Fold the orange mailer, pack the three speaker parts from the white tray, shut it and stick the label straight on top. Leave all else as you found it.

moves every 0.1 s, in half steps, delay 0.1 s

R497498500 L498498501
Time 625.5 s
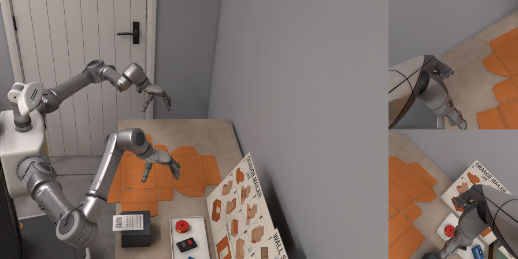C537 R488786551500600500594500534104t509490633i525612635m507613635r489613631e427782477 L476799684500600500406500466104t509510633i525388635m506387635r489387631e395782736

R497496500 L498496501
R497490503e505496503 L496490501e502494499
R497482503e505488503 L496484501e500486500
R496474501e504480502 L497476503e502480499
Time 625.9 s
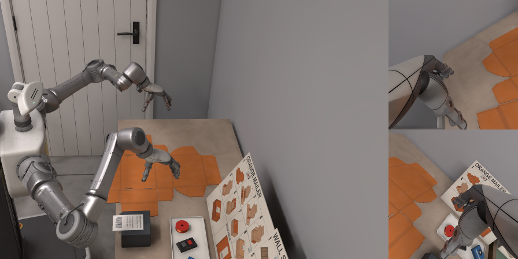C537 R488785551500600500594500534104t509490633i525612635m507613635r489613631e427782477 L476798684500600500406500466104t509510633i525388635m506387635r489387631e395781736

R497468500e504472502 L498470501e503474500
R497462500e504466502 L497462500e503466500
R498456501e505462503 L497456500e502460499
R496450501e511464507 L496450501e503458497
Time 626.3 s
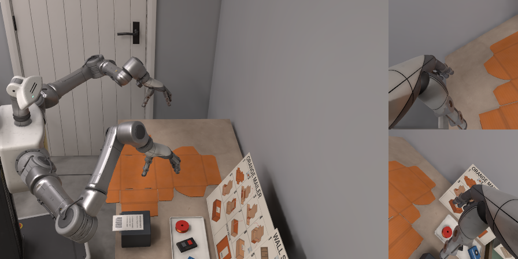C537 R488778551500600500594500534104t509490633i525612635m507613635r489613631e427775477 L476791684500600500406500466104t509510633i525388635m506387635r489387631e395775736

R496446501e511460507 L497446503e503456497
R497450503e507458505 L498450501e502456499
R498456501e505462503 L497458500e502460499
R497458500e505464503 L496460501e502462499
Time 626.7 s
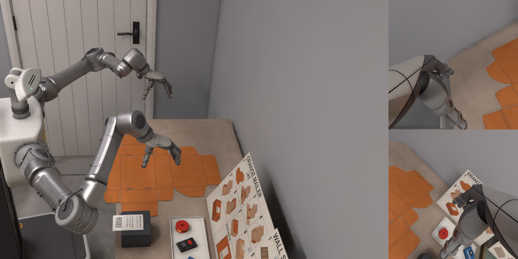C537 R488767551500600500594500534104t509490633i525612635m507613635r489613631e427766477 L476780684500600500406500466104t509510633i525388635m506387635r489387631e395765736

R496462501e504464502 L497462503e502464499
R496460501e504464502 L498460501e502464499
R498460501e505464503 L497460500e502464499
R498460501e505466503 L496460501e502464499
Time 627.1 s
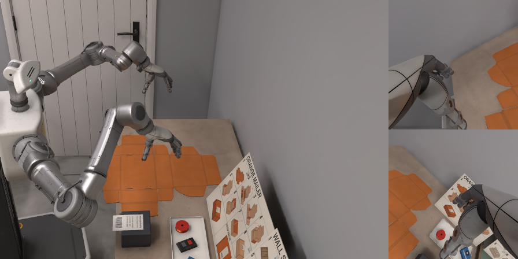C537 R488759551500600500594500534104t509490633i525612635m507613635r489613631e427757477 L476772684500600500406500466104t509510633i525388635m506387635r489387631e395756736

R496460501e505468503 L497462503e502466499
R496464501e505470503 L497464503e502468499
R497466503e504470502 L497466500e503470500
R498460501e505466503 L497462500e504466499
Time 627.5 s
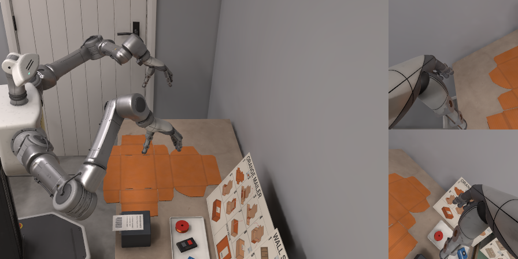C537 R488751551500600500594500534104t509490633i525612635m507613635r489613631e427749477 L476764684500600500406500466104t509510633i525388635m506387635r489387631e395748736

R497458500e505464503 L496458501e502464499
R496462501e505468503 L497462503e502466499
R496466501e504470502 L497466503e502468499
R497464503e505470503 L498464501e502468499
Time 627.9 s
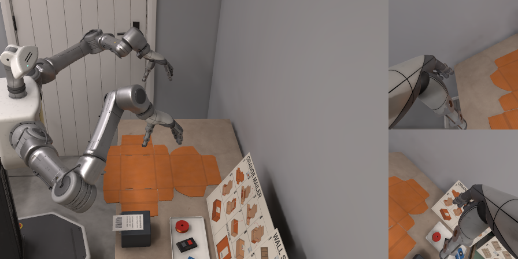C537 R488743551500600500594500534104t509490633i525612635m507613635r489613631e427741477 L476756684500600500406500466104t509510633i525388635m506387635r489387631e395740736

R496468501e505472503 L497468500e503472500
R496462501e507468502 L496464501e503468500
R497456500e505462503 L496456501e502460499
R496458501e505464503 L497460503e502462499
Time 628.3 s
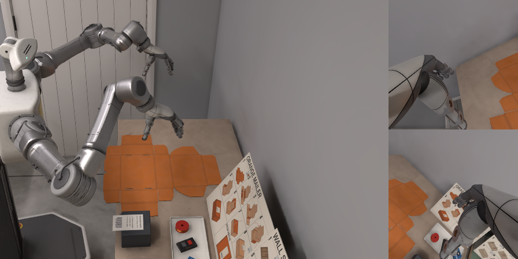C537 R488737551500600500594500534104t509490633i525612635m507613635r489613631e427734477 L476749684500600500406500466104t509510633i525388635m506387635r489387631e395733736

R496464501e505468503 L497464503e502468499
R498464501e507468505 L498464501e503468497
R498464501e505470503 L497466500e502470499
R496468501e505472503 L496470501e503472500
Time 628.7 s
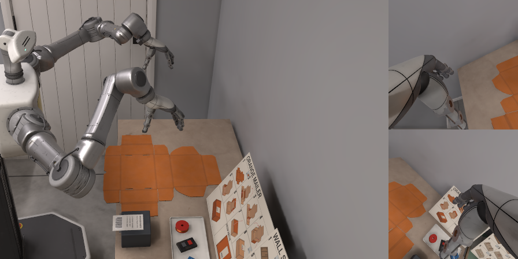C537 R488727551500600500594500534104t509490633i525612635m507613635r489613631e427726477 L476740684500600500406500466104t509510633i525388635m506387635r489387631e395725736

R496464501e507470502 L496464501e503468500
R496458501e505462503 L496456501e502460499
R496456501e507462505 L497458503e502462499
R496460501e507466505 L497462503e502466499
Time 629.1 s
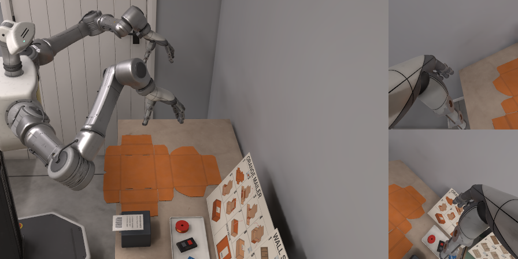C537 R488720551500600500594500534104t509490633i525612635m507613635r489613631e427718477 L476732684500600500406500466104t509510633i525388635m506387635r489387631e395717736

R497464503e505468503 L497464503e503468497
R497466503e505470503 L496464501e503468497
R496464501e508470504 L497464500e503468497
R497460500e507468502 L497462500e503466500
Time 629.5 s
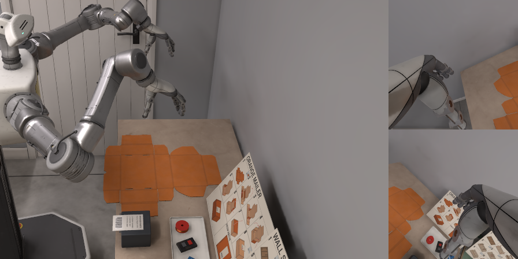C537 R488712551500600500594500534104t509490633i525612635m507613635r489613631e427710477 L476725684500600500406500466104t509510633i525388635m506387635r489387631e395709736

R497458500e504462502 L496460501e503462500
R496464501e503462500 L496464501e501464502
R494470502e502466499 L497470503e501470502
R497478503e504478502 L497478503e502480499
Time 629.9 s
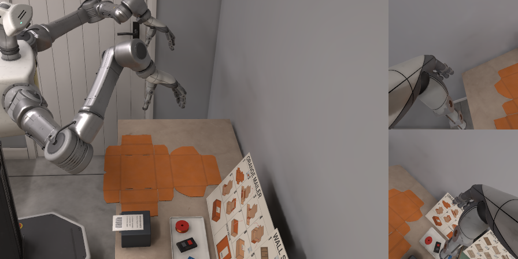C537 R488705551500600500594500534104t509490633i525612635m507613635r489613631e427701477 L476718684500600500406500466104t509510633i525388635m506387635r489387631e395701736

R498484501e505490503 L497486503e502488499
hold
hold
hold
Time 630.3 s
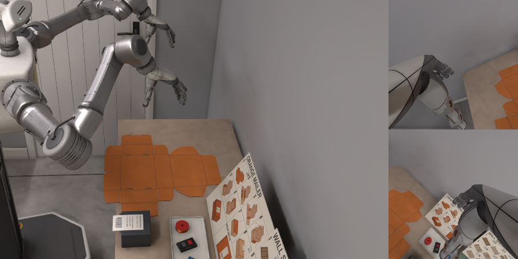C537 R488702551500600500594500534104t509490633i525612635m507613635r489613631e426697476 L476715684500600500406500466104t509510633i525388635m506387635r489387631e395697736

L496496501
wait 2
R496498501 Li499500500m500505500r500501500
Li496500500m499530495r499519501
Li494500500m499557473r499551488
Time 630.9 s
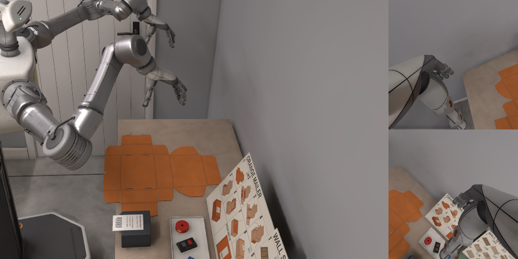C537 R488702551500600500594500534104t509490633i525612635m507613635r489613631e426697476 L476715684500600500406500466104t509510633i525388635m506389635r489387631e395697736

Li493500500m500553455r500565456
Lm501529455r501544447
Lm501508474r502515461
hold
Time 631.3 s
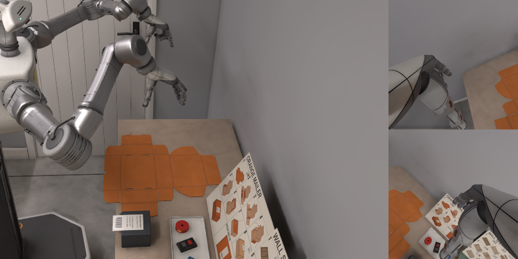C537 R488702551500600500594500534104t509490633i525612635m507613635r489613631e426697476 L476715684500600500406500466074t509510633i517388634m506452586r488457583e395697736

Lm500501497r501500494
Lr500499495
Lm500500499
hold
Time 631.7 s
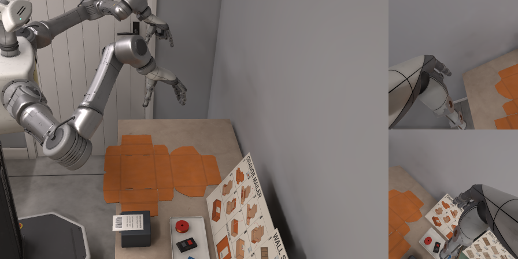C537 R488702551500600500594500534104t509490633i525612635m507613635r489613631e426697476 L476715684500600500406500466073t509510633i516388634m507453581r490457572e395697736

hold
Ri499500500m500498500
Ri497500500m499479498r500489501
Ri494500500m498453484r499455493
Ri493500500m500443458r499438468
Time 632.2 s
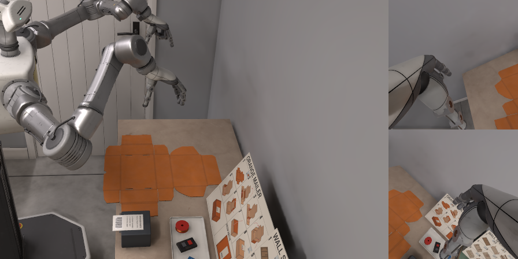C537 R488702551500600500594500534098t509490633i523612635m506597634r489604632e426697476 L476715684500600500406500466074t509510633i516388634m506453580r490457571e395697736

Rm501461455r500450443
Rm502485469r500478452
Rr501496479
Rm500499493r501500493
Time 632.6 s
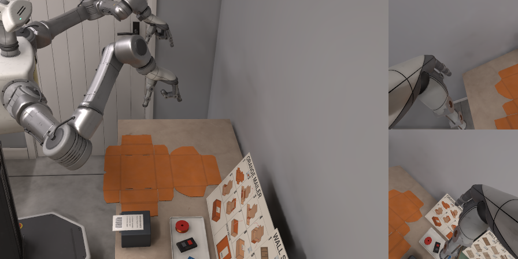C537 R488702551500600500594500534073t509490633i517611635m506547586r488543575e426697476 L476715684500600500406500466074t509510633i516388634m506453580r490457571e395697736

hold
Rm500500497
hold
hold
B501500498
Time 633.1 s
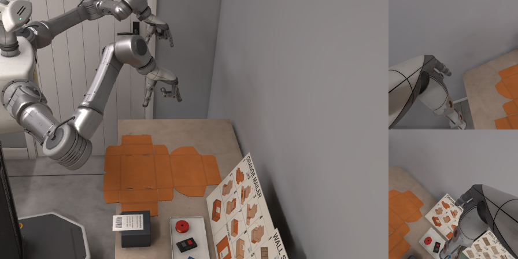C537 R488702551500600500594500534073t509490633i517611635m507547580r489543572e426697476 L476715684500600500406500466074t509510633i516388634m506453580r490457571e395697736

B508498489
B520495476
B529493465
B530493463
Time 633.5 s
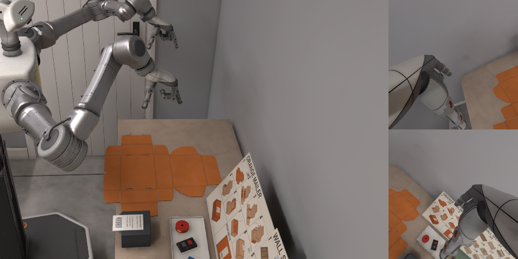C537 R490701544500600500596500529073t509490633i517611635m507547580r489543572e426698474 L484714678501600500404500471074t509510633i516388634m506453580r490457571e403697735

B523495470
B512498485
hold
hold
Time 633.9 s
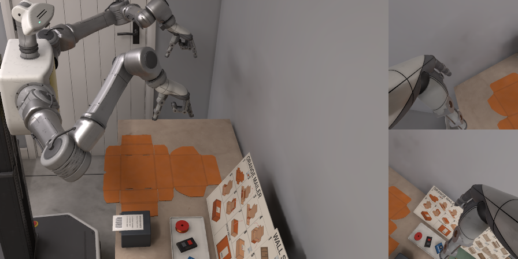C537 R497703533499600500598501522073t509490633i517611635m507547580r489543572e424697467 L501716666499600500402499478074t509510633i516388634m506453580r490457571e424697729

hold
hold
hold
hold
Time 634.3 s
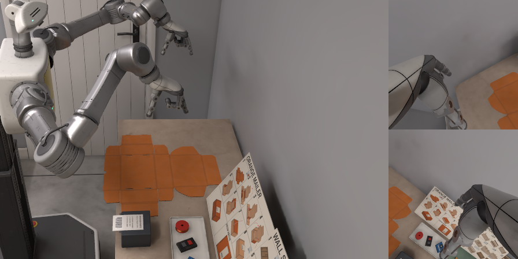C537 R494701534500600500598500522073t509490633i517611635m507547580r489543572e424697467 L498715668500600500402500478074t509510633i516388634m506453580r490457571e424697729

hold
hold
hold
hold
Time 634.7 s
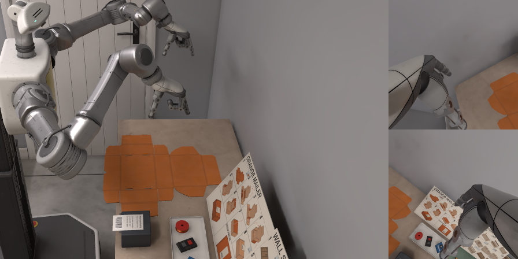C537 R495701534500600500598500522073t509490633i517611635m507547580r489543572e424697467 L498714667500600500402500478074t509510633i516388634m506453580r490457571e424697729

hold
hold
hold
R493524511t501504501i500498501 L487522503500502500500t501496501i500507502
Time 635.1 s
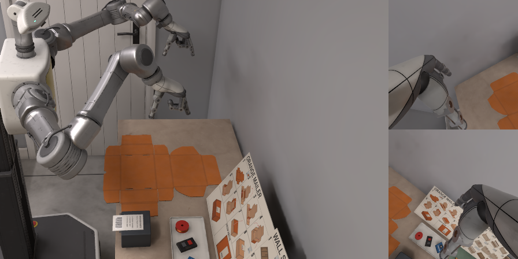C537 R495702534500600500597500522073t509490633i517611635m507547580r489543572e425698467 L499715667500600500402500478074t509510633i516388634m506453580r490457571e424697729

R491556520498500501500t501507501i499495501 L480550504500504503500t501493501i500510502
R491584530498498504500t501509500i499492500 L477576506498506504500t502491501i500512501
R492600535499498506500t502510500i500491500 L475590508498506504500t502490500i500511500
R494608536499498506500t501510500i500491500 L474598506499506506500t502491500i500509497
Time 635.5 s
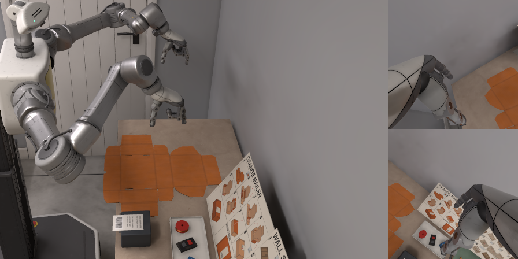C537 R494716539498600499597503523060t510499634i516603636m507547580r489543572e424700466 L495727668498600500402498481058t510501634i516401636m506453580r490457571e422703732

R492608535t502510497i500490497 L473598505499506506500t502491497i500509493
R490608535500498503500t502510493i500490493 L471598506498508504500t502491494i500509491
R490608535498498504500t502510490i500490490 L468596506498508504500t502491491i500509491e475552520
R491608536498498504500t502509491i500491491 L471596506499506506500t503491491i500504495e479548515
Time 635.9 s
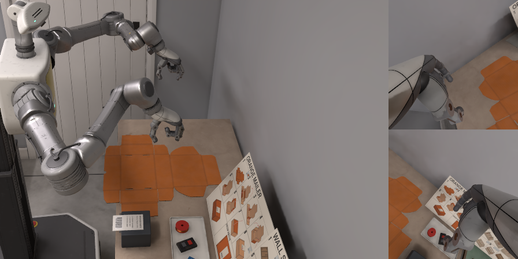C537 R493740546494600498597506524038t513513629i516588630m507547580r489543572e426710466 L490749669494600500401494486038t513488630i517414627m506453580r490457571e418716737

R492606538498498504500t500504500i500497500 L473596505499506506500t501496495i500504498
R494608536498498504500t501512499i502488499m500500497r500501497 L473598505499508506500t501498497
R492608535500498503500t500498500i501498498m500501500r501500500 L471598506498508504500t500499499
R491608536500498503500t500498497i500501497m500500501r500500501 L471598506498506504500t500498500
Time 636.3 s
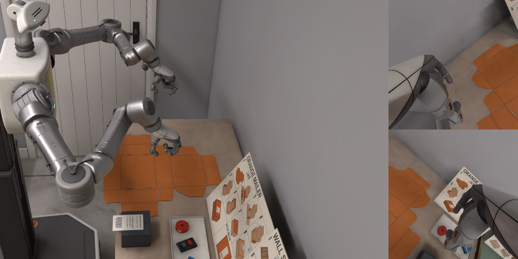C537 R492764554491600497596510525022t515524624i517577626m507547579r489544570e431726469 L484771670490600500401490492030t514482622i517419624m506453580r490457571e413727741

R490606535498498504500t500497498i499504499 L471594506498506504500t500499502
R491608536498498504500t500504501i501494498m500500499r500500499 L471596506499506506500t500498501i501504499m500500499e477550504
R492608535498498504500t500513500i502484495m500500496r500500497 L473598505499506506500t500500499i500500499m501500500e477548504
R494608531t500501499i500501500m500500501r501500500 L477596504500506503500t500500499i500500499m500500501e477548501
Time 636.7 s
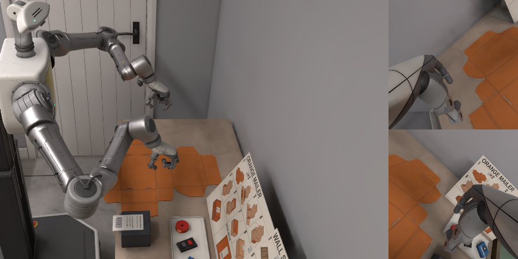C537 R490788561487599496595514527023t515522623i518575622m507547579r489543571e434744475 L478792671486599500401486496027t515480623i517422623m507453580r490457571e407739742

R493610526500500503500t500496498i499508502m500500502r500500501 L481598503498506501500t500499499i499498500m500500501
R494612518t499494499r500500502 L486600502i500499501
R496608508 L491596502500500500500
R497588503 L496578501
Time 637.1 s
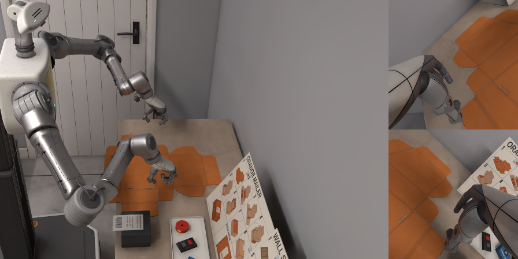C537 R490810566485599495595516527025t515522622i517579623m507547580r489543571e432760482 L475811671485599500401485500027t515480622i517420623m507453581r490457571e401751742

R499562498 L498556501
R499532498 L497528500
R497508500 L497506500
hold
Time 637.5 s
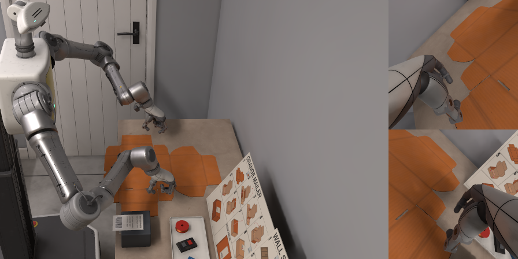C537 R489824566485599495595516527026t515521622i517580623m507547580r489543572e429768484 L475824671485599500401485500027t515479622i517420624m507453581r490457571e399759739

L498498501
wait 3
R499496498 L498496501
hold
hold
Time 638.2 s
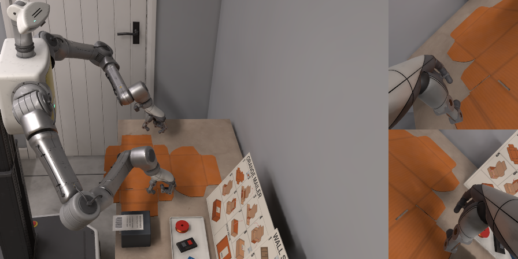C537 R489824566485599496595515527026t515521622i517580623m507547580r489543572e428768484 L475824672485599500401485499027t515479622i517420624m507453581r490457571e399759739

L497498500
hold
R497508503 L497508500
R495526504 L497526500
R497538505 L499540498
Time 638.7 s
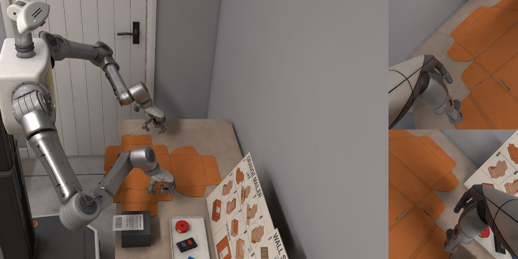C537 R489826566485599496595515527026t515521622i517580623m507547580r489543572e428769484 L474826672485599500401485499027t515479622i517420624m507453581r490457571e399759739

R497542505 L499542498e501518489
R495542504 L497542500
R496542501 L497542500
R497536503 L496536498
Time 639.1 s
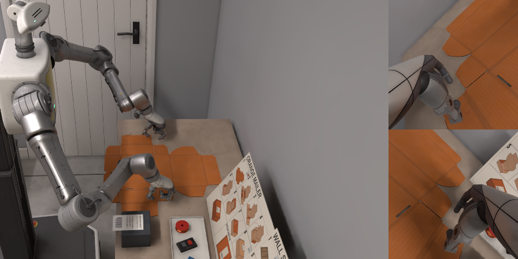C537 R489835567485599495595516527026t515521622i517580623m507547580r489543572e426773486 L474835671484599500401484499027t515479622i517420624m507453581r490457571e398763737

R497522505e502508509 L499522498
R496510508 L501510494
R497502513 L500502487
R496500514 L500500484
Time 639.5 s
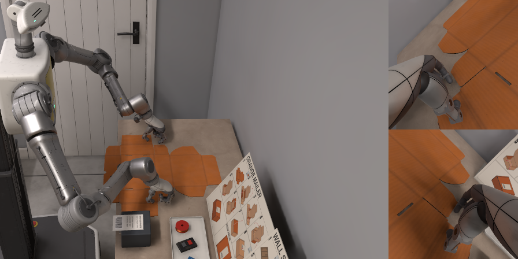C537 R489840568485599495595516527026t515521622i517580623m507547580r489543572e426776488 L475840671485599500401485499027t515479622i517420624m507453581r490457571e398767735

R496498514 L498498486
R497496513 L498496488
R496490511 L498492488
R500488513i500501500 L502490493
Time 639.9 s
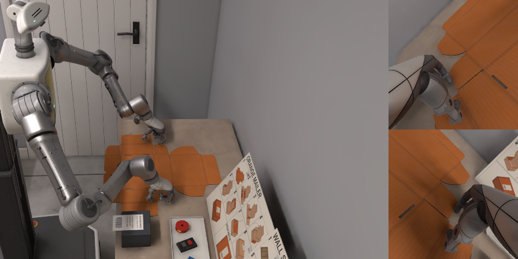C537 R489840570485599495595516526026t515521622i517580623m507547580r489543572e426777490 L475840669485599501401485498027t515479622i517420624m507453581r490457571e399768734

R508492519i500501500 L509492498
R519496529501494502500 L516494507
R531498537501492502500 L523496515497500500500i500499499
R543496545502492499500 L532498523497498500500
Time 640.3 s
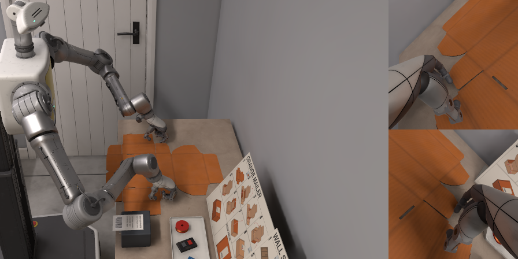C537 R491839572485599495595516526026t515521622i517580623m507547580r489543572e429777492 L477839671485599500401485498026t515479622i517420624m507453581r490457571e399767734

R551496552502492499500i500502501 L539496528
R553496555503490500500 L541496531499500498500e520480499
R553496555503490500500 L540496532499498498500i500499500
R550496554502492499500 L537496529499498498500i500498501
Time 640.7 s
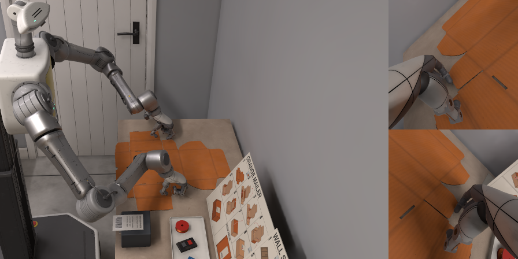C537 R504839581484599494594517530026t515521622i516581624m507547580r489543572e437778501 L486839679484599499401484494027t515479622i517420623m507453581r490457571e401764734

R544496550502492499500i500501500 L536494525499498498500
R536494540503492497500 L528494518
R524494532 L520496509500502500500
R512496524502494499500 L511496501
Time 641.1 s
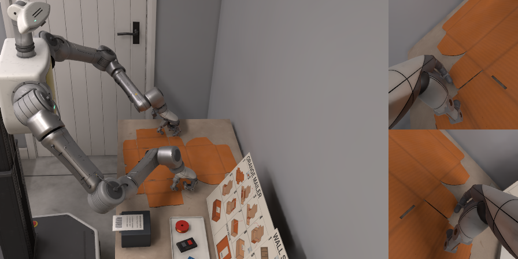C537 R514839589485599494593516533026t515521622i516581624m507547580r489543572e444777511 L492839686484599499402484491027t515479622i516419624m507453581r490457571e404762734

Ri500501499
L502496490
Ri500500499 Li501500500
hold
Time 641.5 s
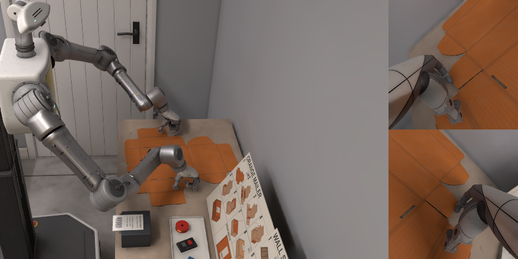C537 R515839590485599494593516533027t515521622i516581623m507547580r489543572e446777513 L493839687484599499402484490027t515479622i516419624m507453581r490457571e405761734

hold
R496492514 L500490490
R497484515i500500501e514490507 L499482493
R496478517 L500476490
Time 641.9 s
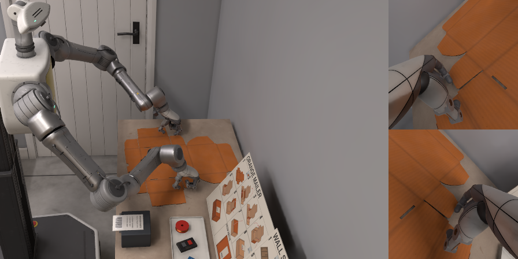C537 R515838590485599494593516533026t515521622i517581623m507547580r489543572e446777513 L493838688484599499402484490027t515479622i516419624m507453581r490457571e405761734

R493474516 L501474486
R493470519503492500500i501500500 L502470480497506500500
R492468522501488502500 L502468477497510500500
R490468526501484502500 L504468473499514498500
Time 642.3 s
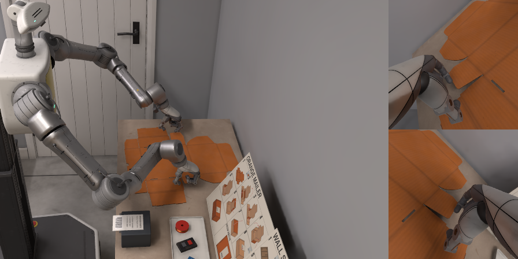C537 R515832592486599494592515535026t515521622i517580623m507547580r489543572e448774513 L494832687485599499402485492027t515479622i517420623m507453581r490457571e405759735

R490472532501482502500 L504470468498518501500
R488476536501482502500i500500501 L505476462498518501500i500499501
R486482540500484503500 L507480458498518501500e527484488
R483490545500484503500i500502502 L504488452498516501500e530488483
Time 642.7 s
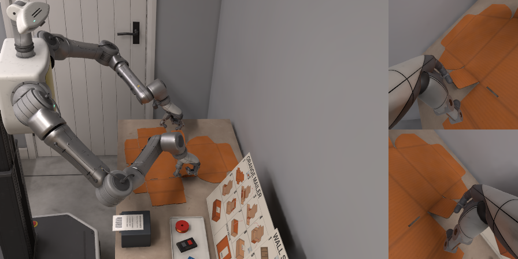C537 R515826597488599493589514543025t515521622i517579622m507547580r489543572e451771514 L495826682486599501401486500026t515479622i517421622m507453581r490457571e408755735

R483498548500482503500 L506496448500516503500
R481508547500482503500i500503503 L505508449498516504500i500497503
R482518544498484504500i500504504 L504516452498516504500i499496504
R484528540498486504500i499504504 L502526459501516504500
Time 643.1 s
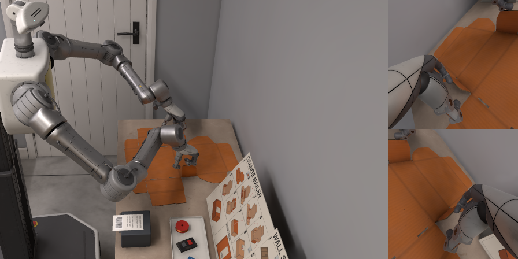C537 R513822608489599492583513554025t515521622i517579621m507547580r489543572e454770519 L499822671487599501402487512026t515479622i517422621m507453581r490457571e413753732

R485536536497486505500 L502536462501516504500i499494505
R487546529497486505500i499504505 L502544467501512504500
R491554523497490505500i499504505 L501552473502510506500i499493506
R491558518495494504500 L502560480502506506500i498493506
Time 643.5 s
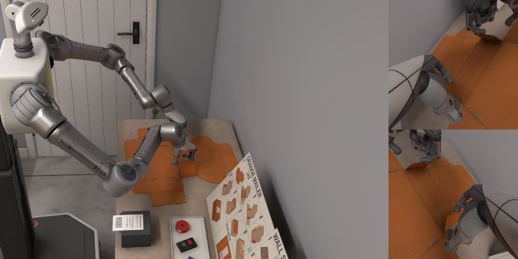C537 R510826616490599491577514563027t515521622i517582624m507547580r489543572e456771526 L500826663487599503404487523027t515479622i517419624m507453581r490457571e417755727

R492538528498494501500i499501501 L507538471500504503500
R489526522i499500500 L499526477i499499500
R490522513 L497520484i499501499
R494512505i500499499 L496514493i500502498
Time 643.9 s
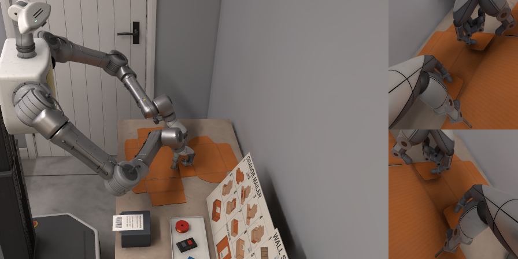C537 R509836621488599489575516565027t515521622i516583626m507547580r489543572e455775531 L501836658485599504405484525029t515479622i516415627m507453581r490457571e420760721

Ri500498498 Li500503498
L499502498i500502499
Ri500499499 Li500502499
hold
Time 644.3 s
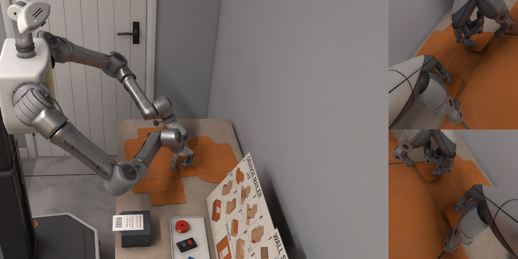C537 R509837621488599489575516565027t515521622i516581624m507547580r489543572e454776532 L501837658485599504404484525027t515479622i516418624m507453581r490457571e420761720

Li500502499
Ri500499499
Li500501500
Ri500499500
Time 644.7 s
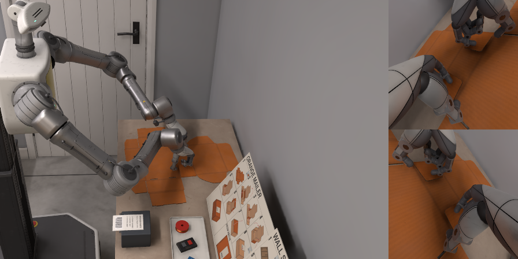C537 R509837621488599490575516565026t515521622i517580623m507547580r489543572e454776532 L501837658485599504405484525026t515479622i517420623m507453581r490457571e420761720

hold
R493484501e507490499 L495484497
R484460503i500501500e511482494 L487458490
R465444490500504500500e504486476 L464444494500498500500i500499500
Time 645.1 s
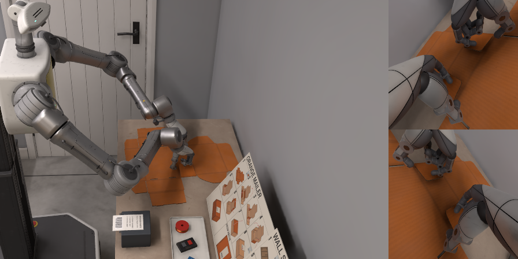C537 R508834622489599490575516565026t515521622i517579623m507547580r489543572e455775532 L501834657485599504405484525026t515479622i517421623m507453581r490457571e420761720

R441446463500510500500 L431446505500490500500
R423458445500516500500 L405458517500484500500e452492555
R416474430498518501500 L392472527500482500500
R418490423498518501500 L392490535500482503500
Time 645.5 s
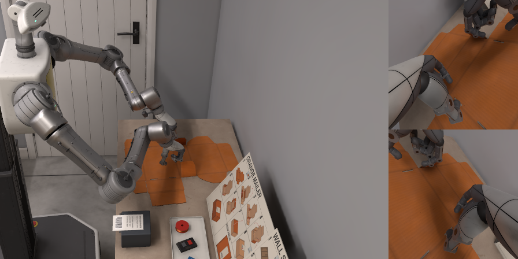C537 R495824613488599491580514558026t515521622i517580623m507547580r489543572e452774521 L485824659486599503403486517027t515479622i517420623m507453581r490457571e413758729

R421504417500518503500 L394504541500482503500
R424512415500516503500 L395512543501484502500
R424516412498516501500e436504423 L394516544501484502500e418504542
R426518411498516501500e433498423 L395518546500484503500
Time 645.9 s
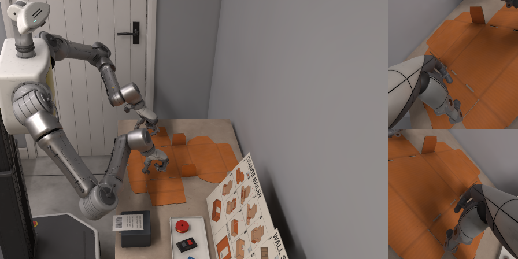C537 R479825596487599493587515547026t515521622i517580623m507547580r489543572e439778504 L463825668486599501401486505027t515479622i517420623m507453581r490457571e396760740

R426518411498516501500e427496425 L395518548500484503500
R433516423498514501500 L407516541501486502500
R449512441498510501500 L429512530501490502500
R469508463498506501500 L457508520501494502500
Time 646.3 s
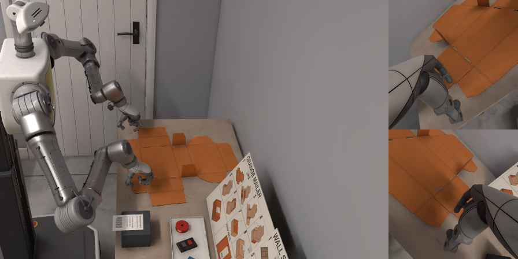C537 R464828578486599494592515537026t515521622i517580623m507547580r489543572e423778488 L442828677485599499401485494027t515479622i517420623m507453581r490457571e377760749

R489504483498504501500 L484504508500496500500
hold
hold
L497498500
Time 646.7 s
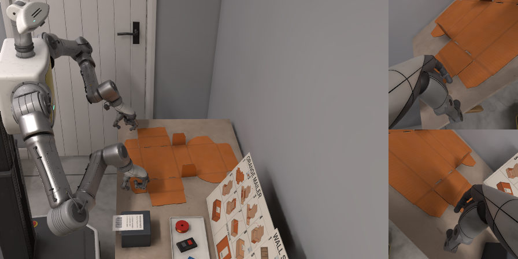C537 R462829575486599494592515535026t515521622i517580623m507547580r489543572e418777484 L438829679485599498402485491027t515479622i517420623m507453581r490457571e371760750

hold
hold
R496500498 L496500498
hold
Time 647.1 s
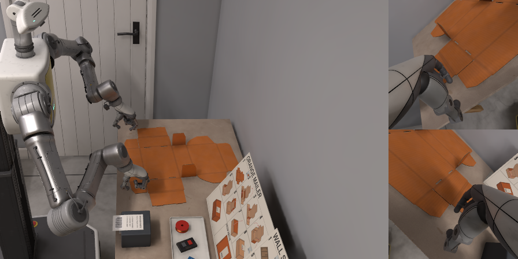C537 R462829575486599494592515535026t515521622i517580623m507547580r489543572e418777484 L438829679485599499402485491027t515479622i517420623m507453581r490457571e371760750

hold
L497498500
hold
R498502501 L499502498
R503518503 L502518499
R505534506 L505534496501500502500
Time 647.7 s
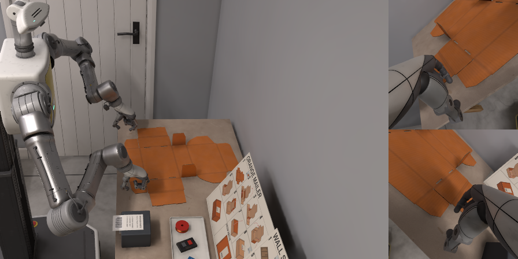C537 R461830575486599494592515535026t515521622i517580623m507547580r489543572e418777484 L438830678485599499402485491027t515479622i517420623m507453581r490457571e371760750

R504542505 L503542497
R501542502 L500540497
R498530501 L499530496
R495516504 L499516493e506506495
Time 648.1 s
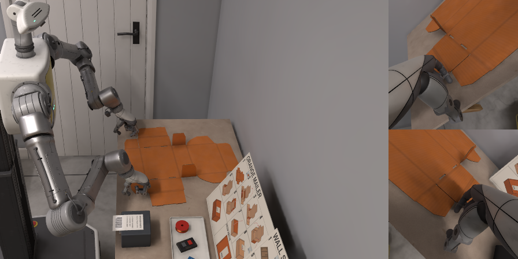C537 R463839576485599494592516535026t515521622i517580623m507547580r489543572e416781486 L439839678484599499402484491027t515479622i517420623m507453581r490457571e371765747

R496506508500498500500 L501506492e510502497
R496502514 L503502487
R494500515 L501500486
R495498512 L501498486
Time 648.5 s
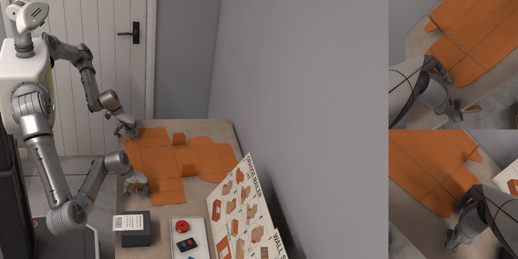C537 R462840578486599494592516536026t515521622i517579623m507547580r489543572e416782488 L439840676484599499402484491026t515479622i517421623m507453581r490457571e372767746

R495492512i500502501 L501492486
R495484512 L500484487i500498501
R495474512 L501474486
R494468515i500501501e518490503 L502468483497504500500
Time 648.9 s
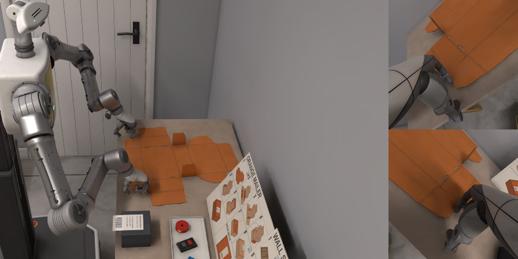C537 R462838579486599493593516534026t515521622i517580623m507547580r489543572e417783489 L439838676484599500402484489027t515479622i517420623m507453581r490457571e373767746

R493466519503492500500e524488504 L502464477497508500500
R492466522503488500500 L502464475497512500500
R490468526501484502500 L504466471497516500500i500498501
R490470532503482503500 L505470465498518501500
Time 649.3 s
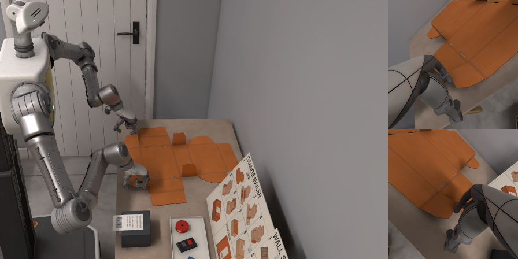C537 R462831581487599493592515537026t515521622i517579624m507547580r489543572e420781489 L440831674485599500401485493026t515479622i517421623m507453581r490457571e375765747

R488476539503482503500i500503501 L505478459497518503500
R486482543500482503500 L505482456497520503500i499496502
R481490547500482503500 L504490452498518504500i499495503
R481500549499482506500i499505503 L505500449498518504500i499494504e545506479
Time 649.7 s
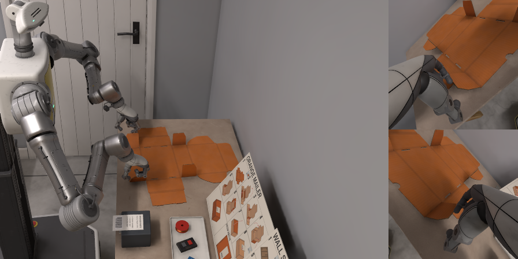C537 R461824588488599493587514547025t515521622i517578621m507547580r489543572e426780492 L442824667486599501401486504025t515479622i517423621m507453581r490457571e381763746

R481510547499484506500i499506504 L505510449499518506500i499493505
R483520542498484504500i499507505 L503520453499516506500i499492505
R484528540497484505500 L501528457501516504500i498491506
R484538534497484505500i498508506 L501538463502516506500i498491506
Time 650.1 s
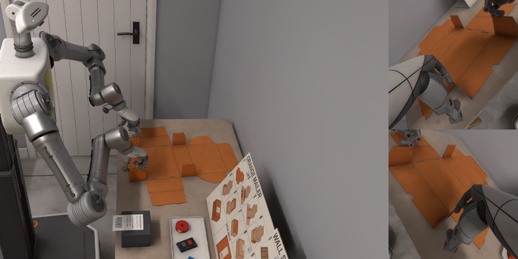C537 R459822597489599493582513556025t515521622i517578620m507547580r489543572e431782499 L445822658487599502402487514025t515479622i517423620m507453581r490457571e389764741

R486546530497486505500i498508507 L502546467502512509500i498491507
R489550527495490504500i498506505 L504548471501510504500
R493532529498492501500e507510528 L506530469500508500500
R489532527i500499500e505508525 L503530472500506500500i500501499
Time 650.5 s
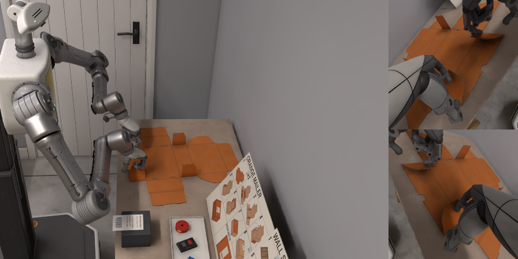C537 R457831605488599490576515564029t515521622i515586627m507547580r489543572e432786506 L446831649485599504404484524030t515479622i515414627m507453581r490457571e394770736

R491528520500498500500e498510520 L502530477i501502498
R493526514i501497498 L501526486i501503498
R497516505i501497498 L499514493i501503498
hold
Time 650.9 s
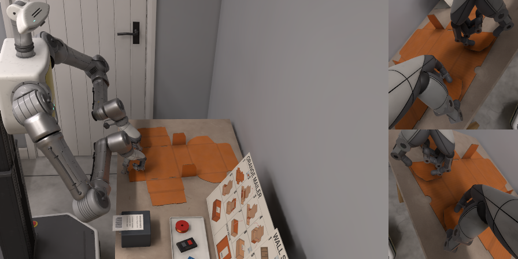C537 R456837609488599490575515565027t515521622i516583625m507547580r489543572e432788510 L447837646485599504405484526028t515479622i516417625m507453581r490457571e395774731

Ri500499499 Li500502500
Ri500499499
Ri500499500
Li500501500
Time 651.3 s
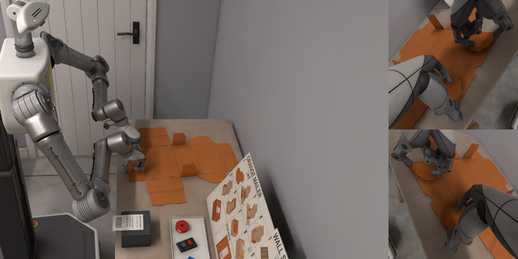C537 R456837609488599490575515565027t515521622i517581623m507547580r489543572e431789510 L447837645485599504405485526027t515479622i516419624m507453581r490457571e395774731

R499496498i500499501 L497498500
R497474500 L497476497501498502500
R497446503500502500500i500499500 L499446496500496500500i500501500e522476505
R498422501500506500500 L499420498500496500500
R505410493500508500500 L500408510500494500500
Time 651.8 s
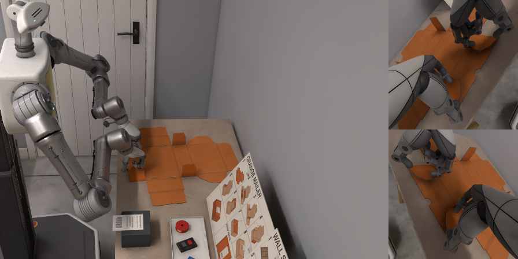C537 R455833609488599490575515565026t515521622i517580624m507547580r489543572e433787510 L447834645485599504404484525027t515479622i517420624m507453581r490457571e397772731

R519424463498514501500 L500426541500486500500i500499500
R535450432498520501500 L502452574501480502500
R545470416500522500500e493460433 L503472594501476502500e455450558
R549484412499524498500i500501500e485460429 L505484600500476500500e445450556
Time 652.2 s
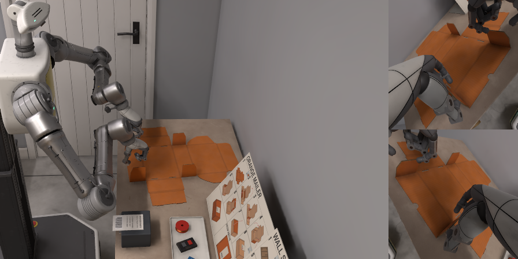C537 R460816602487599492581516556026t515521622i517580624m507547580r489543572e436782506 L448816653484599502402484515027t515479622i517420624m507453581r490457571e396763738

R560500419499526496500 L516500598502476496500e443464544
R566516429502526493500 L529516595502476493500e452478530
R573528437502524490500 L539528587502474490500e461492519
R578534443503524487500 L546534584503474487500
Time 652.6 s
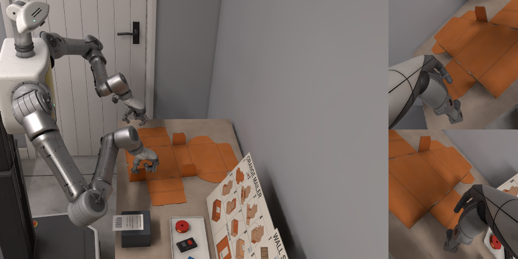C537 R473816585488599495591513540026t515521622i517581624m507547580r489543572e431775492 L452816675486599500401486497027t515479622i517419624m507453581r490457571e384755748

R579536448503524487500 L545536582503476487500
R576538447503526487500 L545536582504476486500
R577538446503526485500 L546538581504474486500
R573538450503524485500 L544536578503476487500
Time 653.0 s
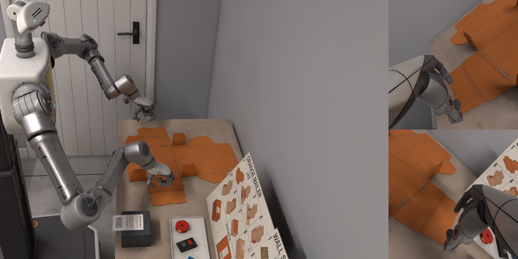C537 R490824573495600498597505523026t515521622i517581624m507547580r489543572e427776489 L462824693495600500403495478027t515479622i517419624m507453581r490457571e378756750

R561530460503520487500 L535530562502480490500
R543522470501514492500 L526520544502486490500e501512494
R521510485 L512510521502492493500
R505502496500502497500 L502502506
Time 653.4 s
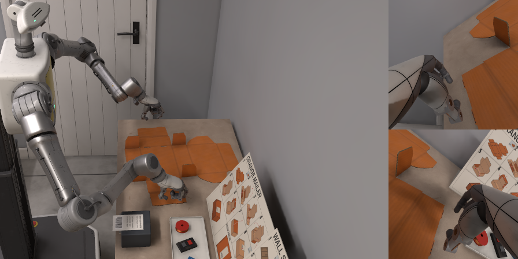C537 R504831564502600500600498508026t515521622i517581624m507547580r489543572e424778490 L471830707502600501407502464027t515479622i517419624m507453581r490457571e376759749

hold
hold
hold
hold
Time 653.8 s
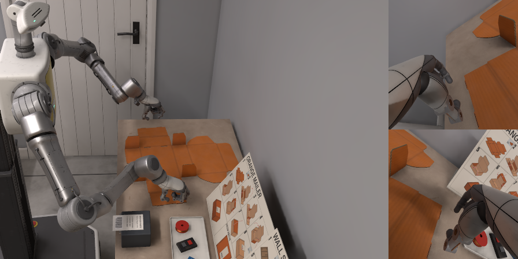C537 R505831563503600500600497507026t515521622i517581624m507547580r489543572e424779490 L471831708503600501407503462027t515479622i517419624m507453581r490457571e376760749

R498498501 L502500499
R498498501
R500500500 L499498498
hold
hold
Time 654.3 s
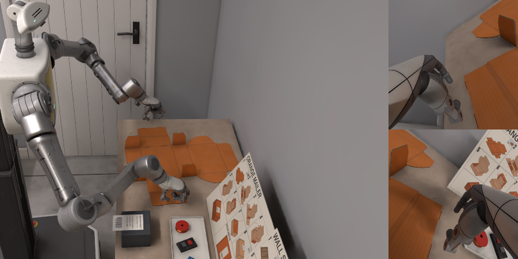C537 R505831564503600500600497507026t515521622i517581624m507547580r489543572e424779490 L472831708503600501407503463027t515479622i517419624m507453581r490457571e376760749

R497514500e503500503 L497514500
R497530500 L498530501
R500534500 L498538501
R500534500 L500536500
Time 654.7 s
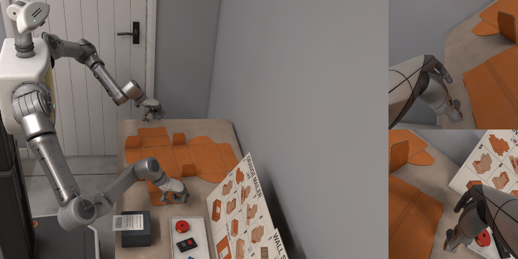C537 R505834564503600500600497507026t515521622i517581624m507547580r489543572e424780491 L472833708503600501407503463027t515479622i517419624m507453581r490457571e376762748

R497528503 L499528498
R495520504 L499520493
R495510509 L501510489
R494502515500502500500 L503502485
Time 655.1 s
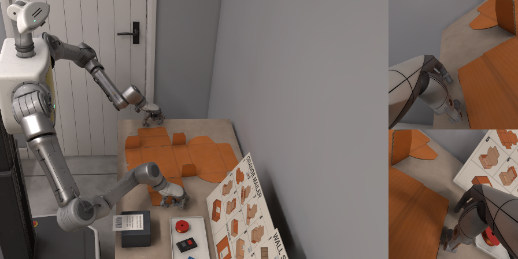C537 R505841564503600500600497507026t515521622i517581624m507547580r489543572e423783493 L472841707503600501407503463027t515479622i517419624m507453581r490457571e376766745

R494500518 L503502482
R496500517 L503502482
R496500511t500499501 Lt500500501
R496502508501500502500 L501502489498500501500
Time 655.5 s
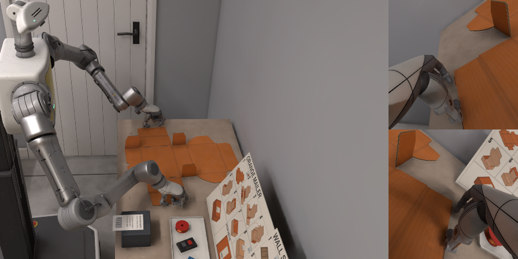C537 R505841567503600500600497507026t515522621i517581624m507547580r489543572e423784495 L473841705503600502407503463026t515479621i517419624m507453581r490457571e377768744

R498498510500500516500 L501498489493500514500
R499494508499500530500 L502496490488500526500
R499492511498498535500i500499500 L504492489486502533500t500501501i500501500e554460502
R497490513497494537500 L503492487487506534500
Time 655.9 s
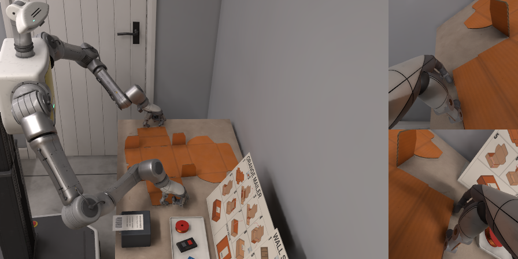C537 R504841567492600499599508508027t515521622i517581623m507547580r489543572e428781496 L473841705493600497407493464026t515479622i517419623m507453581r490457571e381764745

R494490515497484531500 L502490483490516529500
R494488515499476521500 L500488482494524521500t500501500i500501501
R497482505499472508500 L498484491495528509500t500496499i501505499m500500498r500500499
R502476496500470500500 L497476503497530500500t500492498i501510497m500500496r500500497
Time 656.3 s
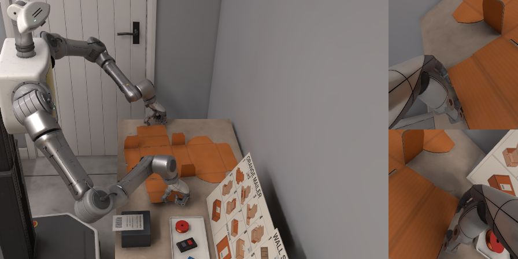C537 R504839568471596494594529518028t515520623i516581624m507547580r489543572e437775498 L472839704472596493408471475028t515480623i516419624m507453581r490457571e390756746

R497468500502474493500t500501500e507474481 L497468497499526493500t501489497i502511497r500500497
R495460507505480488500e502478480 L500460490501520489500t499503500i499495501m500500502r500500502
R492454515505486488500 L500452482501514486500i499490502
R491448523505492488500 L501446476501510486500i499489502
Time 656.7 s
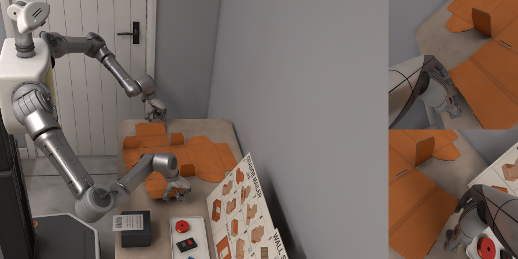C537 R504833567477597491591525534027t515521623i517580624m507547580r489543572e437770493 L472833704475597497404475491016t516472621i518427622m507453578r490457569e388751749

R490444532505494488500 L503444466501506486500i499493501
R489442537505492488500 L506444461500506487500
R487442547507492489500 L509444451501506489500e519488497
R485444554505494491500i500501500 L511446444501506492500i500500501
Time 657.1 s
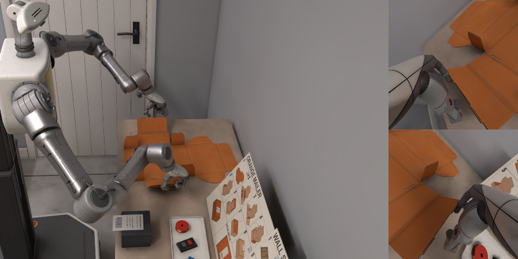C537 R503821574486599494591515539026t515521623i517579623m507547580r489543572e437768492 L474821698485599499401485495028t515479622i516416624m507453580r489457572e386749750

R485452560504494492500 L513450437500506490500i500501500
R484460565502494493500 L512458433500506490500i500502500
R482472567503494495500 L512472430501508494500
R482484567 L512484433500506497500i500502500
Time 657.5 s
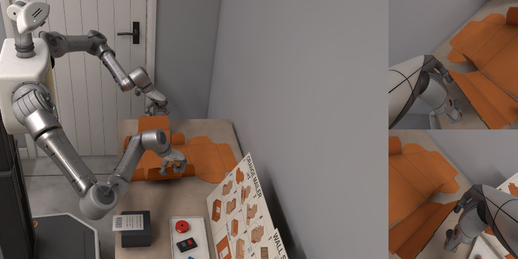C537 R500811586493600496590508543026t515521623i517580623m507547580r489543572e442769497 L477811686493600500400493499028t515479622i516417624m507453580r489457572e392749748

R485490554502496499500 L511490444500506497500i500502499
R489490537502494499500e518498524 L506490461499506498500i500502499
R495478509500492500500 L500478487500508500500
R500462490500490500500 L495462509500508500500i500501500
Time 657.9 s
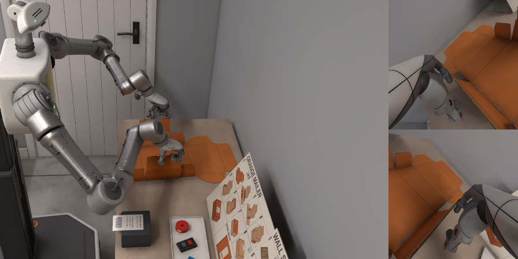C537 R498808598495600498589505546026t515521623i517580623m507547580r489543572e445772505 L480809674495600500400495503027t515479622i517419623m507453580r489457572e399752743

R503452479500488500500 L494452521500510500500i500501500
R504450476500488500500 L494452521500512500500e492450522
R503468485500492500500 L496468514500508500500
hold
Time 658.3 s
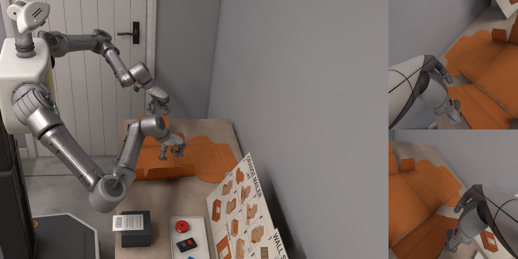C537 R498799595495600497584505553026t515521623i517580623m507547580r489543572e448764501 L479800677495600501401495511027t515479622i517420623m507453580r489457572e397744747

hold
Li500499500
R500500500500498500500t500498500i500502500 L496500498502502499500t500502500i500497500
R508502506501488502500t499495503i500505503 L480504488508512494500t499505503i500494503
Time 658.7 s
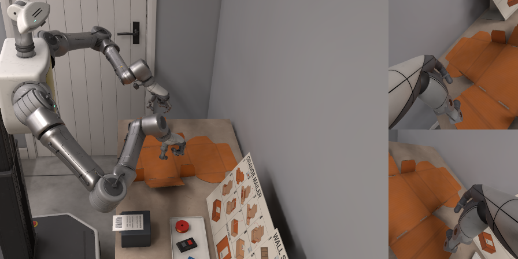C537 R499798594495600497584506554026t515521623i517580623m507547580r489543572e448763500 L479798678495600501401495512027t515479622i517420623m507453580r489457572e397742748

R517504514503476503500t498492505i499507506 L461510478513522487500t499506505i500493506
R528508521504466505500 L442516468520534481500
R536512527505458506500i500502502 L431520461526542475500
R540510529507452505500 L427524456528544474500t500501500
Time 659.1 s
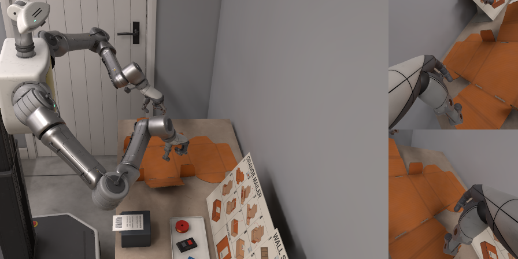C537 R502799596494600497576506565036t513515627i516587628m507547580r489543572e450761501 L474800675502600508403500523036t514485626i517413628m507453580r489457572e393745748

R541510531507452505500 L426526458528544474500t500501500
R541510528507454505500 L427526459528544474500e469538497
R540510529507454505500 L426526458528544474500t500501501e469536497
R541510531507452505500 L426526460528544474500e468536496
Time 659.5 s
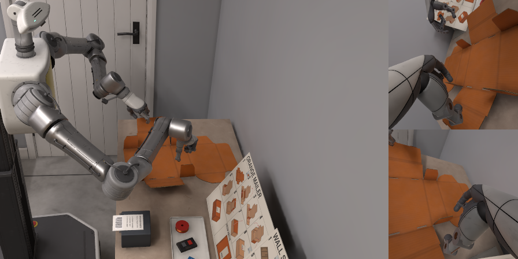C537 R510802603490599498549507587038t513513628i516588629m507547580r489543572e458755508 L460805667527593525417510555037t513486627i517412629m507453580r489457572e386754748

R541510531507452505500 L426528460528544474500e465534498
R540512529505454506500 L427528462528544474500
R537516529504454505500 L431530464528544474500
R530532527505458503500 L444538471526544475500
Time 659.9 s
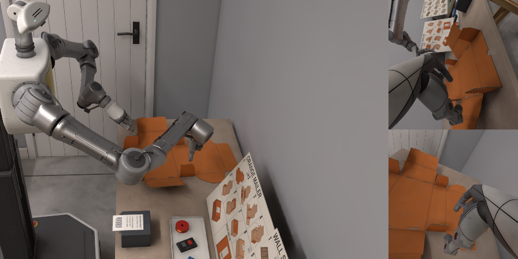C537 R521806610485599498510503599038t513513628i516588629m507547580r489543572e466751525 L443811657557576530445509583038t513487628i517412629m507453580r489457572e378762747

R522546523505464503500 L462546477525540480500
R509546511501478502500 L495542491515524487500e504500499
R497538500 L521534503
R495522494 L521518503
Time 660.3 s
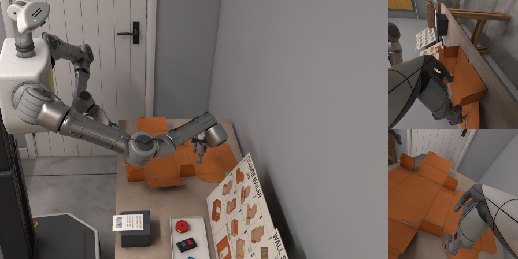C537 R526814616482598497484500599038t513513628i516588629m507547580r489543572e470751545 L436819653575561524470500595038t513487628i517412629m507453580r489457572e374766746

hold
L500498500
hold
hold
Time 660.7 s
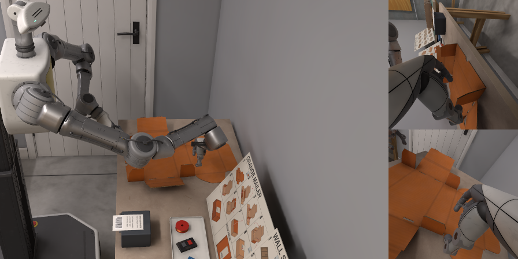C537 R525817615483598497484500599038t513513628i516588629m507547580r489543572e469752546 L439821653575561523471500596038t513487628i517412629m507453580r489457572e375766746

hold
R497498497
hold
hold
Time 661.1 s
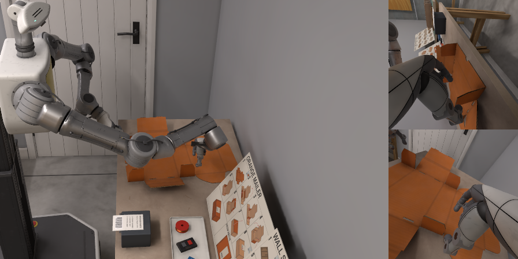C537 R525817615483598497484500599038t513513628i516588629m507547580r489543572e469752546 L439821653575562523471500596038t513487628i517412629m507453580r489457572e375765746

hold
R489508493t501504496i500497496 L502508499t501497496i500503497
R482520491502500499500t501506495i500495495 L506516498t501495494i499505495
R484526493i500495496 L512518498i500504495
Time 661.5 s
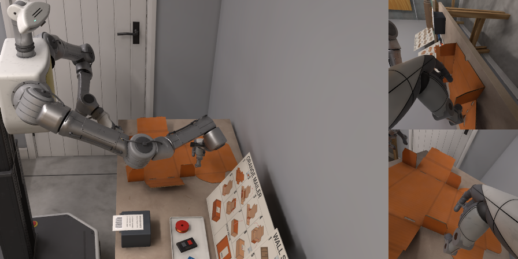C537 R524819614483598497484500599034t514516625i516585626m507547580r489543572e469753545 L440823654575562523471500596035t514484626i517414627m507453580r489457572e375766746

R488526495i500495498 L514516501i500504498
R489528496t500501499i500496499 L517514504t500499499i500504499
R490528498i500496500 L518514506t500498500i500504500
R492522499t501502500i501495500 L514512504t501497500i501505500
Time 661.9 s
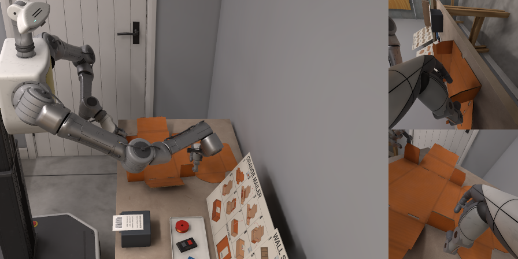C537 R522825614483599497484500599028t514519622i517579624m507547580r489543572e467757543 L443826654575562523471500596029t514482622i517420624m507453580r489457572e376767745

R493516498t501504500i501495500 L510508502t501496500i501505500
R495512497i501495500 L508506501i501505500
R496508498i500495500 L506506501t500497500i500505500
R499504498t500504500i500495500 L503502500t500496500i500505500
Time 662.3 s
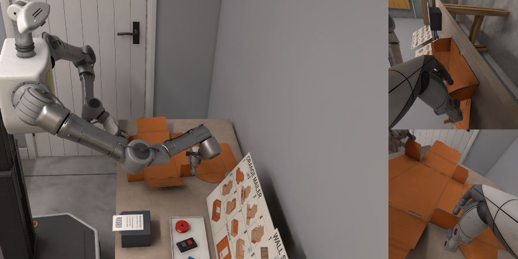C537 R521829613483599497484500599022t515522622i518573624m507547580r489543572e466759544 L446829655575562523471500596022t515477622i518426624m507453580r489457572e376767745

Rt501504500i501495500 Lt501496500i501505500
Rt501505500i501495500 Lt501496500i501505500
R496496498t501505500i501495500 Lt501496500i501505500
Rt501505500i500495500 Lt501496500i500505500
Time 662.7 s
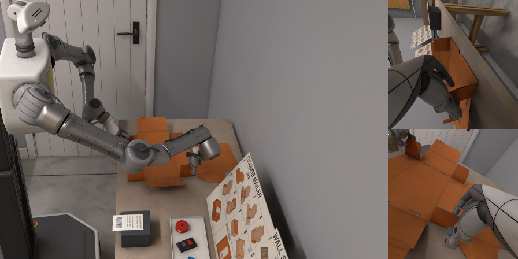C537 R521830614483599497484500599014t516527622i519567624m507547580r489543572e466760544 L446829655575562523471500596014t516473622i519432624m507453580r489457572e376767744

Rt501505500i500495500 Lt501496500i500505500
Rt501505500i500495500 Lt500496501i500505500
Rt501505500i501495500 Lt501496501i501506500
Rt501505500i501494500 Lt501495500i501506500
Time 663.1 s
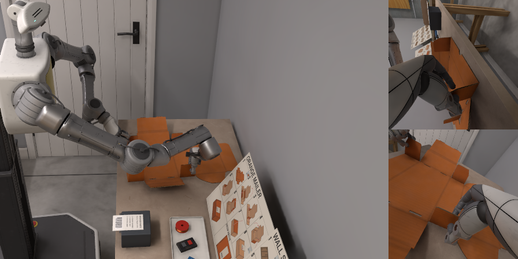C537 R521830613483599497484500599004t517534622i519561624m507547580r489543572e466760544 L446829655575562523471500596006t517468622i519438624m507453580r489457572e376767744

Rt501505500i501494499 Lt501494500i501506500
Rt501504500 Lt501494500
Rt501504500 Lt501494500i500502499
R493494498501500492500t500505498i500495497r500500499 L504494499498500507500t500498499
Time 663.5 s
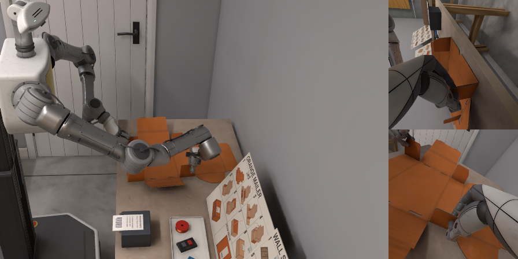C537 R521830613483599497484500599000t518539622i520556624m507547580r489543572e466760544 L446829655575562523471500596000t518462623i520444625m507453580r489457572e376767745

R486490496503500482500t501515494i503485491m500500497r500500497 L511490501494500515500t501489495i502512492m500500498r500500498
R478486492505500472500t503524488i506476483 L518484503494500524500t502479490i505522485m500500496r500500497
R472482492508500465500t503527486i506475481m500500496r500500497e477512415 L521482503491500530500t503472485i505526479r500500497e556438514
R468482493508500462500t503528486i506475481m500500497r500500497 L525482505490500535500t503472486i504524481m500500497r500500497
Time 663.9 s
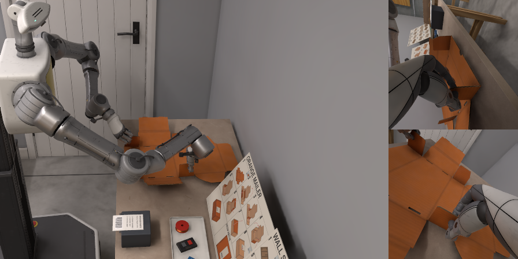C537 R519828613496600499484501599000t518540622i520554623m507547578r489544569e463762533 L449827656568570521471500596000t518460622i522447623m507453578r489456570e381762746

R465486492508500462500t503528486m500500497r500500497 L529484507490500535500t503471486m500500497r500500497
R464492494508500462500t503529485m500500497r500500497 L531486506490500535500t504471485m500500497r500500497
R462494495508498462500t503529485m500500497r500501497 L532488504488500536500t504470485m500500497r500500497
R462496495508498460500t504529485m500500497r500501497 L534492506488500536500t504470484m500500497r500499497
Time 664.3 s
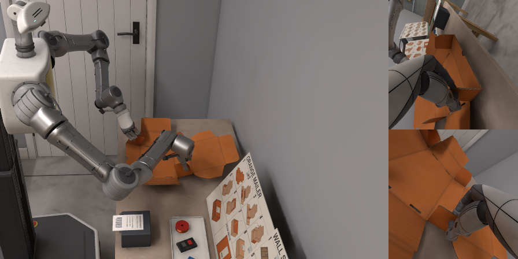C537 R514825611528596504485501599000t518540622i520553623m507548573r489544565e456765516 L454825657545588514471500596000t518461622i521447623m507453574r490456565e393747748

R462498495508498460500t504529484m500500497r500501497 L535494508490500535500t504470484m500500497r500499497
R462500495508500465500t504529484m500500497 L539498506488500536500t504470484m500500497r500499497
R464502494507500468500t504529484m500500497r500501498 L543504508486500540500t504470485m500500497
R465508495506502466500t504529484m500501498 L545512510486502543500t504470485m500499498r499499499
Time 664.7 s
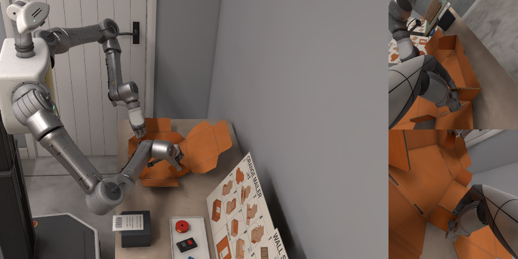C537 R508824610553585508486500599000t518540622i520553623m507548569r489545561e444775507 L460825658520598505473500596000t518461622i520447623m507452570r489455561e406730745

R465512495505502465500t503529484r500502499 L546518511489502543500t504470486r499498499
R465512495505502465500t503529484 L544524513490500542500t504470486i506525480m500499499e626408354
R464516494505502465500t503529484 L544526513491500536500t504470486e593470374
R465520495505504465500t503529485 L533526512493502532500t504470486e553524423
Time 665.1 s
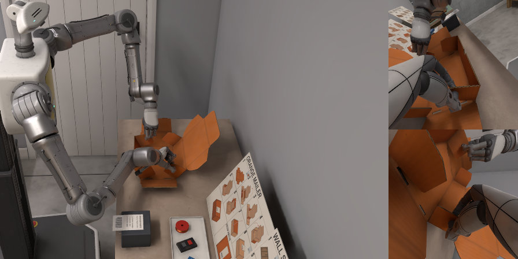C537 R502825608573568510488499599000t518540622i520553623m507549568r489547560e427789505 L468827660489599496474501597000t518461622i520447623m507451568r489453560e432706722

R466524497502504465500t503529485 L523524509493504529500t504470486e528552459
R469526497502504467500t503529485 L514520507495504519500t504471486e516548476
R475528495501504473500t503529485 L508514504499502511500t503471486e508534488
R481526495500502482500t503529485 Lt503471486
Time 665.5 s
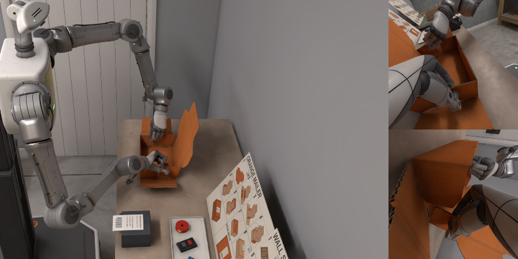C537 R497826607587549509490499599000t518540622i520553623m507549568r489547560e405802509 L472830661472596493477501597000t518460621i520447623m507451567r489453560e440711710

R489522496498500488500t503529485 L500506500500500500500t503471486
R497516500500500487500t503529485 Lt503471486
R499516498500502487500t503529485 Lt503471486i506525479
R500516497499502493500t503529485 Lt503471486
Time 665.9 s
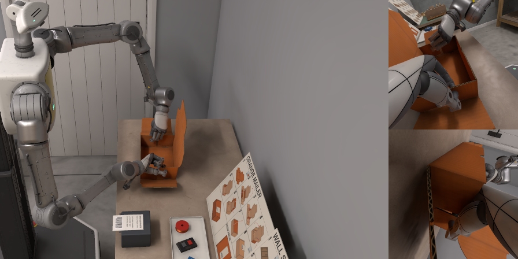C537 R494828607593536509491499600000t518540622i520553623m507549568r489547560e394807514 L473830661470595493477500597000t518460622i520447623m507451567r489453560e440713710

R502514499t503529485 Lt503471486
R502514499499500498500t503529485 Lt503472486
Rt503529485 Lt503472486
Rt503529485 Lt503472486
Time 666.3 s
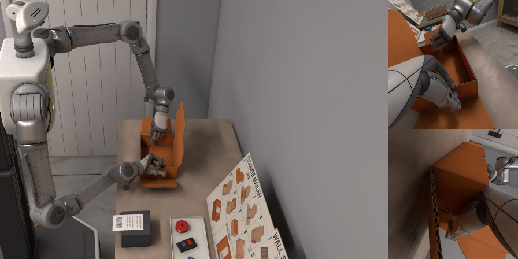C537 R494828607593535509491499600000t518540622i520553623m507549568r489547560e391808516 L473830661470595493477500597000t518460622i520447623m507451567r489453560e440713710

Rt503529485 Lt503472486
R503518497497500500500t503529485 Lt503472486
R503522497498500501500t503529485 Lt503472486
Rt503528485i506475479 Lt503472486
R503522497t503528486 Lt503472486
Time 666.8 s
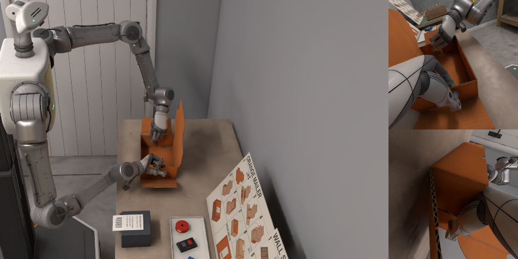C537 R494829607593536509490499600000t518540622i520553623m507549568r489547560e392808515 L473830661470595493477500597000t518460622i520447623m507451567r489453560e440713710

Rt503528486i506475480 Lt503472486
Rt503528486 Lt503472486
Rt503528486 Lt503472486
R505524496t503528486 Lt503472486
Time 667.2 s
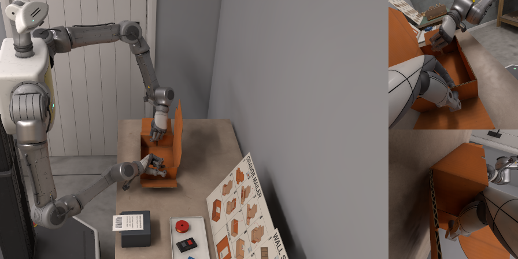C537 R494829607593537509491499600000t518540622i520553623m507549568r489547560e392808515 L473830661470595493477500597000t518460622i520447623m507451567r489453560e440713710

R505526496t503528486 Lt503472486
Rt503528486 Lt503472486
Rt503528486 Lt503472486
Rt503528486 Lt503472486
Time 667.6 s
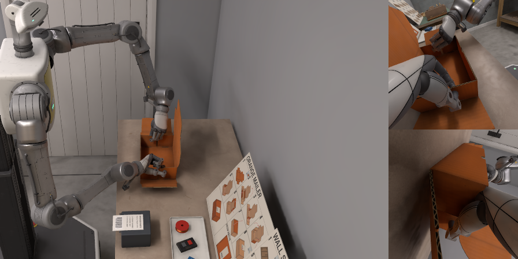C537 R494829607592537509491499600000t518540622i520553623m507549568r489547560e393808515 L473830661470595493477501597000t518460622i520447623m507451567r489453560e440713710

Rt503528486 Lt503472486
Rt503528486 Lt502478490i504520485
Rt503528486 L500504500t500492498i501507496
Rt503528486 L500502500t500501500i500500501e496506508
Rt503528486 L501498502i500499500e495506507
Rt503528486 L504490502t500501499i500499500e495500509
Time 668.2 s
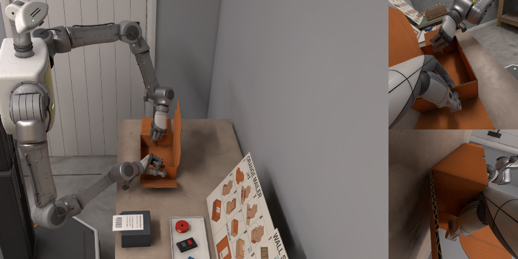C537 R494829607592538509491499600000t518540622i520553623m507549568r489547560e393807514 L473830661470595493477500597000t518462622i520446624m507451567r489453560e440713710

Rt503528486 L508476501i500499500e492492515
R507524496t503528486 L513462503t500502500i500498500e490482516
Rt503528486 L515452503t499507500i499492500m500501503r500501503e490480516
Rt503528486 L515450503t498510501i498486500m500501505r501503506e490482516
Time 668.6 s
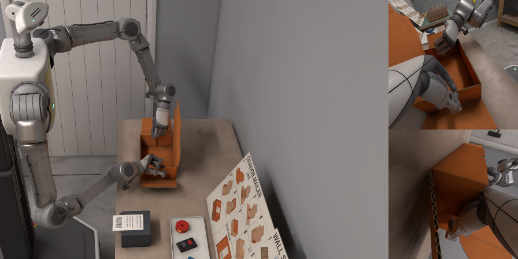C537 R494829607592538509491499600000t518540622i520553623m507549568r489547560e393808514 L475824662471595493477500597000t517464622i520444624m507451568r489453560e438711713

Rt503528486 L510468502t498511501i498485500m500500506r501503507e493490511
Rt503528486 L504490502t498511500i498487500m500500507r500502507
Rt503528486 Lt498511502i499489500m500500506
Rt503528486 Lt498511505i499490500m500501505r500500503
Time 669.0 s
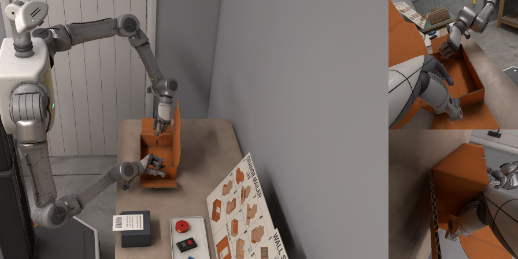C537 R494829607592538509491499600000t518540622i520553623m507549568r489547560e393807514 L477818662471595493477500597022t515477622i517426624m507452576r489457569e436708716

Rt503528486 Lt499506504
Rt503528486
Rt503528486 Lt500499499
Rt503528486 L503502500t501498498
Rt503528486 Lt501498497m500500501
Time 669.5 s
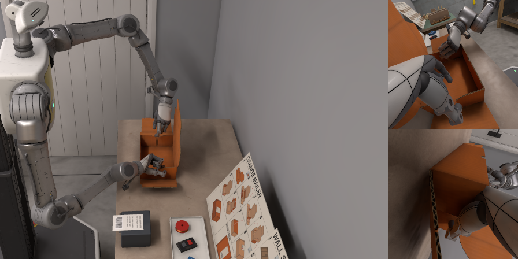C537 R494829607592538509491499600000t518540622i520553623m507549568r489547560e393807514 L476818662470595493477500597033t514485626i517417624m507453580r489457571e436709716

Rt503528486 Lt501498497
Rt503528486 L500500500
Rt503528486
Rt503528486 Li500498501
Rt503528486 Lt499505506i501492507m499499512
Rt503528486 Lt497515511i503481512m498485537
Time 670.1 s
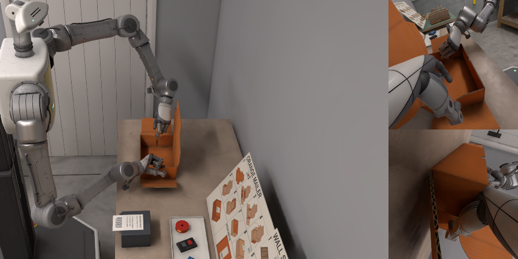C537 R494829607592538509491499600000t518540622i520553623m507549568r489547560e393807514 L477818662470595493477500597031t514482623i517417624m507453580r489457571e436709715

Rt503528486 Lt495523509i504476508m499461549
Rt503528486 Lt496520504i506483503m501439537
Rt503528486 Li506493500
Rt503528486 Lt499506499i504497500m501473502
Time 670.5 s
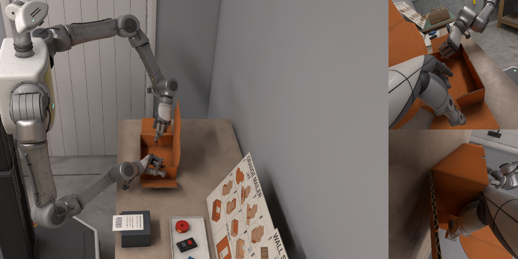C537 R494829607592538509491499600000t518540622i520553623m507549568r489547560e393807514 L477818662470595493477500597086t510505634i521390635m506414633r489457571e436709715

Rt503528486
Rt503528486
Rt503528486 L497494513500502497500t501496501i501502500m500505500
Rt503528486 L495482535501504489500t501492501i501505500m500509500e469492544
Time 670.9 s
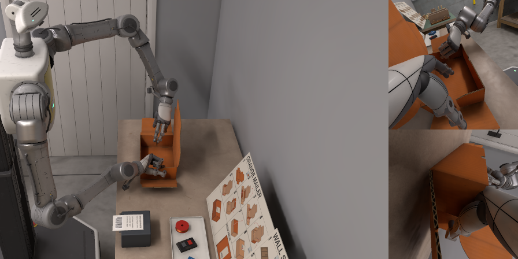C537 R494829607592538509491499600000t518540622i520553623m507549568r489547560e393807514 L477818662470595493477500597104t509510633i525389635m507387635r489457571e436709715

Rt503528486 L491468562503504479500t502490501i500507500m500511500e445488574
Rt503528486 L488458586505506472500t502490500i500505499m500511500e423488592
Rt503528486 L487456597505508472500t502491500i500503498m500511500e414488590
Rt503528486 L486462600504508473500t502491500i500504499m500510500e416486575
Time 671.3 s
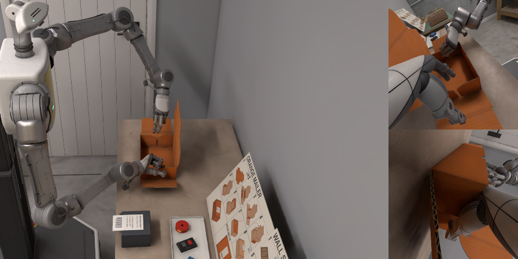C537 R494829607592538509490499600000t518540622i520553623m507549568r489547560e393807514 L475812675484599496481501598083t510499634i525399637m507400635r489457571e425706730

Rt503529486 L488476601501506479500t502491500i500507500m500510500e428498560
Rt503529486 L489494603495502488500t502490500i500509500m500505500e440514547
Rt503528486 L489510605492500496500t501492500i500510500m500505500
Rt503528486 L488516608490500498500t500497500i500510500m500504500
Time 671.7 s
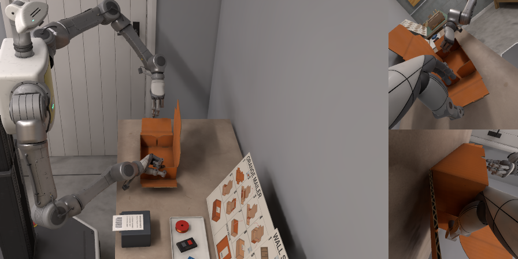C537 R494829607592538509491499600000t518540622i520553623m507549568r489547560e393807514 L473807697501600497485503599061t512487634i525407636m507412635r489457571e409705744

Rt503529486 L491534596487500497500t500498500i500504500
Rt503529486 L493562573483500498500t500501500m500501500
Rt503529486 L496586542480500498500t500494499i500502499m500504499r500500499
Rt503529486 L498602517477500498500t500499500i500502500m500501500r500500501
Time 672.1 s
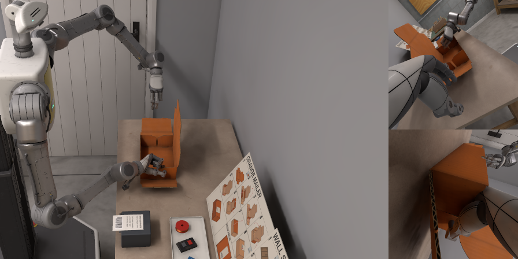C537 R494829607592538509491499600000t518540622i520553623m507549568r489547560e393807514 L471815718502599486486514598052t513483634i525414636m507416635r489457571e402717748

Rt503529486 L502592493476500496500t500497500i500502500m500502500r500499500
Rt503529486 L504566473478500495500t500502500i501500500m500498500r500500501
Rt503529486 L505536462485500497500m500499500
Rt503529486 L505516456492500499500e508520488
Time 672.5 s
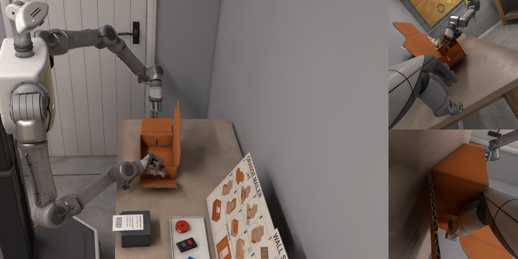C537 R494829607592538509491499600000t518540622i520553623m507549568r489547560e393807514 L471833718505595468486532594047t513481634i526417635m507418635r489456571e405740744

Rt503529486 L507498458493498498500e507498496
Rt503529486 L505480462487498497500i499500500e501496502
Rt503529486 L504466461487500497500
Rt503529486 L506460448
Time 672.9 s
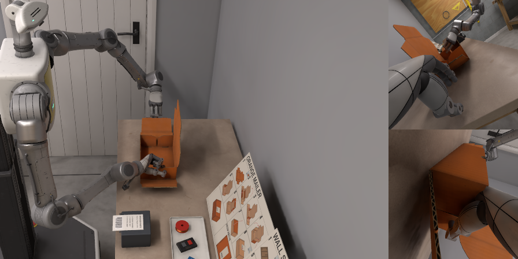C537 R494829607592538509491499600000t518540622i520553623m507549568r489547560e393807514 L472834710506592462486538591050t513482634i526416635m507417635r489457572e405741743

Rt503529486 L509450430
Rt503529486 L511442410
Rt503529486 L512440399
Rt503529486 L513444396m501499500
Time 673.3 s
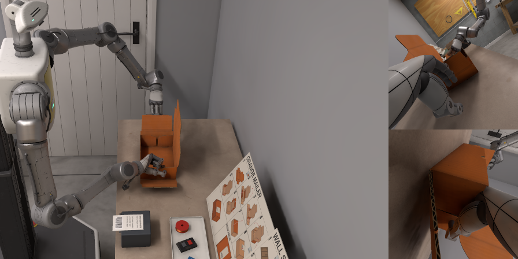C537 R494829607592538509491499600000t518540622i520553623m507549568r489547560e393807514 L473822694507591459487542590049t513482634i525416635m507417635r489457572e405734745

Rt503529486 L513458396501500502500
Rt503529486 L514476395507500502500e535476479
Rt503529486 L512498405514500501500e544482471
Rt503529486 L510516421521500503500e550482463
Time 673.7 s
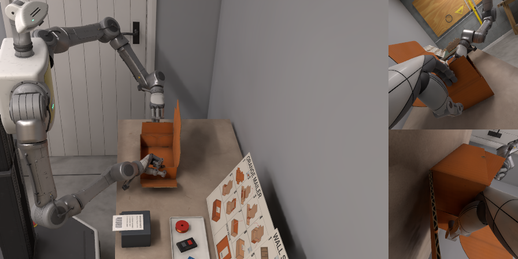C537 R494829607592538509491499600000t518540622i520553623m507549568r489547560e393807514 L476814672506592461486539591049t513482634i525416635m507417635r489457572e410727743

Rt503529486 L507528445521500503500
Rt503529486 L503534466515500503500i501495501m499498501
Rt503529486 L503540485508500501500i501495501m499499501
R507524496498500494500t503529486 L503544497502500499500
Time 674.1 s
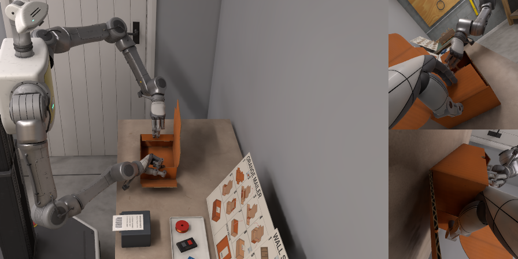C537 R494829607592538509491499600000t518540622i520553623m507549568r489547560e393807514 L477818660504597474485526595049t513482634i525418635m507416635r489457572e419725736

Rt503529486 L500536497507502502500i500500499
Rt503529486 L500518487524506504500i500501500
Rt503529486 L502508480535506505500
Rt503529486 L503512487534504503500
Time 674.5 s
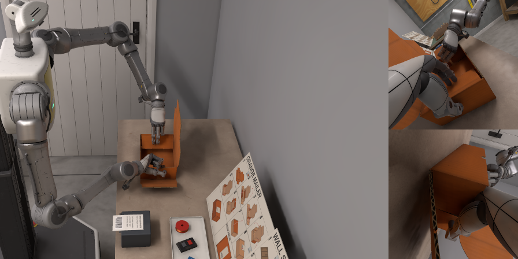C537 R494829607592538509490499600000t518540622i520553623m507549568r489547560e393807514 L477825659503598479487521597050t513482634i526416635m506415636r489457572e424726731

Rt503529486 L502518493529502504500m500501500
Rt503529486 L502518496527500504500t500498500
Rt503529486 L502512499520500502500t500497500m501501499
Rt503529486
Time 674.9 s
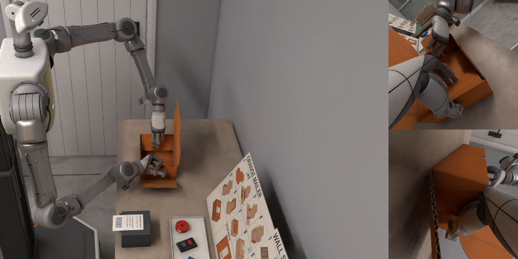C537 R494829607592538509490499600000t518540622i520553623m507549568r489547560e393807514 L478829658500600505489495599052t513484634i526416636m506416636r489457572e433716720

Rt503529486
Rt503529486 L500502500
Rt503529486
Rt503529486 Lt500497500m500502500
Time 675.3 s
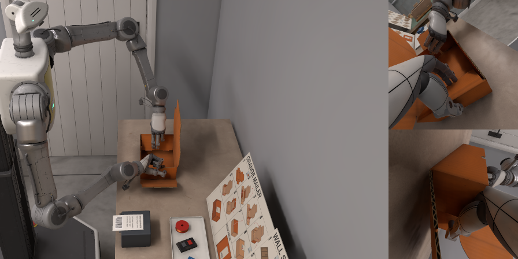C537 R494829607592538509490499600000t518540622i520553623m507549568r489547560e393807514 L478829658500600508489492599051t513483634i526416636m507415635r489457572e435714718

Rt503529486 L500504497506500501500t501492499i499505499m499503500r500500499
Rt503529486 L500506497515500503500t500492499r500500498
Rt503529486 L500508497521500503500t500492499m500503500r500500497
Rt503529486 L502508499524500504500t500491499i500503500m500504500
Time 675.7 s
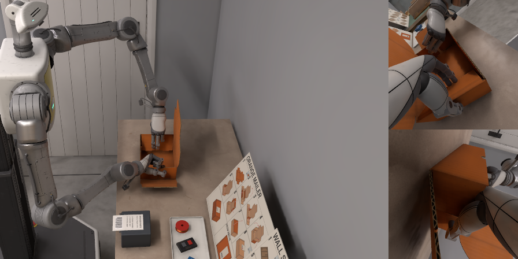C537 R494829607592538509490499600000t518540622i520553623m507549568r489547560e393807514 L477829658499599513489487598047t513481634i525419635m507417635r489457571e437712714

Rt503529486 L500508500521500503500t500489499i500503500r500499498
Rt503529486 L498508501521500503500t500489499i500504500m500504499r500499498
Rt503529486 L500506503520500502500t500488498i500504499m500505499
Rt503529486 L501504502517500502500t500487498i500505499m500506499e514486460
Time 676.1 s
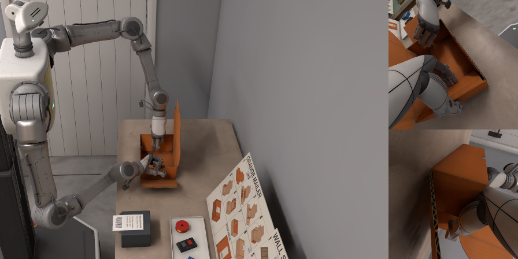C537 R494829607592538509490499600000t518540622i520553623m507549568r489547560e393807514 L477831659497596529489471595041t514478634i525422635m507420635r489456568e443705702

Rt503529486 L500502503t499487498i500506499m500506499r500500499
Rt503529486 L500500503500500500500t499487498i500506500m500506499
Rt503529486 L500498503490500500500t499486497i500506500m500506499r500500499
Rt503529486 L498498504479500499500t499485496i499506499m500507498
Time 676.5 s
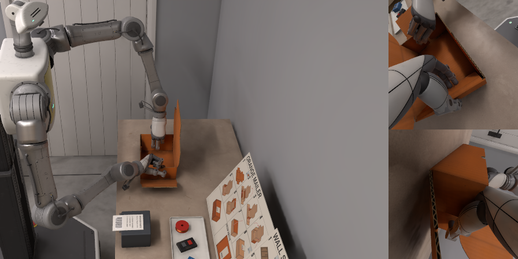C537 R494829607592538509490499600000t518540622i520553623m507549568r489547560e393807514 L477831660497594535489465593031t515473633i526426635m507424634r489456566e444704698

Rt503529486 L498496504472500497500t499483496i499507499m500507499r500500499
Rt503529486 L498494507469500497500t499482496i499507499
Rt503529486 L498496507469500497500t499481495i500506499m500505499
Rt503529486 L498496507471500496500t499480494i500508498m500506498
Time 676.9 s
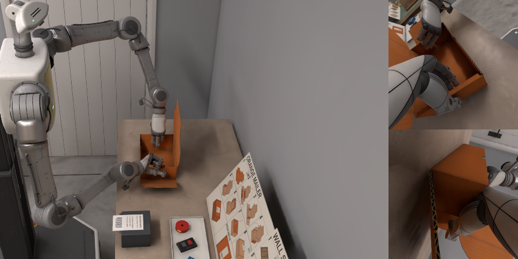C537 R494829607592538509490499600000t518540622i520553623m507549568r489547560e393807514 L477830661498598517489483598022t515469633i525431635m507430634r489456565e437711714

Rt503529486 L498496507472500497500t498479494i499509498m499507498r500499499
Rt503529486 L499498506473500496500t498479493i499509497
Rt503529486 L501498504476500496500t498479493i498510497m500508498
Rt503529486 L501498504482500497500t498478492i498511496m500509497r500500499
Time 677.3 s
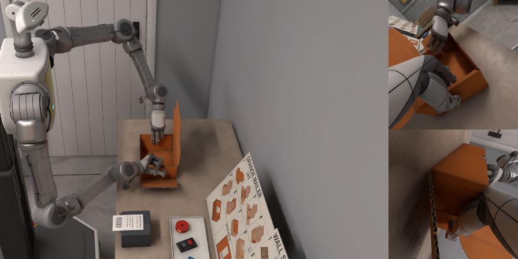C537 R494829607592538509490499600000t518540622i520553623m507549568r489547560e393807514 L477830662500600497489503599016t516465633i526432635m506432634r489455565e428722727

Rt503529486 L501498504486500499500t497477492i498512496m500510496
Rt503529486 L501498504489498499500t497476491i498513496m499511495
Rt503529486 L501498502492498499500t497476491i498514496m499512495r500500499
Rt503529486 Lt497475490i498515495m499513494
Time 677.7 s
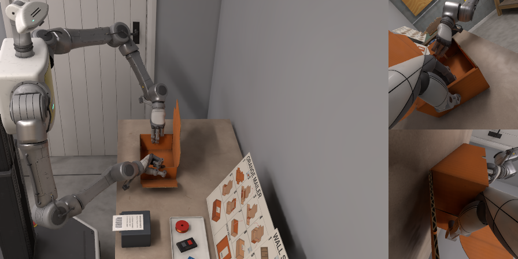C537 R494829607592538509490499600000t518540622i520553623m507549568r489547560e393807514 L477829663502599487489513599014t516463633i525433635m507433634r489455564e423728732

Rt503529486 Lt497474489i498516495m499514494
Rt503529486 Lt497472488i498516494
Rt503529486 Lt497471488i498516494m499515493r500499499
Rt503529486 Lt497470487i498517494
Rt503529486 Lt497469486
Rt503529486 Lt496468485i497517493m499516492
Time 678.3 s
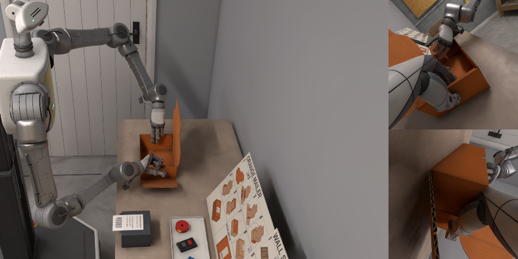C537 R494829607592538509490499600000t518540622i520553623m507549568r489547560e393807514 L477829663502599484489516598013t516463633i527434635m507433635r489454562e422729732

Rt503529486 Lt496468485i496518493r500500499
Rt503529486 L500498497t496467485m499517492
Rt503529486 Lt496466483i496519492m499517491
Rt503529486 Lt496465483m499518491
Rt503529486 Lt496464482i497520492
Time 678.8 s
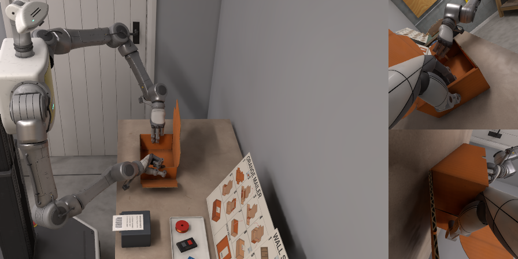C537 R494829607592538509490499600000t518540622i520553623m507549568r489547560e393807514 L477829663502599484489516598013t517463633i525434635m507434634r489454561e422729732

Rt503529486 Lt496464482
Rt503529486 Lt496464482r500499499
Rt503529486 Lt495464482
Rt503529486 L500498497492500499500t495464482
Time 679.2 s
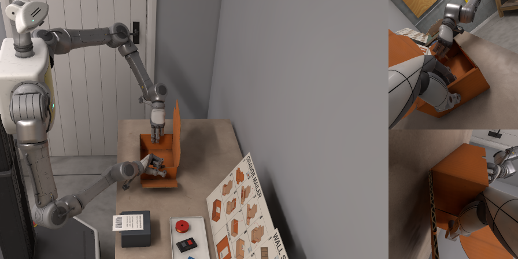C537 R494829607592538509490499600000t518540622i520553623m507549568r489547560e393807514 L477829663502599484489516598012t517463633i526434635m507434634r489453560e422729732

Rt503529486 L500498497486500499500t495464482
Rt503529486 L502498496489500499500t495464482i497518492
Rt503529486 Lt494464482i497517493
Rt503529486 Lt494465482i497515494m499514492
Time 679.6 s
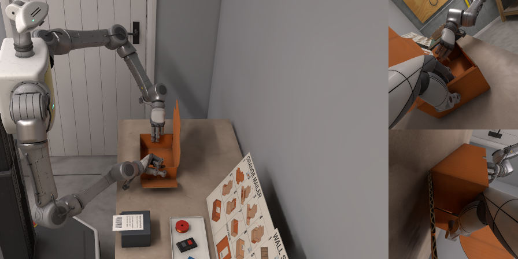C537 R494829607592538509490499600000t518540622i520553623m507549568r489547560e393807514 L477829663503597478489522597007t517461632i526438634m506438633r489453560e420732734

Rt503529486 Lt493467483i498511495m500510494
Rt503529486 Lt493467483
Rt503529486 Lt493467483
Rt503529486 L501500492503500500500t493468483
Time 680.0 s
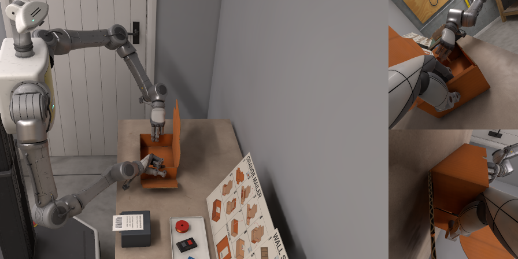C537 R494829607592538509490499600000t518540622i520553623m507549568r489547560e393807514 L477829663503597478489522597004t517460632i526440633m508439632r489453560e420732734

Rt503529486 L502504493517500502500t493468484m498510495
Rt503529486 L502506493529500504500t493468484
Rt503529486 L504508492529500504500t493468484
Rt503529486 L503512495523500502500t493466483i497514495m499513494
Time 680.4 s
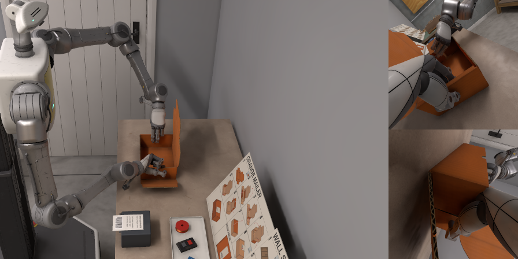C537 R494829607592538509491499600000t518540622i520553623m507549568r489547560e393807514 L477830663501600492489508599004t517459632i526440633m507439632r489453560e424727731

Rt503529486 L502518496514500501500t493466483
Rt503529486 L503522497508500501500t493466483
Rt503529486 L502522499t504464482i496516493m499513494
Rt503529486 Lt504464482
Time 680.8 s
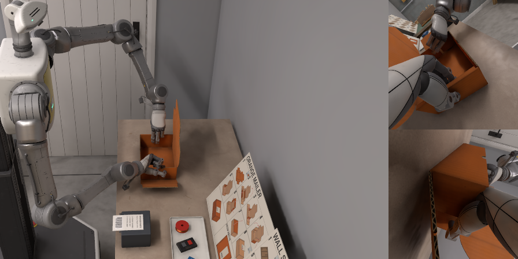C537 R494829607592538509490499600000t518540622i520553623m507549568r489547560e394807514 L477830663501600501489500599003t517460632i526440634m507440632r489453560e429721726

Rt503529486 L502522499501500502500t504464482m498513494
Rt503529486 Lt504464482
Rt503529486 Lt503472488i497512495m498510496
Rt503529486 L501524502t501490497i499504499m500503499
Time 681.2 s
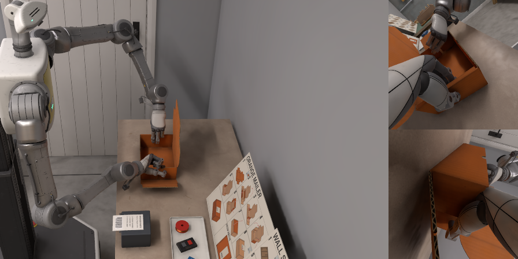C537 R494829607592538509490499600000t518540622i520553623m507549568r489547560e394807514 L477830663500600501489499599003t517460632i526441633m506440632r489453560e429721726

Rt503529486 L501526502t500500499i500499500m501500500
Rt503529486 L501526502t500500499m501499500
Rt503529486 L501518502t500500499i500499500m501499500
Rt503529486 L500518503t500499500m501498500
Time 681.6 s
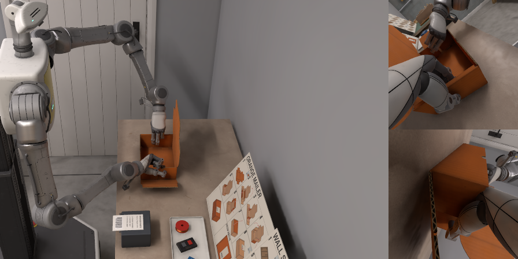C537 R494829607592538509490499600000t518540622i520553623m507549568r489547560e394807514 L478832662501600501489499599008t516463632i526439634m507439632r489453559e429722725

Rt503529486 L500520503t500501500i500497500m501497500
Rt503529486 L498522504r500500502
Rt503529486 L497522505
Rt503529486 L498522507
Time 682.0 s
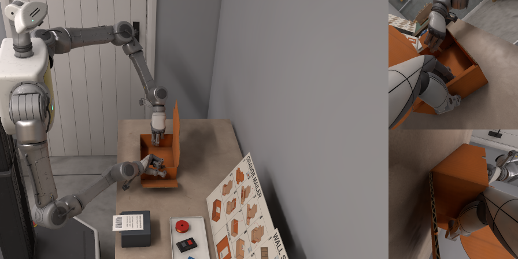C537 R494829607592538509490499600000t518540622i520553623m507549568r489547560e394807514 L478832662502600502489499599013t516465632i526437634m508436632r490453558e429723725

Rt503528486 Lt500498499r500500503
Rt503528486
Rt503529486
Rt503529486 L498520507t499505502i500497502m498496503r499503515
Rt503529486 L497512505i500500501m498500503r500503514
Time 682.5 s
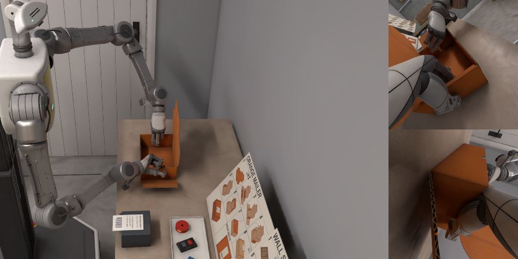C537 R494829607592538509490499600000t518540622i520553623m507549568r489547560e394807514 L478833662502600502489498599013t516466632i526436634m508436632r490454558e429723725

Rt503528486 L497506505i500502501m499501502
Rt503528486 L498508504t500502501i500504501m500504501r500500508
Rt503529486 L498510501i500504500m500504500
Rt503529486 Li500506500m500505500
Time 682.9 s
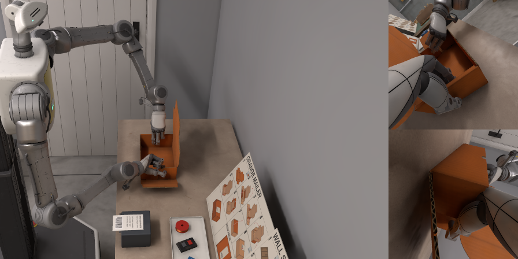C537 R494829607592538509490499600000t518540622i520553623m507549568r489547560e394807514 L478831663502600501489499599017t515471634i526437636m507437635r490457566e429722726

Rt503529486 Li500506500m500505500
Rt503529486 Lt500497500i500501500m500501500
Rt503529486 Lt501487497i498505497m500504497r500500503
Rt503529486 Lt503473491i497512494m499510493r500499501
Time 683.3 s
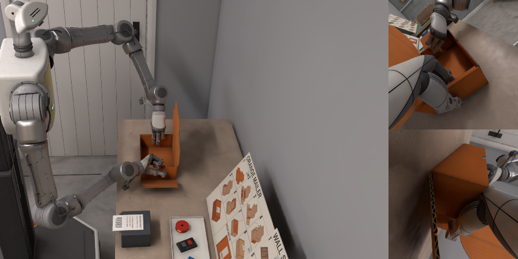C537 R494830607592538509490499600000t518540622i520553623m507549568r489547560e394807514 L478831662502600501489499599013t515469634i526441636m507440636r489457567e429722726

Rt503529486 Lt504464483i496519491m498517490r500499499
Rt503529486 L497512503t503472488i497515493m499513493r500500499
Rt503528486 L498512504t501491498i496504499m498503499r500501501
Rt503528486 L495514507t500501500i496497501m498497501
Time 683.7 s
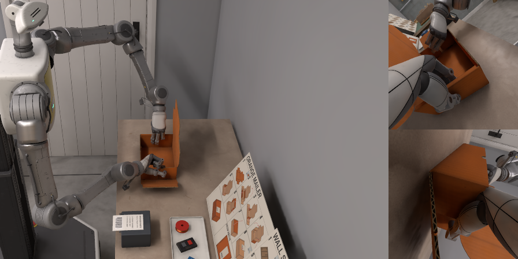C537 R494829607592538509490499600000t518540622i520553623m507549568r489547560e394807514 L478832662501600501489499599004t516463633i529444634m509443633r489456565e429722725

Rt503529486 L497516505t500501500m499497501
Rt503529486 L497518505t500502500i499498500
Rt503529486 L497518505i499498500m500498500r500500502
Rt503528486 L495520507t500503500i500496500m500496500
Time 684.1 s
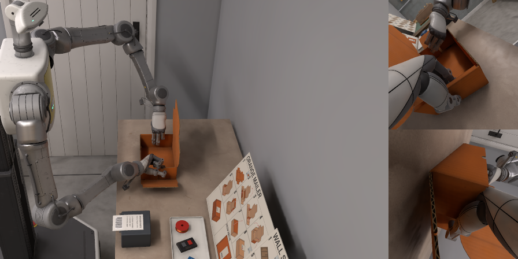C537 R494829607592538509490499600000t518540622i520553623m507549568r489547560e394807514 L478832662501600502489499599010t516466633i526441635m507440634r489455563e429722725

Rt503528486 L495522507t499504500i500496500m500496500
Rt503529486 L495524507
Rt503529486 Lt500501500r500501505
Rt503529486 Lt500498500
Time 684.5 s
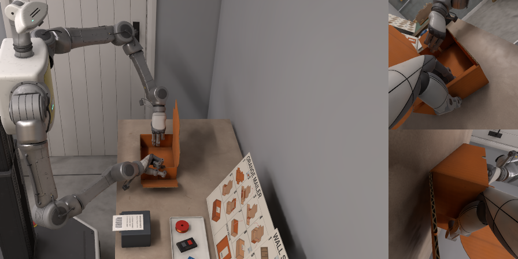C537 R494829607592538509491499600000t518540622i520553623m507549568r489547560e394807514 L478832662502600502489498599017t515470633i525436635m507436634r489454561e429723725

Rt503528485 Lt501497500r500502506
Rt503528485 Lt501497500r500502507
Rt503529486 Lt500501501i500501500m500500501r500503513
Rt503529486 L496512508t500498501i500504500m500503501r500502511
Rt503529486 L495504507495498504500t500497501i500505500m500504501r500501509
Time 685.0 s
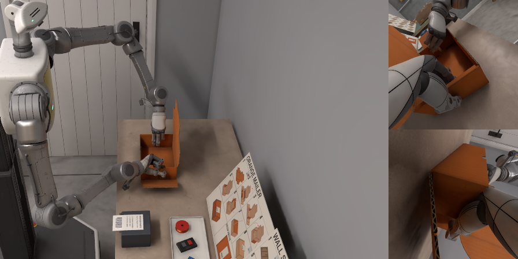C537 R494829607592538509491499600000t518540622i520553623m507549568r489547560e394807514 L478832662502600502489498599016t516468634i525437635m507436635r489457564e429723725

Rt503528486 L497500505t501495500i500505500m500505500
Rt503528486 L497494503t501495500i500505500m500506500
Rt503529486 Lt501495500i500501500m500503500
Rt503529486 L497496500t500499500i499503499m499503499
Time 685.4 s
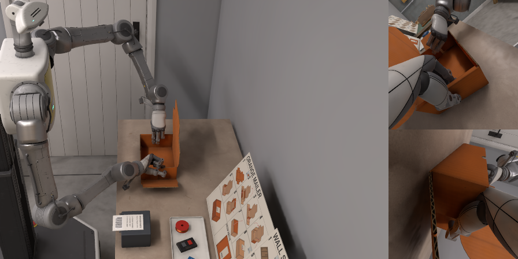C537 R494830607592538509490499600000t518540622i520553623m507549568r489547560e394807514 L478830663501600500489500599007t516464635i526440636m507440637r489457571e428722726

Rt503529486 L498496501500500503500t502484494i498510496m499509495r500499499
Rt503528486 Lt504468486i496518492m498516490r500500497
Rt503528486 L500500500t505460478i495523489m498521486r500500497
Rt503529486 Lt505461479i494522489m500521487r500500497
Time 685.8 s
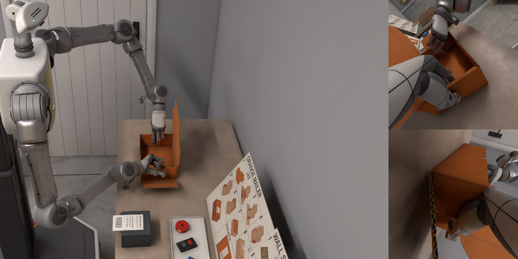C537 R494830607592538509490499600000t518540622i520553623m507549568r489547560e394807514 L478830663500600500489500599004t517462634i526441636m505441636r489456569e428721726

Rt502522490i504480486 Lt505461479i495522489r500500497
R505518496t501508497i502493496 Lt504461479i495523489r500500497
R505516496t500499500i500500501 Lt504461479r500499497
R505512496i500501500 Lt504461479r500499497
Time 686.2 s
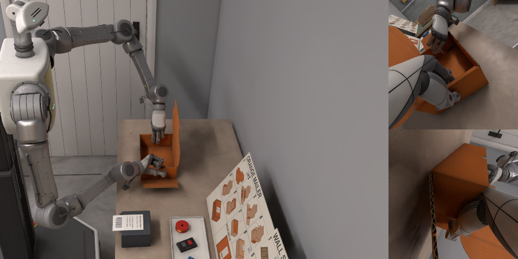C537 R494830607592539509490499600000t518540622i521553623m507549568r489547560e394807514 L478830663500600500489500599003t517461634i526442636m507442635r489456565e428721726

R505504496t500499500i499501500 Lt504461479r500499497
R505490496 Lt504461479
R502472496t499497500i499502500 Lt504461479r500499498
R496440493t499493500i498509500m500499503r500498503 Lt504461479
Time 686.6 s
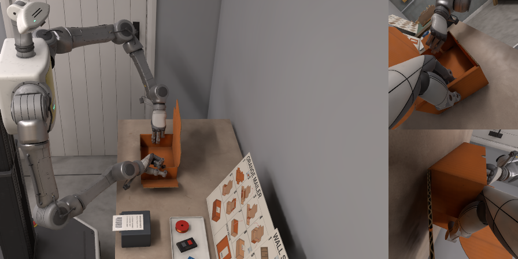C537 R495828607592537509490500600000t518538622i520555624m507549568r489547560e394807513 L478830663500600500488500599003t517461634i527442636m507442635r489455561e428721726

R491424489t498490500i497515500m500499506r500497507 Lt504461479r500498499
R492448491t498489500i498514500r500497507 Lt504461479
R497482497t498490500i498512500r500499506 Lt504461479
Rt498490502i499510500m500500506r500500504 Lt504461479
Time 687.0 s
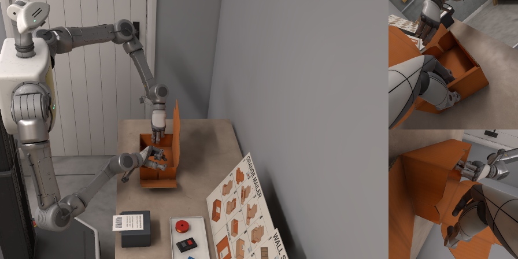C537 R493816605593536509491500600015t516528622i518569624m507548573r489544566e397804508 L478830663500600500489500599003t517461634i527442636m507442635r489453560e428721727

Rt498490505i499510500r500500503 Lt504461479m498520488
Rt498494503m500500505 Lt504461479
Lt504461479
Rt500499500i500502501 Lt504461479
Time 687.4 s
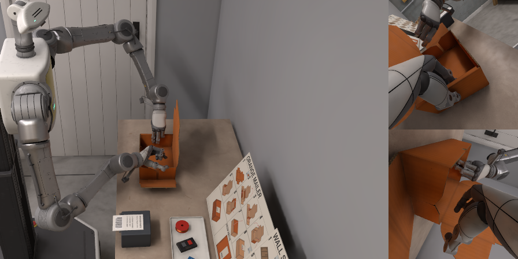C537 R494816605593536509491500600033t514516626i516582624m507547580r489544571e397804508 L478830663500600500489500599003t517461634i527442636m507442635r489453560e428721727

Rt499496504i501508507m499501512 Lt504461479
Rt497486508i503519511m498509533 Lt504461479
Rt496480507i507524509m499539549 Lt504461479
Rt497482503i507515504m500556540 Lt504461479
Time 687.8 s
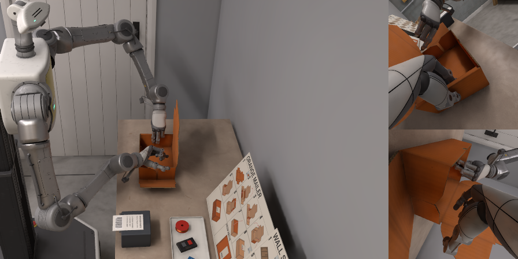C537 R494816605593536509491500600054t511505633i518599634m505552607r489544571e397804508 L478830663500600500489500599003t517461634i527442636m507442635r489453560e428721727

Ri506506500m502549518 Lt504461479
Rt499495499i503503499m502529502 Lt504461479
Rm501512499 Lt504461479
Lt504461479
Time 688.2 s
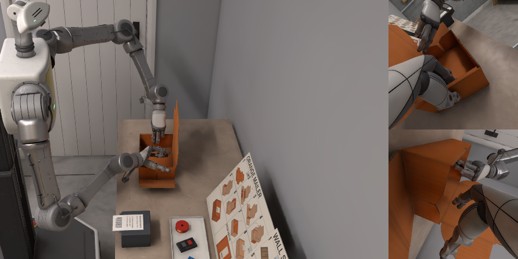C537 R494816605593536509491500600101t509492634i525610636m507608636r489544571e397804508 L478830663500600500489500599003t517461634i527442636m507442635r489453560e428721727

R498496494499500508500t501505501i500499500m500495500 Lt504461479
R496488483499500521500t501509501i500496500m500490500 Lt504461479
R494482471498500535500t502511500i500494499m500488500 Lt504461479
R494478461496500548500t502510500i500496498m500489500e590426436 Lt504461479
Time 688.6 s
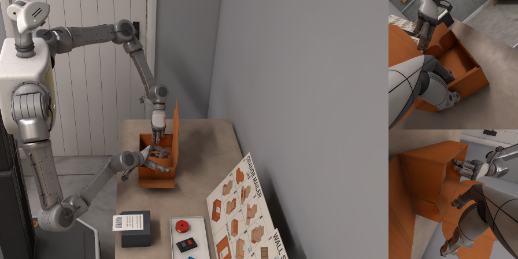C537 R493815603589545509491499600090t510498634i525603637m507604635r489544571e401801505 L478830663500600500489500599003t517461634i527442636m507442635r489453560e428721726

R493474457495500556500t501509500i500497498m500490500 Lt504461479
R493474457494500559500t501509500i500496499m500490500 Lt504460479
R493474457494500559500t502510500i500493500m500490500 Lt504460479
R494474455494500559500t502510500i500490500m500495500 Lt504460479
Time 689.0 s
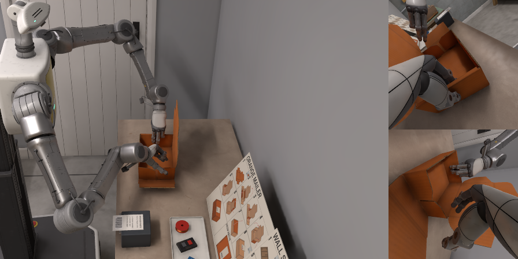C537 R491812595568573507491499600071t512508634i525599635m507592635r489544571e420783491 L478830663500600500489500599003t517461634i527443636m507442635r489453560e428721726

R494474455494500559500t501503500i500490500m500495500 Lt504460479
R496476454494502559500t500502500i500495500e556406480 Lt504460479
R498480447496502558500t500502500i500495500 Lt504460479m498520489
R499484433499500555500i500498500m500498500 Lt504460479
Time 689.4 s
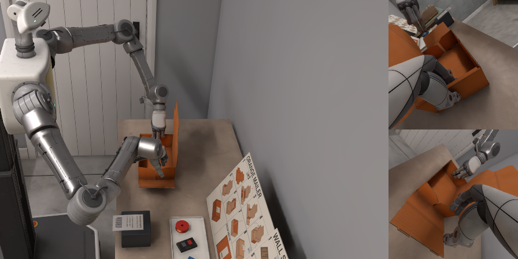C537 R488808584526597502492500600054t513516634i525587635m507584635r489544571e434760483 L478830663500600500489500599003t517461634i527443636m507442635r489453560e428721727

R503488419502500543500t501512498i500494499m500493498r500500498 Lt504460479
R507498406506500523500t500501500i500498500m499500500r500500501 Lt504461479m498520488
R509510399509500511500m500502500r500500501 Lt504461479
R511516397511500504500 Lt504461479m498520488
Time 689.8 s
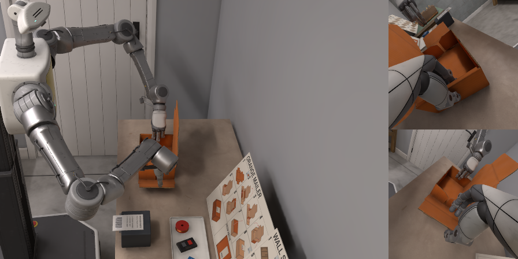C537 R488807565501600505492495600044t514522634i525583635m507582635r489543571e434747476 L478830663500600500489500599003t517461634i527442636m508442636r489453560e428721727

R510534411513500503500 Lt504460479
R506562435517500502500t500499500 Lt504460479
R503586463520500502500 Lt504461479
R501598486523500502500 Lt504461479i493523488
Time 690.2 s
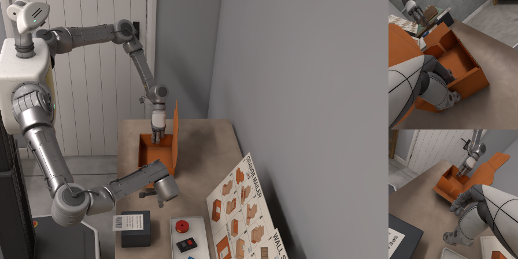C537 R490815550499599515492485599049t513519634i525584635m507583635r489544571e425748471 L478830663500600500489500599003t517461634i527443636m507441636r489453560e428721727

R498584507523500502500 Lt504461479
R494558524520500502500 Lt504460479
R492530535514500501500 Lt504460479
R492512540509500498500e508522519 Lt504461479
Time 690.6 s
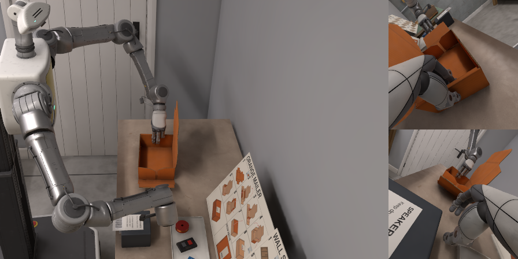C537 R490834551497594533493466594049t513518634i525584635m507583635r489544571e423763477 L478830663500600500489500599003t517461634i526442636m507442636r489453560e428721727

R494494539507500499500 Lt504461479
R494478536513500500500 Lt504461479
R494464539513500500500 Lt504461479
R491456549 Lt504461479
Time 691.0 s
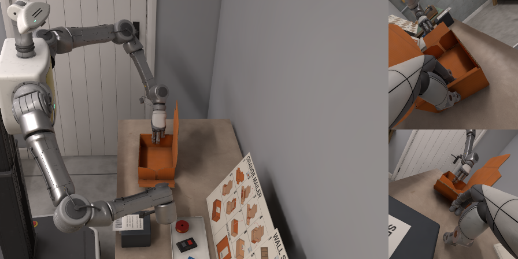C537 R489833559497592540492460591049t513518634i525584635m507583635r489544571e423767479 L478830663500600500489500599003t517461634i526442636m507442636r489453560e428721727

R491448570 Lt504460479
R489442590 Lt504461479
R485438601m500500501e538488518 Lt504461479
R485442604e543488524 Lt503461479
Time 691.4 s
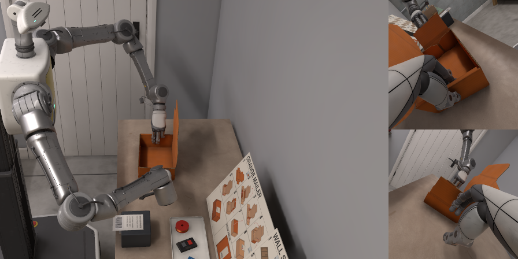C537 R487820576497591542492458590049t513518634i525584635m507583635r489544571e426766480 L478830663500600500489500599003t517461634i526442636m507442636r489453560e428721727

R485456604497502500500m500501500e547496534 Lt503461479
R485476604493500501500e550504547 Lt503461479
R486496592486500499500e552504553 Lt503460479
R489514577479500497500 Lt503460479
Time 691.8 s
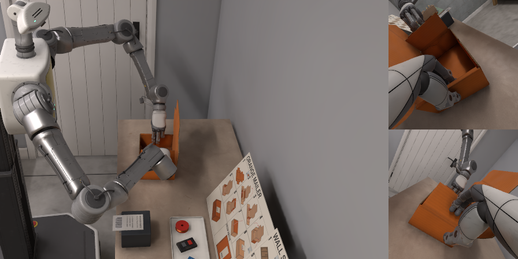C537 R485813598496593538493462592048t513518634i525583635m507582635r489544571e436764487 L478830663500600500489500599003t517462634i526443635m507442636r489453560e428721727

R491526555479500497500m500503501 Lt503460479i494522489
R493532532485500497500i501505501 Lt503460479
R496538514 Lt503460479
R497544503i501503500 Lt503460479
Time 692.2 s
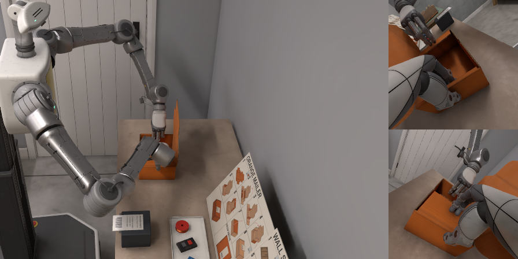C537 R484819608498597525492475596049t513518634i525584636m507583635r489544571e444765497 L478830663500600500489500599003t517462634i526443636m507442636r489453560e428721727

R496536501493498498500i500500499 Lt503460479
R493516511476494496500i500499500 Lt503460479
R497506515465494495500 Lt503460479
R499512511466498497500 Lt503460479
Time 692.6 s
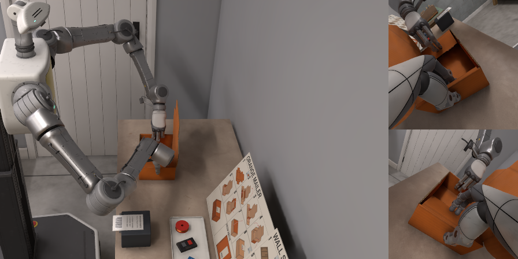C537 R483825609499599514489485598050t513518634i526584635m507585636r489544571e445767501 L478830663500600500489500599003t517461634i526443636m507442636r489453560e428721727

R498516507472500497500 Lt503460479
R497516503475500498500m500499500 Lt503460479
R497510503482500497500 Lt503460479
R497504500490500498500 Lt503460479
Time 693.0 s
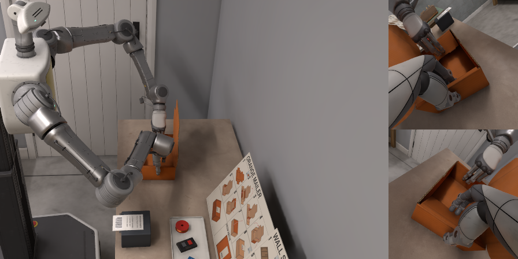C537 R483828610500600496489504599051t513518634i526584636m507585636r489544571e452766509 L478830663500600500489500599003t517461634i526443636m507442636r489453560e428721727

R497500500 Lt503460479
Ri500499499m500499500 Lt503460479
Rm500498500 Lt503460479
R497502500494500499500t501503500m500499500 Lt503460479
R498504501486500499500t501505500i500501500 Lt503460479
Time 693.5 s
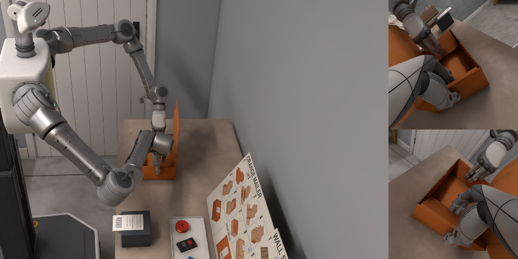C537 R483829610501600492489508599050t513518634i526583635m507585636r489544571e453766510 L478830663500600500489500599003t517461634i526443636m507442636r489453560e428721727

R498504501479500497500t500501500 Lt503460479
R497506500476500496500t500507499i499497500m500496499r500500499 Lt503460479
R497508497477500498500t500506499r500500498 Lt503460479
R499506496480500498500t500506499 Lt503460479
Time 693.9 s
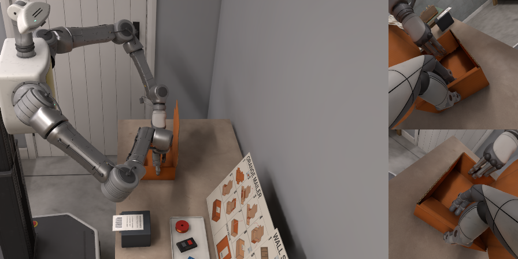C537 R483830609503598478489522597047t514520634i526583635m507584635r489544571e456765515 L478830663500600500489500599003t517461634i526443636m507442636r489453560e428721727

R499504496482500497500t500506499i500497500m500496499r500500498 Lt502460479
R497502497485500497500t500505500i500496500m500495500 Lt502460479
R499498496t499504500 Lt502460479
R499496496500500500500t499505500i500496500m500495500r500500499 Lt502460479
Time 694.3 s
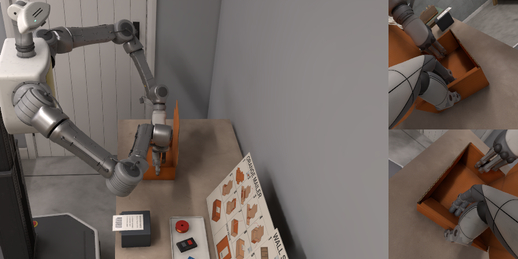C537 R483831608504594465490535593040t514525633i525580635m507581635r489544569e459763520 L478830663500600500489500599003t517461634i526443636m507442636r489453560e428721727

R499496493511500501500t499507499i500495500m500494499 Lt502460479
R498494491520500502500t499508498i500494499m500493498 Lt502460479
R498492491525500502500t499508498i500494499m500493498r500501499 Lt502460479
R500494490531500503500t499508498i500494499 Lt502460479
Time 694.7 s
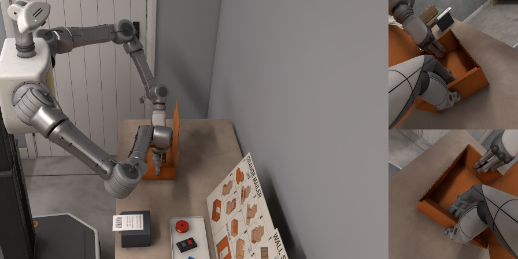C537 R483831607503596472489528595031t515529633i525576635m507576634r489544568e457764516 L478830663500600500489500599003t517461634i526443636m507442636r489453560e428721727

R501494489532500504500t499509498m499495499 Lt502460479
R500494487529500504500t499509498i499495499r500500499 Lt502460479
R500494490525500502500t498509498i499493499m500495500 Lt502460479
R498496491525500502500t498509498i499492498m500494499 Lt502460479
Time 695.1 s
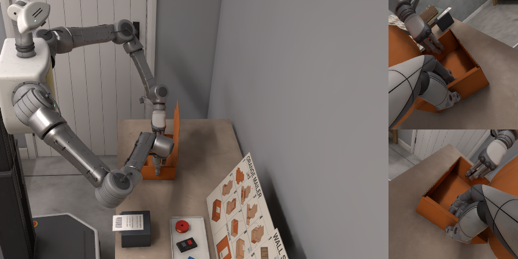C537 R484830606501600494489506599023t516534632i526573635m506573634r489545567e451765507 L478830663500600500489500599003t517461634i526443636m507442636r489453560e428721727

R499496493523500502500t498510497i499491498m500493498r500500499 Lt502460479
R499498493517500502500t498512497i499492498m500493498 Lt502460479
R498498494513500503500t497512496i499492498m500494498 Lt502460479m498519489
R499498496510500502500t497513496i499491498m500493498 Lt502460479
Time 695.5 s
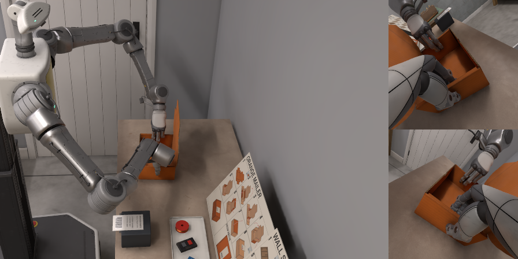C537 R484829605499599511489489599016t516537632i525570634m507569634r489544565e446767501 L478830663500600500489500599003t517461634i526443636m507442636r489453560e428721727

R500496497507500499500t497514496i499490497m500491497r500500499 Lt502460479i494523488
Rt497515496i499489497 Lt502460479
Rt497516494i499488496m499490496 Lt502460479
Rt497518494i499487497m499489496r500501499 Lt502460479
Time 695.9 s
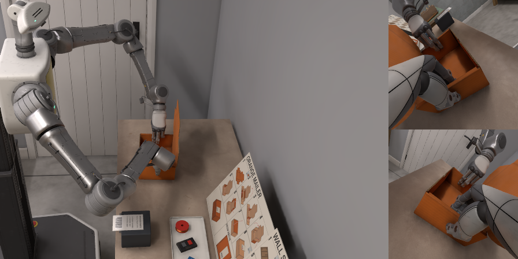C537 R484829605499599516489484598015t517538633i525569635m507569634r489544565e445767499 L478830663500600500489500599003t517461634i525442636m508442636r489453560e428721727

Rt497519493i498487496m499488496 Lt502460479
Rt497520492i498486495m499488495 Lt502460479
Rt497522491i498485495m499487494 Lt502460479
Rt497523491r500500499 Lt502460479i495522489
R497498500501500502500t497524490i498485495m499486494 Lt502460479
R496498501508500501500t497525490i497484495 Lt501460479
R497496500514500501500t497527489i497483494m499485493 Lt502460479i493522489
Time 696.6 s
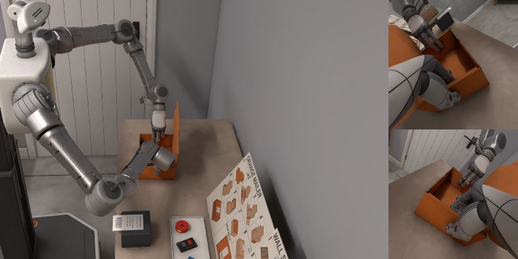C537 R484829605498599516489484598014t517538633i526568635m507568635r489545563e445767499 L478830663500600500489500599003t517461634i527443635m508442636r489453560e428721727

Rt497528488 Lt502460479
R498496501t497529487i498482493m500484492r500500499 Lt502460479
Rt497529487 Lt502460479
R497496503503500500500t497530486 Lt502460479
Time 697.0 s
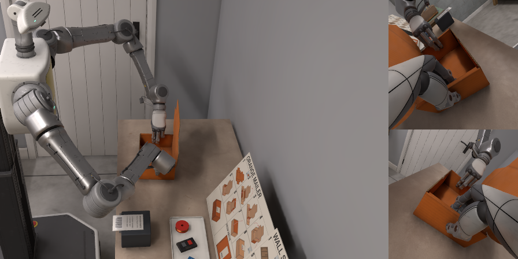C537 R484829605498598522489478597013t517538633i526568635m507567635r489545562e443768498 L478830663500600500489500599003t517462634i526443635m508442636r489453560e428721727

Rt497531486i496481493m498483492r500501499 Lt502460479
Rt497532485i496481492 Lt502460479
Rt497532485i496480492 Lt502460479
Rt497534484m499482491 Lt502460479
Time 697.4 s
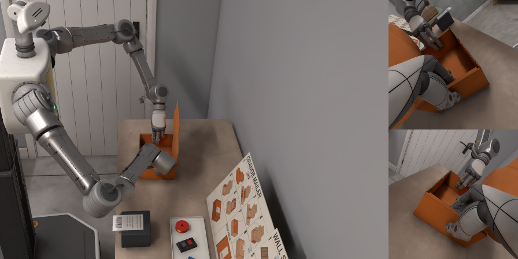C537 R484829605498597523489477597012t517538633i526567635m506567635r489546561e443768498 L478830663500600500489500599003t517462634i525443635m508442636r489453560e428721727

Rt497534483i497480492 Lt502460479
Rt497534483r499500499 Lt501460478
R497498500506500501500t497534483i497483492 Lt501460478
R499498498511500501500t496534483i497484493 Lt501460478
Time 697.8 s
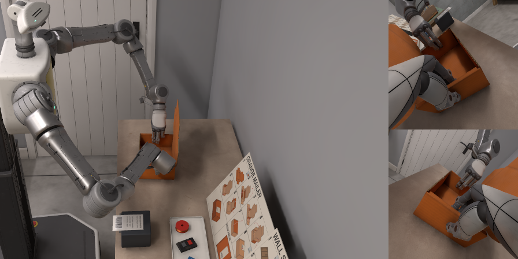C537 R484829605498597523489477597008t517539632i525563634m506563634r489546561e443768498 L478830663500600500489500599003t517462634i525443635m508442636r489453560e428721727

R499496498514500501500t496533484i498485494m500487494e496504498 Lt502459479i495521490m497518490
Rt495533484 Lt501460479
Rt495533484i497484493m500486493 Lt501460479
Rt495532484 Lt501460479
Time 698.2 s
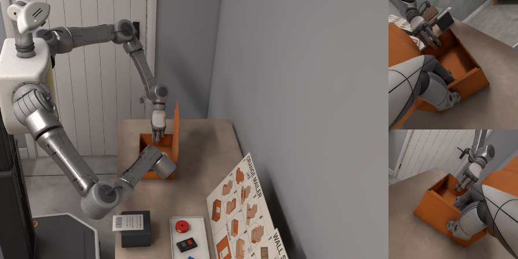C537 R484828605497596529489471595004t517542632i526562634m506561634r488546560e442768497 L478830663500600500489500599003t516462634i525443636m508442636r489453560e428721727

Rt494532484 Lt501459479
Rt494532484 Lt501459479
Rt494532484 Lt501460479
R498500504485500497500t493532484 Lt501460479
R499504506461500496500t493532484 Lt501460479
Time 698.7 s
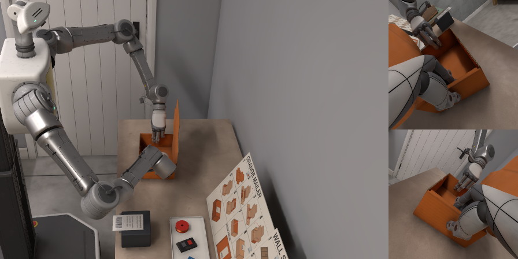C537 R484829605497596528489472595004t517542632i525562634m507561634r488546560e442768497 L478830663500600500489500599003t517462634i525443636m508442636r489453560e428721727

R499508506456500495500t493532484m498487493 Lt501459479
R499510506468500496500t493532483 Lt501460478
R498514501482500497500t494534483i497483493m499486494 Lt501460478i495521489
R499518498490502498500t494534482m500485493 Lt501460479
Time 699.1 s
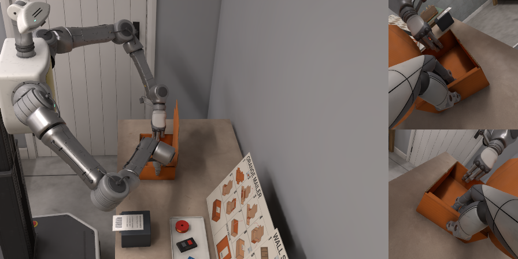C537 R484830605500600502488498599003t517541632i525561633m505560633r488546560e449764503 L478830663500600500489500599003t517462634i525443636m508442636r489453560e428721726

R499520498494502499500t494534482 Lt501460479m497518489
R499520498496500501500t505537481 Lt501460479
Rt505537481m499485493 Lt501460479m497519489
Rt505537481 Lt501460479
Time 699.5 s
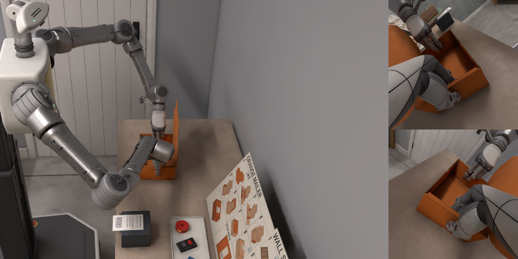C537 R484830605501600499489501599003t517541632i525560633m507560632r488546560e450764504 L478830663500600500489500599003t517462634i525443636m506442636r489453560e428721726

R499520496t504536482i497485494m498486493 Lt501460479
R499522496t502518493i498493497m498493497 Lt501460479m497518489
R498524494t500499500i499500500m500499500 Lt501460479
Ri500501500m501500500 Lt501460479
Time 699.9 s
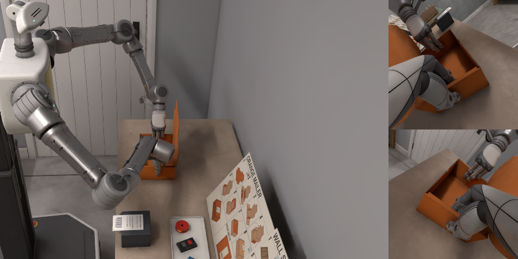C537 R484830605501600499489501599004t517541632i525561633m507560632r488546560e450764504 L478830663500600500489500599003t517462634i525443636m508442636r489453560e428721726

R499522496m500501500 Lt501460479m498519489
R499516493t500501500i501501500m500501500 Lt501460479
R499518493t500500499i500502500m500502500 Lt501460479
R498520494t500498499i500504500m500504500 Lt501460479m499520488
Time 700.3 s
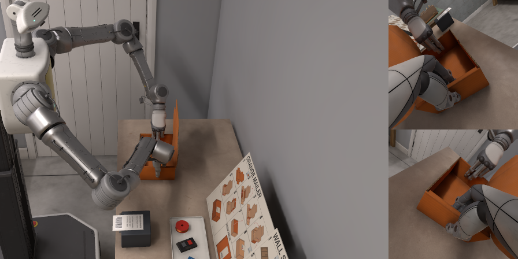C537 R484832605502600499488501599008t517538633i526563634m507562633r488547558e450765505 L477830663500600500489500599003t517462634i525443636m506442636r489453560e428721726

R498522494t500498499r500500503 Lt501460479
R498522491i500501500m500501500 Lt501460479
R498522491t500499500i500498500r500499503 Lt500460479
Rr500499504 Lt500460479
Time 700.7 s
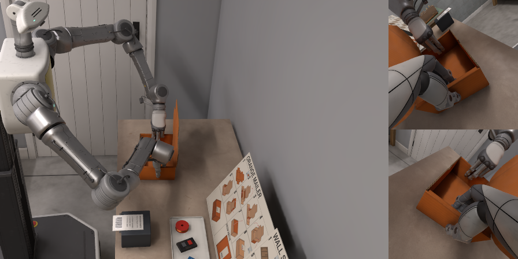C537 R484832605503600499488502599013t516535632i525565634m507565633r488546558e450765505 L477830663500600500489500599003t517462634i525443636m506442636r489453560e428721726

R498520491t500501500 Lt500460479
Rt500499501i500504502m500503502r500499506 Lt500460479
R498514491t500498502i500502502m499501503r501498515 Lt500460479
R496508493t500500502i500499501m499499502r501498514 Lt500460479
R498506494t500502501i500495500m500496501 Lt500460479
R496508495t501504500i500495500m500495500 Lt500460479
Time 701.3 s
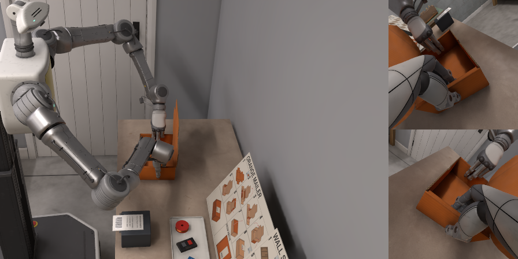C537 R484832605503600499488502599016t516534634i526566635m507566635r490543564e450765504 L477830663500600500489500599003t517462634i525443636m506442636r489453560e428721726

R497510497t501505500i500495500m500495500 Lt500460479i495521490
Ri500500499m500499499 Lt500460479
Rt501504500i500501499m500500499 Lt499460479
Rt501509497i499493498m500494497r500500504 Lt499460479
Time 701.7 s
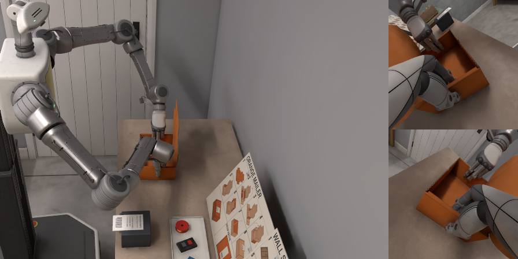C537 R484831605502600499489501599008t516538634i526562636m507562636r490543567e450765504 L478830663500600500489500599003t517462634i525443636m506442636r489453560e428721726

Rt502524490i497485495m499486494r500501501 Lt499460479
Rt505537480i495478491m498479489r500501499 Lt499460479
Rt505539478i495479490r500501497 Lt499460479
Rt505537480m498482490 Lt499460479
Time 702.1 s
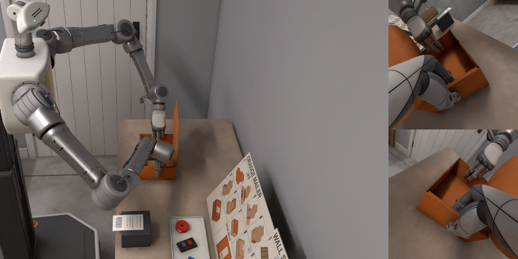C537 R484831605502600499489501599003t517540634i523560635m507560635r490545565e450765504 L478830663500600500489500599003t517462634i525443636m506442636r489453560e428721726

R496512495t502519493i499491497m498491496r500500499 Lt499460479
R495512494t500501500i493501500m499501500r500500502 Lt499460479
R496514493t500501500i494502500 Lt499460479
R498516494t500499500m501501500 Lt499460479
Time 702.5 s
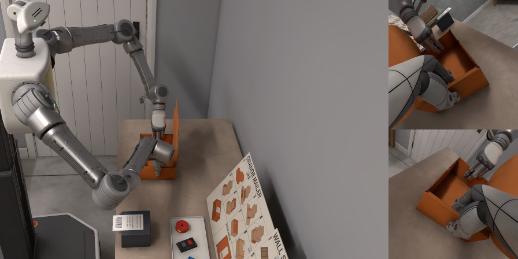C537 R484831605501600499489501599005t517539634i525560635m507560635r490545564e450765504 L478830663500600500489500599003t517462634i525443636m506442636r489453560e428721727

R498518494i499501500m500501500 Lt498460479
R498520494t500499500i499501500m500502500 Lt498460479
R496522493t499496500i499505500m500506500r500499504 Lt498460479
R496524493t499494500i501506500m500507500r500498506 Lt498461479
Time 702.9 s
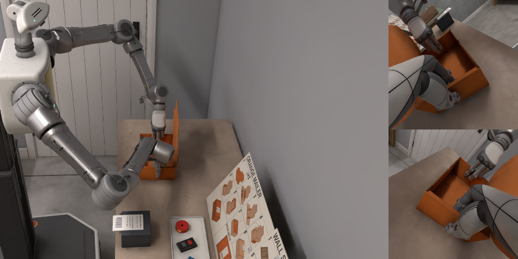C537 R484832605502600499488501599009t516537634i522562635m507562635r490546562e450765505 L478830663500600500489500599003t517462634i525443636m506442636r489453560e428721726

Ri502505501 Lt498461479
Rt500498500i503503500m500503501r500498508 Lt498461479
Rr500497511 Lt498461479
Rr499499515 Lt498461479
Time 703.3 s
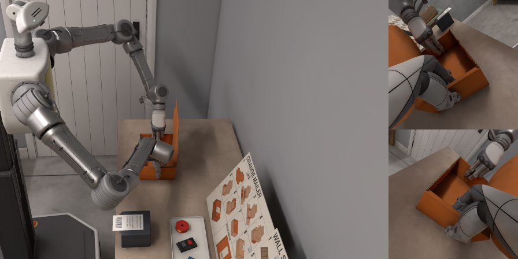C537 R485832605503600499488501599021t515532634i524568636m507569635r489545562e450765505 L478830663500600500489500599003t517462633i525443636m506442636r489453560e428721726

Rm500499500 Lt498461479
R496520493t501504500i500497500m500496500r500501509 Lt498461479
R496512495501500507500i500496500m500495500r500501507 Lt497461479
R496504495502500509500t501504500i500496500m500495500r500501506 Lt497460479
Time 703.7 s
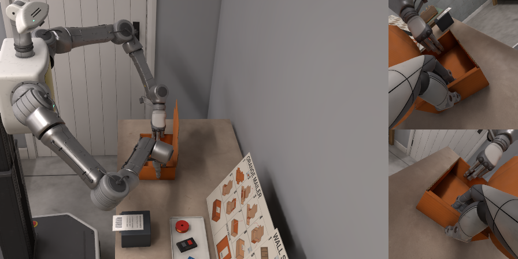C537 R485831605504600499489501599019t516533634i525568635m507568635r489543566e449765504 L478830663500600500489500599003t517462634i525443636m506442636r489453560e428721726

R497496497t501504500i500496500m500494499 Lt497460479
R497494497i500496500m500494499 Lt497460479
R497494500t501503500i500496500m500499500r500500502 Lt497460479
Rt501503501i500501500 Lt497461479
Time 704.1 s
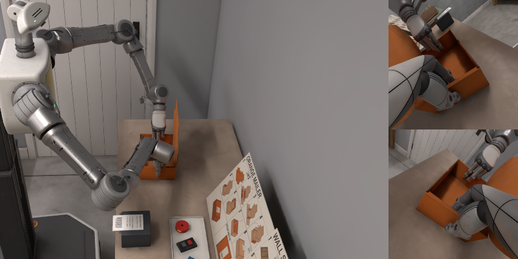C537 R484830605501600501488499599010t516537634i525564635m507563636r489543570e450764503 L478830663500600500489500599003t517462634i525443636m506442636r489453560e428721727

Rt500501501i500501500 Lt497461479
Rt501515495i498491497m499490496r500500498 Lt497460479
Rt503530485i497483493m498483491r500500497 Lt497460479
Rt505539478i496478491m498478488r500500497 Lt497460479
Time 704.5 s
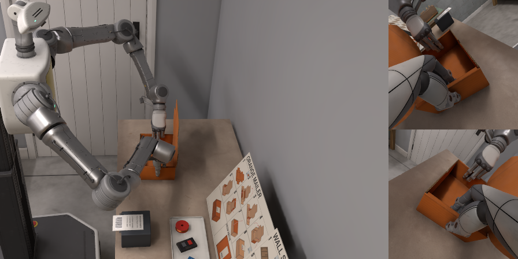C537 R484830605500600500489500599008t517539635i525564636m507563636r489543571e450764503 L478830663500600500489500599003t517462633i525443636m506442636r489453560e428721727

Rt505538478r500500497 Lt497460479
Rt503528487i498485494m500485492 Lt498472488i496515493m499514492
Rt501508497i501495498m500496498r500500501 Lt498491497i499504498m500504498
Rt500499500i502501500m499501500 Lt500501500i501500500m501500500
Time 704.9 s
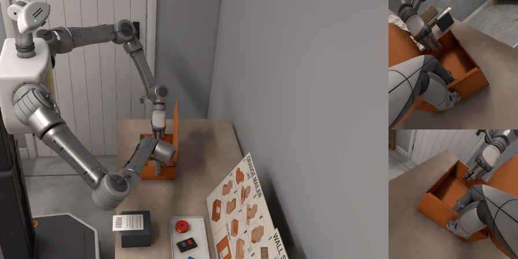C537 R484830605500600501488499599003t517541634i523561635m507561635r489543567e450764503 L478830663500600500489500599003t517462634i525443636m505442636r489453560e428721727

Rm499501500 Li501499500m502499500
Rt500499500i501501500m499501500
Ri500501500 Lt500500499i500499500m500499500
Rt500498500i500503500m500503500 Lt500502500i500497500m500497500
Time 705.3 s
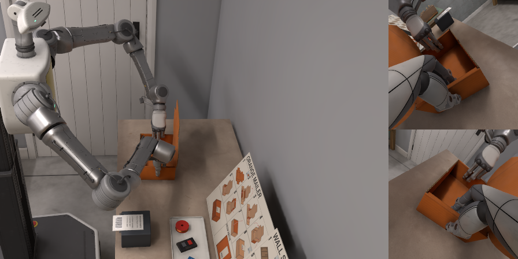C537 R484830605500600500488500599008t517539634i525563635m506563636r489543569e450764503 L478830663500600500489500599008t516464634i526441636m506440636r489453560e428721727

Rt499493500i500508500m500508500r500500501 Lt499506500i500490500m500491499r500502504
Rt498490500i500510500m501510500r500500502 Lt499508500i500488499m501489499r500501505
Rt498488500i501511500m501511500r500500502 Lt498509500i500488499m501489499r500501506
Rt498488500i501511500m501510500 Lt499509500i500490500m501491500r500501506
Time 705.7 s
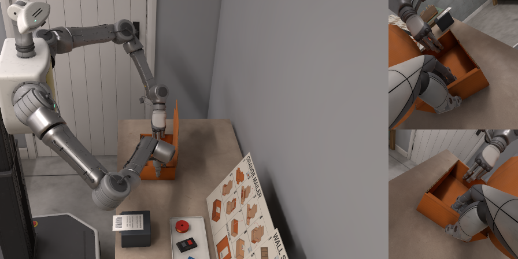C537 R484830605500600500489500599022t516532634i525571635m506570636r489543570e450764503 L478830663500600500489500599022t515470634i526432636m506432635r489454564e428721727

Rt498489500i500511500m500510500r500500501 Lt499505500
Rt498489500i500511500m500511500 Lt500501500r500502504
Rt498489500i500511500m500511500 Lm500499500r500501502
Rt499492500m500508500
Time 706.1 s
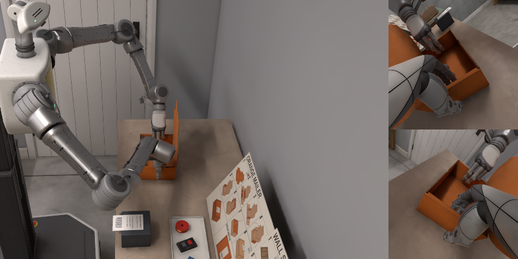C537 R484830605500600500489500599047t513520634i525584635m507582636r489543571e450764503 L478830663500600500489500599039t514477634i526422635m507423635r489456569e428721727

Ri500503500 Lr500500501
hold
hold
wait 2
R497492500 L497494500
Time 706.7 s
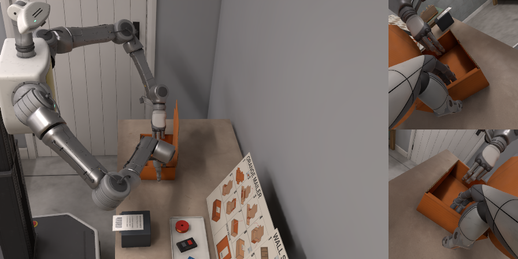C537 R484830605500600500489500599066t512510634i526592636m507592636r489543571e450764503 L478830663500600500489500599038t514476634i526422636m507422635r489457571e428721727

R494464499500502500500 L498476501
R492432496500506500500 L498456501500502500500
R491410479499520498500 L498436501500504500500
R489406462500534500500 L498424504499504498500
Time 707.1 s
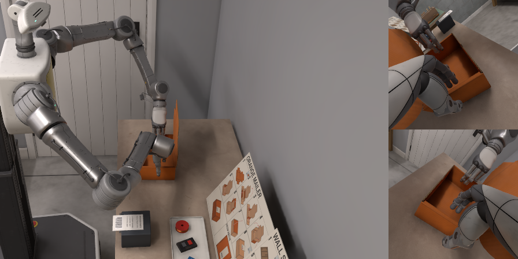C537 R483820604500600500493500600066t512510634i526592636m507592636r489543571e450761501 L478824663500600500490500599038t514476634i526422636m507422635r489457572e428717727

R488432442500548500500 L497422515499504496500
R491466430500556500500 L496430529496504493500
R496486423500560500500 L496440548493502488500
R502494418500560500500 L493450563490502485500
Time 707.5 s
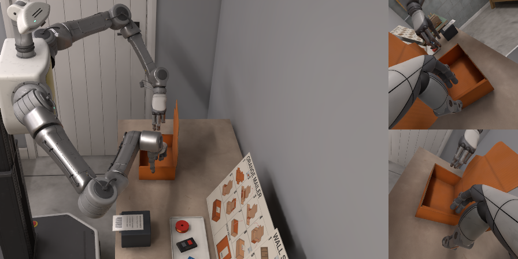C537 R482808591500600500529500596066t512510634i526592636m507592636r489543571e442756488 L478808668505600498492503600038t514476634i526422636m507422635r489457572e423705732

R513498406500558500500 L491458570489502483500
R528504393500552500500 L492462572490502482500
R548510392497536500500 L492464572490502482500
R564516392497522500500 L494466568490502482500
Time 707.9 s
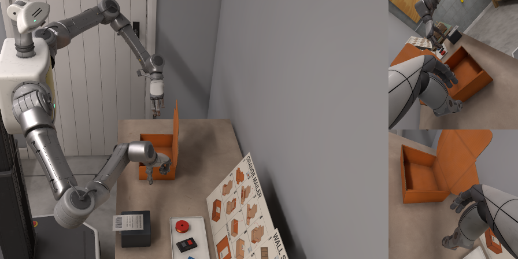C537 R486808570500600501564499577066t512510634i526592636m507592636r489543571e427756475 L477798682518598490495511599038t514476634i526422636m507422635r489457572e408704744

R572518393500512500500 L495474554491500486500
R575516396499510498500 L495480538494500492500
R573516397499510498500 L497490518
R569514401499508498500 L498496504
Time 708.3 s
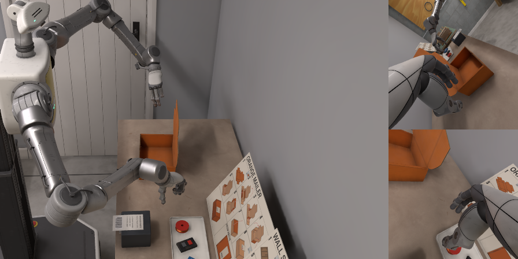C537 R502812548500600500572500570066t512510634i526592636m507592636r489543571e422747469 L477793693527595484497517598038t514476634i526422636m507422635r489457572e397705751

R556512420499508498500 L499498498502500499500
R536508444499506498500
R517502473
hold
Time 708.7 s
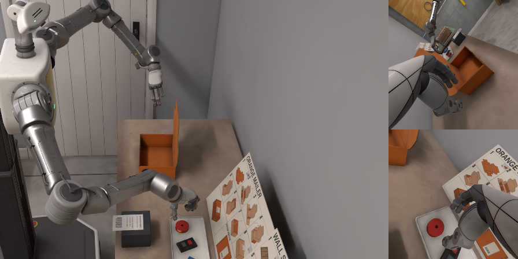C537 R513814532500600501575499566066t512510634i526592636m507592636r489543571e423742468 L477793693527595485497517599038t514476634i526422636m507422635r489457572e396705751

hold
hold
hold
hold
R497498503 L496498501
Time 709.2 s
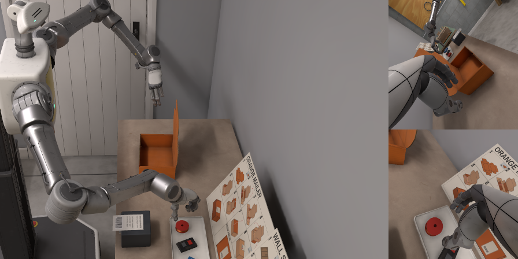C537 R514814532501600500575500566066t512510634i526592636m507592636r489543571e423742468 L477793693527595485497517599038t514476634i526422636m507422635r489457572e396705751

hold
hold
R497502503500502500500
R498522510500508500500
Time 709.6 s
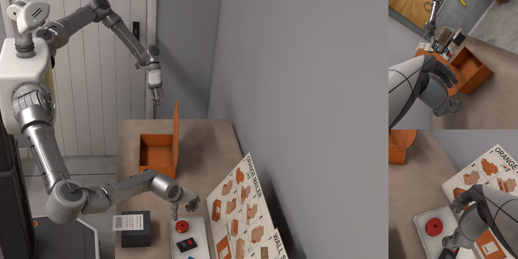C537 R514814532501600500575500566066t512510634i526592636m507592636r489543571e423742468 L476793693527595485497517599038t514476634i526422636m507422635r489457572e396705751

R499544514500516500500
R500554516500518500500
R499554514500516500500
R498556510
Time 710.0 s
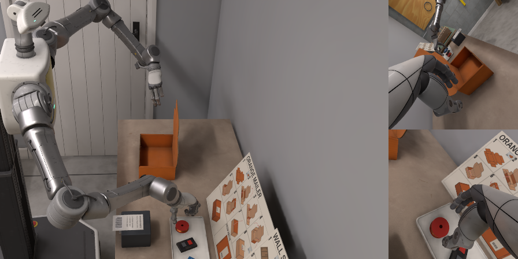C537 R514824535500600500582500558066t512510634i526592636m507592636r489543571e423751470 L476793693527595485497517599038t514476634i526422636m507422635r489457572e396705751

R497554503499504498500
R498542501
R497532500
R497520500
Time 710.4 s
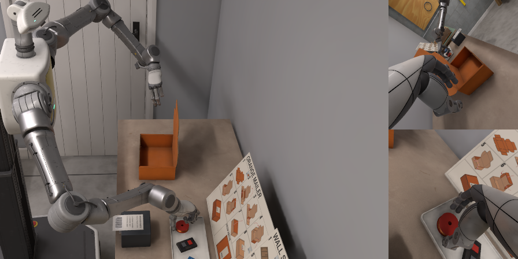C537 R514835536500600500583500555066t512510634i526592636m507592636r489543571e422760474 L476793693527595485497517599038t514476634i526422636m507422635r489457572e396705751

R497510500
hold
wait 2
Rt501504500i500497500m500496500
Rt501505500i500495500m500495500
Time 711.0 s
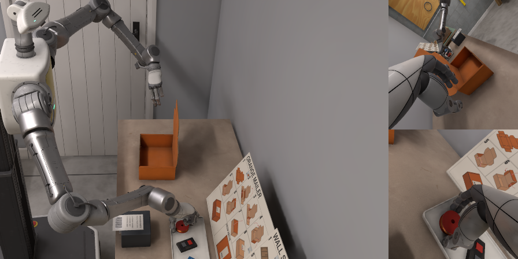C537 R514837536500600500583500555066t512510634i526592636m507592636r489543571e422762475 L476793693527595485497517599038t514476634i526422636m507422635r489457572e396705751

Rt501505500m500495500
Rt501504500i500495500m500495500
Rt501504500i500495500m500495500
Rt501504500i500495500m500494500
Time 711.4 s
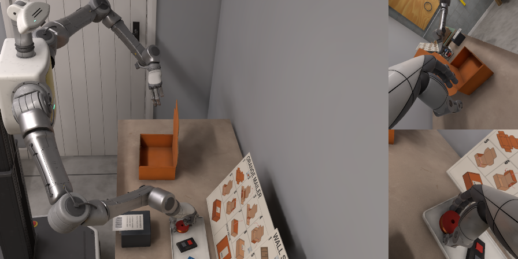C537 R514837536500600500583500555056t513515634i526587636m507587636r489543571e422762475 L476793693527595485497517599038t514476634i526422636m507422635r489457572e396705751

Rt501504500i500495500m500494500
Rt500499500i500495500m500500499
Rt500501500i500499500m500498499
Rt500506499i500499499m500497499r500500499
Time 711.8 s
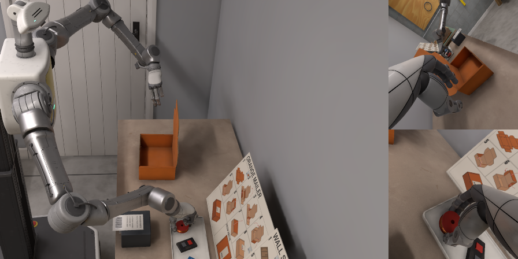C537 R514837536500600500583500555049t513516634i526581636m507582636r489543571e422762475 L476793693527595485497517599038t514476634i526422636m507422635r489457572e396705751

Rt501512499i500497499m500494499r500500497
Rt501513498i499495499
Rt501512499m500494499r500500497
Rt501512498i499494499m500493498r500500497
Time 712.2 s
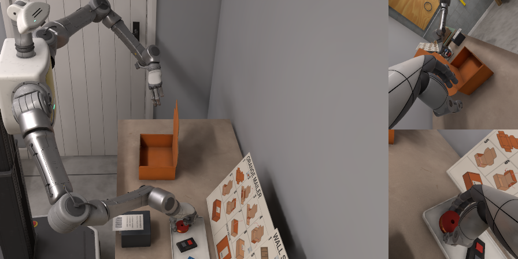C537 R514837536500600500583500555047t513518634i526581635m507582635r489543569e422762475 L476793693527595485497517599038t514476634i526422636m507422635r489457572e396705751

Rt501512498r500500497
Rt501512498r500501497
Rt501512499r500501497
R500492500t501512499m500493499r500501497
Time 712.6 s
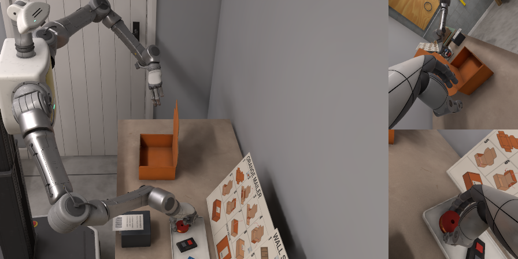C537 R514837536500600500583500555047t513518634i526581635m507581635r489544565e422762475 L476793693527595485497517599038t514476634i526422636m507422635r489457572e396705751

R500484500t501512499r500501497
R497466500t501512499
R497444500t501512498r500501499
R496418501t501512498r500502499
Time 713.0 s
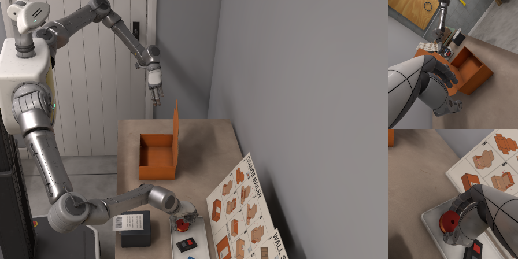C537 R514834536500600500583500555047t513518634i526581635m507581636r489545561e422760474 L477793693527595485497517599038t514476634i526422636m507422635r489457572e396705751

R492396506500502500500t501512498
R478398526500506500500t501512498
R455426555501512502500t501512498
R439456580501518502500t501512498
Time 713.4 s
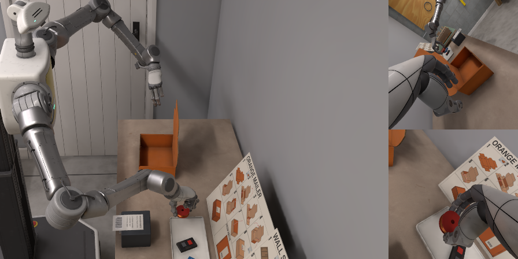C537 R512814538501600500585499553047t513518634i526581635m507581636r489547560e422750470 L476793693527595485497517599038t514476634i526422636m507422635r489457572e396705751

R429480590500520500500t500512498m500493498
R426492595500522500500t500512499
R424496597500522500500t500512499i500495500
R428496598500520500500t500512498
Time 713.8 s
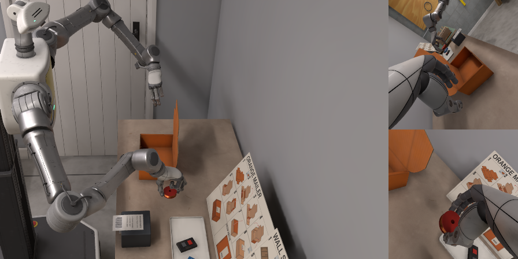C537 R498808557501600500592499540047t513518634i526581635m507581635r489547560e421761474 L476793693527595485497517599038t514476634i526422636m507422635r489457572e396705751

R435498600500520500500t501513498
R450500606500520503500t501513498e546572599
R470500614500518503500t501512498i499495499e557562616
R485502619498516501500t501512498e558554629
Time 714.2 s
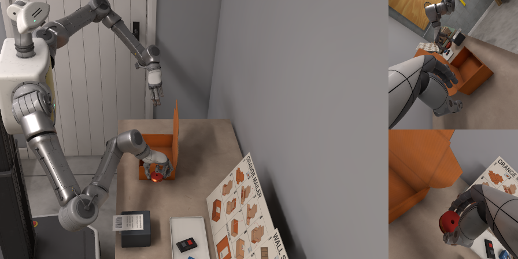C537 R484808578501600500597499525047t513518634i526581636m507581635r489547560e427778491 L476793693527595485497516599038t514476634i526422636m507422635r489457572e396705751

R496502620500514500500t501512498e551544634
R499510615500514500500t501512498e542534629 L497498500
R500524609500512500500t501512498e526528619
R499552584500510500500t501512498e505524587
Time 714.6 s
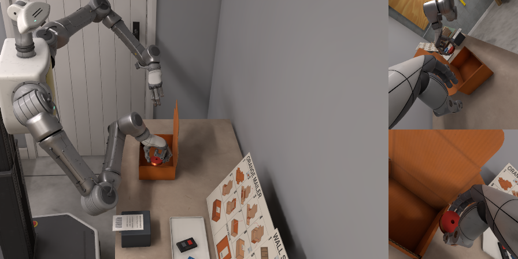C537 R483809602500600500599500514047t513518634i526581635m507581635r489547560e438788520 L477793693527595485497517599038t514476634i526422636m507422635r489457572e396705751

R500586547t501512498e484526540 L497498497
R498598517502502499500t501512498e472524507
R499580498t501512498
R498558494t501512499
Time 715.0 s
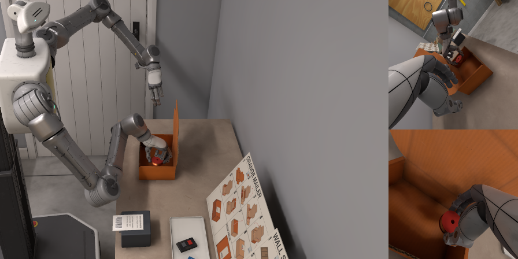C537 R483825618500600499600500508047t513518634i526581635m507581635r489547560e436793532 L476793693527595485497517599038t514476634i526422636m507422635r489457572e396705751

R498542494t501512499
R497528497t501512499
R499520496t501513498
R500510497t501513498
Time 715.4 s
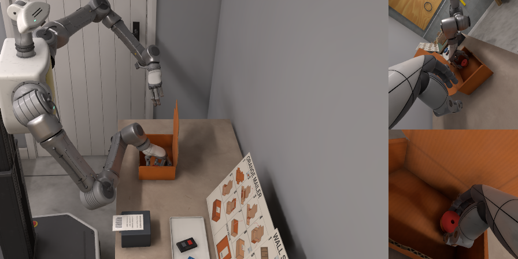C537 R483836617500600499600500508047t513518634i526581635m507581635r489547560e432796531 L476793693527595485497517599038t514476634i526422636m507422635r489457572e396705751

R499504496t501512498
Rt501512498
Rt501512498
R499498498t501512498
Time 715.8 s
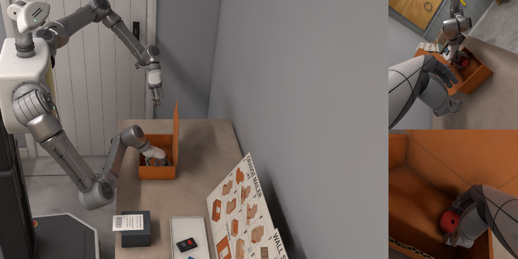C537 R483837617501600500600499508047t513518634i526581635m507581635r489547560e432796530 L476793693527595485497517599038t514476634i526422636m507422635r489457572e396705751

Rt501512498
Rt501512498
R500498497t501512499
Rt501512499
Rt501512499
Rt501513498
Rt501513498
Rt501509499i500496500m500495499
Rt500503500i500499500m500498500
Rt500499500i500501500m500501500
hold
Rt500499500i500501500m500501500
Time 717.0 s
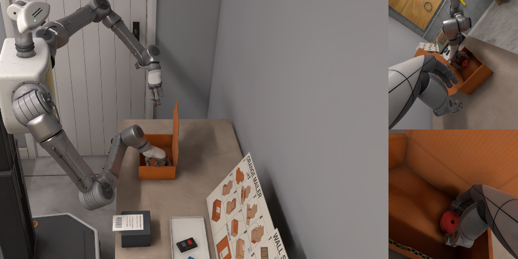C537 R483837617501600500600499508050t513516634i526582636m507582636r489547560e432796530 L476793693527595485497517599038t514476634i526422636m507422635r489457572e396705751

Ri500501500m500501500
Rt500497500i500503500m500503500
Rt499494500i500507500m500507500r500499503
Rt499495500i500507500m500507500r500497507
Rt500498500r500497507
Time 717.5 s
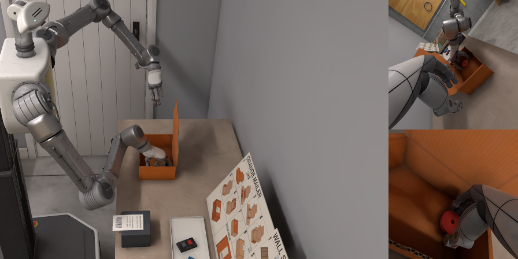C537 R483837617501600499600500508057t512513634i526586636m507586636r489547561e432796530 L476793693527595485497517599038t514476634i526422636m507422635r489457572e396705751

Rr500498506
Rr500499504
Rr500500503
hold
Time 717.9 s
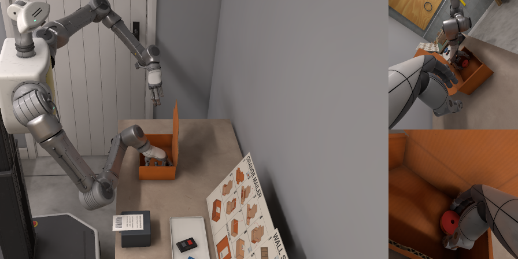C537 R483837617501600499600500508063t512511634i526590635m507590636r489543569e432796530 L476793693527595485497517599038t514476634i526422636m507422635r489457572e396705751

R497494497
R497468497
R500436497e524484501
R500406497e535476505
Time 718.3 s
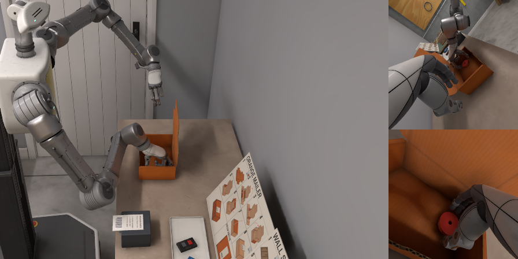C537 R483833617501600500600499508063t512511634i526590635m507590636r489544571e432796530 L476793693527595485497517599038t514476634i526422636m507422635r489457572e396705751

R498390488e538472505
R498398460e527472480
R497420427e512476449
R495454397e489480415 L499496496500500500500
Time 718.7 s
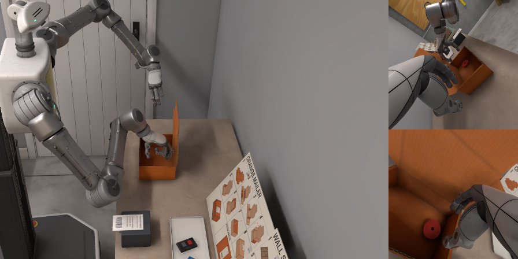C537 R483811612501600500600499508063t512511634i526590635m507591636r489544571e439791529 L476793694527595485497517599038t514476634i526422636m507422635r489457572e396705751

R497484380e469480393
R499496373e455476386 L497498497
R503500375498504501500e451470390
R511502379500508500500e451464400
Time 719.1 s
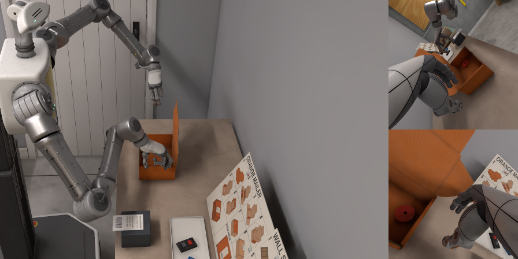C537 R483808586501600500600499508063t512511634i526590635m507591636r489544571e432786507 L476793693527595485497517599038t514476634i526422636m507422635r489457572e396705751

R524504381500512500500e452460410
R535506385500516500500e460460427
R545506388498520501500e467462442
R547506388499522498500e470464452
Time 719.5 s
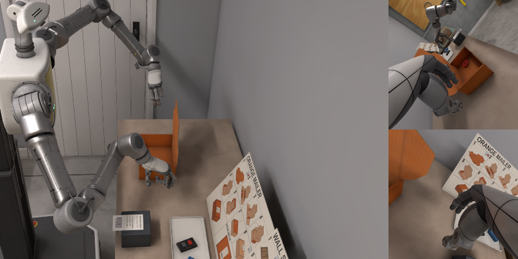C537 R489809561500600500600500498063t512511634i526590635m507591636r489544571e422778487 L476793693527595485497517599038t514476634i526422636m507422635r489457572e396705751

R546506389499522498500
R546508389499522498500
R547506388499522498500
R547506388499520498500
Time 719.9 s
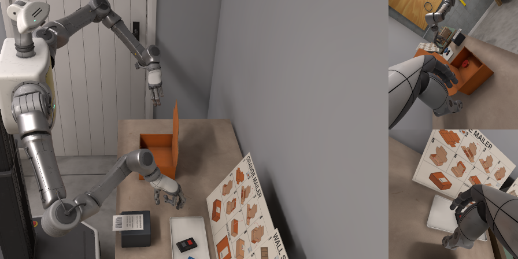C537 R500811537500600500598500481063t512511634i526590635m507591636r489544571e415770477 L476793693527595485497517599038t514476634i526422636m507422635r489457572e396705751

R546506389499520498500e492472478
R546506389499522498500e499474483
R547506391499522498500
R547506391499522498500
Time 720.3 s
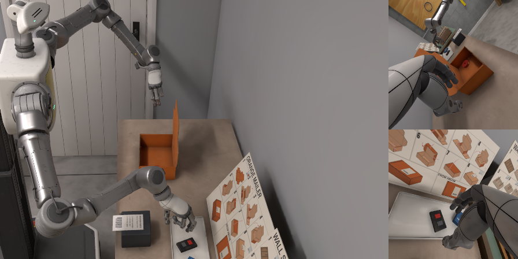C537 R511812512500600500594500466063t512511634i526590635m507591636r489544571e412764471 L476793693527595485497517599038t514476634i526422636m507422635r489457572e396705751

R545506395499520498500
R538504414499516498500
R524502438499512498500
R511500470499508498500
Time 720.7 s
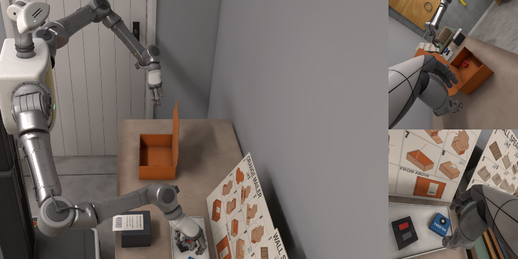C537 R520814491500600500589501454063t512511634i526590635m507591636r489544571e413761470 L476793693527595485497517599038t514476634i526422636m507422635r489457572e396705751

hold
hold
R497498503
hold
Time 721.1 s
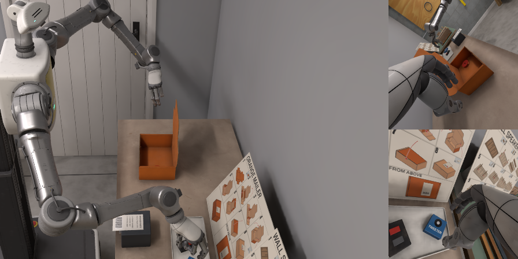C537 R521814489500600500588500452063t512511634i526590635m507591636r489544571e414761471 L476793693527595485497517599038t514476634i526422636m507422635r489457572e396705751

hold
hold
R497498503
hold
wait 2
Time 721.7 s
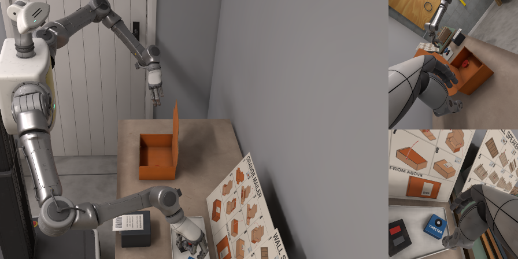C537 R521814489500600500588500452063t512511634i526590635m507591636r489544571e414761471 L476793693527595485497517599038t514476634i526422636m507422635r489457572e396705751

R508530501t500498500i500503500m500502500
R518562500e519530526
R517578499
R510576500
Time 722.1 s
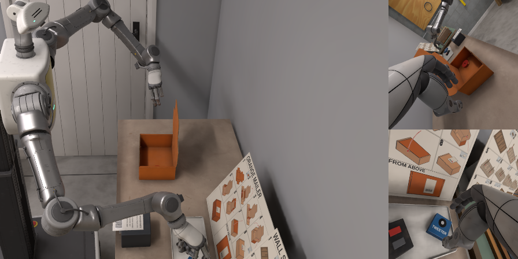C537 R524823489500600500588500452067t512509634i526593636m507592636r489544571e416765473 L476793693527595485497517599038t514476634i526422636m507422635r489457572e396705751

R503556500
R498534501499498498500
R497520500
R497512500
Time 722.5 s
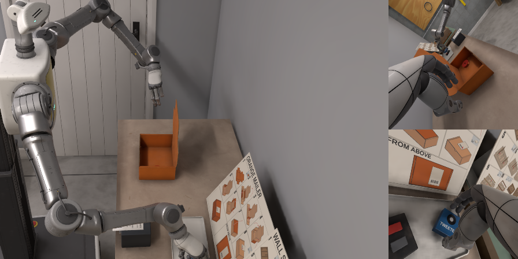C537 R525834489500600499588500452067t512509634i526593635m507592636r489544571e416771478 L476793693527595485497517599038t514476634i526422636m507422635r489457572e396705751

hold
R498498501
hold
hold
hold
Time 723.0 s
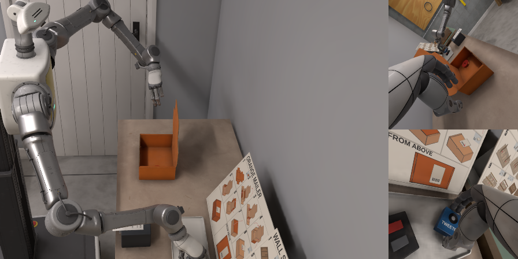C537 R525836489500600499588500452067t512509634i526593635m507592636r489544571e416772478 L476793693527595485497517599038t514476634i526422636m507422635r489457572e396705751

hold
Rt501504500i500497500m500496500
Rt501505500i500495500m500495500
Rt501505500m500495500
Rt501504500i500495500m500495500
Rt501504500i500495500m500495500
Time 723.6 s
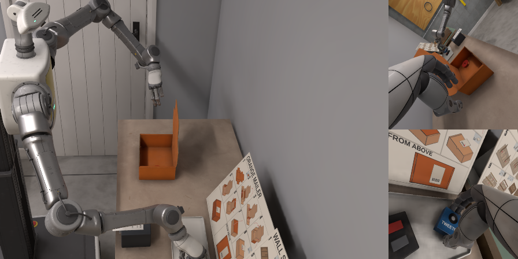C537 R525836489500600499588500452058t513514634i526589635m507588636r489544571e416772478 L476793693527595485497517599038t514476634i526422636m507422635r489457572e396705751

Rt501504500i500495500m500495500
Rt500499500i500495500m500500499
Rt500503500i499499500m500498499
Rt501509499i499498499m500496499r500500498
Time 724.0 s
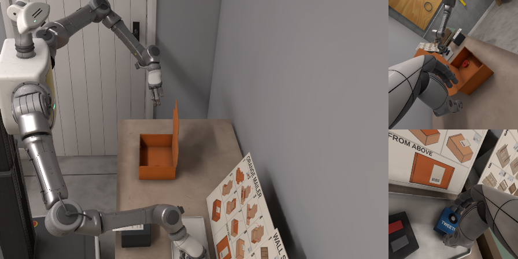C537 R525836489500600499588500452054t513514634i526584636m507584636r489544571e416772478 L476793693527595485497517599038t514476634i526422636m507422635r489457572e396705751

Rt501514498i499496499m500494499r500500497
Rt501512499r500500497
Rt501512499i500494500m500493499r500500497
Rt500512499r500500497
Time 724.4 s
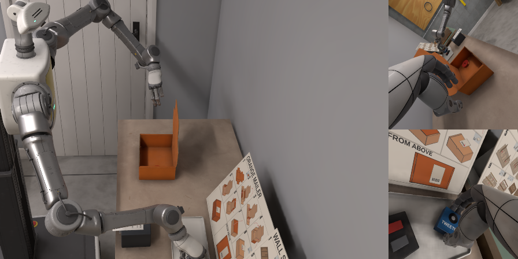C537 R525836489500600499588500452052t513516634i526584635m507584635r489544568e416772478 L476793693527595485497517599038t514476634i526422636m507422635r489457572e396705751

Rt500512499r500500497
Rt500512499r500501497
R497492500t500512498r500501497
R497484500t500512498r500501497
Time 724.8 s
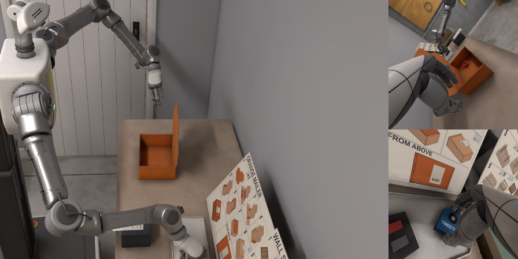C537 R525835489500600499588500452051t513516634i526584636m507584635r489544564e416772478 L476793693527595485497517599038t514476634i526422636m507422635r489457572e396705751

R498464501t500512498
R498442501t500512499r500501498
R495416507t500512499
R492394515t500512499r500502499e507448474
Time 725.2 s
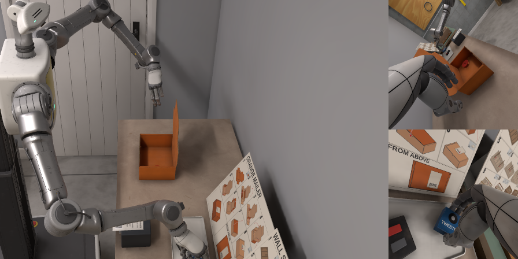C537 R525829489500600499588499452051t513516634i526584636m507584635r489545561e416769476 L476793693527595485497517599038t514476634i526422636m507422635r489457572e396705751

R479402541501496502500t500512498
R462434576501490502500t500512498
R449468602500486500500t500512498
R444488611500486500500t500512499
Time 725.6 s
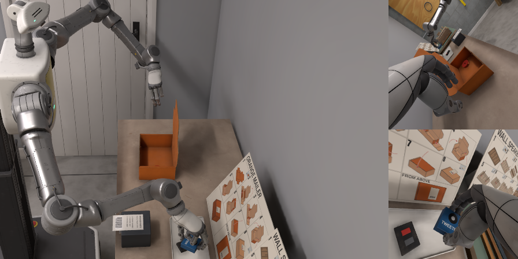C537 R520810498500600499590499455051t513516634i526584636m507584635r489547560e416761471 L476793693527595485497517599038t514476634i526422636m507422635r489457572e396705751

R441498614501486502500t500512499e506524516
R444500614501486502500t500512499e512526521
R444498614501486502500t500512498
R442498615501486502500t500512498
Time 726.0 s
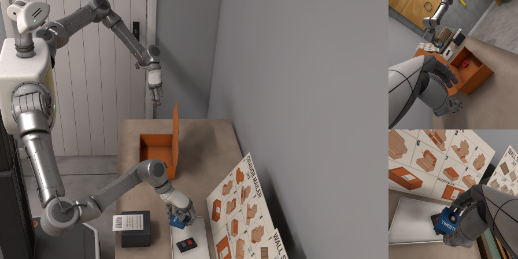C537 R510809519501600499593499464051t513516634i526583636m507584635r489547560e415766474 L476793693527595485497517599038t514476634i526422636m507422635r489457572e396705751

R442498615501486502500t500512498
R442498615501486502500t500512499e528538547
R442498615501486502500t500512499e533538553
R444498614501486502500t500512499e535540562
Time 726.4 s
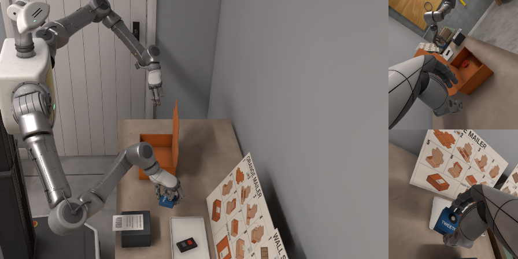C537 R497808547501600499597499475051t513516634i526583636m507584635r489547560e419774482 L476793693527595485497517599038t514476634i526422636m507422635r489457572e396705751

R447498614501484502500t500512499
R450496615501484502500t500512499
R459498617501486502500t500512498
R475500620501486502500t500512498e549528597
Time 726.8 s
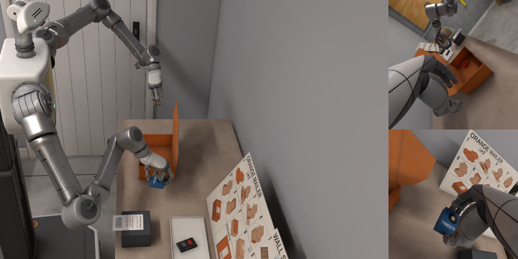C537 R485808572501600500599499485051t513516634i526583636m507584635r489547560e427783497 L476793693527595485497517599038t514476634i526422636m507422635r489457572e396705751

R487500622501486502500t500512498e553518602
R494500622501488502500t500512499e548514605
R496502623500486500500t500512499e543510608
R496500623500486500500t500512499m499493498e537502604
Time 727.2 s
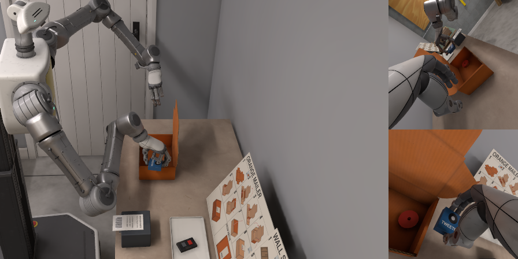C537 R482808598500600500600500495051t513516634i526583636m507584635r489547560e437789519 L476793693527595485497517599038t514476634i526422636m507422635r489457572e396705751

R497506622503488500500t500512499e529500601
R499520615503488500500t500512498e520500593
R499548589502490499500t500512499m500494499e502506566
R498586551502494499500t500512499e483516527
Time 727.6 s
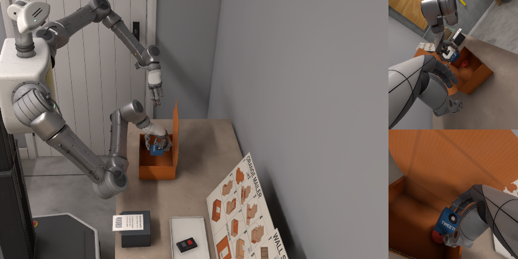C537 R482811625500600499600500505051t513516634i526583636m507583635r489547560e443789541 L476793693527595485497517599038t514476634i526422636m507422635r489457572e396705751

R498600520t500512499e474522500
R498584501t500512498
R498558494t500512498
R499534493t500512498
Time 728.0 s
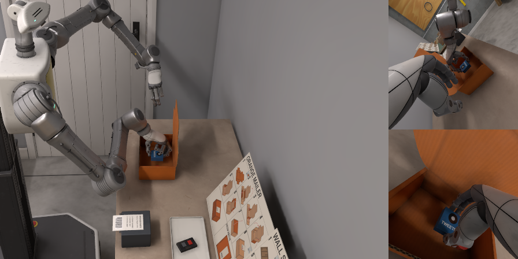C537 R482829633500600499600500507051t513516634i526583636m507583635r489547560e440793545 L476793693527595485497517599038t514476634i526422636m507422635r489457572e396705751

R499520496t500512499
R497514497t500512499
R497510497t500512499
R500504497t500512498
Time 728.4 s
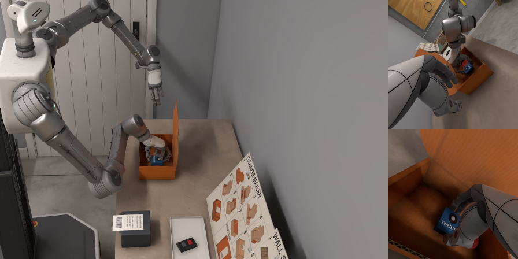C537 R482835633500600499600500507051t513516634i526583636m507583635r489547560e437794545 L476793693527595485497517599038t514476634i526422636m507422635r489457572e396705751

Rt500512498
Rt500512498
Rt500512499
Rt500506500i500498500m500497500
Rt500501500i500501500m500500501
Rt500500499m500501500
Rt500499500i500501500
Ri500501500m500501499
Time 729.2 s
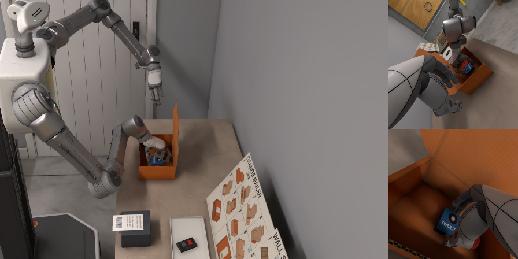C537 R482836633500600499600500507054t513514633i526584636m507584636r489547560e437794544 L476793693527595485497517599038t514476634i526422636m507422635r489457572e396705751

Rt500499500i500502500m500502500
Rt499496500i500505500m500505500
Rt499495500i500507500m500506500r500498505
Rt500497500m500505500
Rt500500501r500499506
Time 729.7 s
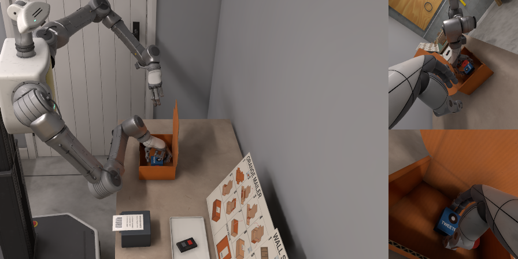C537 R482836633500600499600500507063t512510634i526590636m507589635r489546561e437795544 L476793693527595485497517599038t514476634i526422636m507422635r489457572e396705751

Rt500501500r500499506
hold
R497480497r500499503
R497450497r500499502
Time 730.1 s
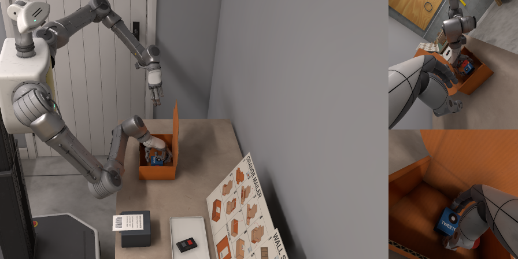C537 R482836633500600499600500507066t512510634i526592636m507592635r489544569e437794544 L476793693527595485497517599038t514476634i526422636m507422635r489457572e396705751

R499418496e527478504
R499392493500498500500e536470506
R499392467i500499500e531472487
R500416428e518480449
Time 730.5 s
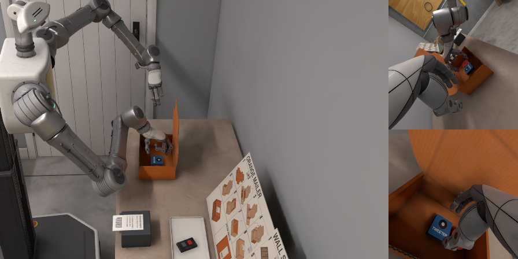C537 R482820632501600500600499508066t512510634i526592636m507592635r489543571e442791545 L476793693527595485497517599038t514476634i526422636m507422635r489457572e396705751

R500450393e499488415
R500478375e483492392
R498496369e469488381
R498500369e460482377
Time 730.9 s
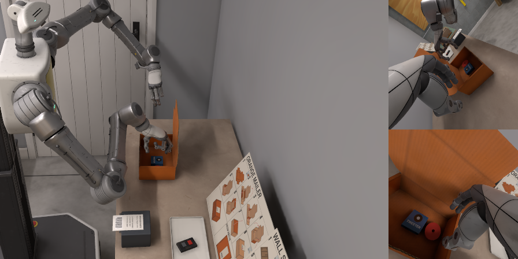C537 R482808612501600500600499508065t512510634i526591636m507592635r489543571e442788528 L476793693527595485497517599038t514476634i526422636m507422635r489457572e396705751

R502500371e456472378
R506502373498498501500e452462379
R517502374500494500500e446450379
R531506378500490500500e450436386
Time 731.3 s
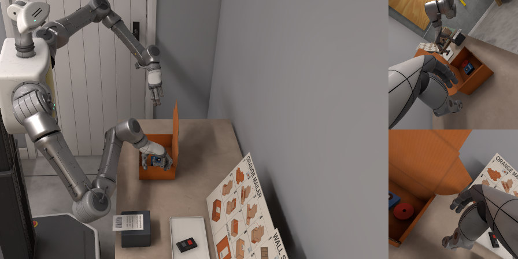C537 R483808585500600500600500509065t512510634i526591636m507592635r489543571e431782500 L476793693527595485497517599038t514476634i526422636m507422635r489457572e396705751

R545508382500486500500
R553508386500482500500
R557508387499480498500
R560508388499480498500
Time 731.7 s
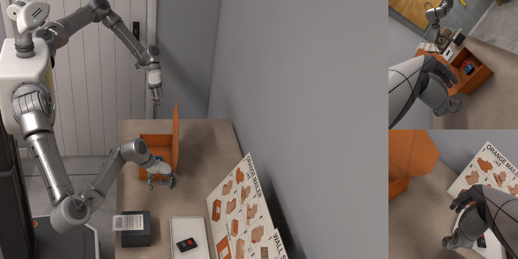C537 R492810559500600500598500520065t512510634i526591636m507592635r489543571e421767478 L476793693527595485497517599038t514476634i526422636m507422635r489457572e396705751

R560508388502480499500
R560508388502480499500
R559508389500482500500
R559508389499482498500e513434484
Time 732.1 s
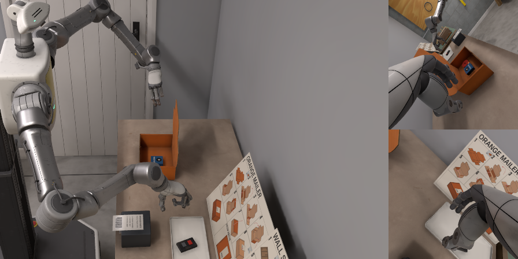C537 R505812534500600500594500535065t512510634i526591636m507592635r489543571e416750466 L476793693527595485497517599038t514476634i526422636m507422635r489457572e396705751

R553506404500484497500
R541504424500486497500
R523502452
R507498481500498500500
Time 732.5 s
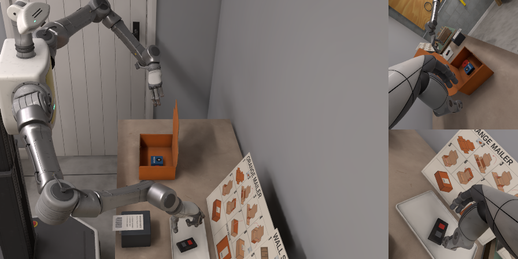C537 R517814513500600500588499547065t512510634i526591636m507592635r489543571e418738464 L476793693527595485497517599038t514476634i526422636m507422635r489457572e396705751

hold
hold
hold
R499524508t499497500i500504500m500503500
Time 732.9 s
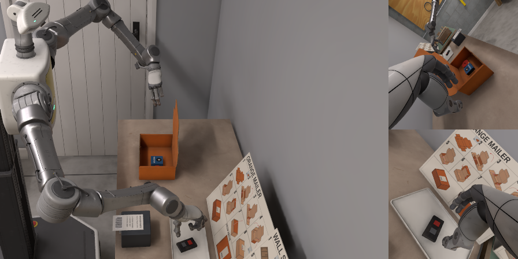C537 R518814511500600501588499547065t512510634i526591636m507592635r489543571e419737464 L476793693527595485497517599038t514476634i526422636m507422635r489457572e396705751

R502548514t499493500i500507500m500507500
R502556514500502500500t499493500i500507500m500507500
R500554513
R499556508
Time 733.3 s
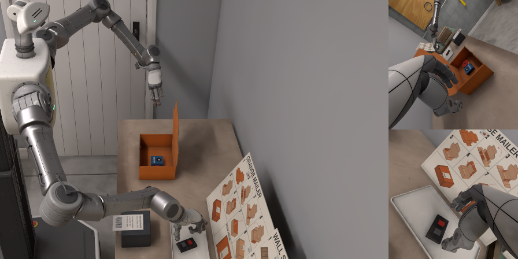C537 R519822513500600501588500547077t511504634i526598636m507598635r489543571e420744466 L476793693527595485497517599038t514476634i526422636m507422635r489457572e396705751

R498552504
R497542503
R497530500
R497520500
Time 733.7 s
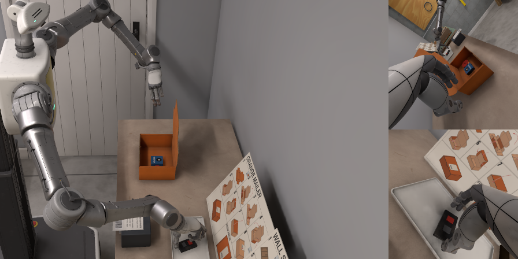C537 R519834514500600501588500547080t511503634i526599636m507599635r489543571e421752470 L476793693527595485497517599038t514476634i526422636m507422635r489457572e396705751

R497510500
R497502500
hold
hold
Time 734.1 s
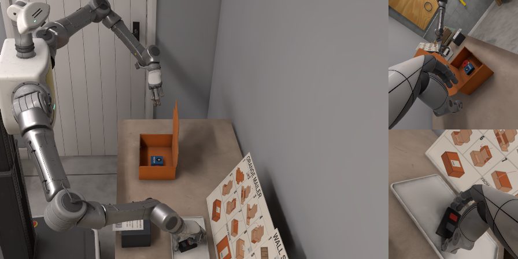C537 R519837514500600500588500547080t511503634i526599636m507599635r489543571e421754471 L476793693527595485497517599038t514476634i526422636m507422635r489457572e396705751

R498498501t500502500m500498500
Rt501505500i499497500m500495500
Rt501505500
Rt501505500i500497500m500495500
Rt501505500i500497500m500495500
Rt501505500i500497500m500495500
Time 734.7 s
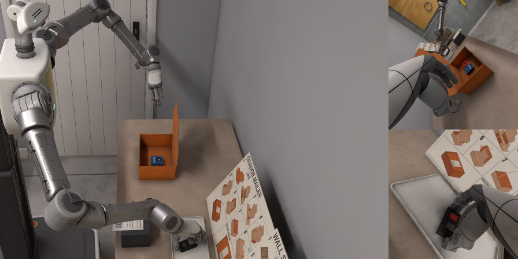C537 R519837514500600500588500547071t512508634i525596636m507594635r489543571e421754471 L476793693527595485497517599038t514476634i526422636m507422635r489457572e396705751

Rt500499500i500497500m499500500
Rt500499500i500496500
hold
Rt500502500i500501500m500499500
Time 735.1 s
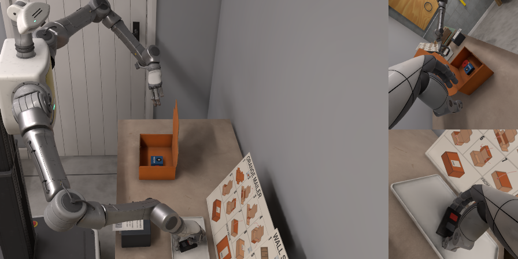C537 R519837514500600500588500547069t512508634i525593636m506593635r489543571e421754471 L476793693527595485497517599038t514476634i526422636m507422635r489457572e396705751

Rt500507500i500500499m501497500r500500499
Rt501511500i500497500m501495499r500500497
Rt500512500i500494500m500494499
Rt500511499r500500497
Rt500512499i499493500m500493499r500500497
Rt500512499r500500497
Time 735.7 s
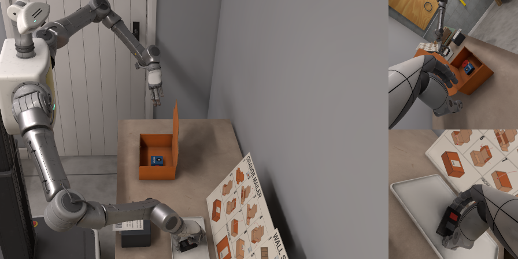C537 R519837514500600500588500547066t512510634i526592635m507592635r489543568e421754471 L476793693527595485497517599038t514476634i526422636m507422635r489457572e396705751

Rt500512500r500500497
R497496500t500512500r500501497
R497488500t500512500r500501497
R498476501t501512499r500501497
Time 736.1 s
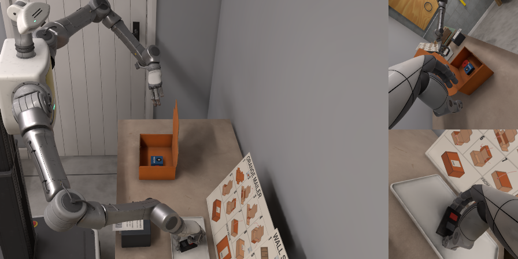C537 R519837514500600500588500547066t512510634i526592636m507592635r489544564e421754471 L476793693527595485497517599038t514476634i526422636m507422635r489457572e396705751

R497454503t501513499i500494500r500501498
R497430503t501513499
R494406505500502500500t500512499r500502499
R489392515t501512499
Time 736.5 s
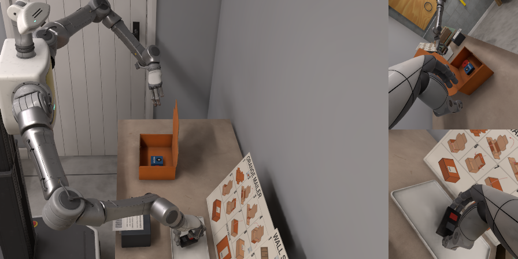C537 R519828514500600500588499547065t512510634i526592636m507592635r489545561e420748468 L476793693527595485497517599038t514476634i526422636m507422635r489457572e396705751

R471410547500506500500t501512500
R453444578500508500500t501512500
R441472595500510500500t501512500
R438488604501512502500t501513499
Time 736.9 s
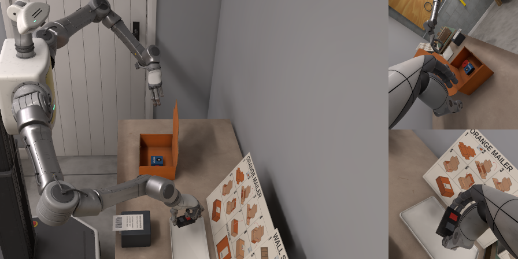C537 R513810523501600500590499543066t512510634i526592636m507592635r489547560e418741464 L476793693527595485497517599038t514476634i526422636m507422635r489457572e396705751

R436498605501512502500t501513499
R438498604500512500500t501513499
R438498604500512500500t501512499e523566543
R438496606500512500500
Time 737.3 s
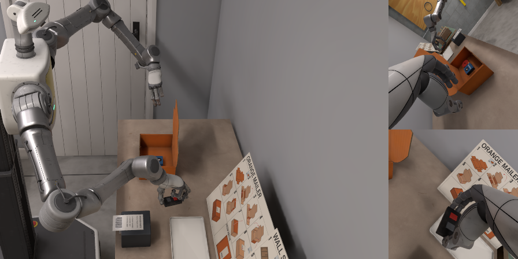C537 R500809546501600500594499534065t512510634i526592636m507592635r489547560e418754469 L476793693527595485497517599038t514476634i526422636m507422635r489457572e396705751

R438496606501512502500
R439498605500512503500
R450498609498510501500
R461498613500508500500
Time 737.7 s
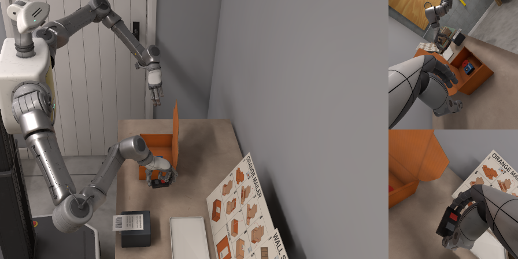C537 R487808569501600500597499524066t512510634i526592636m507592635r489547560e424770482 L476793693527595485497517599038t514476634i526422636m507422635r489457572e396705751

R476500616500508500500e558554613
R489500618500506500500
R495500619501506502500
R495500619501506502500
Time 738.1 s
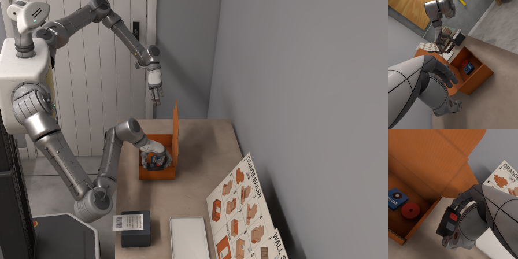C537 R482808594501600500598499518066t512510634i526592636m507592635r489547560e436783507 L476793693527595485497517599038t514476634i526422636m507422635r489457572e396705751

R495500619500506500500e538516624
R496500618500506500500e533506624
R495500616500506500500e523502621
R495502616502506499500e516498619
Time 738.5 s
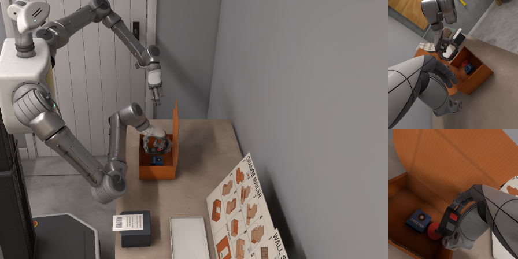C537 R481809621500600499599500513066t512510634i526592636m507592635r489547560e444787535 L476793693527595485497517599038t514476634i526422636m507422635r489457572e396705751

R497514612502506499500e505496610
R495534600502504499500e495498595
R495568566502504499500e483510555
R499596530e476522518
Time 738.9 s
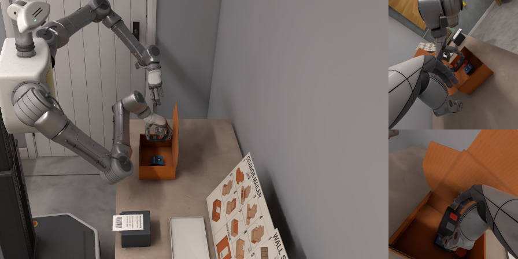C537 R481813646500600499600500509066t512510634i526592636m507592635r489547560e445787559 L476793693527595485497517599038t514476634i526422636m507422635r489457572e396705751

R499590506e476522496
R499570496e481516490
R499550493
R499536493
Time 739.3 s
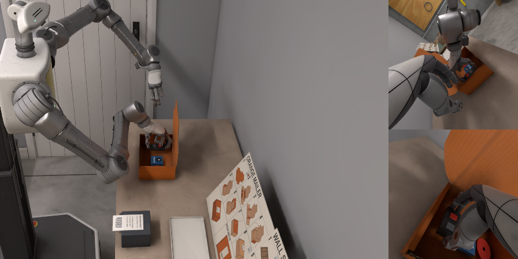C537 R480831651500600499600500508066t512510634i526592636m507592635r489547560e441791562 L476793693527595485497517599038t514476634i526422636m507422635r489457572e396705751

R499524496
R500516497
hold
R497500497
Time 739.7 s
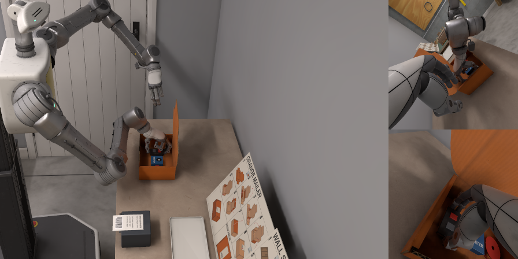C537 R481837650500600499600500508066t512510634i526592636m507592635r489547560e439793561 L476793693527595485497517599038t514476634i526422636m507422635r489457572e396705751

R497498497
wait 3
R499498496
R501498494
hold
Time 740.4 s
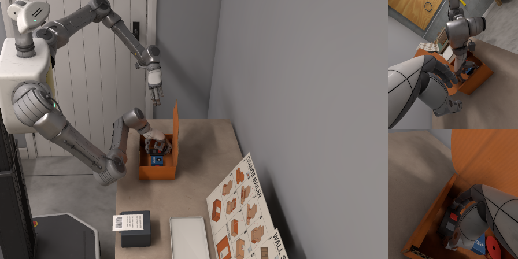C537 R480837650500600500600500508066t512510634i526592636m507592635r489547560e439793560 L476793693527595485497517599038t514476634i526422636m507422635r489457572e396705751

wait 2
Rt501506500i499497500m499497500
Rt500501500i500499500m500499500
Rt500499500i500501500m500501500
hold
Rt500499500i500501500m500501500
Ri500502500m500502500
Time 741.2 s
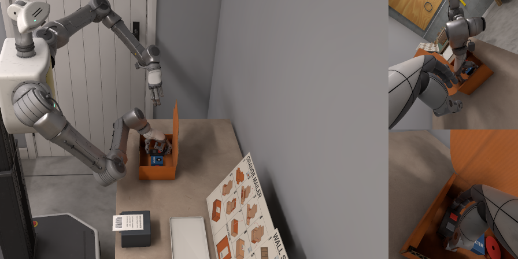C537 R481837650500600500600500508069t512508634i526593636m507593635r489547560e439793560 L476793693527595485497517599038t514476634i526422636m507422635r489457572e396705751

Rt499495500i500505500m500505500
Ri500505500m500505500r500498505
Rr500497507
Rr500497507
Rr500499506
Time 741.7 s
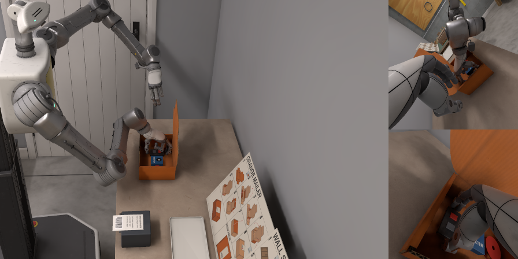C537 R481837650500600500600500508079t511503634i526598636m507598635r489545565e439793560 L476793693527595485497517599038t514476634i526422636m507422635r489457572e396705751

hold
R497482497
R497452497r500500501
R499428498e522482505
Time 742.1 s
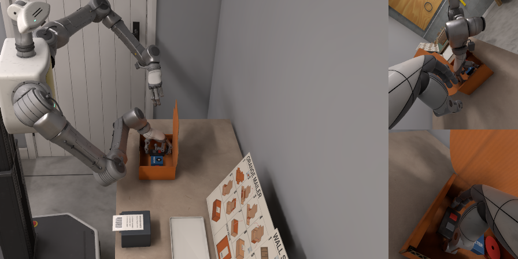C537 R481837650500600499600500508079t511503634i526598636m507599635r489543571e439793560 L476793693527595485497517599038t514476634i526422636m507422635r489457572e396705751

R499424498e526478510
R499422498e523478512
R499424498e520478515
R499440498e516482513
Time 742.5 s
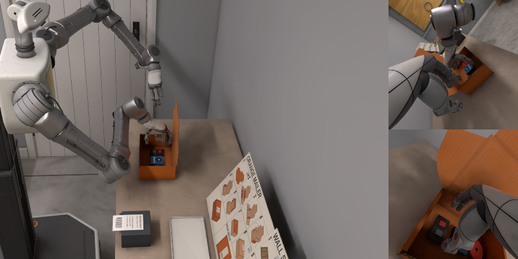C537 R481822650501600500600499508079t511503634i526598636m507599635r489543571e443789561 L476793693527595485497517599038t514476634i526422636m507422635r489457572e396705751

hold
R499492498
hold
hold
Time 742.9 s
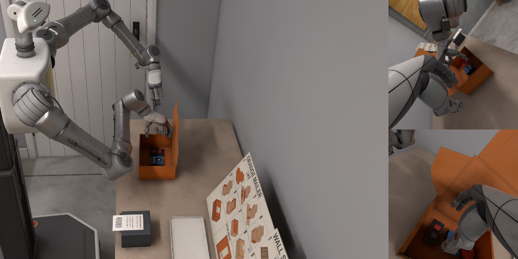C537 R481813650500600500600500508079t511503634i526598636m507599635r489543571e445787563 L476793693527595485497517599038t514476634i526422636m507422635r489457572e396705751

R487478485500486500500t501504500i499497500m500496500 L499492493500502497500t499503500i500497500m500496500
R476452471500470500500t501507500i499494500m500493500 L503486487498506494500
R467432457500458500500t502509500i500491500m500490500 L504482483498508491500
R465424451499450498500t502510500i500490500m500490500e532470429 L506480482500508490500
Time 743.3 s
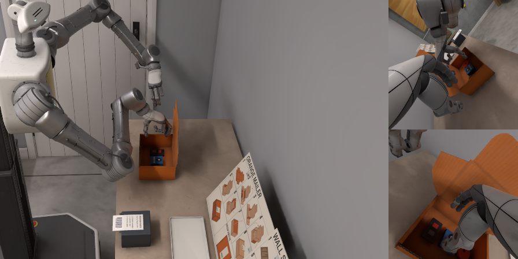C537 R479809648501600500599500515075t511505634i526597636m507596635r489543571e447786558 L477792693528595484498517598042t514478634i526420636m507420635r489457572e396705751

R472428448498446494500t502511500i500489500m500490500e533464421 L506478482498508488500
R482440447500446490500t501503500i500495500m500495500e528462415 L506478482497510490500
R492454447498448486500t500503500i500496500m500496500 L506480482497510490500
R501464445497448481500t500499500i500499500m500499500 L509480480498508488500
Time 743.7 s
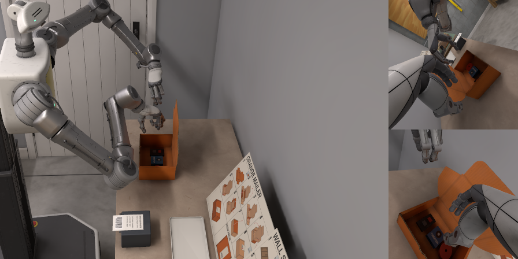C537 R473795638505600500586496550050t513518634i525584636m507583635r489543571e453779541 L478788689534592480506519598044t514479634i526419636m507418635r489457572e396705751

R508470444498448478500t500504500i500496500m500497500r500500499 L509480480498508488500
R511474444498450478500t500501500i500499500m500499500r500500501 L511480478497510490500
R511476444498450478500t500501500i500499500r500500501 L513484479498510491500
R511476444499450477500t500501500i500501500m500501500 L516486479498510491500
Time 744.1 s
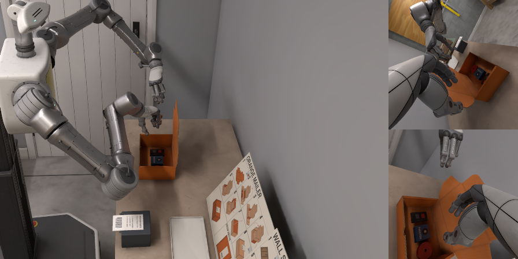C537 R475787625521598503556486582044t513520634i525580636m507580635r489543571e454770520 L481784685540588475516520597044t514479634i526419636m507418635r489457572e397706751

R512476443499450477500 L519486479497510490500
R515478443499450477500r500500499 L521488478497510490500
R521480447501450479500 L523490478496512493500
R528484449501450479500 L526492478496512493500
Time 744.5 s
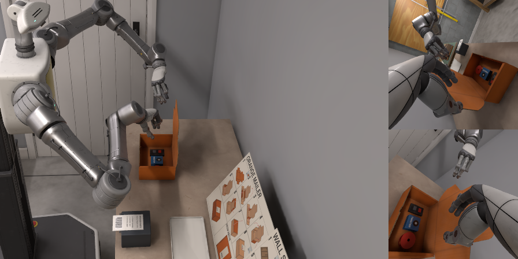C537 R478781614536593512518480596045t514520634i525581636m507581635r489543572e450757498 L486781680544585470524520595044t514479634i526419636m507418635r489457572e400708749

R543488454502448480500 L528494477496510493500
R553492461505450481500 L527496480498510494500
R555494470506460485500 L522498482498508494500
R550498479505470491500e522388505 L515498487499506496500
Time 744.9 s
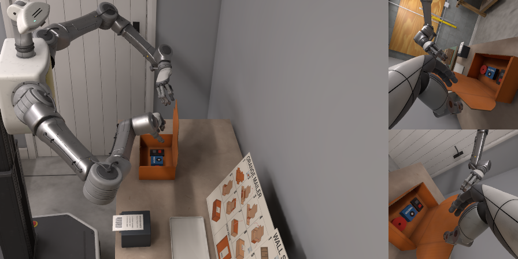C537 R487779605542586528478480595045t514520634i525581636m507581635r489543571e447734484 L492780675545582464533522592044t514479634i526419636m507418635r489457572e407711745

R548500483505476491500e525416518 L511496491499504496500e521502485
R547500484505476491500e518472519 L512496490499504496500
R541500487504474492500e511528514 L514496489499504496500
R535500489505476493500 L512498490499504496500
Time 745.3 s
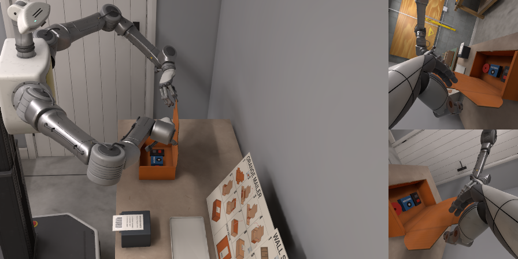C537 R499779601542581540457479588045t514520634i525581636m507581635r489543571e451718485 L496779672546580462538521590044t514479634i526419636m507418635r489457572e411712743

R521500493502484496500 L506498492499504498500
hold
hold
hold
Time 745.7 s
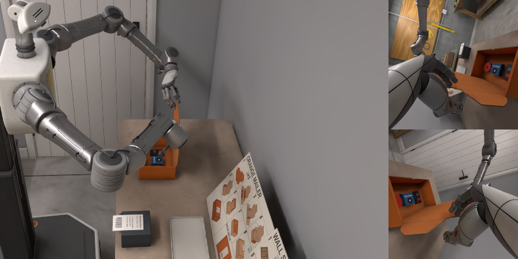C537 R504779600539579547446479581045t514520634i525581636m507581635r489543571e451725486 L498779671546579460541522589044t514479634i526419636m507419635r489457572e413713741

hold
hold
hold
R497500503
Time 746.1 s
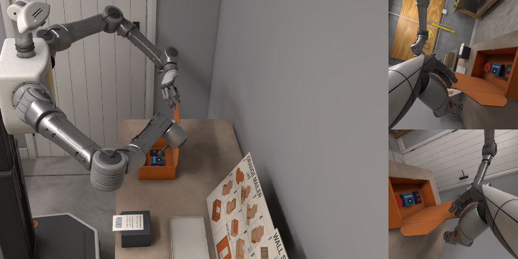C537 R503779600540579547446479582045t514520634i525581636m507581635r489543571e452725486 L498779671546579460540522589044t514479634i526419636m507419635r489457572e413713741

hold
hold
hold
R498518501 L496520501
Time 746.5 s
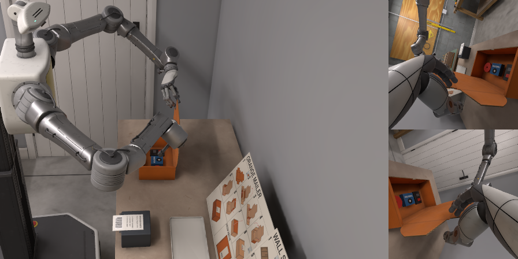C537 R503779601540579547446479582045t514520634i525581636m507581635r489543571e452725487 L498779671546579460540522589044t514479634i526419636m507419635r489457572e413713741

R500540503 L494540505502498499500
R498550504 L495548507
R498546504e506530513 L495548504500498500500
R498546501e503528510 L496548501
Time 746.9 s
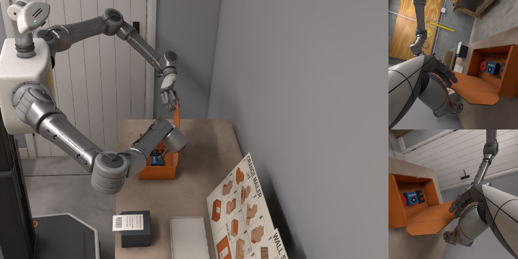C537 R504787601539579547446479581045t514520634i525581636m507581635r489543571e452729488 L498786672547579461540521589044t514479634i526419636m507419635r489457572e413717742

R497542500e502528509 L497544500
R492528499e502522509 L492526499
R489510499500502500500e500500500 L487506497500498500500
R487500500499516498500e503474497 L486498496500484500500
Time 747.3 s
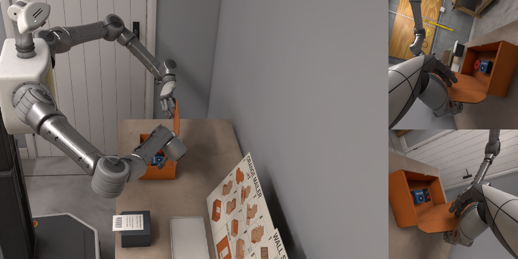C537 R503796601539579547446479581045t514520634i525581636m507582635r489543571e452734489 L497796672547579461539521589045t514480634i526419636m507419635r489457572e413723741

R488498502499530498500 L484498493500472500500
R485496504500528500500m499499500e502470496 L485496494502472499500
R482494510503520500500m499498500e489526493 L489496496500478500500
R485496507503518500500e474572488 L492498494500480500500
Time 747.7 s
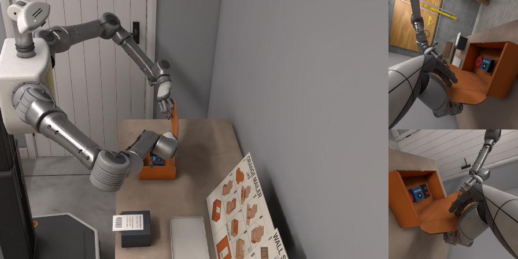C537 R502796601546579540458480588046t514520634i525581636m507583635r489543571e452727488 L495796671552579468527521594045t514480634i526419636m507419635r489457572e408722745

R491498505502520499500e467590488 L494498492499480498500t500498501
R488498507502526499500e459612498 L490498488499474498500
R485496513500538497500t501504501 L486498486500464500500
R483498514500546497500 L483498480500456500500t501494500
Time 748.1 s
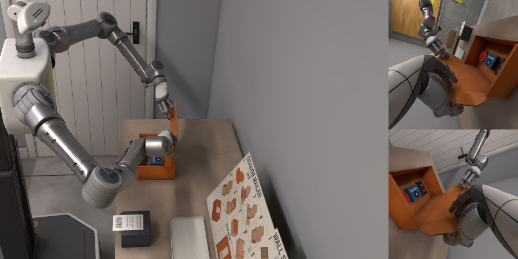C537 R499796603551580532474479594048t513517634i525581636m507581635r489543571e445745485 L494796670557579478508521597048t513483635i526419636m507419635r489457572e403724748

R483498517500550497500t501506500i500497500m500498500 L484498477499454498500t501495499i500501500m499500500
R485498520500546497500t501510498i500495499m500496499r500500498 L485498476499456498500t501491499i500503500m500503500r500500498
R487498521500542497500t501504499i500501500m500501500r500500501 L490500475502460499500t501487498i500505499m500505499r500500497
R490498516500530500500t500503499r500500501 L491500479502472499500t500497500i500499500m500499500r500500501
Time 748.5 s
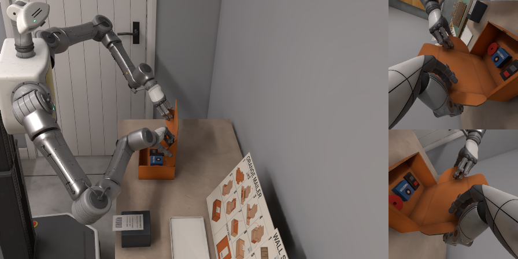C537 R496796605559579516502479598045t513518635i525579636m506579635r489543571e435773493 L491795668561579495480521596047t513483634i526420636m507419635r489457571e398730750

R495498507500514500500t500501500 L494498487499486498500i500497500r500500502
R500500500499504498500 L498498494t500502500
R499500498
hold
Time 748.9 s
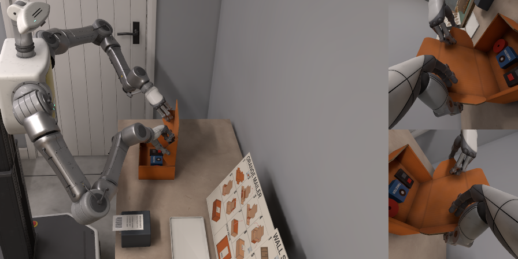C537 R495795607561579506519478596045t513519634i525581636m506581635r489543571e433781500 L490795665561579506464521591045t513481634i526419635m507419635r489457572e398734749

R497498500t500502500i500499500 Lt500499500
R494498502501498502500t500501500i500496500m500496500 L493498495498504501500i500504500m500503500
R487498506504494505500t500500501i500494500m500495500 L487498490495508504500i500505500m500505500
R484498508505490506500i500494500m500495500 L484498487494510505500t500499500
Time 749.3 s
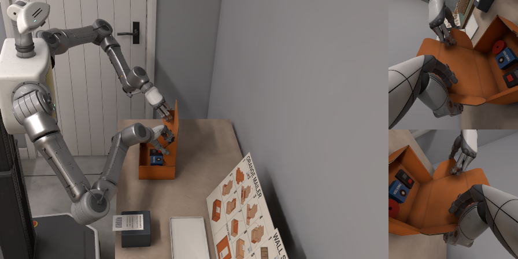C537 R495795607560580507518478596044t513519634i525578636m506579635r489543571e433781500 L489796665560580504466522591045t513482634i526421635m507420635r489457572e398734749

R483498511506488508500t500501500i500494500m500495500 L487498487492510506500i500505500m500505500
R488498510506490508500i500494500m500495500 L490498488492510506500t500499500i500505500m500504500
R489500509505490506500i500494500m500495500 L493500488494512505500i500505500m500504500
R492500509505488509500i500494500m500495500 L494500487495512507500i500505500m500504500
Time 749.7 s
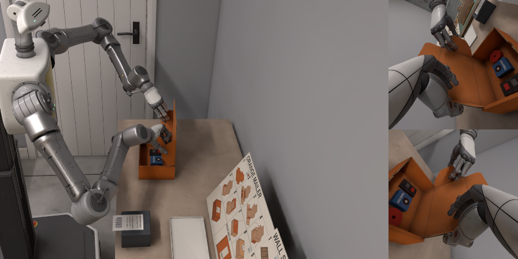C537 R492796610556582515512475596040t513516634i525571636m506573635r489543571e433779498 L487796662557582496471525592041t513483634i526427635m507426635r489457572e398732749

R495500509505488509500i500494500m500495500 L495500488494510508500i500505500m500504500
R497500505506490508500i500494500m500495500 L498500491492510506500i500505500m500504500
R498500504506490508500i500494500m500495500 L499500496492510506500i500505500m500505500
R498500501506490508500i500494500m500495500 L500500497492510506500i500505500m500505500
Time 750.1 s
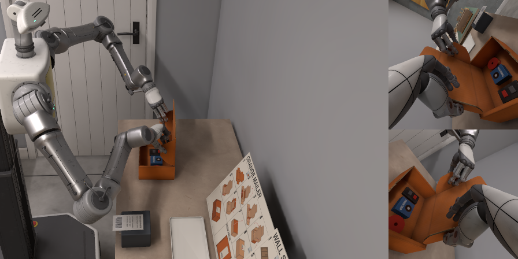C537 R490796612548584523505471596032t513516634i526563636m506566635r489543571e436774496 L486796659552584486478528593035t513484634i526434635m507432635r489457572e400730749

R500502500506490508500i500493500m500495500 L502500499494510508500i500505500m500505500
R500502497505490509500m500495500 L498502501494510508500i500505500m500505500
R502500493505490509500m500495500 L501500504494510508500i500505500m500505500
R502500493505490509500m500495500 L501502507495510507500i500506500m500505500
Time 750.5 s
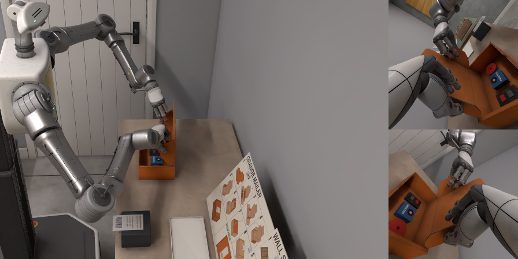C537 R490796612541586530500468595025t513516634i526556636m506559636r489543571e438768493 L486797660546586478484532593028t513484634i526440636m507438635r489457572e402727748

R502500493505490506500t501513499i499495498m500497498r500500499 L499500506494510505500m500505500
R501500494504492505500t502524496i497490496m500494496r500500497 L499500506494508505500t501494500i500502500m500502500
R499500498503496503500t503533491i496486494m499491493r500500497 Lt501486498i499503498m500502498r500500499
R497498500t503529491i497489495m499491495r500500497 L499500498t502476496i497508496m500506496r500500497
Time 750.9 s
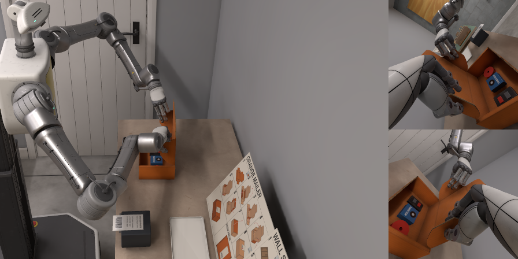C537 R491797611535587534496465593004t515530633i523547633m506552632r489543569e441761490 L486797661541587472488535593022t513482634i526445636m507443635r489457572e404724747

Rt502524492i497489495m499491496r500500497 Lt503468491i496512494m499511493r500500497
Rt502524492r500500497 Lt502473492r500500497
Rt502525491m499490496r500500497 Lt502477492i498511496m499510496r500500497
Rt502527491m498489496r500501497 Lt501478492i498512495r500500497
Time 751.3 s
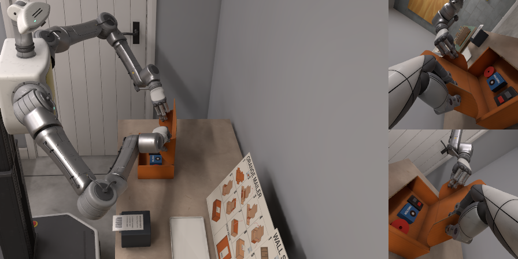C537 R491797611535587535496465593000t516533633i523546633m508550632r489544565e441760489 L486797661540587472488535593000t516465632i522451633m506449631r489456568e404724747

Rt502527490m498489495r500501497 Lt501477492i498514494m499511496r500500497
Rt502527490r500501497 Lt502474491i498512494m499512495r500499497
Rt502527490m499489493r500501498 Lt502473490r500499497
Rt502527490 Lt502472489i497510495r500499497
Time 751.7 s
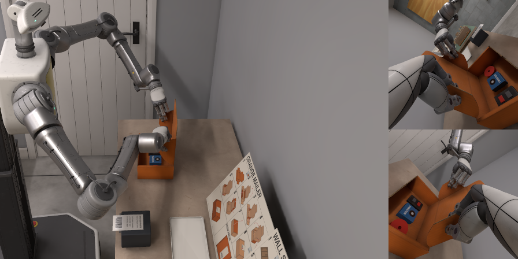C537 R491797611535587534496465594000t516533633i523546633m506549633r489545562e441760490 L487797661540587472488535593000t516468633i523454633m506451633r489456564e404724747

Rt502527490r500502499 Lt502471489i497509495
R488502505502500493500t502527490 L488502495501500494500t502471489r500499498
R474510509503500485500t502527490 L477510491500502484500t502472489r500498499
R464516509504502476500t502528490 L469514487501502476500t502472490
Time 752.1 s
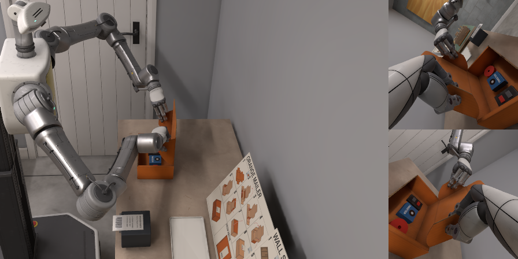C537 R490798611538586535494465593000t516533633i523546633m507548633r489547560e440762490 L485798660543586473490534593000t516467633i524453633m505452633r489455561e403725747

R462518508504500471500t502528490m498490494 L465518490501500470500t502472490
R464522504504500468500t502528490 L468520493502500467500t502472490i496511494
R468524503504500468500t503528490 L469522494500502466500t502473490
R469528500504500468500t503528490 L471526496500502466500t502473490
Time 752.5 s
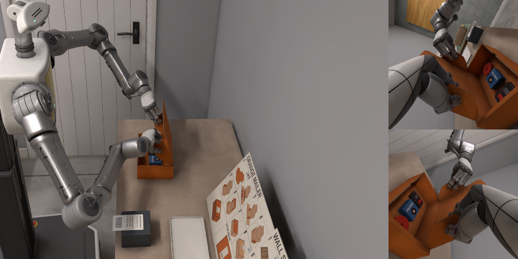C537 R484801612556575535488465593000t516532633i523547633m506547633r489547560e428777491 L480801659561575475497534594000t516467633i525453633m505453633r489453560e392741750

R469532500505498465500t503528490 L471530496501500463500t502472490
R470534499505498462500t503528490 L471534496502500462500t502472490
R473538496505498462500t503528490 L475536498502502462500t502472490
R477540498506498464500t503528490 L477538498502502462500t502472490
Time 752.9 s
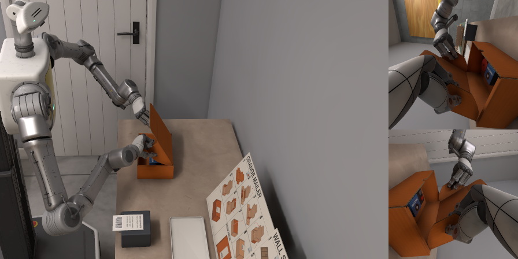C537 R478806611574557537478468592000t516532633i523547633m506547633r489547560e410790493 L474807658578557476506531595000t516467633i526453633m505453633r489453560e374763748

R479542499506498464500t502528490 L480540498502500462500t502472490
R482544497505500462500t502528490 L482542500502500462500t502472490
R485546497504500461500t502528490 L484544500502500459500t502472490i494511495
R487536497503498469500t502528489 L489536499501500470500t502472489i494511494m500510493
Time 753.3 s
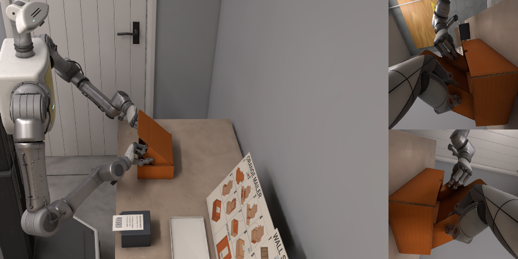C537 R475814611586533538470473592000t516532633i523547633m506548633r489547560e390800499 L471814659591533476515526595000t516467633i526453633m505452633r489453560e357784736

R493520498t502528489 L494518499501500486500t502472489i494512494
Rt502528490 Lt502472489
Rt502528490 Lt502472490
Rt502528490 Lt502474491i496511494
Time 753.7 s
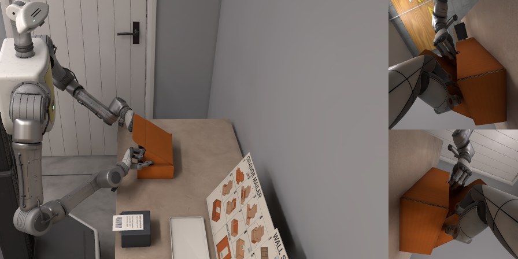C537 R474817610589524539467476591000t516533633i523547633m506548633r489547560e381804503 L470817659594524477517524596000t516467633i524453633m505452633r489453560e351792728

Rt502528490 Lt501487496i498505497m500505497
Rt502528490 Lt500500499i501500500m500501500
Rt502528490 Lt500501500i501500500m500499500
Rt502528490 Li500499501
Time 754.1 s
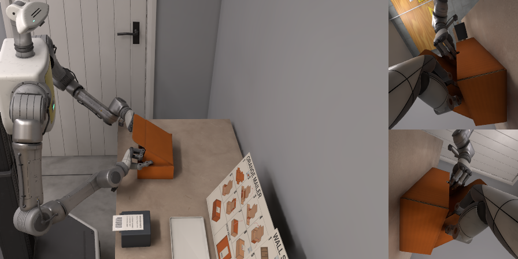C537 R474817610589524539467476591000t516532633i523547633m506548633r489547560e381804503 L470817659594524477518524596001t515469633i525452633m506451633r489453560e351792728

Rt502528490 Lt500499500m500499500
Rt502528490 Lt500500499i500498501m500498500
Rt502528490 Lt499503500i501493501m500494501r500501501
Rt502528490 Lt499506500i501490500m500485501r500502505
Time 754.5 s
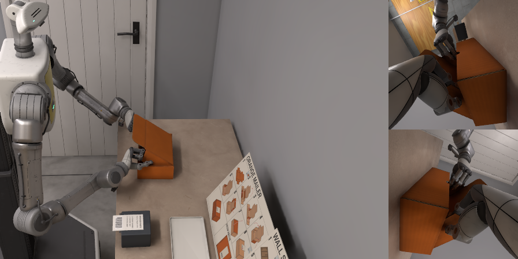C537 R474817610589524539467476591000t516532633i523547633m506548633r489547560e381804503 L470817659594524476518524595005t515471633i524451634m506449633r489453560e351792728

Rt502528490 Lt498509501i502481502m500480502r500501506
Rt502528490 Lt498509500i501481501m501484501r500501506
Rt502528490 Lt499505501i500486501m501491501r500501505
Rt502528490m498489493 Lt500499500r500501504
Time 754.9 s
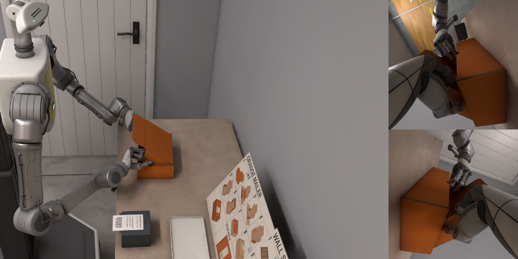C537 R474817610589524539467476591000t516533633i523547633m506548633r489547560e381804503 L470817659594524476518524595036t513482634i526431635m506429635r489455568e351792728

Rt502528490 L494498502t501496500
Rt502528490 L489496509t501495500i500499500m500499500r500500502
Rt502528490i497490495 L479494515t501496500r500501502
Rt502528490 L466492518r500501501
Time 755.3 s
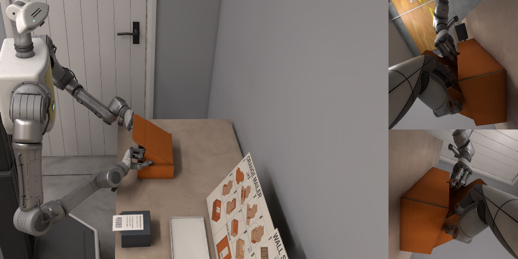C537 R474817610589524539467476591000t516533633i523547633m507548633r489547560e381804503 L468817660594524476518524595035t514478634i526427635m507426635r489456571e350791729

Rt502528490 L457488520t500497500
Rt502528490 L451486522t500497500
Rt502528490 L461488519t500497500
Rt502528490
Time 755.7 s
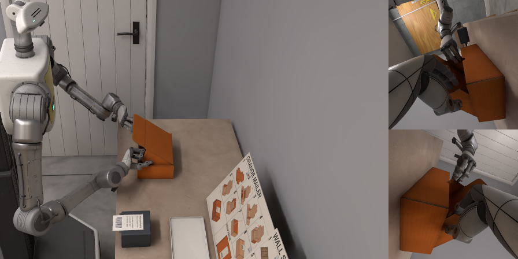C537 R474817610589524539467476591000t516533633i523547633m507548633r489547560e381804503 L459815665594524476518524595032t515474634i526426635m507426635r489457572e341788732

R500502500t502527490 L497500500
Rt502527490
Rt502527490 Lt500501500i500499500m500499500
Rt502527490 L496490517502502509500t499504500i500495500m500495500
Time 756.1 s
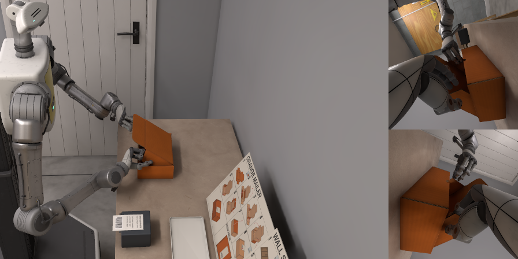C537 R474817611589524539467476591000t516533633i523547633m507549633r489547560e382804503 L458814665594524476518524595031t515473634i526426635m507426635r489457572e339787733

Rt502527490 L492474540507504521500t499507500i500492500m500492500
Rt502527490 L494462559511504535500t498510500i500490500m500490500
Rt502527490m498488492 L501452570513502547500t498510500i500490500m500490500
Rt502527490 L513452559511492551500t498511500i500490500m500490500
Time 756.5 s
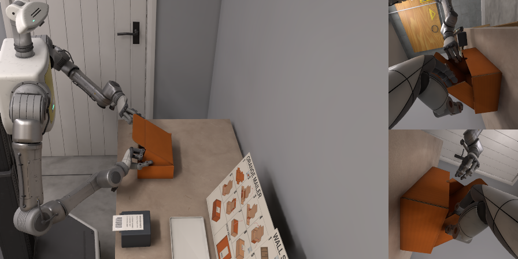C537 R474817611589524539467476591000t516533633i523547633m507549633r489547560e382804503 L457811673589539476516522596046t514480634i526418635m507418635r489457572e343773745

Rt502527490 L532458536508480550500t498511500i500489500m500490500
Rt502527490 L541464512506472545500t498511500i500489500m500489500
Rt502527489 L545468501505470540500t498510500i500489500m500489500
Rt502527490 L546470496504470539500t499508500m500492500
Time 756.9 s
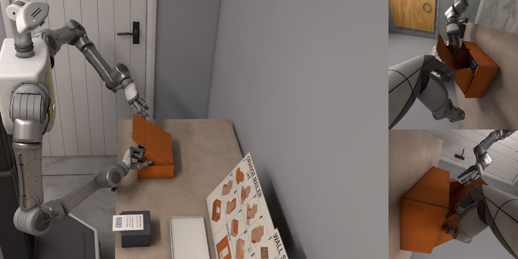C537 R474817611589524539467476591000t516533633i523547633m506549633r489547560e381804503 L464803683569572492492518598077t511496634i526402636m507402636r489457572e362741758

Rt502527490 L547472494504468539500e609392487
Rt502527490 L546474490505466537500e604400478
Rt502527490 L542480481506464539500e608404465
Rt502527490 L544482474506462542500e614408450
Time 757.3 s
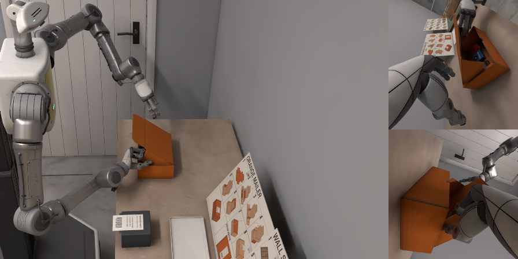C537 R474817611589524539467476591000t516533633i523547633m506549633r489547560e381804503 L473798682546589509464510593089t510502634i526397636m507397636r489457572e384719756

Rt502527490 L543486467506462542500
Rt502527490 L538492461508462540500
Rt502527490 L538492458508462540500
Rt502527490 L540494457508462540500
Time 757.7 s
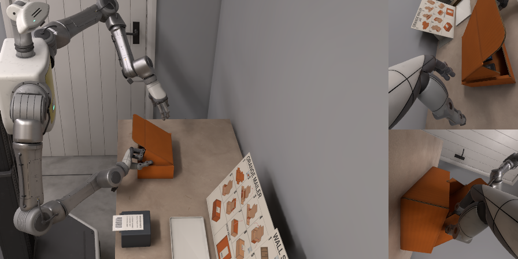C537 R474817611589524539467476591000t516533633i523547633m506549633r489547560e381804503 L481797676511597521438491578089t510502634i526397636m507396636r489457572e407701744

Rt502527490 L540496457509460539500
Rt502527490 L540496457508460538500
Rt502527490i497491495 L540496457506460539500
Rt502527490 L538498458506462539500
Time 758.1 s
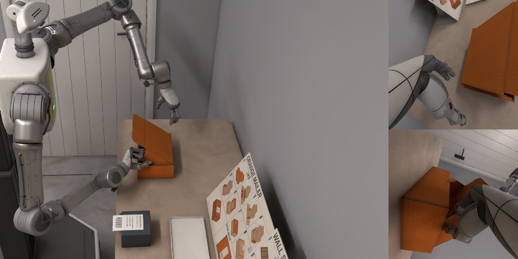C537 R474817610589524539467476591000t516533633i524547633m506549633r489547560e381804503 L488797669475594524424466555089t510502634i526397636m507396636r489457572e428688722

Rt502527490m498487491 L537500457506462539500
Rt502527490i496492496 L537506454505462537500
Rt502527490 L531516438505464535500
Rt502526490i496490495 L523530421506470529500
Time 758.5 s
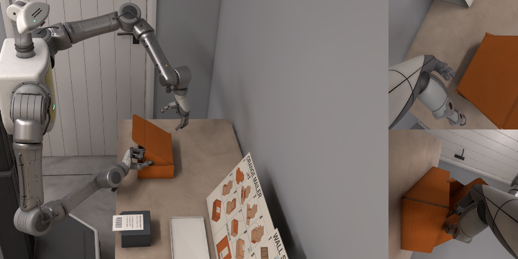C537 R474817610589524539467476591000t516534633i522547633m507549633r489547560e381804503 L495797659443580516425441531089t510502634i526397636m507396636r489457572e441693703

Rt502526490i499489494 L510548409504482517500
Rt501526490 L497562412e527558420
Rt502526490i497491495 L488564445
Rt502526490i497491496 L485556479
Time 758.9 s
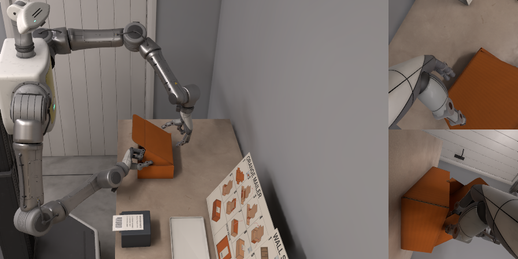C537 R474817610589524539467475591000t516534633i524547633m507549633r489547560e381804503 L497808640432573511430432521089t510502634i526397636m507396636r489457572e449707684

R497500503500500500500t502526490 L483536498499500498500
Rt501526490i500489494m498486491 L483516501
Rt501526490i501488494
Rt501526490 L494500499
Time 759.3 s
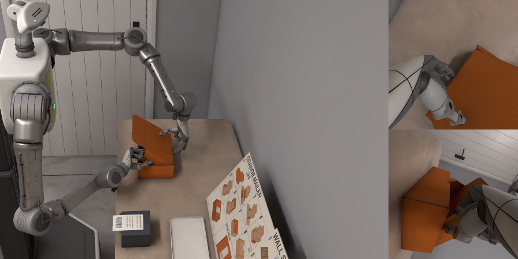C537 R474817610589524539467476591000t516533633i521547633m506549633r489547560e381804503 L494815639432573510430432521089t510502634i526397636m507396636r489457572e449712682

Rt501526490i498490495
Rt501526491i498491496
Rt501526490 L497498503
Rt501526490i496492496
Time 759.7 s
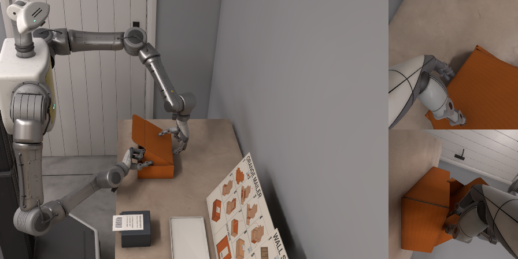C537 R474817610589524539467476591000t516533633i525546633m506549633r489547560e381804503 L494815639433573510430432521089t510502634i526397636m507396636r489457572e449711682

Rt501526490 L497498503
Rt501526490i496493496 L498498504
Rt501526490m498485491
Rt501526490i497492496 L497498503
Rt501526490i499489495
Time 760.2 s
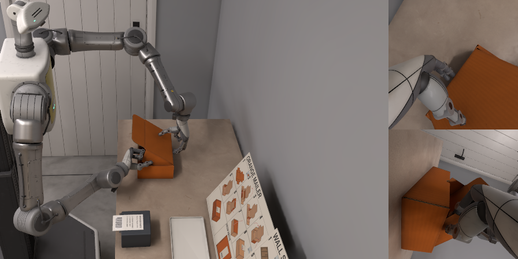C537 R474817610589524539467476591000t516534633i522547633m506549633r489547560e381804503 L494815639433573510430432521089t510502634i526397635m507396636r489457572e449711683

Rt501526491
Rt500513496i500494497m499492495
Rt500501500i499500500m500501500
Rt500501500i498502501m501501500
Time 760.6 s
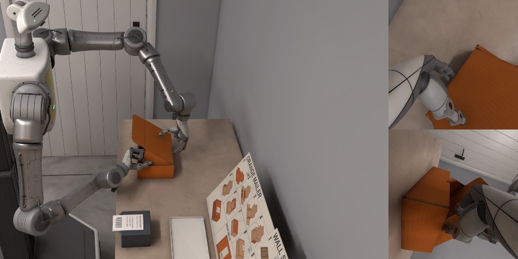C537 R474817610589524539467476591000t516532633i523546633m505549633r489547560e381804503 L494815639433573510430432521089t510502634i526397635m507396636r489457572e449711683

Rt500501499i499505501
Rm501501500
R500498503t500501499i500504500m501502500
Rt500497500i499508500m501506500r500499501
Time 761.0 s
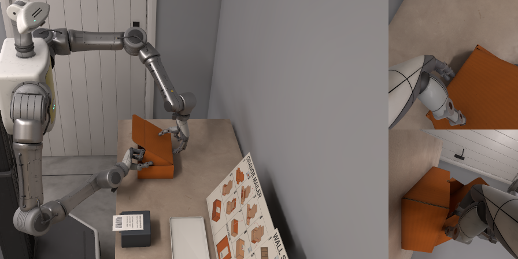C537 R474817610589524539467475591003t515530633i522548633m506551634r489547560e381804503 L494815639433573510430432521089t510502634i526397635m507396636r489457572e449711683

Rt499494501i500521500m500513501r500498505
Rt498490500i502524500m500519501r500497507
Rt499493500i502517501m500516501r500498507
Rt500498501i502508502r500499505
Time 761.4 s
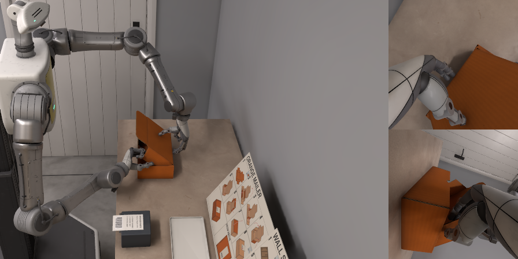C537 R474817610589524539467475591025t514524634i522565633m507565634r489544565e381804503 L494815639432573510430432521089t510502634i526397635m507396636r489457572e449711683

Rt500502501i503502502r500500504
R495498497t501503501i502501501
R491496489t501503500
R482494484t501503500
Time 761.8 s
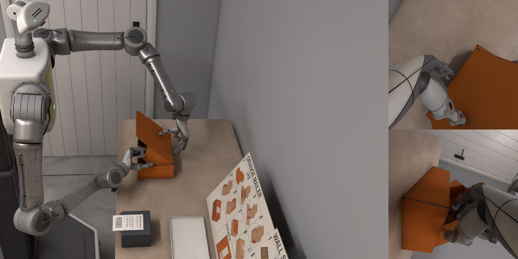C537 R474817610589524539467475591035t514523634i525573636m507574635r489544571e381804503 L494815639432573510430432521089t510502634i526397635m507396636r489457572e449711683

R471490480t501503500
R461488475t501503500
R454486470
R461490475 Lt500499500
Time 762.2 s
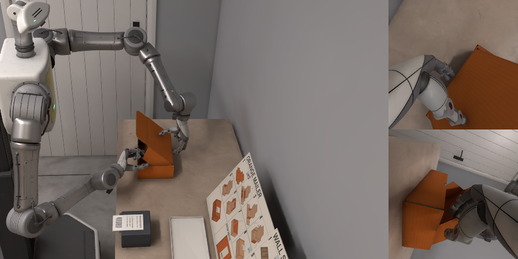C537 R468816605589524539467475591031t515526634i525574636m507574635r489544571e375801499 L494815639432573510430432521089t510502634i526397635m507396636r489457572e449711683

R481494490
hold
Lt500495501i500503501m500503500r500499499
R498500501 Lt500491501i500505501m500505500r500500497
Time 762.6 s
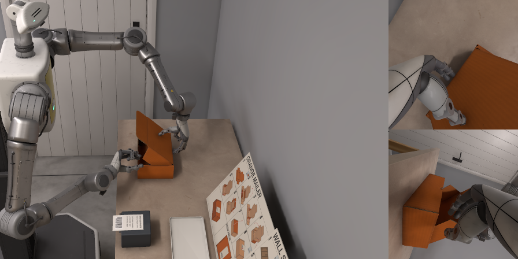C537 R463814602589524539467475591030t515527634i525574636m507574635r489544571e370799496 L494815639432573510430432521089t510502634i526397635m507396636r489457572e449711683

R488492492498498507500t501504500i500496500m499497501 Lt500500499i500499500m500499500r501500500
R474480478494494518500t501505500i500495500m499496501 Lt500502499r500500501
R463468465491492530500t501505500i500494500m500495500 L493500501499500493500
R456460459493494542500t501504500i500495500m500494500 L490504500502500483500t500503500
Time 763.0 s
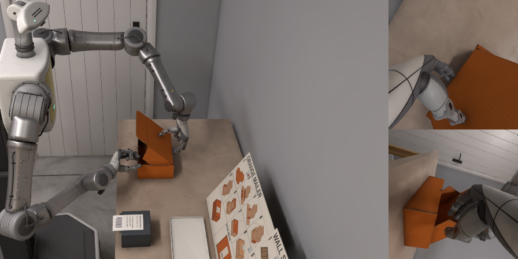C537 R461813600586531540467475591024t515530634i525570636m507571636r489544571e373795490 L494815639432573510430432521087t510500634i526397636m507397636r490457571e449711682

R453458466498498548500t500503499i500498499m500498499 L487506503504500473500t500501500e497456505
R462462479507506549500t501512497i500494498m500494498r500500498 L484508503503500469500e496448498
R472468495514514548500t500501500i501500500m500499500r500499500 L483508504500500469500t500498501e494452499
R478474505520518546500t500504499i500498500m500497499r500500499 L483510504500500469500t501497501e493470511
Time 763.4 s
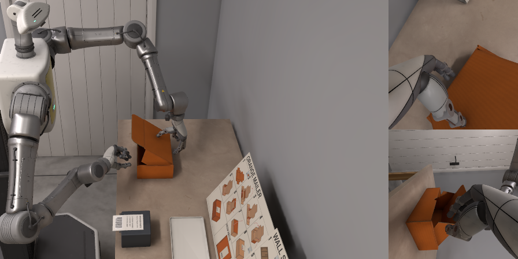C537 R452806592571558541476465591012t516537633i525565635m507566635r489544571e381780474 L493816639445583513420444520092t510505633i526396636m507396636r489456571e448702684

R483480517523522543500t499495502i500502501m500502501r500500501 L483512501501500470500t501496501e493496526
R486486530523524541500t499497501 L483514501500500472500e491524549
R488496551522526536500 L486514502500500472500t501495500e491540555
R492508574523528531500 L488512502501500473500
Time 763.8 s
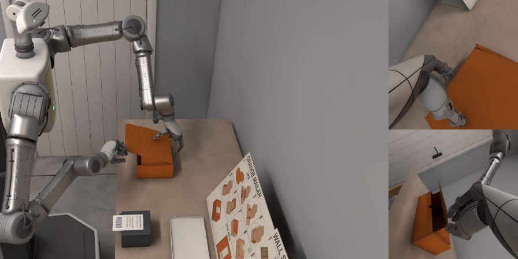C537 R447802595555572542505447585013t516536634i525565635m507565635r489543571e375786480 L490819639464592514410462520091t510503634i526396636m507396636r489456571e447700689

R494516590523530525500 L490512500500500474500
R495520595522530523500 L490510500499500477500
R494526593519526520500 L493508501500498484500t501496501
R497532591514520514500
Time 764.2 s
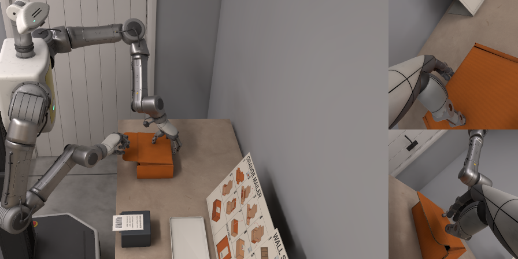C537 R446805611548576544531438572014t516535634i525565635m507566635r489543571e359806511 L489821639479597515405477520090t510502633i526396636m507396636r489456571e445707697

R499532577508512506500
R499528558504504502500
R498518535 L500500500500500497500
R499508511
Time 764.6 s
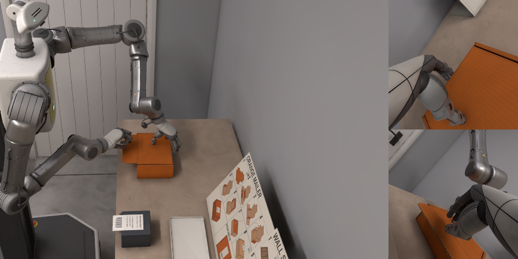C537 R446813630547576545546436562014t516535634i525565635m507566635r489543571e349811536 L489822639483597515404481519088t510501634i526396636m507396636r489456571e445709698

R498500501
hold
Lt500498501
R495510497500498500500
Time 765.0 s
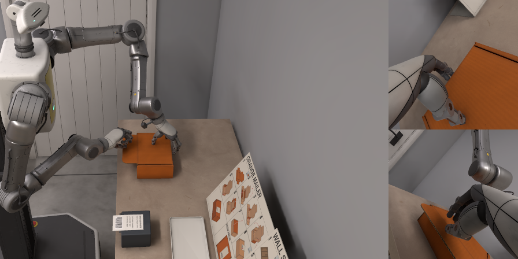C537 R446814632547576545545436562014t516535634i525565635m507566635r489543571e349811537 L489822639484598515404481519089t510501634i526396636m507396636r489456571e445709698

R491532492500494500500
R491546492500492500500 Lt500499500
R493550495 L496500501499498498500
R494548499t499496501 L494502502499496498500
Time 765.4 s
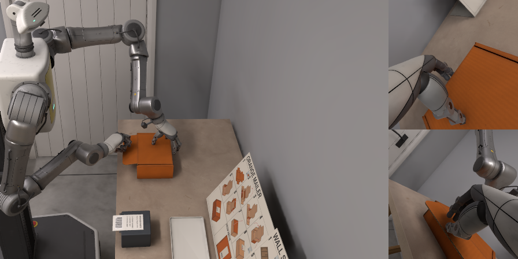C537 R445821631545576547543435563009t517540633i525565635m507566635r489543571e350811533 L489822639484598515404481519089t510501634i526396636m507396636r489456571e445709698

R493542501t499492502 L493502504
R492538499t498490503 L493502504499496498500
R492534499t498489503 L493504504
R486528499 L494504502502496499500t500501500
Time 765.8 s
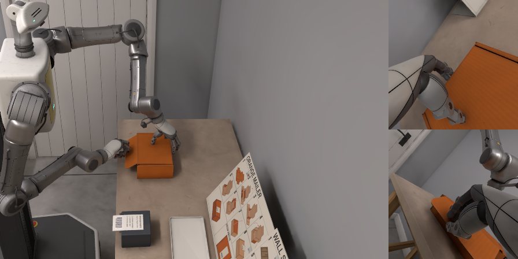C537 R443829631545576547543435563014t516536634i525565635m507567635r489543571e348810532 L488821639483598514403481517087t510499634i526396636m507396636r489456571e445709699

R477524498t500500499m500498500 Lt500502499
R475514498t501503499 L497504503
R472502497m500497500 Lt500502499
R482494500 L500498503498500507500t500502500i500501500
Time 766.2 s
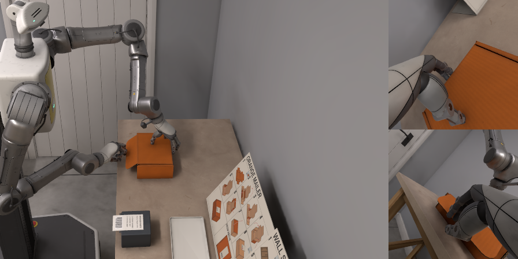C537 R439832630545576547543435563015t516535634i525565635m507566635r489543571e344809532 L488822639483597514403481515088t510500633i526396636m507396636r489456571e445709699

R503488500 L505492503496500524500t500502500e509460467
R517486502 L511484504496500532500i500503500e511450454
R516490500 L508488501498500523500t500499500e507476471
R507494499m500504501 L500494497i500506501e502496490
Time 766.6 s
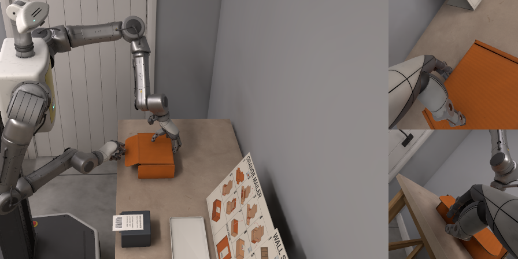C537 R439830631545576547543436563012t516535634i525565635m507562634r489543571e343808532 L489820640467594512408465516092t510502633i526392634m507396636r489456571e446703694

Rm500505502 L494496499500500500500i500508501e500500500
Rm500506502 Li500510501e500500500
Rm500507503 Li500510502m500501500
Rm500508503 L496500498i500511502
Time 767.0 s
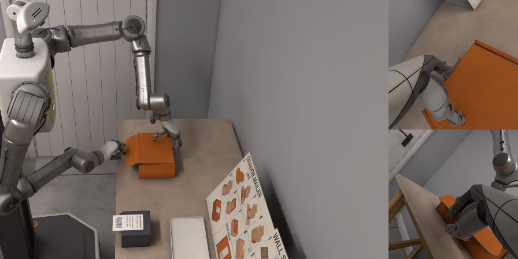C537 R439830631545576547543436563012t516535634i525565635m507562634r489543571e344809532 L489819640466593512408464516091t510501633i525392634m507396635r489456571e446702693

R500498500m500508503 L499498498500500500500i500512502
Rm499509503 L497498500i500513502
R500498500
Rm499508503 Li500513502
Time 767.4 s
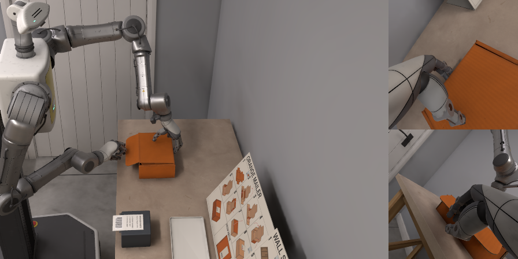C537 R439830631545576547543436563013t516535634i525565635m507565635r489543571e344809532 L489819640466593512408464515090t510501633i525393634m507396635r489456571e446702693

Rm500507503
R510490502 L497498500499500508500i501514502e502504496
R529472504m500507502 L504492499497500528500e505518491
R546458506 L509486495495502544500i501514502e506542492
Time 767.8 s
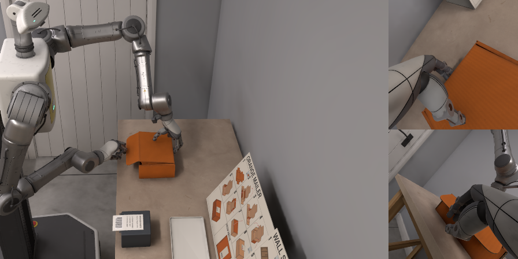C537 R440829631545576547543436563014t516535634i525565635m507565635r489543571e344809532 L490819641461591511410460515090t510501633i526394635m507396636r489456571e446702692

R548462504 L506488495493504542500i500515502e506550492
R539472504 L502490499496502532500
R529482504 L499490498498502520500i500512501
R524488504m500503501 L496494498499502511500i500509501
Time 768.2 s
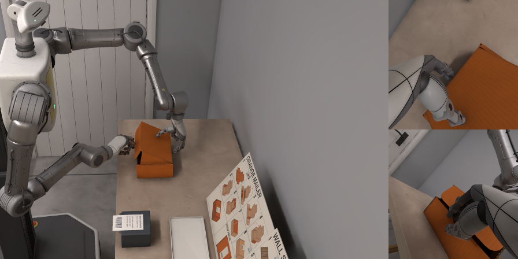C537 R449823632545576547543436563015t516535634i525565635m507569636r489543571e354811532 L492816640440580508422439517087t510501633i526400636m507396636r489456571e447710690

R524492504m500502501 Li500507501
R520498502 L494498502500500500500i500505501
R513498500m500501501 Li500504500
Rm500500501 Li500504500
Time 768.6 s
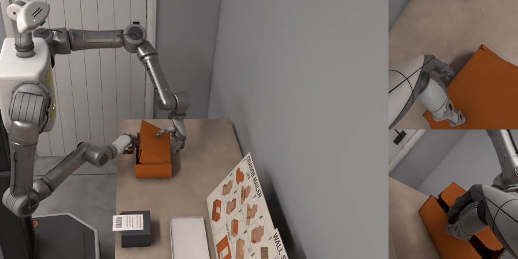C537 R454821632545576547543436563016t516535634i525565635m507569637r489543571e360812533 L491816640437577508425436518087t510501633i526400636m507396636r489456571e448711690

R500498500m500499500
Li500503500
Rm500499499 L496500501502500496500
L491504502504500483500i499502500
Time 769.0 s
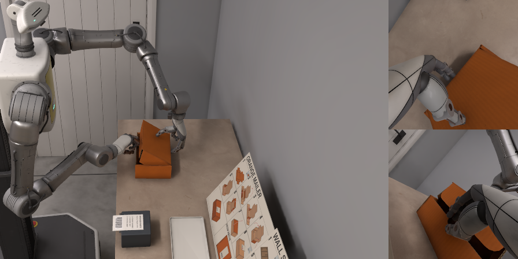C537 R454821632545576547543436563015t516535634i525565635m507568636r489543571e360813533 L491816640437577508425437518087t510501633i526400636m507396636r489456571e448711690

Rm499499499 L486508502505500472500
L483508501504500468500i499500500
Rm499501500 L480512501503500466500i500497500e495474509
R496496501 L482516500503500469500t500499501i501496500e495490512
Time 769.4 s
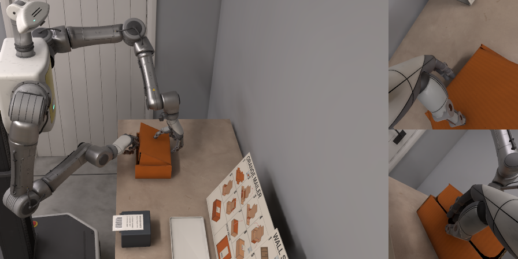C537 R454822632545576547543436563013t516535634i525565635m507563634r489543571e360812533 L490817640453588511414452516087t510502633i525401636m507396636r489456571e447705692

R490494500m500503501 L482516500503502472500e494512524
R482488500m500505502 L480518498501500470500i500498500e493530532
R473484496m500507503 L483518498501500470500
R465478495 L486516499501500470500t500501500
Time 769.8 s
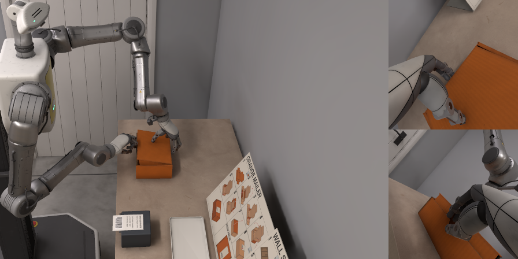C537 R451820632545576547543436563014t516535634i525565635m506566635r489543571e358813533 L488820639472595513406470516088t510501634i526397636m507396636r489456571e446704695

R463474497m500499500 L489512499501500473500
R476480499 L492508499500500482500
hold
hold
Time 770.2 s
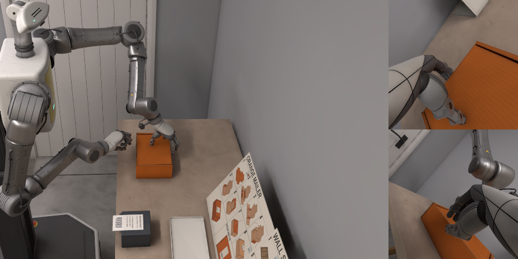C537 R445816631545576547543436563014t516535634i525565635m506566636r489543571e352811532 L487822639487598514402485516089t510501634i525396636m507396636r489456571e444712701

R501498494t500499500i500501500 L497500500t500502500i500498500
R498484473502508499500t499496500i500504500m500504499 L498480501t500498500i500502500m500504500
R498470447504516499500t499493500i500508500m500507499 L500456503t501495500i500506500m500507500
R497456424508524501500t499493500m500507500 L499434511496510495500t501491500i500509500m500509500e485448526
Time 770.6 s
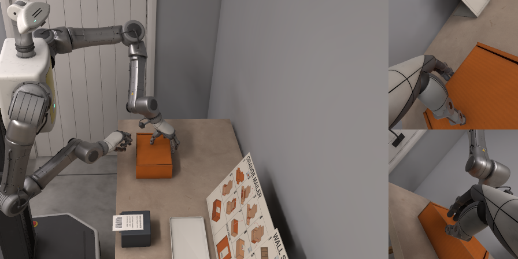C537 R446814627547576546546435561019t516533634i525568635m506568635r489543571e350811532 L487820639487598514402485516086t510500634i525397636m507399635r489456571e444711701

R499448408510530500500e439476480 L495428522493520495500t502491500i500510500m500510500e473444546
R498446400512532498500e448472463 L491438530491528495500t501491500i500510500m500511500e463458562
R497450399510530497500e441468473 L490454535489532493500t502491500i500509500m500511500e457476570
R494462396507528496500e426462489 L488466539488534492500t501491500i500509500m500511500e452486571
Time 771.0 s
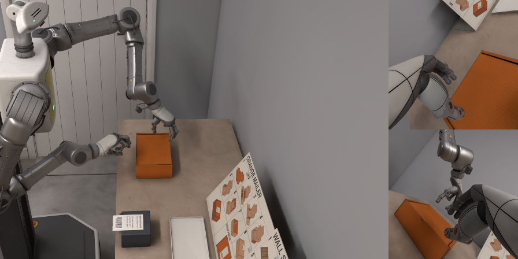C537 R446803607556572541556431545030t515527634i526574635m506574635r489543571e337805527 L487806644493599511406490532062t512489634i525410636m507412636r489456571e438700711

R490478391505526496500 L486470540488534492500t501491500i500510500m500510500
R484492386503524495500 L485470538489534493500t502491500i500511500m500510500
R480502384502520493500 L487470537488534495500t502490500i500511500m500506500
R480506384501520494500 L487470537488534495500t502490500m500506500
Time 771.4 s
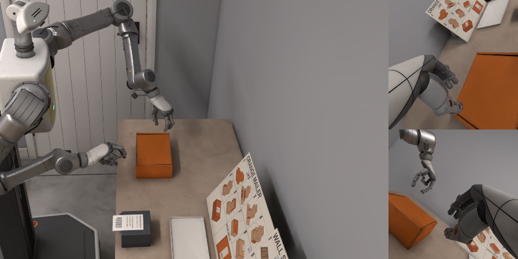C537 R444799583565569533561427531030t515527634i526574635m506574635r489543571e320795523 L484799652501600503417499556037t514477634i525423636m507426636r489456571e428698725

R480508384501520494500 L488470536489532493500t500500499i500503499m500501499
R479508387502520496500 L490476529491526495500t500493498i500507498m500506498r500500499
R480508384502520496500 L492484522492518496500t500499500i500502500m500502500r501500500
R480508384501520494500 L495492509496510498500t500498501r500500501
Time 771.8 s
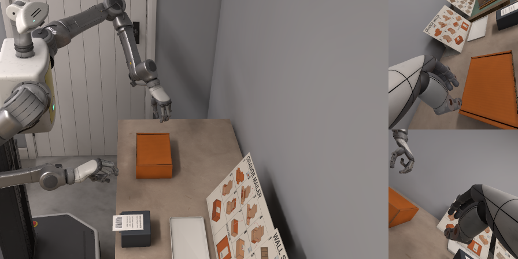C537 R440800558571566525562425522030t515527634i526574635m506574635r489543571e306783521 L482794659505600495432507573022t515470633i525432635m507431634r489456571e418695735

R481506383501520494500 L498496501t500501500i500499500r500500501
R481508383501520494500 Lt501489497i499506498m500505498r500500498
R482508388501520494500 Lt500498500i500499500m500499500r500500499
R483506408500518497500 Li500498501m500498501
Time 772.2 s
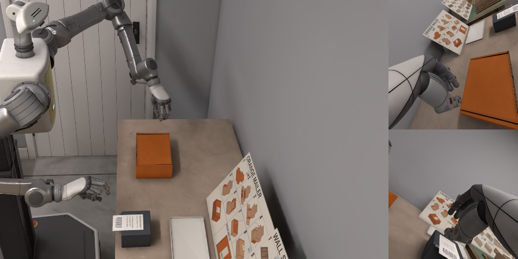C537 R436801536576563517562422514030t515527634i526574635m506574635r489543571e299775522 L482793660506600494434509575019t516467633i525433635m507432635r489456571e416695736

R486504433500512497500 Lr500500501
R493502464499508498500
R497502487
hold
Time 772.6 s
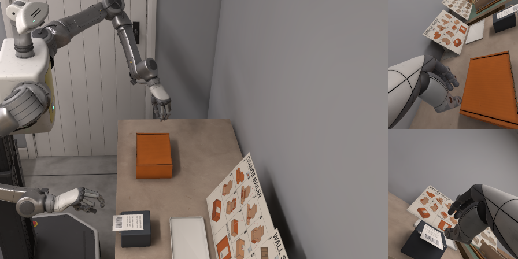C537 R434802521578562510561421508030t515527634i526574635m506574635r489543571e297773523 L482793660506600494434508574021t516468634i525431636m507430636r489456571e416695736

hold
L497498500
hold
L497498497
hold
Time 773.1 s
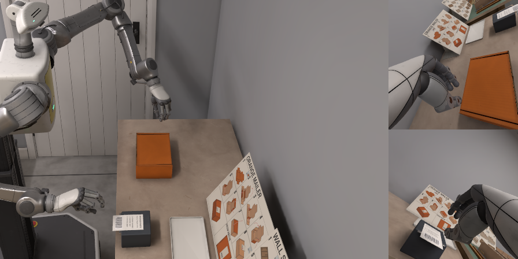C537 R434802521578562510561421508030t515527634i526574635m506574635r489543571e297773524 L482793660506600494434508574021t516468634i525431636m507430636r489456571e416695736

hold
hold
R504514499502500493500
R514532498503500487500
R523546499502500483500
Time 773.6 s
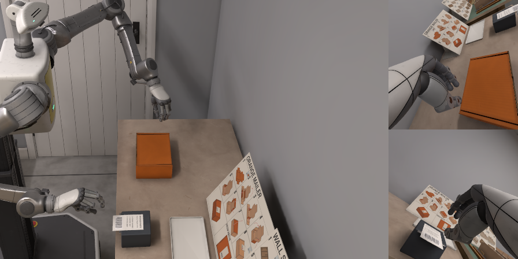C537 R434803521579560510560420508030t515527634i526574635m506574635r489543571e298774525 L482793660506600494434508574021t516468634i525431636m507430636r489456571e416695736

R527554498502500483500
R528556500501500489500
R530554501501500494500
R525544502
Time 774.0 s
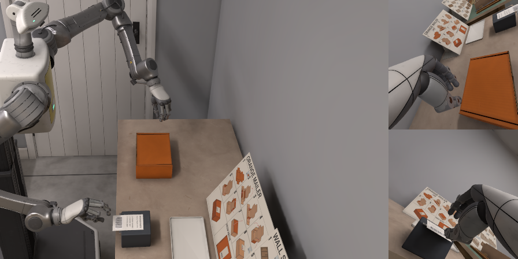C537 R441814521586551511550414507030t515527634i526574635m506574635r489543571e306785528 L482793660506600494434508574021t516468634i525431636m507430636r489456571e416695736

R520530502
R518514503
R521504503
hold
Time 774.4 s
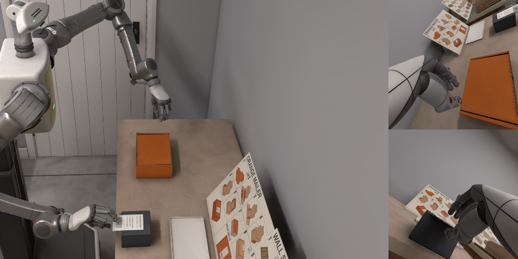C537 R446821521586550511549413507030t515527634i526574635m506574635r489543571e312790529 L482793660506600494434508574021t516468634i525431636m507430636r489456571e416695736

R503498500
hold
hold
R507498499t501503500i500497500m500496500
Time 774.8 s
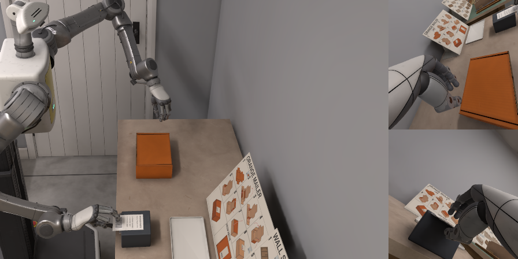C537 R448821522586550511550413507030t515527634i526574635m506574635r489543571e313791529 L482793660506600494434508574021t516468634i525431636m507430636r489456571e416695736

R513498500t501505500i500495500m500495500
R508500501i500495500m500495500
Rt501504500i500495500m500495500
Rt501503500i500495500m500495500
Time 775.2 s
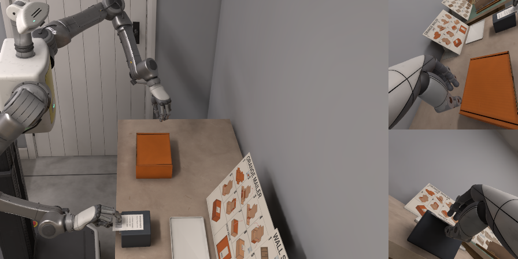C537 R450821522586550511550414507020t516532634i526568635m506568635r489543571e315793528 L482793660506600494434508574021t516468634i525431636m507430636r489456571e416695736

Rt501503500i500495500m500495500
Rt501503500i500495500m500495500
Rt501504500i500495500m500495500
Ri500494500m500495500
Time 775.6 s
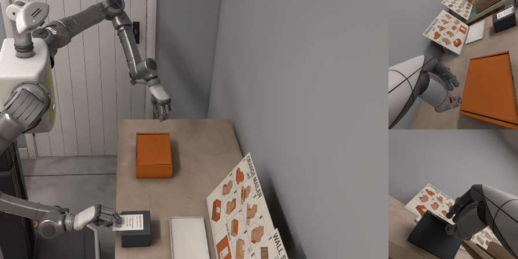C537 R450821522586550511550413507010t516536634i526562636m506562636r489543571e315793528 L482793660506600494434508574021t516468634i525431636m507430636r489456571e416695736

Rt501504501i500494500m500495500
Ri500495500m500495500
Rt501505500
Rt500504499i499497499m500499499
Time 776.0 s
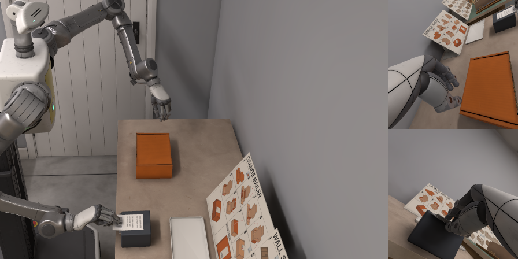C537 R450821522586550511550413507001t517539635i526556636m506556636r489543571e315793529 L482793660506600494434508574021t516468634i525431636m507430636r489456571e416695736

R500498500t501509497i499495498m500496497r500500499
R500488500t501513495i498493497m500494496r500500497
R499476498t501514495i498492497m500493497
R503460500t501513496i498491497m499493497r500500497
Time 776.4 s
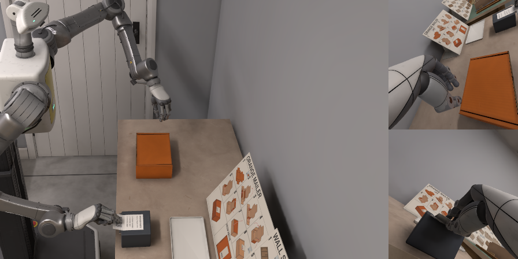C537 R450819522586550511550413507000t517543634i526555636m507555635r489543569e314792528 L482793660506600494434508574021t516468634i525431636m507430636r489456571e416695736

R506448501t501512496r500500497
R510440500t501512496r500500497
R513434500t501513495i497493497r500501497
R514432504t501513495r500501497
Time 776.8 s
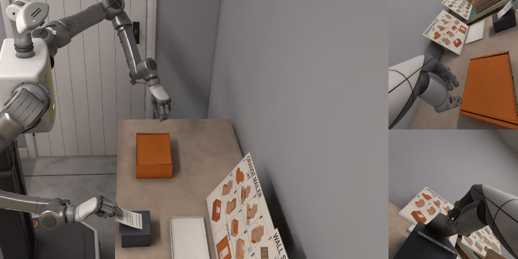C537 R452810522586550511550414507000t517543634i527554636m506555635r489544566e314791526 L482793660506600494434508574021t516468634i525431636m507430636r489456571e416695736

R516434510500498500500t501513495r500501497
R531442537498490507500t501512496r500501497
R545450567495484512500t500512496
R553460586494480515500t500512496r500501498
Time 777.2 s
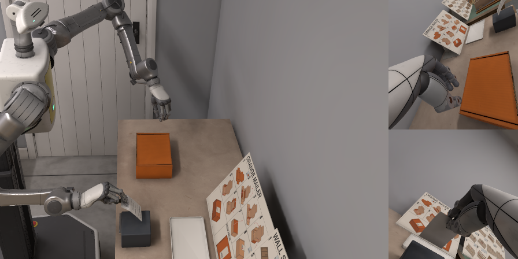C537 R458795528583554514553416510000t517543634i525554636m506555635r489545561e316791520 L482793660506600494434508574021t516468634i525431636m507430636r489456571e416695736

R554470593494478515500t500513496r500501499
R551478596494480515500t500513496
R545480598496484514500t500513496
R536484606496490508500t500512496
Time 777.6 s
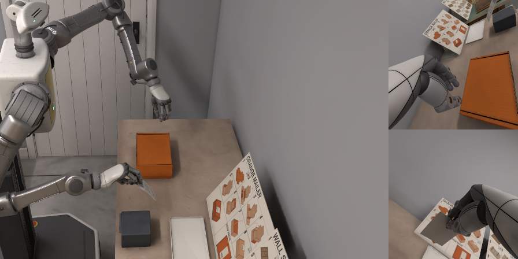C537 R468790546575563522559422521000t517543634i525555636m506555635r489546560e335796506 L482793659506600494434508574021t516468634i525431636m507430636r489456571e416695736

R527490610497496505500t500512496
R521496613500502503500t500512496
R518498612501504502500t500512495e553548602
R517498611500506500500t500512495e558534582
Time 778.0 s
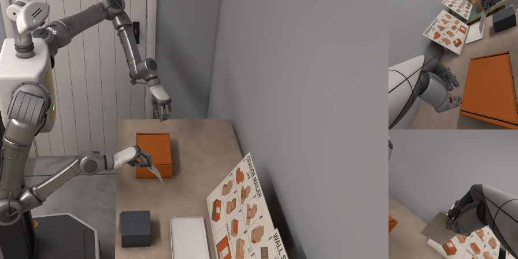C537 R476788572571567522563426523000t517543634i525555636m506555635r489546560e351808519 L482793660506600494434508574021t516468634i525431636m507430636r489456571e416695736

R515498609500506500500t500512496e560524570
R514502611502508499500t499512496e558520566
R508506610502508496500t499512496e551514562
R500512609502510490500t499512496e534508560
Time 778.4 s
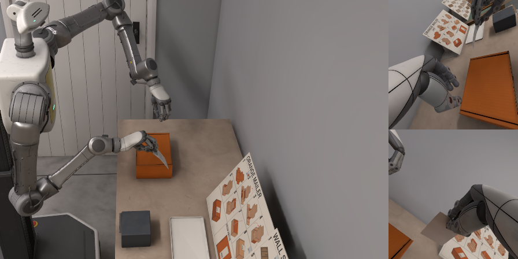C537 R480789597573567517564425519000t517542634i525554636m506555635r489546560e363814536 L482793660506600494434508574021t516468634i525431636m507430636r489456571e416695736

R491520609503510485500t499512496e525504552
R483528608503512482500t499512496e535504533
R479532603503512479500t499512496e559504518
R484526581505510481500t499512496e564502512
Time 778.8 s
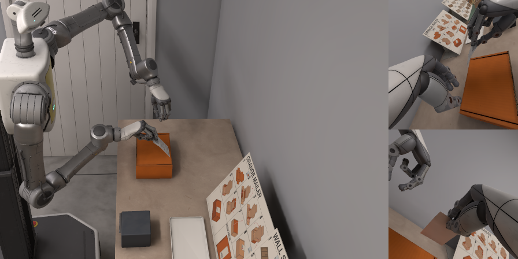C537 R478793618580559512558420513000t517542634i525554636m506555635r489546560e370815548 L482793660506600494434509574021t516468634i525431636m507430636r489456571e416695736

R488518554504506486500t499512496e544500515
R493508526502502493500t499512496
R495502507t499512496
Rt499512496
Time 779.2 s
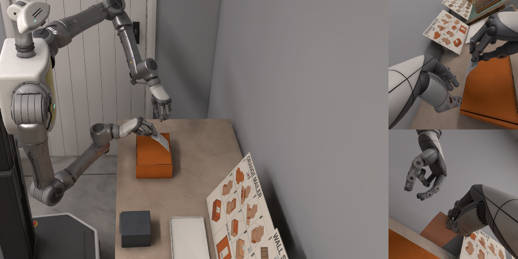C537 R476797632586550508549413508000t517542634i525554636m506555635r489546560e379816551 L482793660506600494434508574021t516468634i525431636m507430636r489456571e416695736

Rt498512496 L497498497
Rt498512496
Rt498512496
Rt498512496
R499498496t498512496
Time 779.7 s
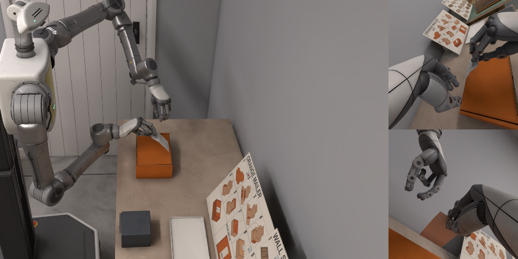C537 R476797631586550508549413508000t517542634i525554636m506555635r489546560e379816551 L482793660506600494434509574021t516468634i525431636m507430636r489456571e416695736

Rt498512496
Rt498512496
Rt498512496
Rt498512496
R499504498t498512495 L501500492501504502500
R499512498503502500500t497512495 L503504482504510502500
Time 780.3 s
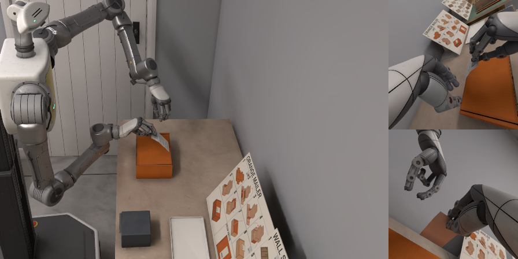C537 R476797631586550508549413508000t517542634i525554636m506555635r489546560e379816551 L482793660506600494434509574021t516468634i525431636m507430636r489456571e416695736

R497520497504502502500t497512496 L507508471505514503500
R497524497503500503500t497512496 L511512460507520505500
R492530496501500507500t497512496 L510518450508520506500
R481536495499500514500t497512495 L508528444508516504500
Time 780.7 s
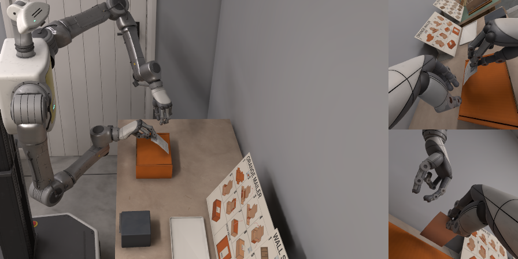C537 R476801631586551509550414507000t517542634i525554636m506554635r489546560e378816550 L483795654502600496442504581021t516468634i525431636m507430636r489456571e423692728

R475538495497500518500t497512495e477500501 L504534442504510502500
R476536496498500520500t497512496e493500495 L500540443
R483534498498500523500t497512496m500495497e503500495 L498538450500502500500
R489530499496500524500t497512496e513500497 L499528462
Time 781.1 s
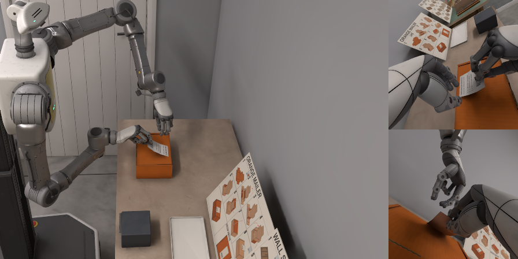C537 R471810631579561508561421508000t517542634i525554635m506554635r489546560e374816549 L485803642500600500449500586021t516468634i525431636m507430636r489456571e433696717

R492522499497500518500t497512495e514500498 L499526467
Rt497512496 L495534465
Rt496512496 L496540470
Rt496512496 L496540480
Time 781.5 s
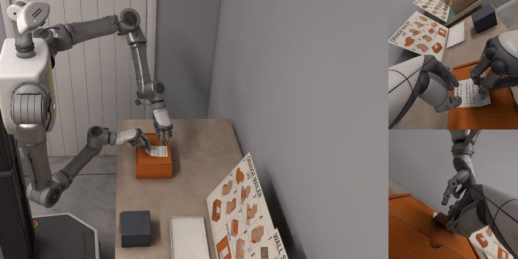C537 R470815630571571507570429509000t517542634i525554635m507554635r489546560e376816549 L485810635500600500449500586021t516468634i525431636m507430636r489456571e437704713

Rt496512496 L497534490
Rt496512496 L496530495
Rt496512496 L496520498
Rt496513496 L499508498
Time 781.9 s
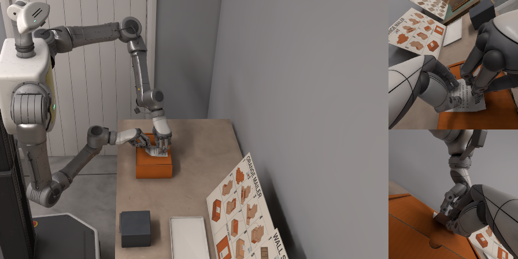C537 R469815631570571507570429509000t517542634i525554635m507554635r489546560e376816549 L484818632500600500449500586021t516468634i525431636m507430636r489456571e439712712

Rt496512496
Rt496512495 L498508501
Rt496512495i499494497 L498508501
Rt498506498i499497499m500497499
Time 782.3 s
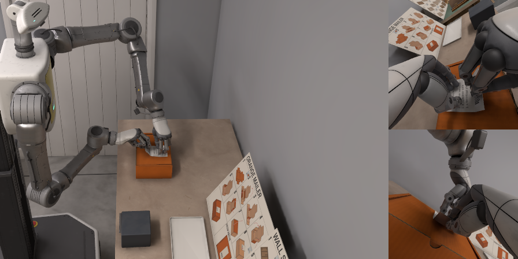C537 R469815631571571507570429509000t517542634i525554635m507554635r489546560e376816549 L484819632500600500449500586022t515468634i525431636m507431635r489456571e439712712

Rt500500501i499500500m500501500
R496496498i499500500 Lt500500501m501500500
Rt500499500i500501500m500501500
Ri500502500m500502500
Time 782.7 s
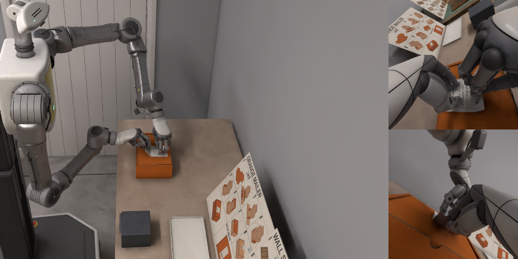C537 R469815631571571507570429509000t517540635i525555635m507555635r489546560e376816549 L484819632500600500449500586022t515468634i525431636m507431635r489456571e439712711

Rt500500499
Rt500498499i500506500m500505500
Rt499494498i501511500m500510500r500498505 Lm499499500
Rt499491498i501512500m500512500r500499506
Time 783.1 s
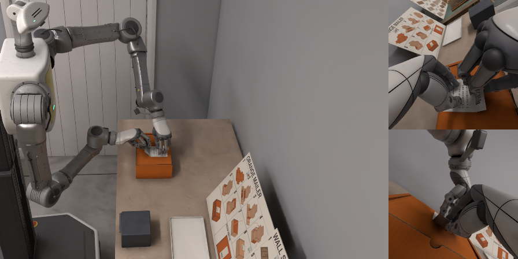C537 R469815631571571507570429509005t516537635i525557635m507558635r489546560e376816549 L484819632500600500449500586021t515468635i525431636m507431635r489456571e439712711

Rt499492498r500499507
Rt499494499m500504501r500499506
hold
Rr500499503 Lt500501500
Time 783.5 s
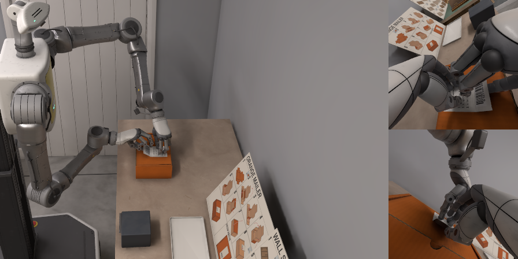C537 R470815631571570507570429509026t515527633i526569635m507569635r489544568e376816549 L484819632499600500449500586021t515468635i525431636m506430635r489456571e439712711

R492496496t500499500
R489498496t500500501 Li501500500m500500501
R486498496t500501501
R482496497t500502501
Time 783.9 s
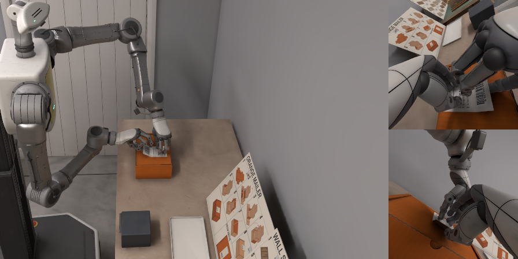C537 R469815631571570507570429509027t515526633i526569635m507570636r489543571e376816548 L484819632500600500449500586021t515468634i525431635m506430635r489456571e439713712

R479496497 Li500499500
R473496496t500501500
R471496496 Lm501498501
R462492495t500501499
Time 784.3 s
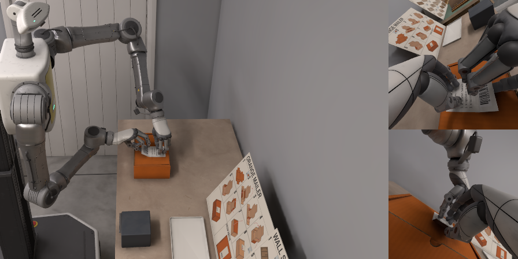C537 R466815630571570507570429509025t515529635i526569635m507570636r489543571e373816548 L484819631500600500449500586020t515468634i526431635m506433635r489456571e439713712

R451488494 Lm501497501
R450484484 L500500503i500498500m500497501
R459480472 L500488503
R464476457 L486480499t500501500
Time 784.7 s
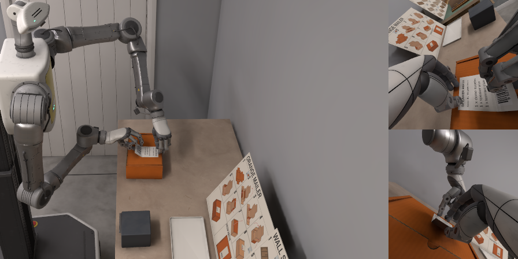C537 R458813629571570507570429509025t515529634i526569635m507570636r489543571e367815546 L484819632500600500449500586022t515468634i526430635m508430636r489456571e439712712

R463472443 L458480493i500501500m500501499
R459468435e467488444 L438488491
R456468435e468486443 L434500492t500499500
R463472443 L448514494
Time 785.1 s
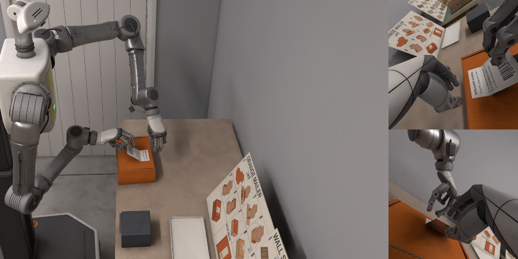C537 R449807618570571507570429509024t515530634i526569635m507570636r489543571e359813536 L477815631500600500449500586022t515469634i526430635m507430635r489456571e436711716

R473478458 L476522496
R484486474 L493522498
R493494488
Rt500500501 L498498501
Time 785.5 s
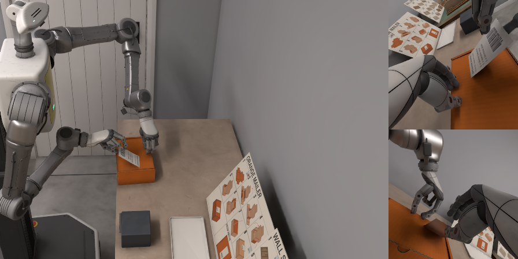C537 R443803608570571507570429509024t515530634i526569635m507570636r489543571e353811527 L470819630500600500449500586021t515468634i526431635m507431635r489456571e435716718

L498486501e503480497
L500480500
L499484498
hold
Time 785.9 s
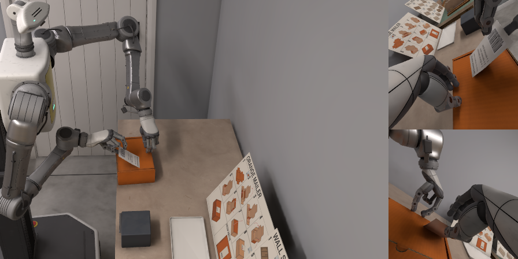C537 R443802608570571507570429509024t515529635i526569635m507570636r489543571e353810526 L471817630500600500449500586021t516468634i526431635m507431635r489456571e435713718

hold
hold
Rt500500499
hold
R497500500
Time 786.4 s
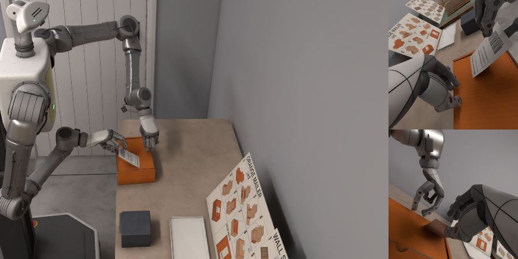C537 R443802608571571507570429509024t515530634i526569635m507570636r489543571e353810526 L470816630500600500449500586021t516468634i526431635m507431635r489456571e435713718

hold
hold
hold
R502492499t499494500i500505500m500505500 L497476500t499504500i500496500m500496500
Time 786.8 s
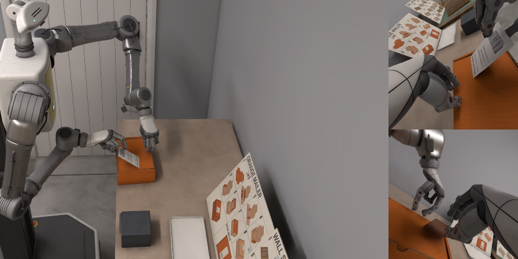C537 R443803608571571507570429509024t515530634i526569635m507570636r489543571e353810526 L470816630500600500449500586021t516468634i526431635m507431635r489456571e435713718

R505484496500500503500t498489500i500509500m500508500 L497450505t499507500i500493500m500493500
R505480493t498485500i500511500m500510500 L493436526t498510499i500490500m499490500
R502480493500500503500t497483500i500511500m500511500 L488436551t498511499i500490500m499490500
R503482495t497483499i500510500m500511500 L485442570t498511500i500489500m500489500
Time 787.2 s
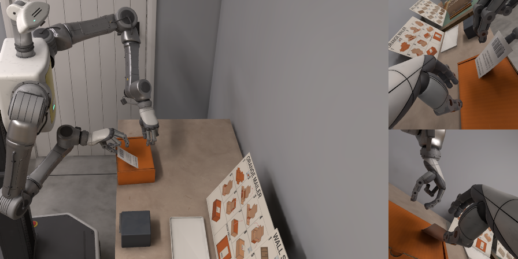C537 R444800607569572507571430509047t513516634i526580635m507579636r489543571e353810528 L470806634500600500449500586039t514476634i526422635m507421635r489456571e433704720

R505482496t498484498i500510500m500511500 L483452579t498511500i500489500m500489500
R506482495500500503500t498486498i500511500m500510500 L484456581t498510500i500489500m500489500
R505482493t499490499i500508500m500508500 L484458578t499509500i500491500m500491500
R502488496 L487466563
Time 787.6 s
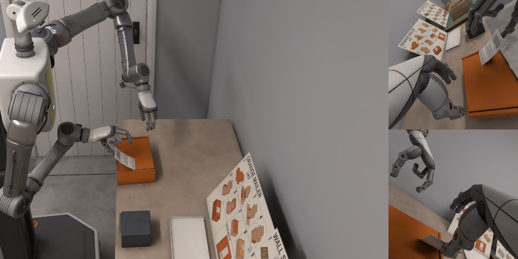C537 R445796606568573507573432509081t510496632i526594636m507594636r489543571e354811530 L466795652500600499449501586067t512490634i526407635m507407635r489456571e421691730

Rt500499500 L490476545
Rt500503501 L494488524
Rt501505501
Rt501506501
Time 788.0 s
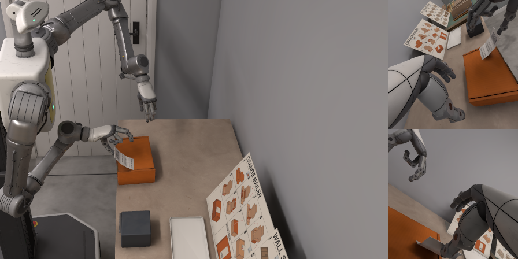C537 R446795606568573507573432509085t510495633i526596635m507597636r489543571e354811531 L465791660500600499449501586074t511494634i526404635m507404635r489456571e413684735

Rt501505501
R497498497t501505501
hold
Rt500503500
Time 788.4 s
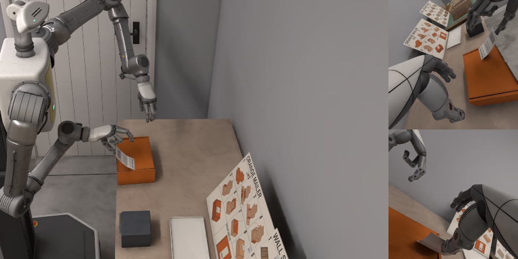C537 R446795606568573507573432509078t511502634i526596635m507597636r489543571e354811531 L465791660500600500449500586074t511494634i526404635m507404635r489456571e414684734

hold
hold
hold
L490508482502498499500t501497500i500503500m500503500
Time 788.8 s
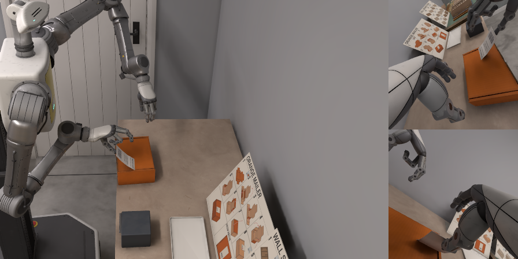C537 R446795606568573507573432509076t511504634i526596635m507597636r489543571e354811530 L465791660500600500449500586074t511494634i526404635m507404635r489456571e414683734

L483520464502494499500t501493500i500507500m500506500
L478530448500492500500t502491500i500510500m500509500
Rt500499500 L472536438500490500500t502490500i500505500m500510500
L470542436500490500500t501496500i500505500m500505500
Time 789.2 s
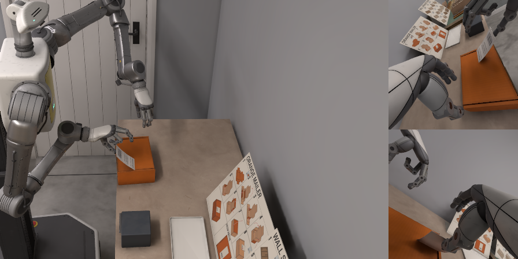C537 R446795606568573507573432509076t511504634i526596635m507597636r489543571e354811530 L461797652500600500445500584058t513486634i526412635m507411635r489456571e417690734

L470546439499492498500t500497500i500504500m500504500e533572486
L472554448499494498500t500498500i500502500m500501500e530578483
L474558456t501488498i499506499m500506499r500500498
R502500499 L480550470t500499500i500501500m500501500r500500501
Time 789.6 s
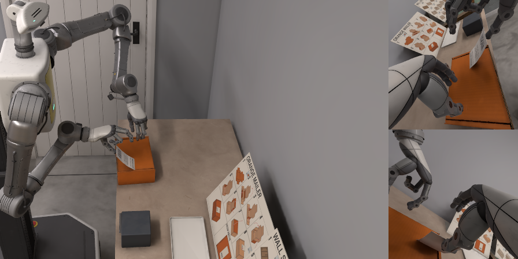C537 R446795606568573507573432509076t511504634i526596635m507597636r489543571e354811531 L455808640500600500441500580049t513481634i526416635m507417635r489456571e424706731

R502504499 L486540480r500500501
R502504499 L492532491
R502504499t500499500 L497526497
L499520498
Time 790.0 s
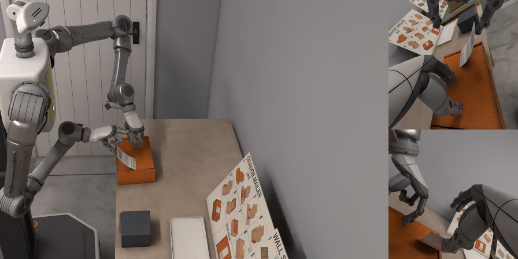C537 R446796606568573507573432509077t511504634i526596635m507597636r489543571e354811530 L453816636500600500441500580047t513481634i526417635m507418635r489456572e426718729

L499514498
L497506500
hold
hold
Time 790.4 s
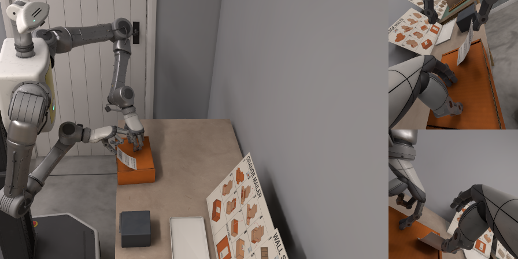C537 R447796606568573507573432509077t511503634i526596635m507597636r489543571e354811530 L453819636500600500441500581048t513481634i526417635m507417635r489456572e426721729

hold
hold
R497502500t500503500i500497500m500497500
R494502499t501506500i500493500m500493500 Lm500499501
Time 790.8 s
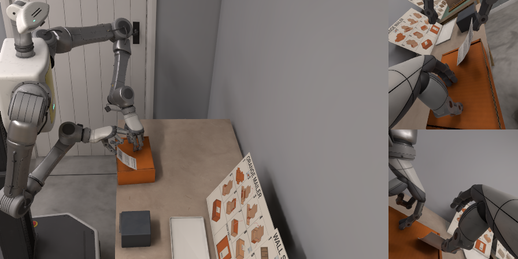C537 R447796606568573507573432509077t511503634i526596635m507596636r489543571e354811530 L453819636500600500441500581048t513481634i526417635m507417635r489456572e426721730

R493502498t502509500i500490500m500490500
R493504498t502511500i500490500m500489500
Rt502511500i500490500m500489500
R496502498t502511500i500490500m500490500
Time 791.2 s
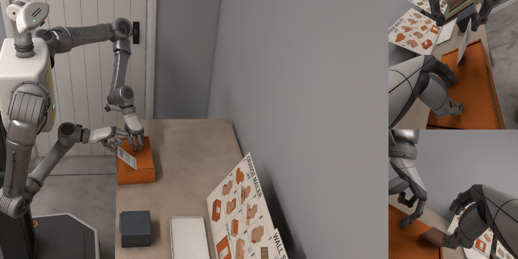C537 R446797606568573507573432509054t513514634i526584636m507584636r489543571e353811530 L453819637500600500441500581048t513481634i526417635m507417635r489456572e425721730

R493504498t502510500i500489500m500490500
R493504498t502509501i500489500m500490500
R493502498t501509501i500494500m500494500e505500493 Lm501499500
R495502497t502510500i500495500m500494500
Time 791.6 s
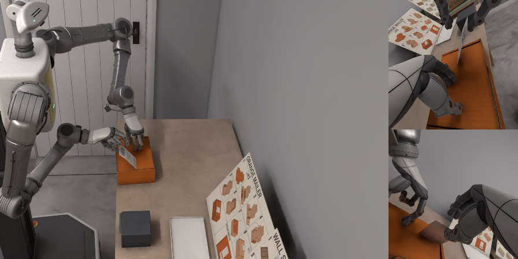C537 R445798606568573507573432509028t515527635i526570636m507571636r489543571e353811529 L453819637500600500441500581048t513481634i526417635m507417635r489456572e425721730

R495504497t500501499i499498499m500498499
R495504497t500503498i499497499m500497498r500501498
R493502498t500506497i499496498m499496497r500500497 Lm500499501
R493502498t500509497i499495499m499496498r500500497
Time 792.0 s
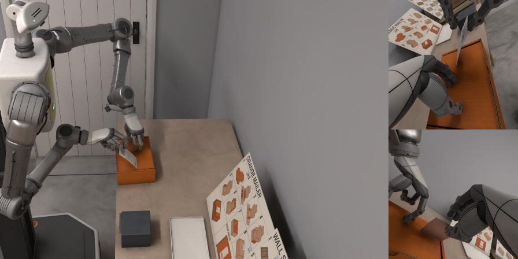C537 R444799605568573507573432509018t516533633i525566635m507567634r489544570e353810527 L453819637500600500441500580048t513481634i526417635m507417635r489456572e425721730

R494504499t500509498i500494499m500495499r500500497 L499500498
R494504499t500506499r500500497
R493502498t499504500i500497500m500497500r500500497 Lm500499500
R495502497t499503500i499497500m500497500r500501497
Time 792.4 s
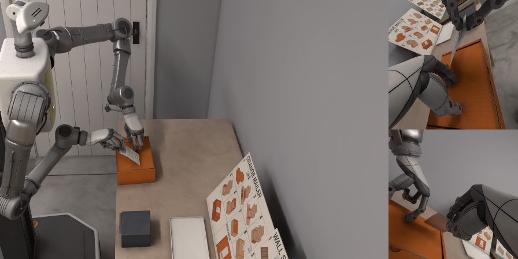C537 R443800605568573507573432509002t518542631i525560633m507561633r489544566e352810527 L453819637500600500441500581048t513481634i526417635m507417635r489456572e425721730

R496502498t499503500i499497500m500497500r500501497 Lm499499500
R494504499t498491504i501506502m500506503r500499506
R493504498t498489504i502508502r500499506
R493504498t498489503r500500506 Lm500499501
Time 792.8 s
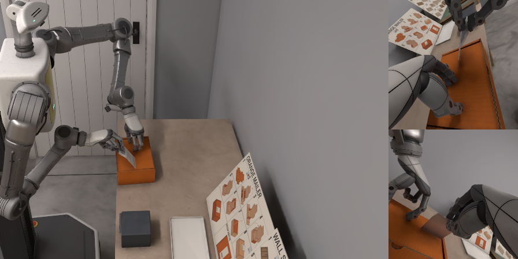C537 R442801605568573507573432509007t517539634i525562635m507563635r489543567e351810526 L453819636500600500441500581048t513481634i526417635m506417635r489456572e425721730

R494502499t499494501i500502500m500501500
R494502499
R496502498t500499500
Rt500501499 Lm500498501
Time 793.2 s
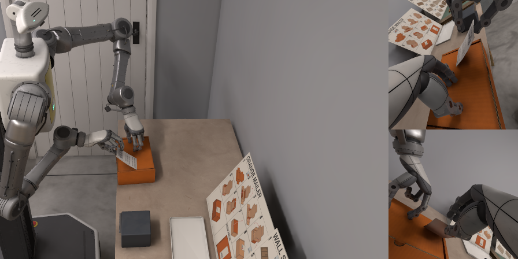C537 R441802605568573507573432509018t515531636i525565635m507565635r489544571e350809526 L453819636500600500441500581048t513481634i526417635m507417635r489456572e425721730

Rt500502499
Rt501503499
hold
Rt500503500 Lm500498500
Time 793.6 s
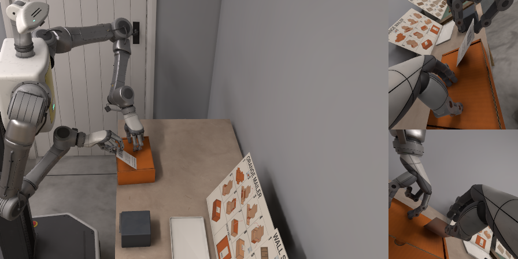C537 R441802605568573507573432509016t516533635i525565635m507565635r489544571e350809525 L453819636500600500441500581048t513481634i526417635m507417636r489456572e425721730

Rt500502500
Rt500502500
hold
R499498498
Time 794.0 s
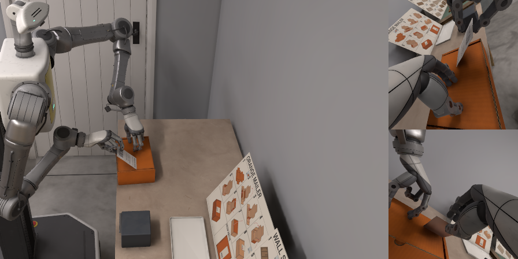C537 R441802605568573507573432509013t516536635i525565635m507565635r489544571e350809525 L453819637500600500441500581048t513481634i526417635m507417635r489456572e425721730

R502492499502500496500 L499502498
R506482501502500493500 L499504498
R508476501502500490500t500500499 L499506498
R508474501503500487500 L500508500
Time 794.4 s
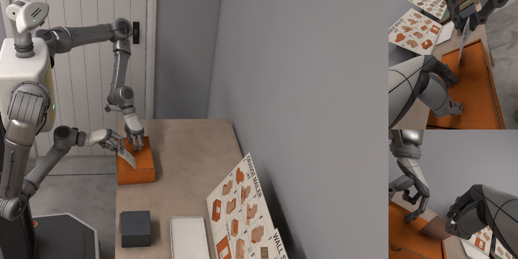C537 R442799605570571507570429509013t516536634i525565635m507565635r489544571e351810525 L453819636501600500441500581048t513481634i526417635m507417635r489456572e425722730

R513482500502498490500 L504508502m501497502
R517492502501498494500 L513508503
R527496504501498494500 L528508505m500497502
R538496508502498493500t500499501 L542508510
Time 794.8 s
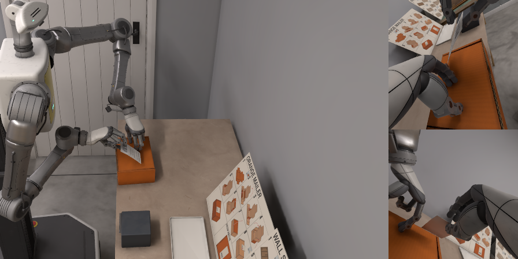C537 R445796606575566509566425509013t516536634i525565635m507565635r489544571e355810525 L455819636501600499441501581047t513482634i526418635m508419634r489456572e425722730

R546496509502498493500e548510504 L550508513m499495502
R552494509502498493500 L557508515m499494502
R553492511501496492500 L560510515i499498500
R553492511501496492500 L561510514i499498501m499493503
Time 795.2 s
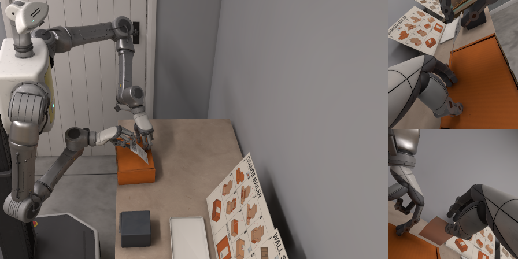C537 R456795608578562511561421509014t516535634i525565635m507565635r489544571e364812526 L465819639501600499441501581047t513482634i526418635m507419634r489456572e427719728

R549494509502496493500 L556510514
R545494507502498493500 L550512513m500497501
R534496506501498494500t500501500 L539514512i499497500m500503498
R522498505502498496500e529500497 L528514508t500498501i500499500m500504498
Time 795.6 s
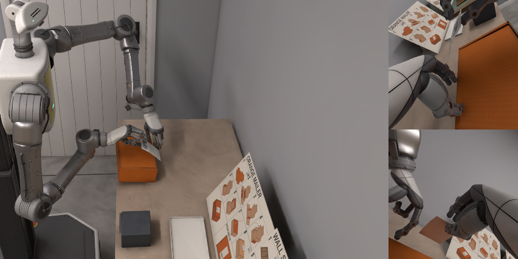C537 R466793610581557513556418509014t516535634i525565635m507565635r489544571e374813527 L476819641499600501441499580052t513483634i525416636m507413637r489456572e431715723

R511496504 L512504505i501501500
L503490503
R497498500499500498500 L501462507497498497500
L503432516
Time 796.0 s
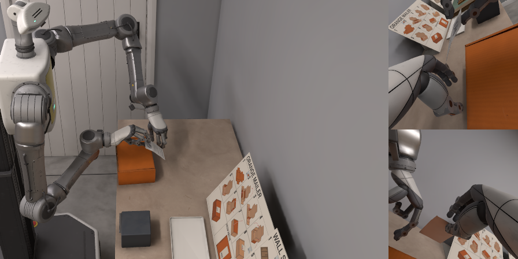C537 R469793611582556514555417509013t516536634i525565635m507565635r489544571e377813527 L479817642499600501441499580048t513481635i526417636m506417635r489456572e432713722

R503498513 L508420522496492495500t500501500
R514498530502498499500 L515422527493486495500e470450527
R523498541502496499500t500499500 L518428532492480494500e467460530
R523500541500496500500 L521432532492478494500
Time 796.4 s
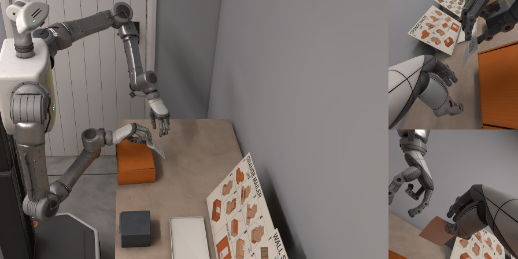C537 R470793614582555514554417510013t516536634i525565635m507565635r489544571e379814530 L481803646502600498436503577048t513481635i526417636m506417635r489456572e427701727

R522500542499496498500 L514452520493484495500
R519500539e545500525 L504480505
R513498525502498499500e540498514
hold
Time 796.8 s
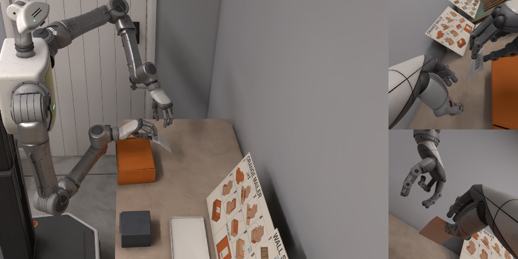C537 R476793624582554516553416511014t516535634i525565635m507565635r489544571e387814536 L484793651506600494428509569049t513482635i526417636m506417635r489456572e422697732

hold
hold
Rt500501499 L497498500
hold
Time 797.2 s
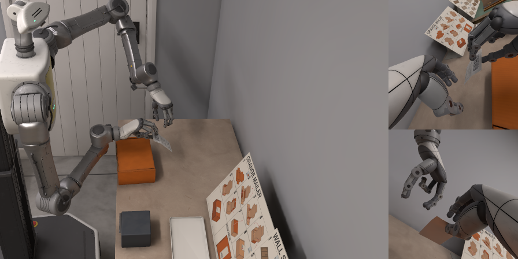C537 R476793625582554517553416511014t516535634i525565635m507565635r489544571e389814537 L484793651506600494428509569049t513482635i526417636m506417635r489456572e422697732

hold
hold
L499500498
Rt500500501
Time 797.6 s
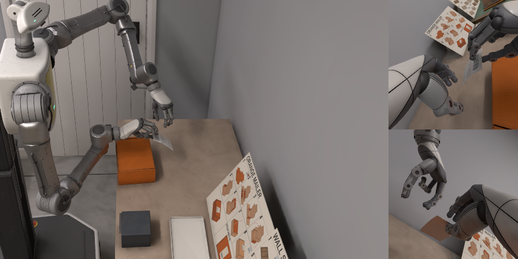C537 R477793625582554517553416511013t516536634i525565635m507565635r489544571e389814537 L485793651506600494428509569049t513482635i526417636m506417635r489456572e422697732

L499498498
Rt500500501
hold
hold
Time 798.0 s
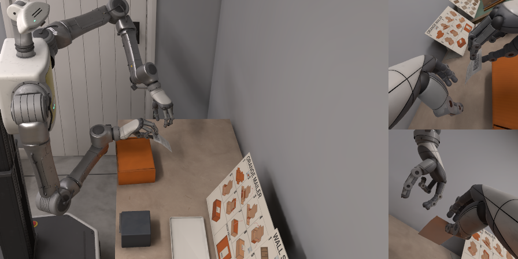C537 R477793625582554517553416511013t516536635i525565635m507565635r489544571e389814537 L485793651506600494428509569049t513482635i526417636m506417635r489456572e422697732

Rt500499500
R496498498 L495498497t501497500i500504500m500502500
R482500494 L482500494503504500500t501494500i500507500m500506500
R467500491500502500500t500500499 L470504491504508502500t502491500i500510500m500509500
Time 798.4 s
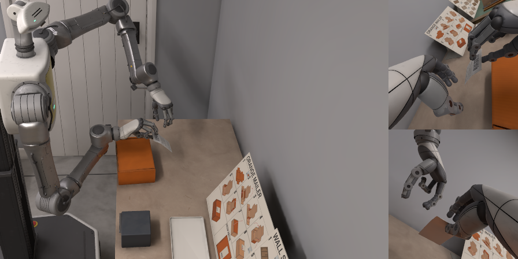C537 R476793625582554517553416511014t516535635i525565635m507565635r489544571e389814537 L485793651506600494428509569047t513481635i526418636m506417635r489456572e422697732

R453500490 L464504491503508503500t502489500m500510500
R443500488503504500500 L463504489503508503500t501495500i500507500m500505500
R442504486 L464504491504510505500t501496500m500505500
R443506488500504500500e464500485 L464504491504510505500t500493498i499506498m500503499r500500499
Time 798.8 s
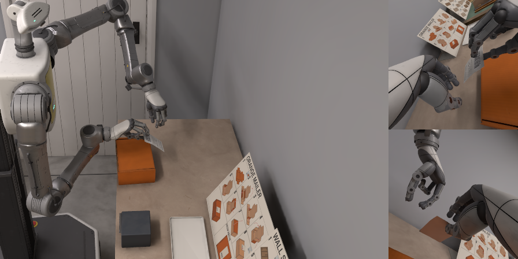C537 R465793622582554516554416509014t516535634i525565635m507565635r489544571e381814535 L477795649504600496433505574025t515470635i526429636m506428635r489456572e421696732

R446512488 L465502490504510502500t500499500i500500499m500501500r500500499
R450518490 L464504491504510502500t500501500i500499500m501500500r499500500
R461520491t500501501 L464504491504510505500r500500501
R474516493 L465504490504508505500
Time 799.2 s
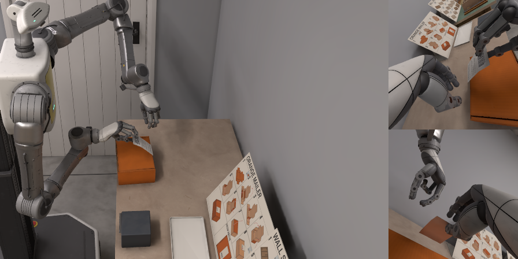C537 R454797620583555514554416509014t516535634i525565635m507565635r489544571e372814531 L469796648502600499438502579021t515468634i526431635m507430635r489456571e421694731

R486510496 L481502493
hold
hold
L497498500
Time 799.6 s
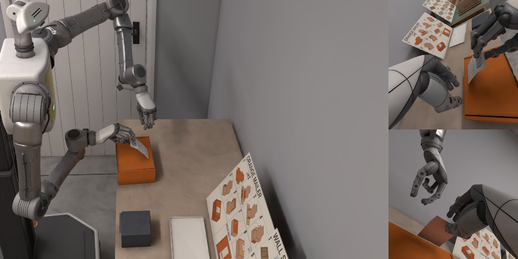C537 R452799620583555514554416509013t516536635i525565635m507565635r489544571e370813529 L466796647500600500440500580022t515468634i526431635m507430635r489456572e422693730

hold
Rt500500499
hold
Rt500499499
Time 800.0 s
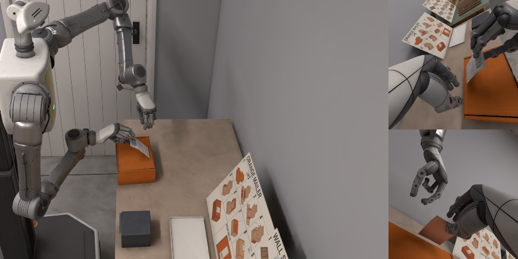C537 R452798620583555514554416509013t516536634i525565635m507565635r489544571e370813529 L465796647500600500440500580022t515468634i526431635m507430635r489456572e422693730

Rt500499500
hold
hold
hold
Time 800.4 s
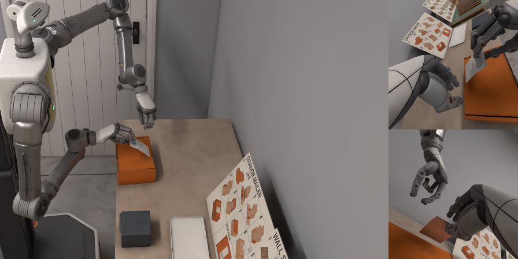C537 R452799620583555514554416509014t516535634i525565635m507565635r489544571e370813529 L466796647500600500440500580022t515468634i526431635m507430635r489456572e422693730

hold
R496512498 L495510478
R492526496 L491520458
R485532494499500506500 L489524452
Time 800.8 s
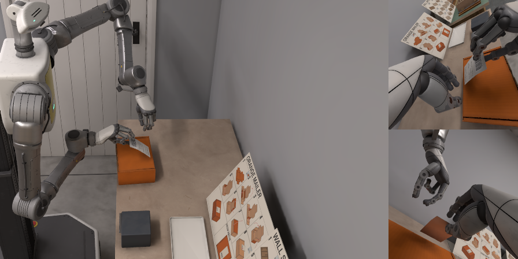C537 R452800620583555514554416509014t516535634i525565635m507565635r489544571e370813529 L465798644500600500440500580022t515469634i526431635m507430635r489456572e423694730

R478534492499500511500t500500501 L488524451
R476536494499500514500 L486524452
R481538495496500514500 L484524453e528536471
R487536497496500514500 L486524455e528530469
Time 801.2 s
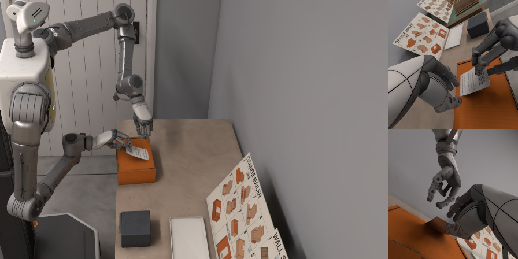C537 R447809619578561514560421510014t516535635i525565635m507565635r489544571e366813528 L463803634500600500440499580022t515469634i526431635m507430635r489456572e429702725

R493532498497500513500 L487526453e527534470
R496518498 L489532455e522550474
R499504498500500503500t500501499 L489540462e519554479
L494540474e513550481
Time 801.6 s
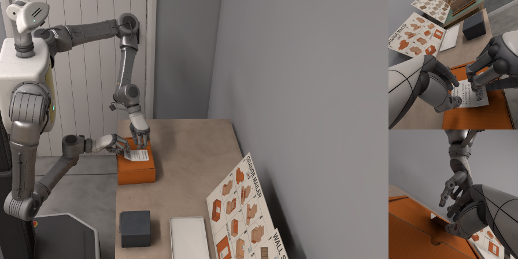C537 R446814618574567512566425511014t516536635i525565635m507565635r489544571e363812528 L460810624500600501440499580022t515469634i526431635m507430635r489456572e435710718

L496538485e507542489
R497498500e506500501 L496530493
Rt500499500 L499522498
L499518498
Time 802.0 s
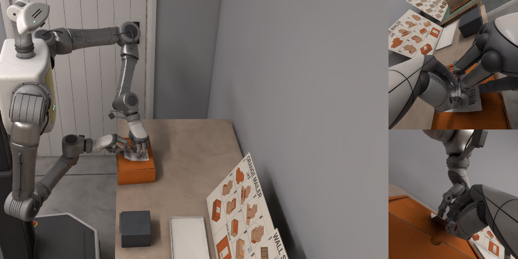C537 R446814618573567512566426511013t516536634i525566635m507565635r489544571e363813528 L460818621500600500440500580022t515469634i526431635m507430635r489456572e437719715

L497516500
L498514501t500499500i500499500
Lm499500500
R499498498t500502500 Lm499500501
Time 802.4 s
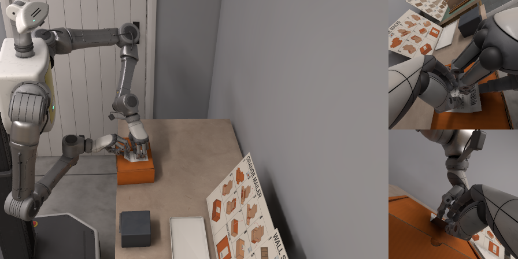C537 R446815618573567512566426511015t516534634i525565635m507565635r489544571e364812528 L460819621500600500440500580022t515469634i526432635m507431635r489456572e437721715

L498512501500500500500i500498501
Rt500502500 Lt500496499i500499500r500500499
L497516503t501492498i500502499m500502499r500500497
L497520503t501490498i500503499m500503499
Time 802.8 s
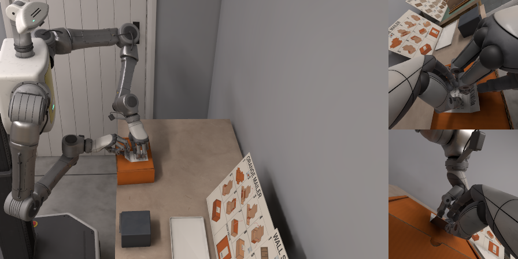C537 R446814618573567512566426511013t516536634i525565635m507565635r489544571e363812528 L460819621500600500441500580022t515469634i525432635m506431635r489456571e437721715

R497498500 L498522501t501489498r500500497
R495498497t500499500 L500524500t501487497i499504499m500503499r500500497
R492498496 Lt501488497r500500497
R492498496 Lt501490498i500502500m500501500r500500497
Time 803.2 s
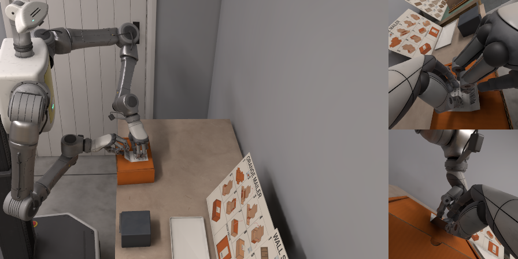C537 R445814618573567512566426511013t516536634i525565635m507565635r489544571e363812528 L460819622500600501440499580016t516467633i525435634m506435633r489456567e437721714

R492498496 Lt500493499i500499501m500498501r500500497
R491500495 Lt500495499i500498501r500499497
Lt500495499
Lt500495500m500498501r500499499
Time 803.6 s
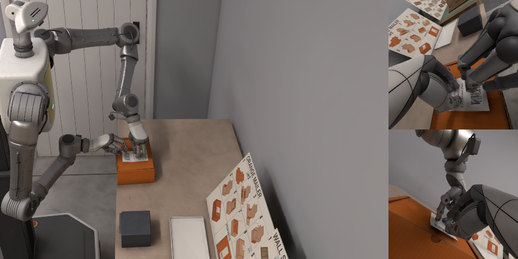C537 R443814618573567512566426511014t516535634i525565635m507565635r489544571e361812527 L460819622499600501440499580015t516467633i525436634m506435633r489456563e437720714

Lt500496500i501497501m500497501
Lt500496500
Lr500500501
hold
R503498497 Lr500500502
Lt500496500
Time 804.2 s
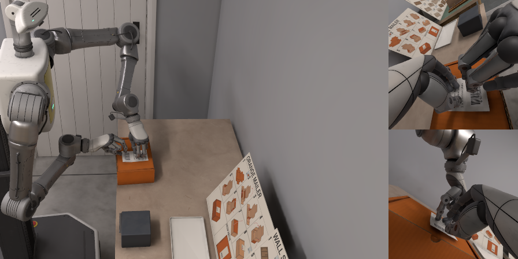C537 R443814618573567512566426511014t516535634i525565635m507565635r489544571e361812527 L460819621499600501440499580016t516467633i525436634m506434634r489455563e437720714

Lt500496500
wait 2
R493500495 L499514498
R485498494 L499502498
R469496494499500506500 L503490500
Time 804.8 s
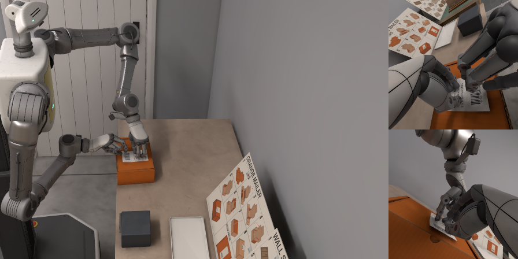C537 R443814618573567512566426511014t516535634i525565635m507565635r489544571e361812526 L460819622499600501440498580016t516467634i525436634m506434634r489455565e437720714

R455496496498500510500 L508482501t500498500i500498501r500500501
R449504501498498510500 L517482502t499504501i500497501m500498501r500501506
R450512505498496510500 L524492504
R457520507498496510500 L519512505r500501505
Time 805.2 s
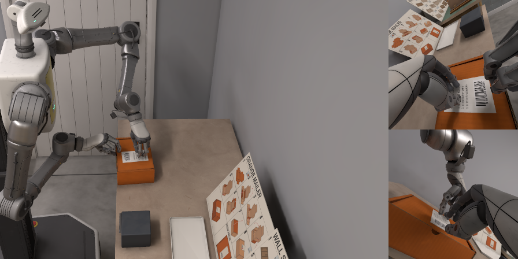C537 R434814617569571512570430512014t516535634i525565635m507565635r489544571e354811526 L462817622500600500440500580017t516465634i525432635m506432635r489456567e437718715

R462528511499496511500 L510526502
R475538508499498508500 L503520500
R485548504498498504500e508500494 L500510500
R496552501e516504492 L498496501m501499501
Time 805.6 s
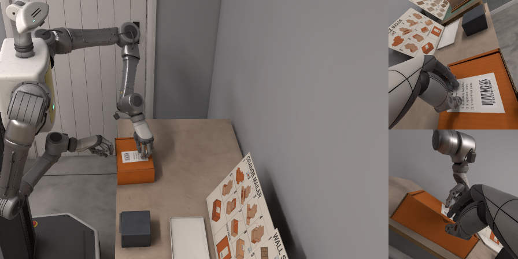C537 R426820619564576513574435515014t516535634i525565635m507565635r489544571e349809526 L465819622500600500440500580021t515469634i525432635m506431635r489457572e437720714

R503548500e515504496 L492482499
R502528499e509502498 L465474492e498482504
L436478486e497496505
L422494484e495520507
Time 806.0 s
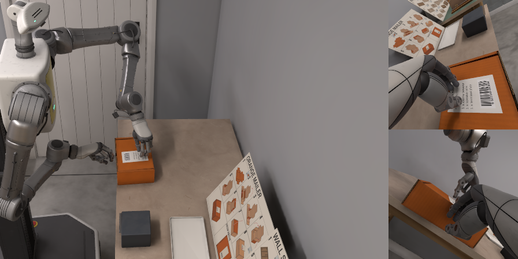C537 R427830619563576513575435516014t516535634i525565635m507565635r489544571e352810525 L464817622500600500440500580022t515468635i526431635m507430636r489457572e437717715

L428510485e497532503
L455526490
L483536496
L494526499
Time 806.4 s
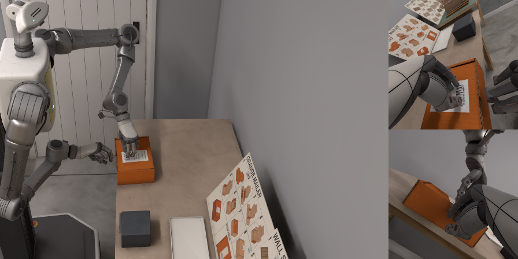C537 R426830619563576513575435516014t516535634i525565635m507565635r489544571e352809524 L449817619500600500440500580022t515468635i526431635m507430636r489457572e436723716

L496512501m500499500
hold
L497510500
L497494500m499499501
L497474503
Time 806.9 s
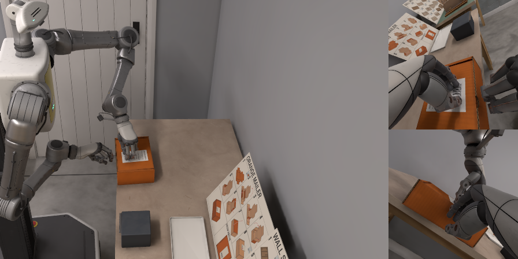C537 R426830619563576513575436516014t516535634i525565635m507565635r489544571e352809525 L448819619500600500440500580021t515468634i525431635m507431635r489457572e436725716

L502456512
L506446523
L513440544m501501500e478424536
L517438561e465418542
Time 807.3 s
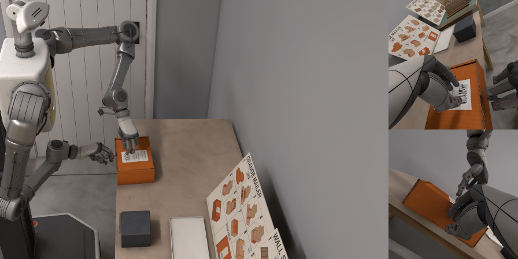C537 R426830619563576513575436516014t516535634i525565635m507565635r489544571e352809524 L449812622500600500440500580022t515468635i526431635m506430636r489457572e434718719

L520444571e456418547
L523450577
L525452580
L523456577
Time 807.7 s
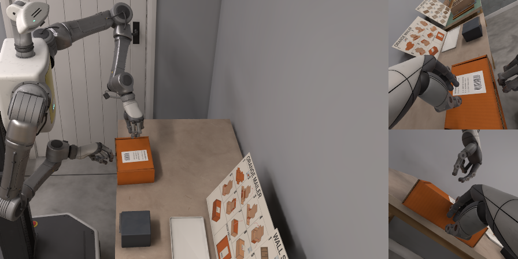C537 R426830619563576513575436516014t516535634i525565635m507565635r489544571e351809524 L453801634500600500440500580021t515468635i526431635m507431636r489457572e425700729

L518464563
L513474544
L507486521
hold
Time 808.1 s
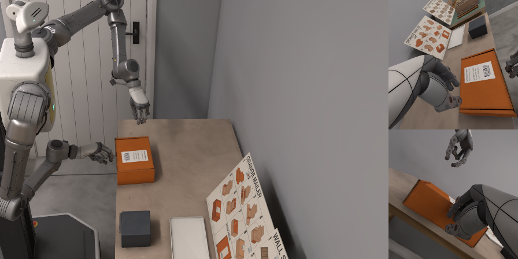C537 R426830619563576513575436516014t516535634i525565635m507565635r489544571e352809524 L458792650500600500440501580021t515468635i526431635m507431636r489457572e415689736

hold
hold
hold
hold
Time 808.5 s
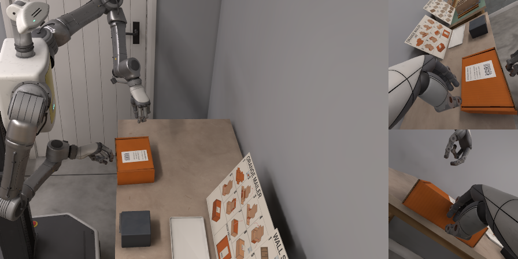C537 R426830619563576513575436516014t516535634i525565635m507565635r489544571e352809525 L458791652500600500440500580021t515468635i526431635m507431636r489457572e414688735

R497498500
hold
R497500500
hold
L497498497
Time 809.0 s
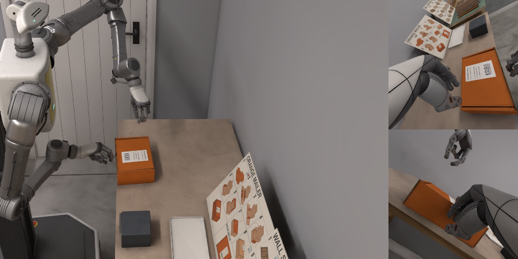C537 R426830620563576513575436516014t516535634i525565635m507565635r489544571e351810525 L458791652500600500440500580021t515468635i526431635m507431636r489457572e414688735

hold
R504498502
R516498510
R523498512
R523498509
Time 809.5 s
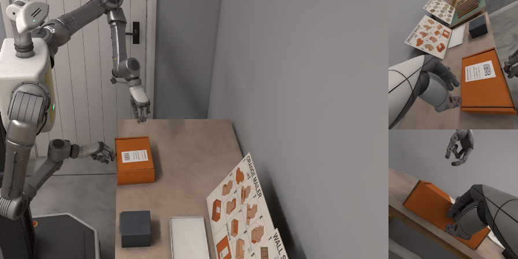C537 R428830621563576513575436516014t516535634i525566635m507565635r489544571e352810526 L458791651500600500440500580021t515468635i526431635m507431636r489457572e414688735

R525498505
R528500503
R532500504m501503501
R536500506
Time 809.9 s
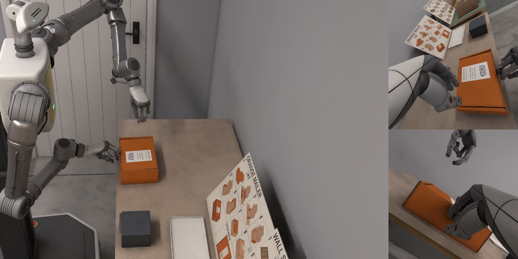C537 R434830623563576513575435516013t516535634i525565635m507564635r489544571e356811529 L458791651500600500440500580021t515468635i526431635m507431636r489457572e414688735

R539500506
R536500506m500503501
R532498504
R528498503m500503501
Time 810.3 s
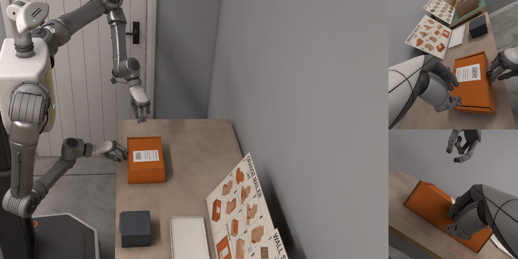C537 R442830624563576513575435516014t516535634i525565635m507565635r489544571e360813532 L458791652500600500440500580021t515468635i526431635m507431636r489457572e414688735

R517500502
R507500499m500503501
hold
hold
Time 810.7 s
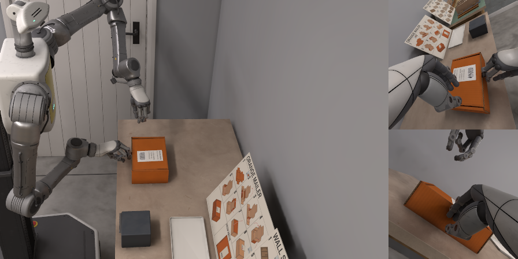C537 R445830625563576513575436516014t516535634i525565635m507566635r489544571e363813533 L458791652500600500440500580021t515468635i526431635m507431636r489457572e414688735

hold
R481492495t500497500i500503500m499504500e493498495 Lt500503500i500497500m500497500
R463482489t499493500i500507500m499509500e480496488 Lt499506500i500494500m500493500
R453466481t499491500i500510500m500509500e469492481 Lt499509500i500491500m500491500
R456452472t498490500i500511500m500508500e465490477 Lt498510500i500490500m500490500
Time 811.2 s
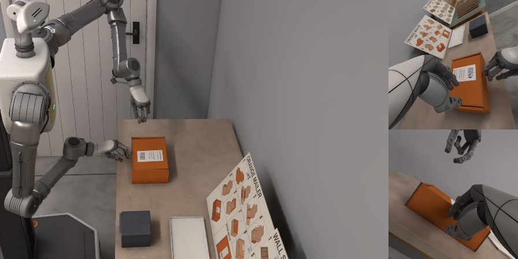C537 R442828624563576513575435516022t516532634i525569635m506571636r489544571e361813532 L458791652500600500440500580027t515471635i526428635m507427636r489457572e414688735

R469440466502500499500t498489500i500511500m500508500e472490476 Lt498510500i500489500m500490500
R485434463502500496500t498489499i500510500m500509499e481492477 Lt498511500i500489500m500489500
R492432462t498489499i500510500m500510499e485492482 Lt498511499i500489500m500489499
R493432464500502497500t498489500i500510500m500511500e487492485 Lt498511499i500490500m500490499
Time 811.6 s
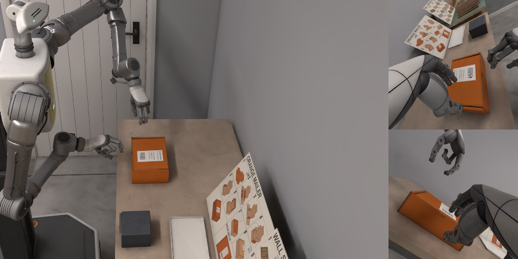C537 R435816618564576514574435516048t513519634i525583635m506583635r489544571e354811526 L458791651500600500440500580054t513484635i526414636m507414636r489457572e414688735

R493444470500502497500t498490500i500510500m500510500
R492460478500500497500
R495478488500500497500 Lt500501500
hold
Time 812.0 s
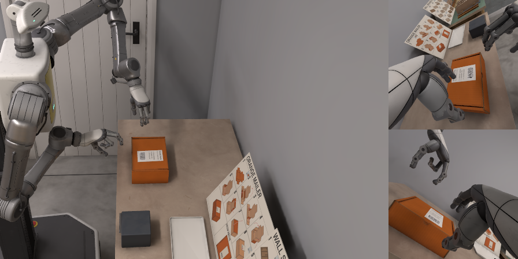C537 R434804611565575513573434515073t511507634i525595635m506595635r489544571e351809523 L458791651500600500440500580074t511495634i526404636m507404635r489457572e414688735

hold
hold
hold
hold
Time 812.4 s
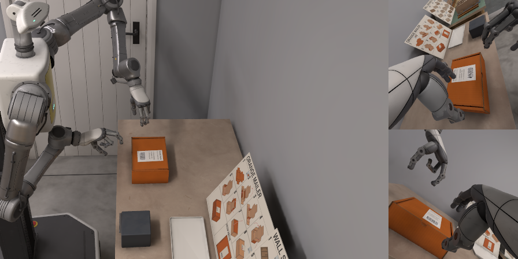C537 R434803611565574513573433515074t511506634i525596635m507596635r489544571e351809523 L458791652500600500440500580075t511495634i526404636m507404635r489457572e414688735

hold
hold
hold
hold
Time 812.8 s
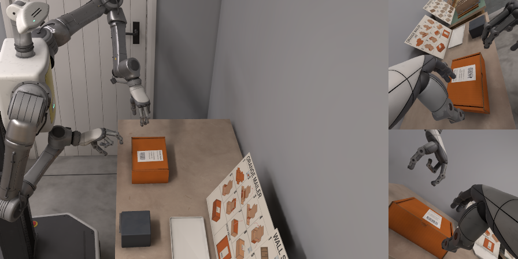C537 R434803611565574513573433515074t511506634i525596635m507596635r489544571e351809523 L458791651500600500440500580075t511495634i526404636m507404635r489457572e414688735

done
